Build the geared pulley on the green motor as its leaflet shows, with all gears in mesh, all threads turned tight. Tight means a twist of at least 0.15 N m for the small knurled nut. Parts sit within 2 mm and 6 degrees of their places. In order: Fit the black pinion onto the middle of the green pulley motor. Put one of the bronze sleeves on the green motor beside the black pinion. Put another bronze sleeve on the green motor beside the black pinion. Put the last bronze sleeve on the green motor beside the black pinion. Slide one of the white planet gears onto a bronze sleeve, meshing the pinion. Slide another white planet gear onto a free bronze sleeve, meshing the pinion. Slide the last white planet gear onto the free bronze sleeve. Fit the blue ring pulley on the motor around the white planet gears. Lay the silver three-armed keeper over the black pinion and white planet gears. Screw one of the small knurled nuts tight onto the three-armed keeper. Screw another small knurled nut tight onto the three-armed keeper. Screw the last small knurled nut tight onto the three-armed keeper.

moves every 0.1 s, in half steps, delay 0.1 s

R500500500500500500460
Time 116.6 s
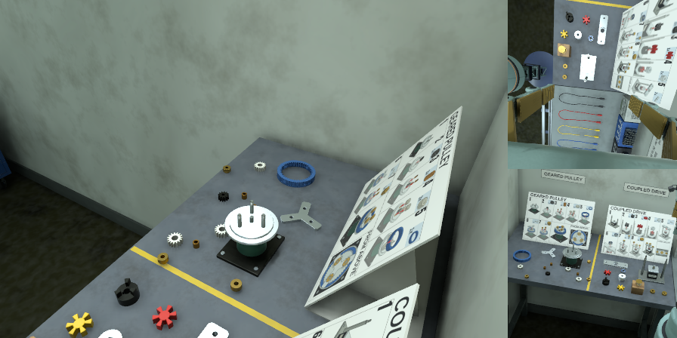C535 R439557266500600500586500448176e357398307

R501504507500502500460
R505508519500504500460
R512516544500510500500
R519526569500516500460
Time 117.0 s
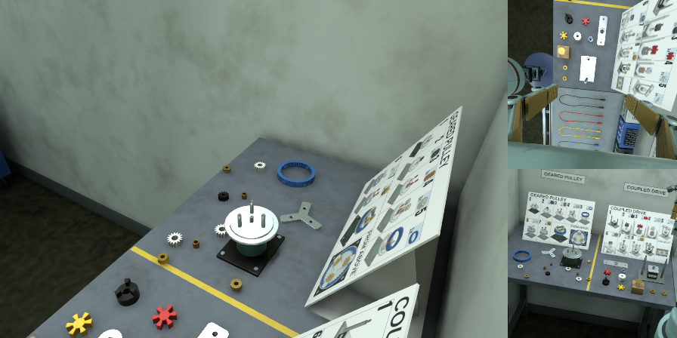C535 R440559270500600500584500445149e358398309

R525536592500522500460
R528542606500528500460
R530544611502538499460
R529544616502544499460
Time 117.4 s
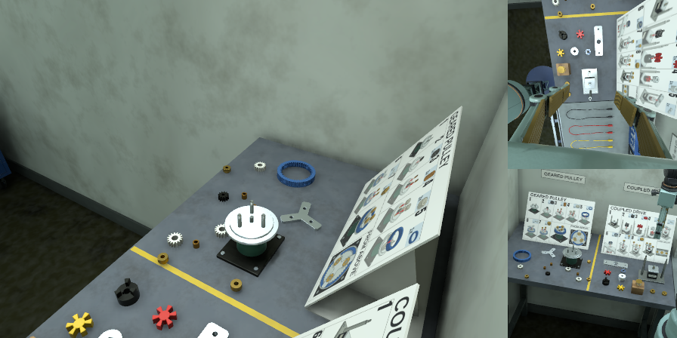C535 R445568291499600499570499429102e366400317

R530544614503552497460
R531546616503558497460
R530546614504564499468
R529546613504564499500
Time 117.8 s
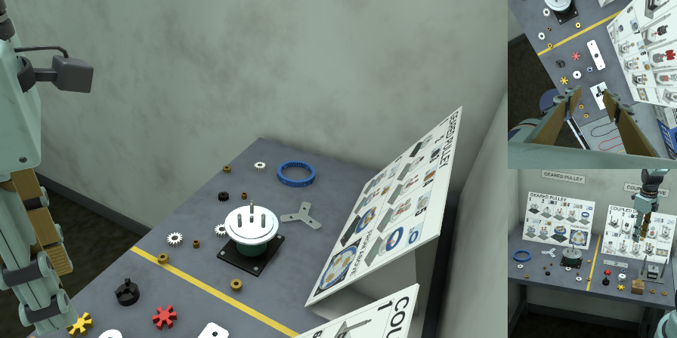C535 R452577315499600498535498406044e375404328

R529544610505564496500
R528544608505564496500
R529544610505566496500
R529544610504566499500
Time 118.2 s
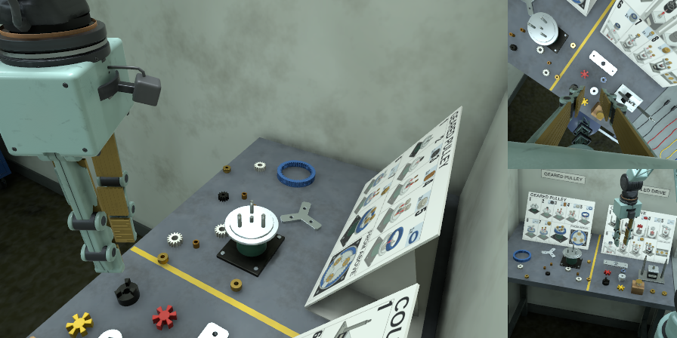C535 R458587338499600498488498401041e385409340

R529544610504564499500
R531544609503564497500
R531546609505564496500
R531546609505566496500
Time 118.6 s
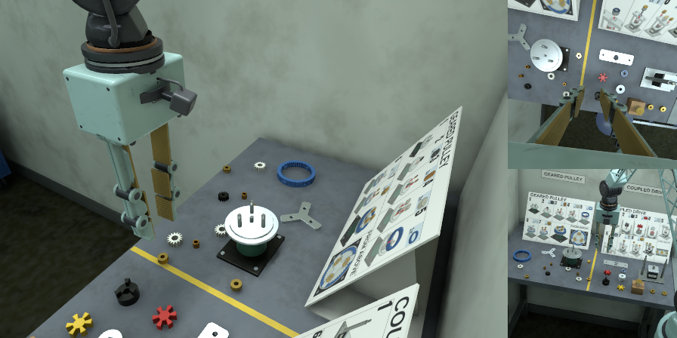C535 R464596361499600498444498417041e394417353

R531546609505566496500
R532548613503566497500
R530550614503566497500
R532550613503564497500
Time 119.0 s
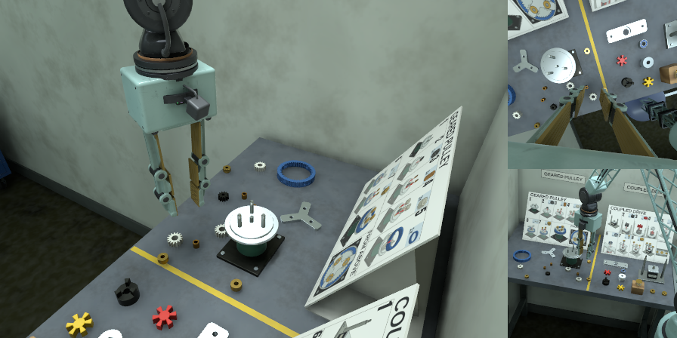C535 R470606384499600498412498453041e403427368

R532550613505560496500
R532552613505554496500
R530554611505546496500
R529552607505538496500
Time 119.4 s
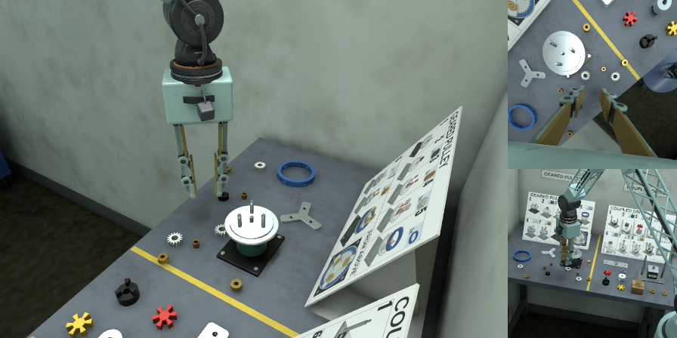C535 R476617408499600498400499491041e410439384

R528550598505532496500
R523544579505526496500
R516538559505518496500
R512528534503510497500
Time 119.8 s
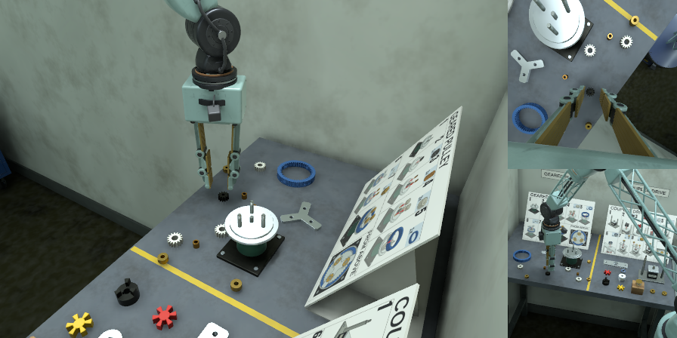C535 R480627425499600498401499511041e414450395

R508520517
R504510505
R503502500503500497500
hold
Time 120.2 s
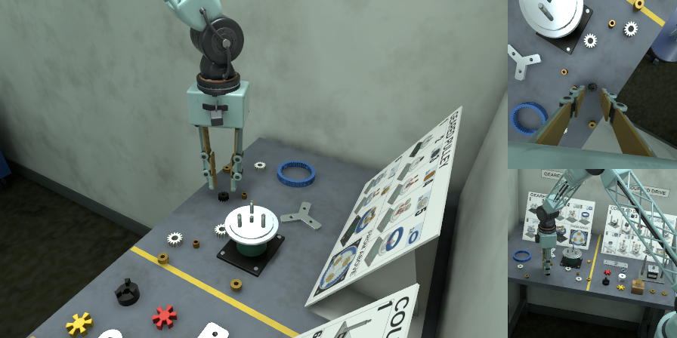C535 R481629427500600499401500513041e415452397

R500500500
R500504500
R499514498
R500524497
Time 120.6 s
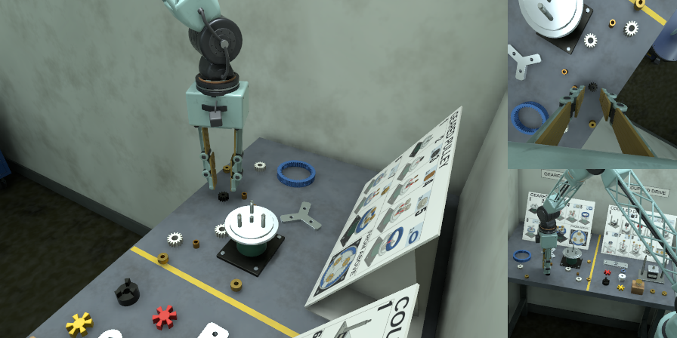C535 R481631427500600500401500513041e415453397

R499526498
R500522500
R500516500
R500512500
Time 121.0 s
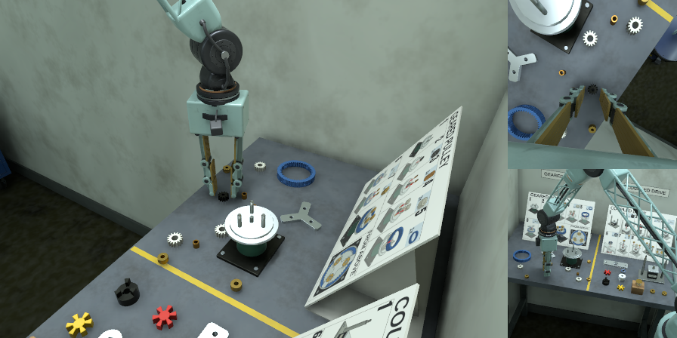C535 R481635427500600500401500513041e417456398

hold
hold
hold
R500500500500500500476
hold
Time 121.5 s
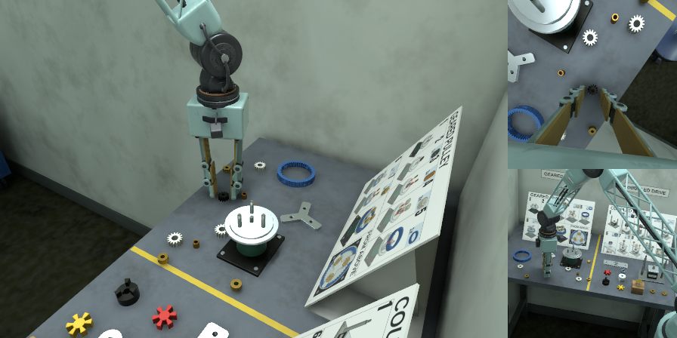C535 R481636427500600500401500513041e417456398

hold
hold
hold
hold
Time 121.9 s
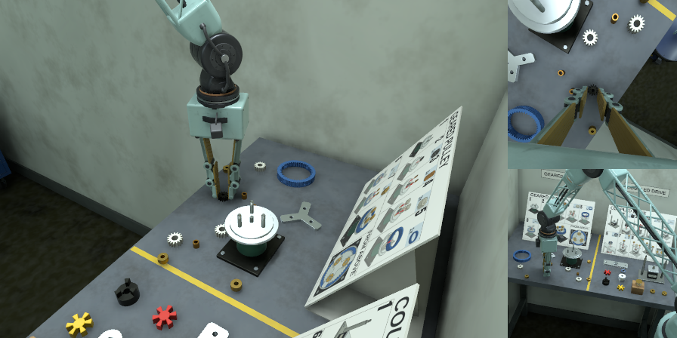C535 R481636427500600500401500513026e418456398

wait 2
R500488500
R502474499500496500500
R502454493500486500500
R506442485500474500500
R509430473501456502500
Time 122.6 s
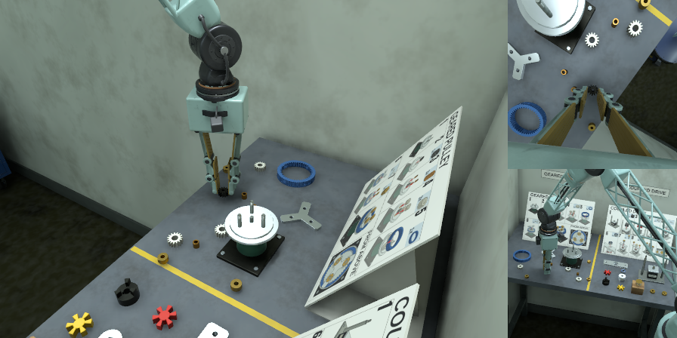C535 R482629426501600500400501506026e414450395

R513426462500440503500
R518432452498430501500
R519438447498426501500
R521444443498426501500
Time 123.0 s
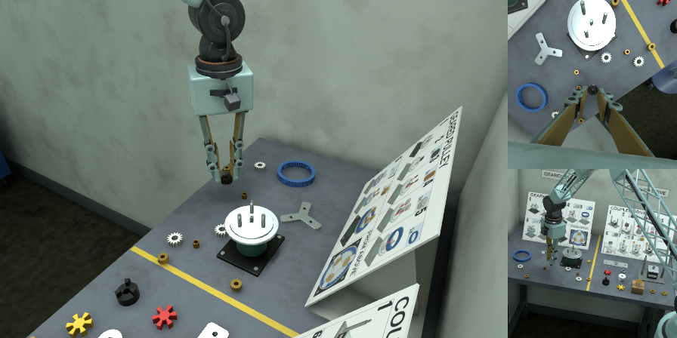C535 R485614418501600501408501461026e410441386

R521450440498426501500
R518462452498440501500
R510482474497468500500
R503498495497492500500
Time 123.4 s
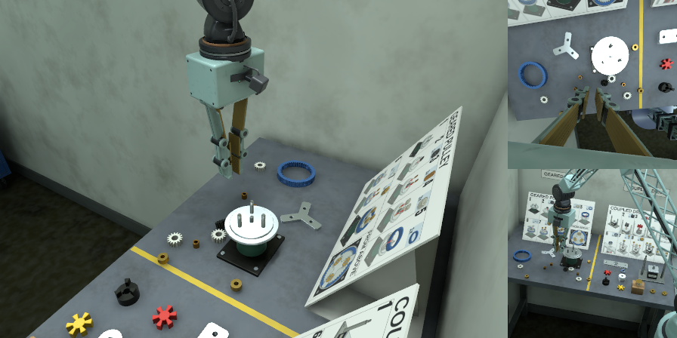C535 R488605407500600501435501424017e409437379

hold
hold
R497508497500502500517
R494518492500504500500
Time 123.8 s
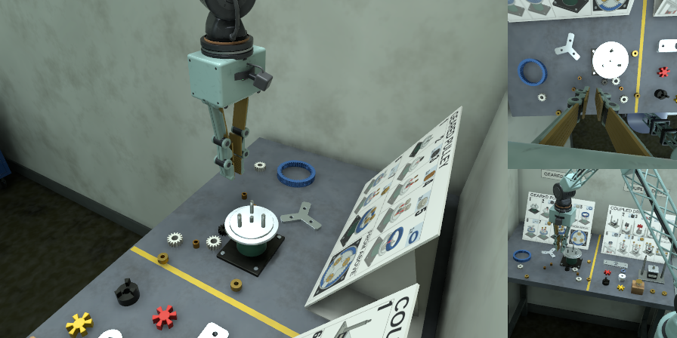C535 R489605407500600500436500423017e410437379

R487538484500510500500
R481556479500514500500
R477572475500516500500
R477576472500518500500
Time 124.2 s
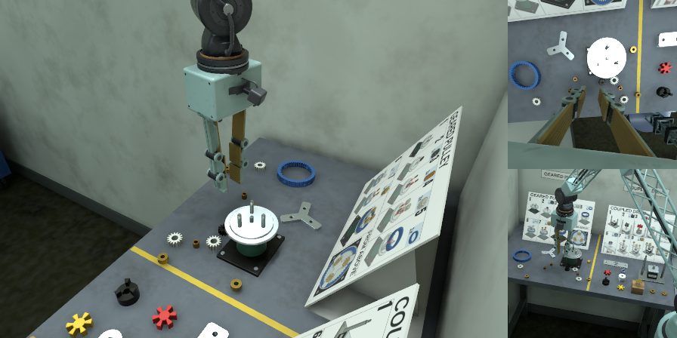C535 R486614403500600500430500428034e413441379

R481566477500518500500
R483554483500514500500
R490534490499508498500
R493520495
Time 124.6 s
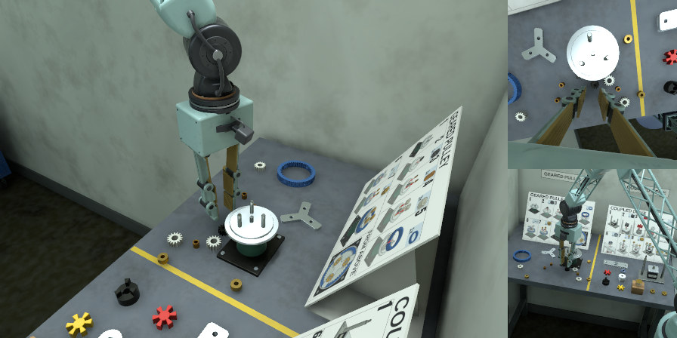C535 R482628399500600500423500437034e418446378

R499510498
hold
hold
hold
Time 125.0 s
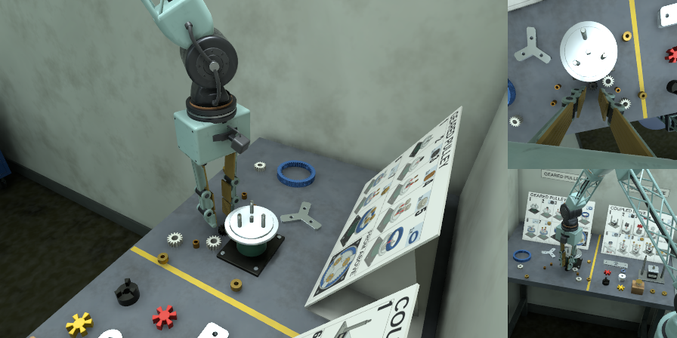C535 R481629398500600500422500437034e418447379

R500510503
R500520503
R500526503
R502522499
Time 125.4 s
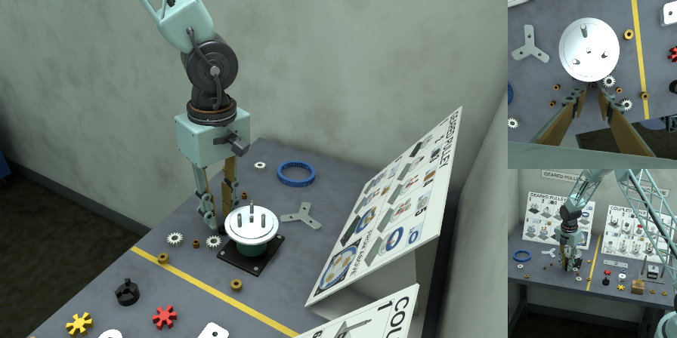C535 R481633399500600500422500437034e420450379

R502516496
R502512496
R502508496
R503504497
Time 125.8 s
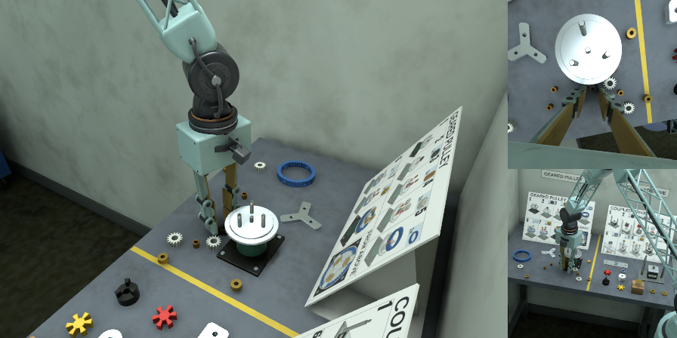C535 R482636398500600500422500437034e421452379

hold
hold
hold
R500500500500500500483
hold
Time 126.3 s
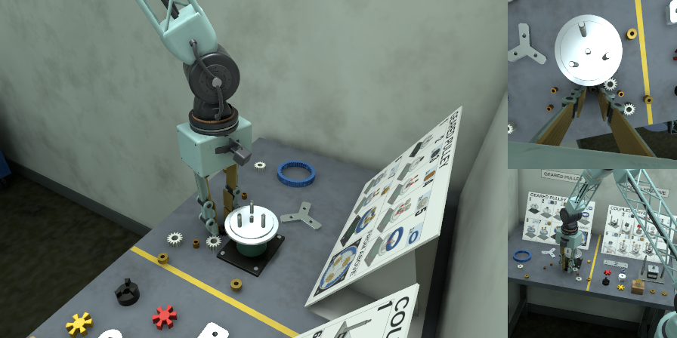C535 R482636398500600500422500437034e421452379

hold
hold
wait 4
R500484500
R500464500
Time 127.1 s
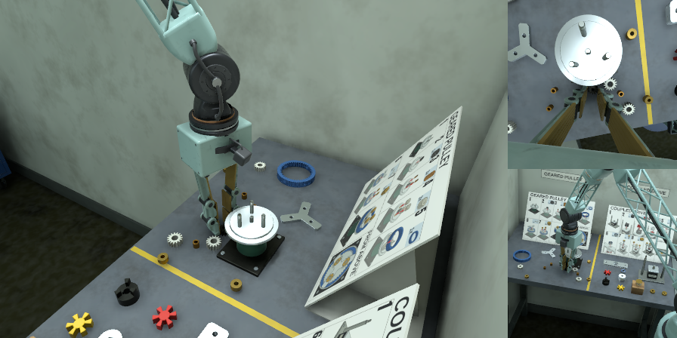C535 R482636398500600500422500437026e421451379

R499432498
R500408500
R500396500500498503500
R503402500500494503500
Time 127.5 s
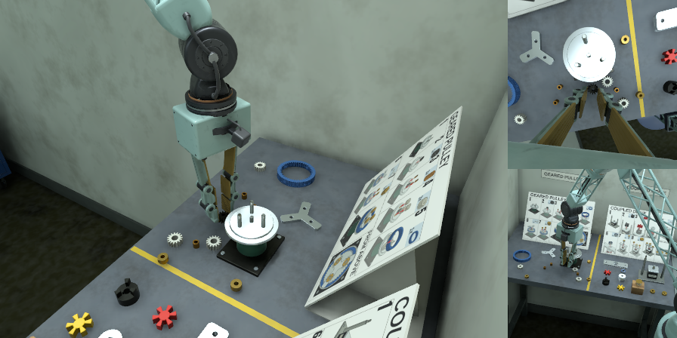C535 R482620398501600500423501437026e412439376

R506428498500478503500
R508450494500460503500
R509470492500440500500
R511478491500426500500
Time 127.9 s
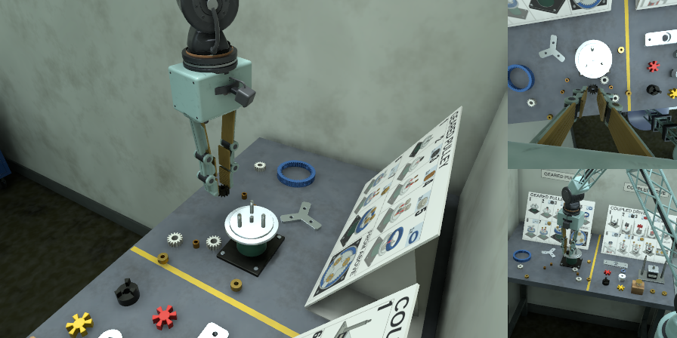C535 R483606397500600500438500422026e407433374

R512480490500420500500
R515482490500420500500
R514486489500420500500
R514490489499418498500
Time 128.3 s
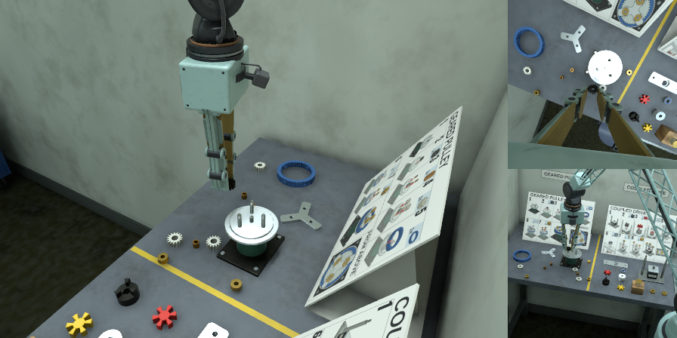C535 R486602395500600500491500400026e407432372

R516494487499418498500
R517494486500418500500
R519496485500418500500
R520500484500420500500
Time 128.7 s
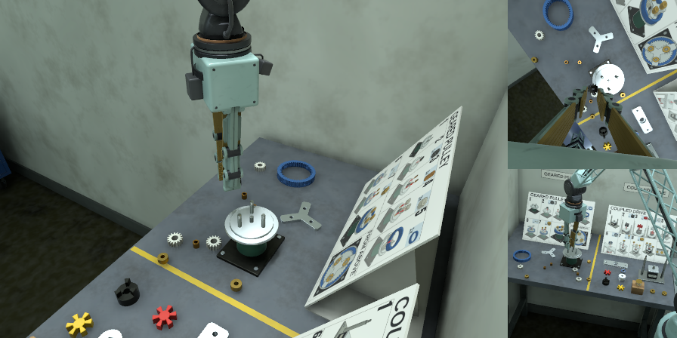C535 R489600392500600500550500413026e408433370

R523502484499420498500
R522504482499422498500
R520506484499422498500
R520508484502422499500
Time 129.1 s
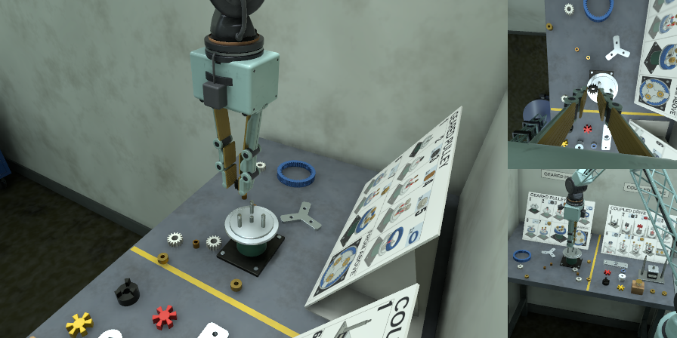C535 R493601389500600500590500455026e411435368

R519508485500420500500
R517508486499420498500
R517508486500418497500
R516508487500418497500
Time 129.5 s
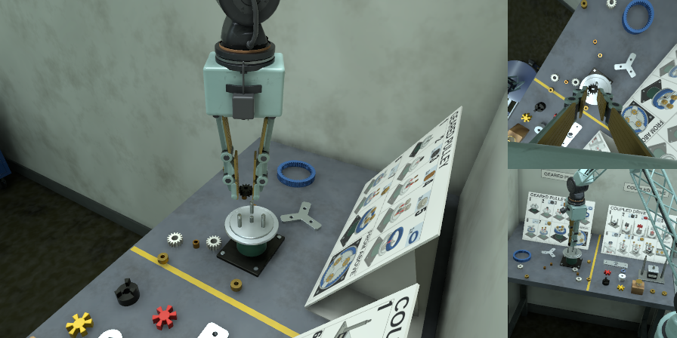C535 R497603386500600500599500513026e414438367

R516510487500418500500
R512510490500420500500
R511512491500428500500
R509510492499440498500
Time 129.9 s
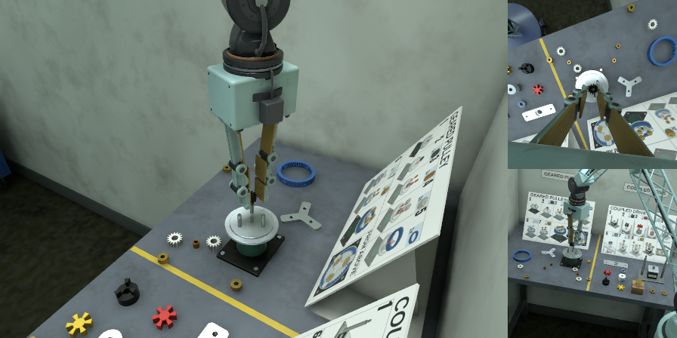C535 R500605383500600500575500567026e416440365

R509508495500460497500
R505508496499480498500
R502506499500492500500
hold
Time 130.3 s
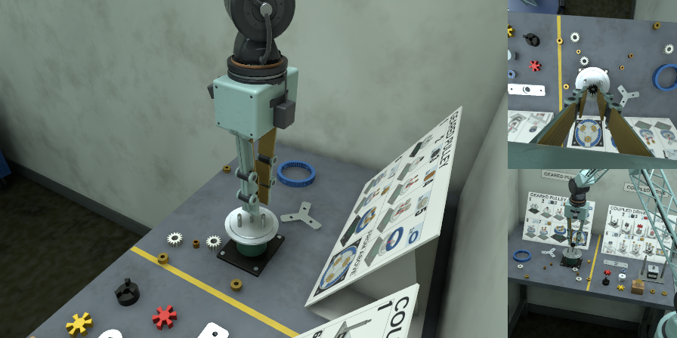C535 R502607382500600500555500583026e417442365

hold
hold
R500504500
R500508500500498500500
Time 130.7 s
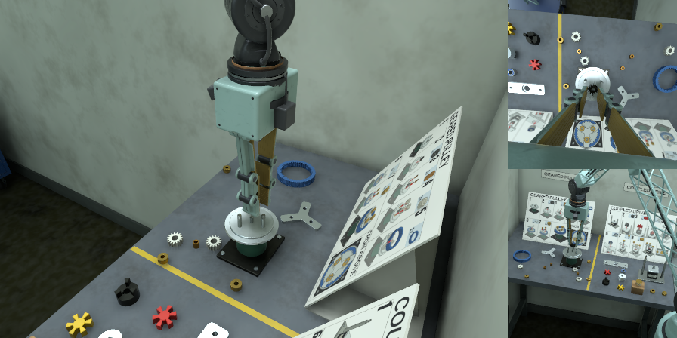C535 R502607382500600500555500584026e417442365

R498510501
R497510500
R500512500
R500512500
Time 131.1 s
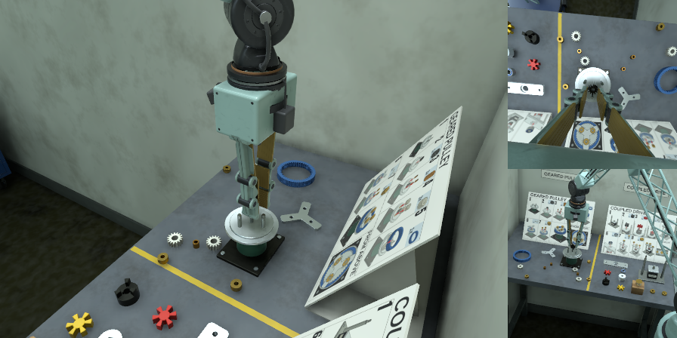C535 R502609382500600500554500584026e418443365

R500512500
R500510500
R500512500
R500512500
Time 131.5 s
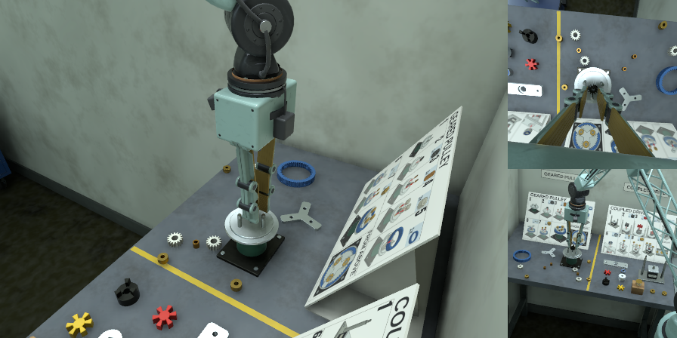C535 R502612382500600500554500584026e419444365

R500510500
R500510500
R500512500
R500512500
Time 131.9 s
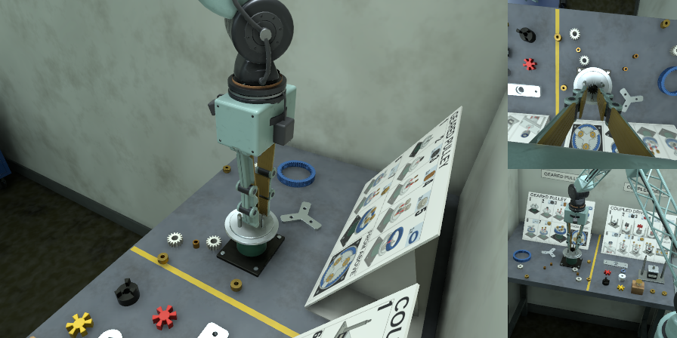C535 R502614382500600500554500584026e420446366

R500512500
R500512500
hold
hold
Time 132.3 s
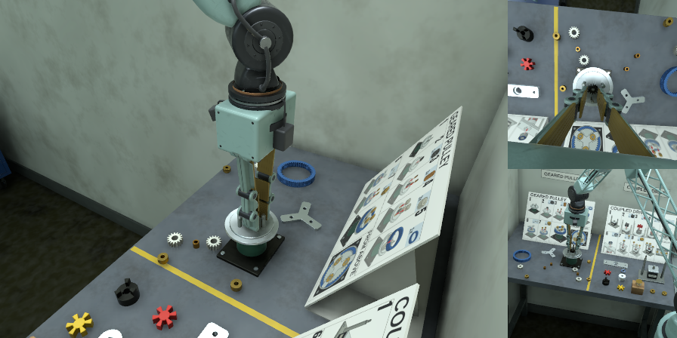C535 R502616382500600500554500584026e421447366

R500500500
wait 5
R500500500500500500510
R500500500500500500507
hold
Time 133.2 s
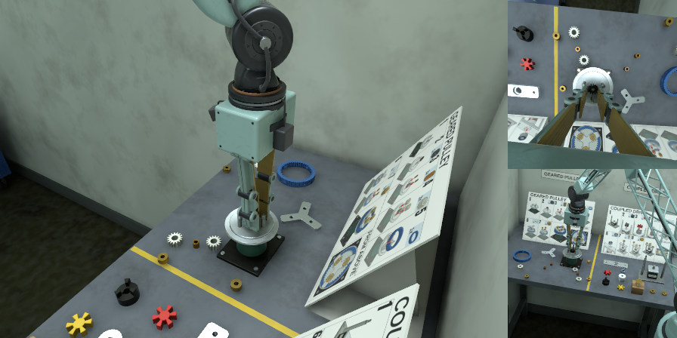C535 R502616382500600500554500584036e421447366

hold
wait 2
R500488500
R500470500
R500446503500502500500
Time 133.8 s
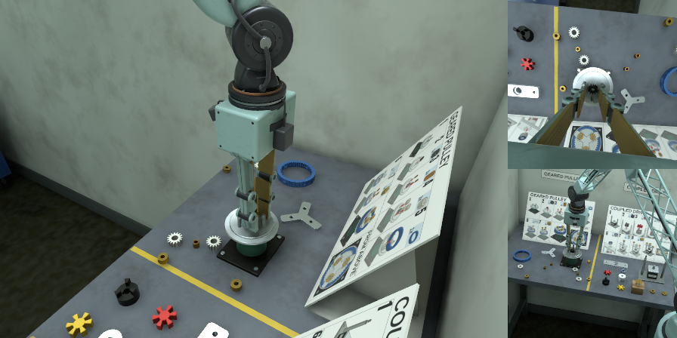C535 R502615382500600500554500584034e420445366

R499432508500508500500
R499436521501524502500
R499454537500540503493
R499486560500554503500
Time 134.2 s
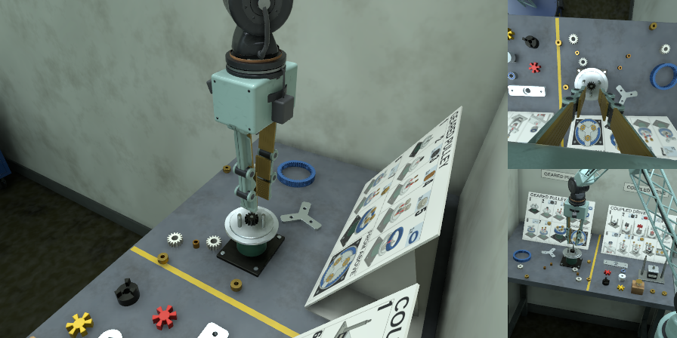C535 R501602385501600500564499577034e414439367

R496512578498562501500
R496546588500566500500
R497570589500564500500
R497586577502556499500
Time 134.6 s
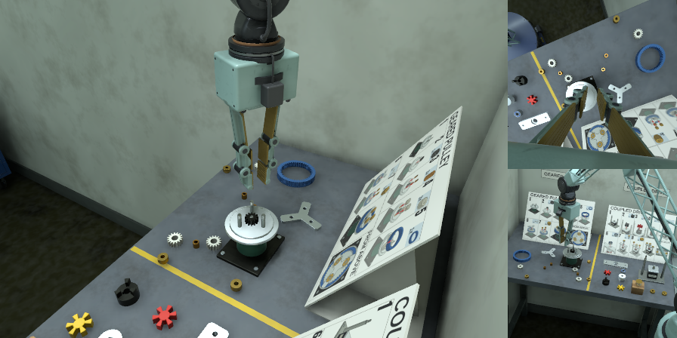C535 R501606401500600500591500541027e417446378

R496592559502546499500
R498582535502530499500
R500568516503514497500
R500548503
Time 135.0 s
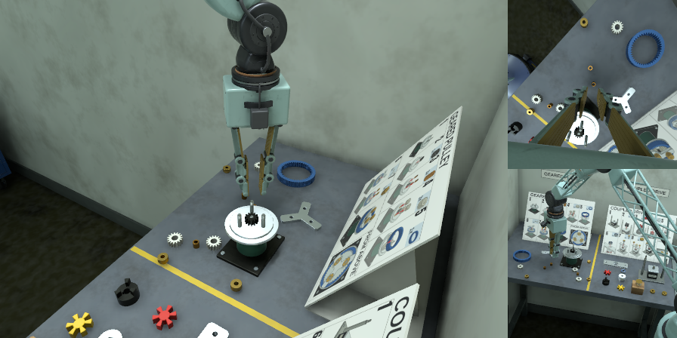C535 R500624412499600499599501513027e423457386

R499530498
R500514500
hold
R500500500500500500500
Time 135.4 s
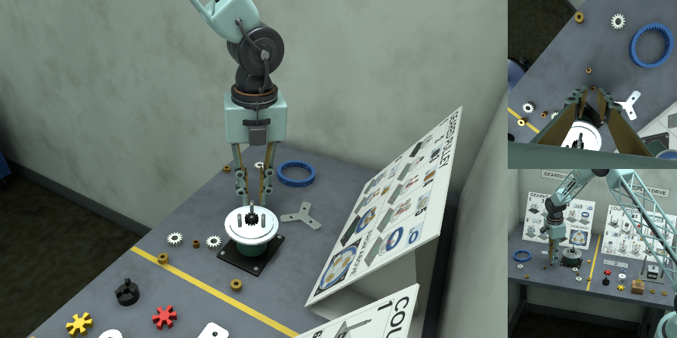C535 R500630412500600500599500513027e424459386

hold
hold
R500510500
R500520500
R502524499
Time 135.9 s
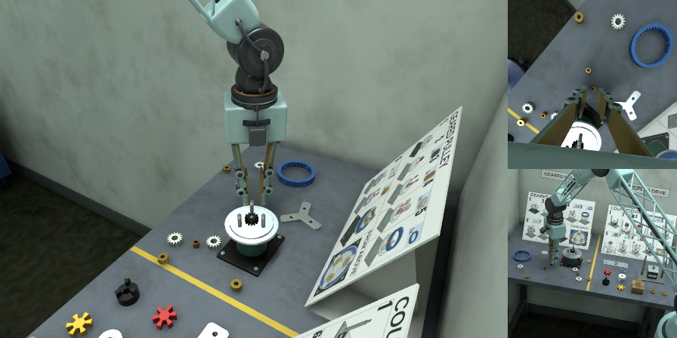C535 R500631412500600500599500512027e425460386

R502518499
R501514502
R501514502
R500510500
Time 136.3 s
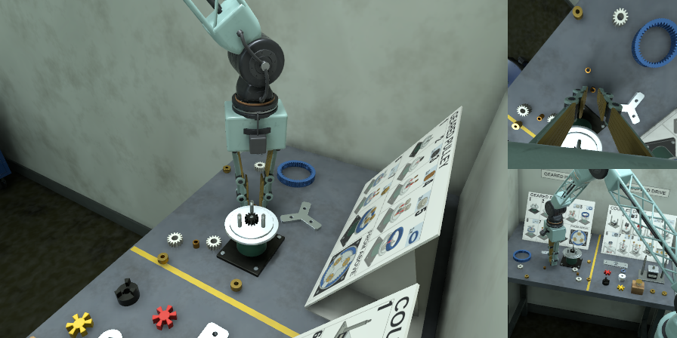C535 R500635412500600500599500512027e426463386

R500506500
R500504500
hold
R499500498500500500473
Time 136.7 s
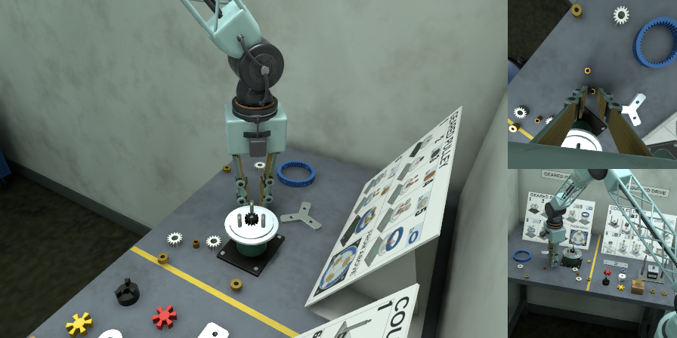C535 R501636412500600500599500512027e427463386

hold
R500500500
hold
hold
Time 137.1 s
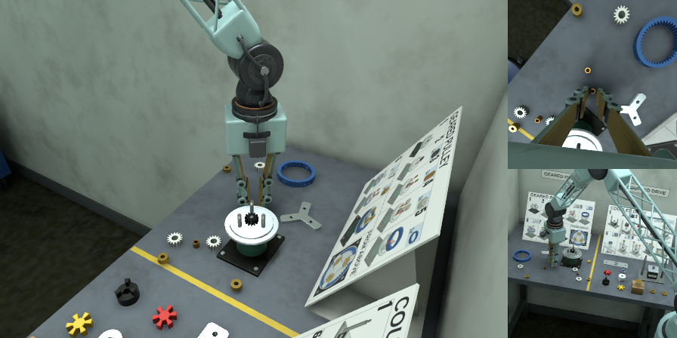C535 R500636412500600500599500512013e426463386

hold
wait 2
R500488500
R500472500
R499442496500504500500
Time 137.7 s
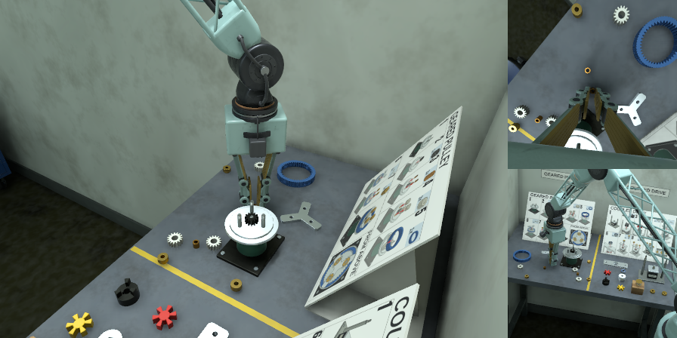C535 R500635412500600500599500512013e426462386

R497420490500510500500
R493400472500524503500
R487396454500540503500
R483402434500558503500
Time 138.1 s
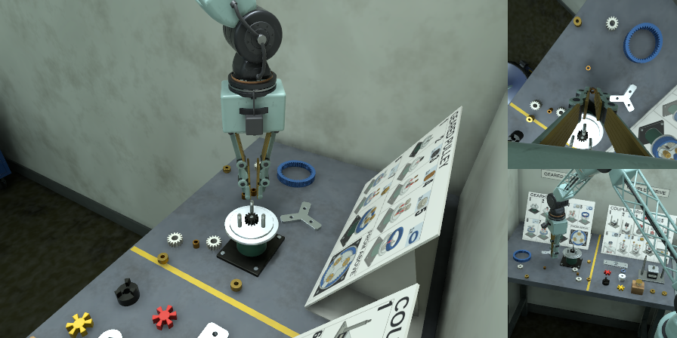C535 R500617408501600500600499500013e418447380

R479412422500570503500
R478432415500574503500
R477452413498576504500
R482480423498576504500
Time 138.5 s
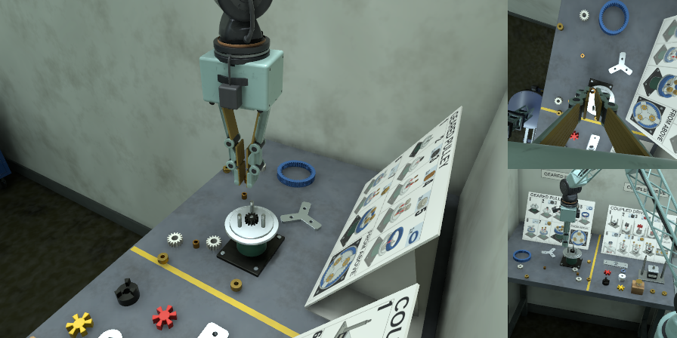C535 R495600392502600501588499452013e410434369

R486506437498572504500
R491532456497560503500
R493544472497548503500
R497540487497530500500
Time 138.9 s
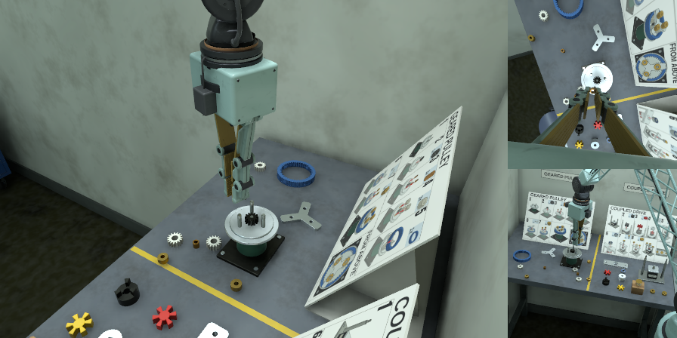C535 R492603380500600501555501416013e411435363

R498528494499514498500
R499512498
hold
hold
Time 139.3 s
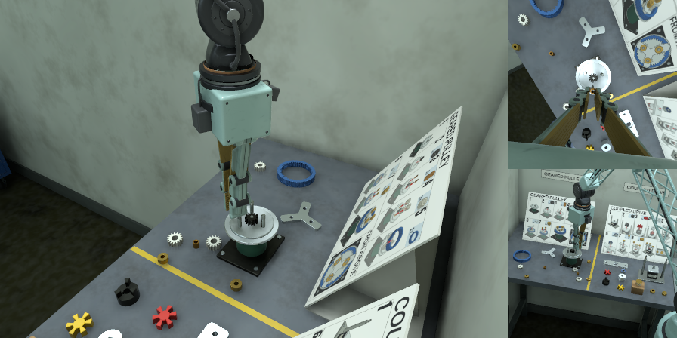C535 R492608379500600500546500411013e413436364

hold
hold
R498504501
R500508503
R501510502
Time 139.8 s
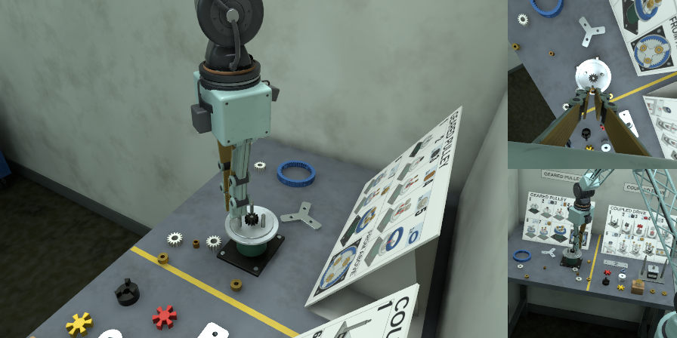C535 R492608379500600500546500411013e413437364

R500508500
R500508500
R500510500
R500510500
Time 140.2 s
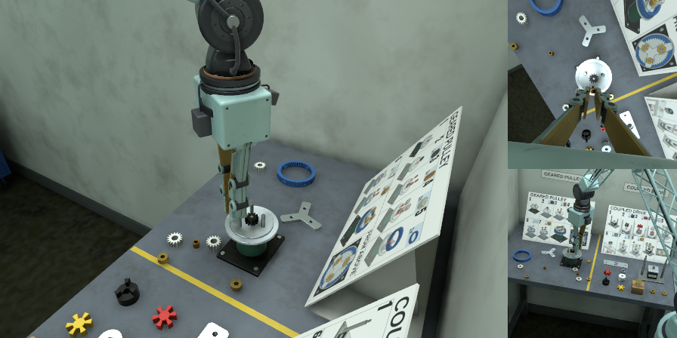C535 R492610380500600500546500411013e414438364

R500508500
R499504498
hold
R499502498
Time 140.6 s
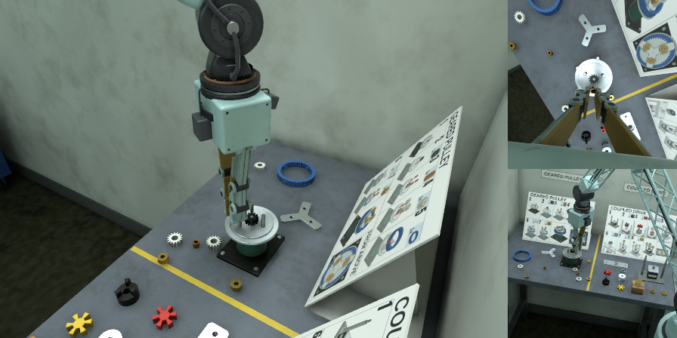C535 R492611379501600500546500411013e415438364

R502502499
R503500500
R504500502
R501500504
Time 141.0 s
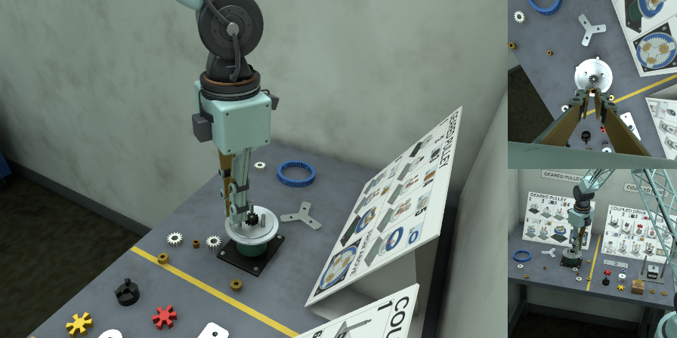C535 R492611379500600500546500411013e415439364

R498502504
R496500501
R496500498
R499500498
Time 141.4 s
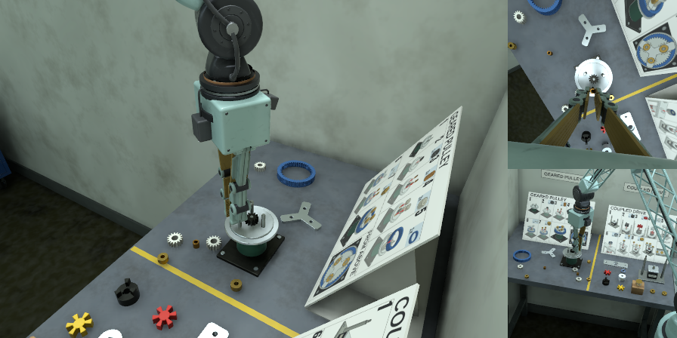C535 R492611380501600500546500411013e414438364

R500500500
R500504500
R500510500
R500512500
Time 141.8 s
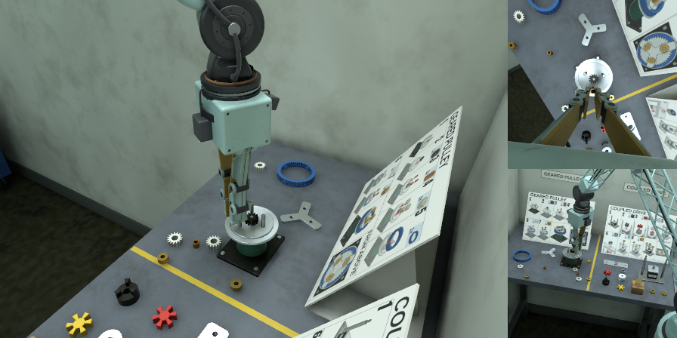C535 R492612380500600500546500411013e415439364

R500510500
R500510500
R500510500
R500510500
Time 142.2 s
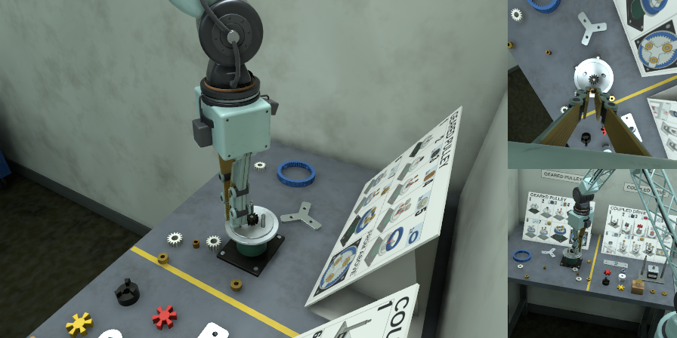C535 R492614379500600500546500411013e416440364

R500510500
R500510500
R500510500
R500506500
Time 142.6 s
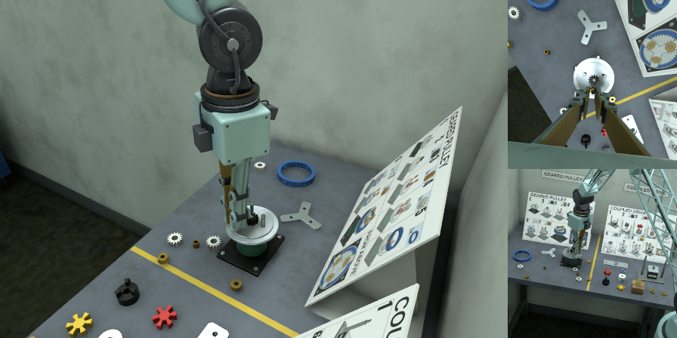C535 R492617379500600500546500411013e417442365

hold
hold
R500502500500500500510
R500502500500500500507
hold
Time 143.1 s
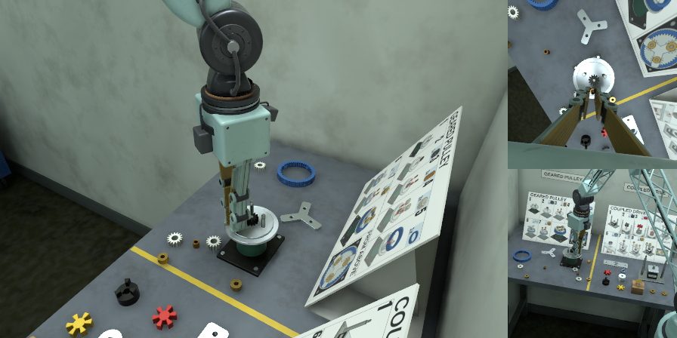C535 R492617379500600500546500411018e417442365

R500502500
hold
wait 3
R500486500
R500468500
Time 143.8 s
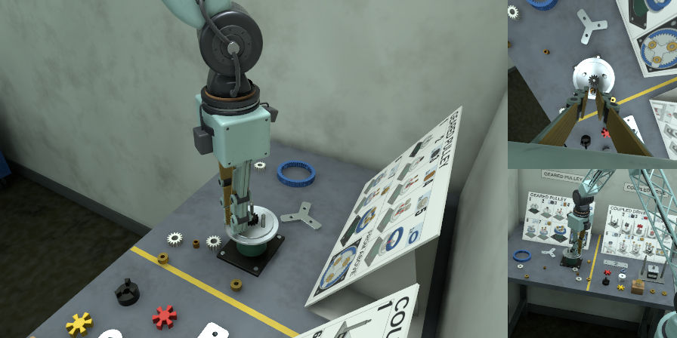C535 R492617379500600500546500411020e417441364

R501446502500502500500
R503438507500504500500
R503448526500512503500
R503468549500524503507
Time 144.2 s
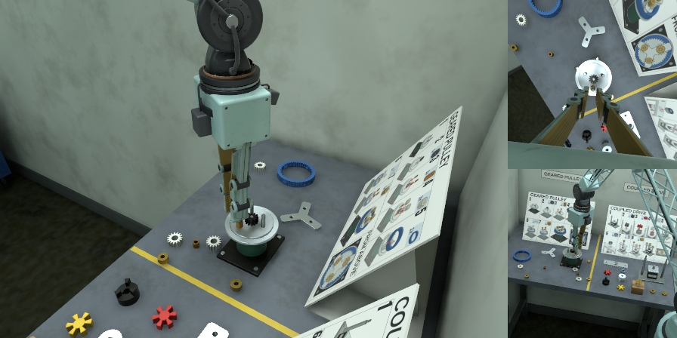C535 R492606380501600500544500410020e412435365

R507498582498538501500
R509520608500548500500
R511542619500552500500
R511556616500554500500
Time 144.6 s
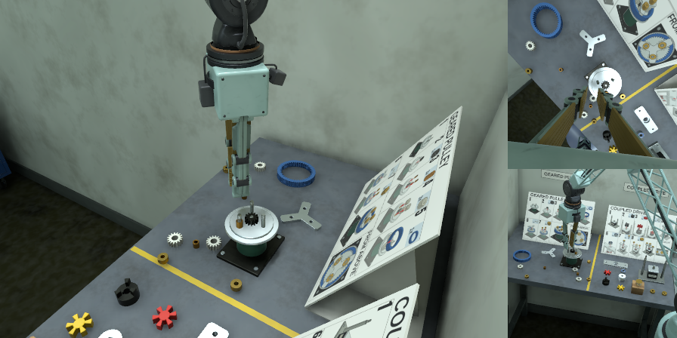C535 R494606399500600500516500401027e413441377

R508568609502556499500
R508576596503556497500
R505574570503548497500
R505566547503536497500
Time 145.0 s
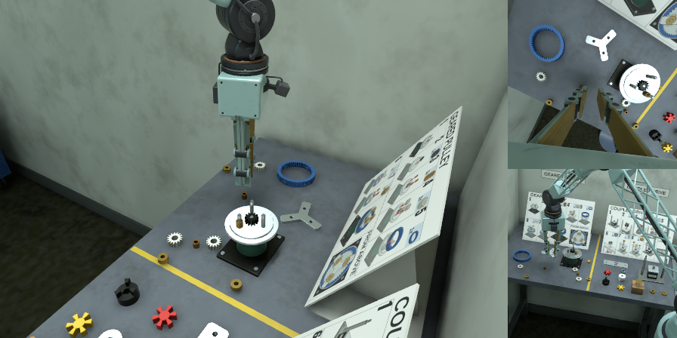C535 R495620420499600498475498403027e419454391

R503548523503522497500
R502532509503512497500
hold
R499506498
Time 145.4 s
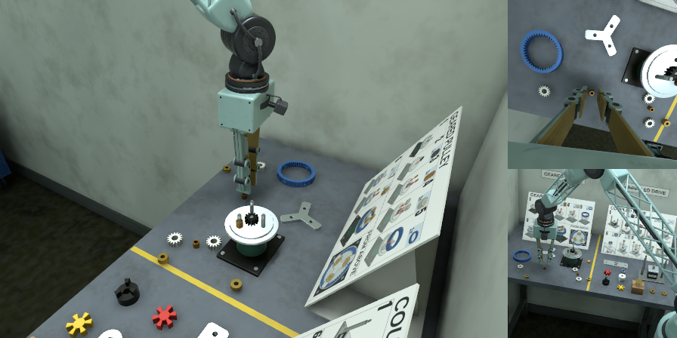C535 R496629425499600499461499408027e421460394

hold
hold
R500510500
R500518500
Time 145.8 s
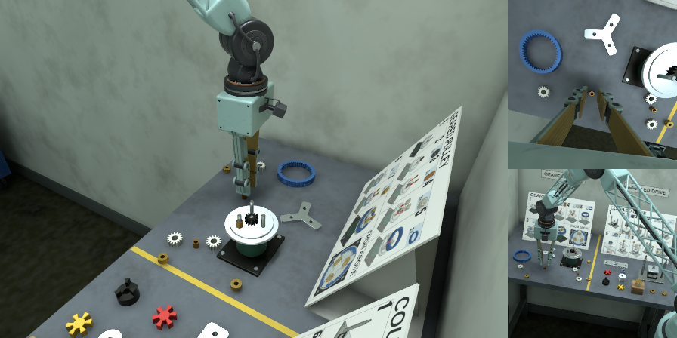C535 R496630425500600500461500408027e421460394

R500524500
R500520500
R500516500
R501514502
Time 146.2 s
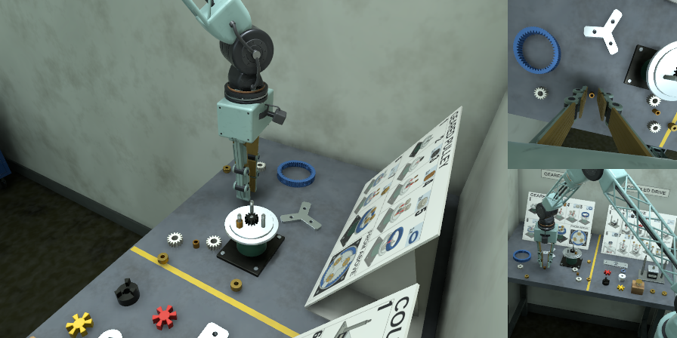C535 R496634425500600500461500408027e423463394

R500510500
R500506500
hold
R500502500502500499473
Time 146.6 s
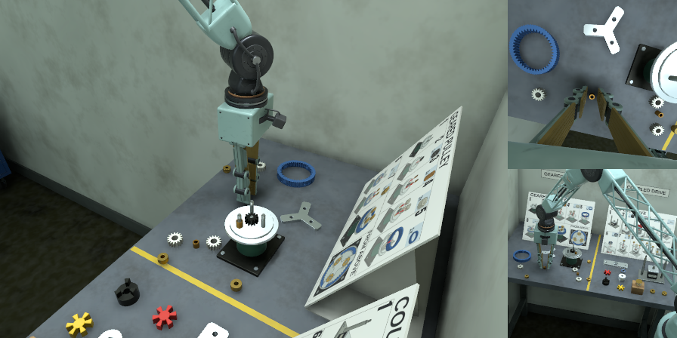C535 R496636425500600500461500408027e423464395

hold
hold
hold
hold
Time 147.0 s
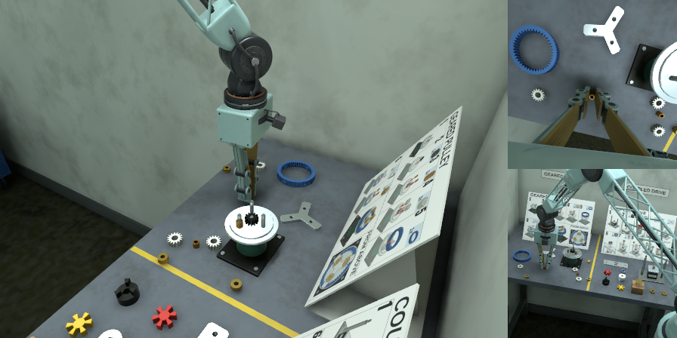C535 R496636425500600500461500408013e423463394

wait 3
R500484500
R502466499
R502436490
R507416477500502503500
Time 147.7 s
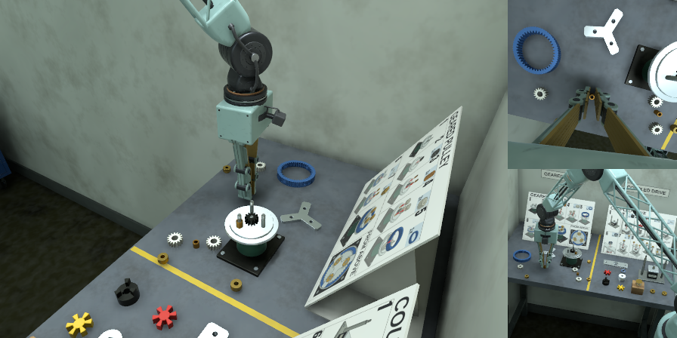C535 R496632425501600500461501408013e421458393

R512406447500504503500
R520410420500504503500
R524426396500506503500
R528440385500506503500
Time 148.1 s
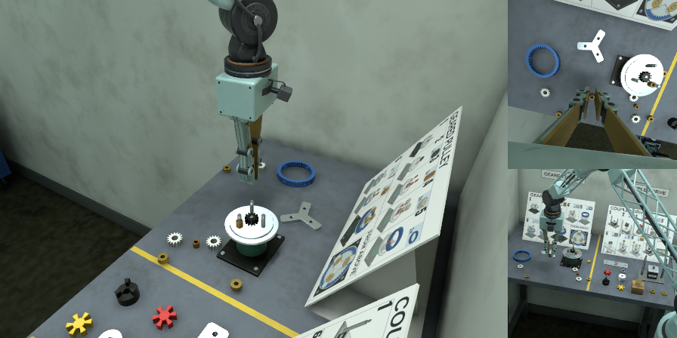C535 R499613412501600501459501409013e417447381

R529460382498506501500
R528472385497506500500
R524490402497506500500
R518506424
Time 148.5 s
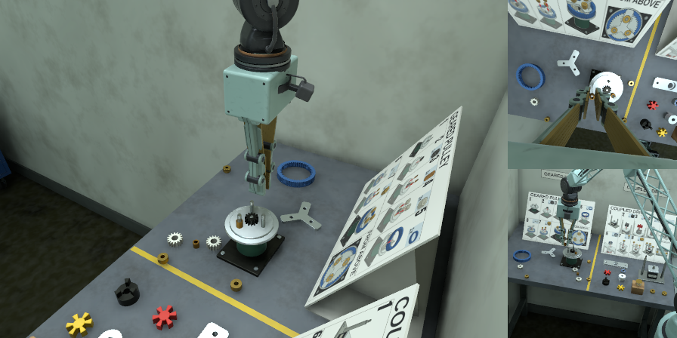C535 R505604388500600502455502411013e418443366

R511518453496504501500
R505520478
hold
R500504500
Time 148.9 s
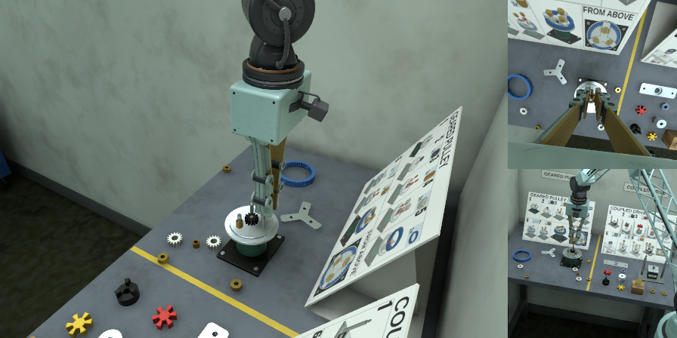C535 R507608379499600501453500412013e420445363

hold
hold
R500502500
R500504500
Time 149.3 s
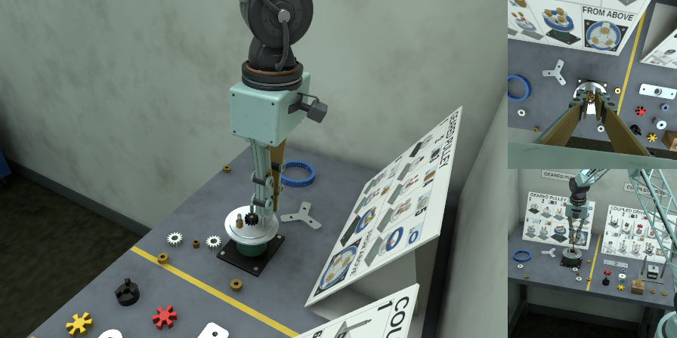C535 R507608379500600500453500412013e420445363

R503508500
R501510502
R500510500
R500508500
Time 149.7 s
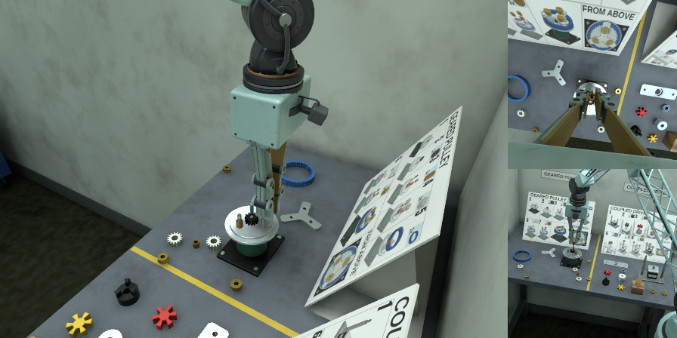C535 R507609379499600500453500412013e421446363

R500508500
R500510500
R500510500
R498506501
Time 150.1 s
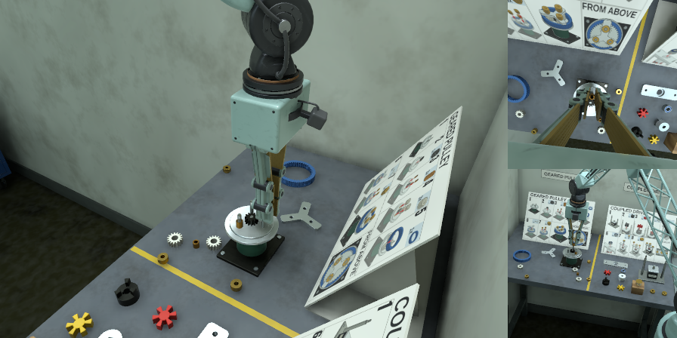C535 R507611379500600500453500412013e422447364

R500500500
R500502500
hold
hold
hold
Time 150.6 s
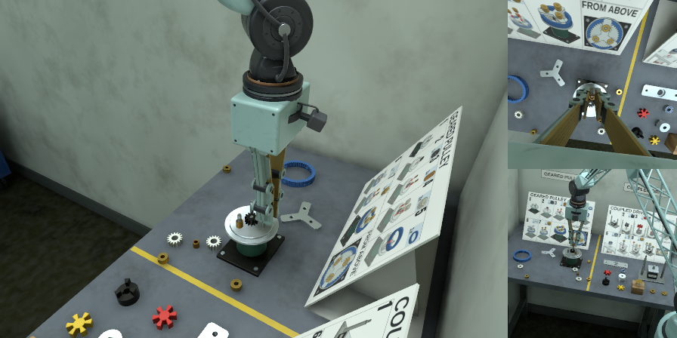C535 R507612379500600500453500412013e422447364

hold
R499500498
R497504500
R498508501
R500512500
R500512500
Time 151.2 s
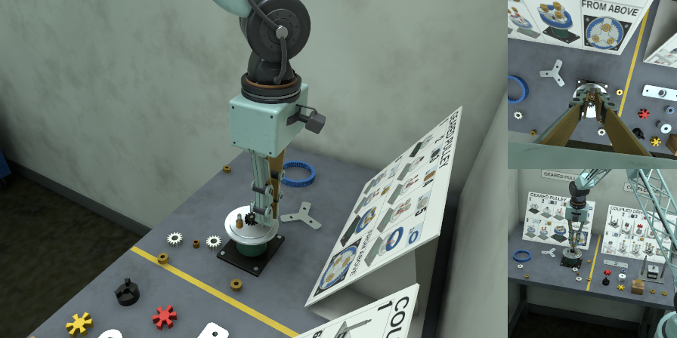C535 R507613379500600500453500412013e422448364

R500512500
R500510500
R500510500
R500512500
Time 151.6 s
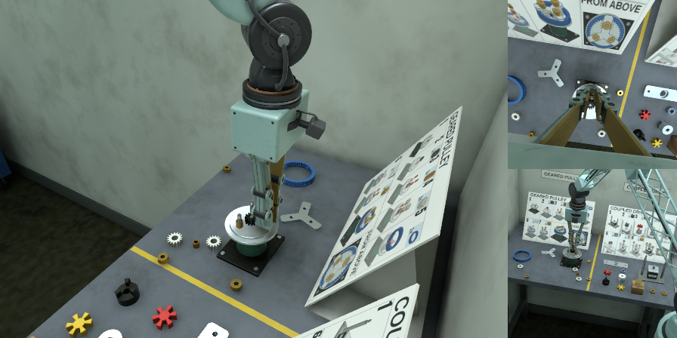C535 R507615379500600500453500412013e423449364

R500512500
R502510499
R500508500
R500504500
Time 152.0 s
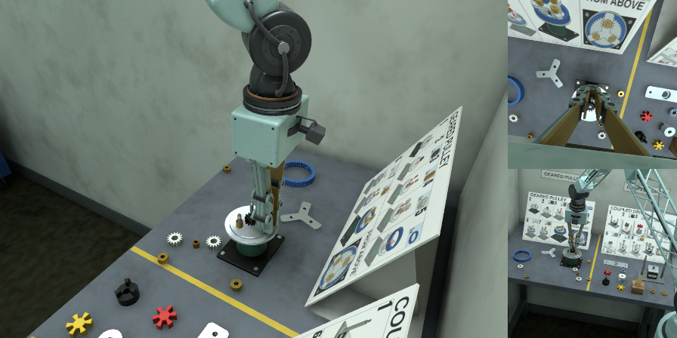C535 R507617379500600500453500412013e424450364

hold
hold
R500500500
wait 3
R500500500500500500510
R500500500500500500507
hold
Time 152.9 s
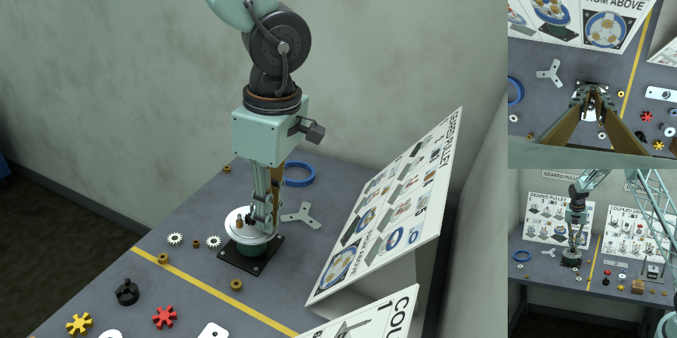C535 R507617379500600500453500412013e424450364

hold
hold
hold
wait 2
R500488500
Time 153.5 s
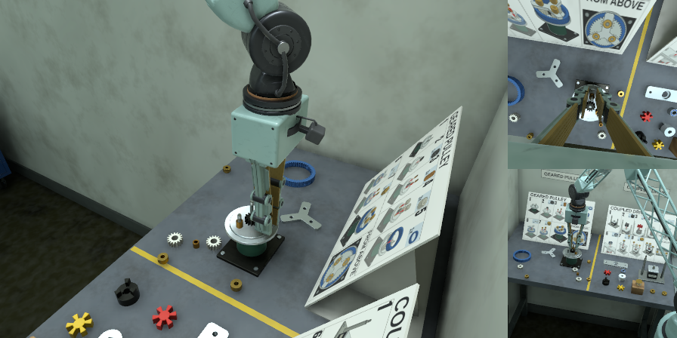C535 R507617379500600500453500412020e424450364

R500474500
R500456500
R496448501
R475452504500496500500
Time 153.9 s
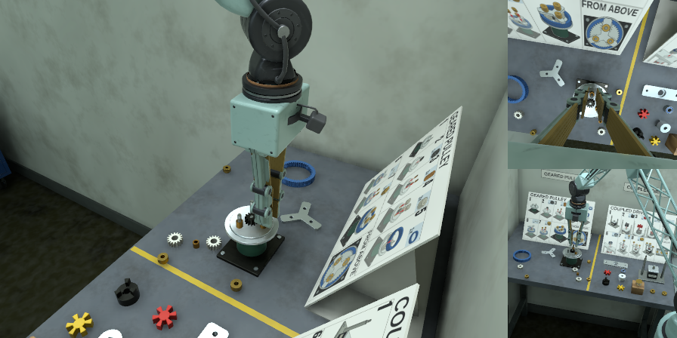C535 R507609379500600500453500412020e421445363

R449466507500494500507
R418484512500490500500
R392502515500488500500
R380524517500486503500
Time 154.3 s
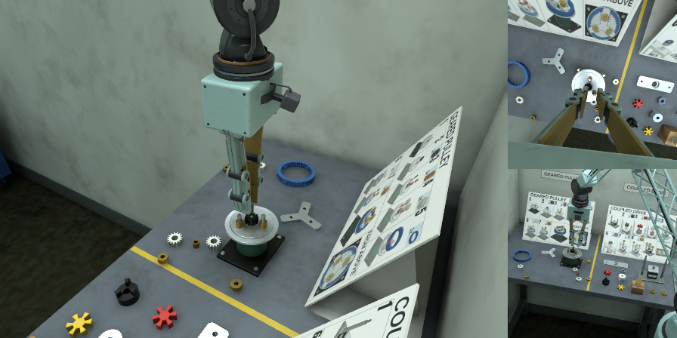C535 R491605382501600500459501409027e411434365

R383544517500486503500
R404568515500488503500
R426580510500490503500
R459582507499492506500
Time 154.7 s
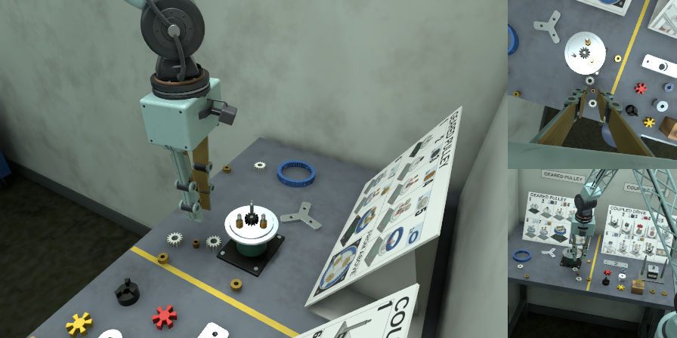C535 R470618385502600500468501405027e408433369

R481572502
R496552501
R500534500
R502514499
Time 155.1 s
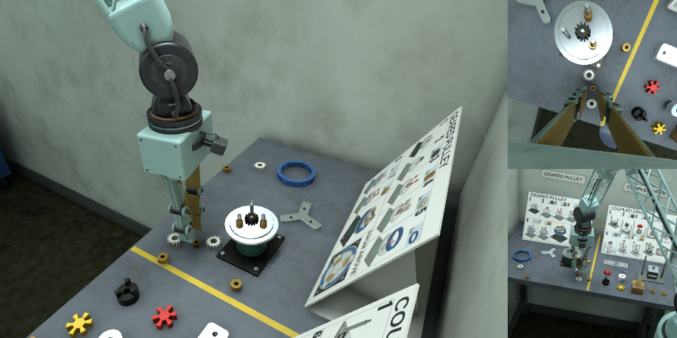C535 R468630385500600500469500405027e415441371

hold
hold
hold
R500512500
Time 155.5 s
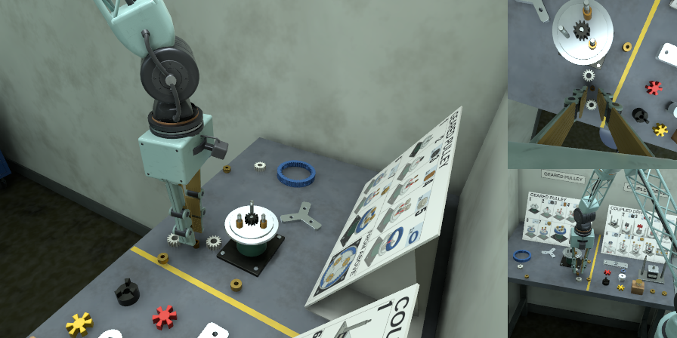C535 R468630385500600500469500405027e415441371

R500524500
R501528502
R498522501
R498514501
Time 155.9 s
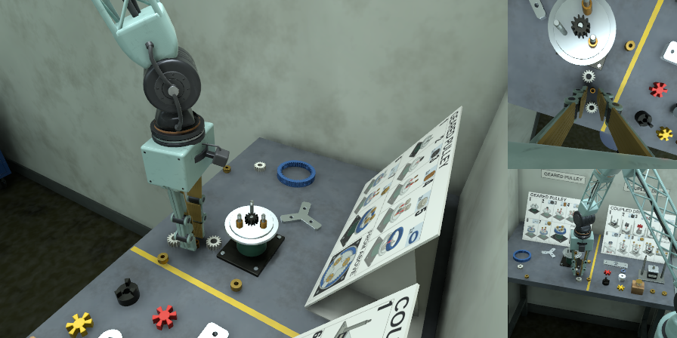C535 R468635385500600500469500405027e418444372

R500510500
R500506500
hold
hold
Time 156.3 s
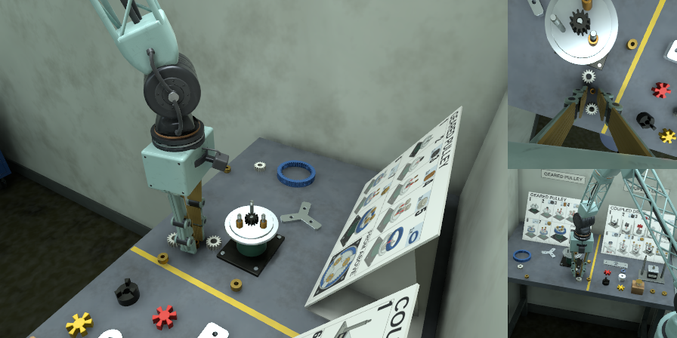C535 R468637385500600500469500405027e419445372

R500500500500500500473
hold
hold
hold
hold
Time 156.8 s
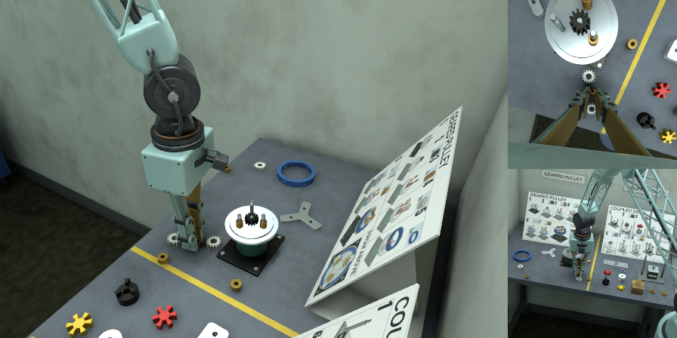C535 R468637385500600500469500405013e419446372

hold
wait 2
R500484500
R503464500500502500500
R510434502500510500500
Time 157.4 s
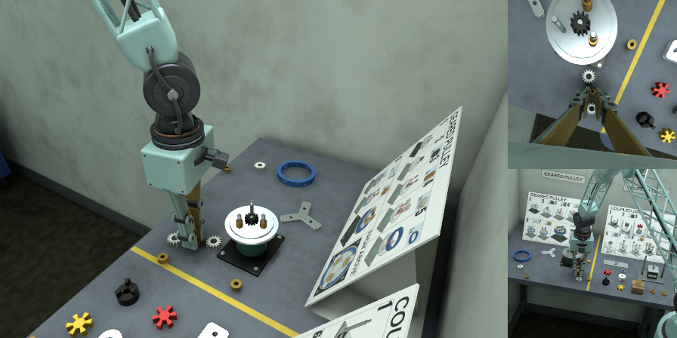C535 R468633385500600500469500405013e417443372

R521414504500524500500
R540402509501546502500
R558404512500564503500
R576416518500574503500
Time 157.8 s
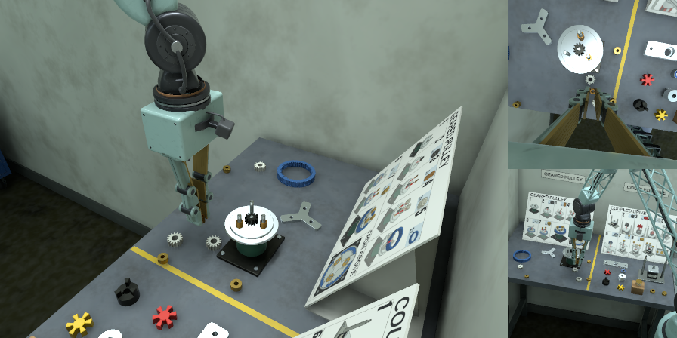C535 R476614387500600500441500419013e409433369

R586430521500580500500
R587452520499584498500
R579476519500582497500
R564504516500572497500
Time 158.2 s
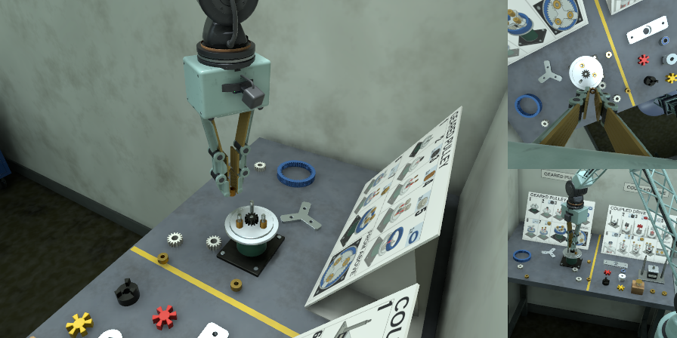C535 R493602391499600500406499466013e411436370

R544522511500558497500
R525530506502538496500
R510528502502520496500
R503516500
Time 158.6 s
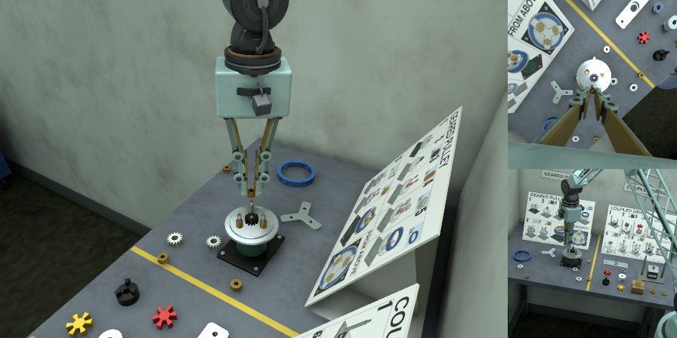C535 R499607392499600500400500496013e416442371

hold
hold
hold
R500502500
R499506498
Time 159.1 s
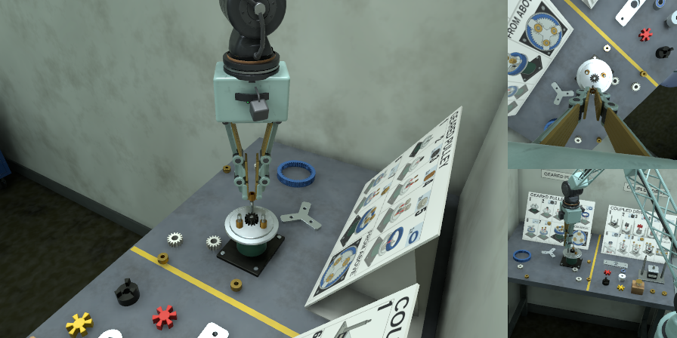C535 R499608392500600500400500496013e416442371

R499510498
R500512500
R500512500
R500512500
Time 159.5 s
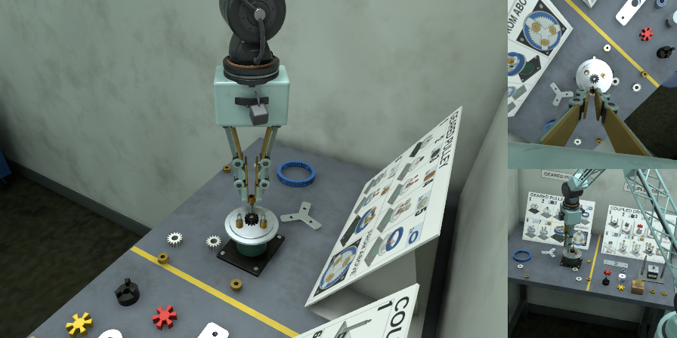C535 R499610392500600500400500496013e417443371

R500510500
R500504503
hold
R497500500
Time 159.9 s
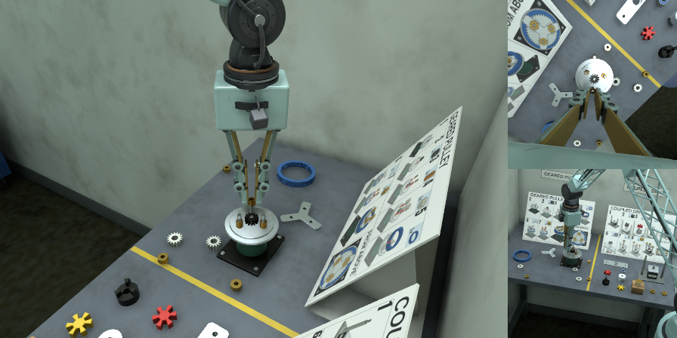C535 R499612392500600500400500496013e418444372

hold
R499500496
hold
R502502499
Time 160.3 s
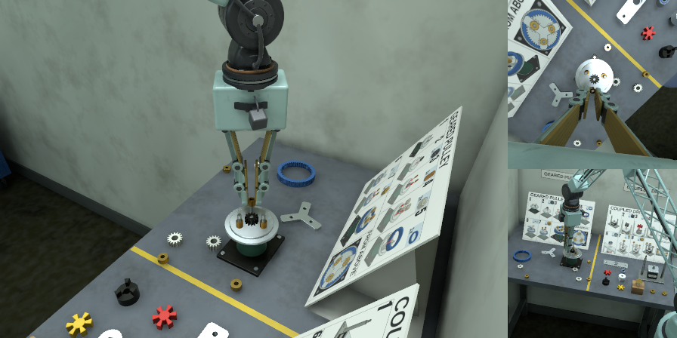C535 R499612392500600501400500496013e418444371

R504502502
R501502504
hold
R498498501
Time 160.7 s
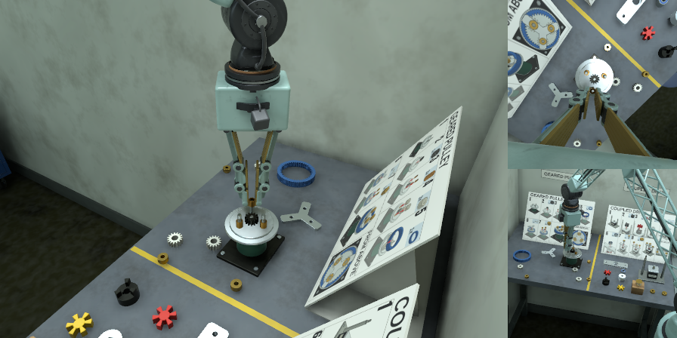C535 R499612392500600500400500496013e418444372

R499500498
R499504498
R500510500
R500512500
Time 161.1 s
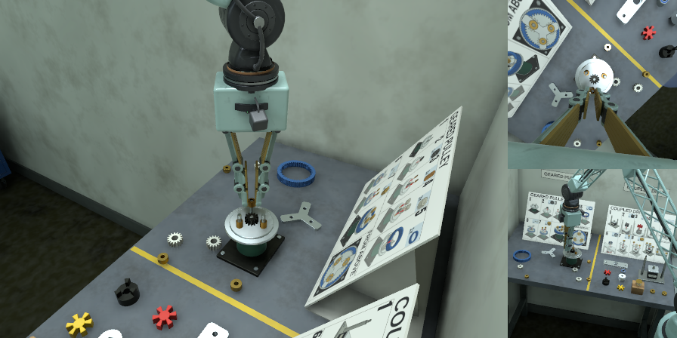C535 R499613392500600501400500496013e418445371

R500510500
R500510500
R500512500
R500512500
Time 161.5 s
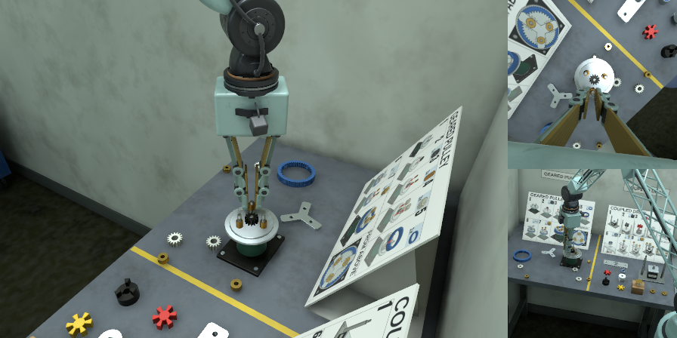C535 R499615392500600500400500496013e419446372

R500512500
R500510500
R500510500
hold
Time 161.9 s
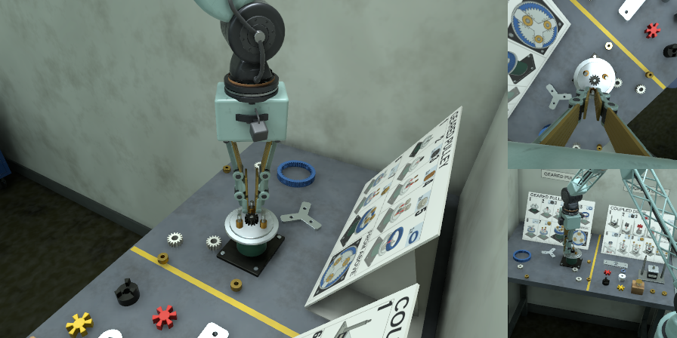C535 R499617392500600500400500496013e420447372

R500500500
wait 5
R500500500500500500510
R500500500500500500507
hold
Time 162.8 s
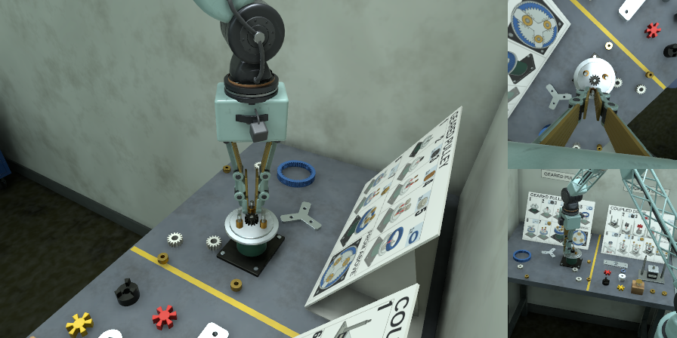C535 R499617392500600500400500496018e420447372

hold
hold
hold
R499486498
R499468498
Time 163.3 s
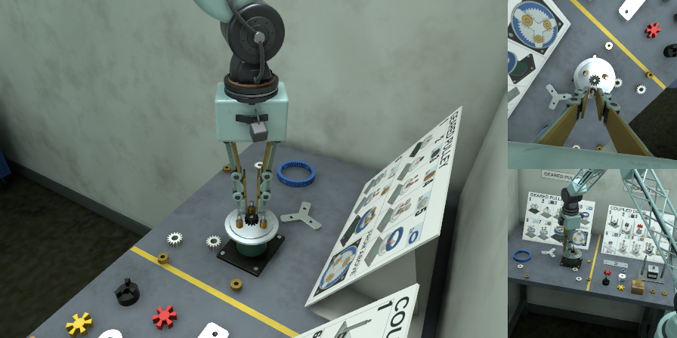C535 R499616392500600500400500496020e420447372

R497446500
R493436501
R476442499498496501500
R452460495498492501526
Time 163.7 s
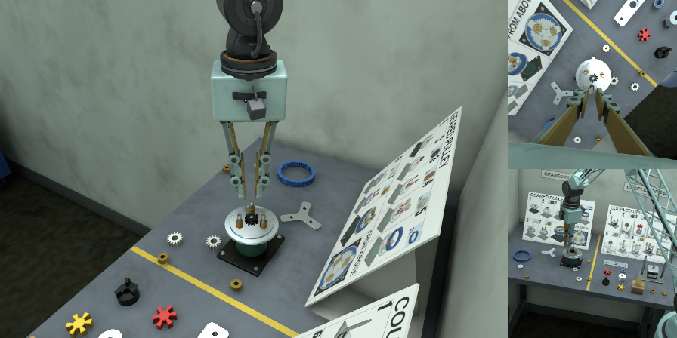C535 R497604392501600500400501495020e413439371

R420488493498486501500
R394510490501482502500
R384534490501480502500
R388554488500480503500
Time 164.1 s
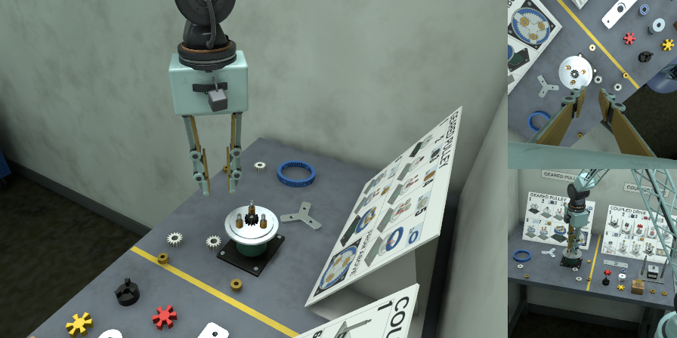C535 R477606390502600501401502483046e404429370

R398572492498480504500
R417582492498480504500
R444580494498482504500
R466570496498486504500
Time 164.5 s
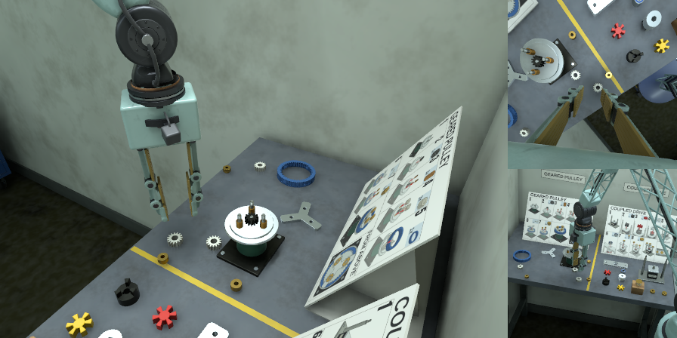C535 R459622388501600500405501469046e407432373

R484550500500492503500
R494532499
R499514498
hold
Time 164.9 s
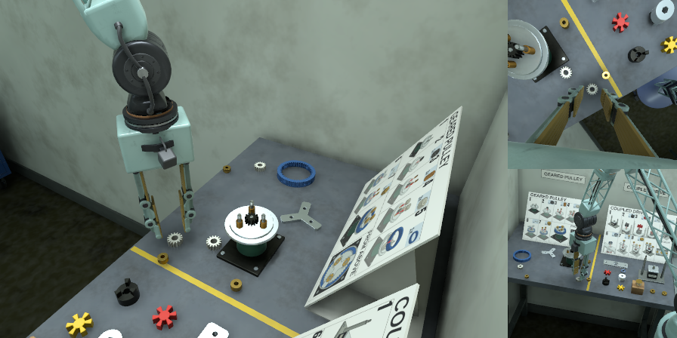C535 R457630388500600500406500466046e411437375

hold
hold
R502510499
R501520502
R501526502
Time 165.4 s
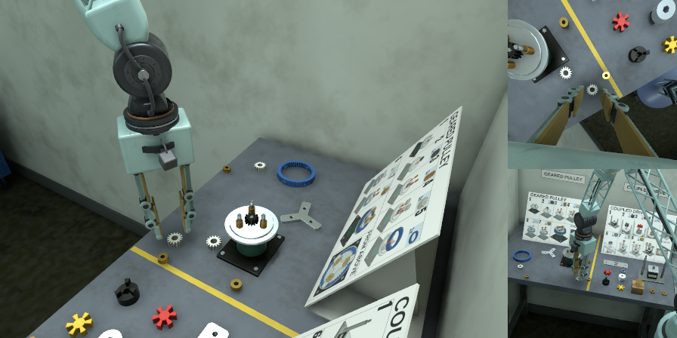C535 R457631388500600500406500466046e412439375

R500522500
R500518500
R500514500
R500510500
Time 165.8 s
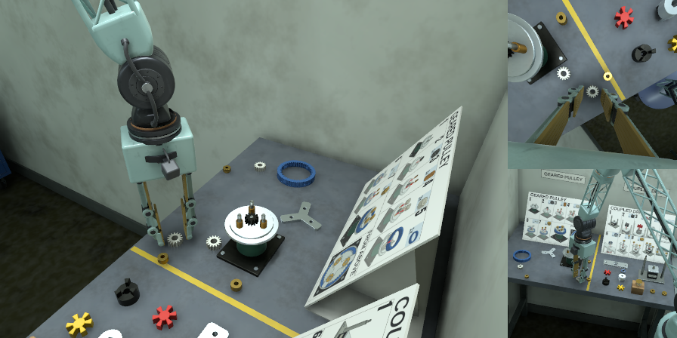C535 R457635388500600500406500466046e415442376

R500508500
hold
hold
R499500498500498500476
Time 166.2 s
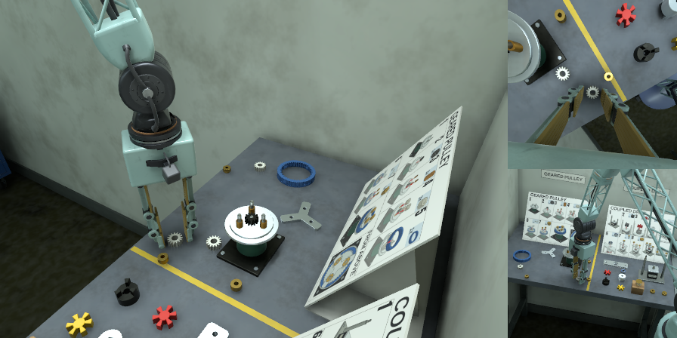C535 R458637388500600500406500466046e415442376

hold
R500500500
hold
hold
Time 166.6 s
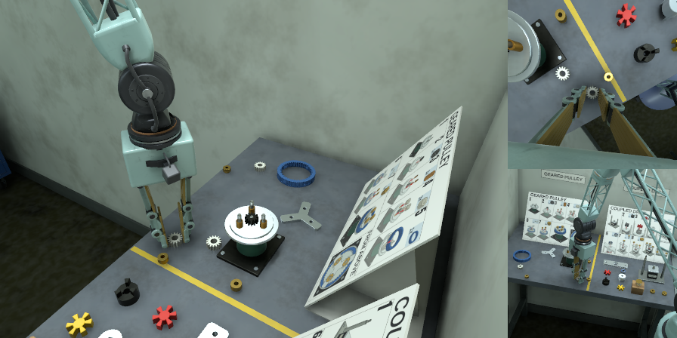C535 R457637388500600500406500465032e415442376

hold
R500486500
R502468499
R508440501500502500500
R522420502500506500500
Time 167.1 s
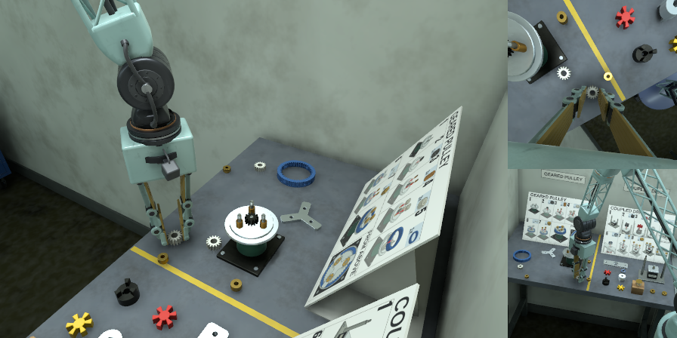C535 R458632388501600500406501465032e411438375

R547410504500510503500
R573412505500512503500
R597424506500514503500
R609436508500516500500
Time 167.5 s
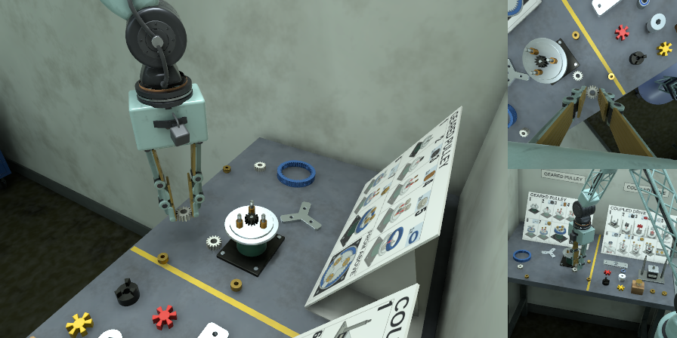C535 R469614389499600500404500472032e406431371

R613456510500516497500
R607472509500516497500
R592492506499516496500
R572508504499514496500
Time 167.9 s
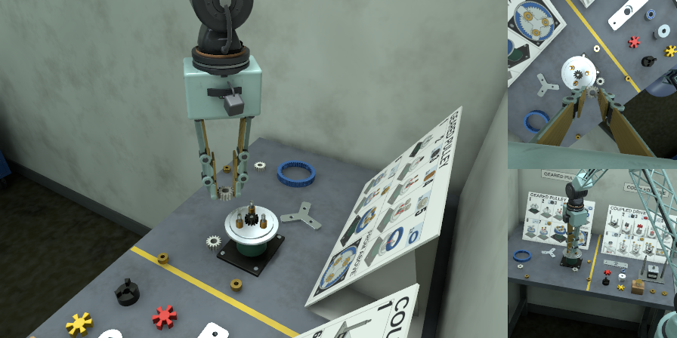C535 R491604391498600500401498484032e413438370

R544518503501508494500
R520520502
hold
R500506500
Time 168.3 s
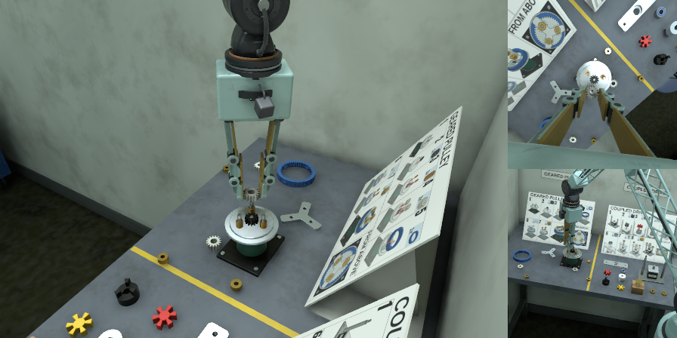C535 R499608391499600500401499489032e416442371

hold
hold
hold
R500504500500502500500
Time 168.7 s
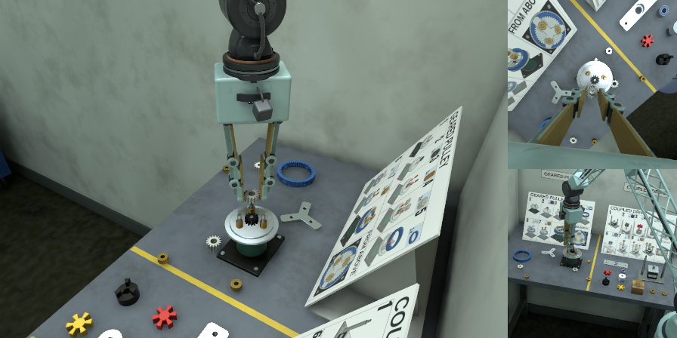C535 R499608391500600500401500489032e416442371

R500508500
R500512500
R500512500
R500512500
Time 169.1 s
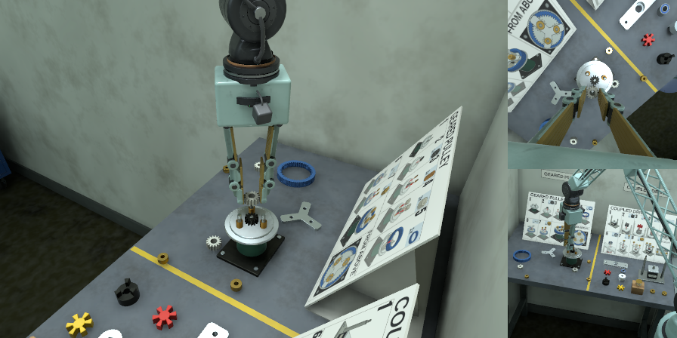C535 R499610391500600500401500489032e417443371

R500510500
R500510500
R500510500
R500512500
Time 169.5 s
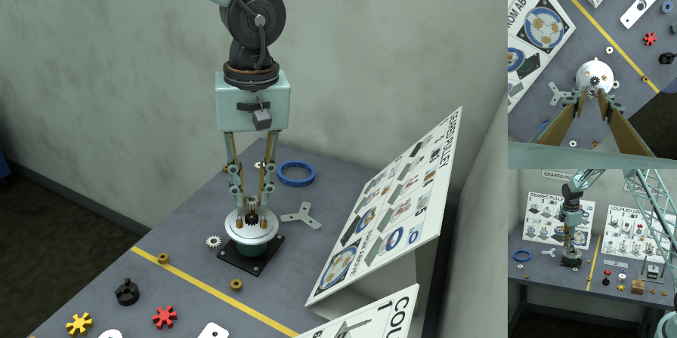C535 R499612391500600500401500489032e418444371

R500510500
R501506502
R500502503
R499502498
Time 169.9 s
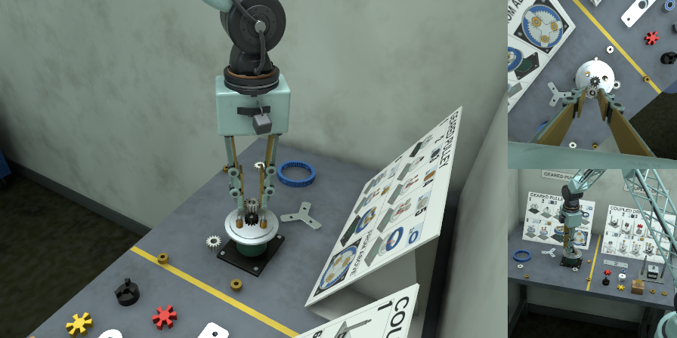C535 R499613392500600500401500489032e419445371

hold
R502502499
R504502502
R498500501
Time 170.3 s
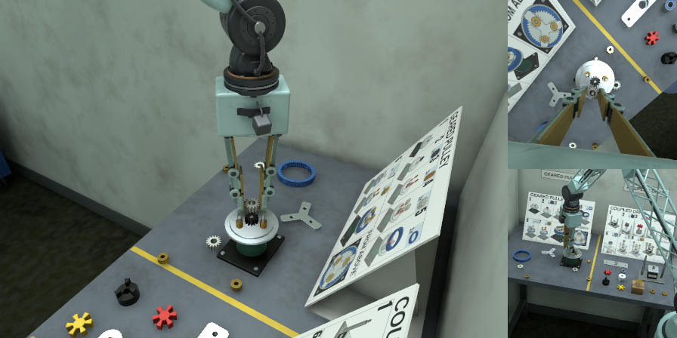C535 R499614391500600500401500489032e419446371

R496500501
R497500497
R502500496
R504500499
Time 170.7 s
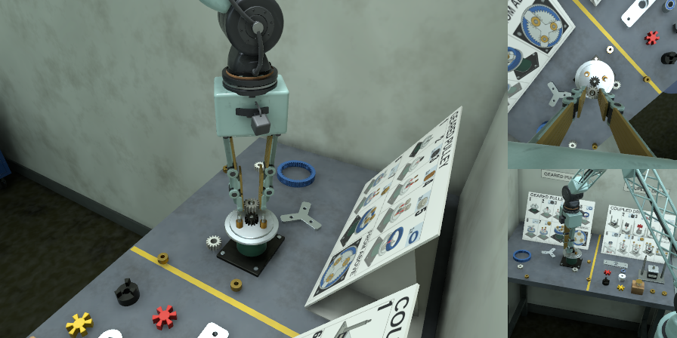C535 R499614391501600500401501489032e418445371

R504500502
R501500504
hold
R498500501
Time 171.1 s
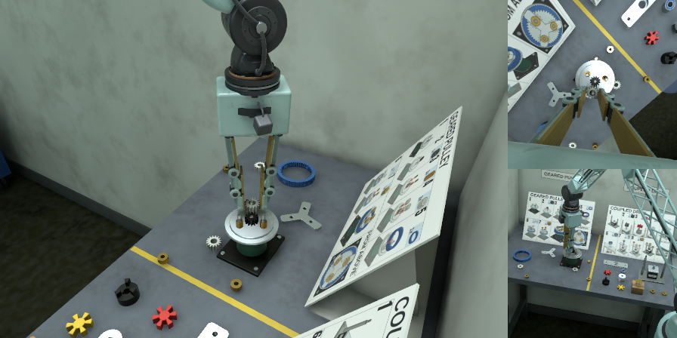C535 R499614392500600500401500489032e419445371

R499502498
R499506498
R500510500
R500512500
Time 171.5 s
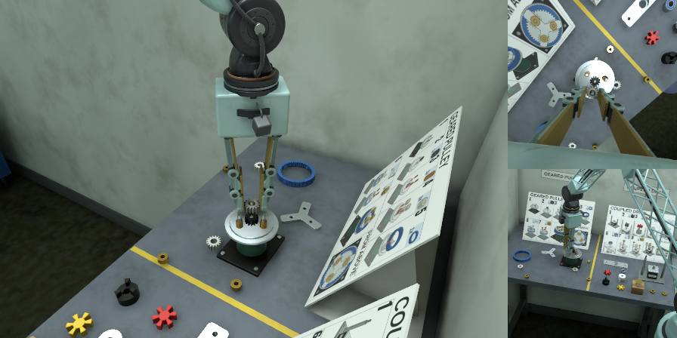C535 R499615391500600500401500489032e419446371

R500512500
R500510500
R500510500
hold
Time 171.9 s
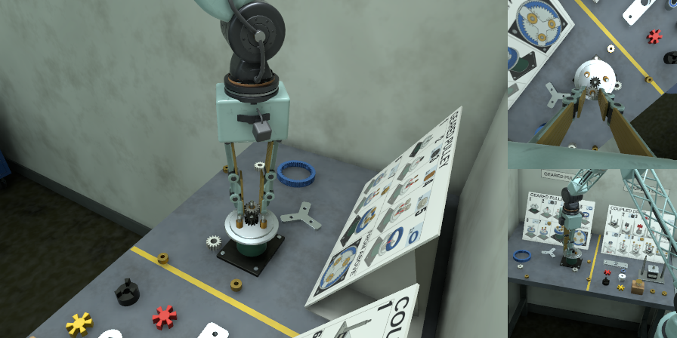C535 R499617391500600500401500489032e420447372

hold
R500504500500500500510
R500504500500500500507
hold
hold
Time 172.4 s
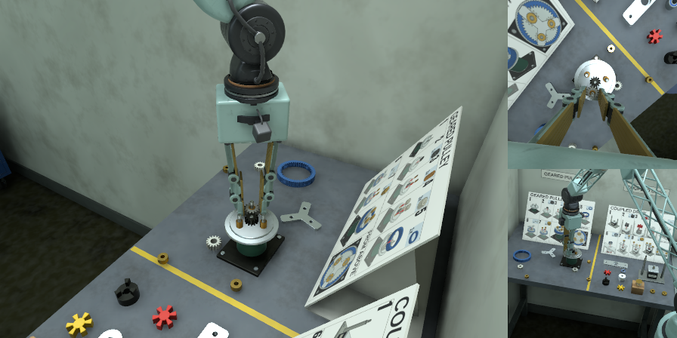C535 R499618391500600500401500489039e420447372

hold
hold
R500486500
R500468500
R500450503
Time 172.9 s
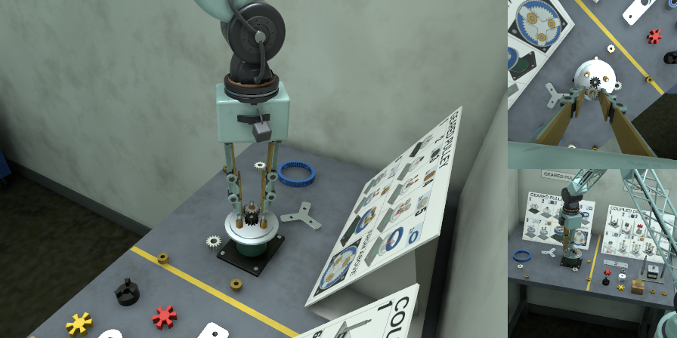C535 R499615391500600500401500489039e419446371

R502448509
R504458530500496500500
R504474556498492501507
R507498589498486501500
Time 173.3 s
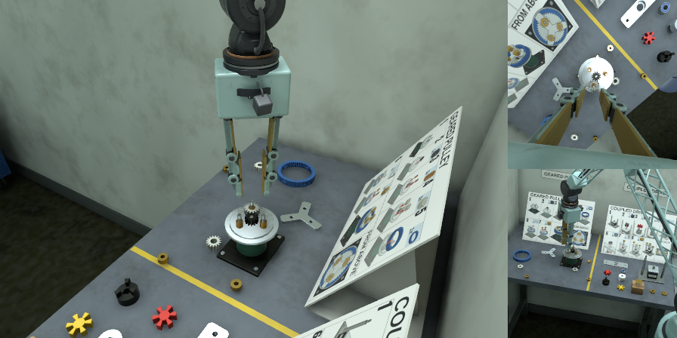C535 R500606397500600500401500487040e415442374

R510518612500482500500
R512534624500480500500
R512540626500478500500
R510546625502478499500
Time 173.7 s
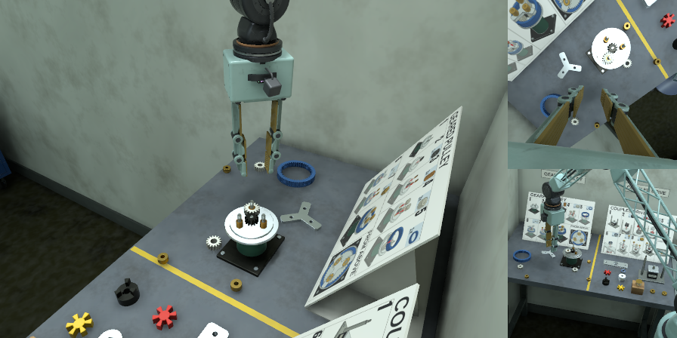C535 R502611422499600498404499473046e418452390

R511550622503478497500
R509552616504478499500
R509554608504480499500
R509552588503482497500
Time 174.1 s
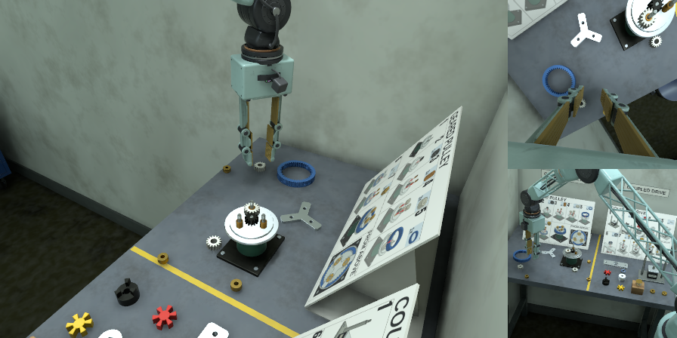C535 R504622447498600498409498458046e421467405

R507544569505486496500
R504532543505492496500
R503522520
R502512506
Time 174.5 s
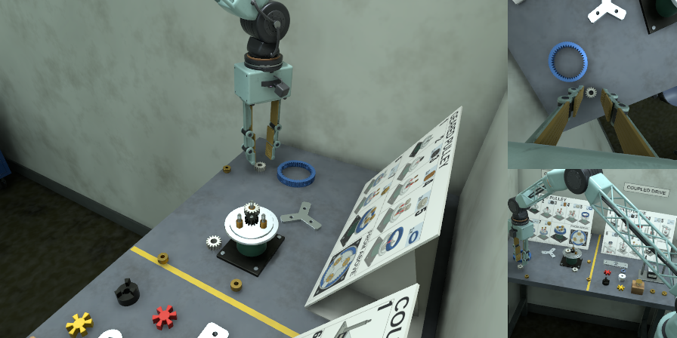C535 R504629457499600499412499452046e422475412

R501504502
hold
hold
R502510499
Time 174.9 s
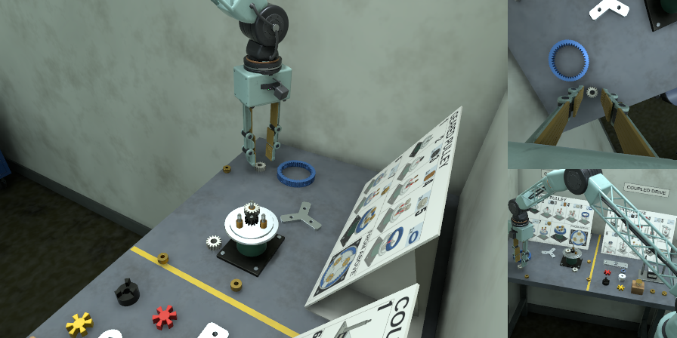C535 R505630457500600500412500452046e422475411

R502520499
R500526500
R500522500
R500516500
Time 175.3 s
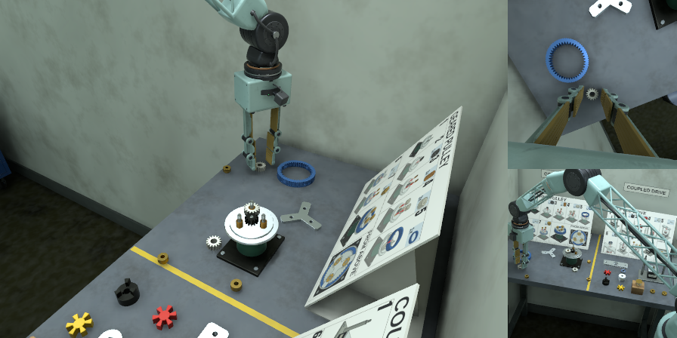C535 R505634457500600500412500452046e423477412

R499516498
R499510498
R500508500
hold
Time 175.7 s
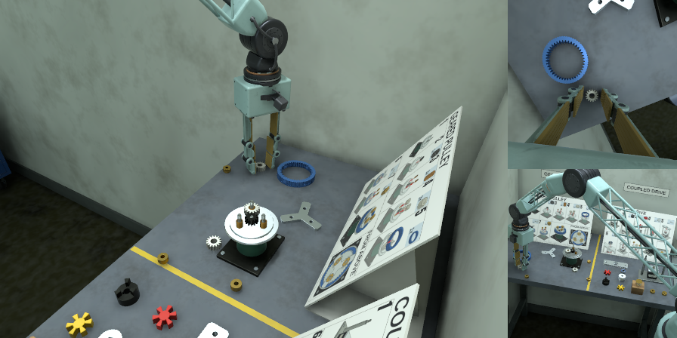C535 R505636457500600500412500452046e423479412

hold
R500498500500498500476
hold
R500500500500500500500
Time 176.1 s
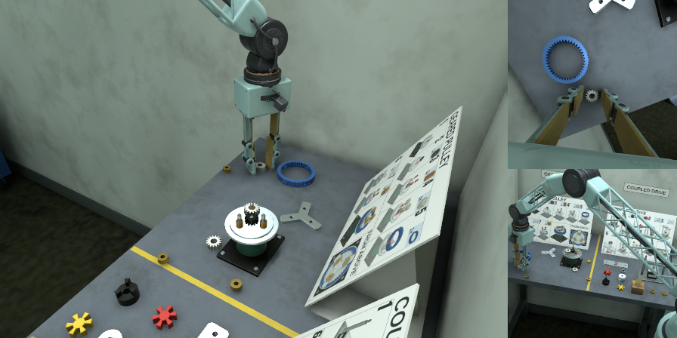C535 R505636457500600500412500452046e423479412

hold
hold
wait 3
R500486500
R500470497
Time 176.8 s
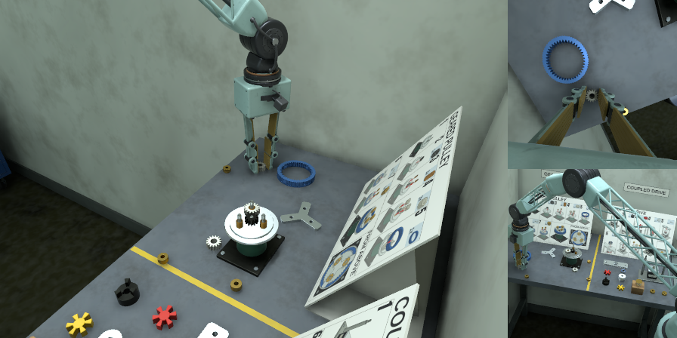C535 R505636457500600500412500452032e423478412

R500450484500498500500
R500442464500496500500
R502434432500492503500
R502434403500488503500
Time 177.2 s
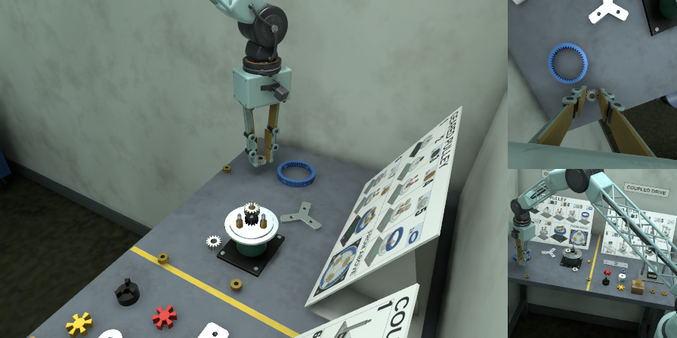C535 R505626452501600500413501450032e421468406

R503442385500482503500
R501448376500480503500
R503456372497478503500
R504462371495478504500
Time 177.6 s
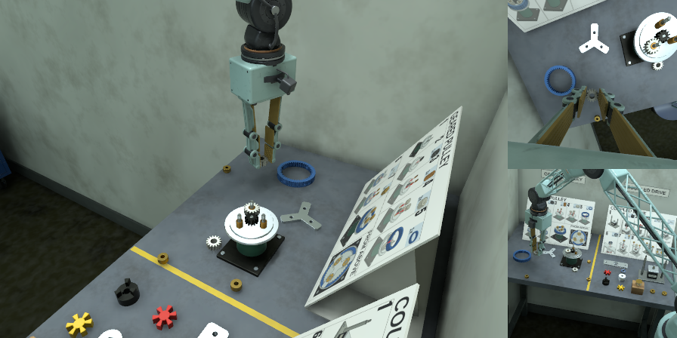C535 R505614428501600502421502439032e419454389

R501466371495478504500
R503470369497478503500
R503478372497478500500
R502484381496480501500
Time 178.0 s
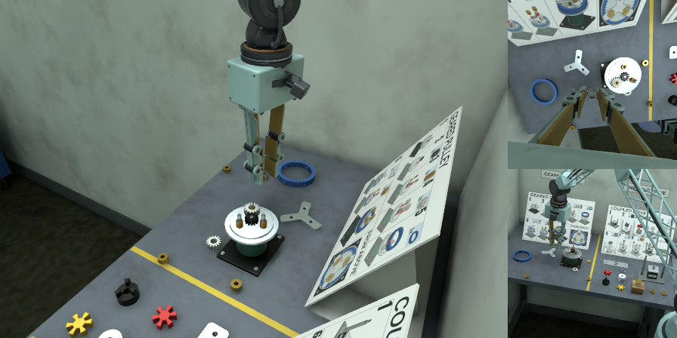C535 R506607401500600502432501427032e418445373

R502494401496482501500
R503502423496486501500
R501512450
R500516474497496500500
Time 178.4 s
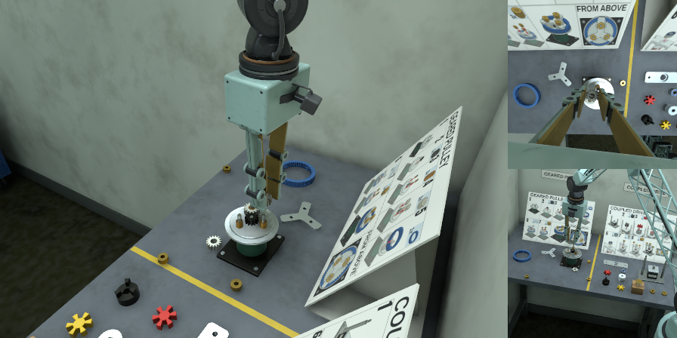C535 R506606381500600501441501420032e419444363

R501512492
R500504500498500501500
hold
R500500500
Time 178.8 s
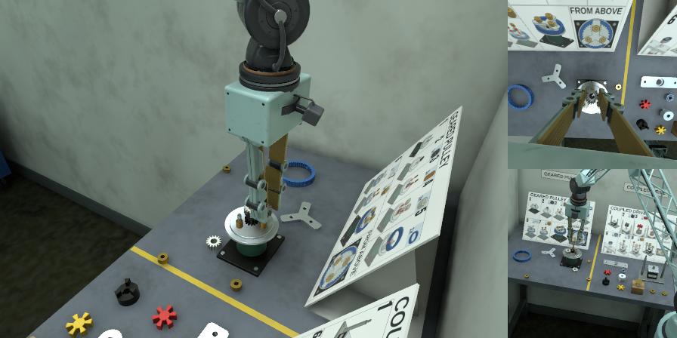C535 R506608380500600500441500419032e420445363

hold
R500504500
R500508500
R500512500
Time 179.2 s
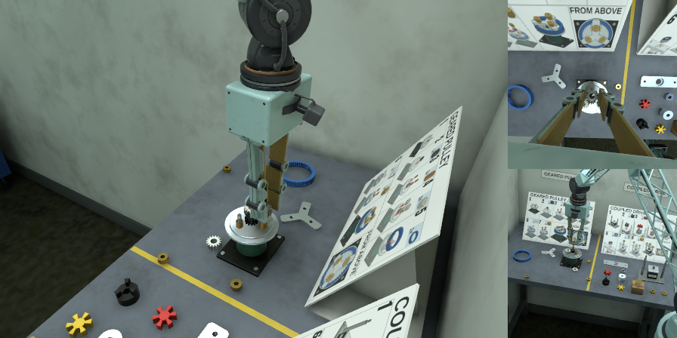C535 R506608379500600500441500419032e420445363

R500512500
R500512500
R500512500
R500512500
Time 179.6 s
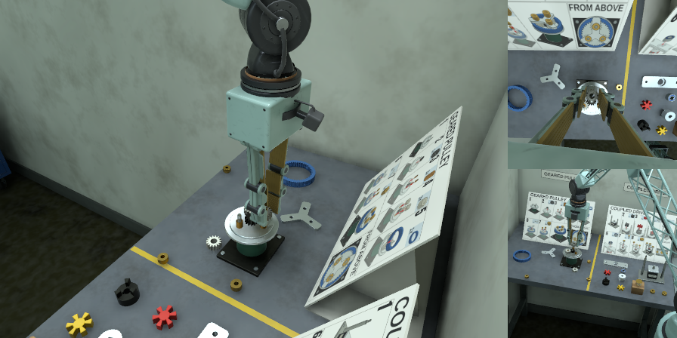C535 R506611379499600500441500419032e421446364

R500512500
R500512500
R500510500
R500506500
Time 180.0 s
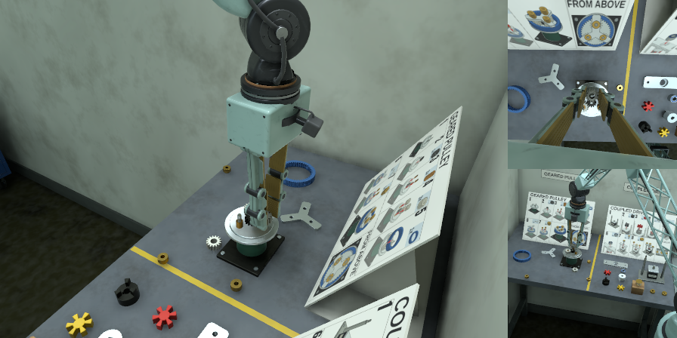C535 R506613379499600500441500419032e422448364

hold
hold
R502504499
R503504500
R503504503
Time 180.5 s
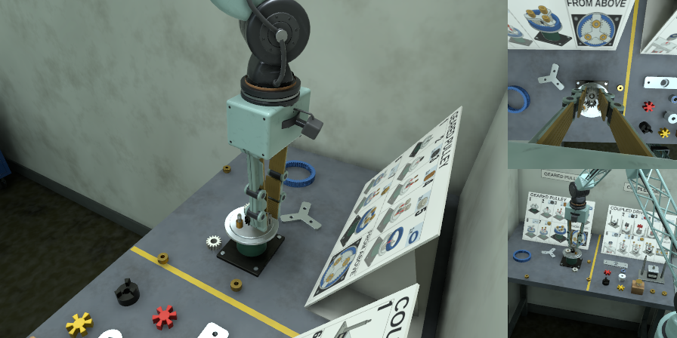C535 R506613379499600500441500419032e422448364

R498504501
R496504498
R499504496
R504502499
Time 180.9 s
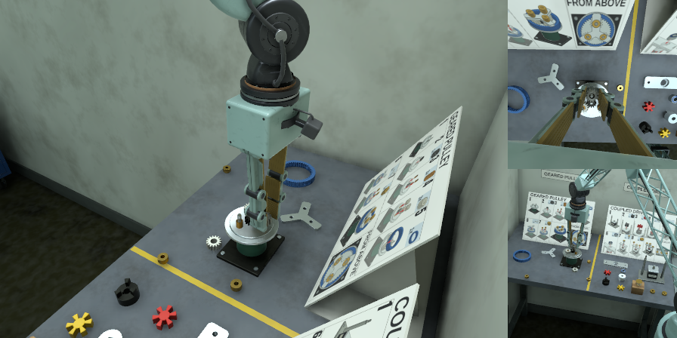C535 R506614379500600500441500419032e422448364

R504498502
R503500503499500498500
R498500504
R497500503
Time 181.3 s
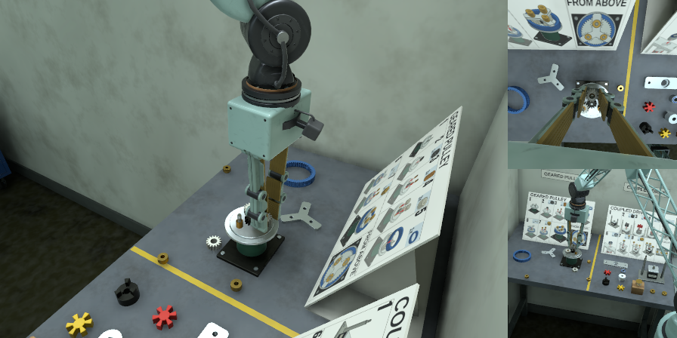C535 R506614380500600500441500419032e422448364

R499500498
R500500497
R503504497
R502508499
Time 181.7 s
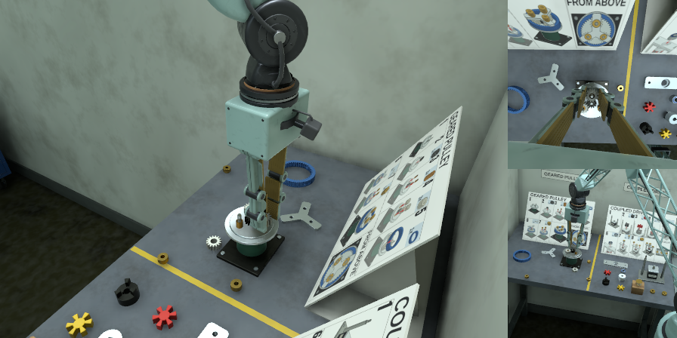C535 R506614379500600500441500419032e422448364

R500512500
R500512500
R500512500
R500510500
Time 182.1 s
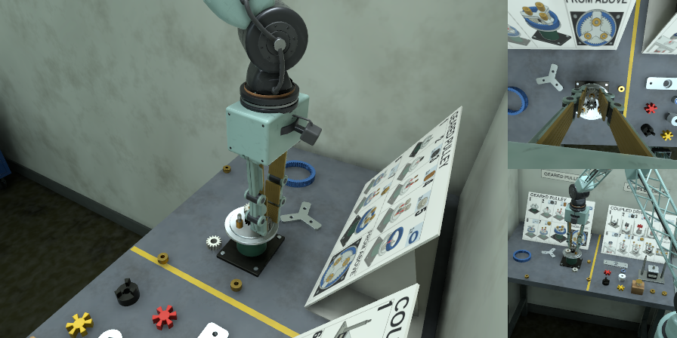C535 R506617379500600500441500419032e423449364

R500506500
hold
hold
R500500500
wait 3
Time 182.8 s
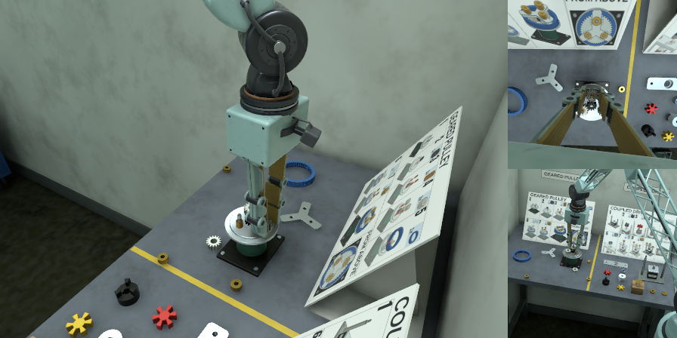C535 R506617379500600500441500419032e423450364

R500500500500500500510
R500500500500500500507
hold
hold
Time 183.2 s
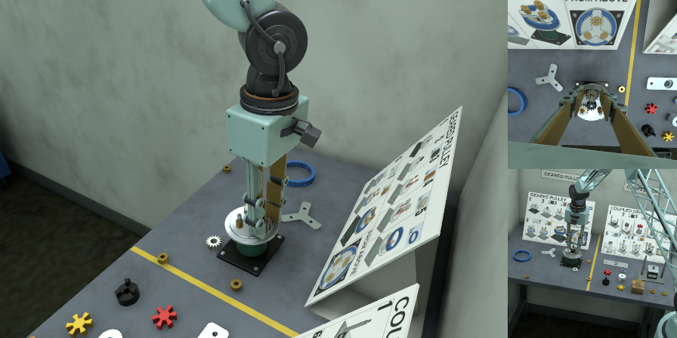C535 R506617379500600500441500419041e423450364

hold
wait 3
R500490500
R500476500
R500460500
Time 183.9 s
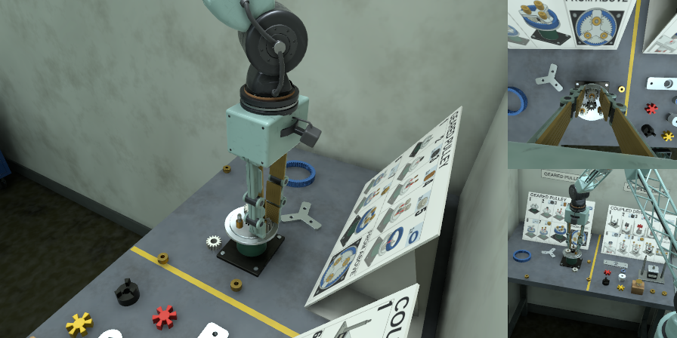C535 R506616379500600500441500419039e423448364

R498452501
R487456503500496500500
R472466507500492500507
R442474513498486501500
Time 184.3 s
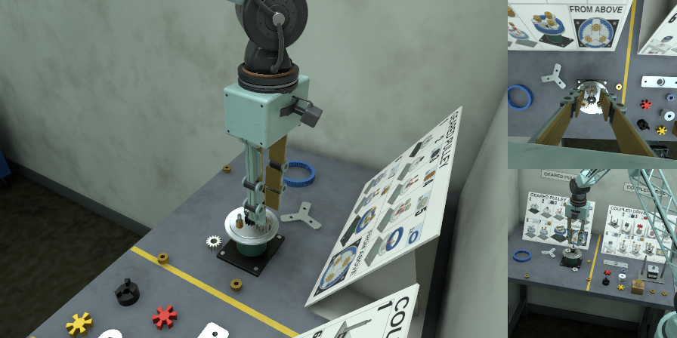C535 R505607380501600500443501418039e417441364

R413484519500480503500
R398496523500478503500
R402514522500478503500
R423536518500480503500
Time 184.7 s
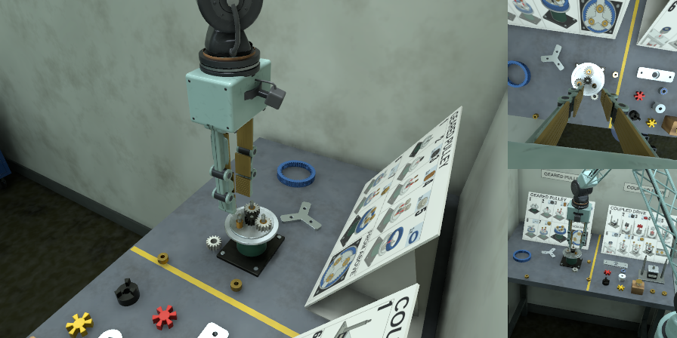C535 R487604384501600500455500411046e408432367

R446550513500484503500
R474570506
R491582502501496504500
R500578500
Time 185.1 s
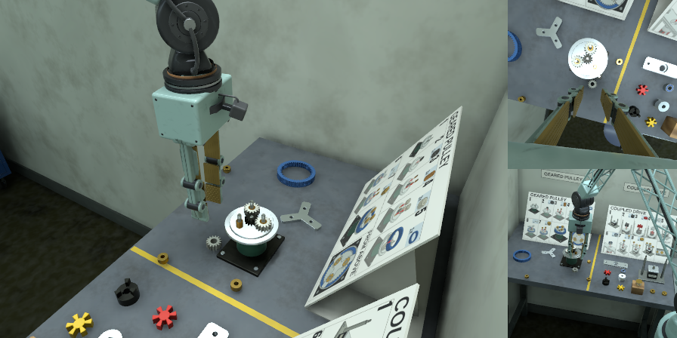C535 R477616386501600500463500407046e412437370

R500566500
R498546501
R500528500
R499512498
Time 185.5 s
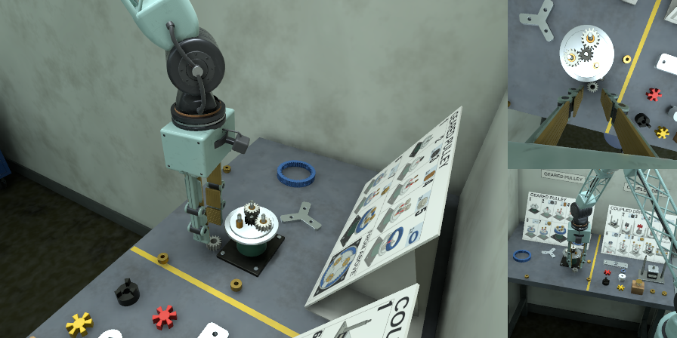C535 R477629386499600500464500407046e418444371

hold
hold
hold
R501510502
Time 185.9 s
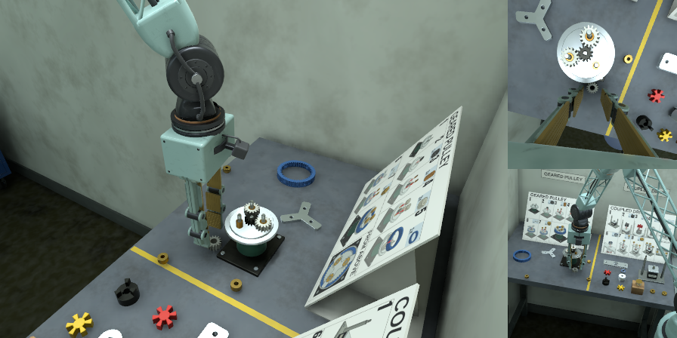C535 R477630386500600500464500407046e418444371

R501520502
R501524502
R500520500
R498518501
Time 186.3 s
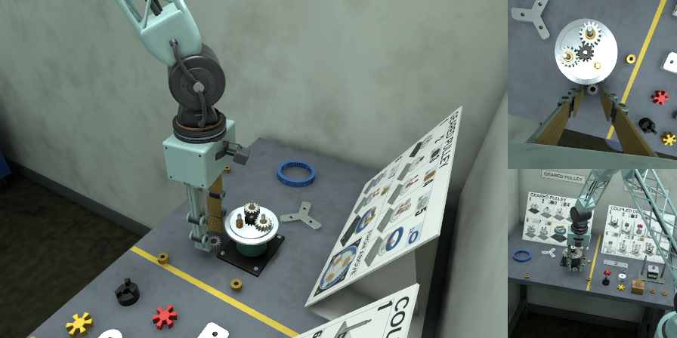C535 R477634386500600500464500407046e420447372

R498516501
R500510500
R502506499
hold
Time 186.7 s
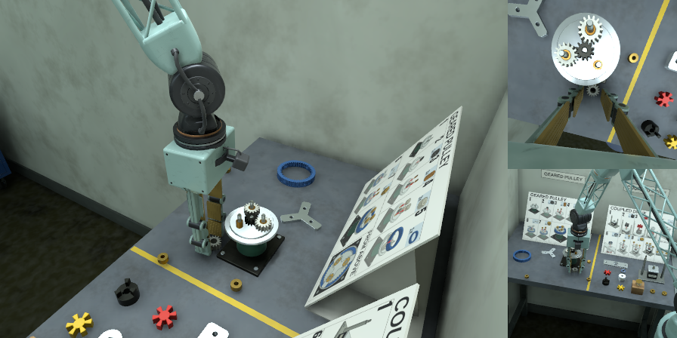C535 R477637386500600500464500407046e421449372

hold
R500500500499500498476
hold
R498500501500500500500
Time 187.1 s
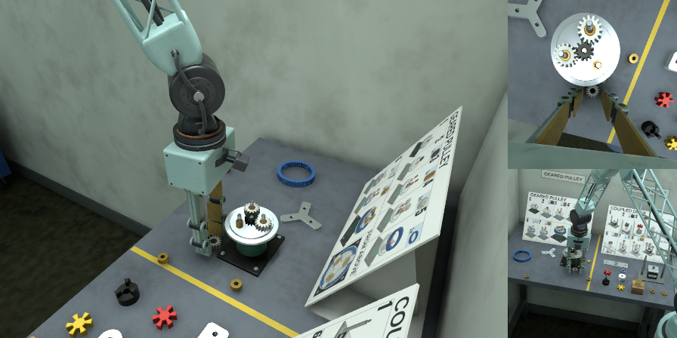C535 R477637386500600500464500407042e421449372

hold
hold
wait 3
R500486500
R500468500
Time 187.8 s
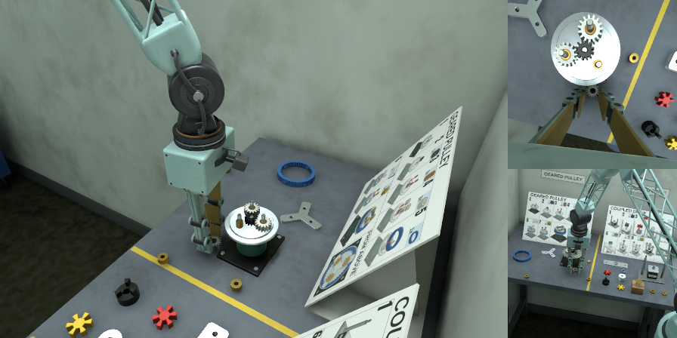C535 R477637386500600500464500407032e421448372

R500438500
R500418500
R500400500
R502398499500496503500
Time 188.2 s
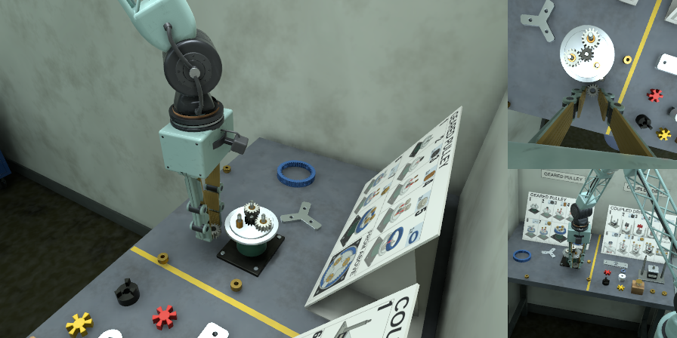C535 R477622386501600500464500407032e412437370

R512414496500482503500
R524438488500468503500
R540464483500454503500
R548484480498446501500
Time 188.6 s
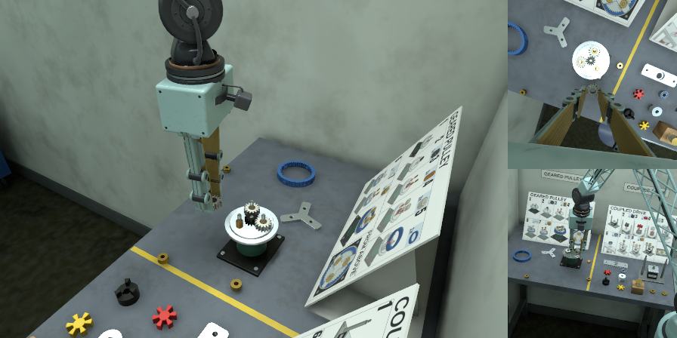C535 R480606385500600500480500402032e407431367

R551504477500446500500
R547516478500452497500
R532518485500466497500
R515516493500482497500
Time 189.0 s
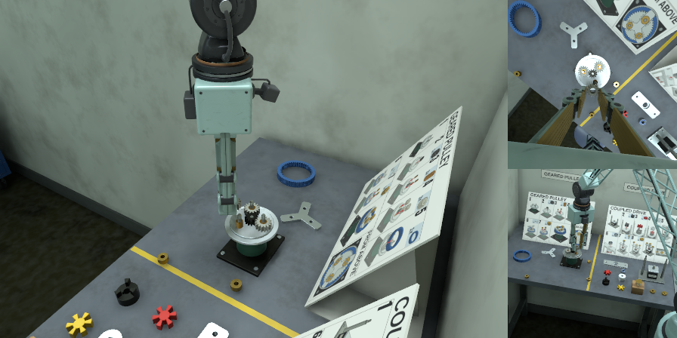C535 R490606380499600500517500401032e412436364

R506510498
hold
hold
R500500500
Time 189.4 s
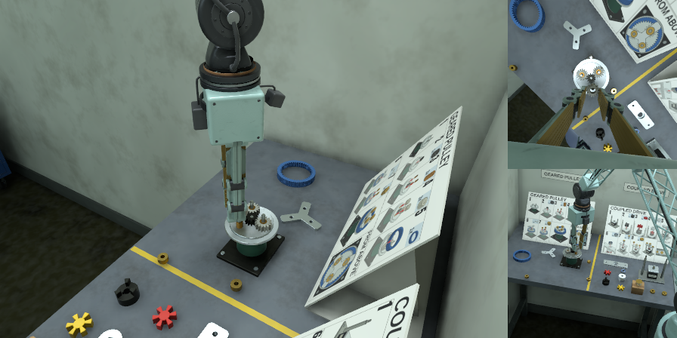C535 R491608380500600500521500402032e413436364

R500504500
R500508500
R500510500
R500512500
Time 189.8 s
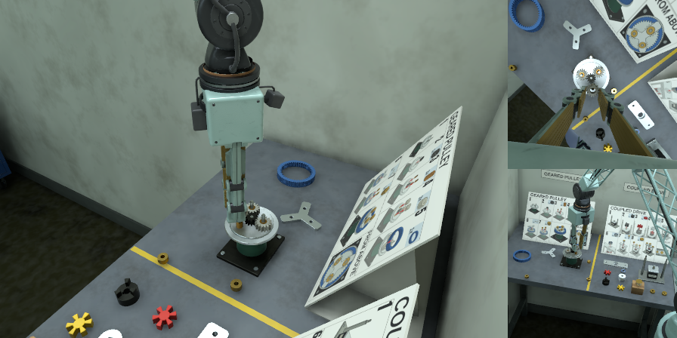C535 R491609380500600500521500402032e414437364

R500512500
R501512502
R500510500
R500510500
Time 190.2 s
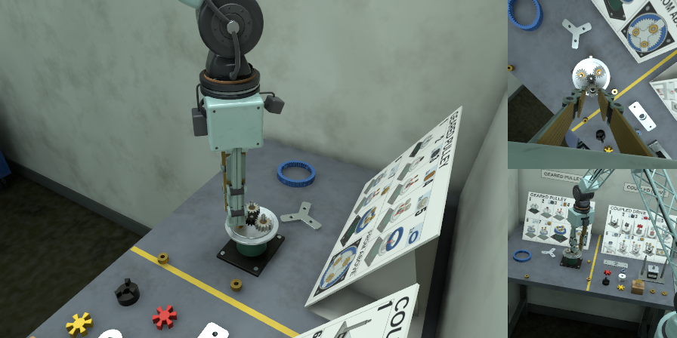C535 R491611380500600500521500402032e415439364

R500512500
R500512500
hold
hold
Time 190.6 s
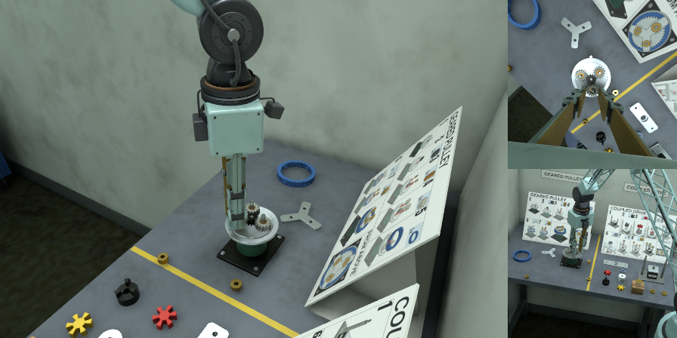C535 R491614380500600500521500402032e416440364

hold
R503500500
R501500502
R498500501
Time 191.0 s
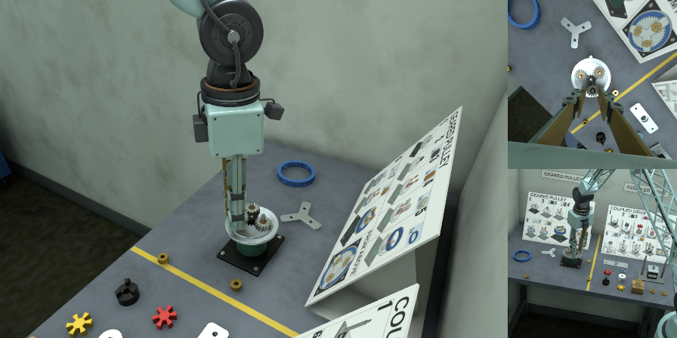C535 R492614380500600500521500402032e416440364

R499500498
R499500496
R503500497
R504500502
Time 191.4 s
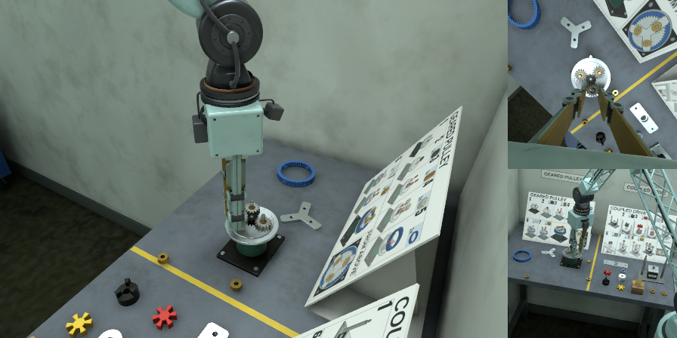C535 R491614380500600500521500402032e416440364

R501500504
R498500504
R496500501
R496500498
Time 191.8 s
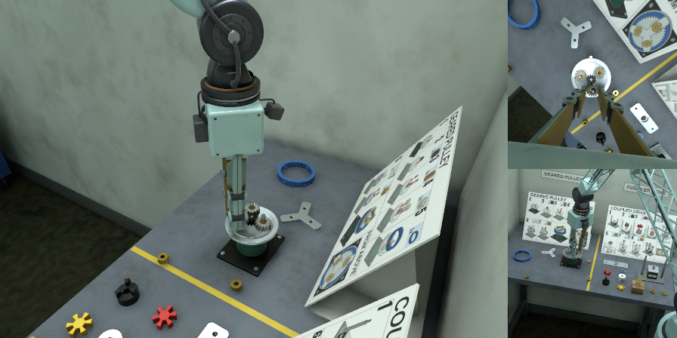C535 R491614380500600500521500402032e416440365

R499500498
R502502499
R502506499
R500510500
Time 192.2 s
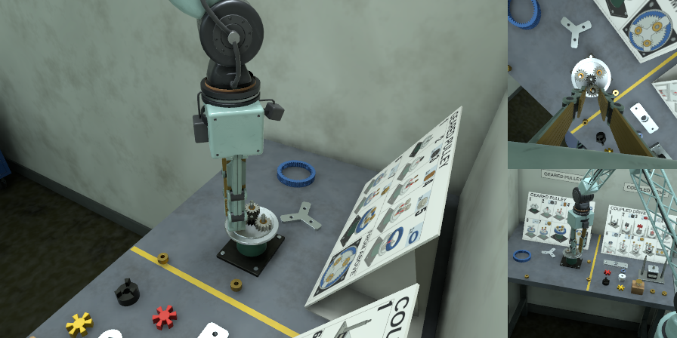C535 R491614380500600500521500402032e416440364

R500510500
R500512500
R500510500
R500510500
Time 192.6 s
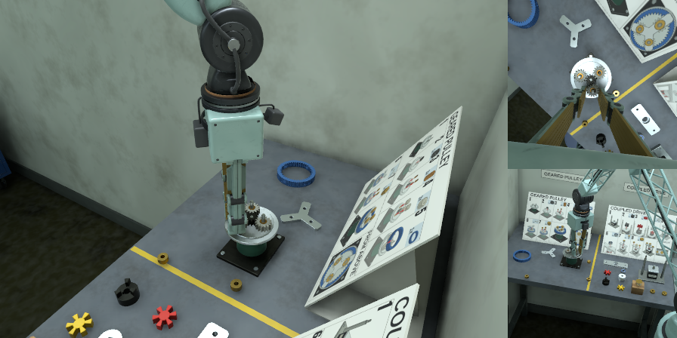C535 R491617380500600500521500402032e417442365

R500506500
hold
hold
R500504500500500500510
R500504500500500500507
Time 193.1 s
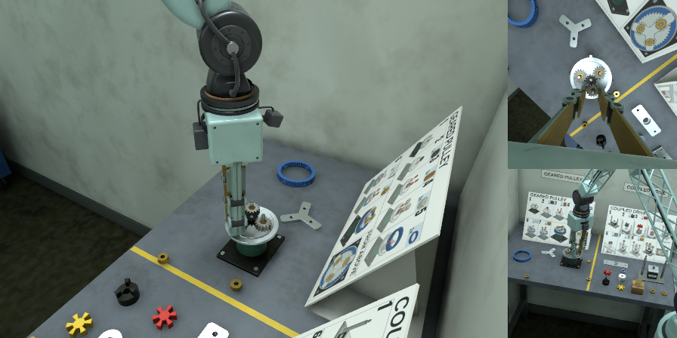C535 R491617380500600500521500402032e417442365

hold
hold
hold
hold
R500488500
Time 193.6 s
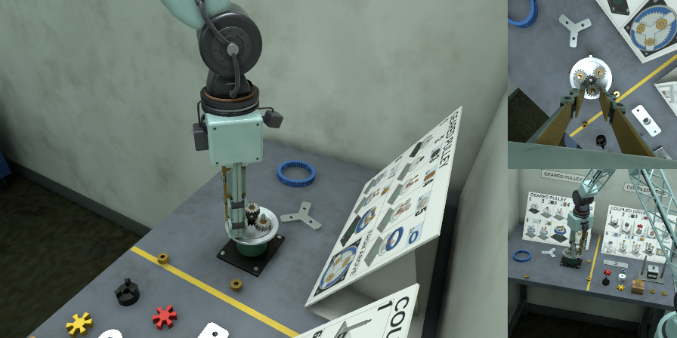C535 R491618380500600500521500402039e418442365

R500472500
R500452500
R503442503
R508448514
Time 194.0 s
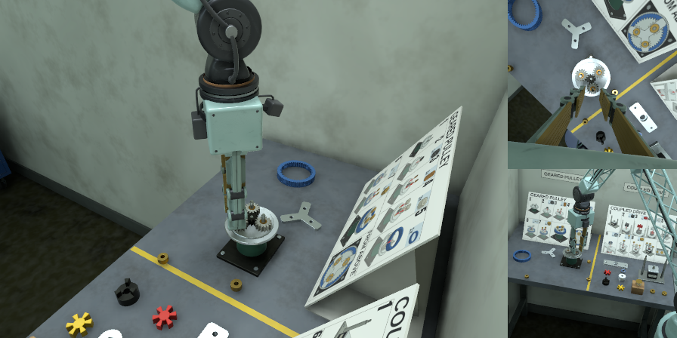C535 R491609380501600500521500402039e413437364

R517460530498500501540
R531478557498500501540
R543490583500498500540
R552506600500498500540
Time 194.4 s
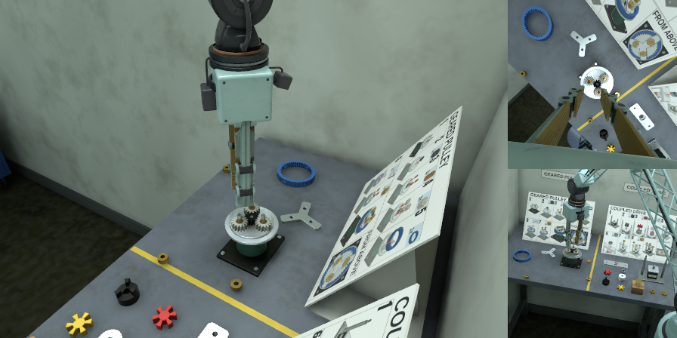C535 R497603391500600500521500402058e413438370

R557516606500500500540
R558526607502500499540
R558532607502500499531
R555536607
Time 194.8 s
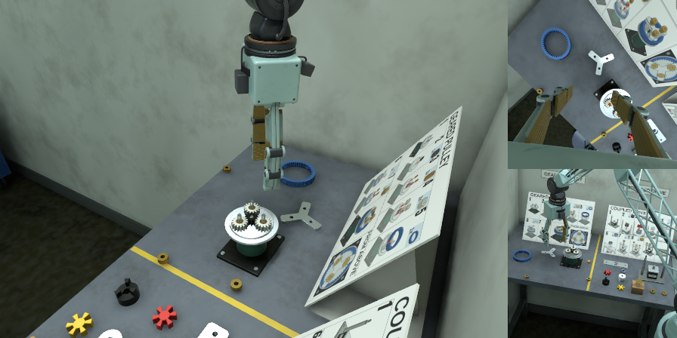C535 R509607413498600499521499402115e421453384

R557540606
R556546601
R554550600
R551556592
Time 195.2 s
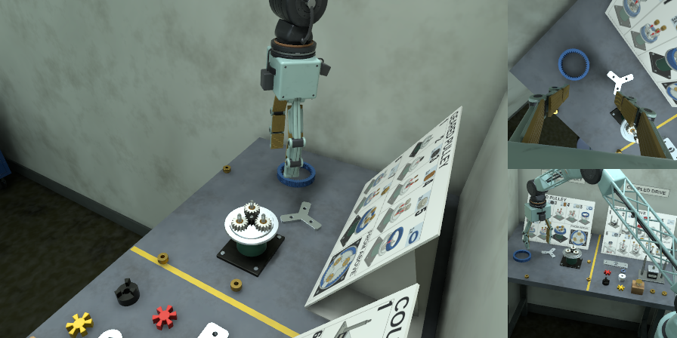C535 R520616435498600498521499402117e428473397

R546558583
R536558564
R525552544
R513538523
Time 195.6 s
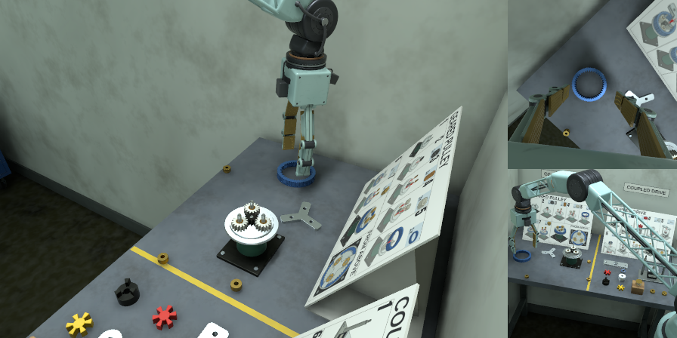C535 R528627449498600498521499402118e433492405

R506528508
hold
R502504499
hold
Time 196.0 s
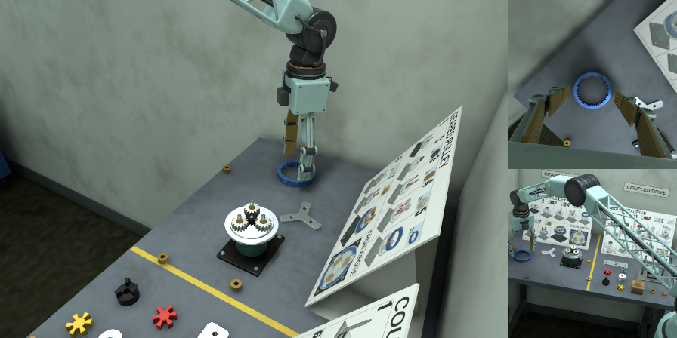C535 R529631450499600499521500402118e433494406

hold
R500512500
R500524500
R503530500
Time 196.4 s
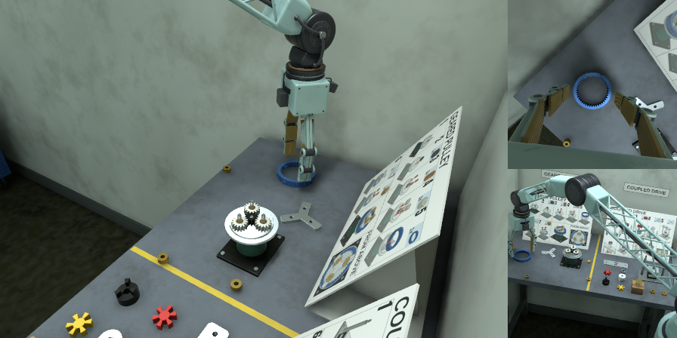C535 R528633450500600500521500402117e433495406

R503522500
R500516500
R499512498
hold
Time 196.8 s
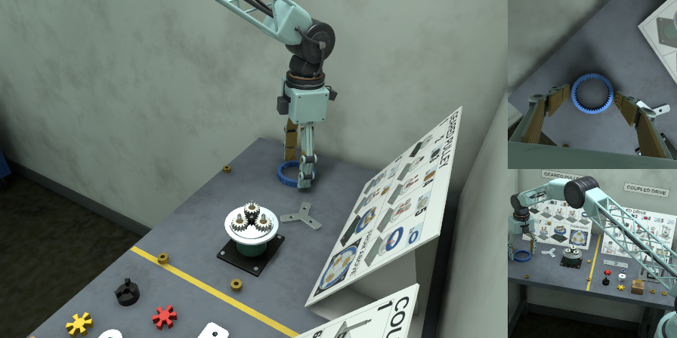C535 R529637450500600500521500402118e434498406

R500500500
hold
R500500500500500500476
R500500500
hold
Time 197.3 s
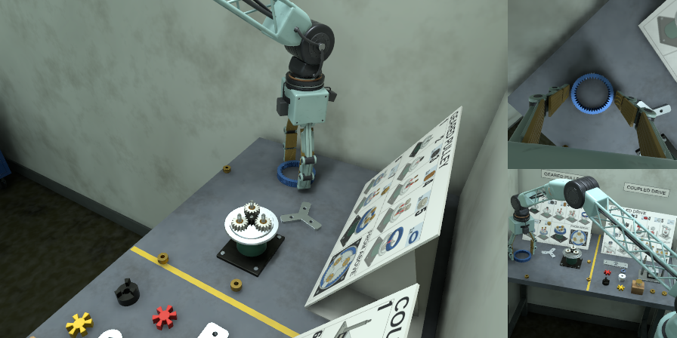C535 R529637450500600500521500402117e434498406

hold
hold
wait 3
R500488500
R499470498
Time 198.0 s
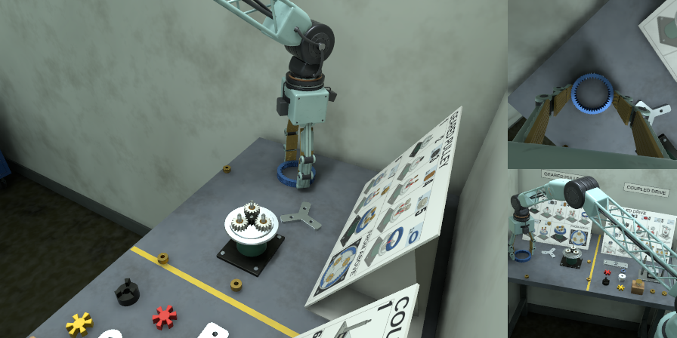C535 R529637450500600500521500402104e434497406

R494444489
R489428473
R476420445500498500500
R465422421
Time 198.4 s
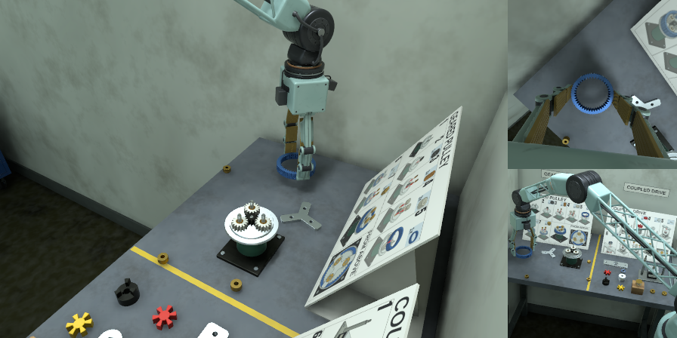C535 R527625446501600500522500402104e430482402

R455432403
R453442394498498504500
R451456391
R451462388497498505500
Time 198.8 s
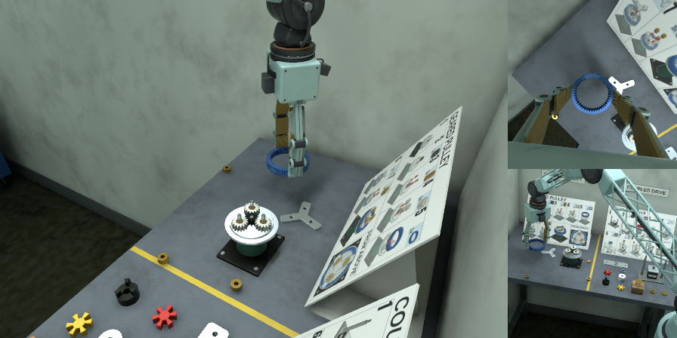C535 R518612426502600501523501403104e423459388

R450470386497498505500
R450474386
R452482389498498504500
R455490395
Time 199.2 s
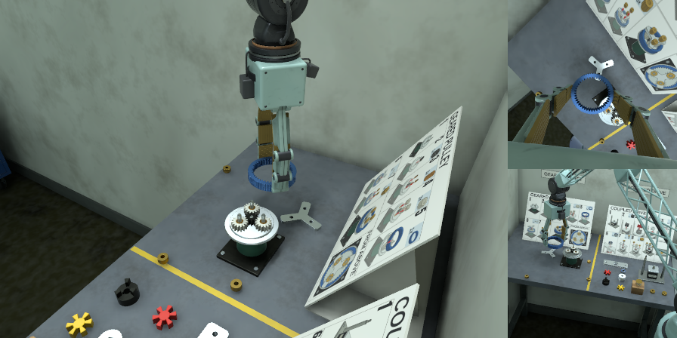C535 R507606402502600501525501403104e417445374

R463502412495498504500
R471510431495498504500
R483516460
R494516479
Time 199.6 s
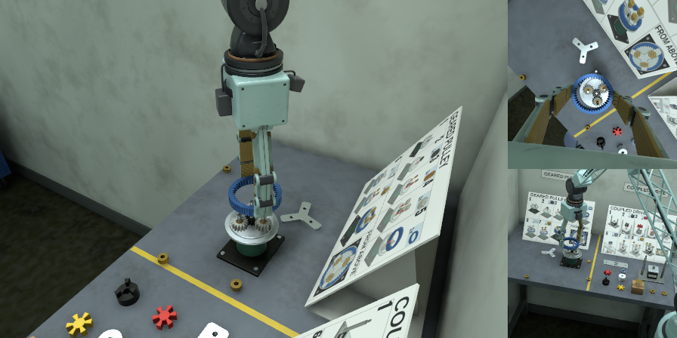C535 R500606385501600501526501403104e416440366

R499512496
R500504500
hold
hold
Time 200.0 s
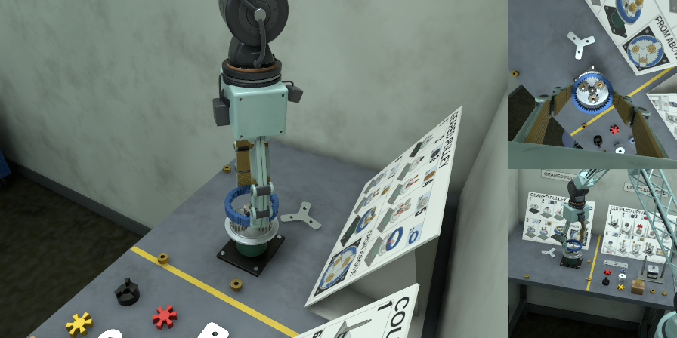C535 R499608384500600500526500403104e417441366

R500502500
R500504500
R502508499
R500510500
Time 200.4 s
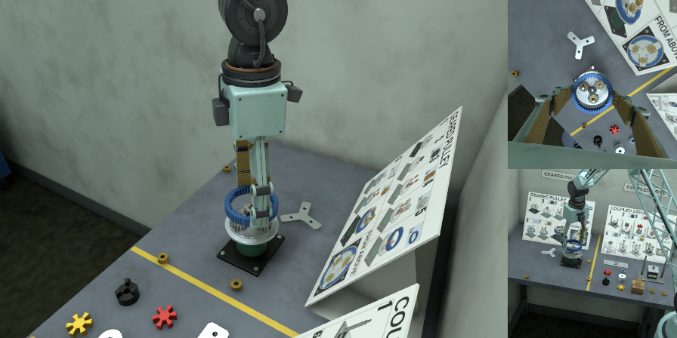C535 R499609384500600500526500403104e417442366

R500510500
R500510500
R500510500
R500512500
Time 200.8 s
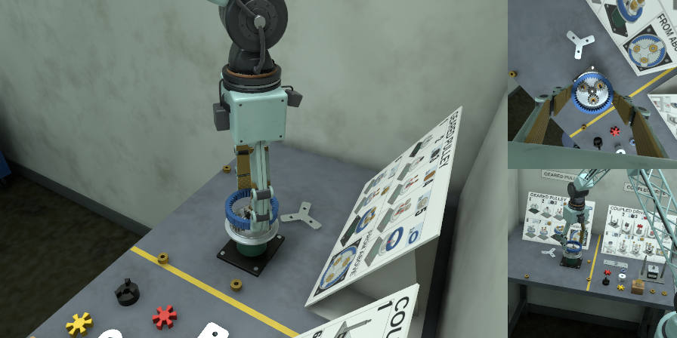C535 R500611384500600500526500403104e418443366

R500510500
R500510500
R500510500
R500510500
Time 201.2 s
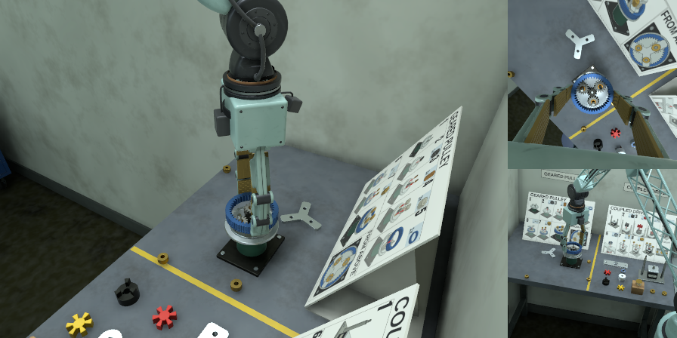C535 R500613384500600500526500403104e419444367

R500510500
R500510500
R500512500
R500512500
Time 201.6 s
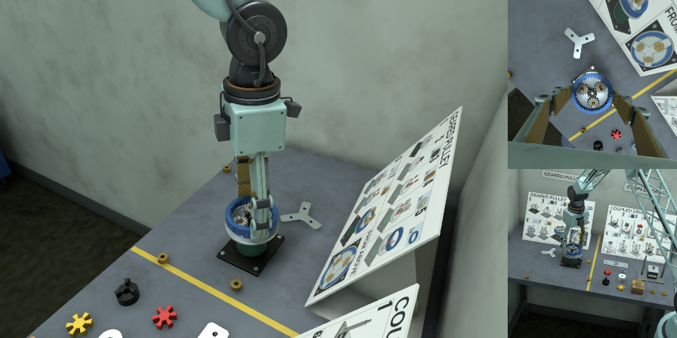C535 R500616384500600500526500403104e420446367

R500510500
R500510500
R500510500
hold
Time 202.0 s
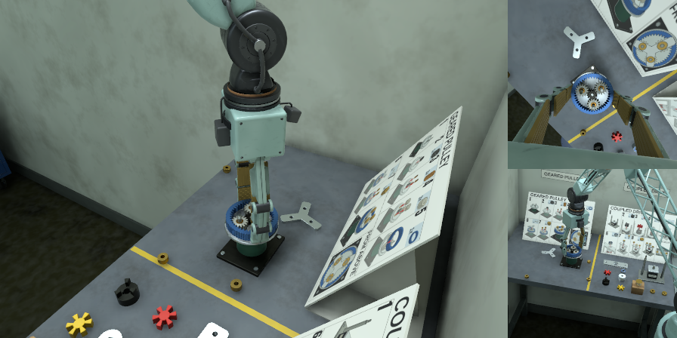C535 R500618384500600500526500403104e421447367

R500500500
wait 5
R500500500500500500510
R500500500500500500507
hold
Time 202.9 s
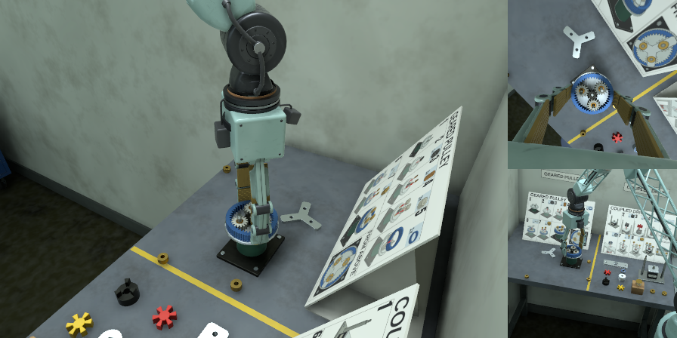C535 R500618384500600500526500403114e421447367

hold
hold
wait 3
R500488500
R500472500
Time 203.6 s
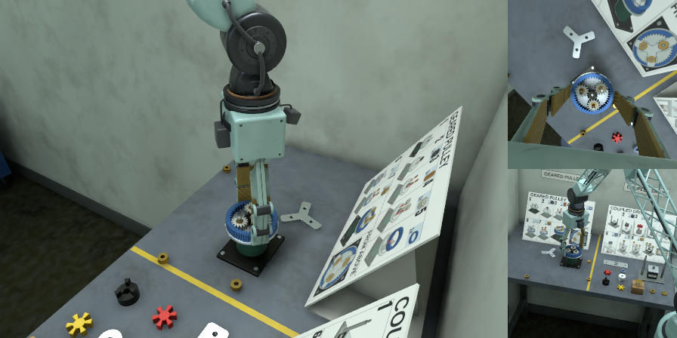C535 R499618384500600500526500403111e421447367

R501446502500502500500
R505432503500506500500
R519428511500518500500
R532442518501532502460
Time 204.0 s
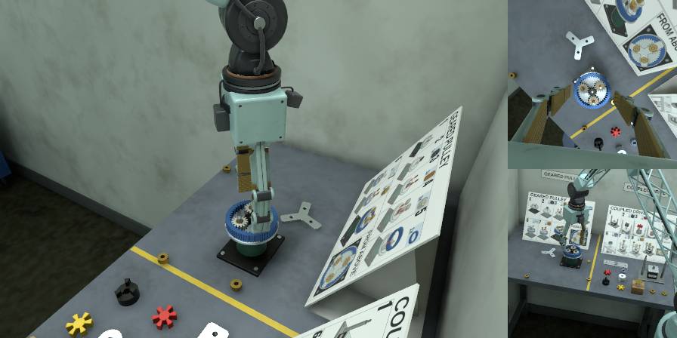C535 R500607384501600500523500403111e416440366

R551464528500548503460
R566484537498562501460
R582510547500570500500
R590534551502572499460
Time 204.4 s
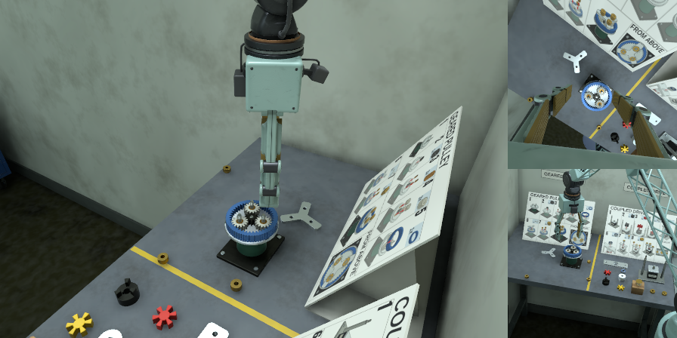C535 R512599391499600499485499401092e421448370

R586558549500572497460
R577576546500568497463
R562586535501558494500
R544590523501546494500
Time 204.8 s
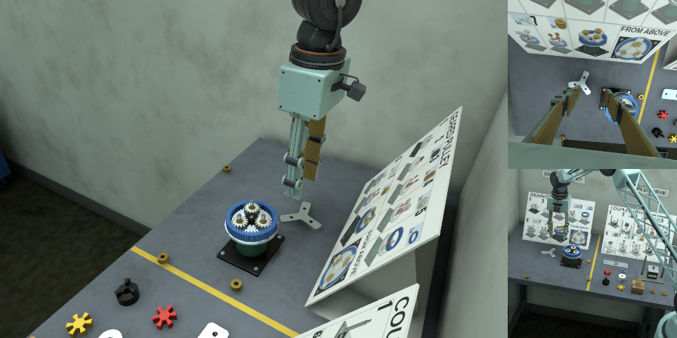C535 R529611401498600499439498421052e433470376

R523582512502528493500
R512570506503512495500
R503548500
R500530500
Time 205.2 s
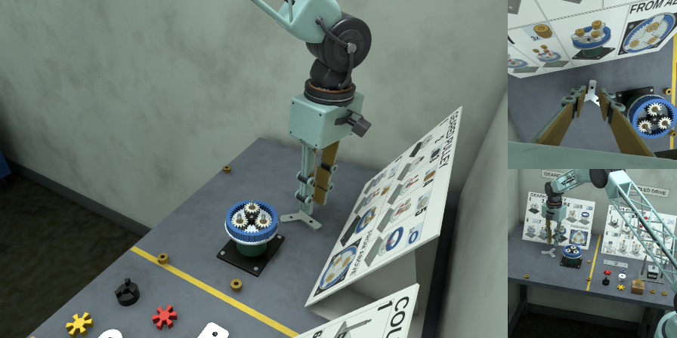C535 R533627403499600500426499433035e438480378

R500512500500500497500
hold
R500502500
hold
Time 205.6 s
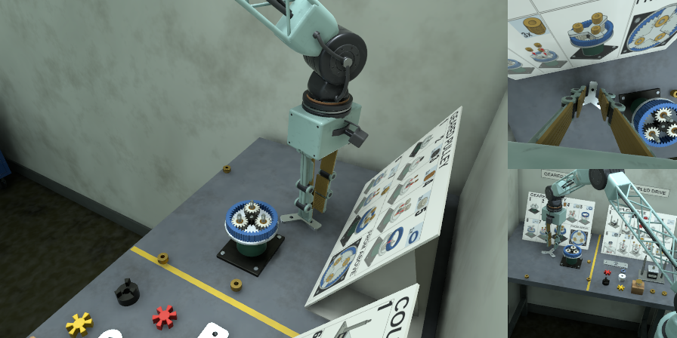C535 R533629403500600500426500433035e438480378

R500502500
R500510500
R500520497
R502526499
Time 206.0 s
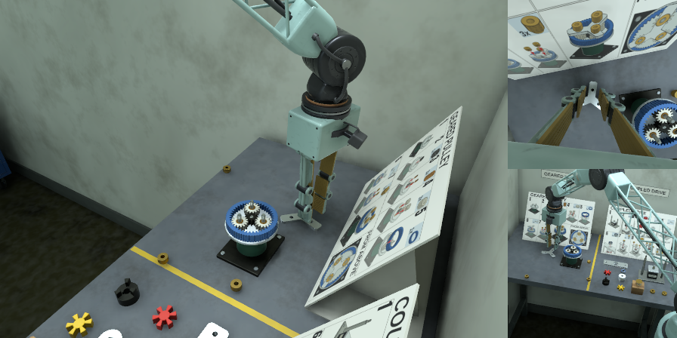C535 R533631403500600500426500433035e438481378

R500524500
R500520500
R499516498
R500510500
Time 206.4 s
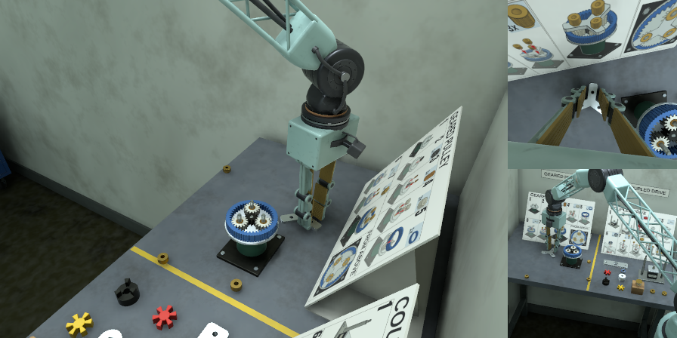C535 R533636403500600500426500433035e439484378

R500506500
hold
R500502500500500500476
hold
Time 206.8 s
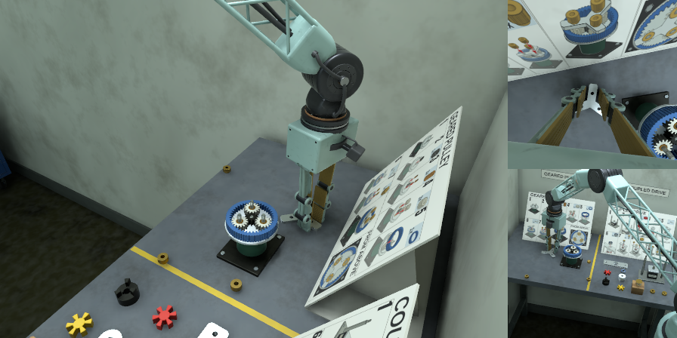C535 R533637403500600500426500433035e440485378

R500500500
hold
hold
hold
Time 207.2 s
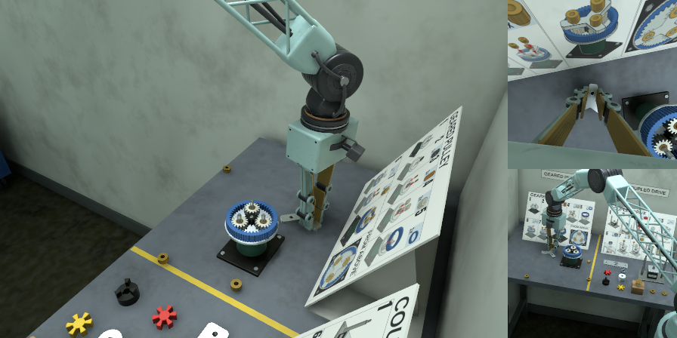C535 R533637403500600500426500433021e440485378

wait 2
R500488500
R500472500
R500444500
R499422498
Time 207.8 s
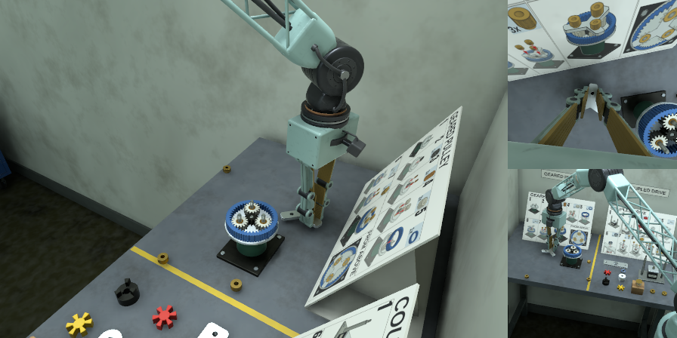C535 R533631403501600500426500433021e438481378

R495408497
R489404493498496501500
R475418482500490503500
R459432468500486503500
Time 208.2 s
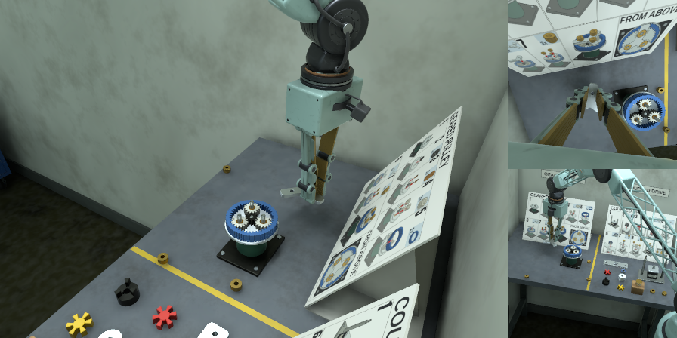C535 R530612401501600500428501430021e432467376

R439452449500482503500
R422468437500478503500
R417486435500476503500
R424500440498476504500
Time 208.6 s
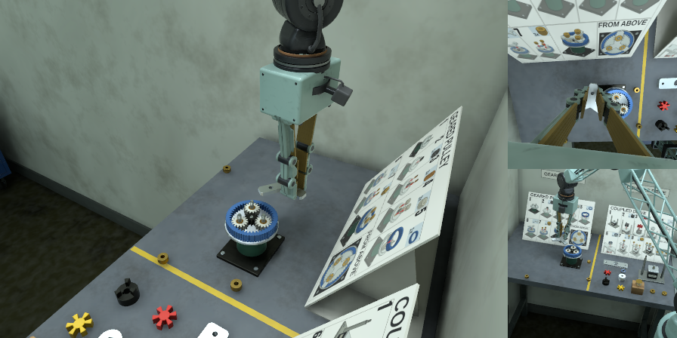C535 R516605389502600501440502420021e422449368

R438510452497480505500
R454514462498484504500
R472514478498490504500
R486514488498494504500
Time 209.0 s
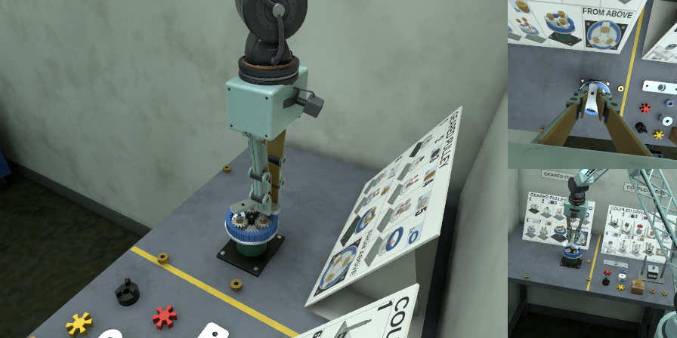C535 R506607381501600501450501414021e419443364

hold
hold
R500498500
hold
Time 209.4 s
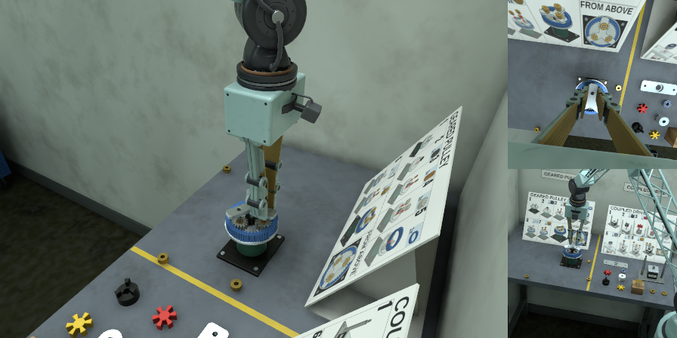C535 R505608381500600500451500413021e419444364

hold
R502504499
R502508499
R500510500
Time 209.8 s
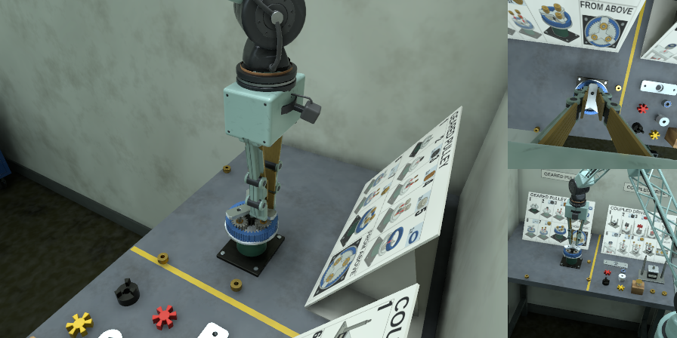C535 R505609380500600500451500413021e420445364

R500508500
R500508500
R500508500
R500508500
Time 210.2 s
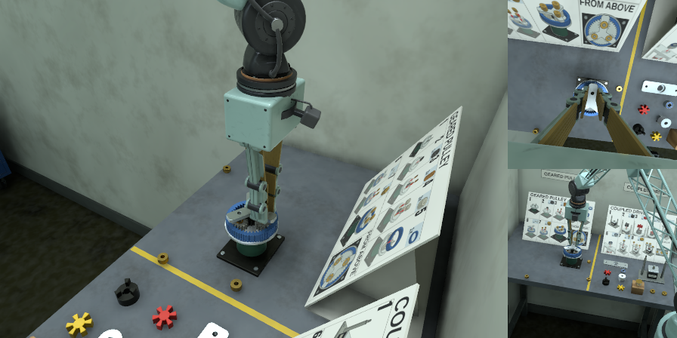C535 R505611380500600500451500413021e420446364

R500508500
R498506501
hold
R497502500
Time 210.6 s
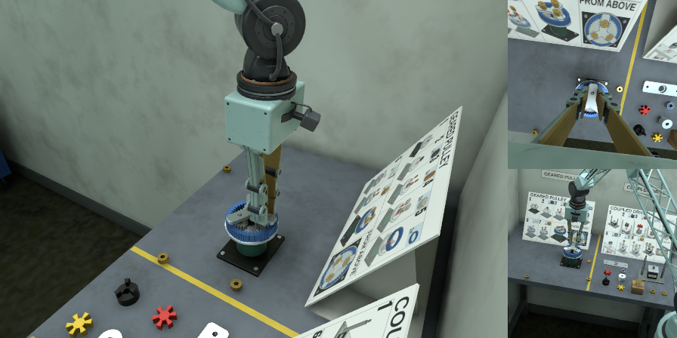C535 R505612381500600500451500413021e421446364

R500502497
R502500496
R504500499
R504500502
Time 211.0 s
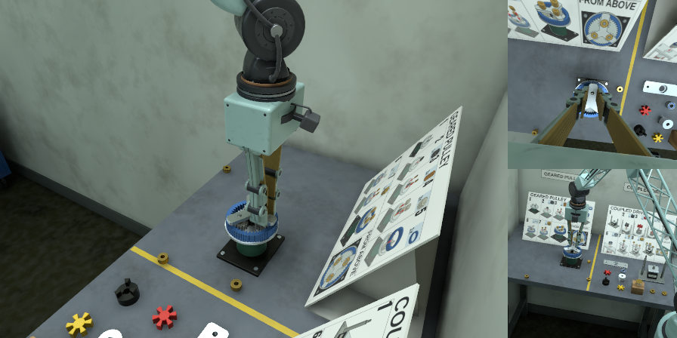C535 R505612380500600500450500413021e421446364

R501500504
R498500504
R497500503
R497500500
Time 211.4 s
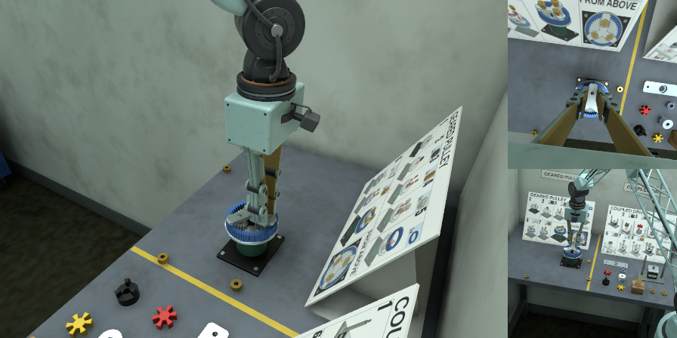C535 R505612381500600499451500413021e421446365

R500500497
R500504497
R502508499
R500510500
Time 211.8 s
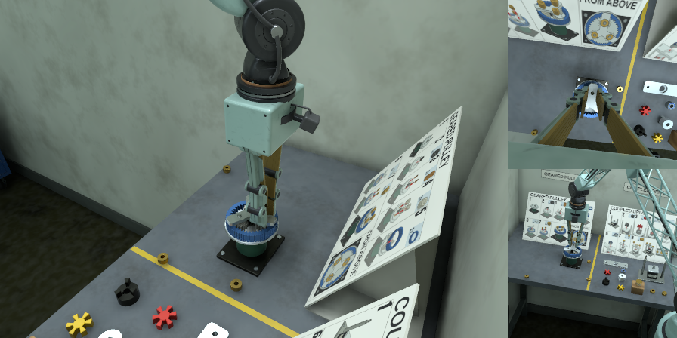C535 R505613380500600500451500413021e421447364

R500508500
hold
R500500500
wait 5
R500500500500500500510
R500500500500500500507
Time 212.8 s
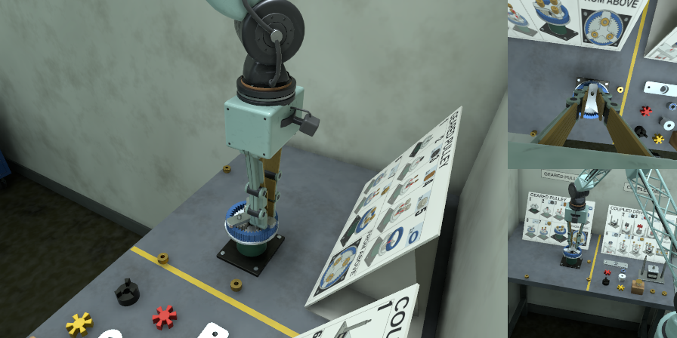C535 R505614380500600500451500413021e422447365

hold
hold
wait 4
R500488500
R500472500
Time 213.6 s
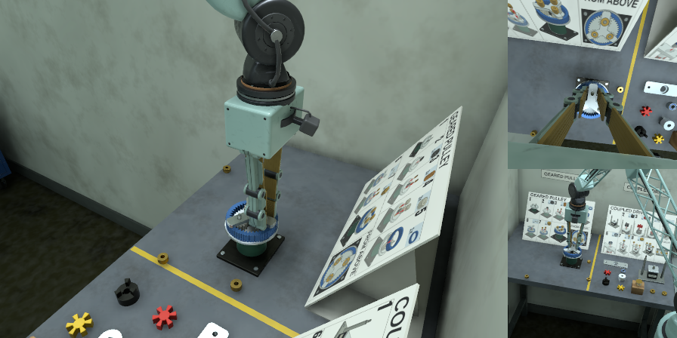C535 R505614380500600500451500413028e421447364

R494454499500494500500
R485450497500484500500
R466458496500468500500
R448478493500452500507
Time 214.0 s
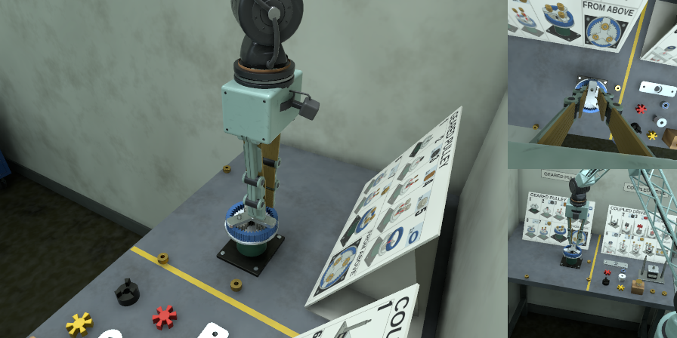C535 R503605380501600500458500409028e416439363

R428502491500438500500
R412520489500428503500
R403536488500424503500
R403546488500424503500
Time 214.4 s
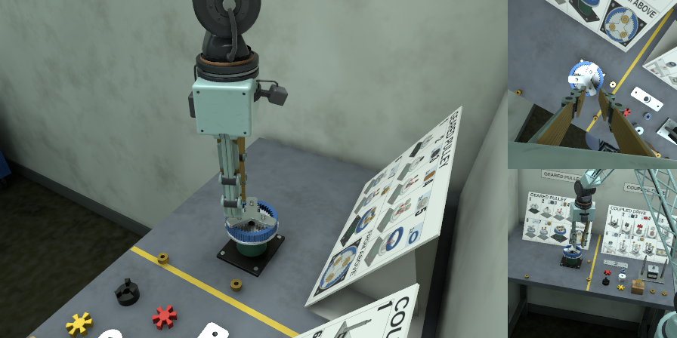C535 R487606378501600500504500400035e409432363

R403554488500424503500
R409558489497426503500
R417560489497426503500
R427556492500428503500
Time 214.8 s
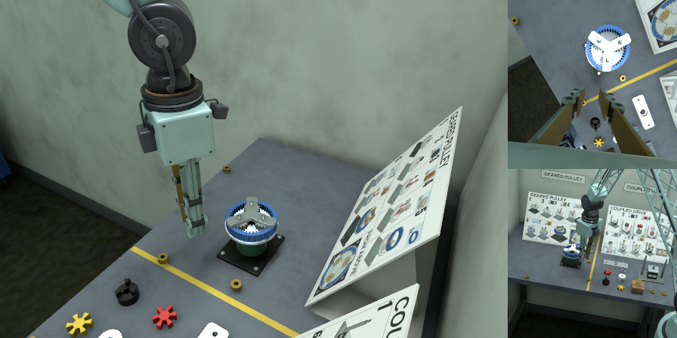C535 R467618375502600500556499417035e408431364

R440550492500438503500
R454542493500452503500
R472530497500470503500
R486520498500486503500
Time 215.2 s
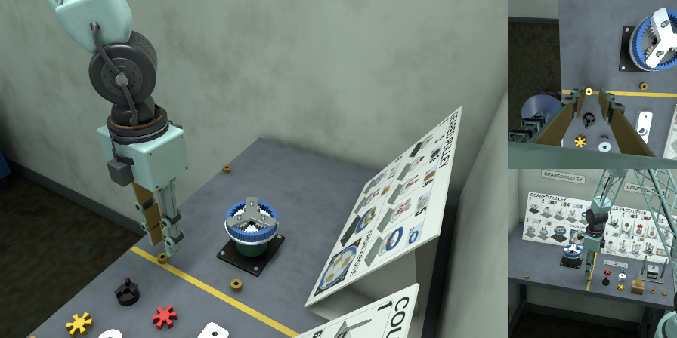C535 R455628374501600500585499447035e411434364

R496512501
hold
hold
hold
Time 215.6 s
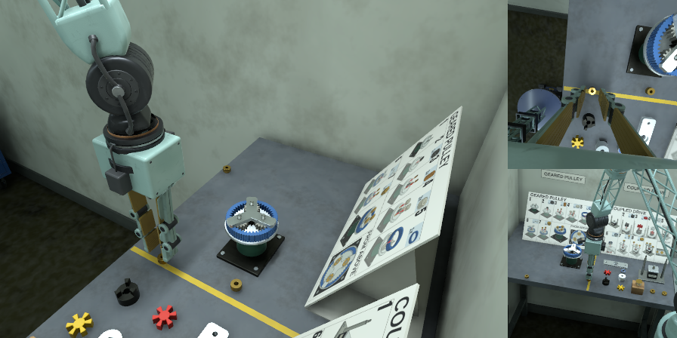C535 R454630374500600500587500450035e412435365

R500512500
R500524500
R500528500
R500522500
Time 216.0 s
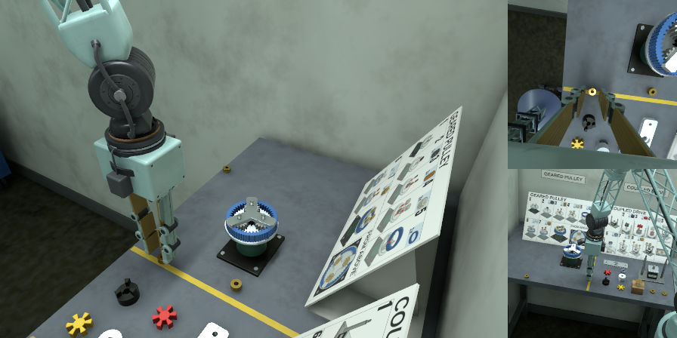C535 R454633374500600500587500450035e414438365

R500516500
R500512500
hold
hold
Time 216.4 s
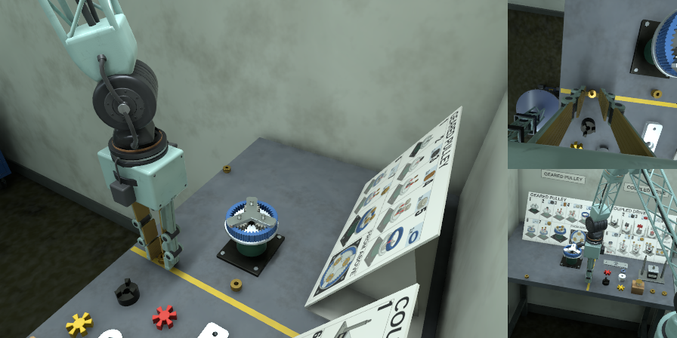C535 R454636374500600500587500450035e416440366

R500500500500500500476
hold
hold
hold
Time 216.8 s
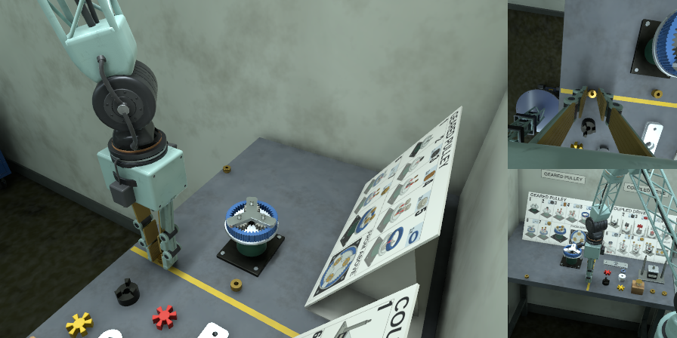C535 R454636374500600500587500450021e416440366

hold
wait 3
R500488500500498500500
R503472500500496500500
R508452501500486500500
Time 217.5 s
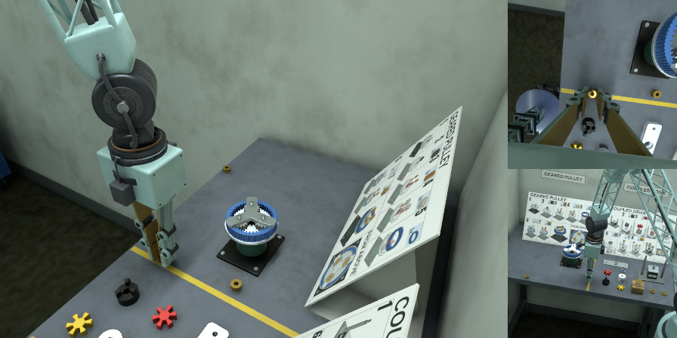C535 R454633374500600500587500452020e414438365

R520440502500474500500
R537430504498456501500
R551428506498440501500
R563434508500430500500
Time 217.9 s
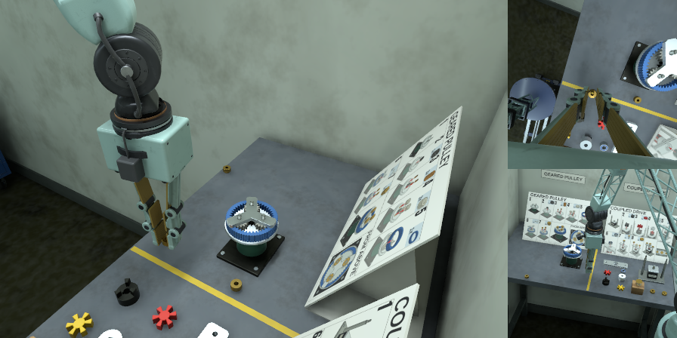C535 R461619375500600500598500480020e407430364

R569442509500426500500
R574450510500424500500
R577456510500424500500
R579462509500426497500
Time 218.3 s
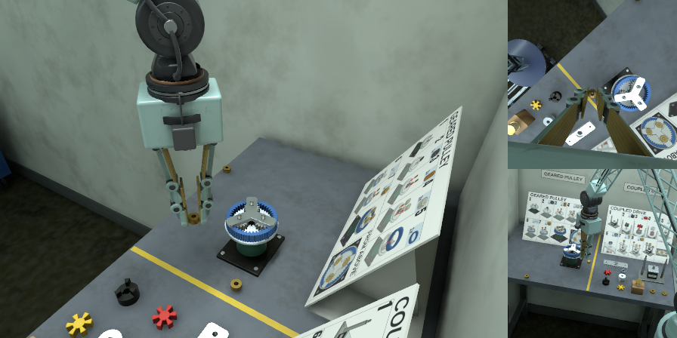C535 R476608377499600500594501535020e407430363

R582468509502426496500
R582476509502424496500
R582484509500424497500
R574492510500426497500
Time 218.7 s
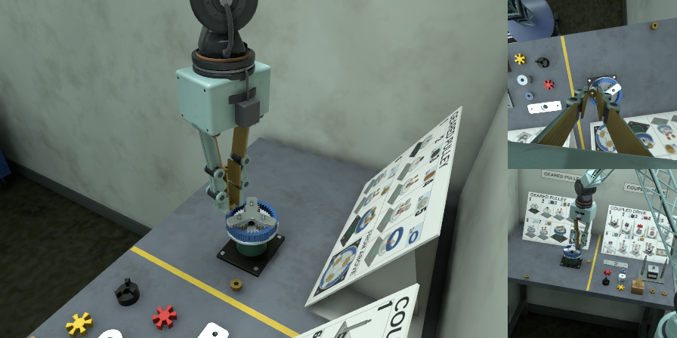C535 R493602379499600500561501579020e412435363

R565502507500428497500
R549516504502438496500
R534526504502452496500
R520526502502472496500
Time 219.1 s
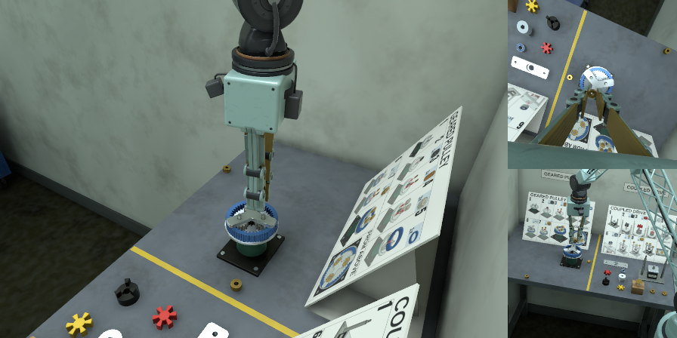C535 R504604380499600500520500598020e418442363

R508520501500486497500
R500512500
hold
R500500500
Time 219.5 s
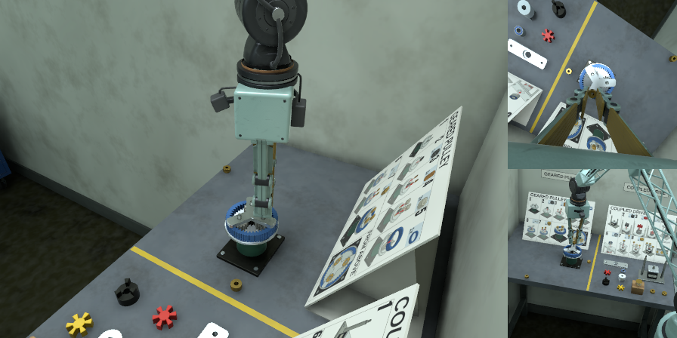C535 R505607380500600500513500599020e419444364

hold
hold
R500504500
R500508500
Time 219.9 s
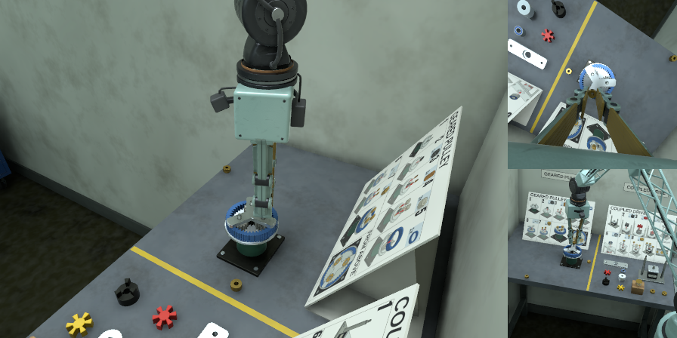C535 R505607380500600500514500599020e419444364

R501510502
R501510502
R500510500
R500510500
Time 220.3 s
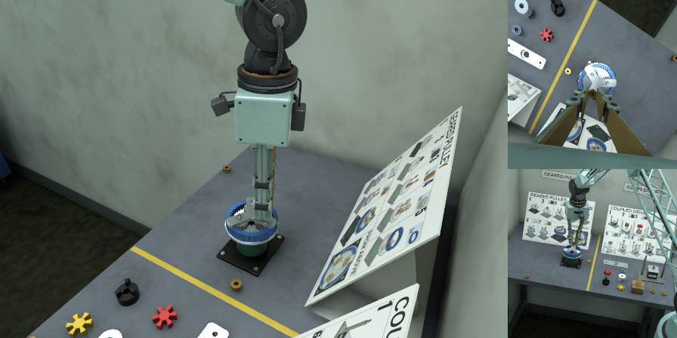C535 R505610380500600500514500599020e420445364

R500500500
hold
hold
hold
hold
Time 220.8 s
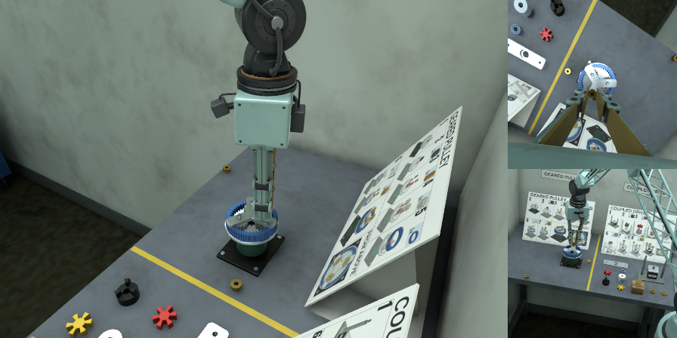C535 R505610380500600500514500599020e420445364

hold
R500500500500506500500
R500500500500534500500
R500500500500564500500
R500500500500580500500
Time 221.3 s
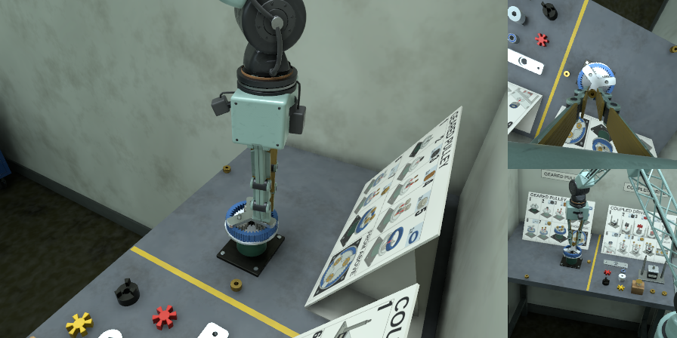C535 R505610380500600500537500593020e420445364

R500500500500584500500
R500500500500584500500
R500500500500582500500
R500500500500582500500
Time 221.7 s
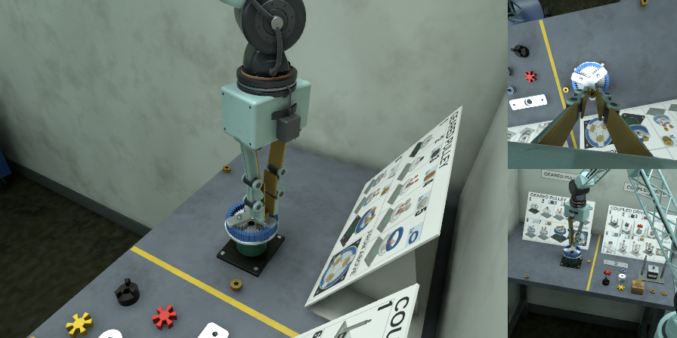C535 R505610380500600500584500555020e420445364

R500500500500582500500
R500500500500584500500
R500500500500584500500
R500500500500584500500
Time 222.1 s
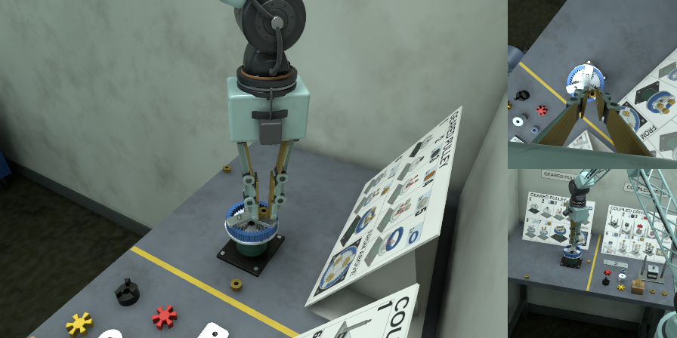C535 R505610380500600500600500496020e420445364

R500500500500582500500
R500500500502582499500
R500500500502584499500
R500500500500584500500
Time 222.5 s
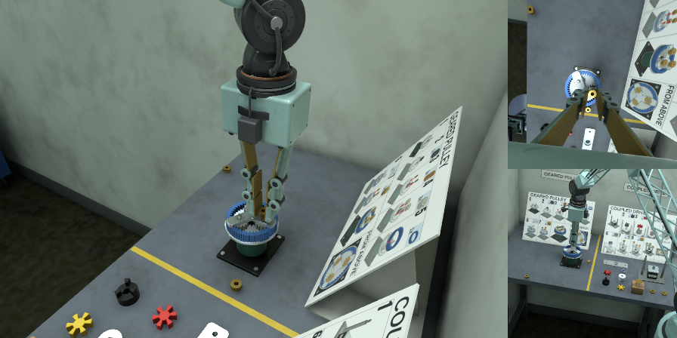C535 R505610380501600500579500439020e420445364

R503500500500584503500
R503500500501584502500
R500500500502584499500
R500500500500584497500
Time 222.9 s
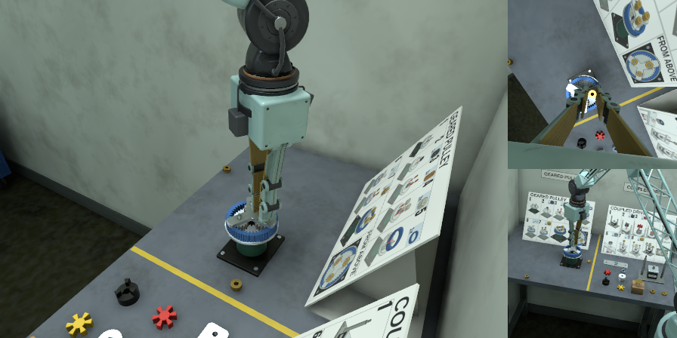C535 R505610380500600500529500404020e420445364

R500500500500582500500
R502500499501582502500
R502500499500584500500
R500500500499584498500
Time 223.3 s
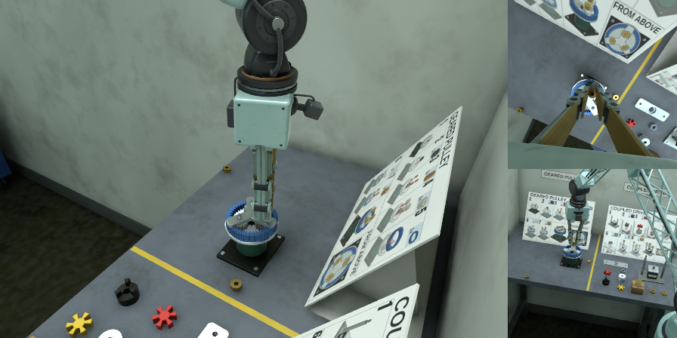C535 R505610380500600500469500405020e420445364

R500500500500584500500
R502500499501584502500
R502500499501584502500
R502500499499582498500
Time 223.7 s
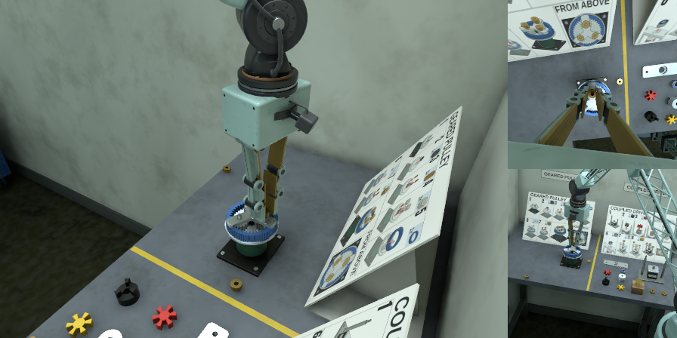C535 R505610380499600501419500441020e420445364

R500500500499582498500
R500500500500584500500
R502500499501584502500
R502500499500582500500
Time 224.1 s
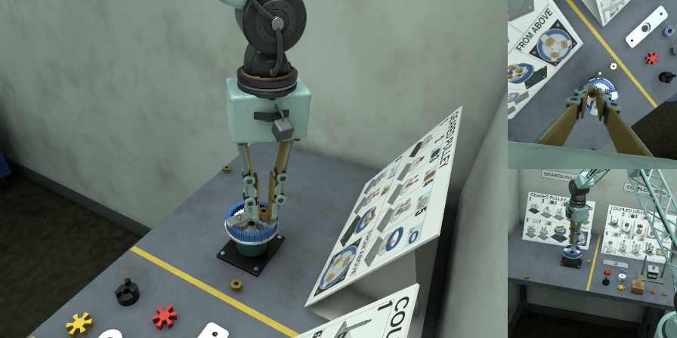C535 R505610380500600500400500499020e420445364

R500500500499582498500
R500500500499584498500
R500500500500584500500
R502500499501584502500
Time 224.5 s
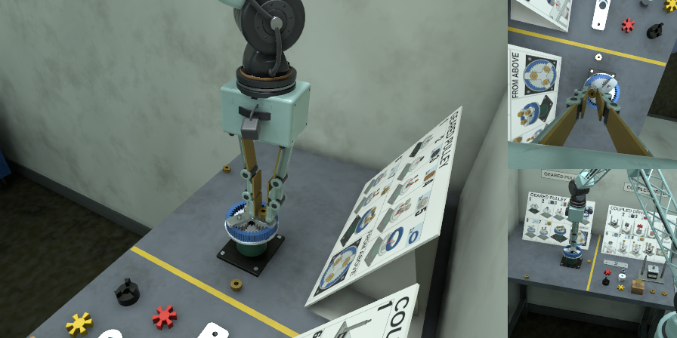C535 R505610380500600500418500557020e420445364

R502500499500584500500
R500500500500572500500
R500500500500542500500
hold
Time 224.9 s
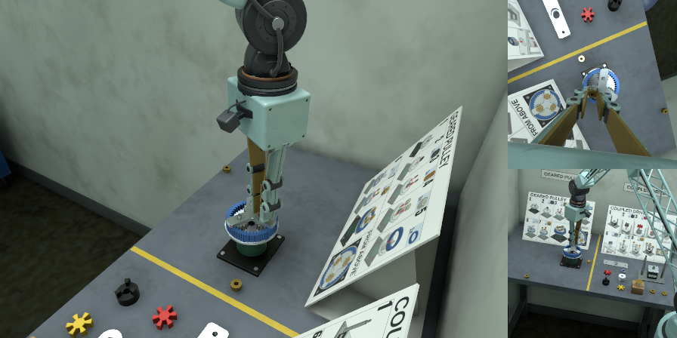C535 R505610380500600500454500589020e420445364

hold
R500500500500500500510
R500500500500502500507
hold
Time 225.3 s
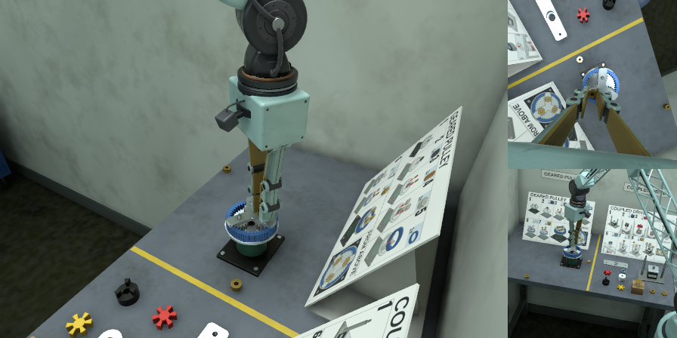C535 R505610380500600500455500589030e420445364

hold
R500500500500498500500
R500500500500474500500
R500500500500442500500
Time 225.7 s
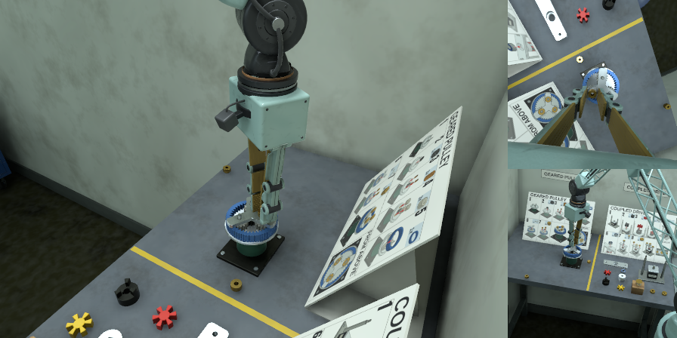C535 R505610380500600500449500586028e420445364

R500500500500422500500
R500500500500416500500
R500500500500414500500
R500500500502416499500
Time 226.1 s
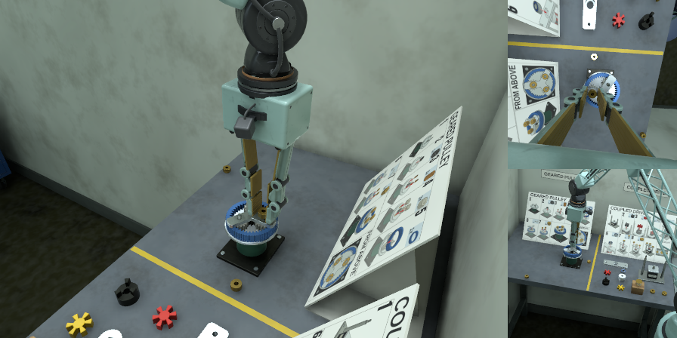C535 R505610380500600500409500542028e420445364

R500500500502416499500
R500500500500416500500
R500500500500416500500
R500500500500416500500
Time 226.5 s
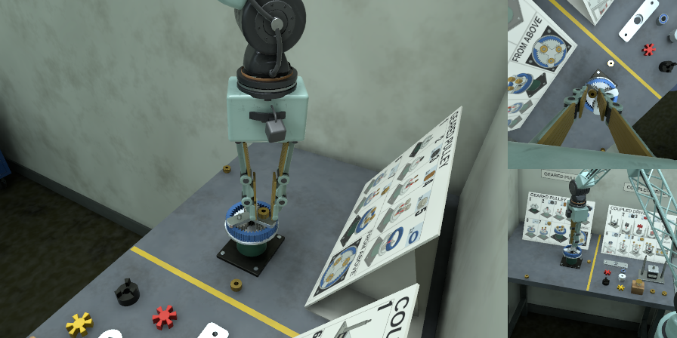C535 R505610380500600500402500482028e420445364

R502500499500416500500
R500500500499416498500
R500500500499416498500
R498500501500416500500
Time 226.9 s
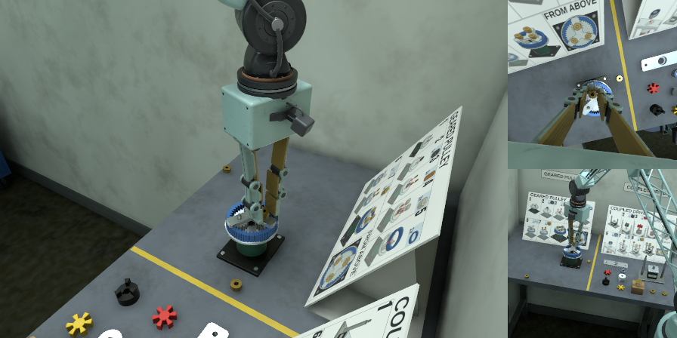C535 R505610380501600500431500428028e420445364

R500500500500416500500
R500500500500416500500
R500498500500416500500
R500500500500416500500
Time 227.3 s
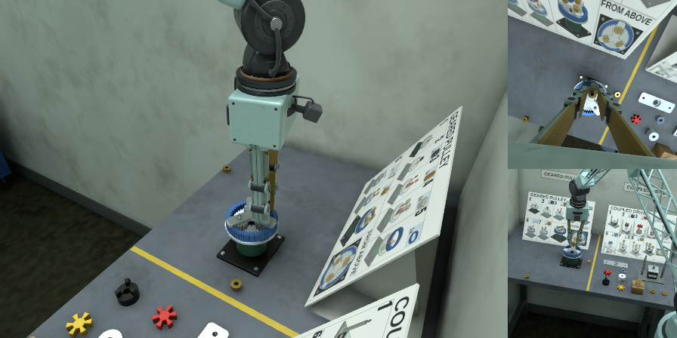C535 R505610380500600500486500401028e420445364

R500502500500416500500
R500500500500416500500
R502500499500416500500
R500500500500416500500
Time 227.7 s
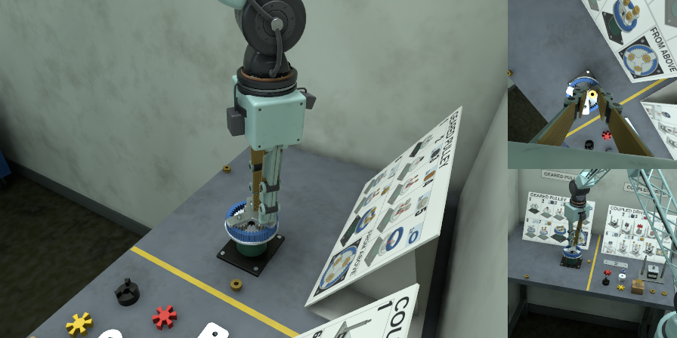C535 R505610380500600500546500411028e420445364

R500500500499416498500
R500500500499416498500
R500500500500416500500
R500500500500418500500
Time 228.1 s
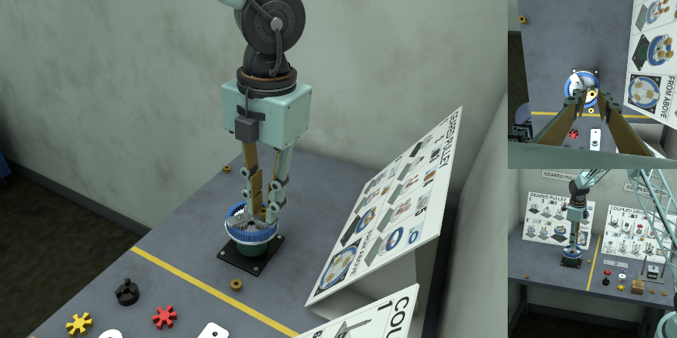C535 R505610380500600500589500455028e420445364

R500500500500418500500
R500498500500416500500
R500500500500416500500
R500500500500416500500
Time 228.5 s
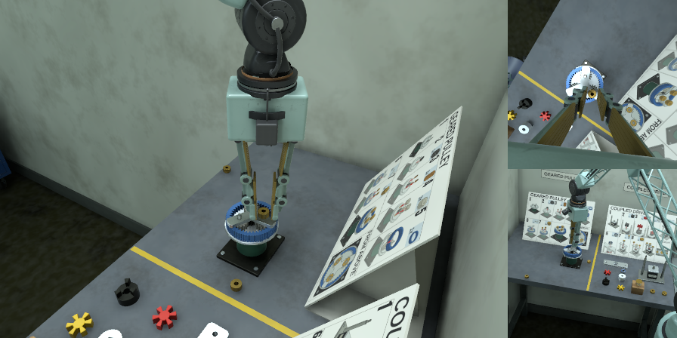C535 R505610380500600500599500515028e420445364

R500500500500416500500
R500500500499416498500
R500500500499416498500
R500500500500416500500
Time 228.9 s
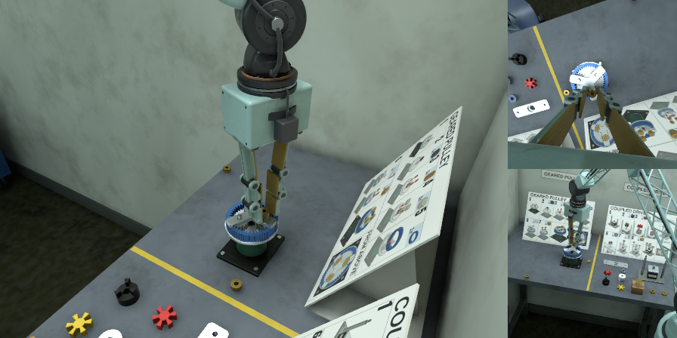C535 R505610380501600500571500570028e420445364

R500500500500416500500
R500502500500416500500
R500500500500420500472
R500500500500448500500
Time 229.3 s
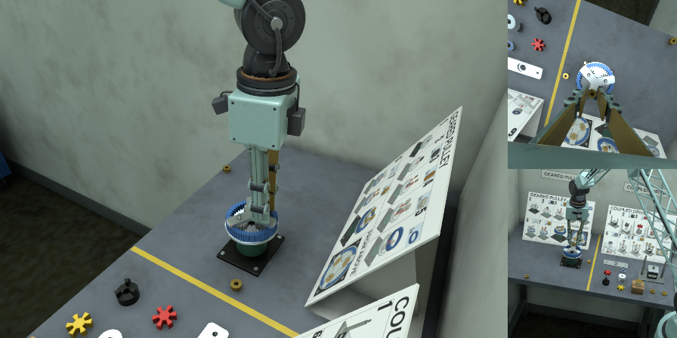C535 R505610380500600500518500598027e420445364

R500500500500480500500
hold
R500498500500504500500
R500498500500532500500
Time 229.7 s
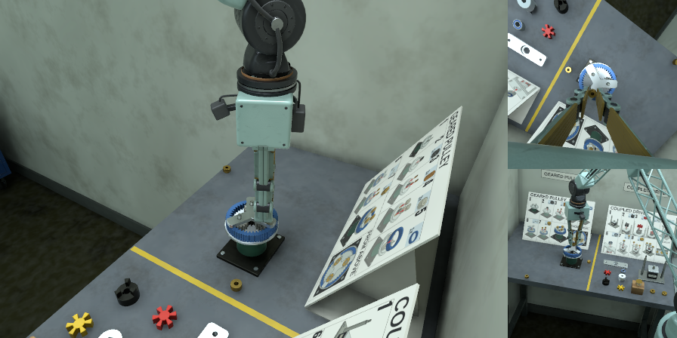C535 R505610380500600500510500600021e420445364

R500498500500564500500
R500498500500582500500
R500500500500584500500
R500500500500584500500
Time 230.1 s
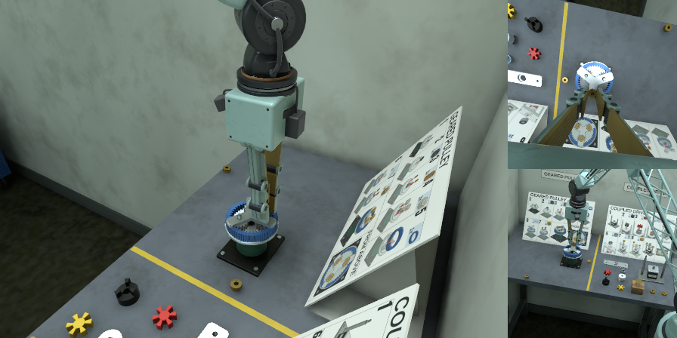C535 R505610380500600500559500581021e420445364

R500498500500584500500
R500498500500584500500
R500498500502584499500
R500498500502584499500
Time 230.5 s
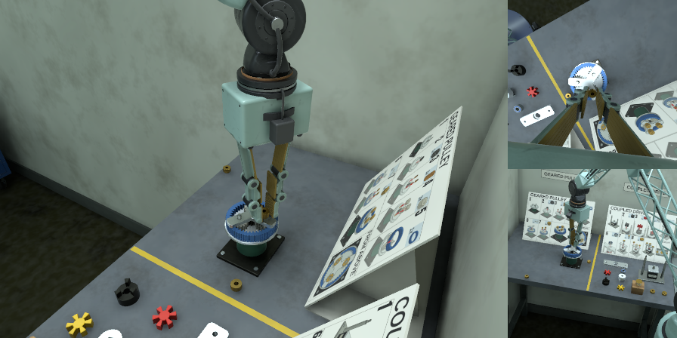C535 R505610380500600500595500531021e420445364

R501498502501584502500
R501500502501584502500
R501500502500584500500
R501500502500584497500
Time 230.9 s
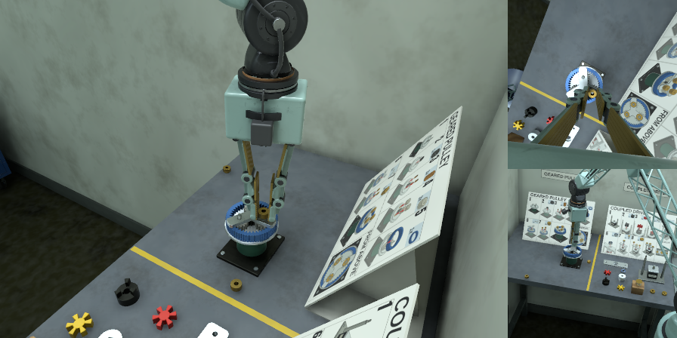C535 R505610380500600500595500470021e420445364

R501500502500584500500
R501500502500584500500
R503500500502584499500
R503500500502584499500
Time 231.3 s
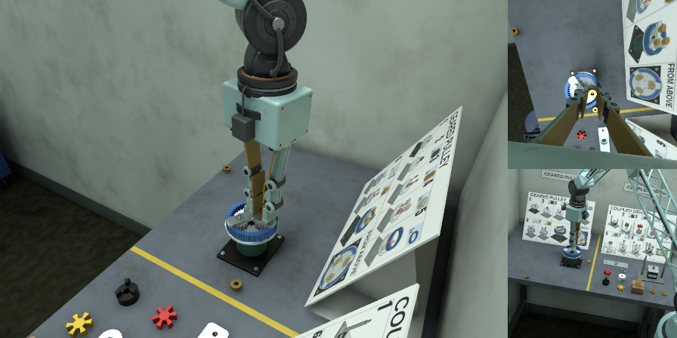C535 R505610380500600499560499420021e420445364

R503500500502584499500
R503500500500584500500
R500500500500584500500
R502500499502584499500
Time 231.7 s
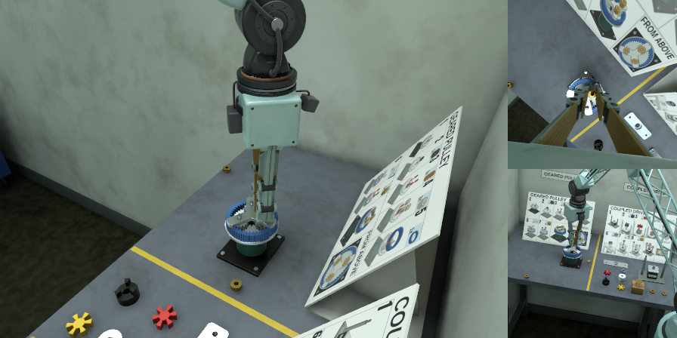C535 R505610380500600500502500400020e420445364

R502500499502584499500
R502500499500584500500
R500500500500584500500
R500500500500584500500
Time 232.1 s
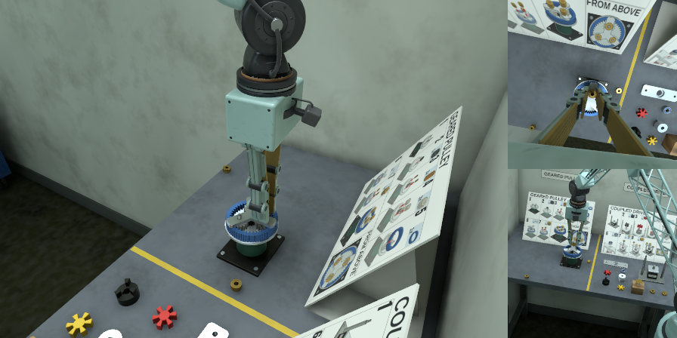C535 R505610380500600500443500418020e420445364

R500500500500584500500
R502500499501584502500
R502500499500584500500
R500500500500584500500
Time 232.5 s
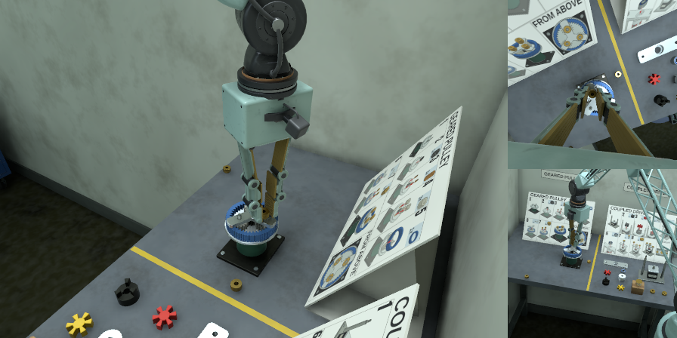C535 R505610380500600500406500466020e420445364

R500500500500584500500
R500500500500584500500
R500500500500584500500
R500500500500584500500
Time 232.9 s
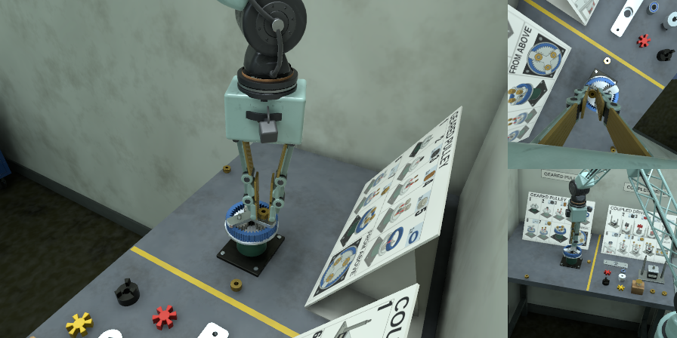C535 R505610380500600500404500527020e420445364

R500500500500584500500
R500500500500584500500
R500500500500584500500
R502500499500576500500
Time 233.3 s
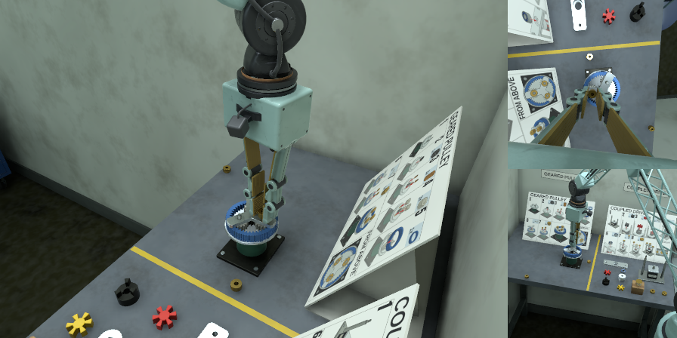C535 R505610380500600500438500578020e420445364

R500500500500546500500
hold
hold
R500500500500500500510
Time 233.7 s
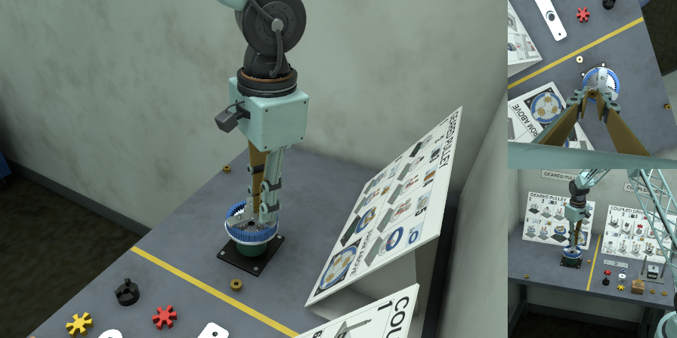C535 R505610380500600500455500589020e420445364

R500500500500500500507
hold
hold
hold
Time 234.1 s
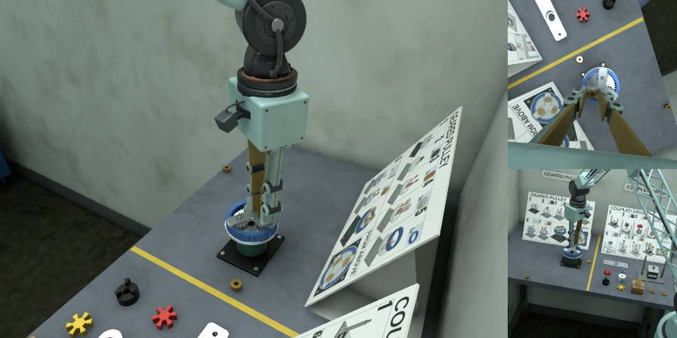C535 R505610380500600500455500589028e420445364

R500500500500478500500
R500500500500446500500
R500500500500424500500
R500500500500416500500
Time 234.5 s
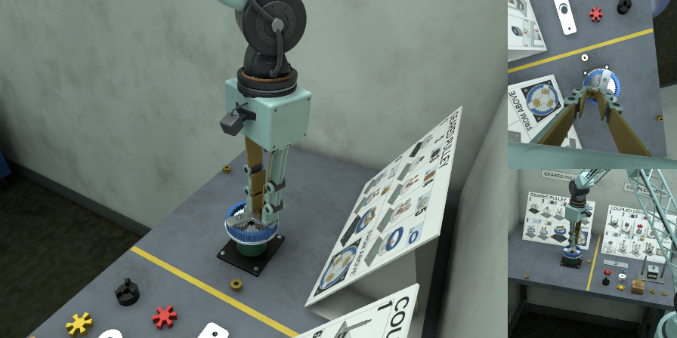C535 R505610380500600500428500570028e420445364

R500500500500414500500
R500500500500416500500
R500500500500416500500
R502500499500416500500
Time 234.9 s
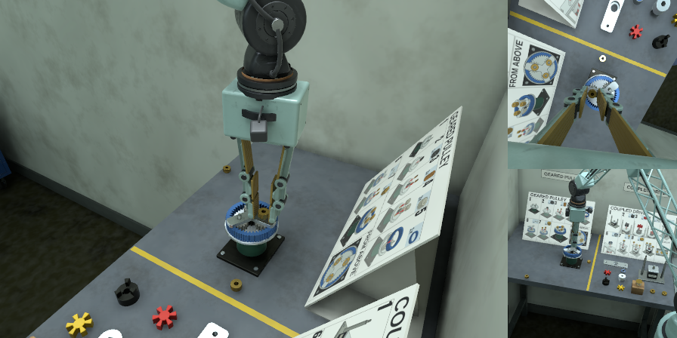C535 R505610380500600500401500514028e420445364

R500500500500416500500
R500500500500416500500
R500498500500416500500
R500498500500416500500
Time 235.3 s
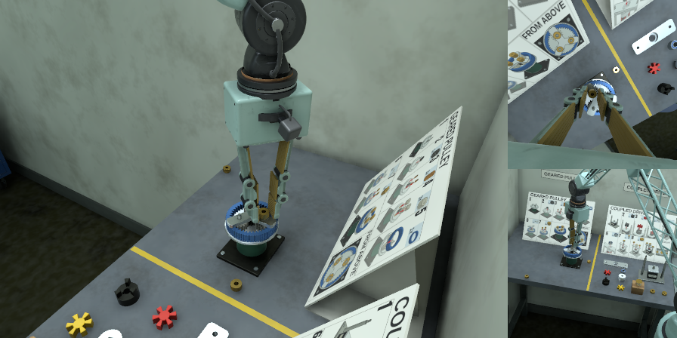C535 R505610380500600500411500454028e420445364

R500500500500416500500
R500500500500416500500
R500500500500416500500
R500500500500416500500
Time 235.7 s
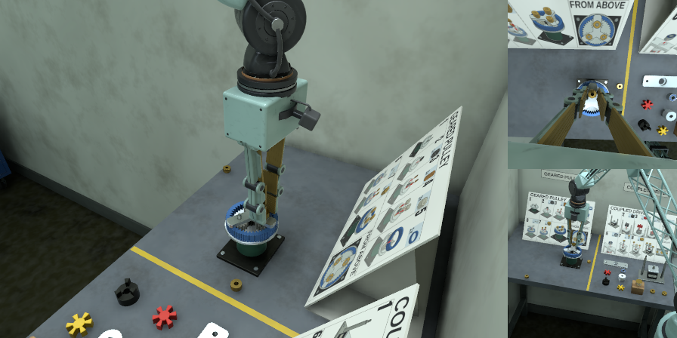C535 R505610380500600500455500411028e420445364

R500500500500416500500
R500500500500416500500
R500500500500416500500
R500500500500416500500
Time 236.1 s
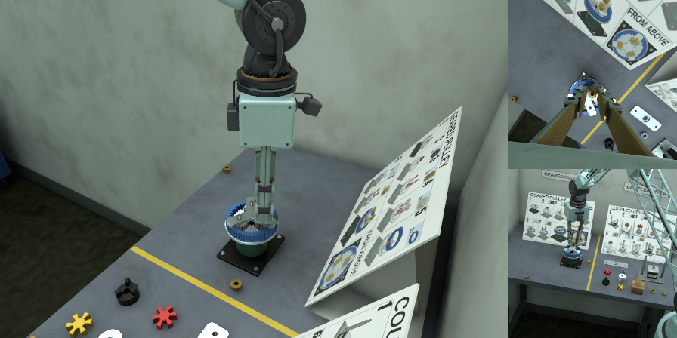C535 R505610380500600500516500401028e420445364

R500500500500418500500
R500500500500418500500
R500500500500416500500
R500500500500416500500
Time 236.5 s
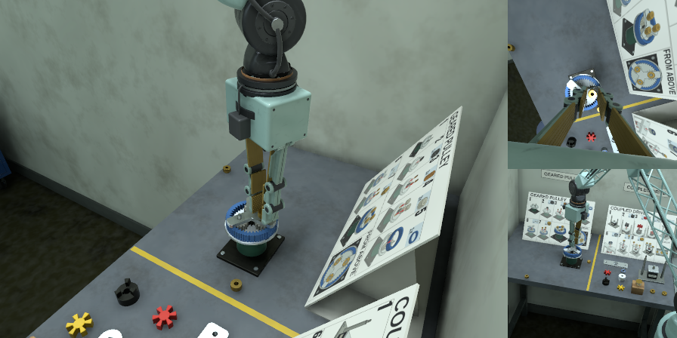C535 R505610380500600500570500429028e420445364

R500500500500416500500
R500500500500416500500
R500500500500416500500
R500500500500416500500
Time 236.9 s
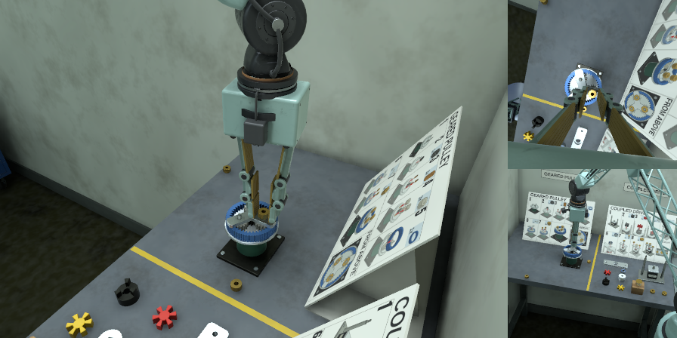C535 R505610380500600500599500483028e420445364

R500500500500416500500
R500500500500416500500
R500500500500416500500
R500500500502416499500
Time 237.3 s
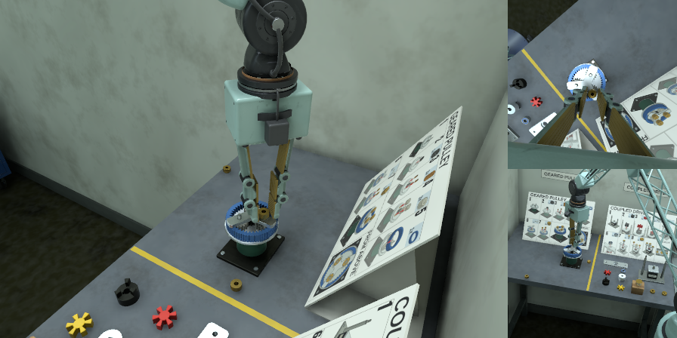C535 R505610380500600500590500544028e420445364

R500500500502416499500
R502500499500416500500
R500500500500416500500
R500500500500416500500
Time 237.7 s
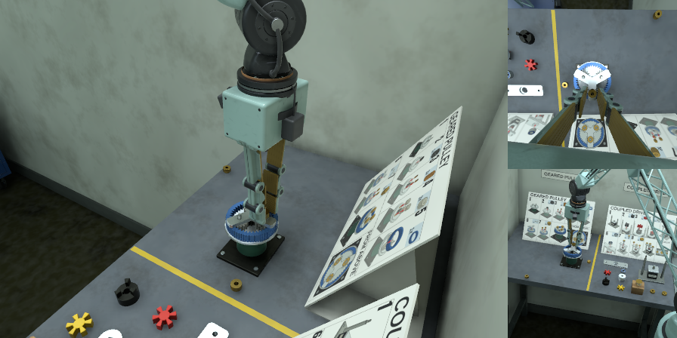C535 R505610380500600500548500588028e420445364

R500500500499420498472
R500500500499444498500
R500500500500476500500
hold
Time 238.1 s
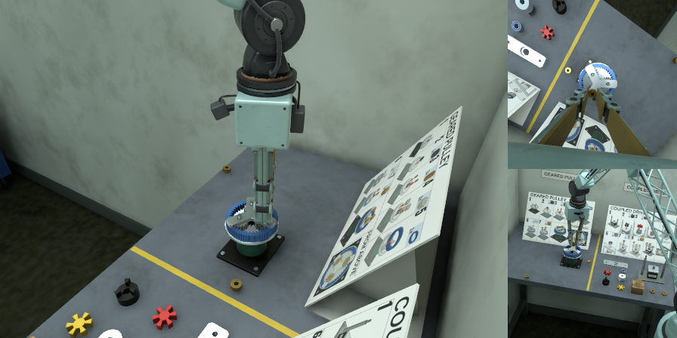C535 R505610380501600500508500600021e420445364

R500498500500504500500
R500498500500530500500
R500500500500562500500
R500500500500580500500
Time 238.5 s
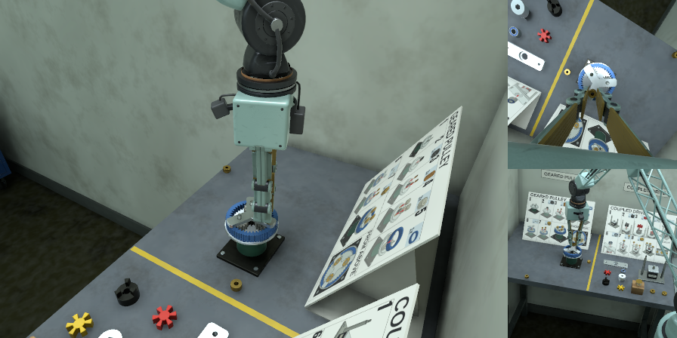C535 R505610380500600500530500595021e420445364

R500500500500584500500
R500500500500584500500
R500500500500584500500
R500498500500584500500
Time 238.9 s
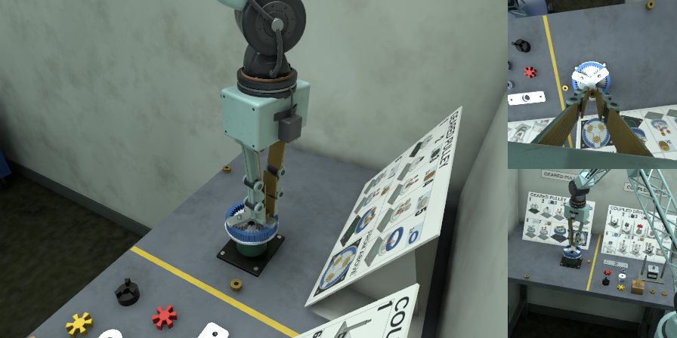C535 R505610380500600500580500560021e420445364

R500500500500584500500
R500500500502584499500
R500500500502584499500
R501500502501584502500
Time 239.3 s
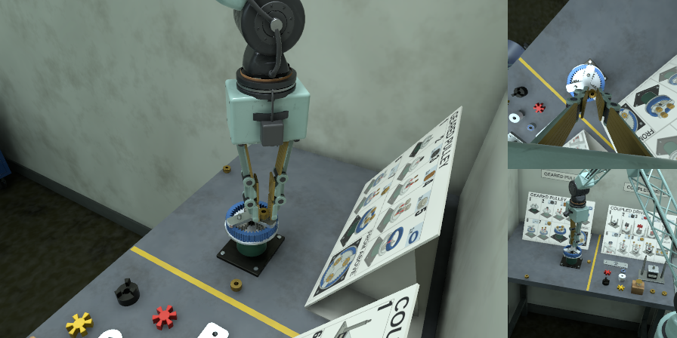C535 R505611380501600500600499502021e420445364

R501500502501584502500
R501500502500584500500
R501498502500584497500
R501498502500584500500
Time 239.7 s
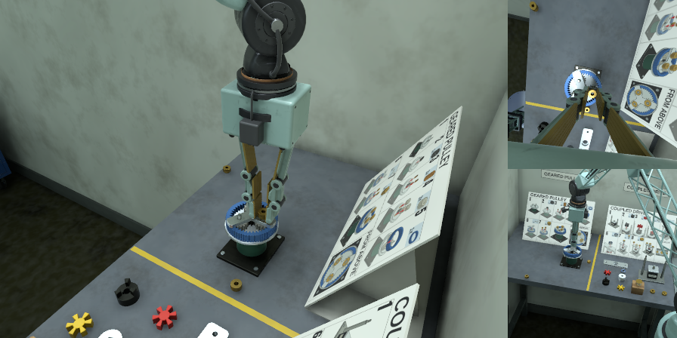C535 R505611380500600500582500443021e420445364

R501498502500584500500
R503500500500584500500
R503500500502582499500
R503500500502584499500
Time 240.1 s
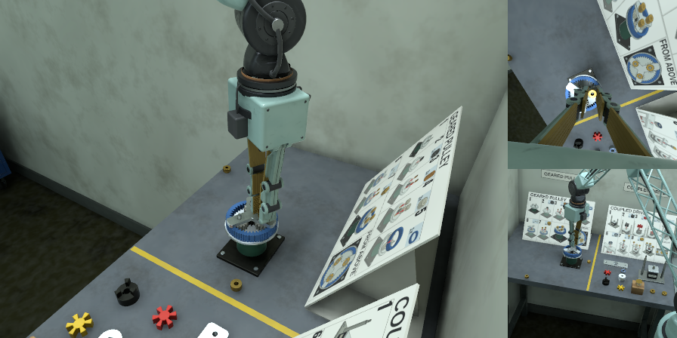C535 R505611380500600500534500406021e420446364

R503500500502584499500
R503500500500584500500
R503500500500584500500
R503500500500584500500
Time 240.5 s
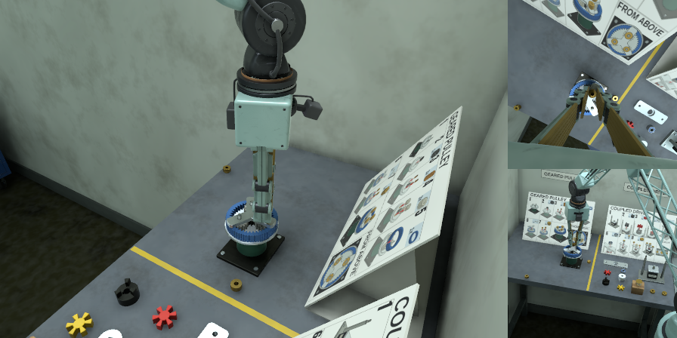C535 R505611380500600500473500404021e420446364

R502500499502584499500
R502500499500584500500
R502500499500584500500
R502500499500584500500
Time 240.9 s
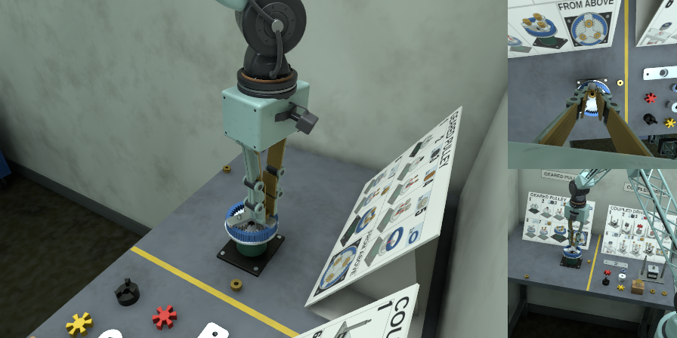C535 R505611380500600500422500438021e421446364

R502500499499584498500
R502498499499584498500
R502498499500584500500
R502498499502584499500
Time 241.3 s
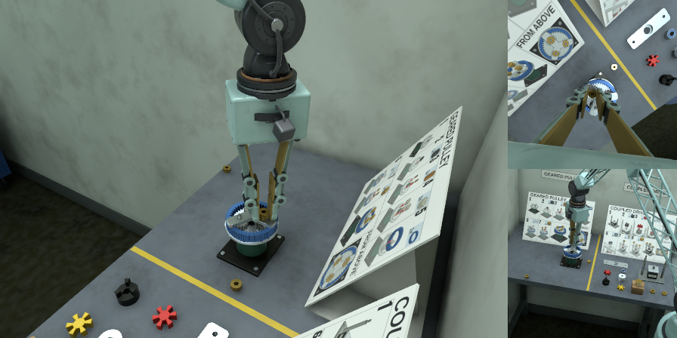C535 R505611380500600500400500495021e420446364

R502498499500584500500
R502500499500584500500
R502500499500584500500
R500500500500584500500
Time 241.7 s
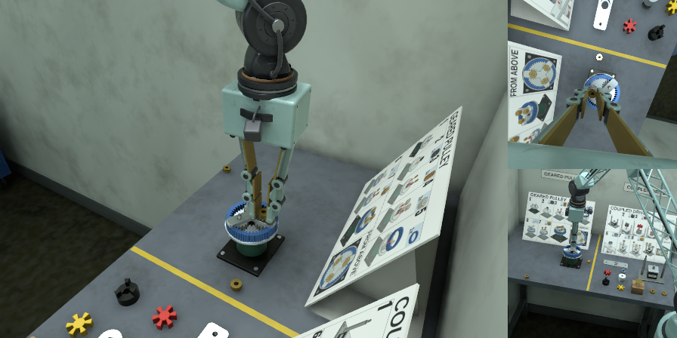C535 R505611380500600500416500554021e420446364

R500500500500584500500
R500500500500578500500
R500500500500550500500
R500500500500518500500
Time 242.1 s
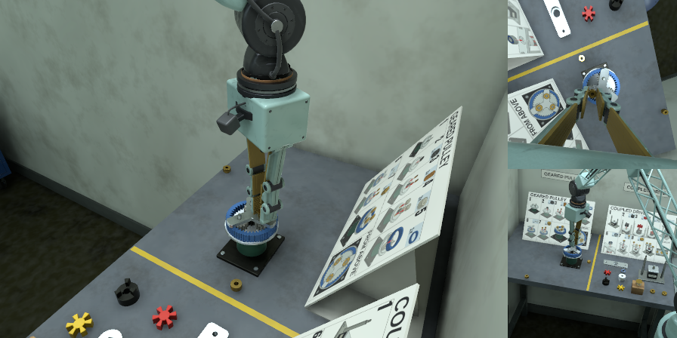C535 R505611380500600500454500589021e420445364

hold
hold
R500500500500500500510
R500500500500500500507
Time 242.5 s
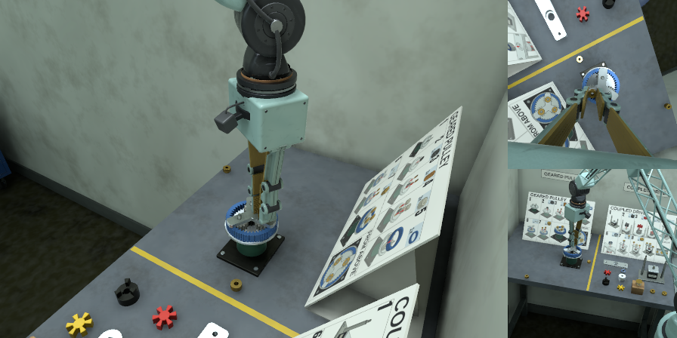C535 R505611380500600500455500589021e420445364

hold
hold
hold
hold
R500500500500480500500
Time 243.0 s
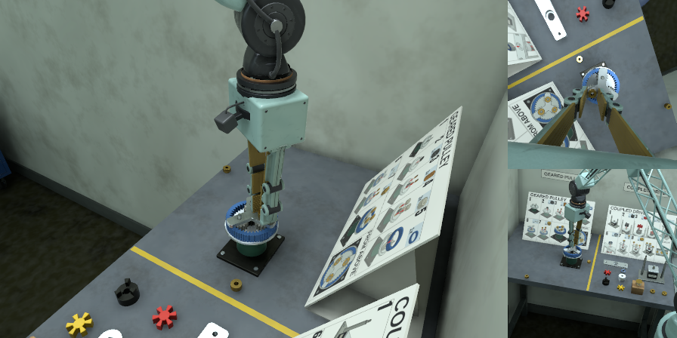C535 R505611380500600500455500589028e420445364

R500500500500448500500
R500500500500424500500
R500500500500416500500
R500500500500416500500
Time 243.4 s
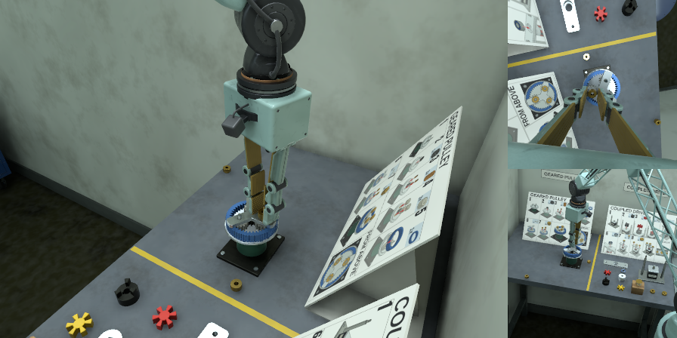C535 R505611380500600500424500565028e420445364

R500500500500416500500
R500500500500416500500
R500500500500416500500
R502500499500416500500
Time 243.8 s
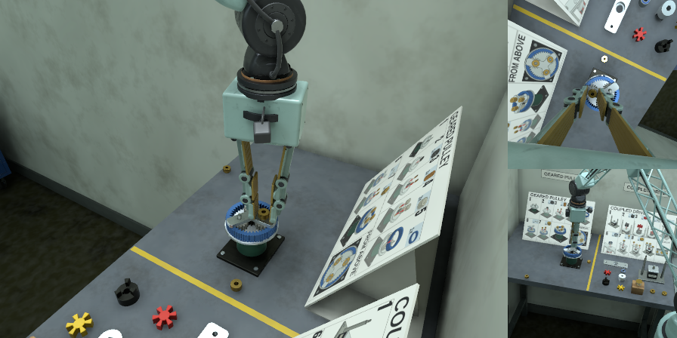C535 R505611380500600500400500508028e420446364

R502500499499416498500
R500500500499416498500
R498498501500416500500
R500500500500416500500
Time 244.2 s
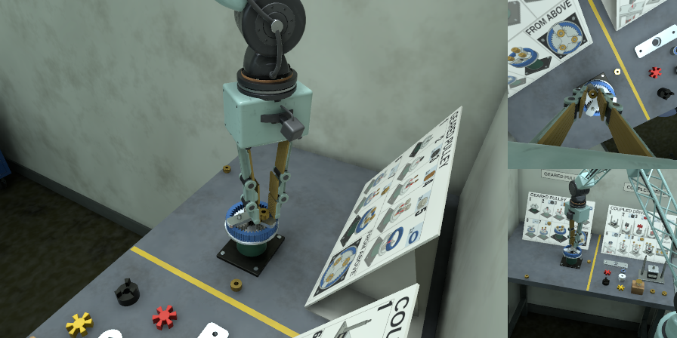C535 R505611380501600500414501448028e420445364

R500500500500416500500
R500500500500416500500
R500500500500416500500
R500500500500418500500
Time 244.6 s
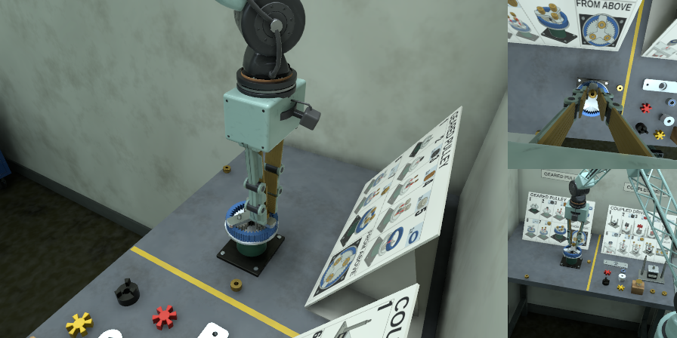C535 R505611380500600500461500408028e420445364

R500500500500416500500
R500500500500416500500
R500500500500416500500
R500500500499416498500
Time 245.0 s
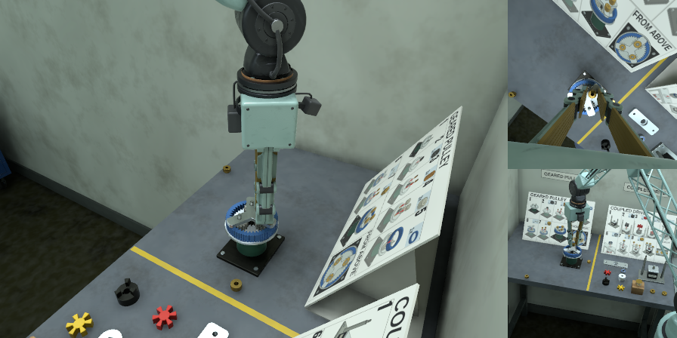C535 R505611380500600501522500402028e420445364

R500500500499416498500
R500500500500416500500
R500500500500416500500
R500500500500418500500
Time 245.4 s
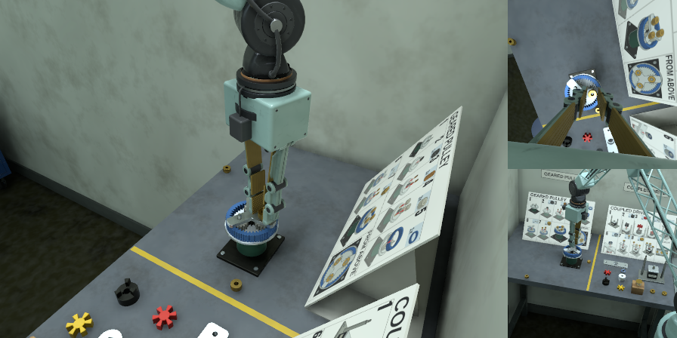C535 R505611380500600500575500433028e420445364

R500500500500416500500
R500500500500416500500
R499500498500416500500
R500500500499416498500
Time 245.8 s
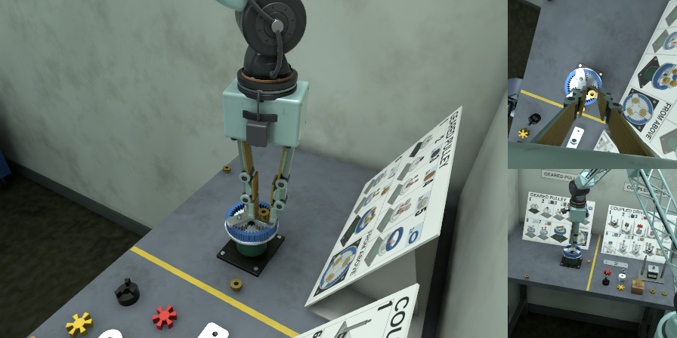C535 R505611380500600500599500489028e420445364

R502500499499416498500
R500500500500416500500
R500500500500416500500
R500500500500416500500
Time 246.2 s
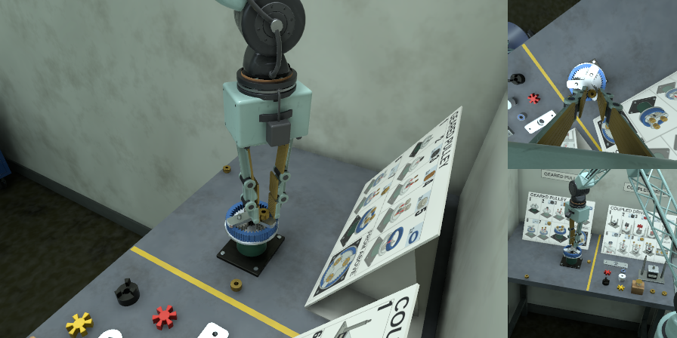C535 R505611380500600500587500549028e420445364

R500500500500416500500
R500500500500418500500
R500500500500418500500
R500500500500418500472
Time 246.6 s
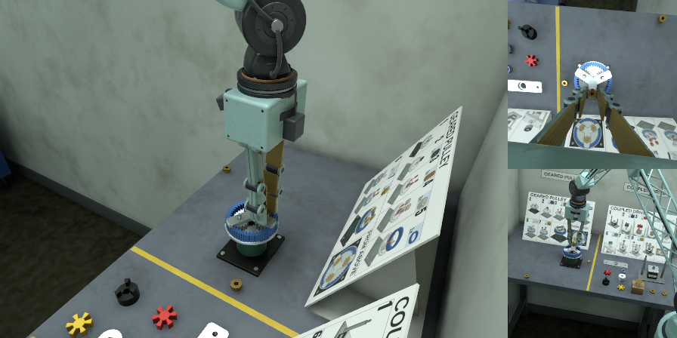C535 R505611380500600500543500590028e420445364

R500500500500440500500
R500500500500474500500
hold
hold
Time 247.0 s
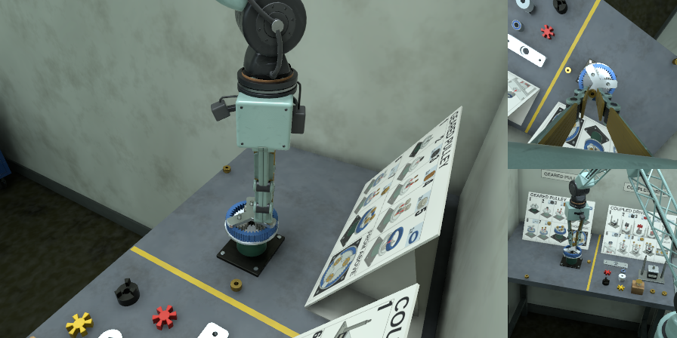C535 R505611380500600500509500600021e420445364

R500500500500526500500
R500500500500558500500
R500500500500578500500
R500500500500584500500
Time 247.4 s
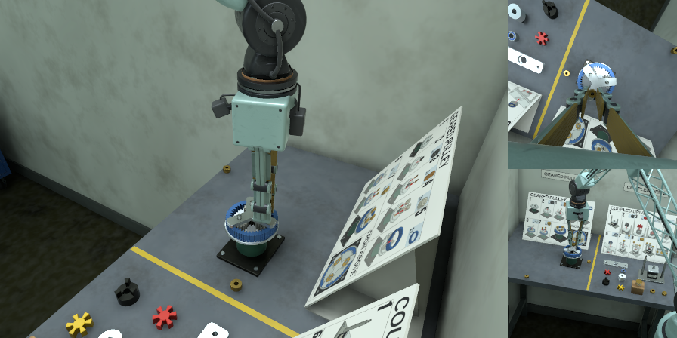C535 R505611380500600500536500593020e420445364

R500500500500584500500
R500500500500584500500
R500500500500584500500
R500500500500584500500
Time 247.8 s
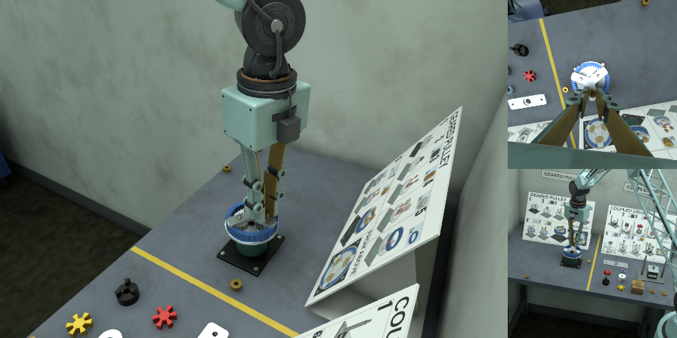C535 R505611380500600500584500555020e420445364

R500500500500584500500
R501500502500584500500
R501500502500584500500
R501500502500584500500
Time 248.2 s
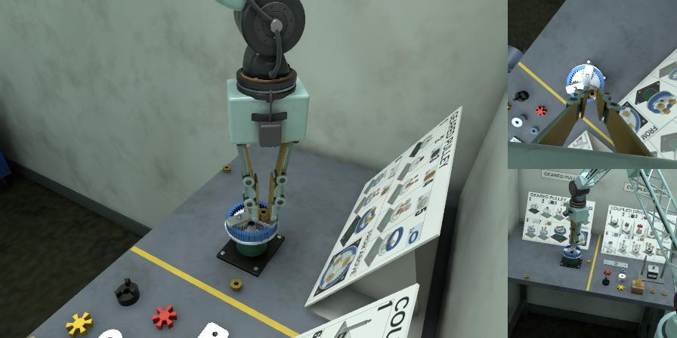C535 R505611380500600500600500496020e420445364

R501500502502584499500
R501500502502584499500
R503500500502584499500
R503500500501584502500
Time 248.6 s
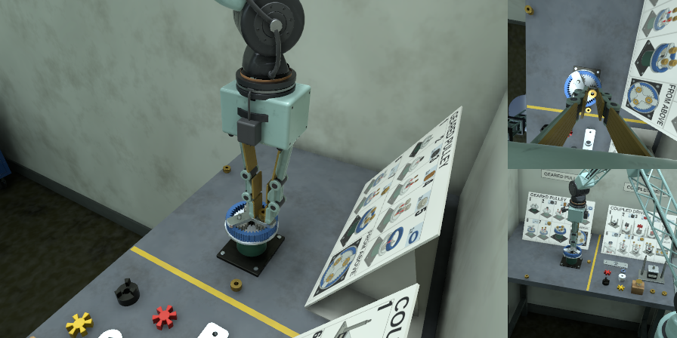C535 R505611380501600500579499438020e420445364

R503500500501584502500
R503500500500584500500
R501500502500584497500
R503500500500584497500
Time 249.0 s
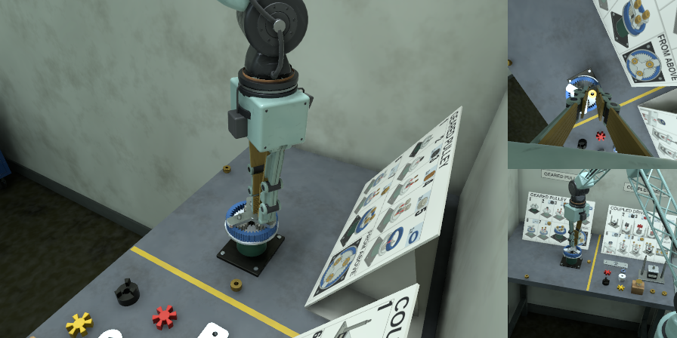C535 R505611380500600500528500404020e420445364

R503500500500584500500
R503500500501584502500
R502500499502584499500
R502500499500584497500
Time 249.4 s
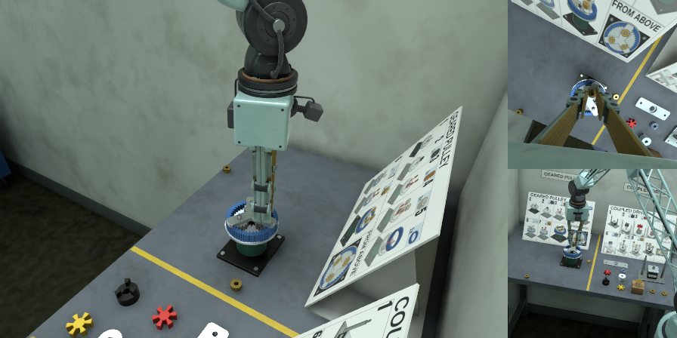C535 R505611380499600500467500406020e421446364

R502500499500584500500
R503500500501584502500
R502500499500584500500
R502500499499584498500
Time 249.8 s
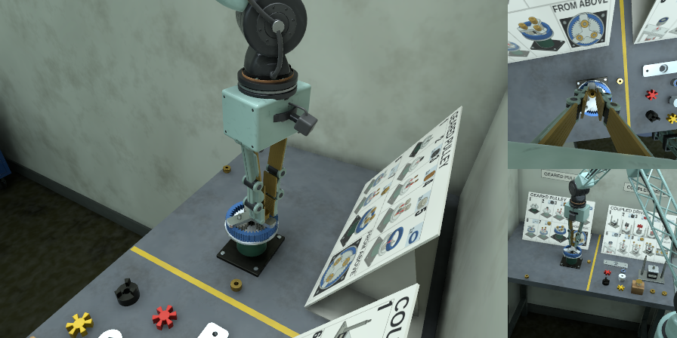C535 R505611380499600501418500443020e421446364

R502500499499584498500
R502500499500584500500
R502500499502584499500
R502500499502584499500
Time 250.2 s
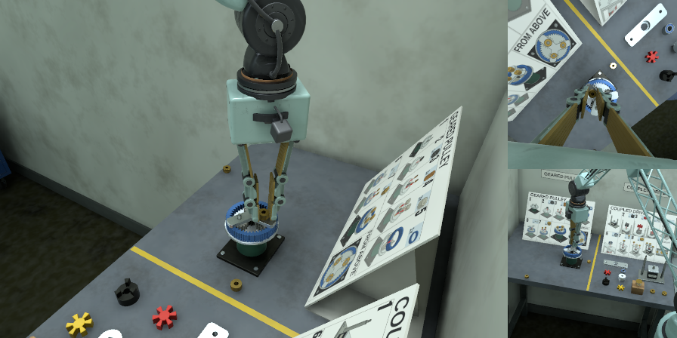C535 R505611380500600500400500501020e420446364

R502500499500586500500
R502500499498584501500
R502500499500584500500
R500500500502584499500
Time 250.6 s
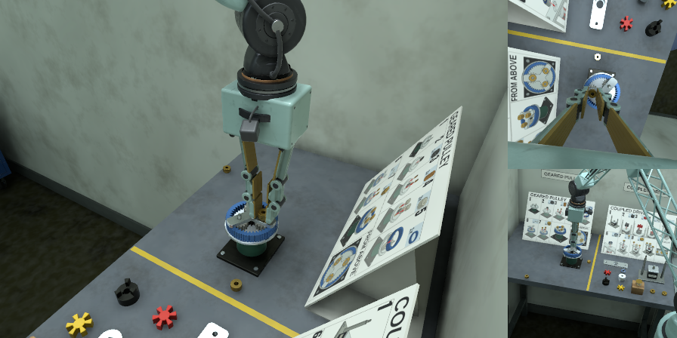C535 R505611380500600499419500559020e421446364

R500500500502580499500
R500500500500554500500
hold
hold
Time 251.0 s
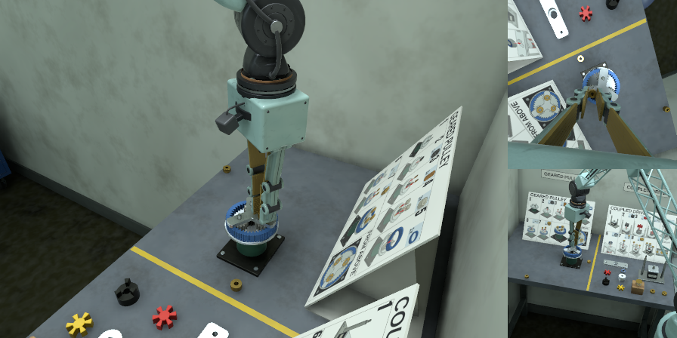C535 R505611380500600500455500589020e420445364

R500500500500500500500
hold
R500500500500500500510
R500500500500500500507
hold
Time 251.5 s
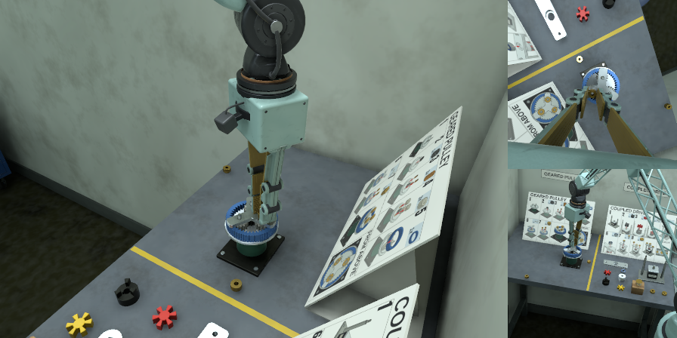C535 R505611380500600500455500589031e420445364

hold
R500500500500496500500
R500494500500468500500
R500486500500436500500
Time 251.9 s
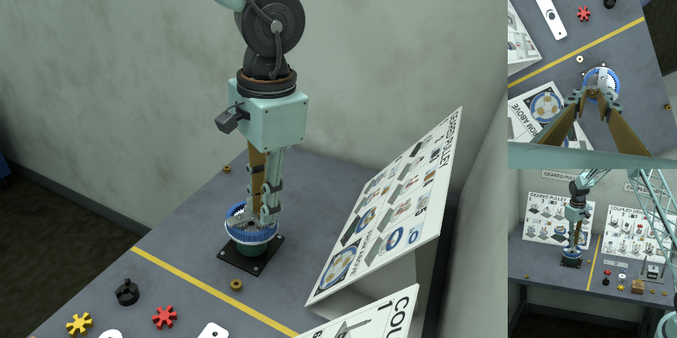C535 R505611380500600500447500585028e420445364

R500482500500420500500
R500484500500416500500
R502488499500416500500
R502494499500416500500
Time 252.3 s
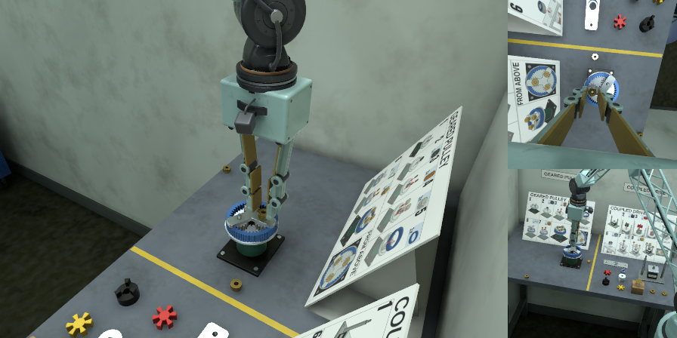C535 R505607380500600500408500540028e419443364

R500500500500416500485
R500502500500416500500
R500500500500416500500
R500498500499416498500
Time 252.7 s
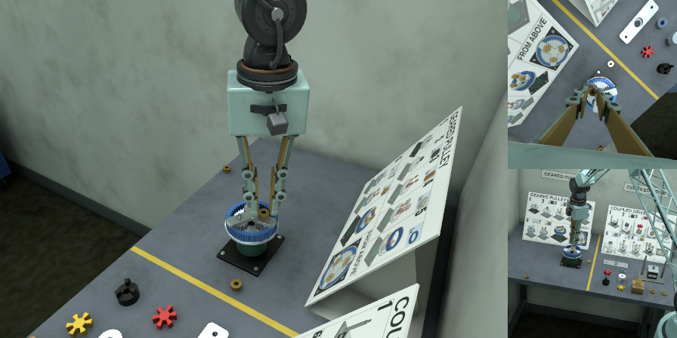C535 R505607380500600501402500479013e419444364

R500500500499416498500
R500500500500416500500
R500502500500416500500
R500500500500416500500
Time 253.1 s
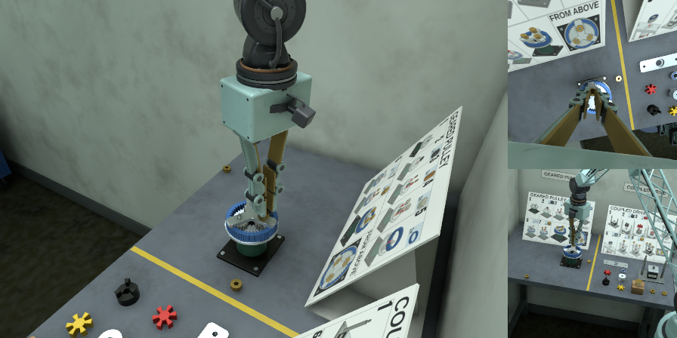C535 R505607380500600500433501426013e419443364

R500498500500416500500
R500500500500416500500
R500502500500416500500
R500500500499416498500
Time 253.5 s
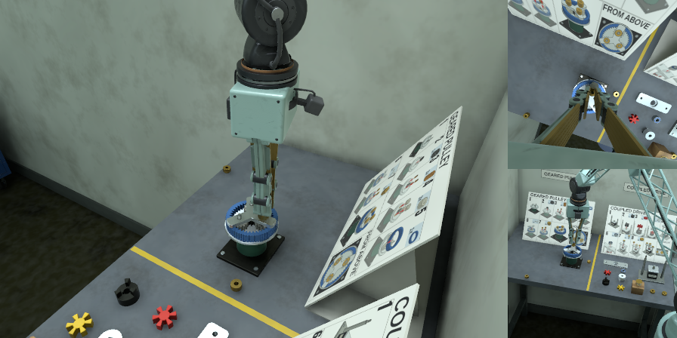C535 R505607380500600501489501401013e419443364

R500500500499416498500
R500500500500418500500
R500500500498416501500
R500500500500416500500
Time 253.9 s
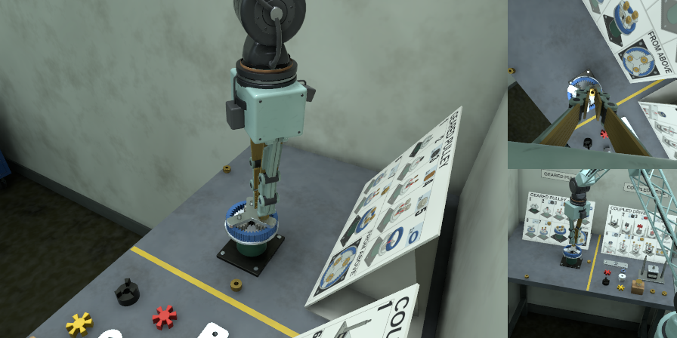C535 R505607380500600500549500413013e419444364

R498502501500416500500
R502506499500418500500
R500514500500442500500
R500516500500476500500
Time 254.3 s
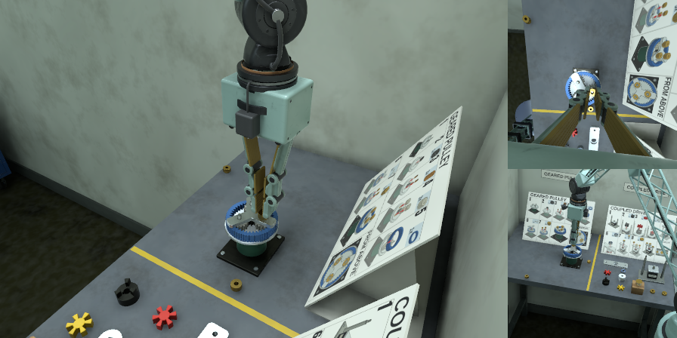C535 R505609380500600500587500451013e420444364

R500514500500518500500
R500520500500558500500
R500522500500580500500
R500522500500586500500
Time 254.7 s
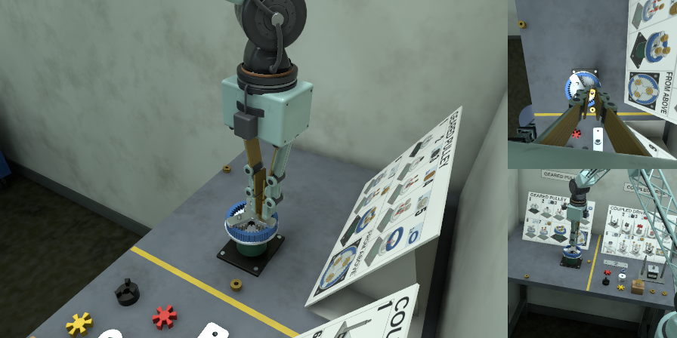C535 R505609380500600500568500427013e420445364

R500522500500586500500
R500522500500586500500
R500520500500586500500
R500520500501586502500
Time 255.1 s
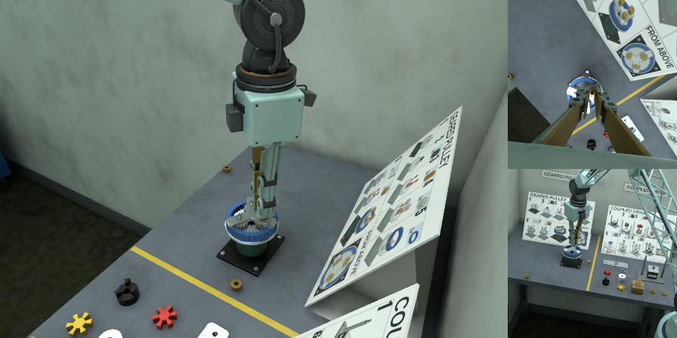C535 R505609380501600500513500401013e420444364

R500520500501586502500
R500520500500586500500
R501520502500586500500
R501520502500584500500
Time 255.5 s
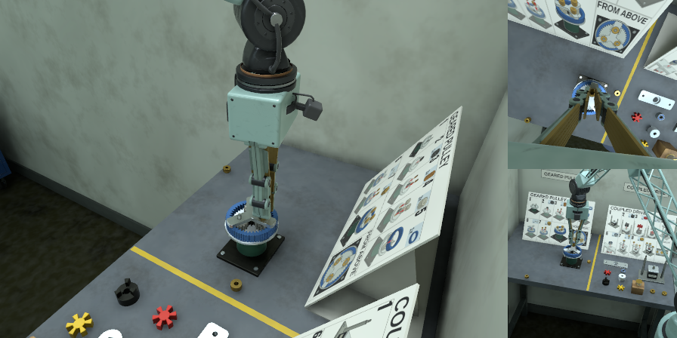C535 R505609380501600500454500411013e420444364

R500520500501584502500
R500520500500586500500
R500520500500586500500
R501520502500572500500
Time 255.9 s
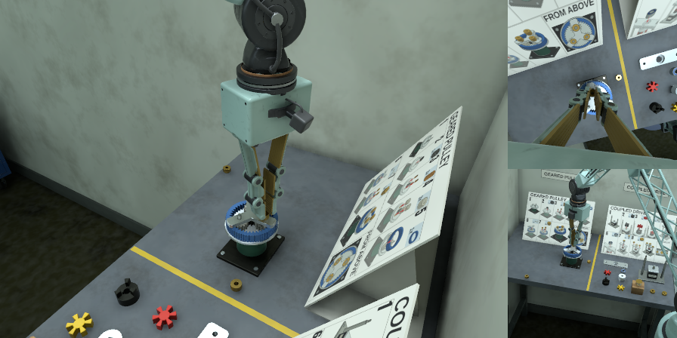C535 R505609380500600500411500454013e420445364

R500520500501542502500
hold
hold
R500526500
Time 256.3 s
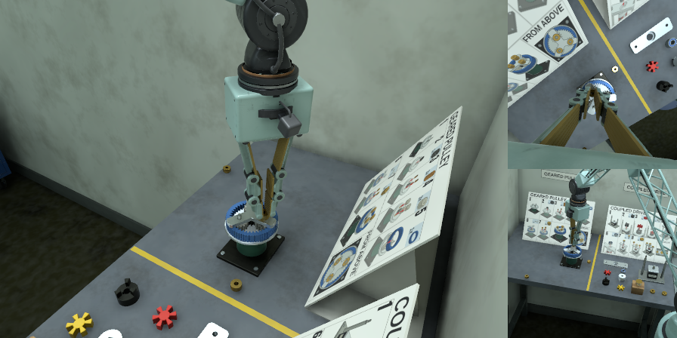C535 R505609380500600500404500471012e420445364

R500532500
R501536502
R501542502500506500500
R500542500500534500500
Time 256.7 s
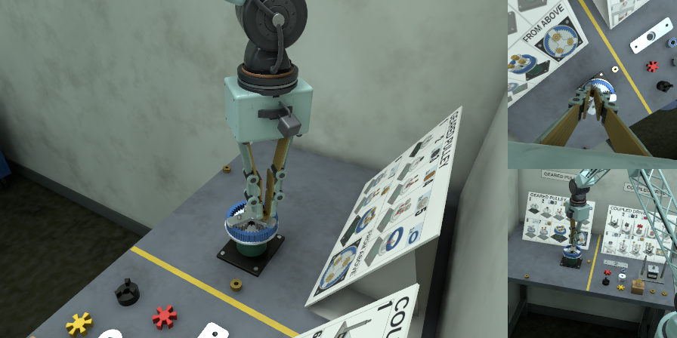C535 R505609380500600500404500472013e420445364

R500542500500566500500
R500542500500582500500
R501542502500586500500
R501542502499586498500
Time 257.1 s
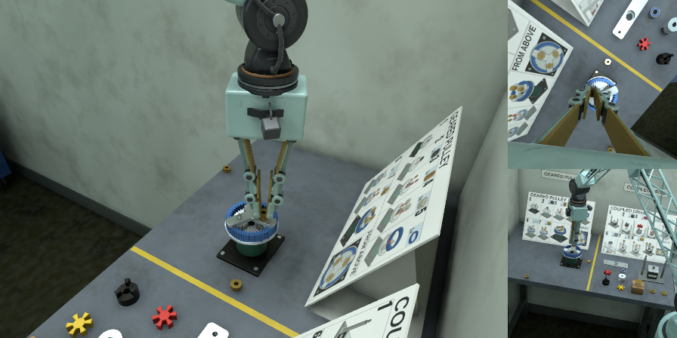C535 R505609380500600500403500523013e420445364

R501542502499586498500
R503542503499586498500
R503542503502586499500
R504542505502584499500
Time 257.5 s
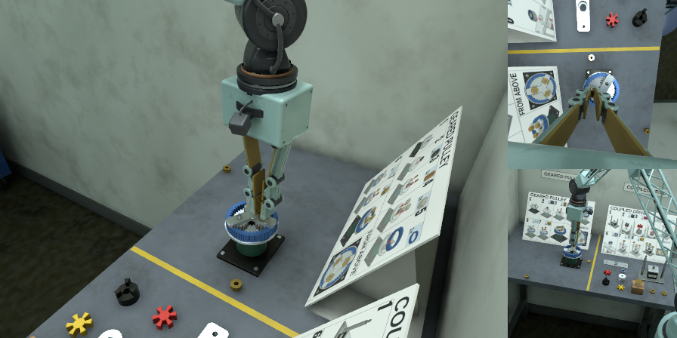C535 R505609380499600500433500574013e420445364

R504542502499560498500
R503542503499528498500
R504530502
R504516502
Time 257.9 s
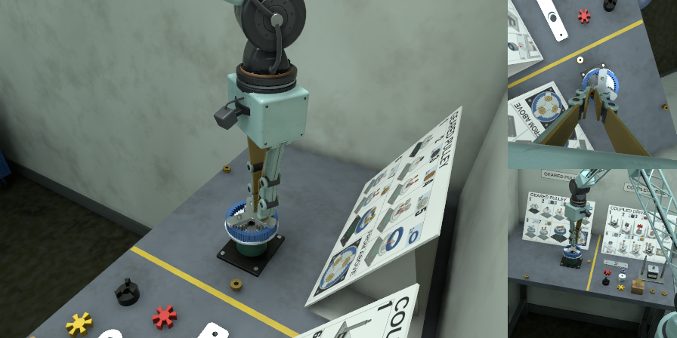C535 R505609380500600500454499589012e420445364

R504502502
R503490500
R501488502
hold
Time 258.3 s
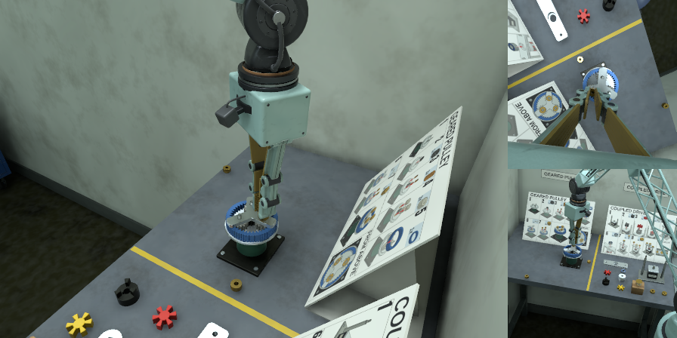C535 R505607380500600500455500589013e419444364

R500498500
hold
hold
hold
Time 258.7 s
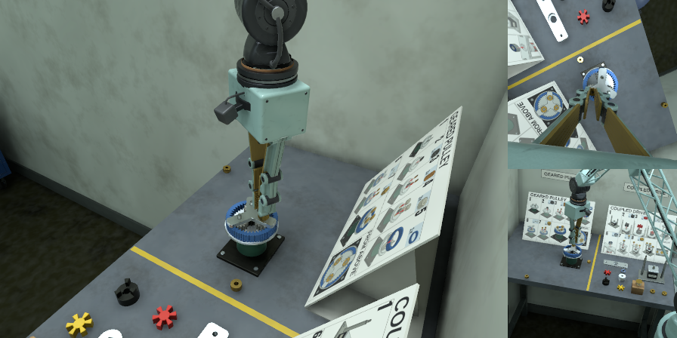C535 R505607380500600500455500589013e419443364

R496500514500492500522
R490496529500480500500
R481496556499460498500
R474498580499442498500
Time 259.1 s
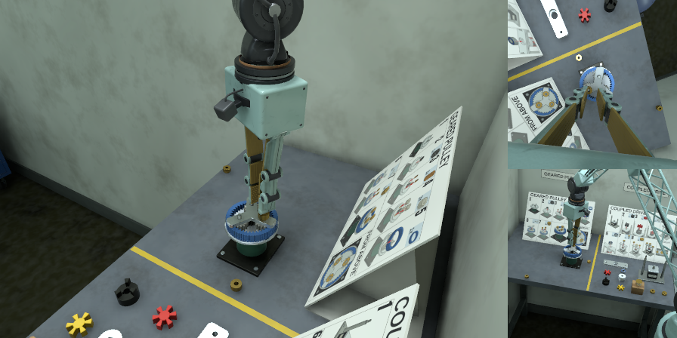C535 R503606386500600500442500581034e417442367

R468504600500428500500
R464508611498420501500
R463512614500418500500
R462514615501418502500
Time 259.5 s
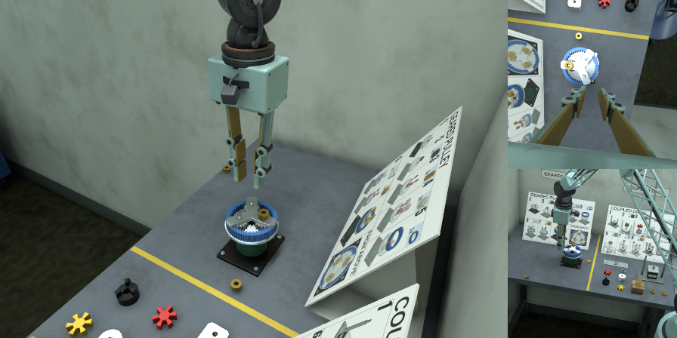C535 R496607409501600499407501537035e414443381

R462520610501418502500
R464524611501416502500
R464528611503416500500
R464534608503418500500
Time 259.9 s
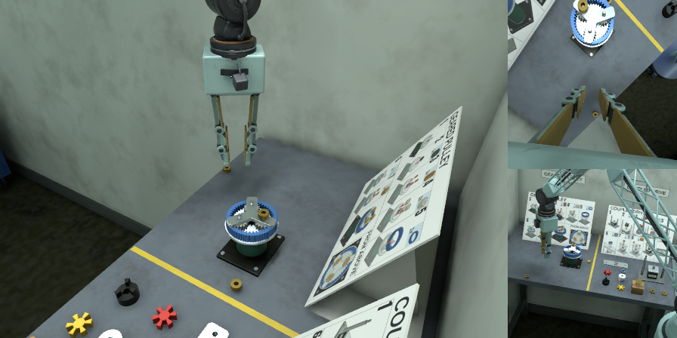C535 R488612432500600499403500477035e411446396

R466544602503418500500
R471552592503420500500
R478556569503430500500
R487558544503444500500
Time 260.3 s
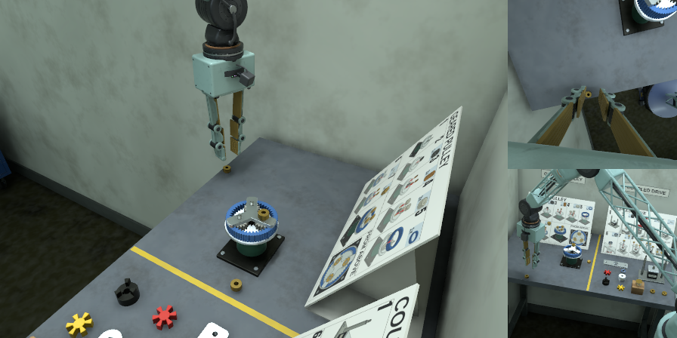C535 R482622451500600498431499428035e410454410

R495544522503464500500
R498530507503482500500
R500514500
hold
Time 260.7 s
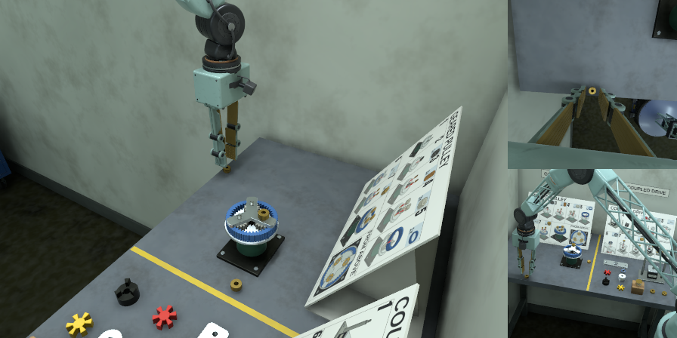C535 R481629454500600499445499416035e411459413

R500500500503500500500
hold
R500500500
R500504500
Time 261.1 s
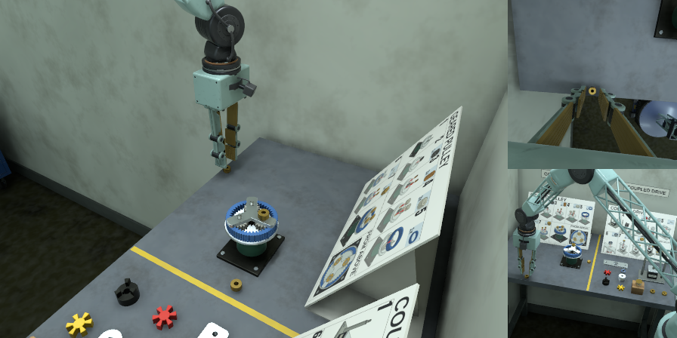C535 R481629454500600500445500416035e412459412

R500510500
R502518499
R502522499
R500522500
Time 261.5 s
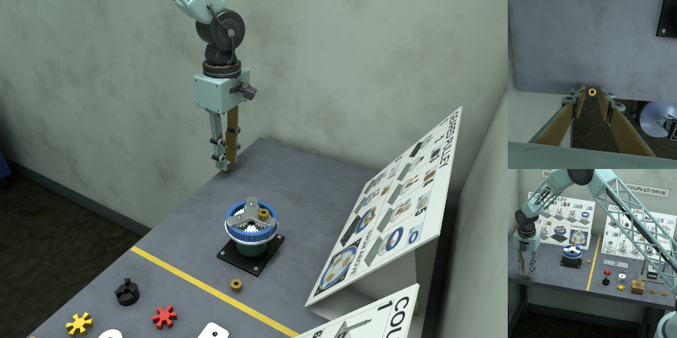C535 R481633454500600500445500416035e413461413

R500516500
R500512500
R500510500
R500508500
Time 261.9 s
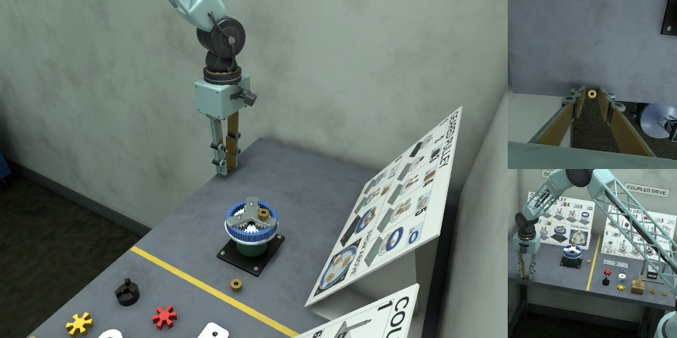C535 R481636454500600500445500416035e414463413

hold
hold
R500500500500500500476
hold
hold
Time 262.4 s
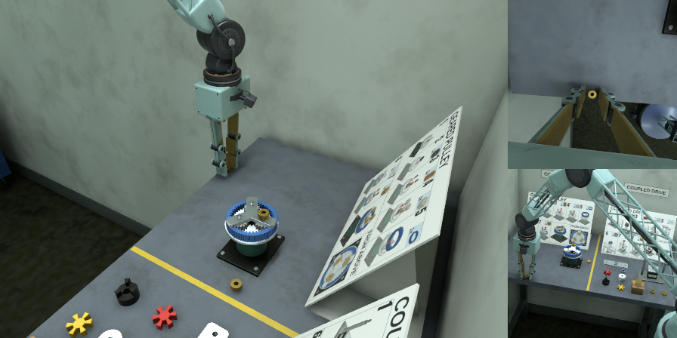C535 R481636454500600500445500416034e414463413

hold
hold
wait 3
R500486500
R500470500500498500500
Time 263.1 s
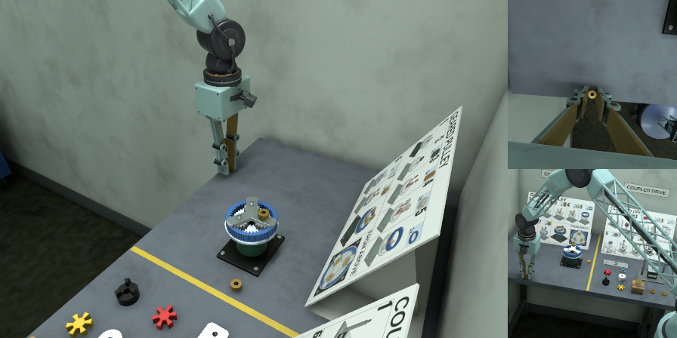C535 R481636454500600500445500416021e414463413

R501454492500490500500
R503446485500478500500
R505446471500458500500
R506450457498440501500
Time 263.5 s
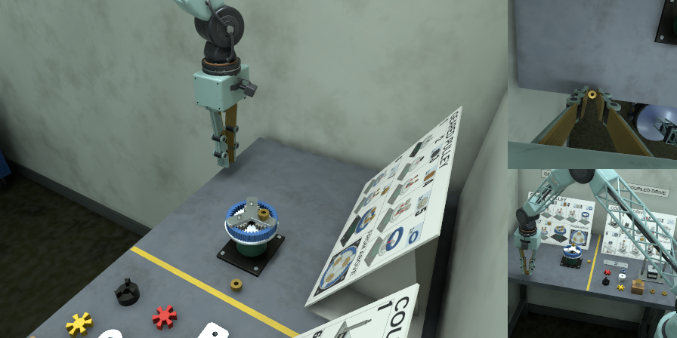C535 R481626452501600501455501410021e410455409

R509458447498428501500
R510462446498424501500
R509468444498424501500
R509474444498426501500
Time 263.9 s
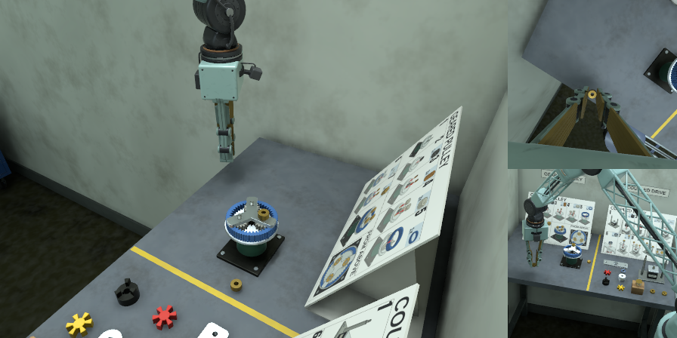C535 R483617441501600501507501400021e410448401

R510476446497426500500
R510478446497426500500
R509482444497426500500
R509482444498426501500
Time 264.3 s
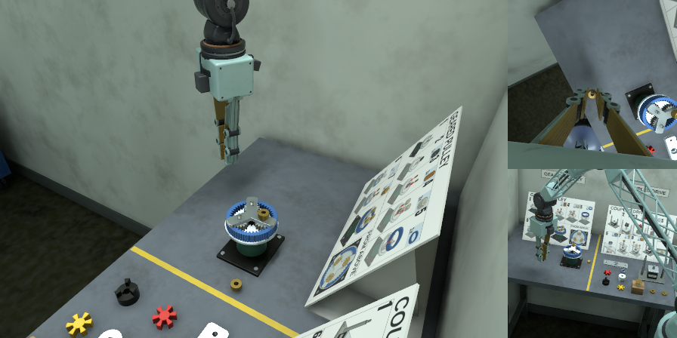C535 R485613429501600501558500419021e410443393

R509484444498426501500
R509486444497426500500
R509488444497426500500
R509486444500426500500
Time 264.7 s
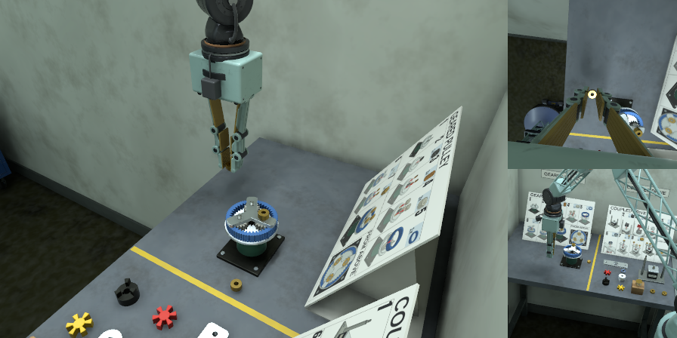C535 R487609418500600500592500461021e410440386

R511488443500426500500
R511488443498426501500
R509490444497426500500
R509492444497426500500
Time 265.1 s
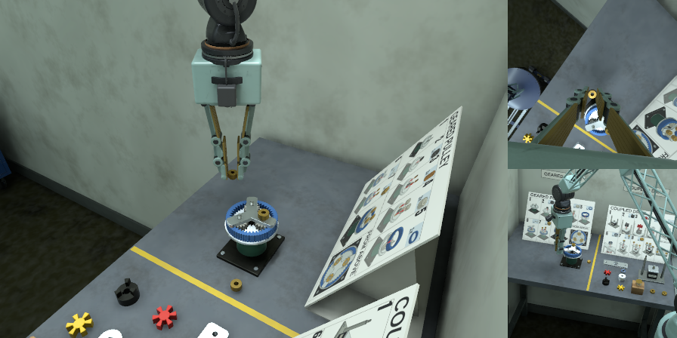C535 R489607406500600501599500514021e411438378

R509492441499426498500
R509494444500426500500
R509496447498426501500
R508496450497426500500
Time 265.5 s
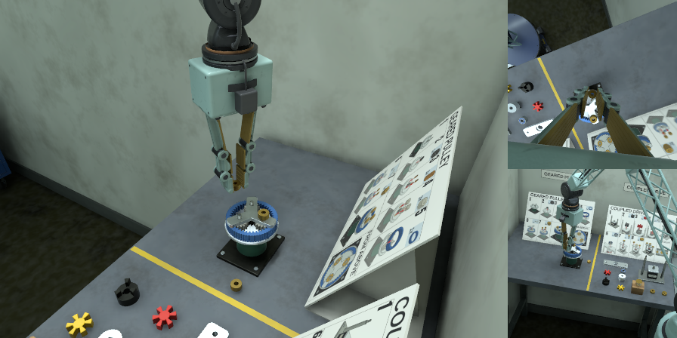C535 R491605394500600501577499564021e411436371

R508498453497424500500
R506498457499426498500
R507502464499436498500
R505504471500450500500
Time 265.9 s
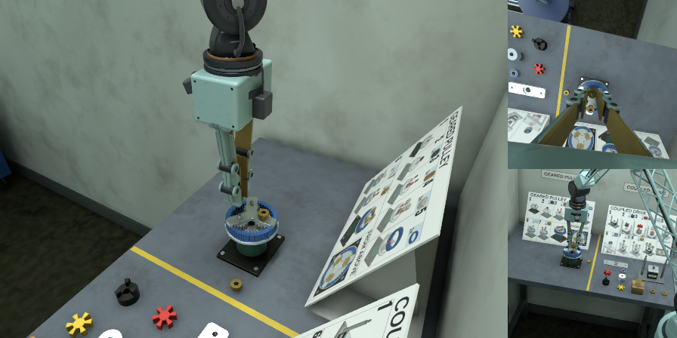C535 R493605384500600500533500595021e412436365

R505508481498468501500
R502510490498484501500
hold
hold
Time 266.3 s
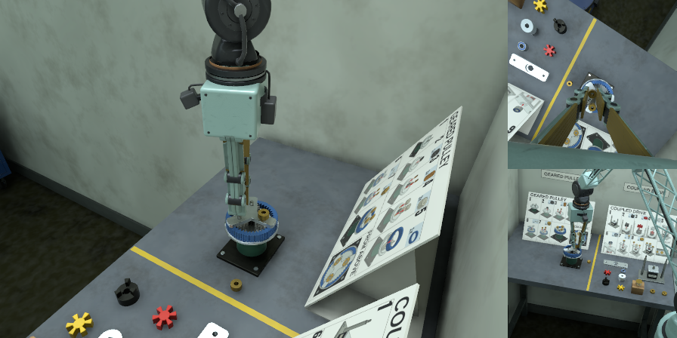C535 R493607380499600500512500599021e413437364

R500500500500500497500
hold
hold
hold
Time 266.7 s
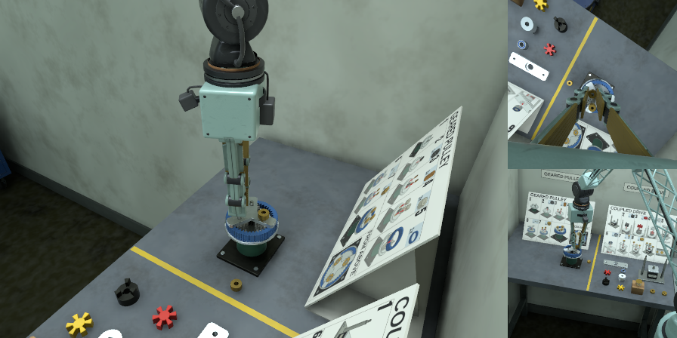C535 R493607380501600500512500599021e413437364

R500504500
R500508500
R500510500
R500508500
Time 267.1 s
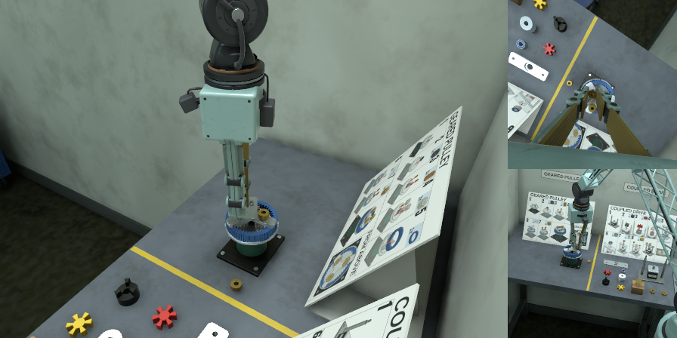C535 R493608380501600500512500599021e414437364

R500508500
R500510500
R500510500
R500510500
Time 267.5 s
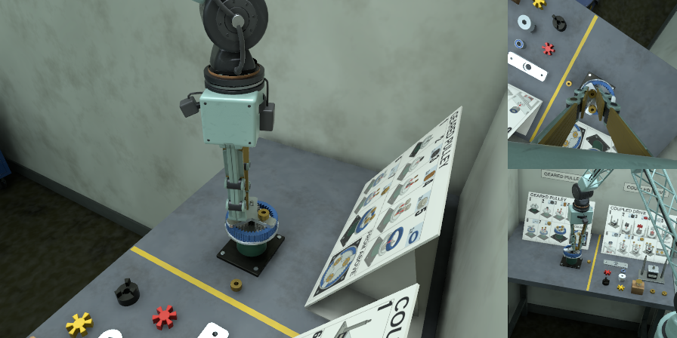C535 R493610380501600500512500599021e415438364

R500500500
hold
hold
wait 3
R500500500500534500500
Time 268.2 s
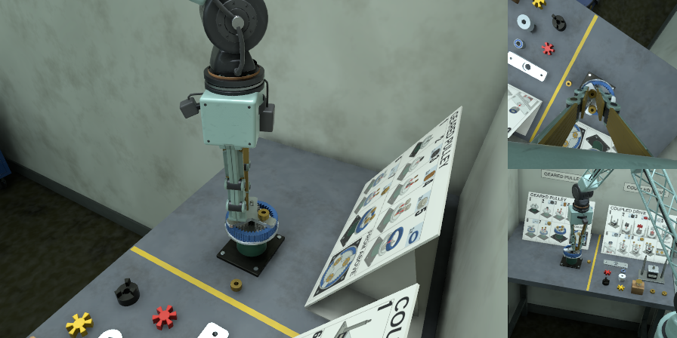C535 R493610380501600500512500599020e415438364

R500500500501568502500
R500500500501582502500
R499500498500582500500
R499500498499584498500
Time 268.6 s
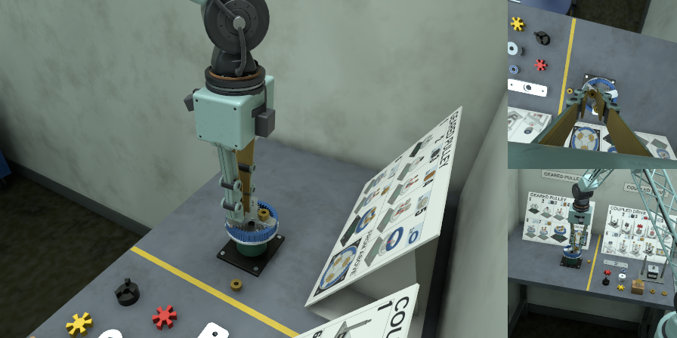C535 R493610380500600500556500583020e415438364

R500500500500584500500
R500500500501582502500
R500500500501584502500
R499500498500584500500
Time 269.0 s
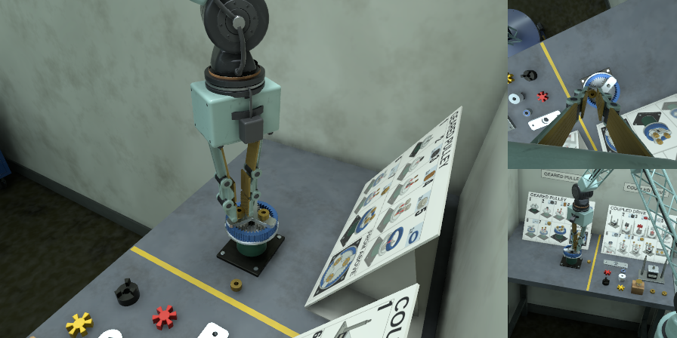C535 R493610380500600500594500535020e415439364

R499500498500582500500
R499500498500582500500
R500500500500584500500
R500500500500584500500
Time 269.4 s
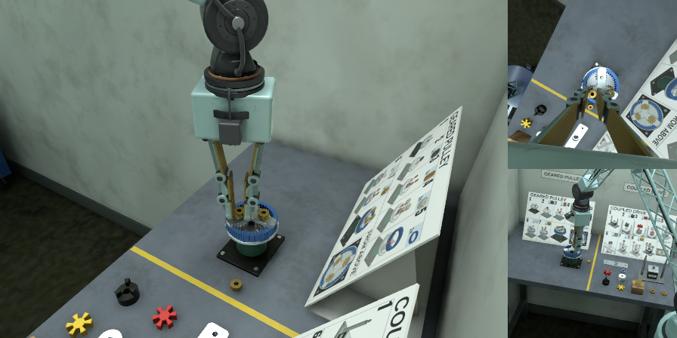C535 R493610380501600500597499475020e415438364

R500500500500584500500
R499500498500584500500
R499500498501582502500
R499500498501582502500
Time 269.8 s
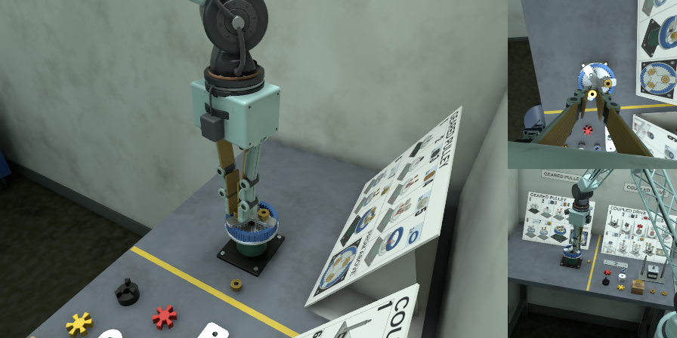C535 R493610380501600500564500423020e415438364

R500500500500584500500
R500500500500584500500
R500500500500584500500
R499500498501584502500
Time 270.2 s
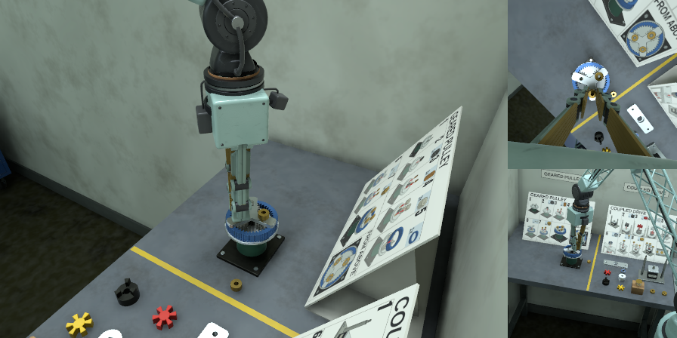C535 R493610380501600500508500400020e415438364

R499500498501582502500
R499500498501582502500
R500500500500584500500
R499500498500584500500
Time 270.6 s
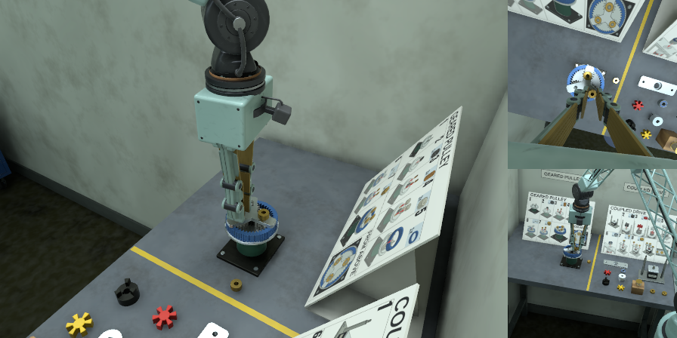C535 R494610380500600500449500414020e415439364

R500500500500584500500
R500500500501584502500
R500500500500582500500
R499500498500582500500
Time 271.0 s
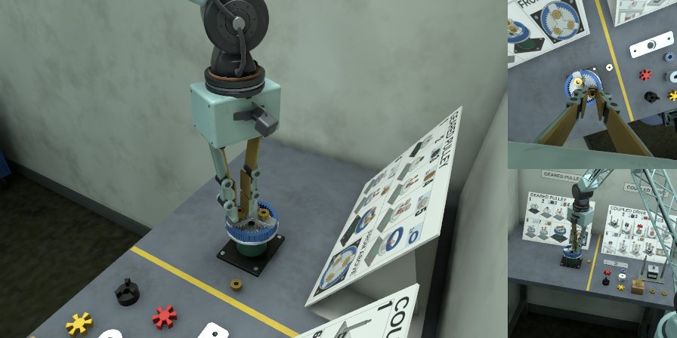C535 R493610380500600500408500460020e415439364

R499500498500584500500
R499500498501584502500
R500500500500584500500
R500500500500582500500
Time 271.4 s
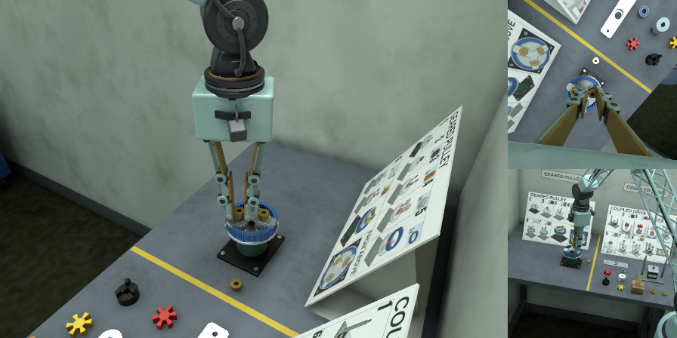C535 R493610380500600501402500520020e415439364

R500500500500584500500
R499500498501584502500
R500500500500584500500
R499500498500572500500
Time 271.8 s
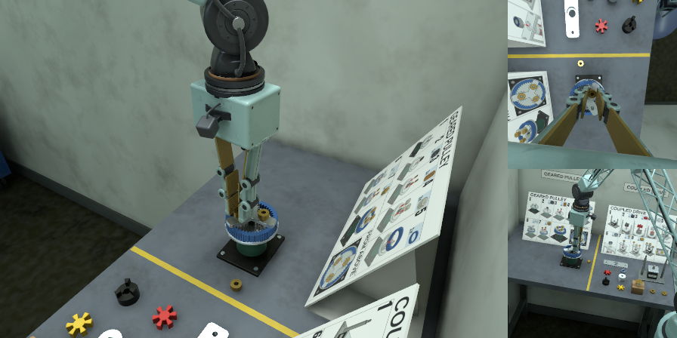C535 R493610380500600500432500573020e415439364

R500500500500542500500
hold
hold
R499500498500500500510
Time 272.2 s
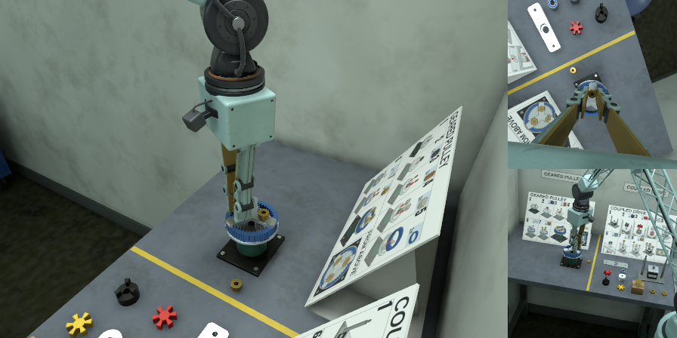C535 R493610380500600500454500589020e415439364

R499500498500500500507
hold
hold
hold
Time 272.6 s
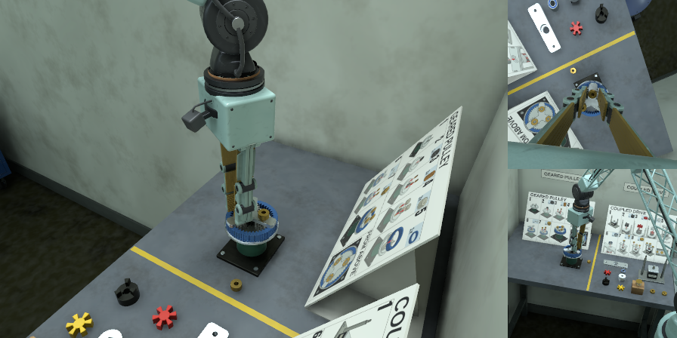C535 R493610380500600500454500589028e415438364

R501500502500476500500
R501502502500442500500
R500502500500420500500
R500500500500416500500
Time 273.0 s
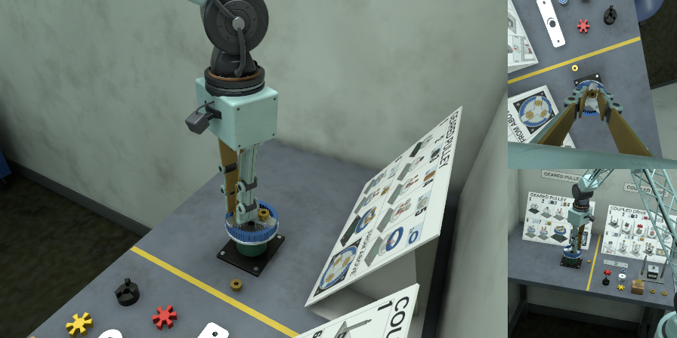C535 R493610380500600500431500573028e415439364

R500498500500416500500
R500500500500416500500
R500500500500416500500
R500500500500416500500
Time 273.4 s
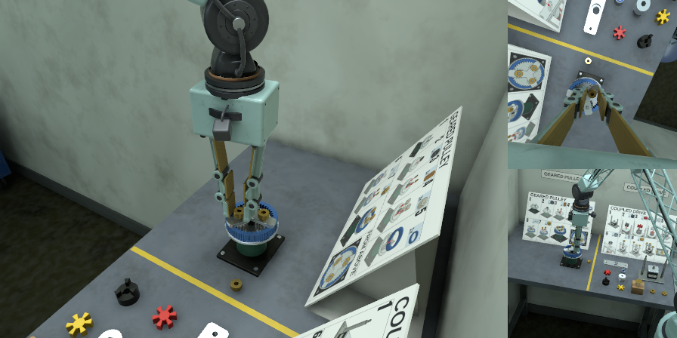C535 R493610380500600500402500519028e415439364

R500500500500416500500
R500500500500416500500
R500500500500416500500
R500500500500416500500
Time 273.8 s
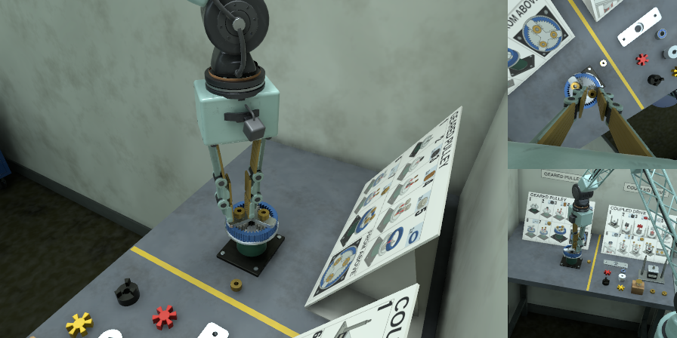C535 R493610380500600500409500458028e415439364

R500500500500416500500
R500500500500416500500
R500500500500416500500
R500500500500416500500
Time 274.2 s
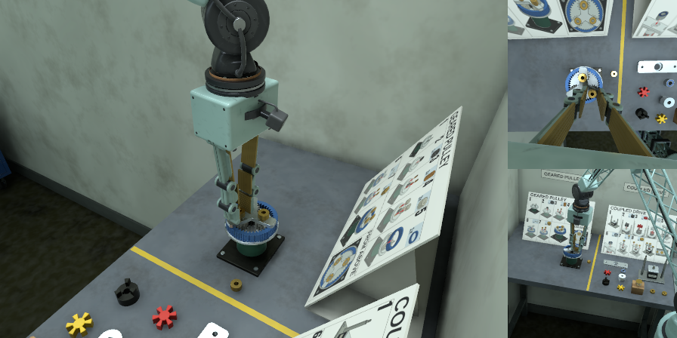C535 R493610380500600500451500413028e415439364

R500500500499416498500
R500500500499416498500
R500500500500416500500
R500500500500416500500
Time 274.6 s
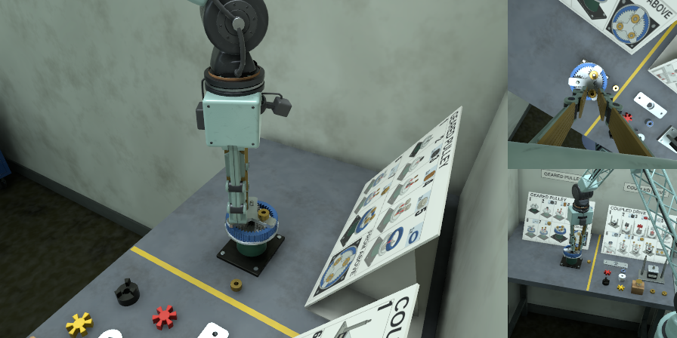C535 R493610380501600500511500401028e415439364

R500500500500418500500
R500500500500418500500
R500500500500416500500
R500500500500416500500
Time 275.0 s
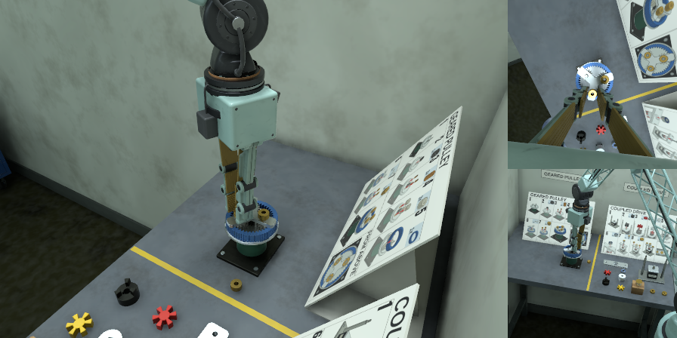C535 R493610380500600500566500425028e415439364

R500498500500416500500
R500500500500416500500
R500500500500416500500
R500500500500416500500
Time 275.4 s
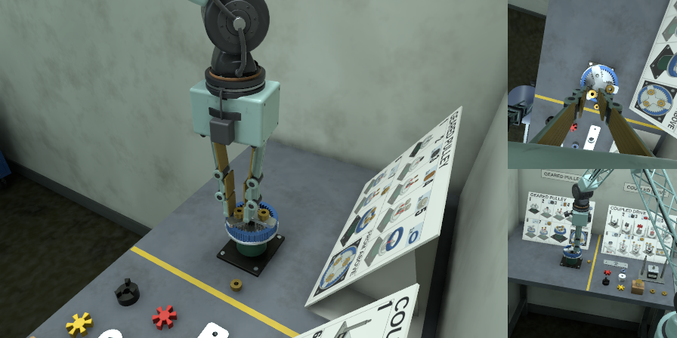C535 R493610380500600500598500478028e415439364

R500500500500416500500
R500500500500416500500
R500500500499416498500
R500502500500416500500
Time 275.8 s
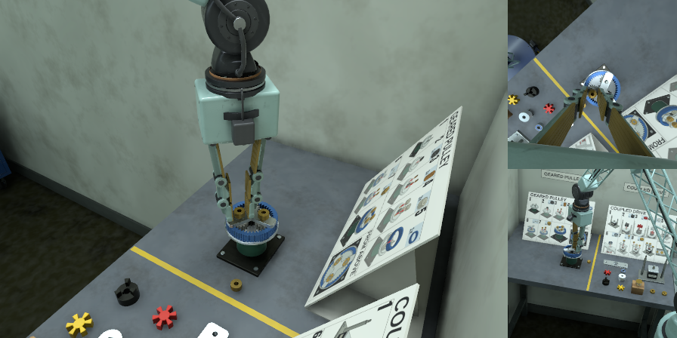C535 R493610380500600500592500539028e415439364

R500500500500416500500
R502500499500416500500
R500500500500416500500
R500500500500416500500
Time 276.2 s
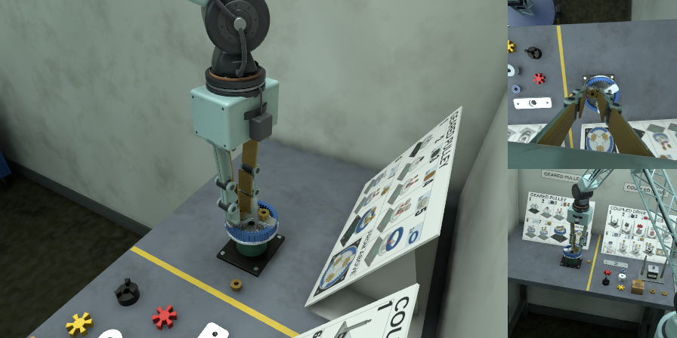C535 R493610380500600500552500586028e415439364

R500500500500420500472
R498498501500448500500
R500500500500480500500
hold
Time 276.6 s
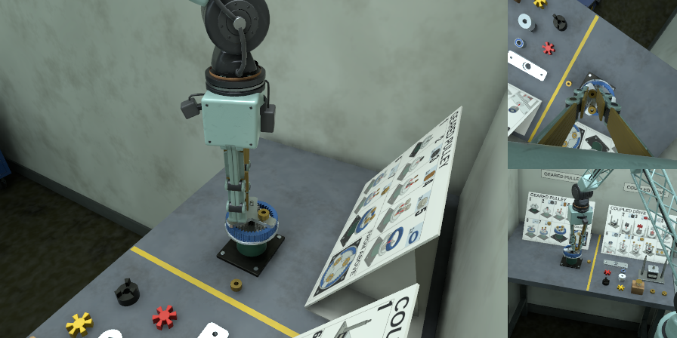C535 R493610380500600500508500600021e415439364

R499500498500504500500
R500500500500532500500
R500500500500564500500
R500500500500582500500
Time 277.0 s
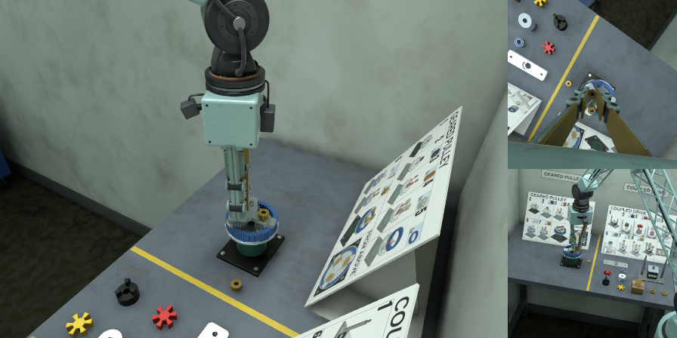C535 R493610380500600500523500597020e415439364

R499500498500584500500
R499500498500584500500
R499500498500584500500
R500500500500584500500
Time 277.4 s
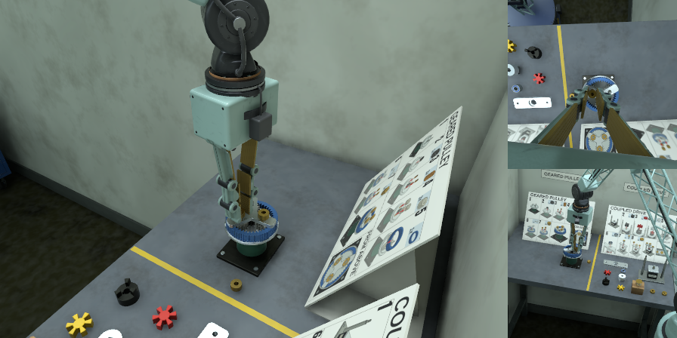C535 R493610380500600500575500566020e415439364

R500500500500584500500
R499500498500584500500
R499500498500584500500
R499500498500584500500
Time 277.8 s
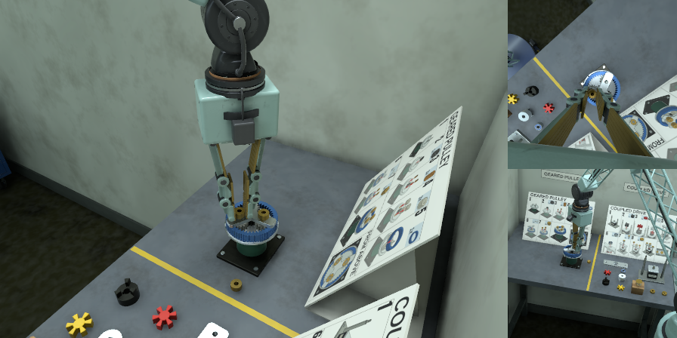C535 R493610380500600500600500510020e415439364

R499500498500584500500
R499500498500584500500
R499500498500584500500
R499500498500584500500
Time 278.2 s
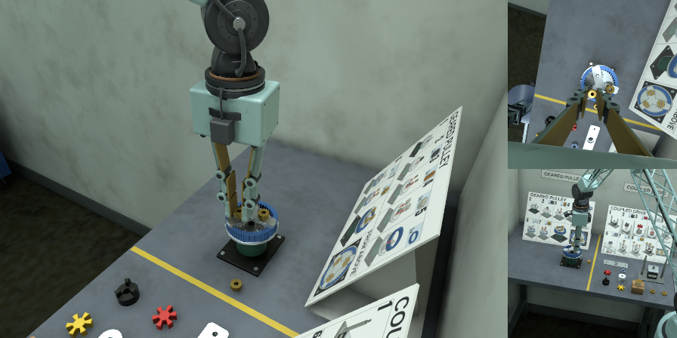C535 R494610380500600500587500450020e415439364

R499500498500584500500
R499500498500584500500
R499500498500584500500
R499500498500584500500
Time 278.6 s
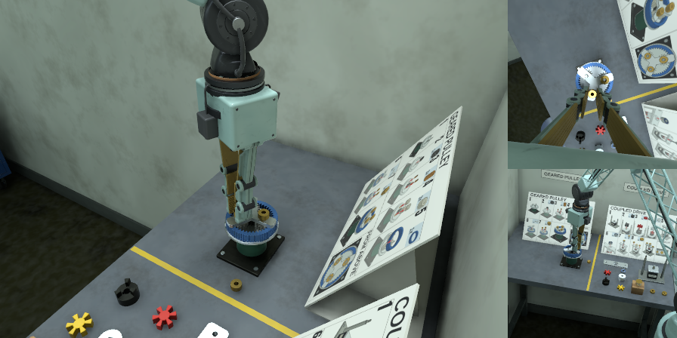C535 R494610380501600500541500409020e415439364

R499500498501584502500
R499500498501584502500
R499500498500584500500
R499500498500584500500
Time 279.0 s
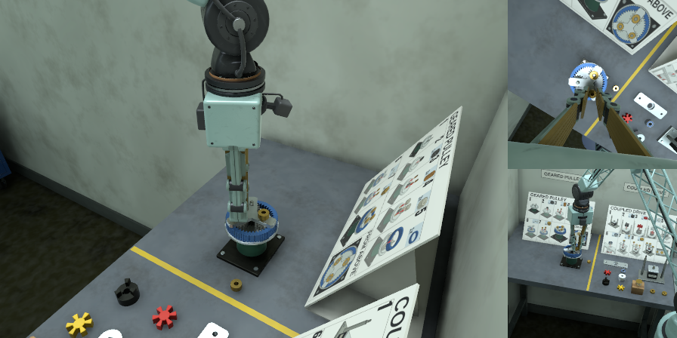C535 R494610380500600500480500402020e415439364

R499500498500584500500
R500500500501584502500
R500500500500584500500
R499500498500584500500
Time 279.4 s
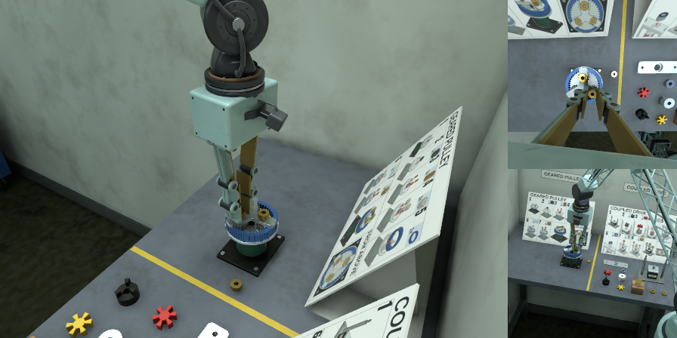C535 R494610380500600500427500432020e415439364

R499500498500584500500
R499500498501584502500
R500500500501584502500
R500500500500584500500
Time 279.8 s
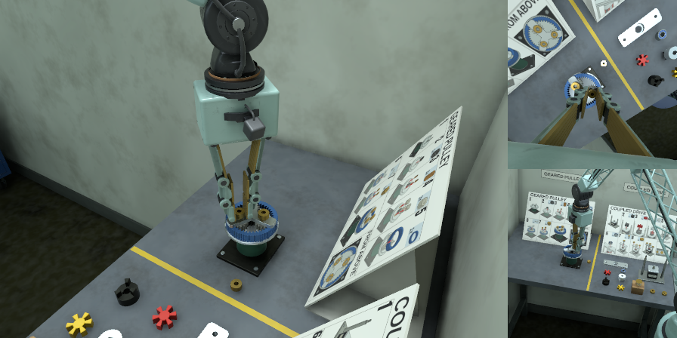C535 R493610380500600500401500487020e415439364

R500500500500584500500
R499500498500584500500
R500500500500584500500
R500500500500584500500
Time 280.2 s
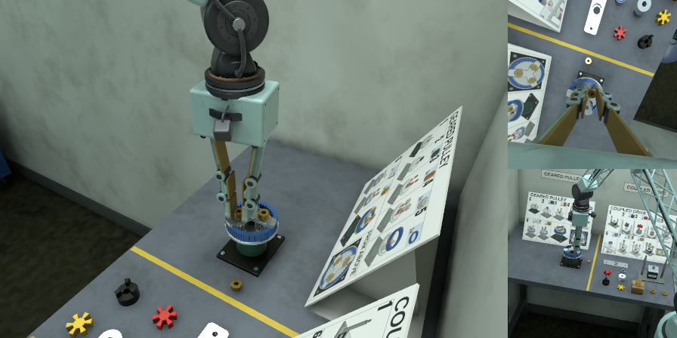C535 R493610380500600500412500548020e415439364

R500500500500584500500
R500500500500576500500
R500500500500546500500
hold
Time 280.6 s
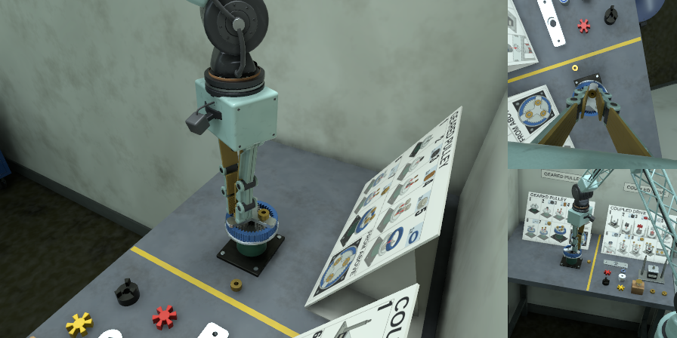C535 R493610380500600500451500587020e415439365

hold
R500500500500500500510
R500500500500500500507
hold
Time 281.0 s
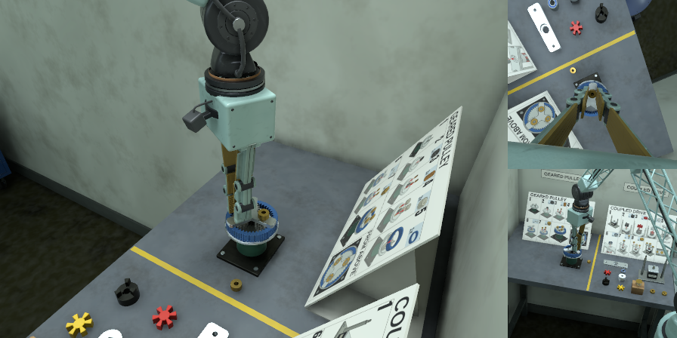C535 R493610380500600500454500589020e415439364

hold
hold
R500500500500478500500
R500500500500446500500
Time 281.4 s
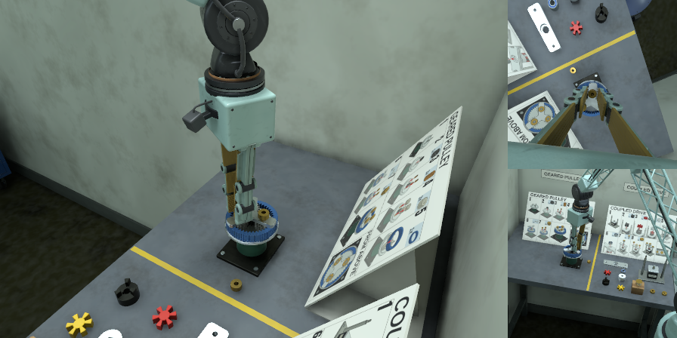C535 R493610380500600500452500588028e415439364

R500500500500422500500
R500500500500416500500
R500500500500416500500
R500500500500416500500
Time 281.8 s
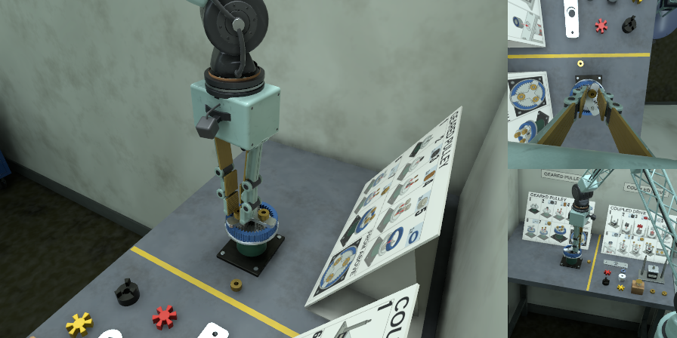C535 R493610380500600500413500550028e415439364

R500500500500416500500
R500500500500416500500
R500500500500416500500
R500500500500416500500
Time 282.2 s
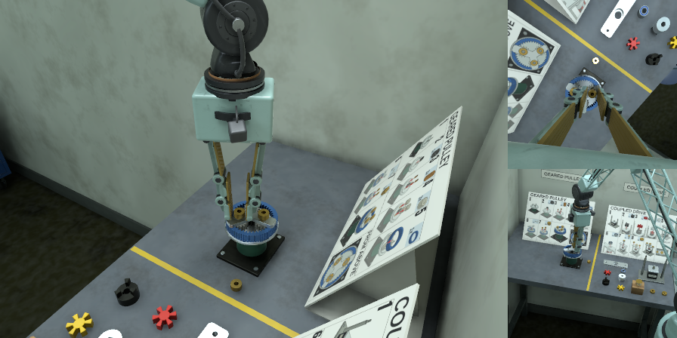C535 R493610380500600500401500489028e415439364

R499500498500416500500
R499500498500416500500
R500500500500416500500
R500500500500416500500
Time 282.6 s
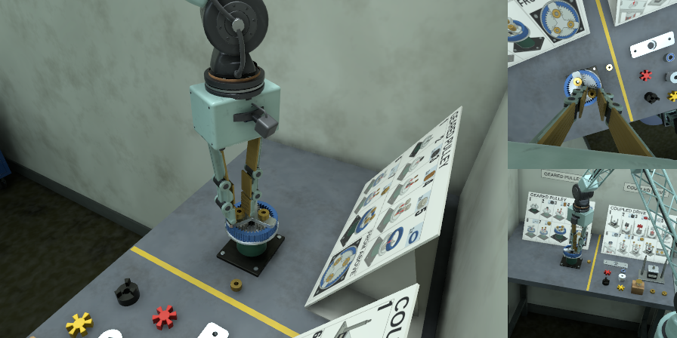C535 R493610380500600501425501433028e415439364

R500500500499416498500
R500500500499416498500
R500500500500416500500
R500500500498418501500
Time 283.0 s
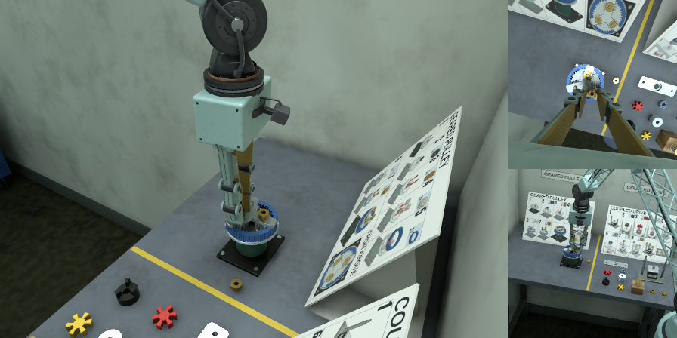C535 R493610380501600500478500402028e415439364

R500500500500418500500
R501500502500416500500
R502500499500416500500
R500500500500416500500
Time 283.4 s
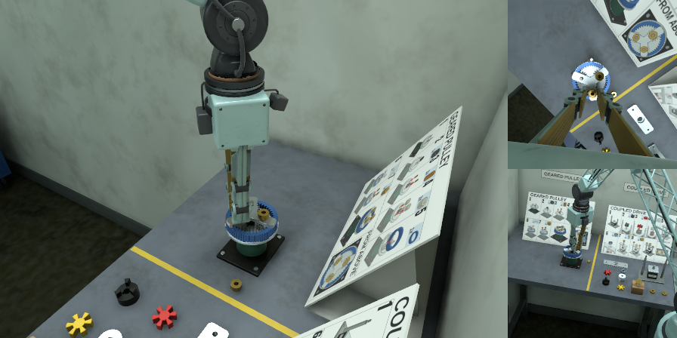C535 R494610380500600500539500408028e415439364

R500500500500416500500
R500500500500416500500
R500500500500416500500
R500500500500416500500
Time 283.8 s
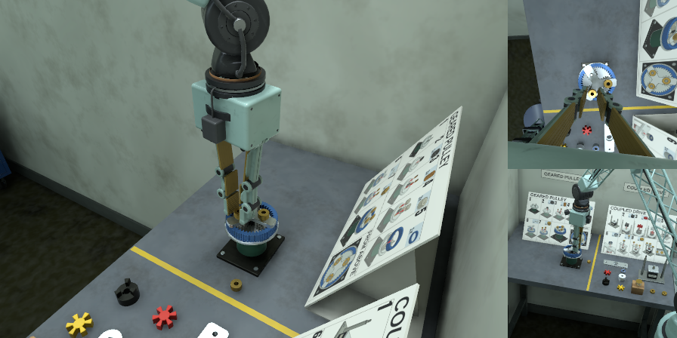C535 R493610380500600500585500448028e415439364

R500500500500416500500
R500500500500416500500
R500500500500416500500
R500500500500416500500
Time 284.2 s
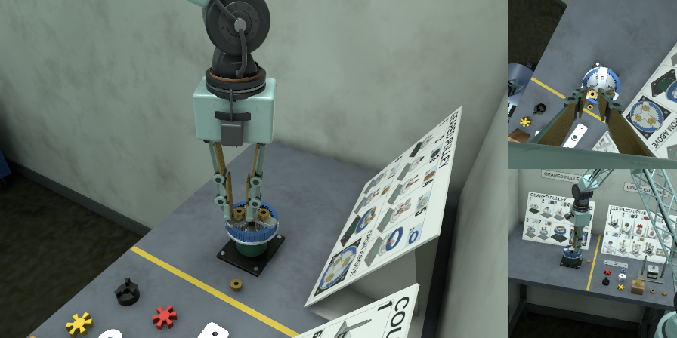C535 R493610380500600500600500508028e415439364

R500500500500416500500
R500500500502416499500
R500500500502416499500
R500500500499416498500
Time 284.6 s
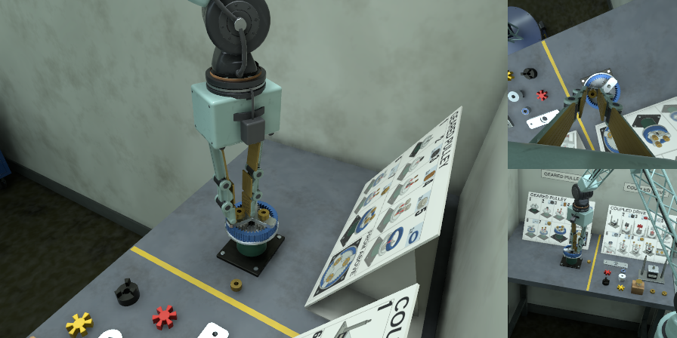C535 R493610380500600500576500564028e415439364

R500500500499418498500
R500500500500418500500
R500500500500418500472
R500500500500444500500
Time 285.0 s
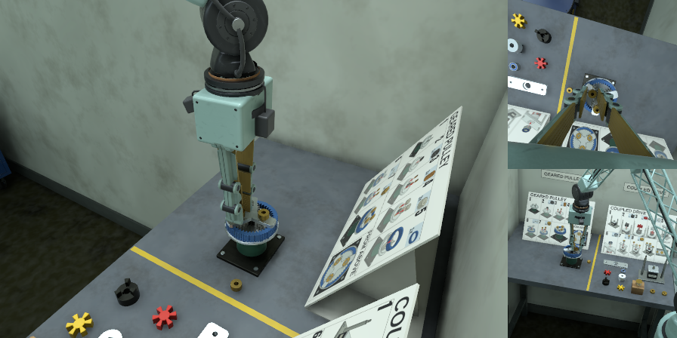C535 R494610380500600500525500597028e415439364

R500500500500476500500
hold
R500500500500504500500
R500500500500530500500
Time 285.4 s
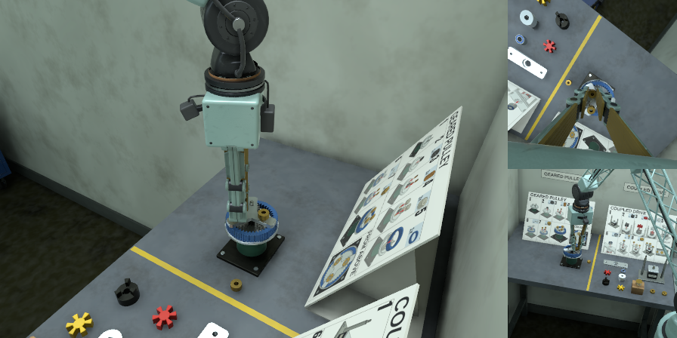C535 R493610380500600500507500600020e415439364

R500500500500562500500
R500500500500580500500
R500500500500584500500
R500500500500584500500
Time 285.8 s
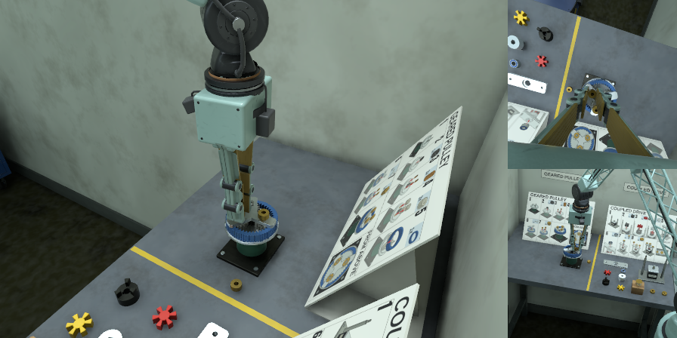C535 R493610380500600500550500587020e415439364

R500500500500584500500
R499500498500584500500
R499500498500584500500
R499500498500584500500
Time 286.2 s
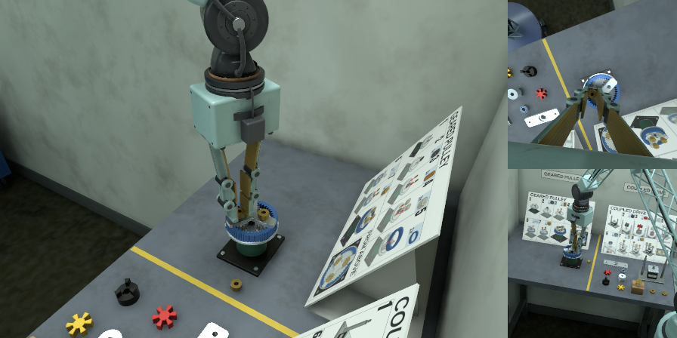C535 R493610380500600500591500541020e415439365

R499500498500584500500
R499500498500584500500
R499500498500584500500
R499500498500584500500
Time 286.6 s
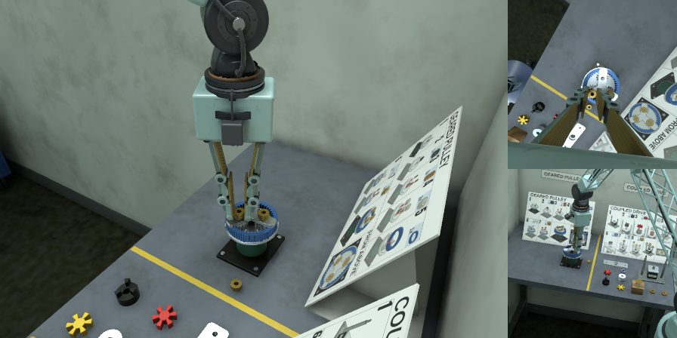C535 R494610380500600500598500480020e415439365

R499500498500584500500
R499500498500584500500
R499500498500584500500
R499500498500584500500
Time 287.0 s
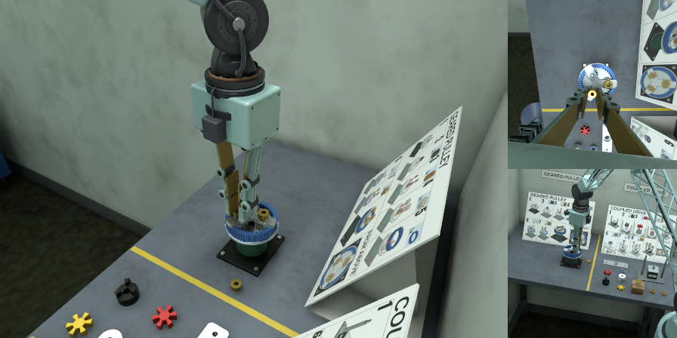C535 R494610380501600500568500427020e415439365

R499500498501584502500
R499500498501584502500
R499500498500584500500
R499500498500584500500
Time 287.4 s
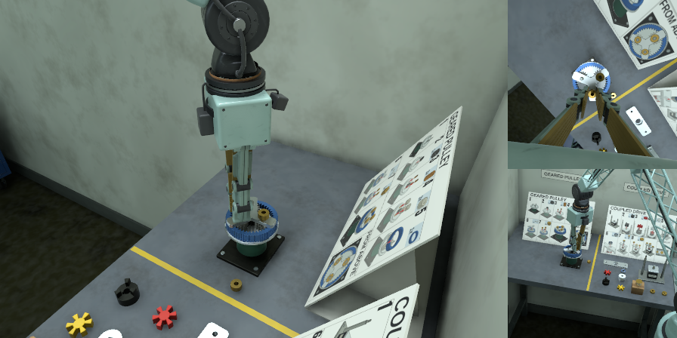C535 R494610380500600500512500401020e415439364

R499500498500584500500
R499500498501584502500
R497500500501584502500
R499500498500584500500
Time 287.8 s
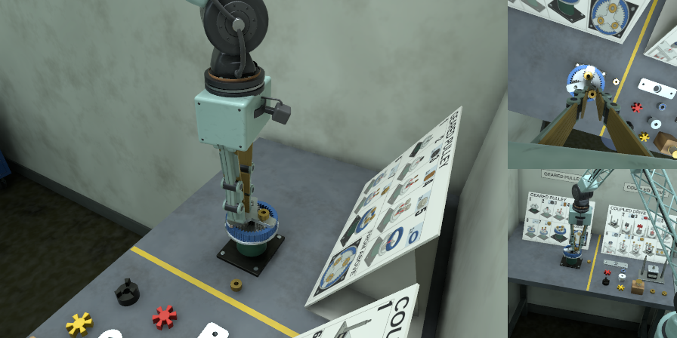C535 R494610380501600500452500412020e415439364

R499500498500584500500
R500500500500584500500
R500500500501584502500
R500500500501584502500
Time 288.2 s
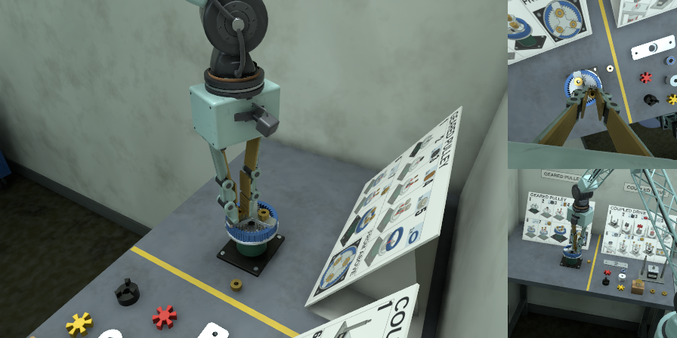C535 R494610380500600500410500456020e415439364

R500500500500584500500
R500500500500584500500
R500500500500584500500
R500500500500584500500
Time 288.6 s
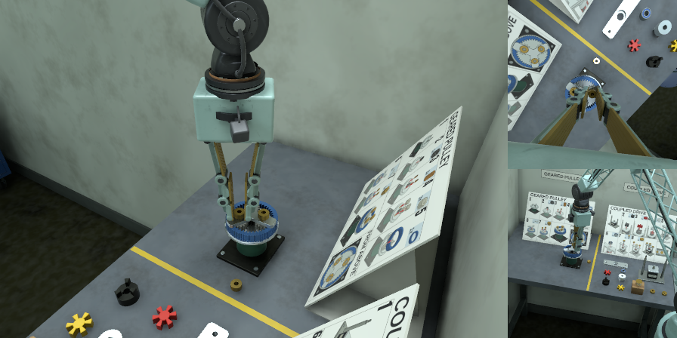C535 R493611380500600500401500517020e415439364

R500500500500584500500
R500500500500584500500
R500500500502584499500
R500500500502578499500
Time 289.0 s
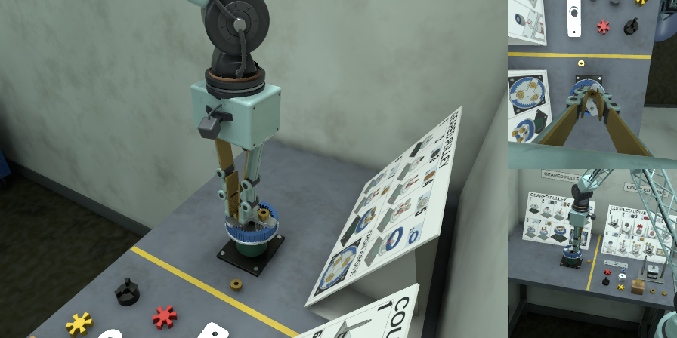C535 R493611380500600500430500571020e415439364

R500500500500550500500
hold
hold
hold
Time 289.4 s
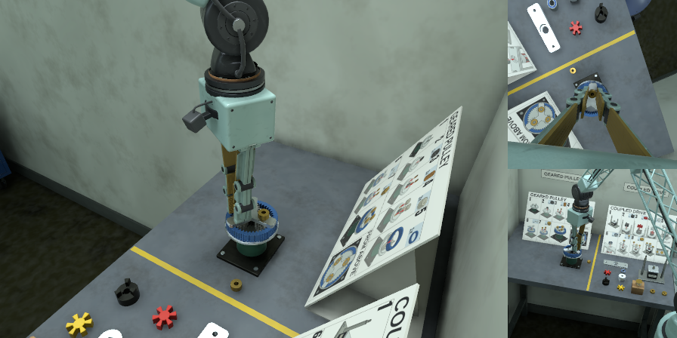C535 R493611380500600500454500589020e415439365

R500500500500500500510
R500500500500500500507
hold
hold
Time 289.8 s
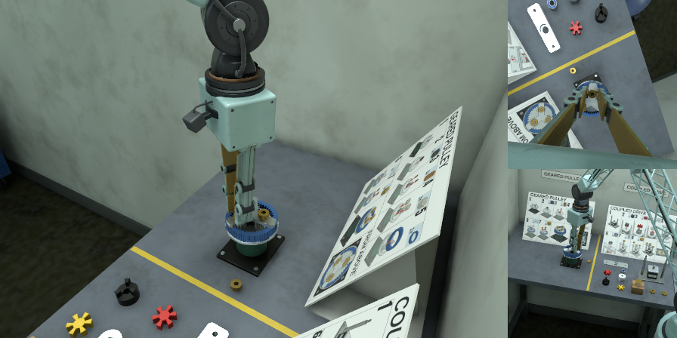C535 R493611380500600500454500589028e415439365

R500500500500482500500
R500500500500448500500
R500500500500424500500
R500500500500416500500
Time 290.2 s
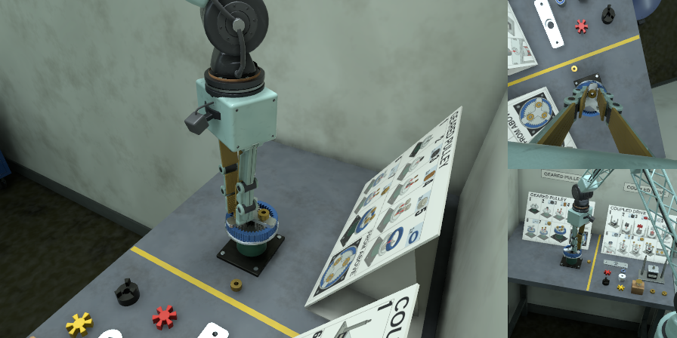C535 R493611380500600500434500575028e415439364

R500500500500416500500
R500500500500416500500
R500500500500416500500
R500500500500416500500
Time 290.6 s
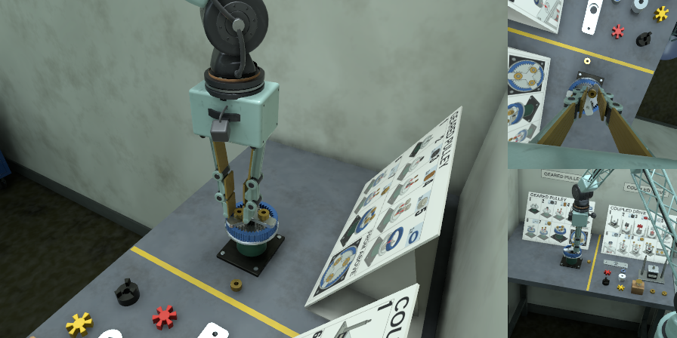C535 R493611380500600500402500522028e415439364

R500500500500416500500
R500500500500416500500
R500500500500416500500
R500502500500416500500
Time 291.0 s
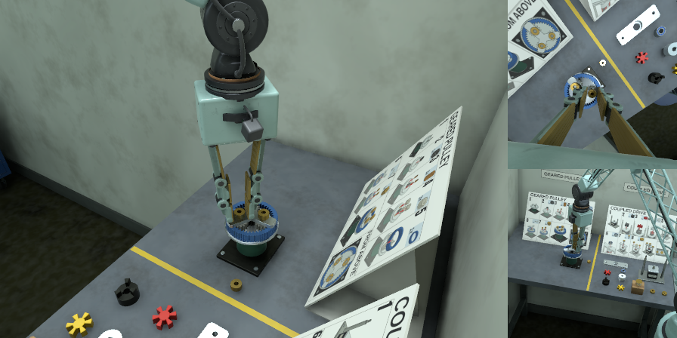C535 R493611380500600500408500461028e415439364

R500502500500416500500
R500500500500416500500
R500498500500416500500
R500500500499416498500
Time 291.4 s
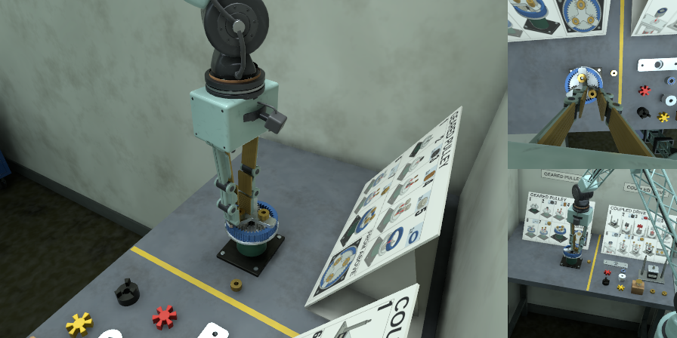C535 R493611380500600500448500415028e415439364

R500500500499416498500
R500500500500416500500
R500500500500416500500
R500502500500416500500
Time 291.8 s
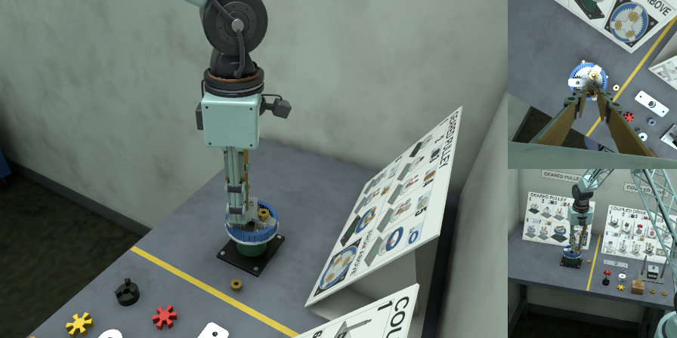C535 R493611380500600500508500400028e415439364

R500500500500416500500
R502500499500416500500
R500500500500418500500
R500500500500418500500
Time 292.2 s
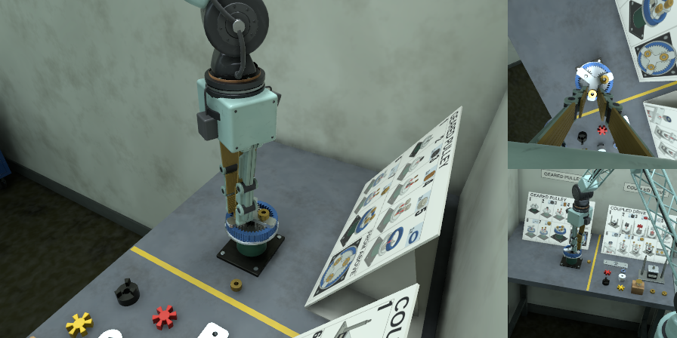C535 R493611380500600500564500423028e415439364

R500500500499416498500
R500500500499416498500
R500498500500416500500
R500500500500416500500
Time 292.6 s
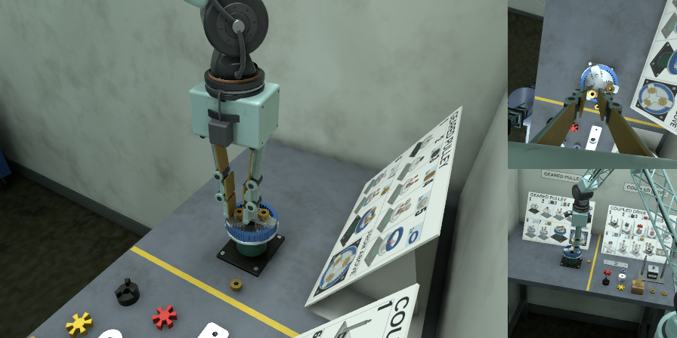C535 R493611380501600500597499475028e415439364

R500502500500416500500
R498500501500416500500
R500500500500416500500
R500500500500416500500
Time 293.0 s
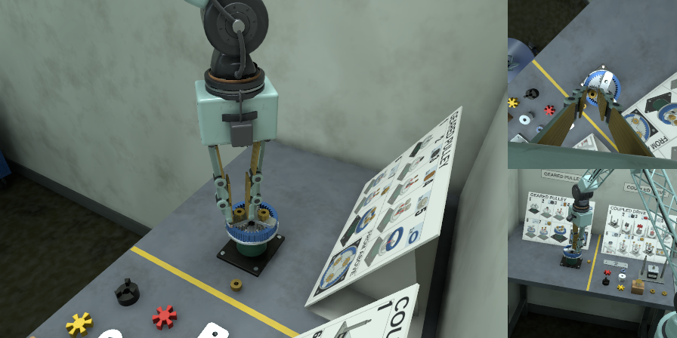C535 R493611380500600500593500536028e415439364

R500500500500416500500
R502500499500416500500
R500500500500416500500
R500500500500416500500
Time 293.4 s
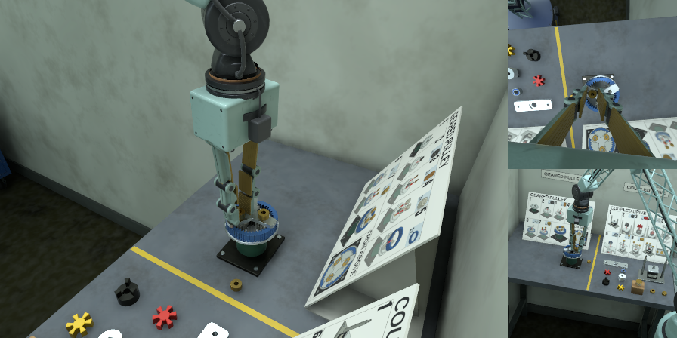C535 R493611380500600500555500584028e415439364

R500500500499418498472
R500500500500442500500
R500500500500474500500
hold
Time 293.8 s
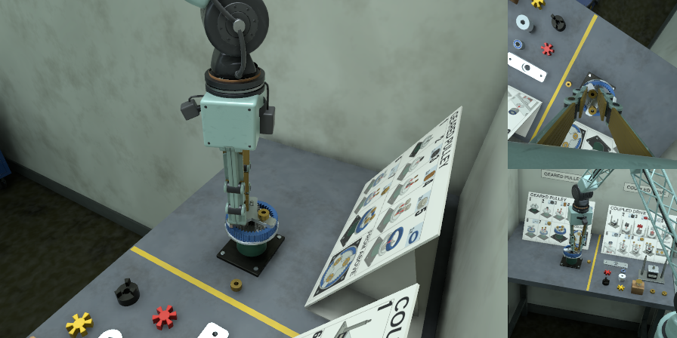C535 R493611380500600500508500600021e415439364

hold
R500500500500526500500
R500500500500560500500
R500500500500580500500
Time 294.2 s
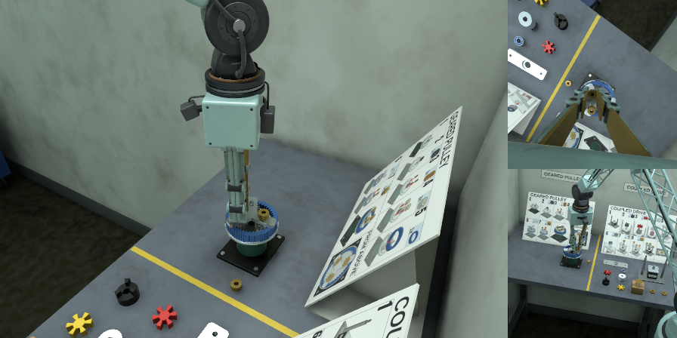C535 R493611380500600500520500598021e415439365

R500500500500584500500
R500500500500584500500
R500500500500584500500
R499500498500584500500
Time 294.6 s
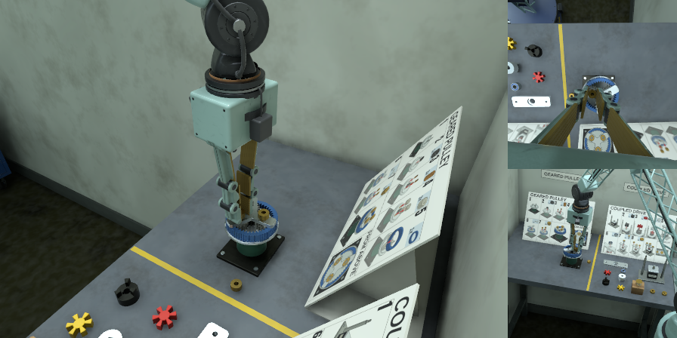C535 R493611380500600500573500568021e415439365

R499500498500584500500
R499500498500584500500
R499500498500584500500
R499500498500584500500
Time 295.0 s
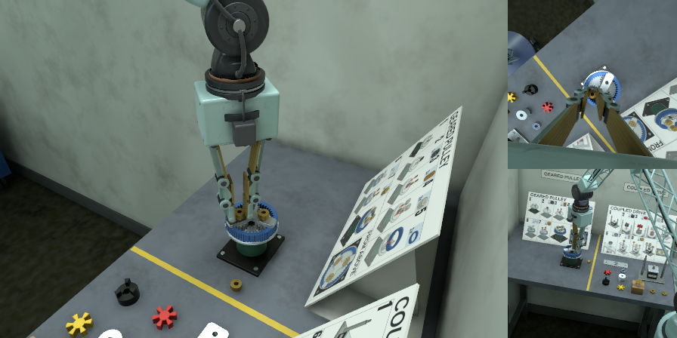C535 R493611380500600500599500513021e415439365

R499500498500584500500
R499500498500584500500
R499500498500584500500
R499500498500584500500
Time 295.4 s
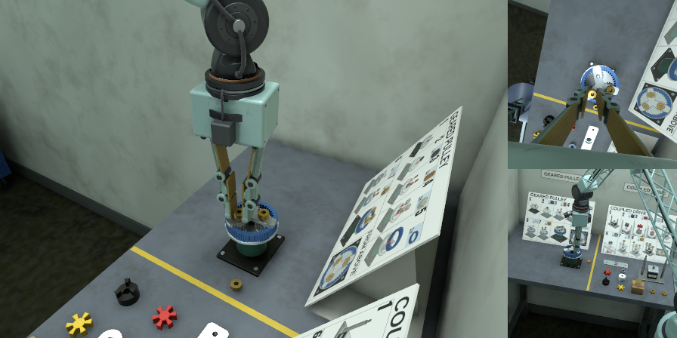C535 R494611380500600500588500452021e415439364

R499500498500584500500
R499500498500584500500
R499500498500584500500
R499500498501584502500
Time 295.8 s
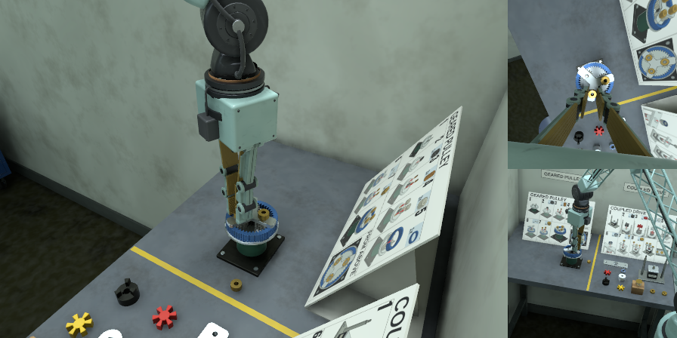C535 R494611380501600500544500410021e415439365

R499500498501584502500
R499500498501584502500
R497500500500584500500
R497500500500584500500
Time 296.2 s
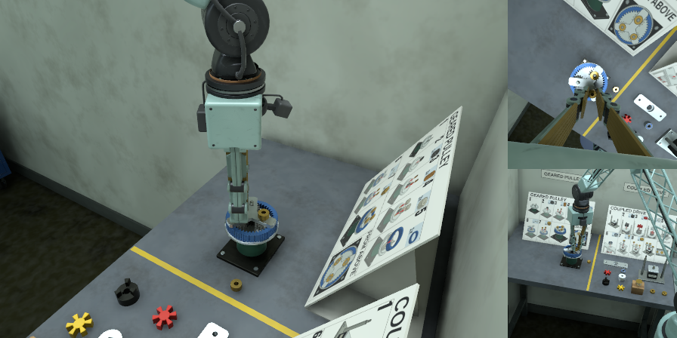C535 R494611380500600500483500401021e415439364

R497500500500584500500
R499500498501584502500
R499500498501584502500
R499500498501584502500
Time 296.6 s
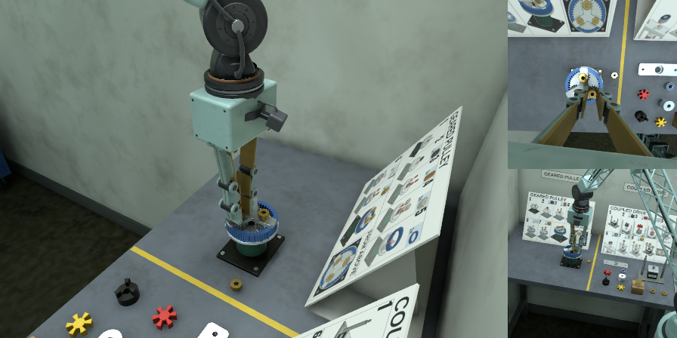C535 R494611380500600500429500430021e415439364

R498500501500584500500
R498500501500584500500
R498500501500584500500
R500500500501584502500
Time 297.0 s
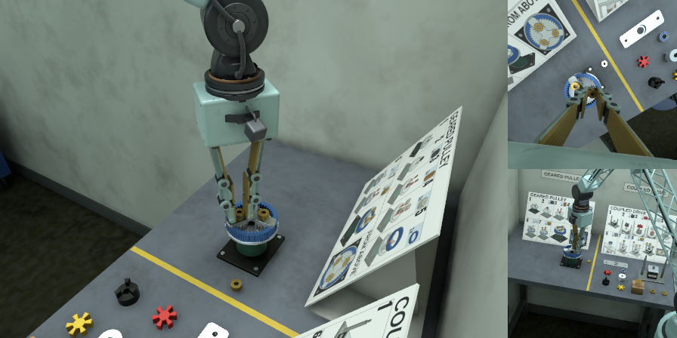C535 R493611380501600500401501484021e415439365

R500500500501584502500
R500500500500584500500
R500500500500584500500
R500500500500584500500
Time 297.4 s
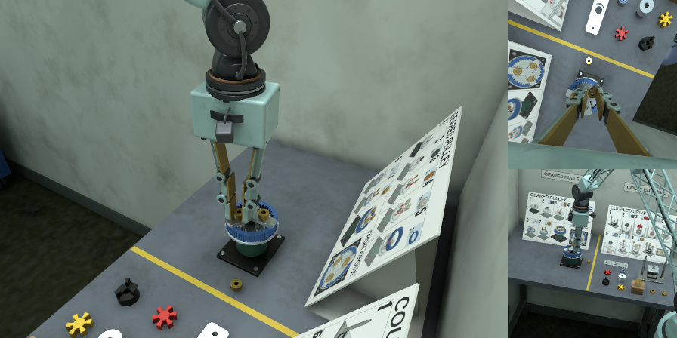C535 R493611380500600500411500545021e415439365

R500500500502584499500
R500500500500580500500
R500500500500552500500
R500500500500520500500
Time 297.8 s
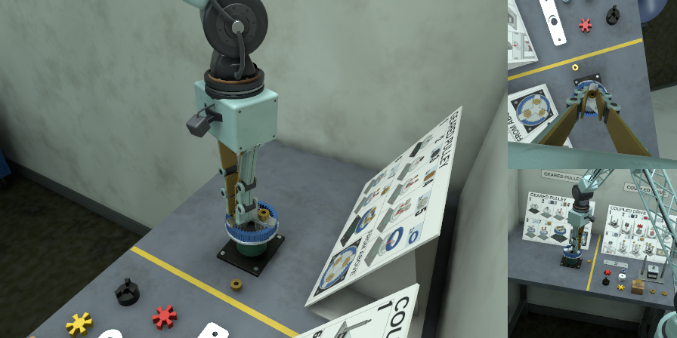C535 R493611380500600500451500587021e415439365

hold
hold
R500500500498500501510
R500500500500500500507
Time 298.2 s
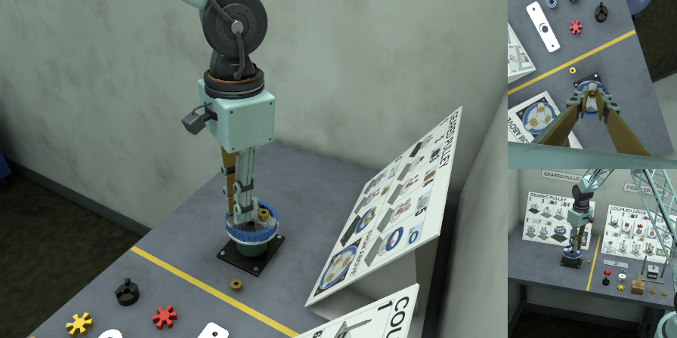C535 R493611380501600500454500589021e415439365

hold
hold
R500496500500484500500
R500490500498454501500
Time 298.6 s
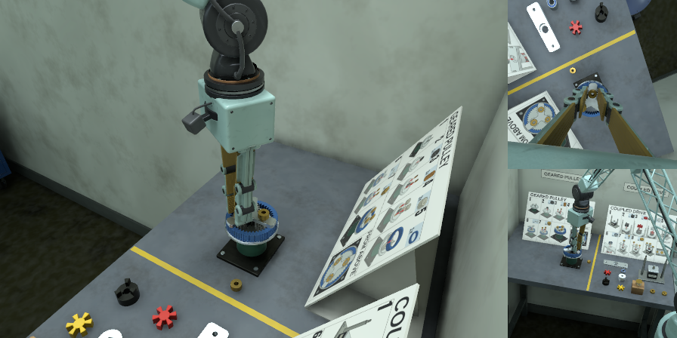C535 R493611380501600500453500588028e415439364

R500484500500428500500
R500484500500418500500
R499486498500418500500
R500490500500418500500
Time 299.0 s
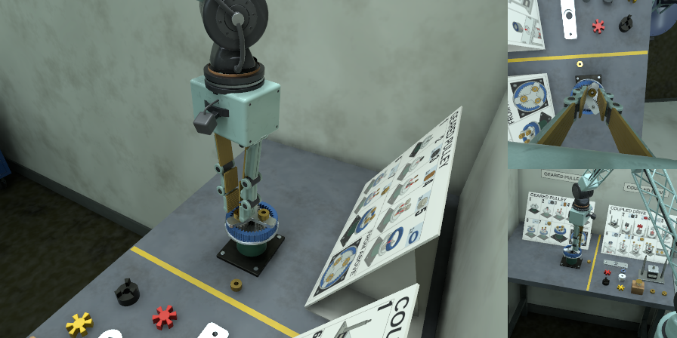C535 R493608380501600500415500553028e414437364

R500496500500418500500
R500500500500418500485
R500500500500418500500
R500500500500418500500
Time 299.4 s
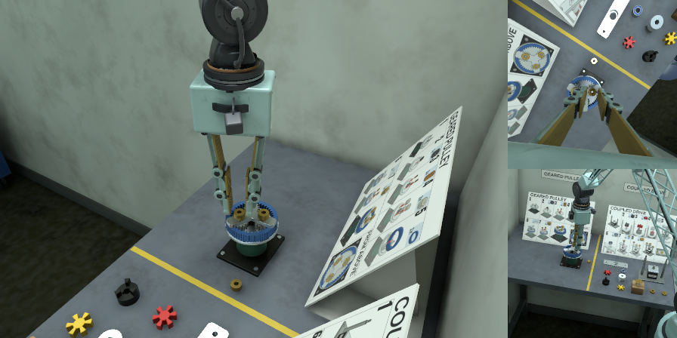C535 R493607380500600500400501496027e413437364

R500500500500418500500
R500500500500420500500
R500500500500420500500
R500500500499418498500
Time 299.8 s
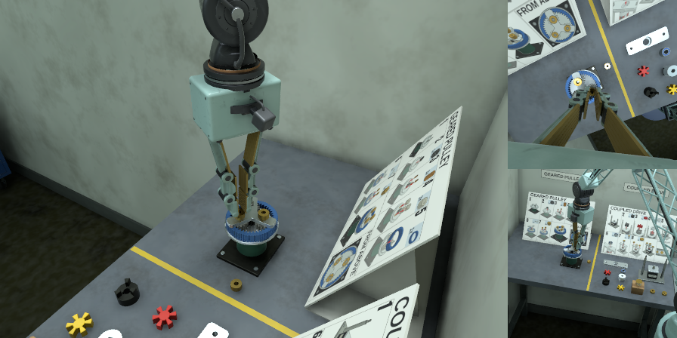C535 R493607380500600501420501440013e413437364

R500500500499418498500
R500500500500418500500
R500500500498418501500
R500500500500418500500
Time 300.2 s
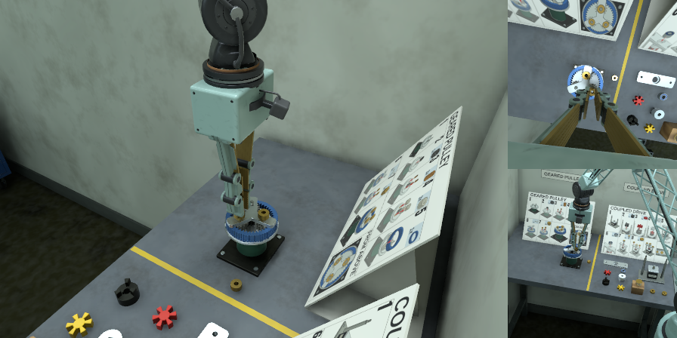C535 R493607380500600500469500405013e413437364

R501500502500418500500
R502500499500418500500
R500500500500420500500
R500500500500420500500
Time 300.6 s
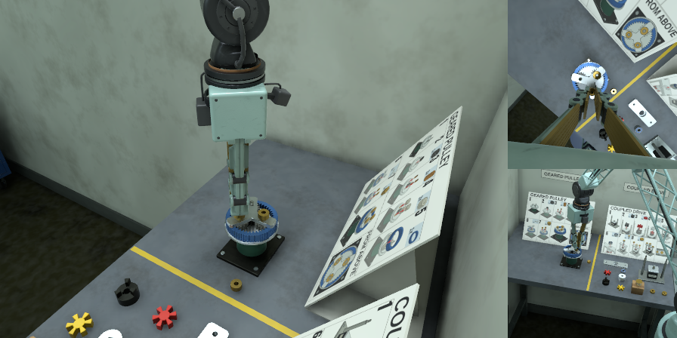C535 R493607380500600500529500404013e414437364

R500500500500418500500
R501502502500418500500
R500504500499418498500
R500508500499426498500
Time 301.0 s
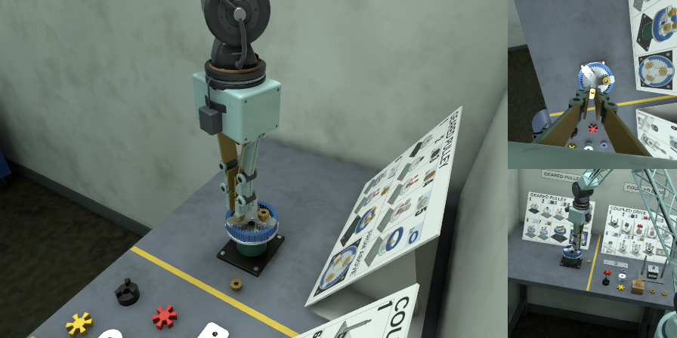C535 R493607380500600500578500437013e414437364

R500514500500456500500
R500516500500492500500
R500516500500536500500
R500520500500568500500
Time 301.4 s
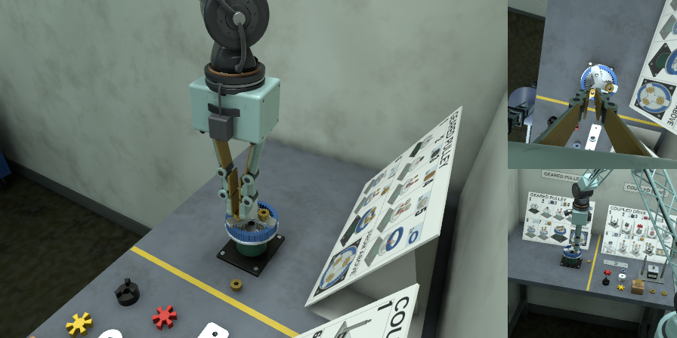C535 R493609380501600500590499457013e414438364

R500522500501582502500
R500522500500584500500
R500522500500584500500
R500522500500584500500
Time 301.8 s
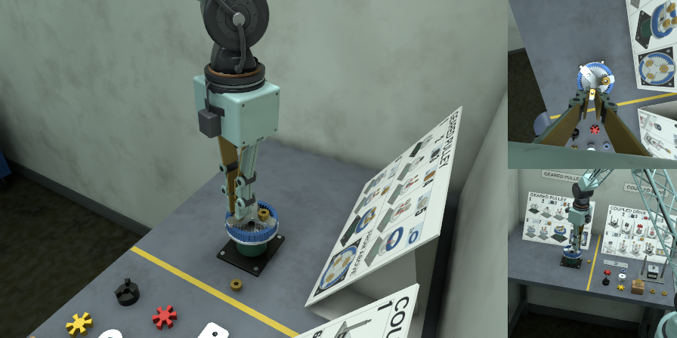C535 R493609380501600500552500415013e414438364

R500522500501584502500
R500520500501584502500
R500520500500586500500
R500520500500586500500
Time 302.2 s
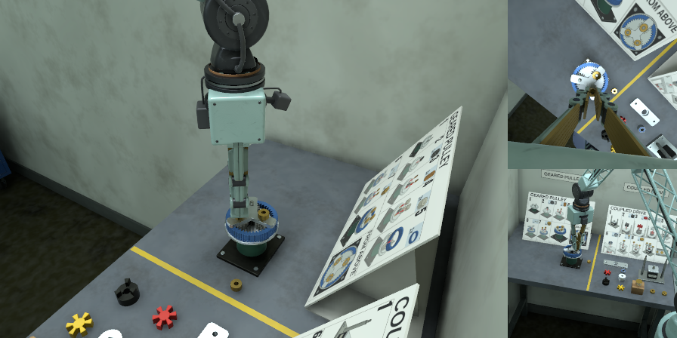C535 R493609380500600500495500400013e414438364

R500520500500584500500
R499520498501584502500
R500520500501584502500
R499520498500584500500
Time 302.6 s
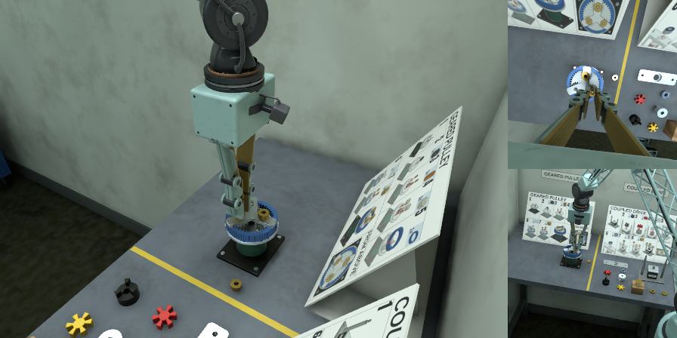C535 R493609380500600500438500421013e414438364

R499520498500584500500
R499520498500578500500
R500520500500550500500
R498520501500520500500
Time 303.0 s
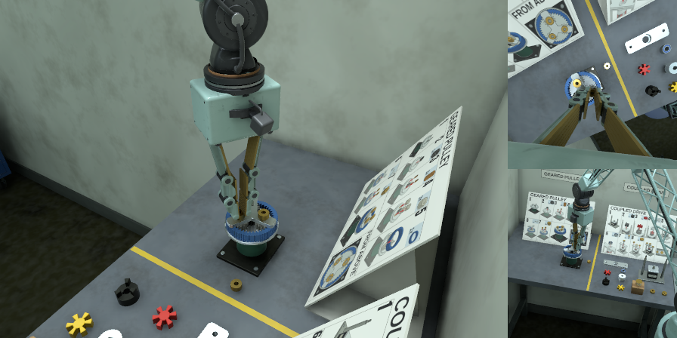C535 R494609380501600500406501466013e414438364

hold
hold
R498526501
R498530501
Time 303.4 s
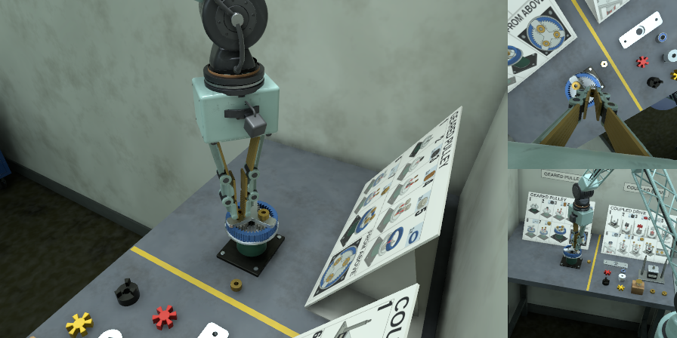C535 R494609380501600500405501469013e414438364

R498536501
R498540501500506503500
R498542501500536503500
R498542501500566500500
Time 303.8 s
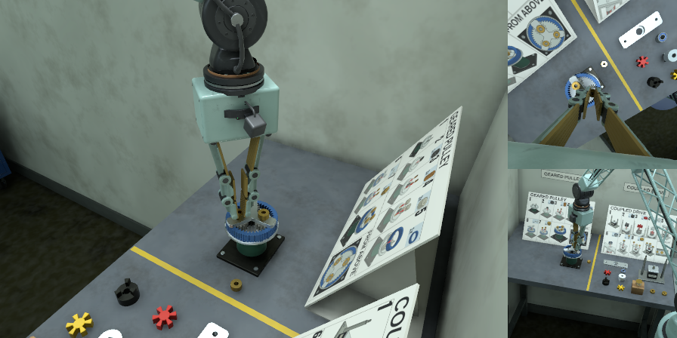C535 R494609380500600500404500473014e415439364

R498542501500582500500
R498542501500584500500
R500542503501586502500
R500542503501586502500
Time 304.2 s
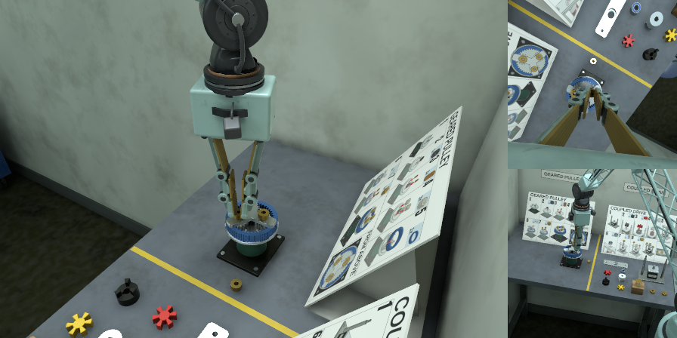C535 R493609380501600500404501528013e415438364

R501542502501588502500
R501542502500588500500
R501542502500584500500
R503542503500558500500
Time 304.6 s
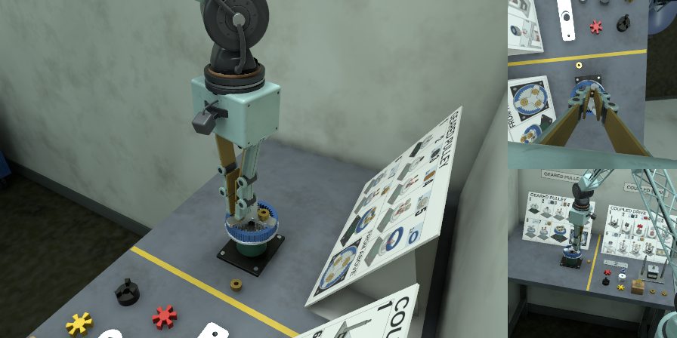C535 R493609380500600500438500578013e415438364

R501540502500526500500
R501530502500508500500
R501516502
R501502502
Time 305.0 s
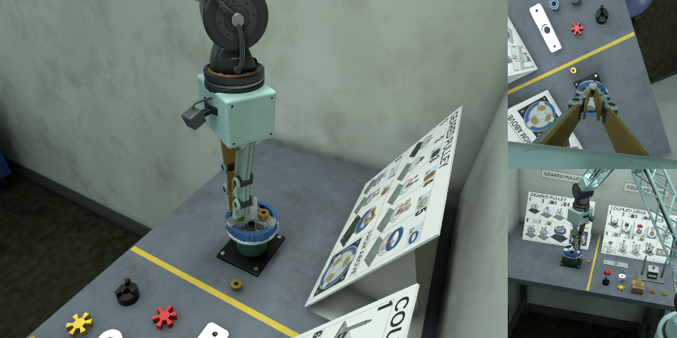C535 R493609380500600500453500588013e414438364

R501490502
R500488500
hold
hold
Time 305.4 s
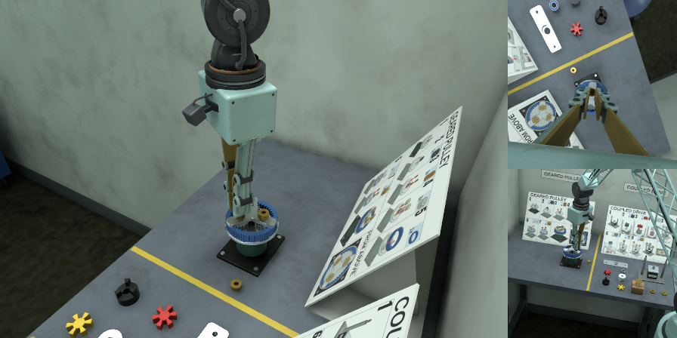C535 R493607380500600500453500588013e413437364

hold
R501492494500492500522
R500486487500482500500
R499484470500464500500
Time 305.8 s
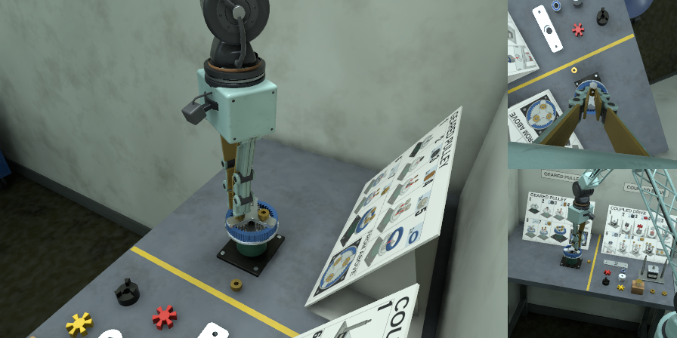C535 R493606379500600500448500585013e413436363

R498492453500448500500
R498508440500434500500
R497522438500428500500
R498538443500426500500
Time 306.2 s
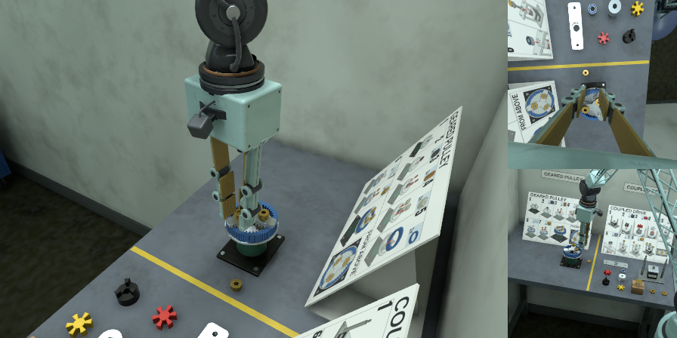C535 R493607368500600501416500554035e413435356

R498548450500428500500
R499562460497438500500
R497570471497450500500
R500570484499468498500
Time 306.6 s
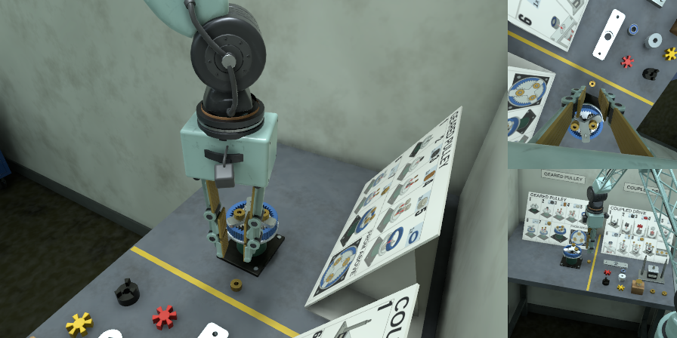C535 R493619359500600501401500511035e419442352

R501562492499486498500
R499546498499496498500
R498530501
hold
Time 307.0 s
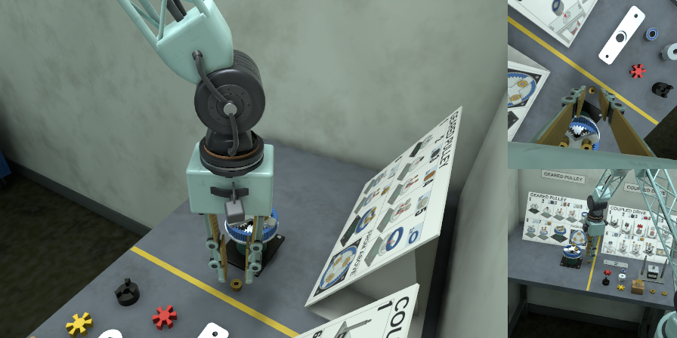C535 R493629358500600500400500504035e424449352

R500502500
hold
hold
R500510500
R500520500
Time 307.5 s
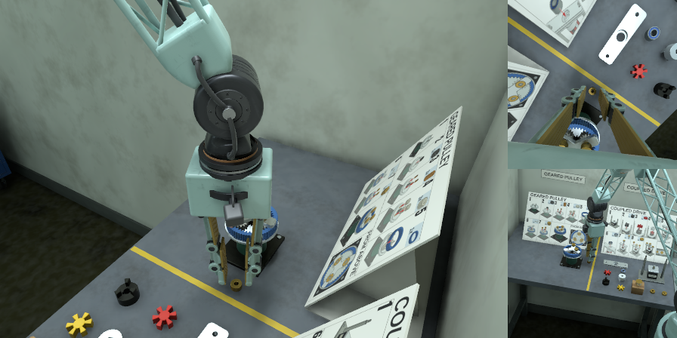C535 R493630358500600500400500504035e425449352

R501524502
R500520500
R498516501
R500516500
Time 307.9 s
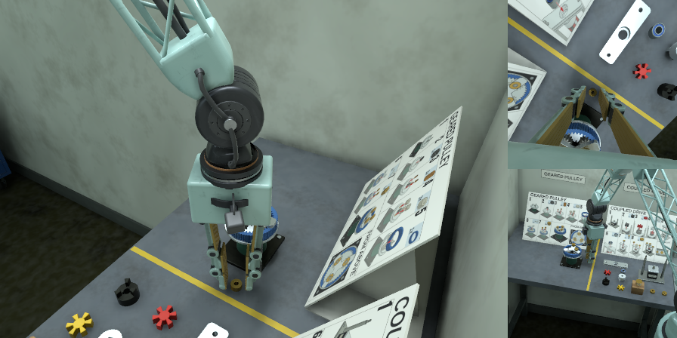C535 R493634358500600500400500504035e427452352

R500510500
R500506500
hold
R500502500500500500476
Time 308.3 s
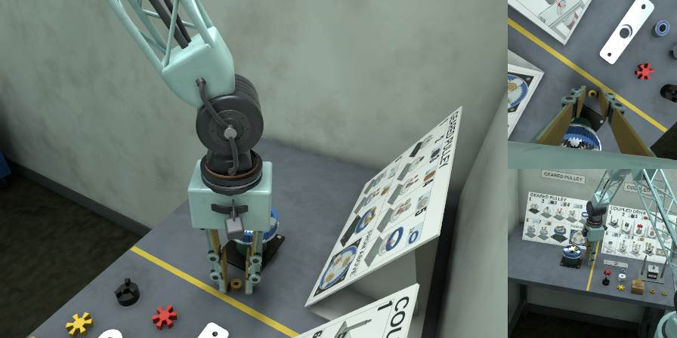C535 R493636358500600500400500504035e427453352

hold
hold
hold
hold
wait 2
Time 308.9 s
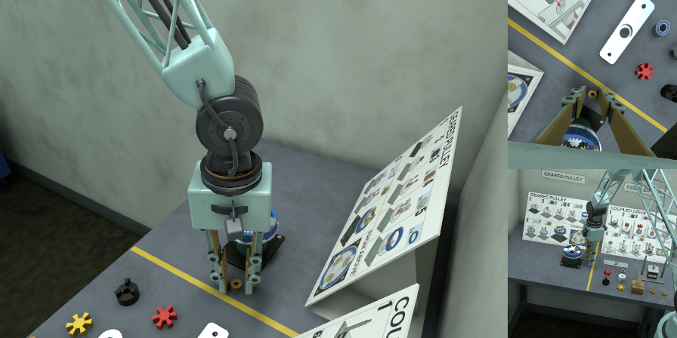C535 R493636358500600500400500504027e428453352

hold
hold
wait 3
R500486500
R500466500
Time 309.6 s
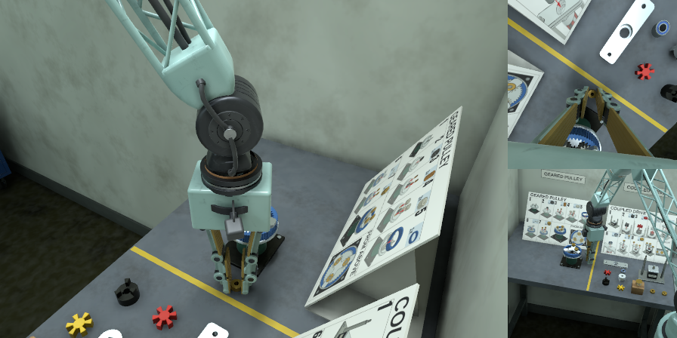C535 R493635358500600500400500504020e427453352

R500434500
R498414501500498500500
R500416503498492501500
R501434504500484503500
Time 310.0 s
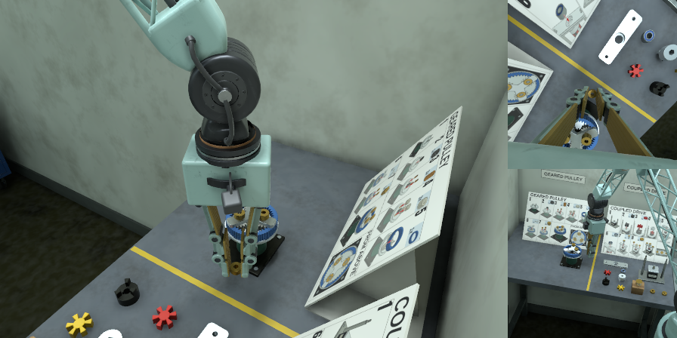C535 R492619359502600500400502502020e419442352

R502456506500466503500
R502466509501446502500
R502474512500432500500
R504480512500424500500
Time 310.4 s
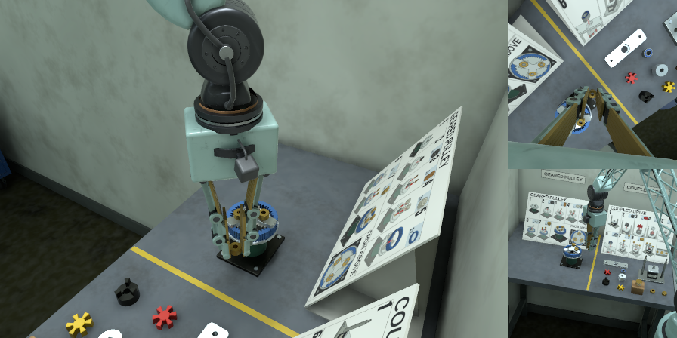C535 R493611360501600500406501467020e416437352

R504480515498420501500
R503480516500420500500
R504482517500420500500
R504484517500420500500
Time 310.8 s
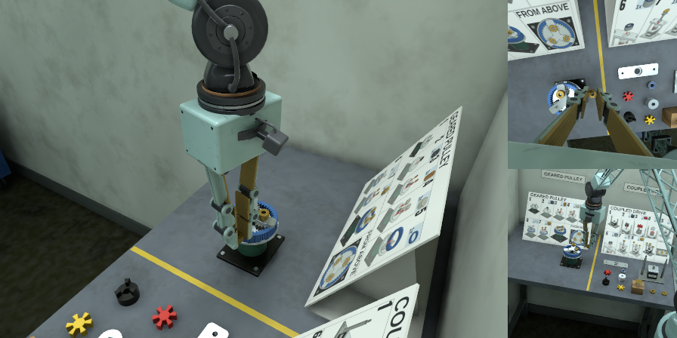C535 R493607363500600500440500420020e414436354

R505486519500420500500
R503488520500420500500
R505490522500422500500
R505492522500422500500
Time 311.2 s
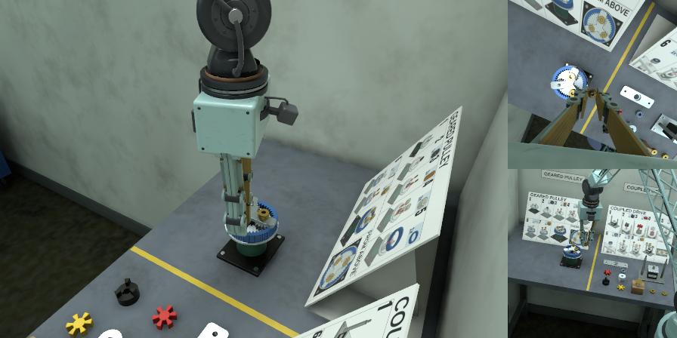C535 R494605368500600500495500400020e413435356

R506492523500420500500
R506492526500420500500
R506494526500420500500
R504494525500420500500
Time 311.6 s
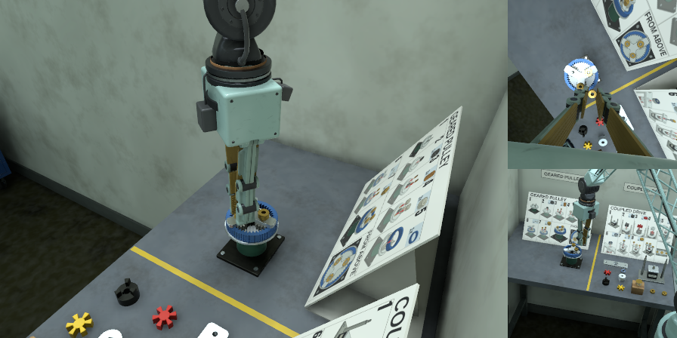C535 R496603373500600500552500414020e413435360

R504496525502420499500
R504496525502420499500
R506500523502420499500
R506500523500420500500
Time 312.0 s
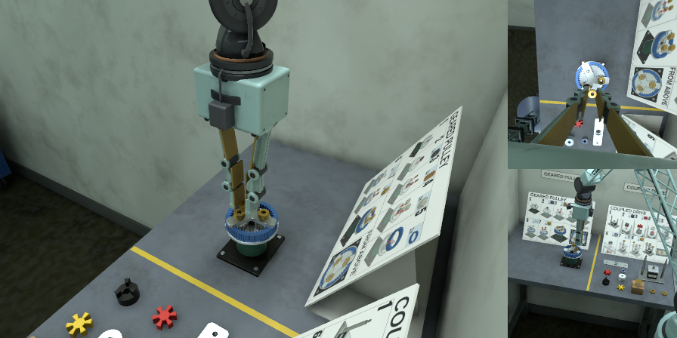C535 R497602378501600500591500458020e413436362

R506500523500420500500
R505500522500420500500
R503502520500420500500
R505502519502420499500
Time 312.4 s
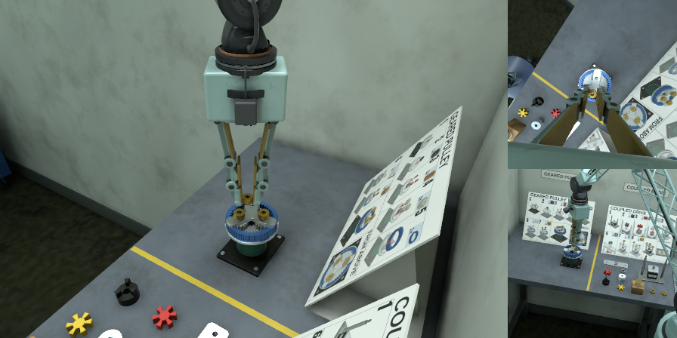C535 R498603383500600500599500516020e413437365

R505502519502420499500
R504504517500420500500
R504506517500420500500
R503506516500420500500
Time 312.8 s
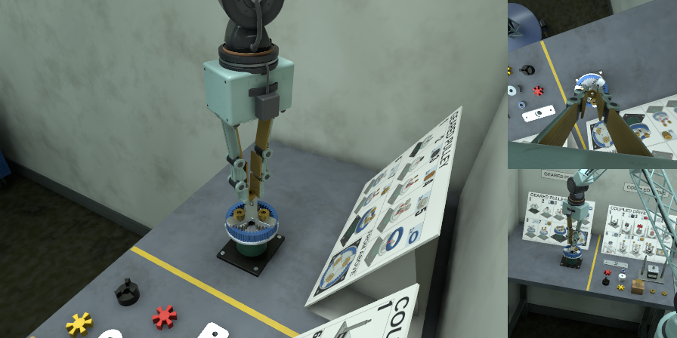C535 R499603387500600500573500569020e414439367

R503506513502420499500
R503506513502422499500
R502508512502432499500
R502508512500446500500
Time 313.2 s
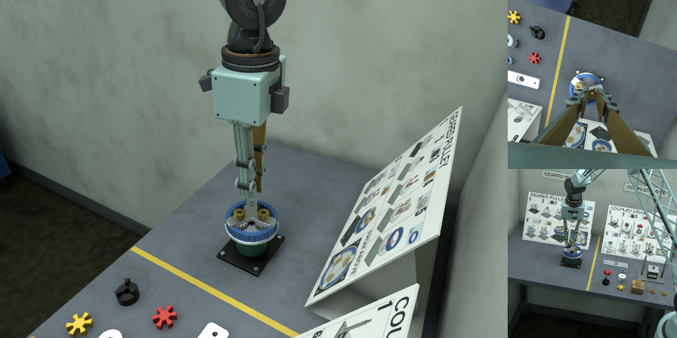C535 R499605389500600501525499597020e415440369

R501508507500466500500
R501508504500484500500
R500506500500494500500
hold
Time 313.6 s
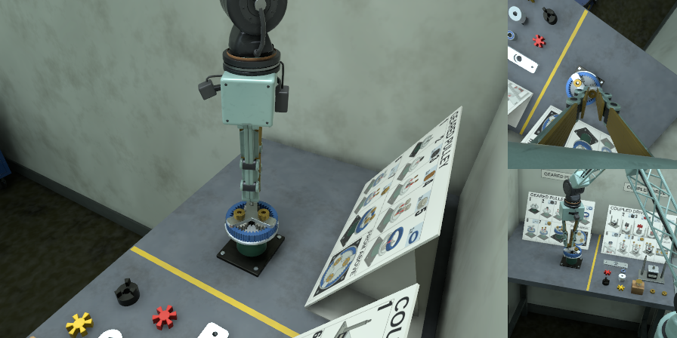C535 R499607390500600500509500600020e416441370

R500500500
hold
hold
R500504500
R500508500
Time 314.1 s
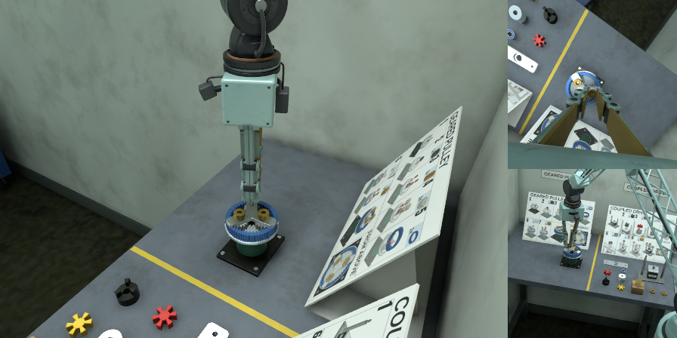C535 R499607390500600500509500600020e416441370

R500510500
R500510500
R500510500
R500510500499498498500
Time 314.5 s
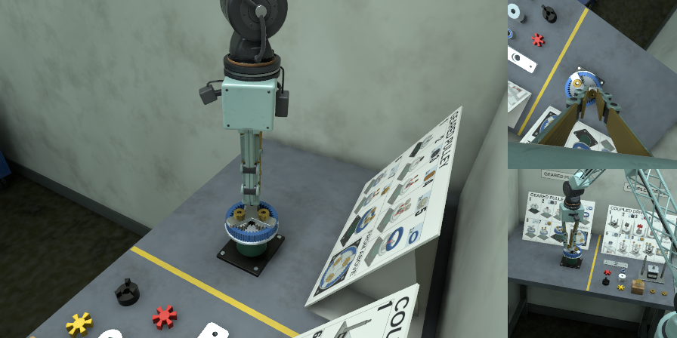C535 R499609390500600500509500600020e417443370

R500510500
R500508500
R500500500
hold
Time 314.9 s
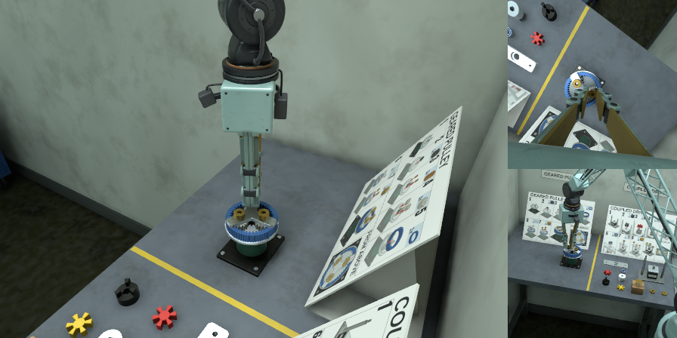C535 R499610390500600500508500600020e417443370

hold
hold
hold
hold
R500500500500534500500
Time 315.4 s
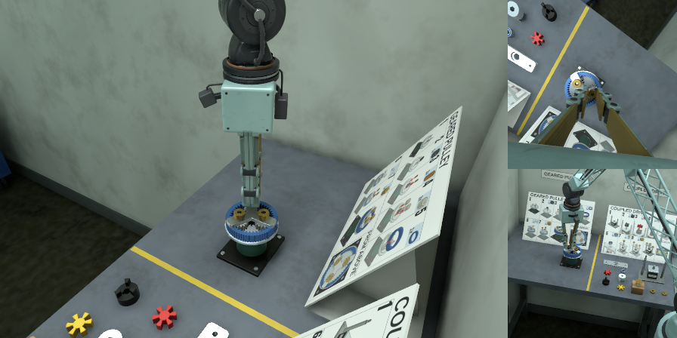C535 R499610390500600500508500600020e417443370

R500500500501568502500
R500500500501584502500
R500500500502584499500
R500500500499584498500
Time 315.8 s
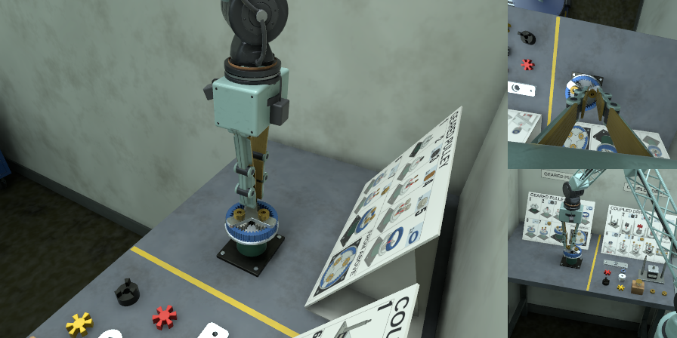C535 R499610390500600500559500580020e417443370

R500500500500582500500
R500500500501582502500
R500500500503582500500
R500500500500584500500
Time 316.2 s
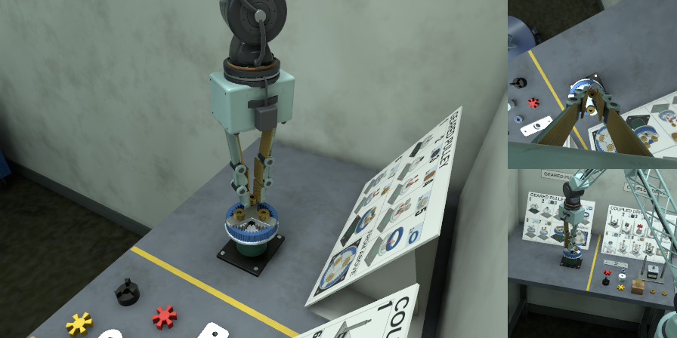C535 R499610390500600501595500532020e417443370

R500500500500584500500
R500500500500582500500
R500500500500582500500
R500500500500584500500
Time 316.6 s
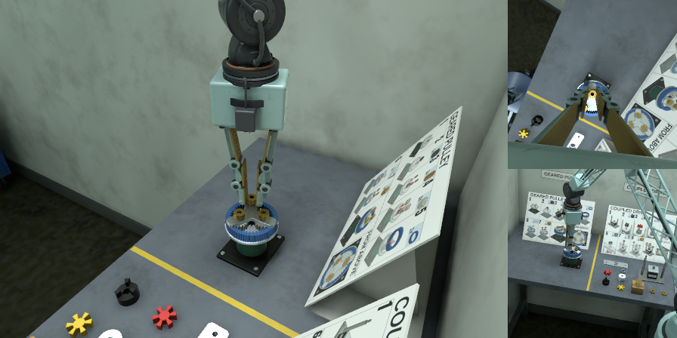C535 R499610390500600500596500471020e417443370

R500500500500584500500
R500500500501584502500
R500500500501582502500
R500500500500582500500
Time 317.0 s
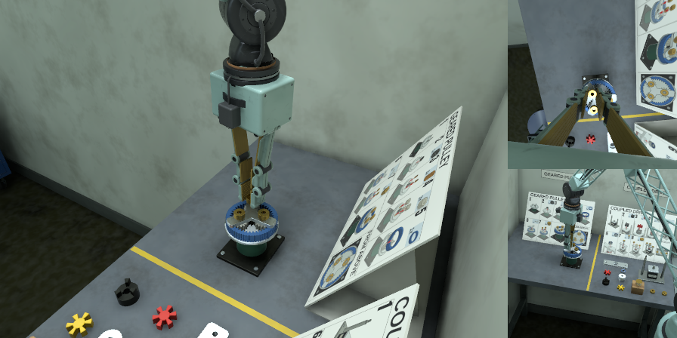C535 R499610390500600500562500421020e417443370

R500500500500584500500
R500500500500584500500
R500500500500584500500
R500500500500582500500
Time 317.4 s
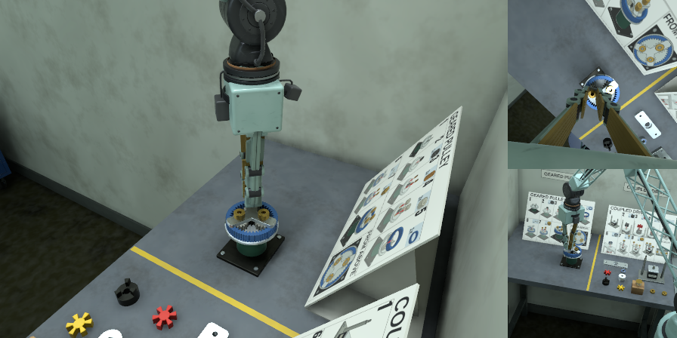C535 R499610390500600500504500400020e417443370

R500500500501582502500
R500500500500584500500
R500500500500584500500
R500500500502582499500
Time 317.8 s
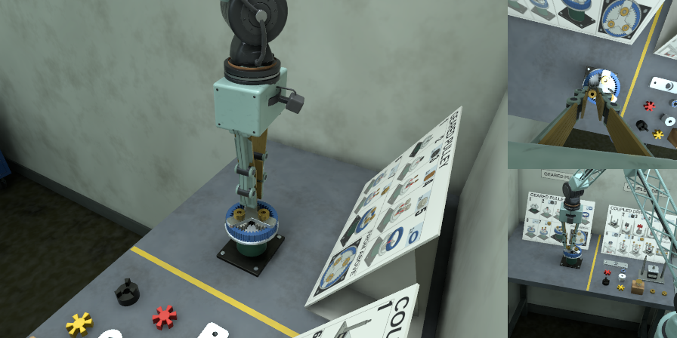C535 R499610390500600500446500416020e417443370

R500500500501584502500
R500500500500584500500
R500500500500584500500
R500500500500582500500
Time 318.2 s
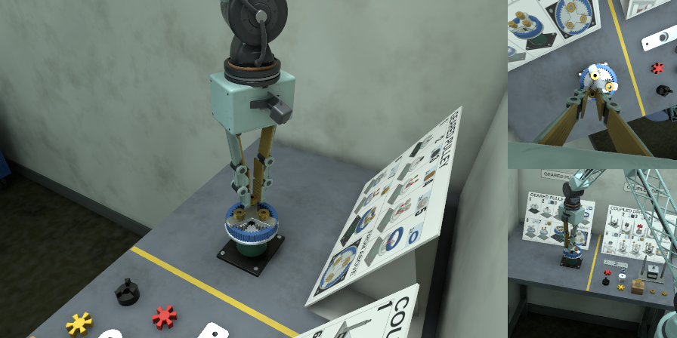C535 R499610390500600500407500463020e417443370

R500500500500582500500
R500500500500584500500
R500500500500584500500
R500500500500584500500
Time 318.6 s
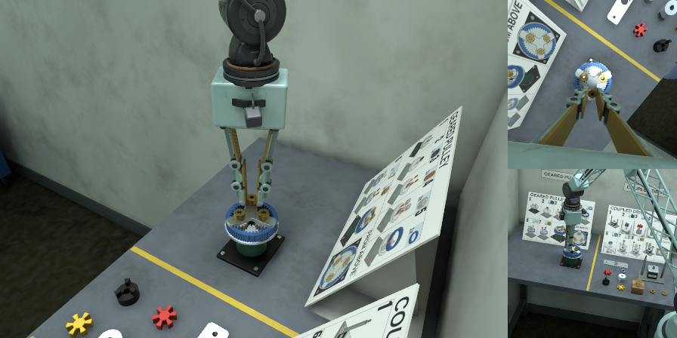C535 R499610390500600500403500523020e417443370

R500500500500584500500
R500500500500582500500
R500500500502582499500
R500500500502574499500
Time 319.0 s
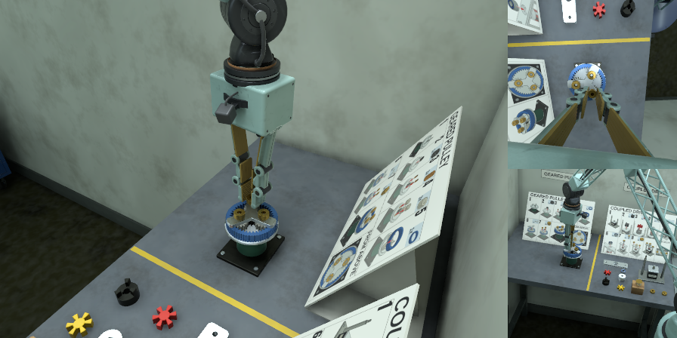C535 R499610390500600500434500575020e417443370

R500500500500542500500
R500500500498514501500
hold
hold
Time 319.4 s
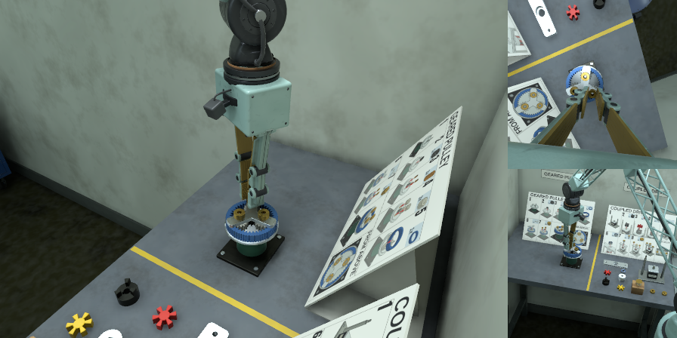C535 R499610390500600500450500586020e417443370

R500500500502500499510
R500500500500500500507
hold
hold
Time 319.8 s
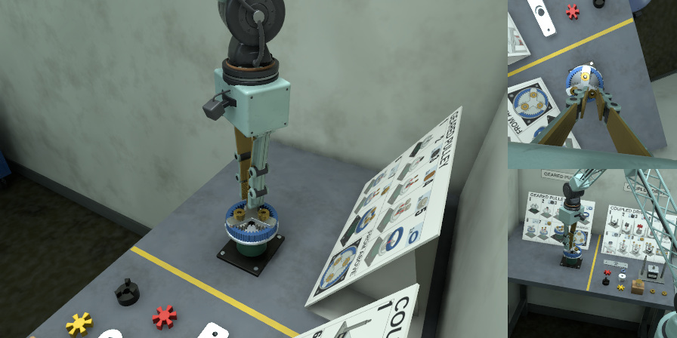C535 R499610391500600500450500586028e417443370

R500500500500490500500
R500500500500460500500
R500500500500430500500
R500500500500418500500
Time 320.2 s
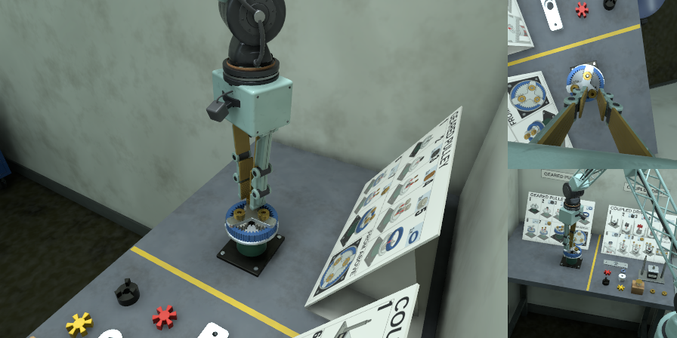C535 R499610390500600500428500570028e417443370

R500500500500416500500
R500500500500416500500
R500500500500416500500
R500500500500416500500
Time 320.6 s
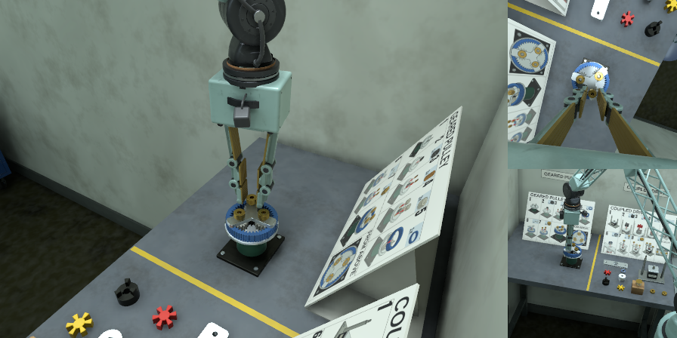C535 R499610391500600500401500515028e417443370

R500500500500416500500
R500500500500416500500
R500500500500416500500
R500500500500416500500
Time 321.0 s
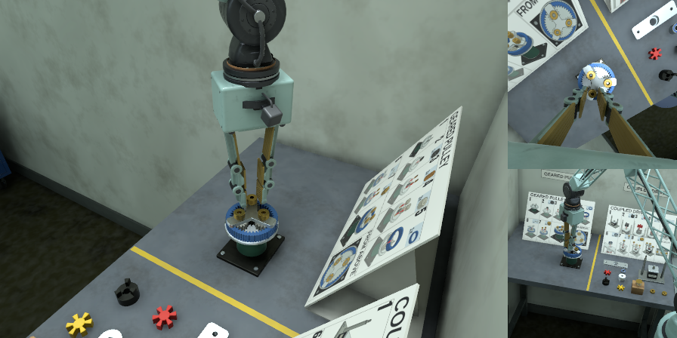C535 R499610391500600500411500455028e417443370

R500500500500416500500
R500500500500416500500
R500500500499416498500
R500500500499416498500
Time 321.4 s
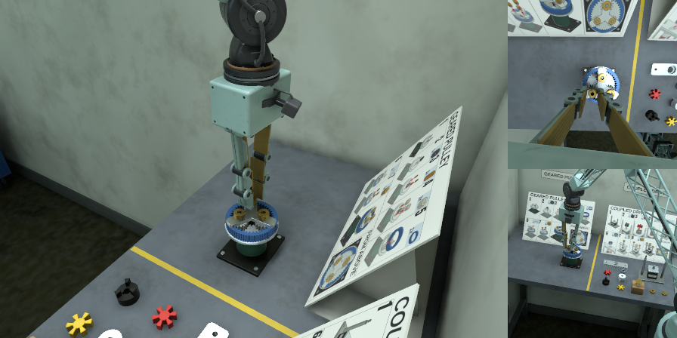C535 R499610390500600500454500411028e417443370

R500500500500416500500
R500500500500416500500
R500500500500416500500
R500500500500416500500
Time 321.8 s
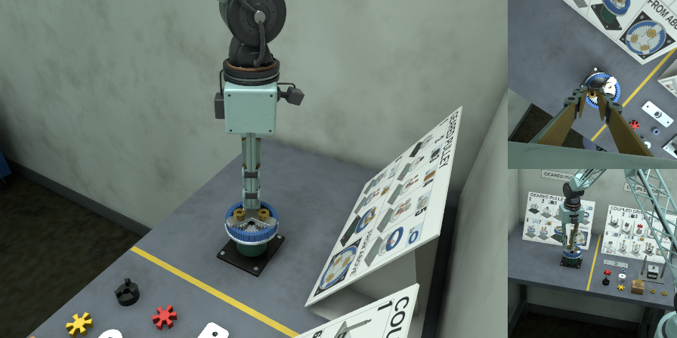C535 R499610391500600500515500401028e417443370

R500500500500416500500
R500500500500416500500
R500500500500416500500
R502500499499416498500
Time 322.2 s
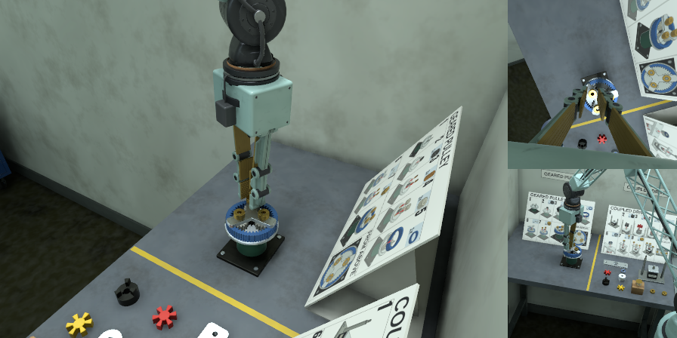C535 R499610391500600500570500428028e417443370

R500500500499416498500
R498498501500416500500
R500500500500416500500
R502502499500416500500
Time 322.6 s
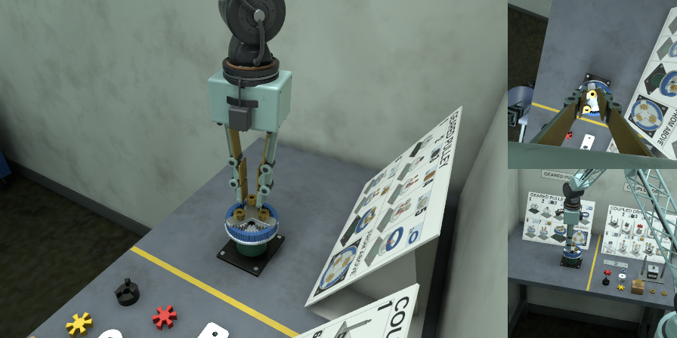C535 R499610390500600500598500482028e417443370

R500500500500416500500
R500500500500418500500
R500500500500416500500
R500500500500416500500
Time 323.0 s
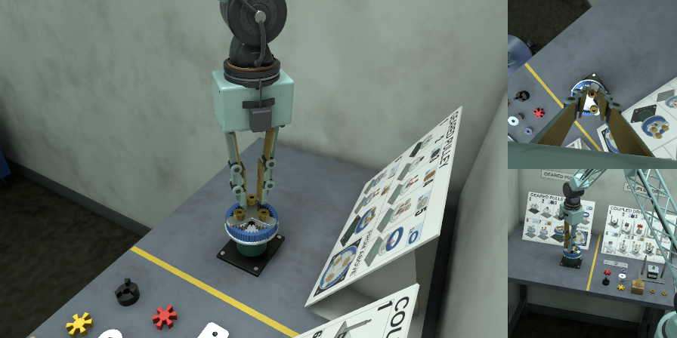C535 R499610390500600500590500543028e417443370

R500500500500416500500
R500500500500416500500
R500498500499416498500
R500500500500416500500
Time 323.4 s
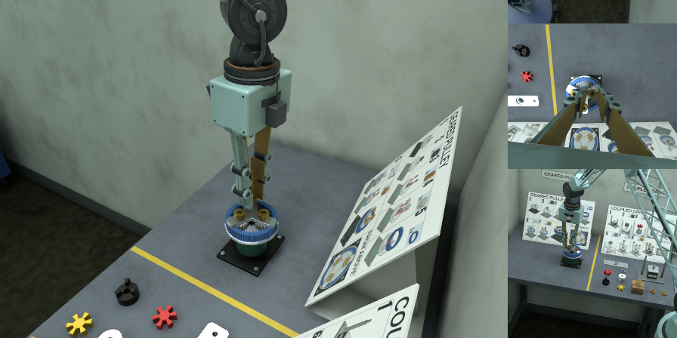C535 R499610390500600500548500588028e417443370

R498500501500416500500
R500502500500432500472
R500500500500464500500
hold
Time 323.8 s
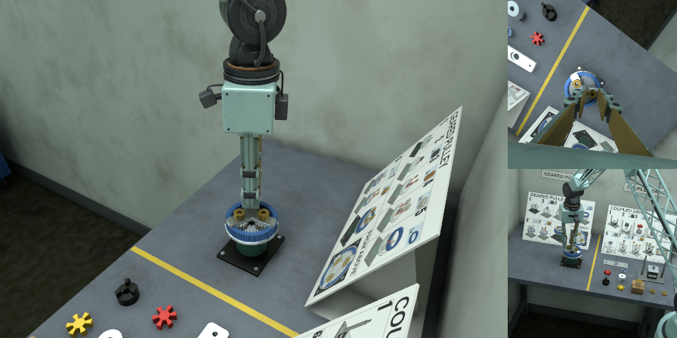C535 R499610391500600500503500600027e417443370

hold
hold
hold
R500500500500516500500
R500500500500548500500
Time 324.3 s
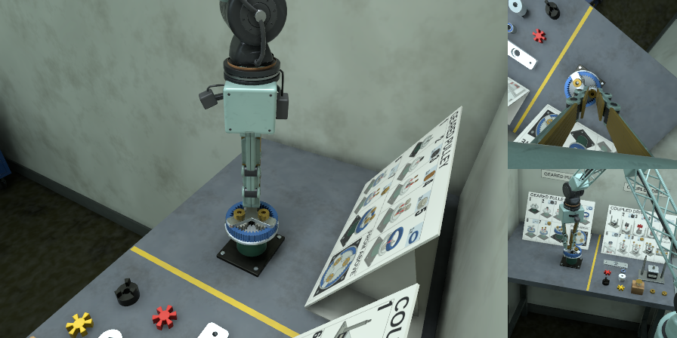C535 R499610390500600500504500600021e417443370

R500500500500574500500
R500500500500584500500
R500500500500584500500
R500500500500584500500
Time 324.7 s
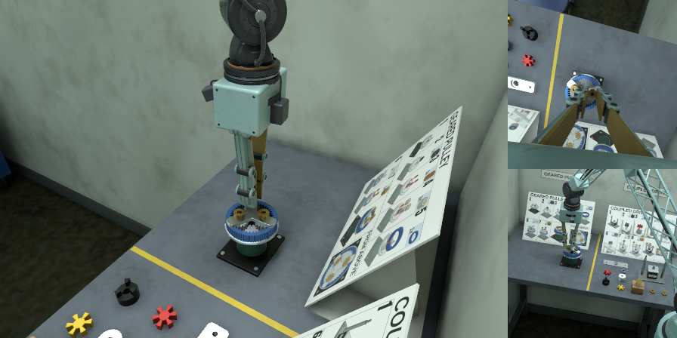C535 R499610390500600500555500584021e417443370

R500500500500584500500
R500500500500584500500
R500500500500584500500
R500500500500584500500
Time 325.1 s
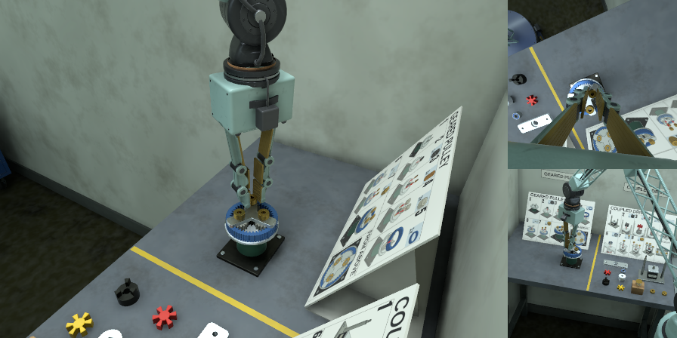C535 R499610390500600500593500536021e417443370

R500500500500584500500
R500500500500584500500
R500500500500584500500
R500500500500584500500
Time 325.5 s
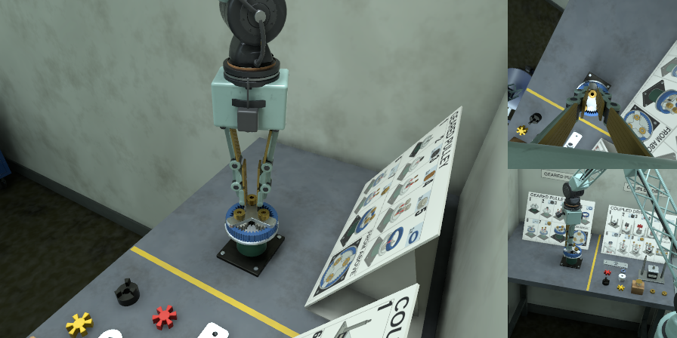C535 R499610390500600500597500475021e417443370

R500500500500584500500
R500500500500584500500
R500500500500584500500
R500500500500584500500
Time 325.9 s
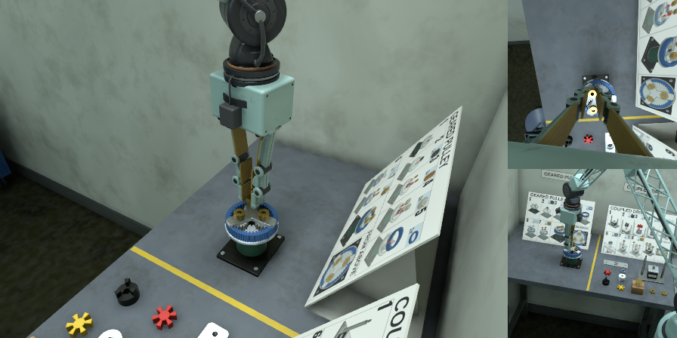C535 R499610390500600500564500423021e417443370

R500500500500584500500
R500500500500584500500
R500500500500584500500
R500500500500584500500
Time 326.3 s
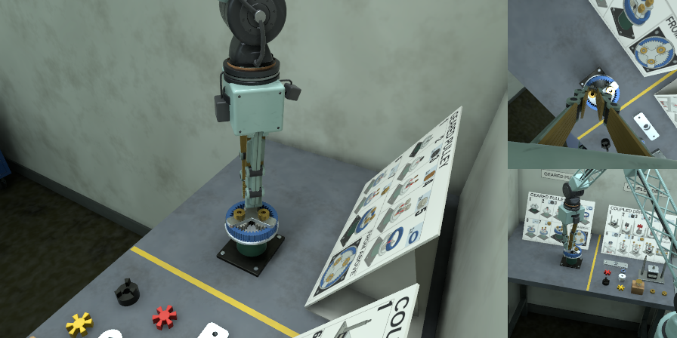C535 R499610390500600500508500400021e417443370

R500500500500584500500
R500500500500584500500
R500500500500584500500
R500500500500584500500
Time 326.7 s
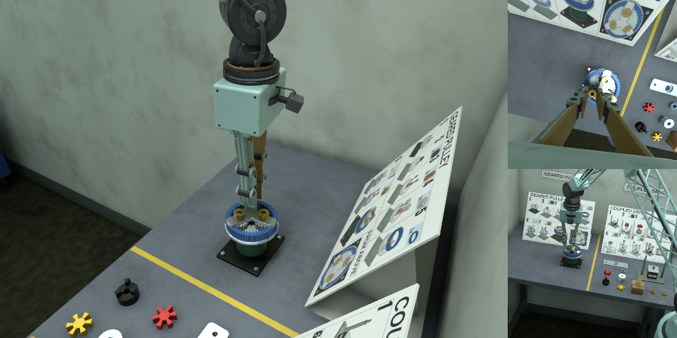C535 R499610390500600500448500415021e417443370

R500500500500584500500
R500500500500584500500
R500500500500584500500
R500500500500584500500
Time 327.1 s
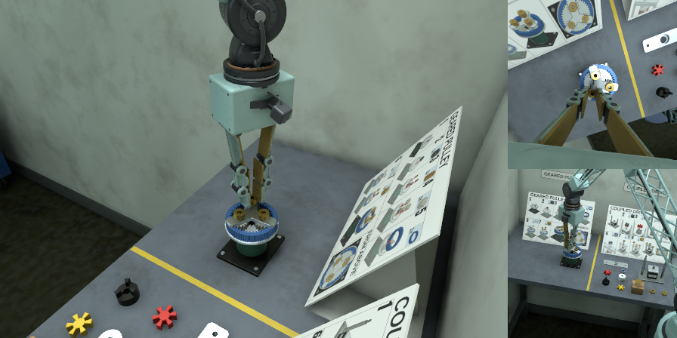C535 R499610390500600500408500461021e417443370

R500500500500584500500
R500500500500584500500
R500500500500584500500
R500500500500584500500
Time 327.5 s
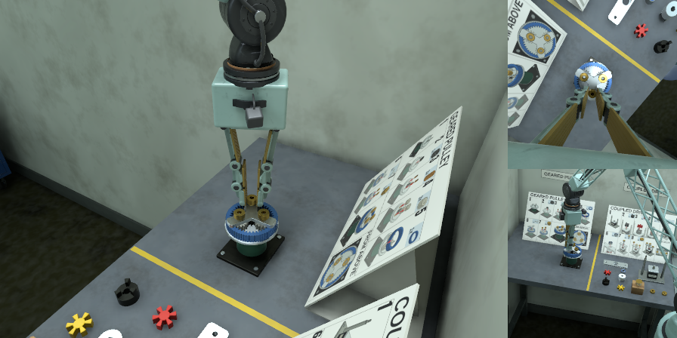C535 R499610390500600500402500522021e417443370

R500500500500584500500
R500500500500584500500
R500500500502584499500
R500500500502562499500
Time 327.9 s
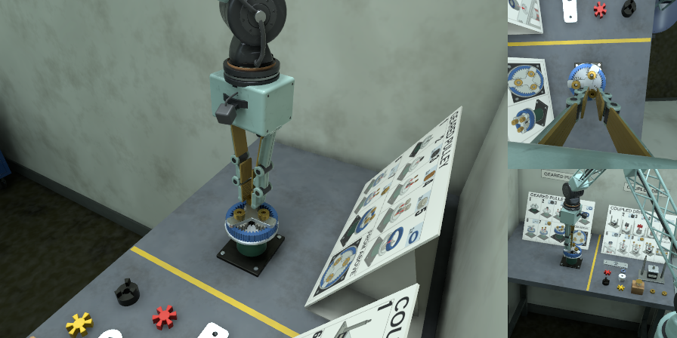C535 R499610390500600500434500575021e417443370

R500500500500528500500
hold
hold
R500500500502500499510
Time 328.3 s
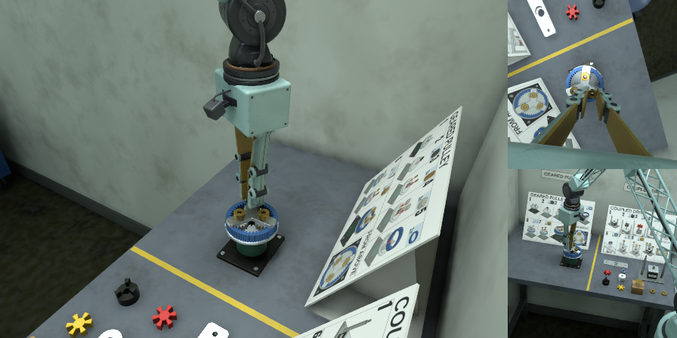C535 R499610391500600499450500587021e417443370

R500500500502500499507
hold
hold
R500500500498492501500
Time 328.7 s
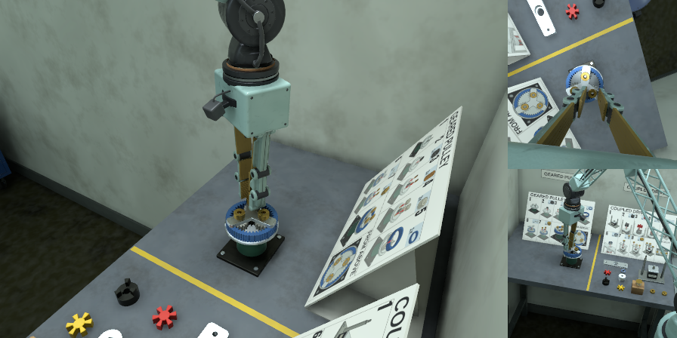C535 R499610391501600500450500587028e417443370

R500500500498462501500
R500500500500432500500
R500500500500418500500
R500500500500416500500
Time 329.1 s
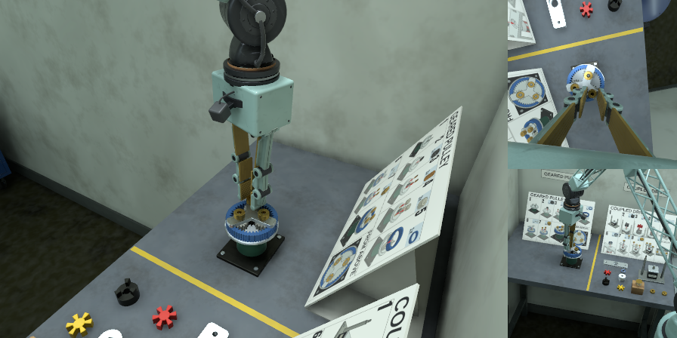C535 R499610390500600500424500565028e417443370

R501502502500416500500
R500500500500416500500
R500500500500416500500
R500500500500416500500
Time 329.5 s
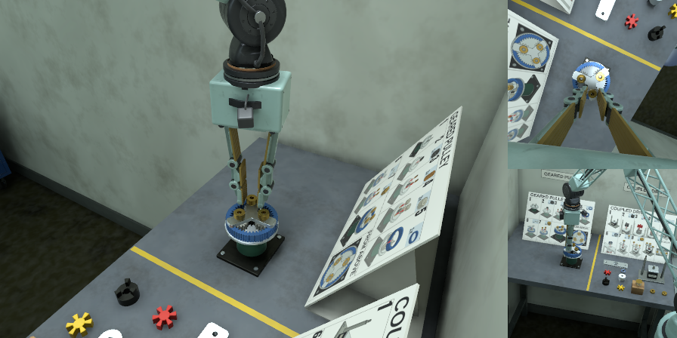C535 R499610391500600500400500509028e417443370

R500500500500416500500
R500500500500416500500
R500500500500416500500
R500500500500416500500
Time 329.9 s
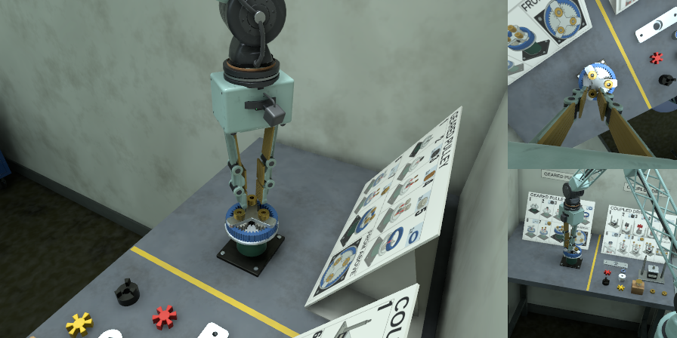C535 R499610391500600500414500449028e417443370

R500500500500416500500
R500500500500416500500
R500500500500416500500
R500500500500416500500
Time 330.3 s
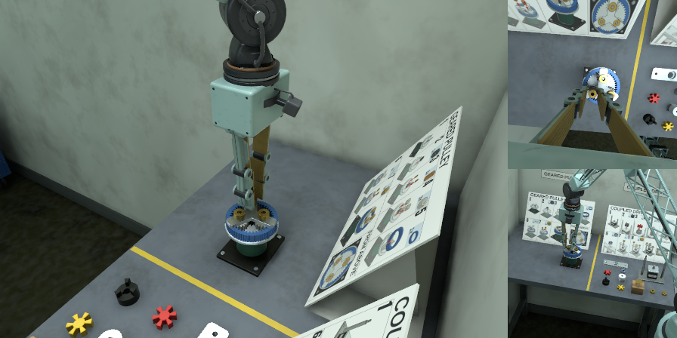C535 R499610391500600500460500408028e417443370

R500500500500416500500
R500500500500416500500
R500500500500416500500
R500500500499416498500
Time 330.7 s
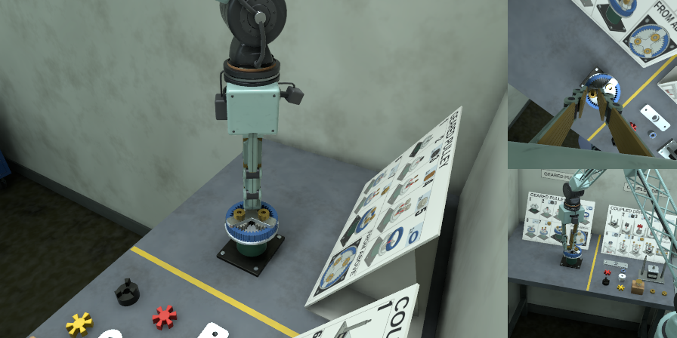C535 R499610391500600500521500402028e417443370

R500500500499416498500
R500500500500416500500
R500500500500418500500
R500500500500416500500
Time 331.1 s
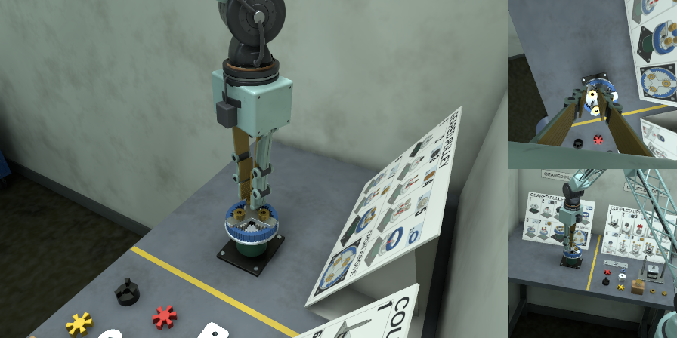C535 R499610391500600500574500433028e417443370

R500500500500416500500
R500500500500416500500
R500500500500416500500
R500500500500416500500
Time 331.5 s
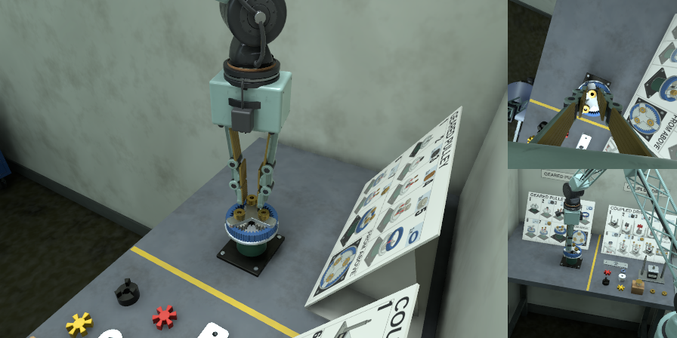C535 R499610391500600500599500488028e417443370

R500500500500416500500
R500500500500416500500
R500500500499416498500
R500500500499418498500
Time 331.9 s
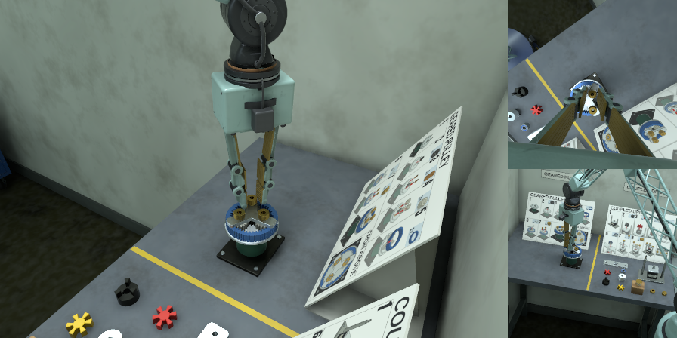C535 R499610391500600500587500549028e417443370

R500500500500416500500
R500500500500416500500
R500500500500416500500
R500500500500416500500
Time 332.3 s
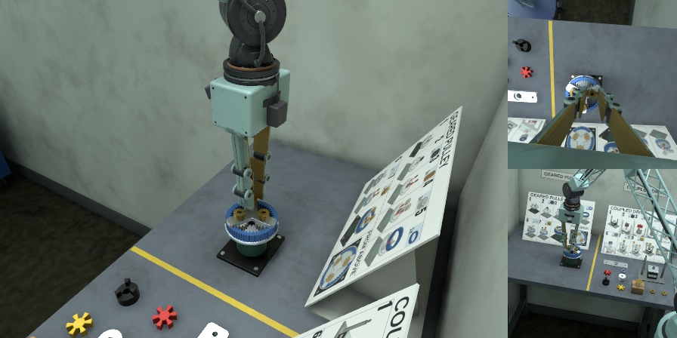C535 R499610391500600500543500590028e417443370

R500500500500430500472
R500500500500462500500
R500500500500488500500
hold
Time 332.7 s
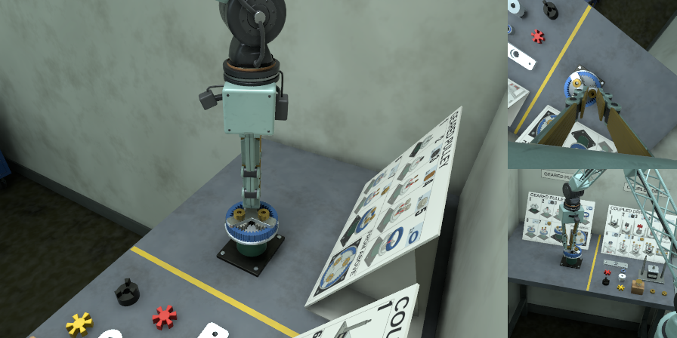C535 R499610390500600500503500600021e417443370

R500500500500514500500
R500500500500546500500
R500500500500574500500
R500500500500584500500
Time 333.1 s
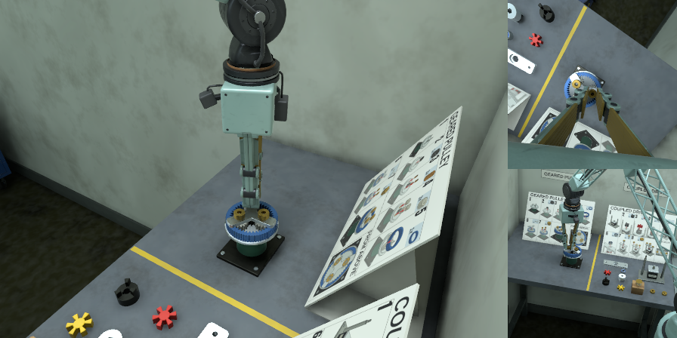C535 R499610390500600500525500597020e417443370

R500500500500584500500
R500500500500584500500
R500500500500584500500
R500500500500584500500
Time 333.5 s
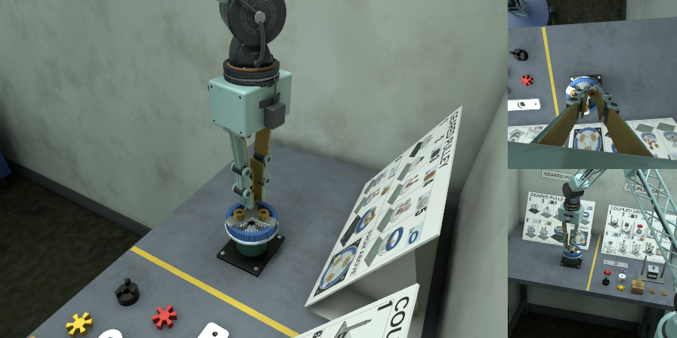C535 R499610390500600500577500564020e417443370

R500500500500584500500
R500500500500584500500
R500500500500584500500
R500500500502584499500
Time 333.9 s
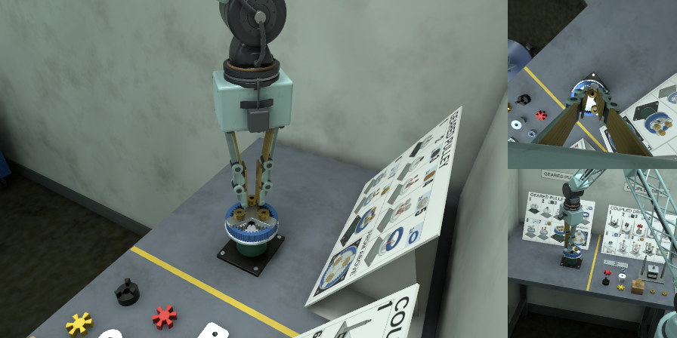C535 R499610390500600500600500507020e417443371

R500500500502584499500
R500500500500584500500
R501500502501584502500
R500500500500584500500
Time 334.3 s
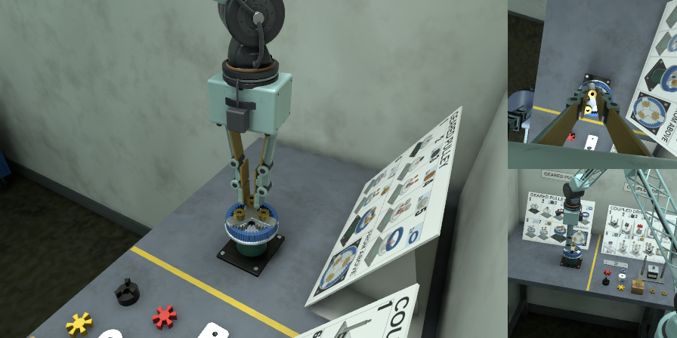C535 R499610390500600500585500448020e417443370

R500500500502584499500
R501500502500584500500
R500500500501584502500
R500500500501584502500
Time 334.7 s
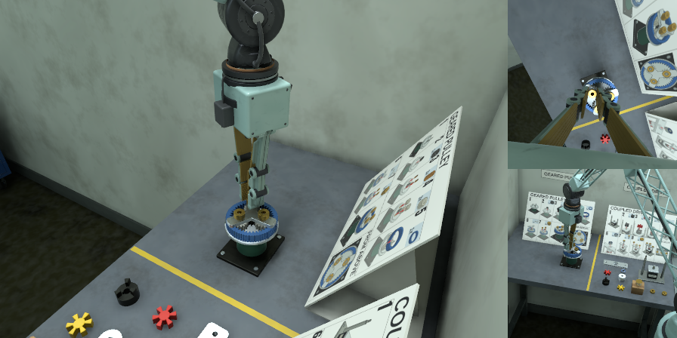C535 R499610390500600500539500408020e417443370

R500500500502584499500
R500500500500584500500
R500500500500582500500
R500500500501584502500
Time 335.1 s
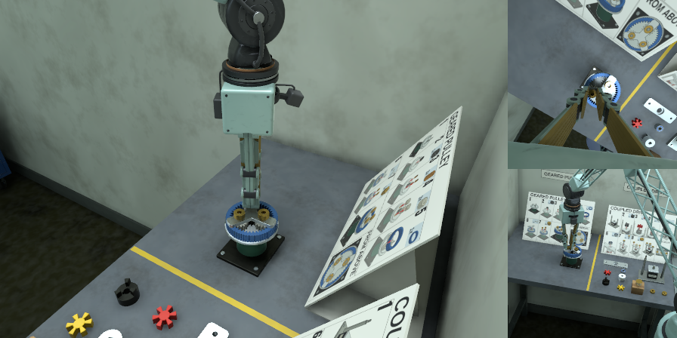C535 R499611390500600500478500402020e417443370

R500500500500584500500
R500500500500584500500
R500500500500584500500
R500500500500584500500
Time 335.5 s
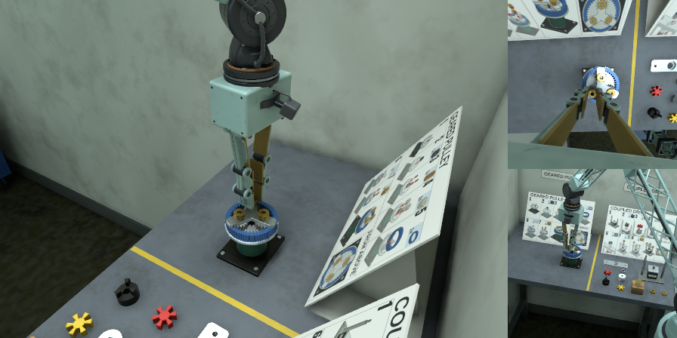C535 R499611391500600500425500433020e417443370

R500500500500584500500
R500500500500584500500
R500500500500584500500
R500500500500584500500
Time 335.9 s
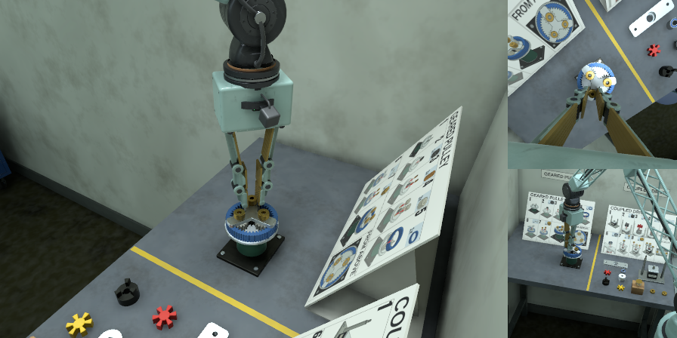C535 R499611391500600500401500489020e417443371

R500500500502584499500
R500500500502584499500
R500500500500584500500
R500500500498584501500
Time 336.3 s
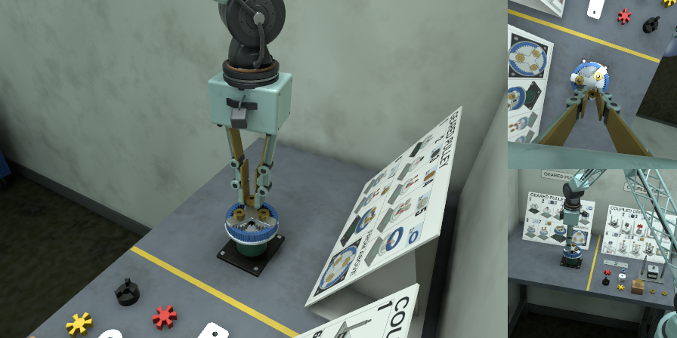C535 R499611391501600500413500549020e417443370

R500500500500584500500
R500500500502566499500
R500500500502532499500
hold
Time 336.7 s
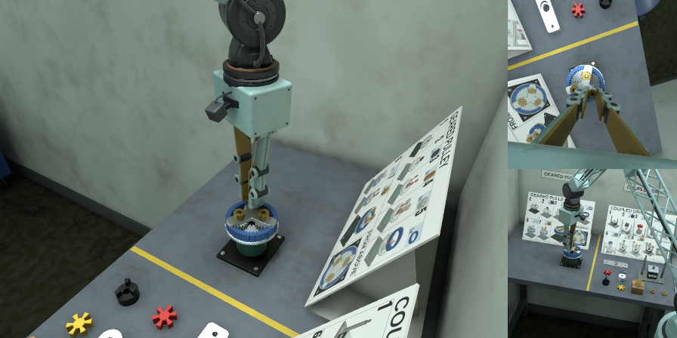C535 R499611390501600500449500586020e417443370

hold
R500500500500500500510
R500500500500500500507
hold
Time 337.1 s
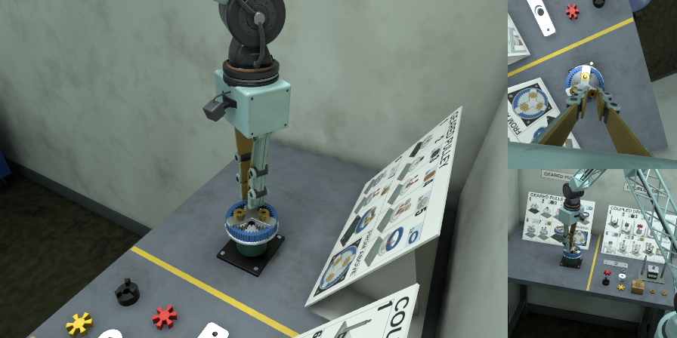C535 R499611391501600500450500587021e417443370

hold
R500500500500494500500
R500500500500466500500
R500500500500434500500
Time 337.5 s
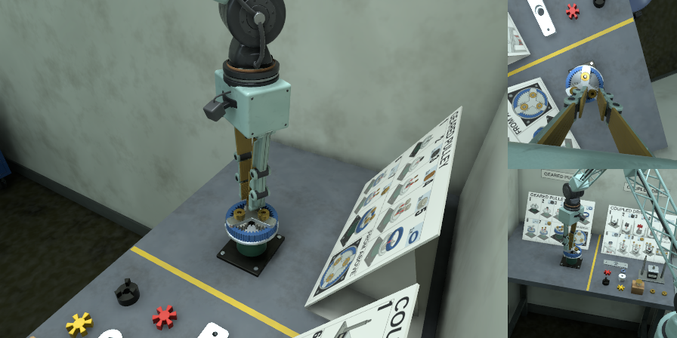C535 R499611391500600500446500584028e417443370

R500500500500418500500
R500500500500416500500
R500500500500416500500
R500500500500416500500
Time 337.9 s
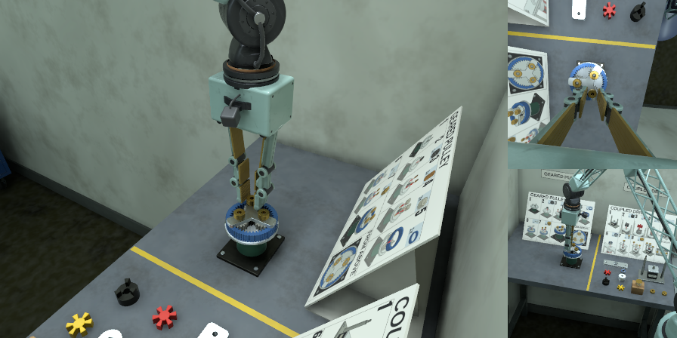C535 R499611391500600500409500540028e417443370

R500500500500416500500
R500500500500416500500
R500500500500416500500
R500500500500416500500
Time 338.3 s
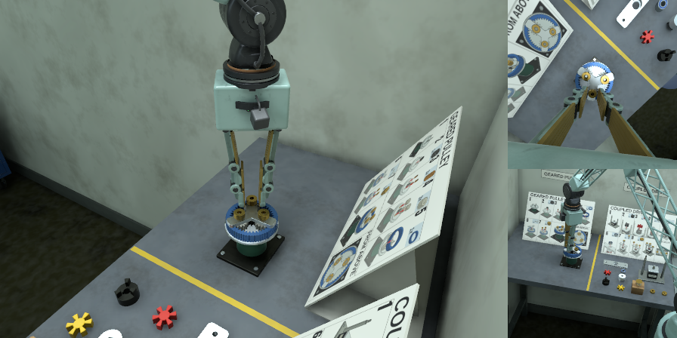C535 R499611391500600500402500479028e417443370

R500500500500416500500
R500500500500416500500
R500500500499416498500
R500500500499416498500
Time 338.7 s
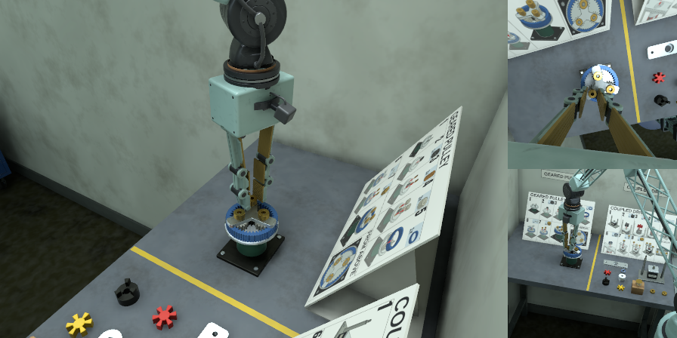C535 R499611390500600500433500426028e417443370

R500500500500416500500
R500500500500416500500
R500500500500416500500
R500498500500416500500
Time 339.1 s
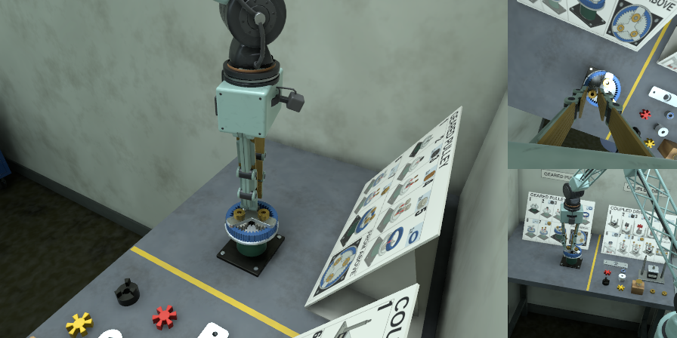C535 R499611390500600500489500401028e417443370

R500500500500416500500
R500500500500416500500
R500500500500416500500
R500500500500416500500
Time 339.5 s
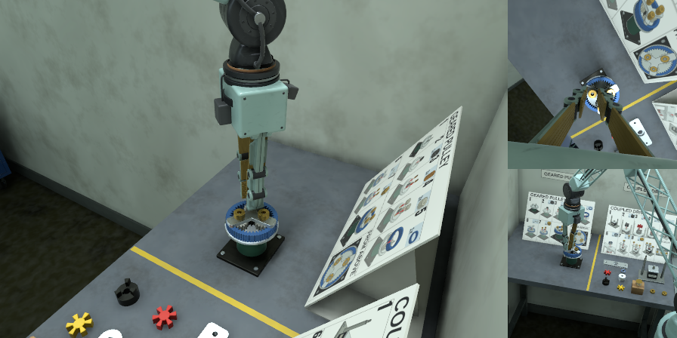C535 R499610391500600500549500413028e417443370

R500500500499418498500
R500500500499418498500
R500500500500416500500
R500502500500416500500
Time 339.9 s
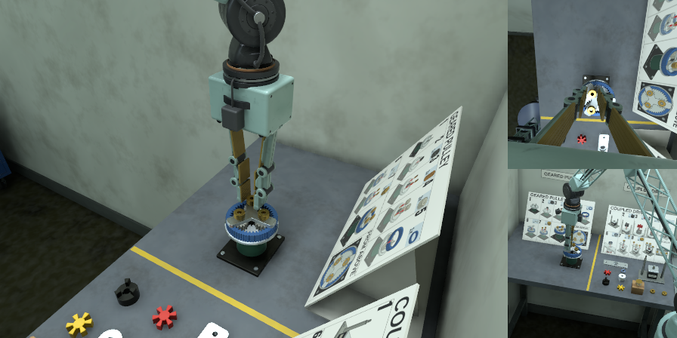C535 R499610391501600500590500457028e417443370

R500500500500416500500
R500500500500416500500
R500500500500416500500
R500500500500416500500
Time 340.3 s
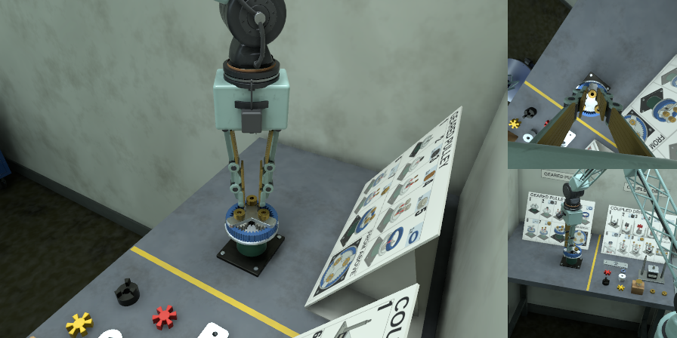C535 R499611390500600500598500518028e417443370

R500500500500416500500
R500500500500416500500
R500500500500416500500
R500498500499416498500
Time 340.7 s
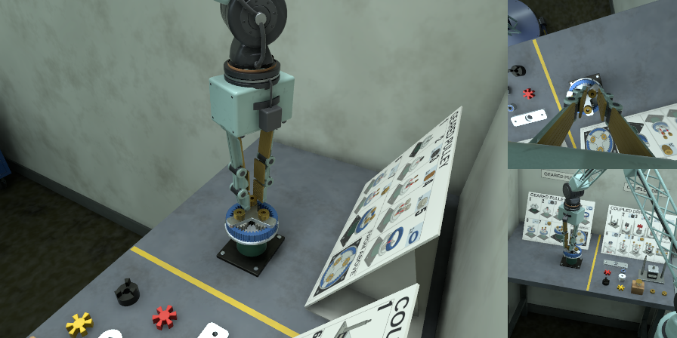C535 R499611391500600500570500572028e418443370

R500500500499416498500
R500500500500416500500
R500500500500426500472
R500500500500458500500
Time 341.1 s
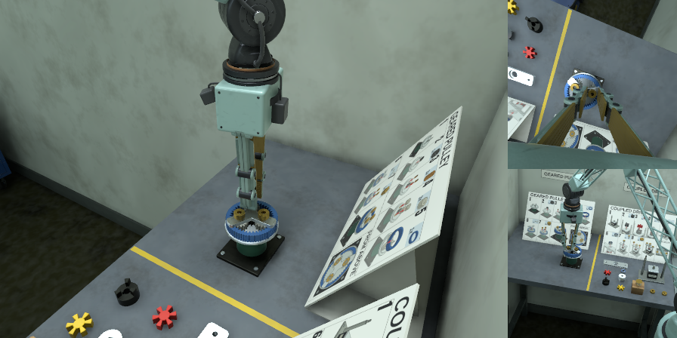C535 R499611390500600500515500599028e417443370

hold
hold
hold
R500500500500500500500
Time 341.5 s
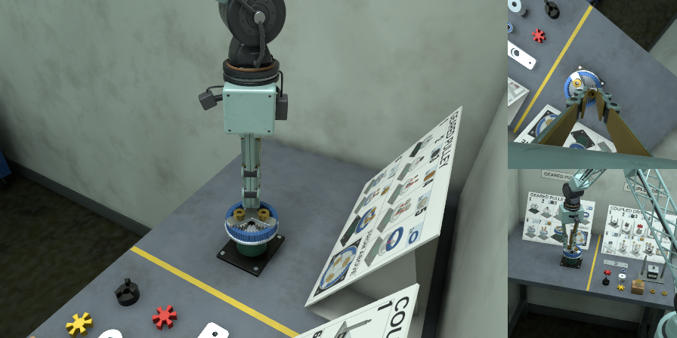C535 R499610390500600500504500600020e417443370

R500500500500510500500
R500500500500542500500
R500502500500570500500
R500502500500582500500
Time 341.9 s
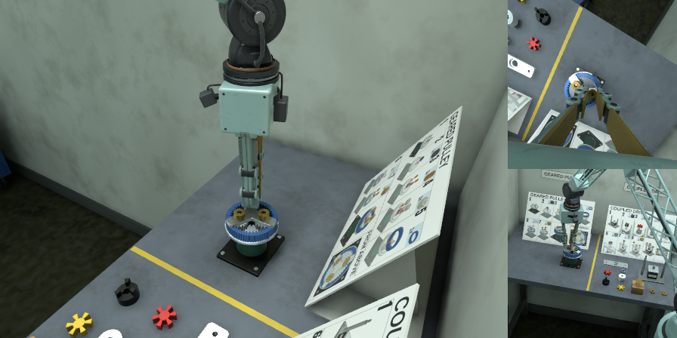C535 R499610390500600500531500595020e417443370

R500502500500584500500
R500502500500584500500
R500502500500584500500
R500502500502584499500
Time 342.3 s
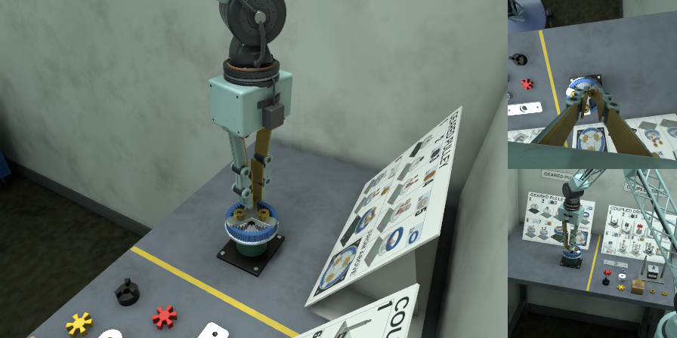C535 R499610391500600500580500559020e417443371

R500502500502584499500
R500502500500584500500
R500500500501584502500
R500500500501584502500
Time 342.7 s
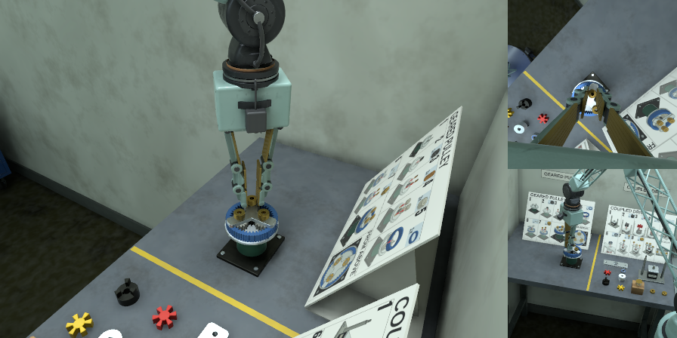C535 R499611391500600500600500501020e417443370

R500500500500584500500
R500500500500584500500
R500500500500584500500
R500500500501584502500
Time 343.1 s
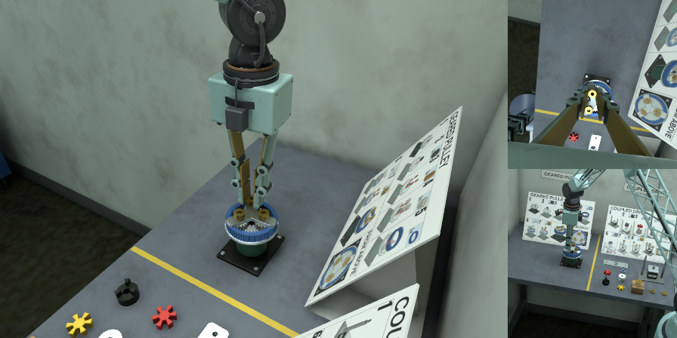C535 R499611390501600500582500443020e417443370

R500500500500584500500
R500500500500584500500
R500500500502584499500
R500500500501584502500
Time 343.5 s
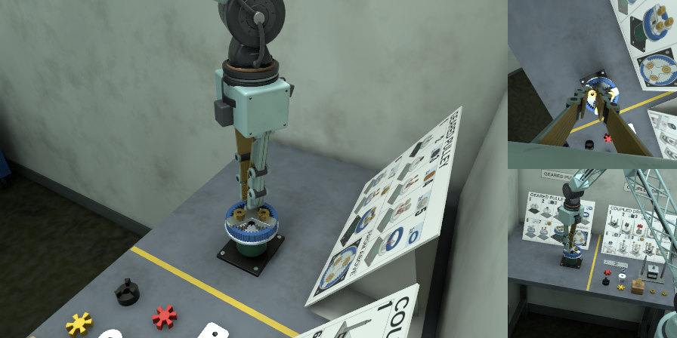C535 R499611390501600500533500406020e417443370

R500500500501584502500
R500500500500584500500
R500500500500584500500
R500500500500584500500
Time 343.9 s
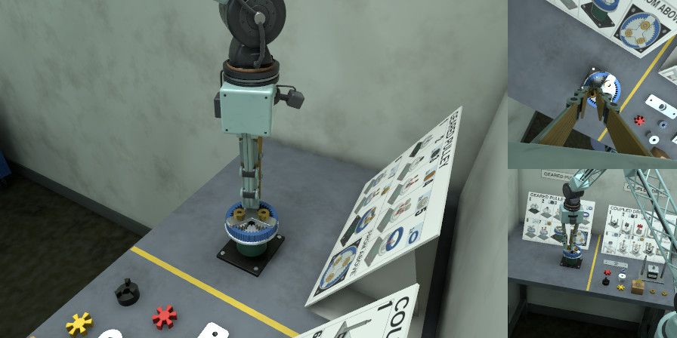C535 R499611390501600500472500404020e417443370

R500500500501584502500
R500500500500584500500
R500500500500584500500
R500500500500584500500
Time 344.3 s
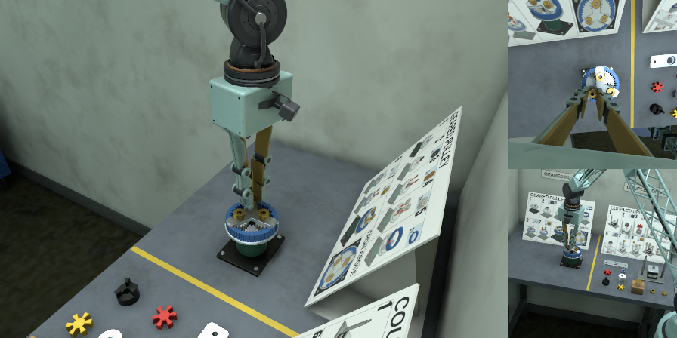C535 R499611390500600500421500438020e417443370

R500500500500584500500
R500500500500584500500
R500500500500584500500
R500500500500584500500
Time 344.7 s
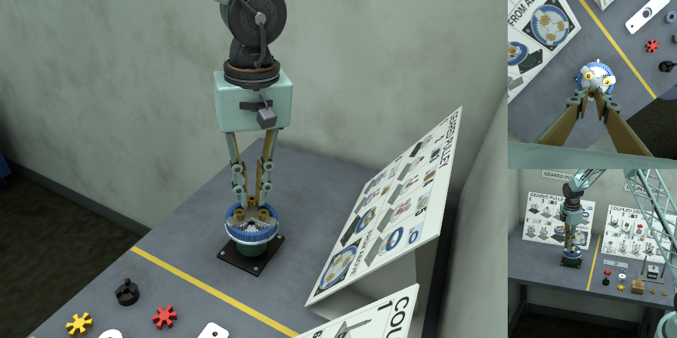C535 R499611390500600500400500496020e417443370

R500500500500584500500
R500500500500584500500
R500500500500584500500
R500500500500584500500
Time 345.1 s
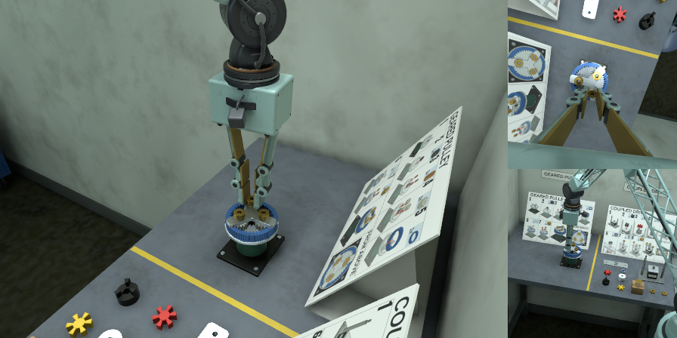C535 R499611390500600500416500555020e417443370

R500500500500584500500
R500500500500568500500
R500500500500536500500
hold
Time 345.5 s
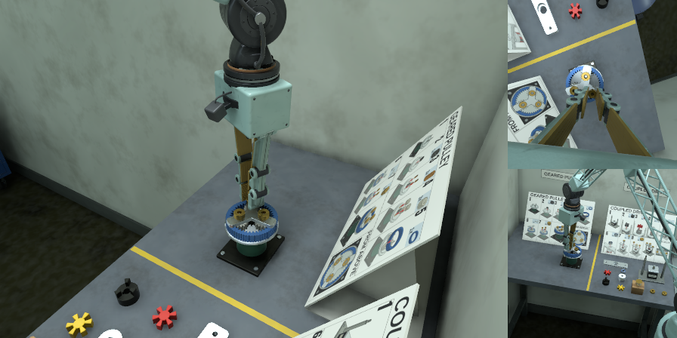C535 R499611390500600500450500587020e417443370

hold
R500500500500498500510
R500500500500498500507
hold
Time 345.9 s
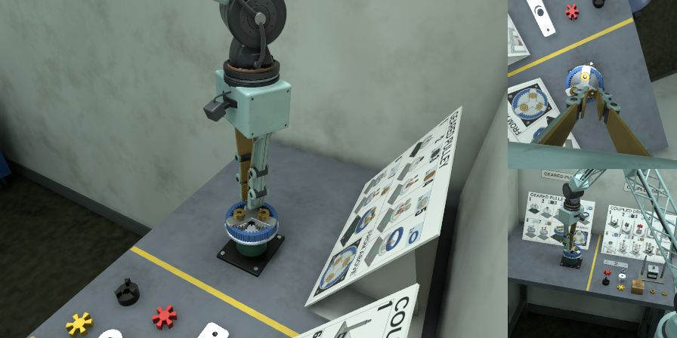C535 R499611390500600500450500587023e417443370

hold
R500500500500496500500
R500494500500470500500
R500488500500438500500
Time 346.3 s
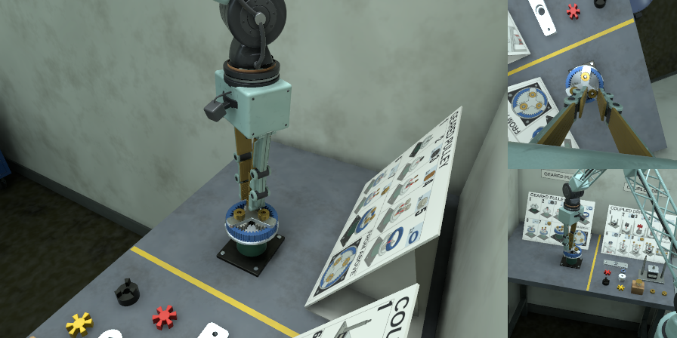C535 R499610390500600500443500582028e417443370

R500484500500420500500
R500486500500416500500
R500490500500414500500
R500494500500414500500
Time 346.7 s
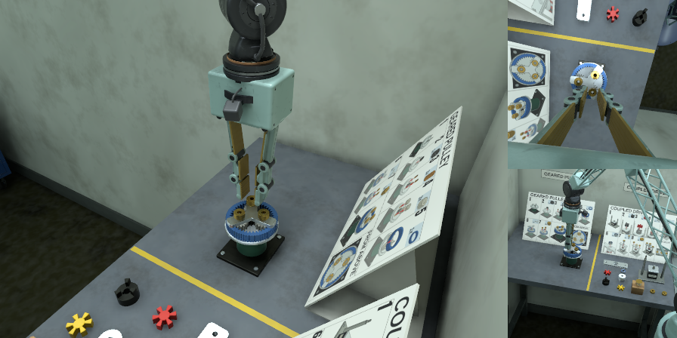C535 R499607390500600500406500534028e416442370

R500498500500416500485
R500500500500418500500
R500500500500416500500
R500500500500416500500
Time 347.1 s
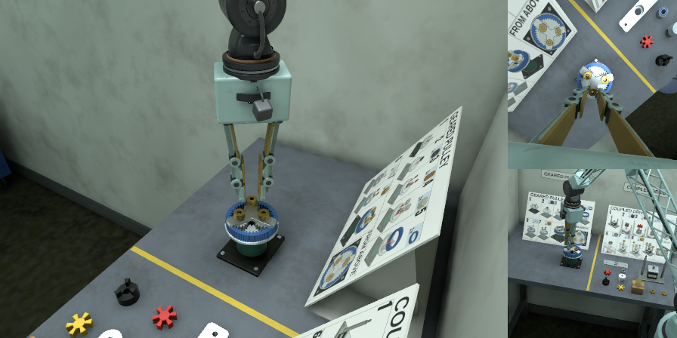C535 R499607390500600500404500473014e416441370

R500500500500416500500
R500500500500416500500
R500500500500416500500
R500500500500416500500
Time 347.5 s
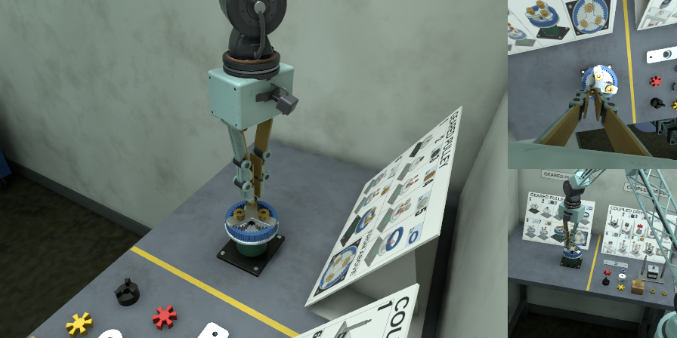C535 R499607391500600500437500422013e416441370

R500500500500416500500
R500500500500416500500
R500500500499416498500
R500500500499416498500
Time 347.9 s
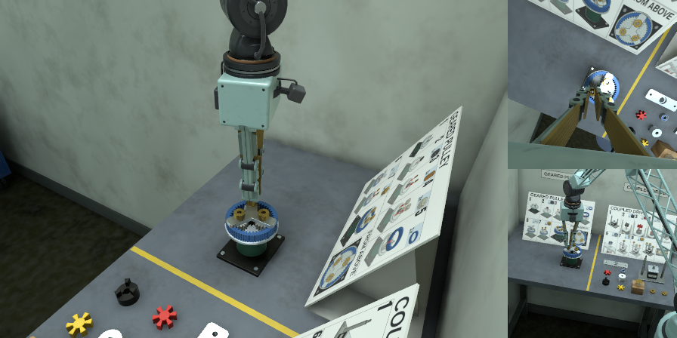C535 R499607390500600500495500400013e416441370

R500500500500416500500
R500500500500416500500
R500500500500416500500
R500500500500416500500
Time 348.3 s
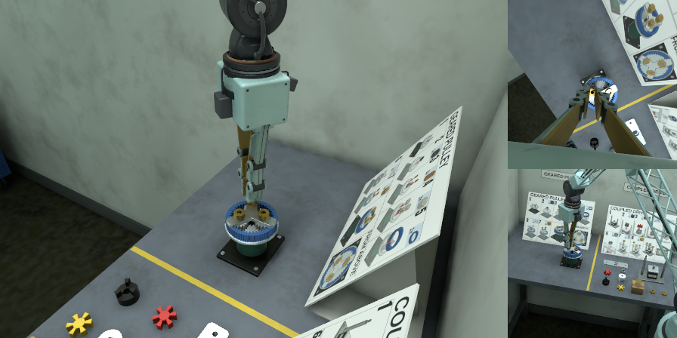C535 R499607391500600500554500416013e416441370

R500504500500416500500
R500508500500418500500
R500512500499442498500
R500516500
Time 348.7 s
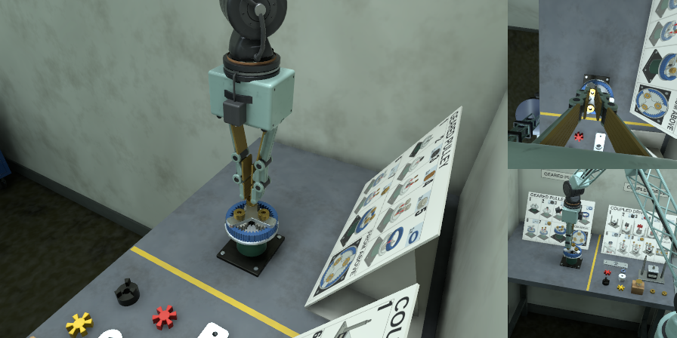C535 R499609390500600500590500457013e417442370

R500516500500520500500
R500520500501558502500
R500522500501580502500
R500522500500586500500
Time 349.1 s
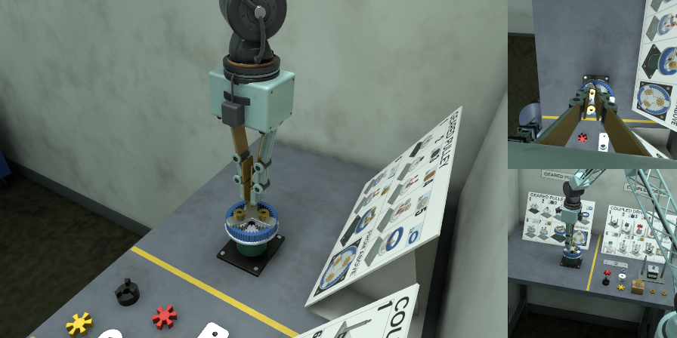C535 R499609390500600500572500431013e417442370

R498522501500586500500
R498522501500586500500
R500522500501586502500
R500522500501586502500
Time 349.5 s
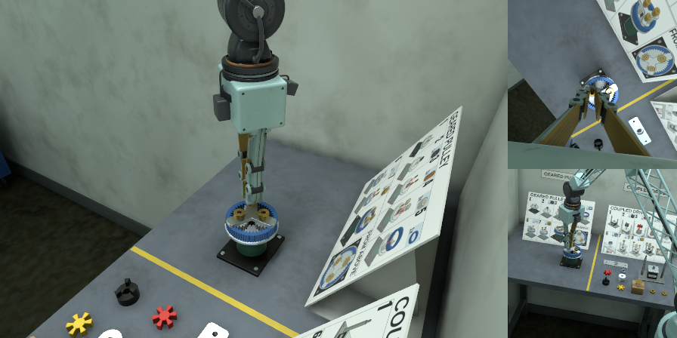C535 R499609390501600500519500402013e417442370

R500522500501586502500
R501522502500586500500
R501522502500586500500
R501522502500586500500
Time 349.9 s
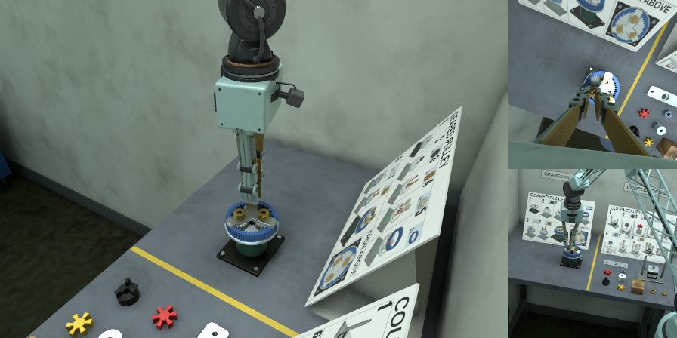C535 R499609390501600500459500409013e417442370

R501522502501584502500
R501522502501584502500
R500522500502586499500
R500522500502574499500
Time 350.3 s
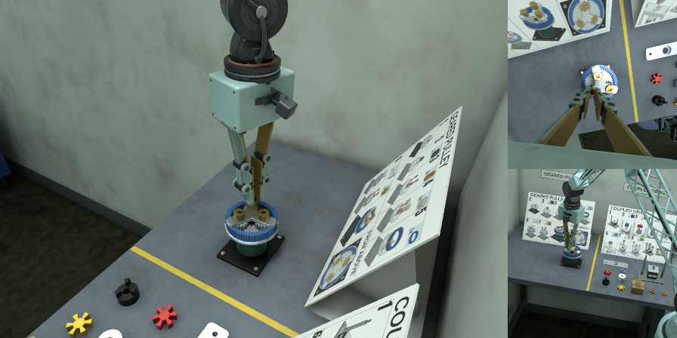C535 R499609390500600500414500449012e417443370

R500522500500542500500
hold
hold
R498526501
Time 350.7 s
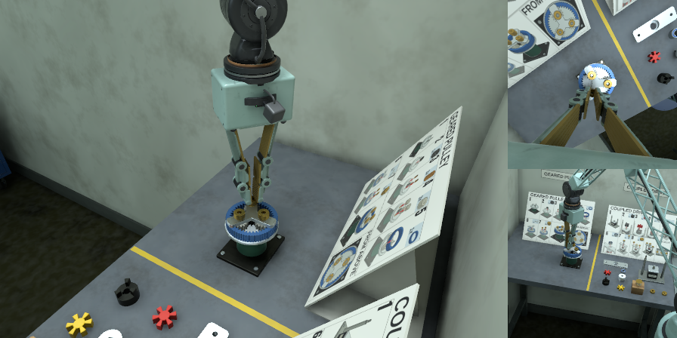C535 R499609390500600500406500465012e417443370

R498532501
R498536501
R500542500500508500500
R500542500500536500500
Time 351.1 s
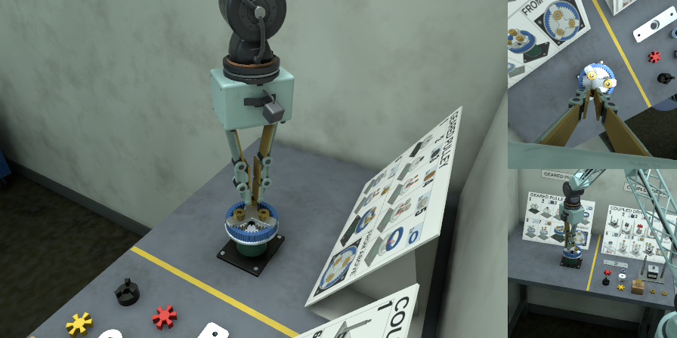C535 R499609390500600500406500467013e417443370

R501542502501566502500
R500542503501580502500
R500542503500584500500
R500542503499586498500
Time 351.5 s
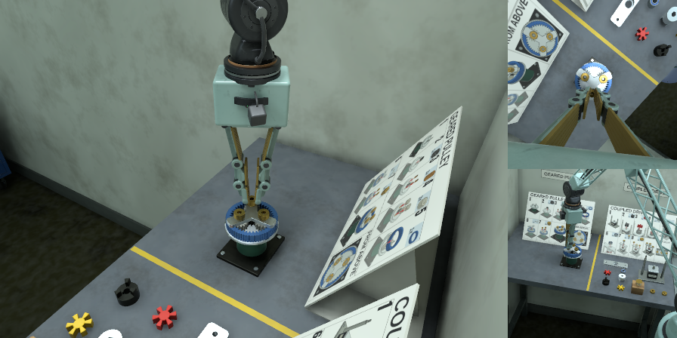C535 R499609390500600500401500517013e417443370

R501542502500588500500
R503542503502586499500
R503542503500586500500
R503542503500584500500
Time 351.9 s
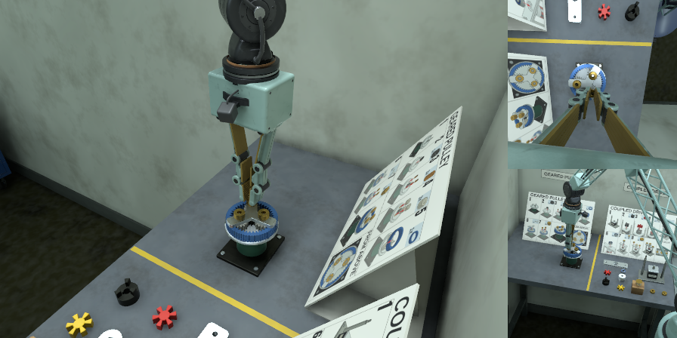C535 R499609390500600500429500570013e417443370

R503542503500560500500
hold
R501530502499508498500
R501516502
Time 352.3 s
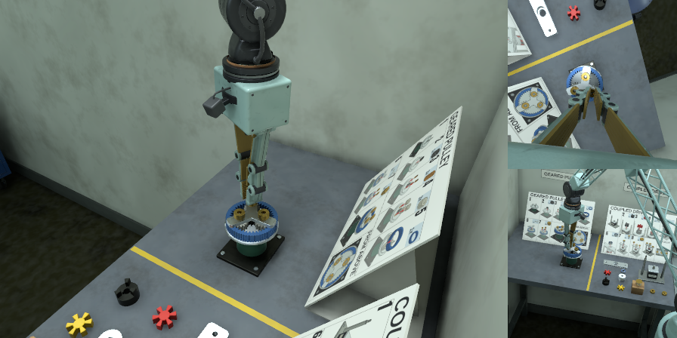C535 R499609390500600500449500586013e417443370

R501504502
R501492502
R501488502
hold
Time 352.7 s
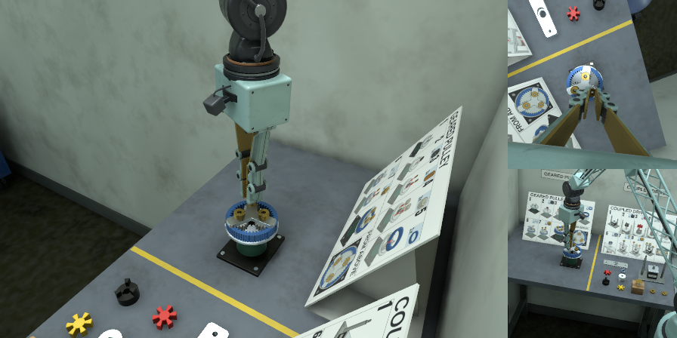C535 R499607391500600500450500586013e416442370

hold
hold
R495488497500492500540
R488472492500482500540
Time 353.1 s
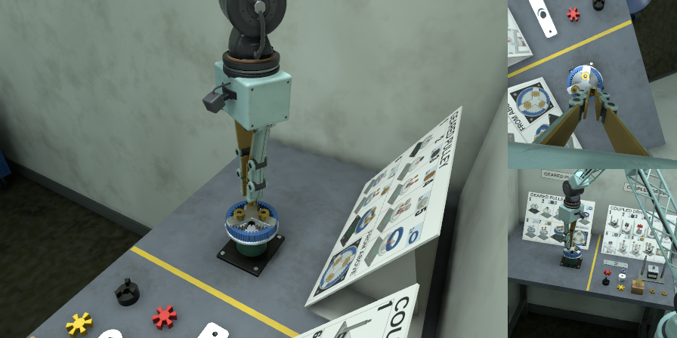C535 R499607390500600500448500585015e415441370

R473446486500464500540
R460428478500448500540
R446410471500436500539
R440402466500430503500
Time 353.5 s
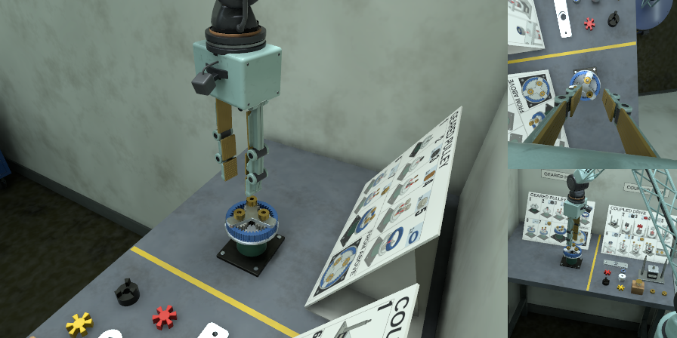C535 R491592386502600500422501562070e405428366

R441406468500426503500
R449420472498428504500
R458438477498438504500
R469456481498450504500
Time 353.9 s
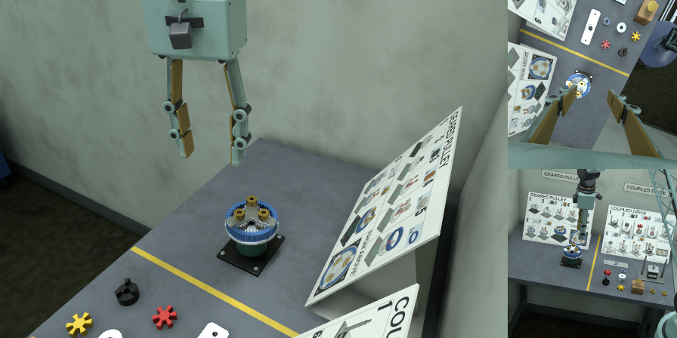C535 R480575380502600501401502516080e390415361

R480478488498468504500
R491494495498484504500
R497502500498494504500
R500500500
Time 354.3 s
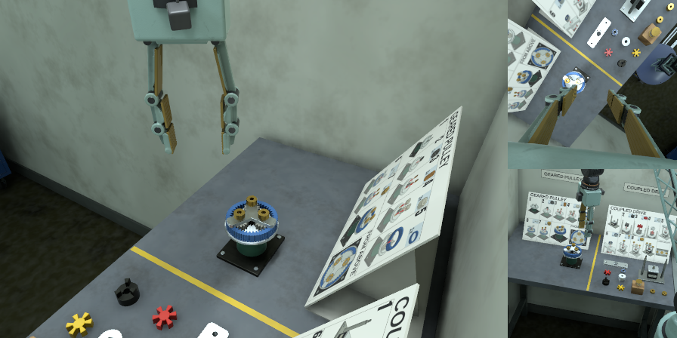C535 R477572378501600500400501500080e387413360

hold
hold
hold
hold
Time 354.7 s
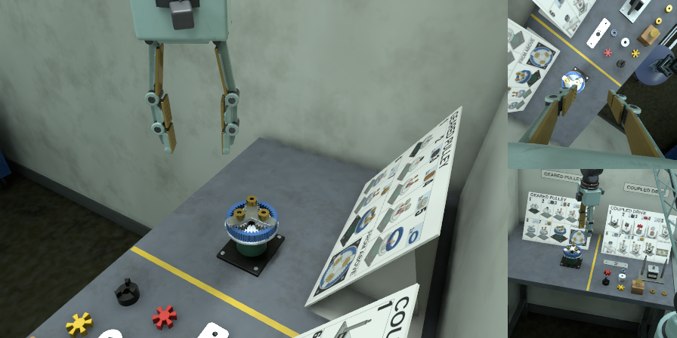C535 R477572378500600500400500500080e388413360

hold
hold
hold
hold
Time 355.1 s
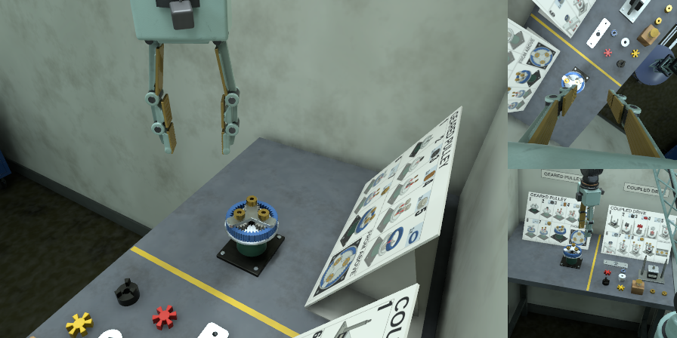C535 R477572378500600500400500500080e388413360

hold
hold
hold
hold
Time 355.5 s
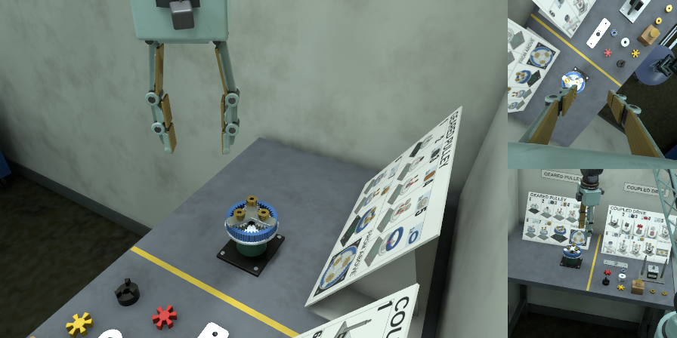C535 R477572378500600500400500500080e388413360

done
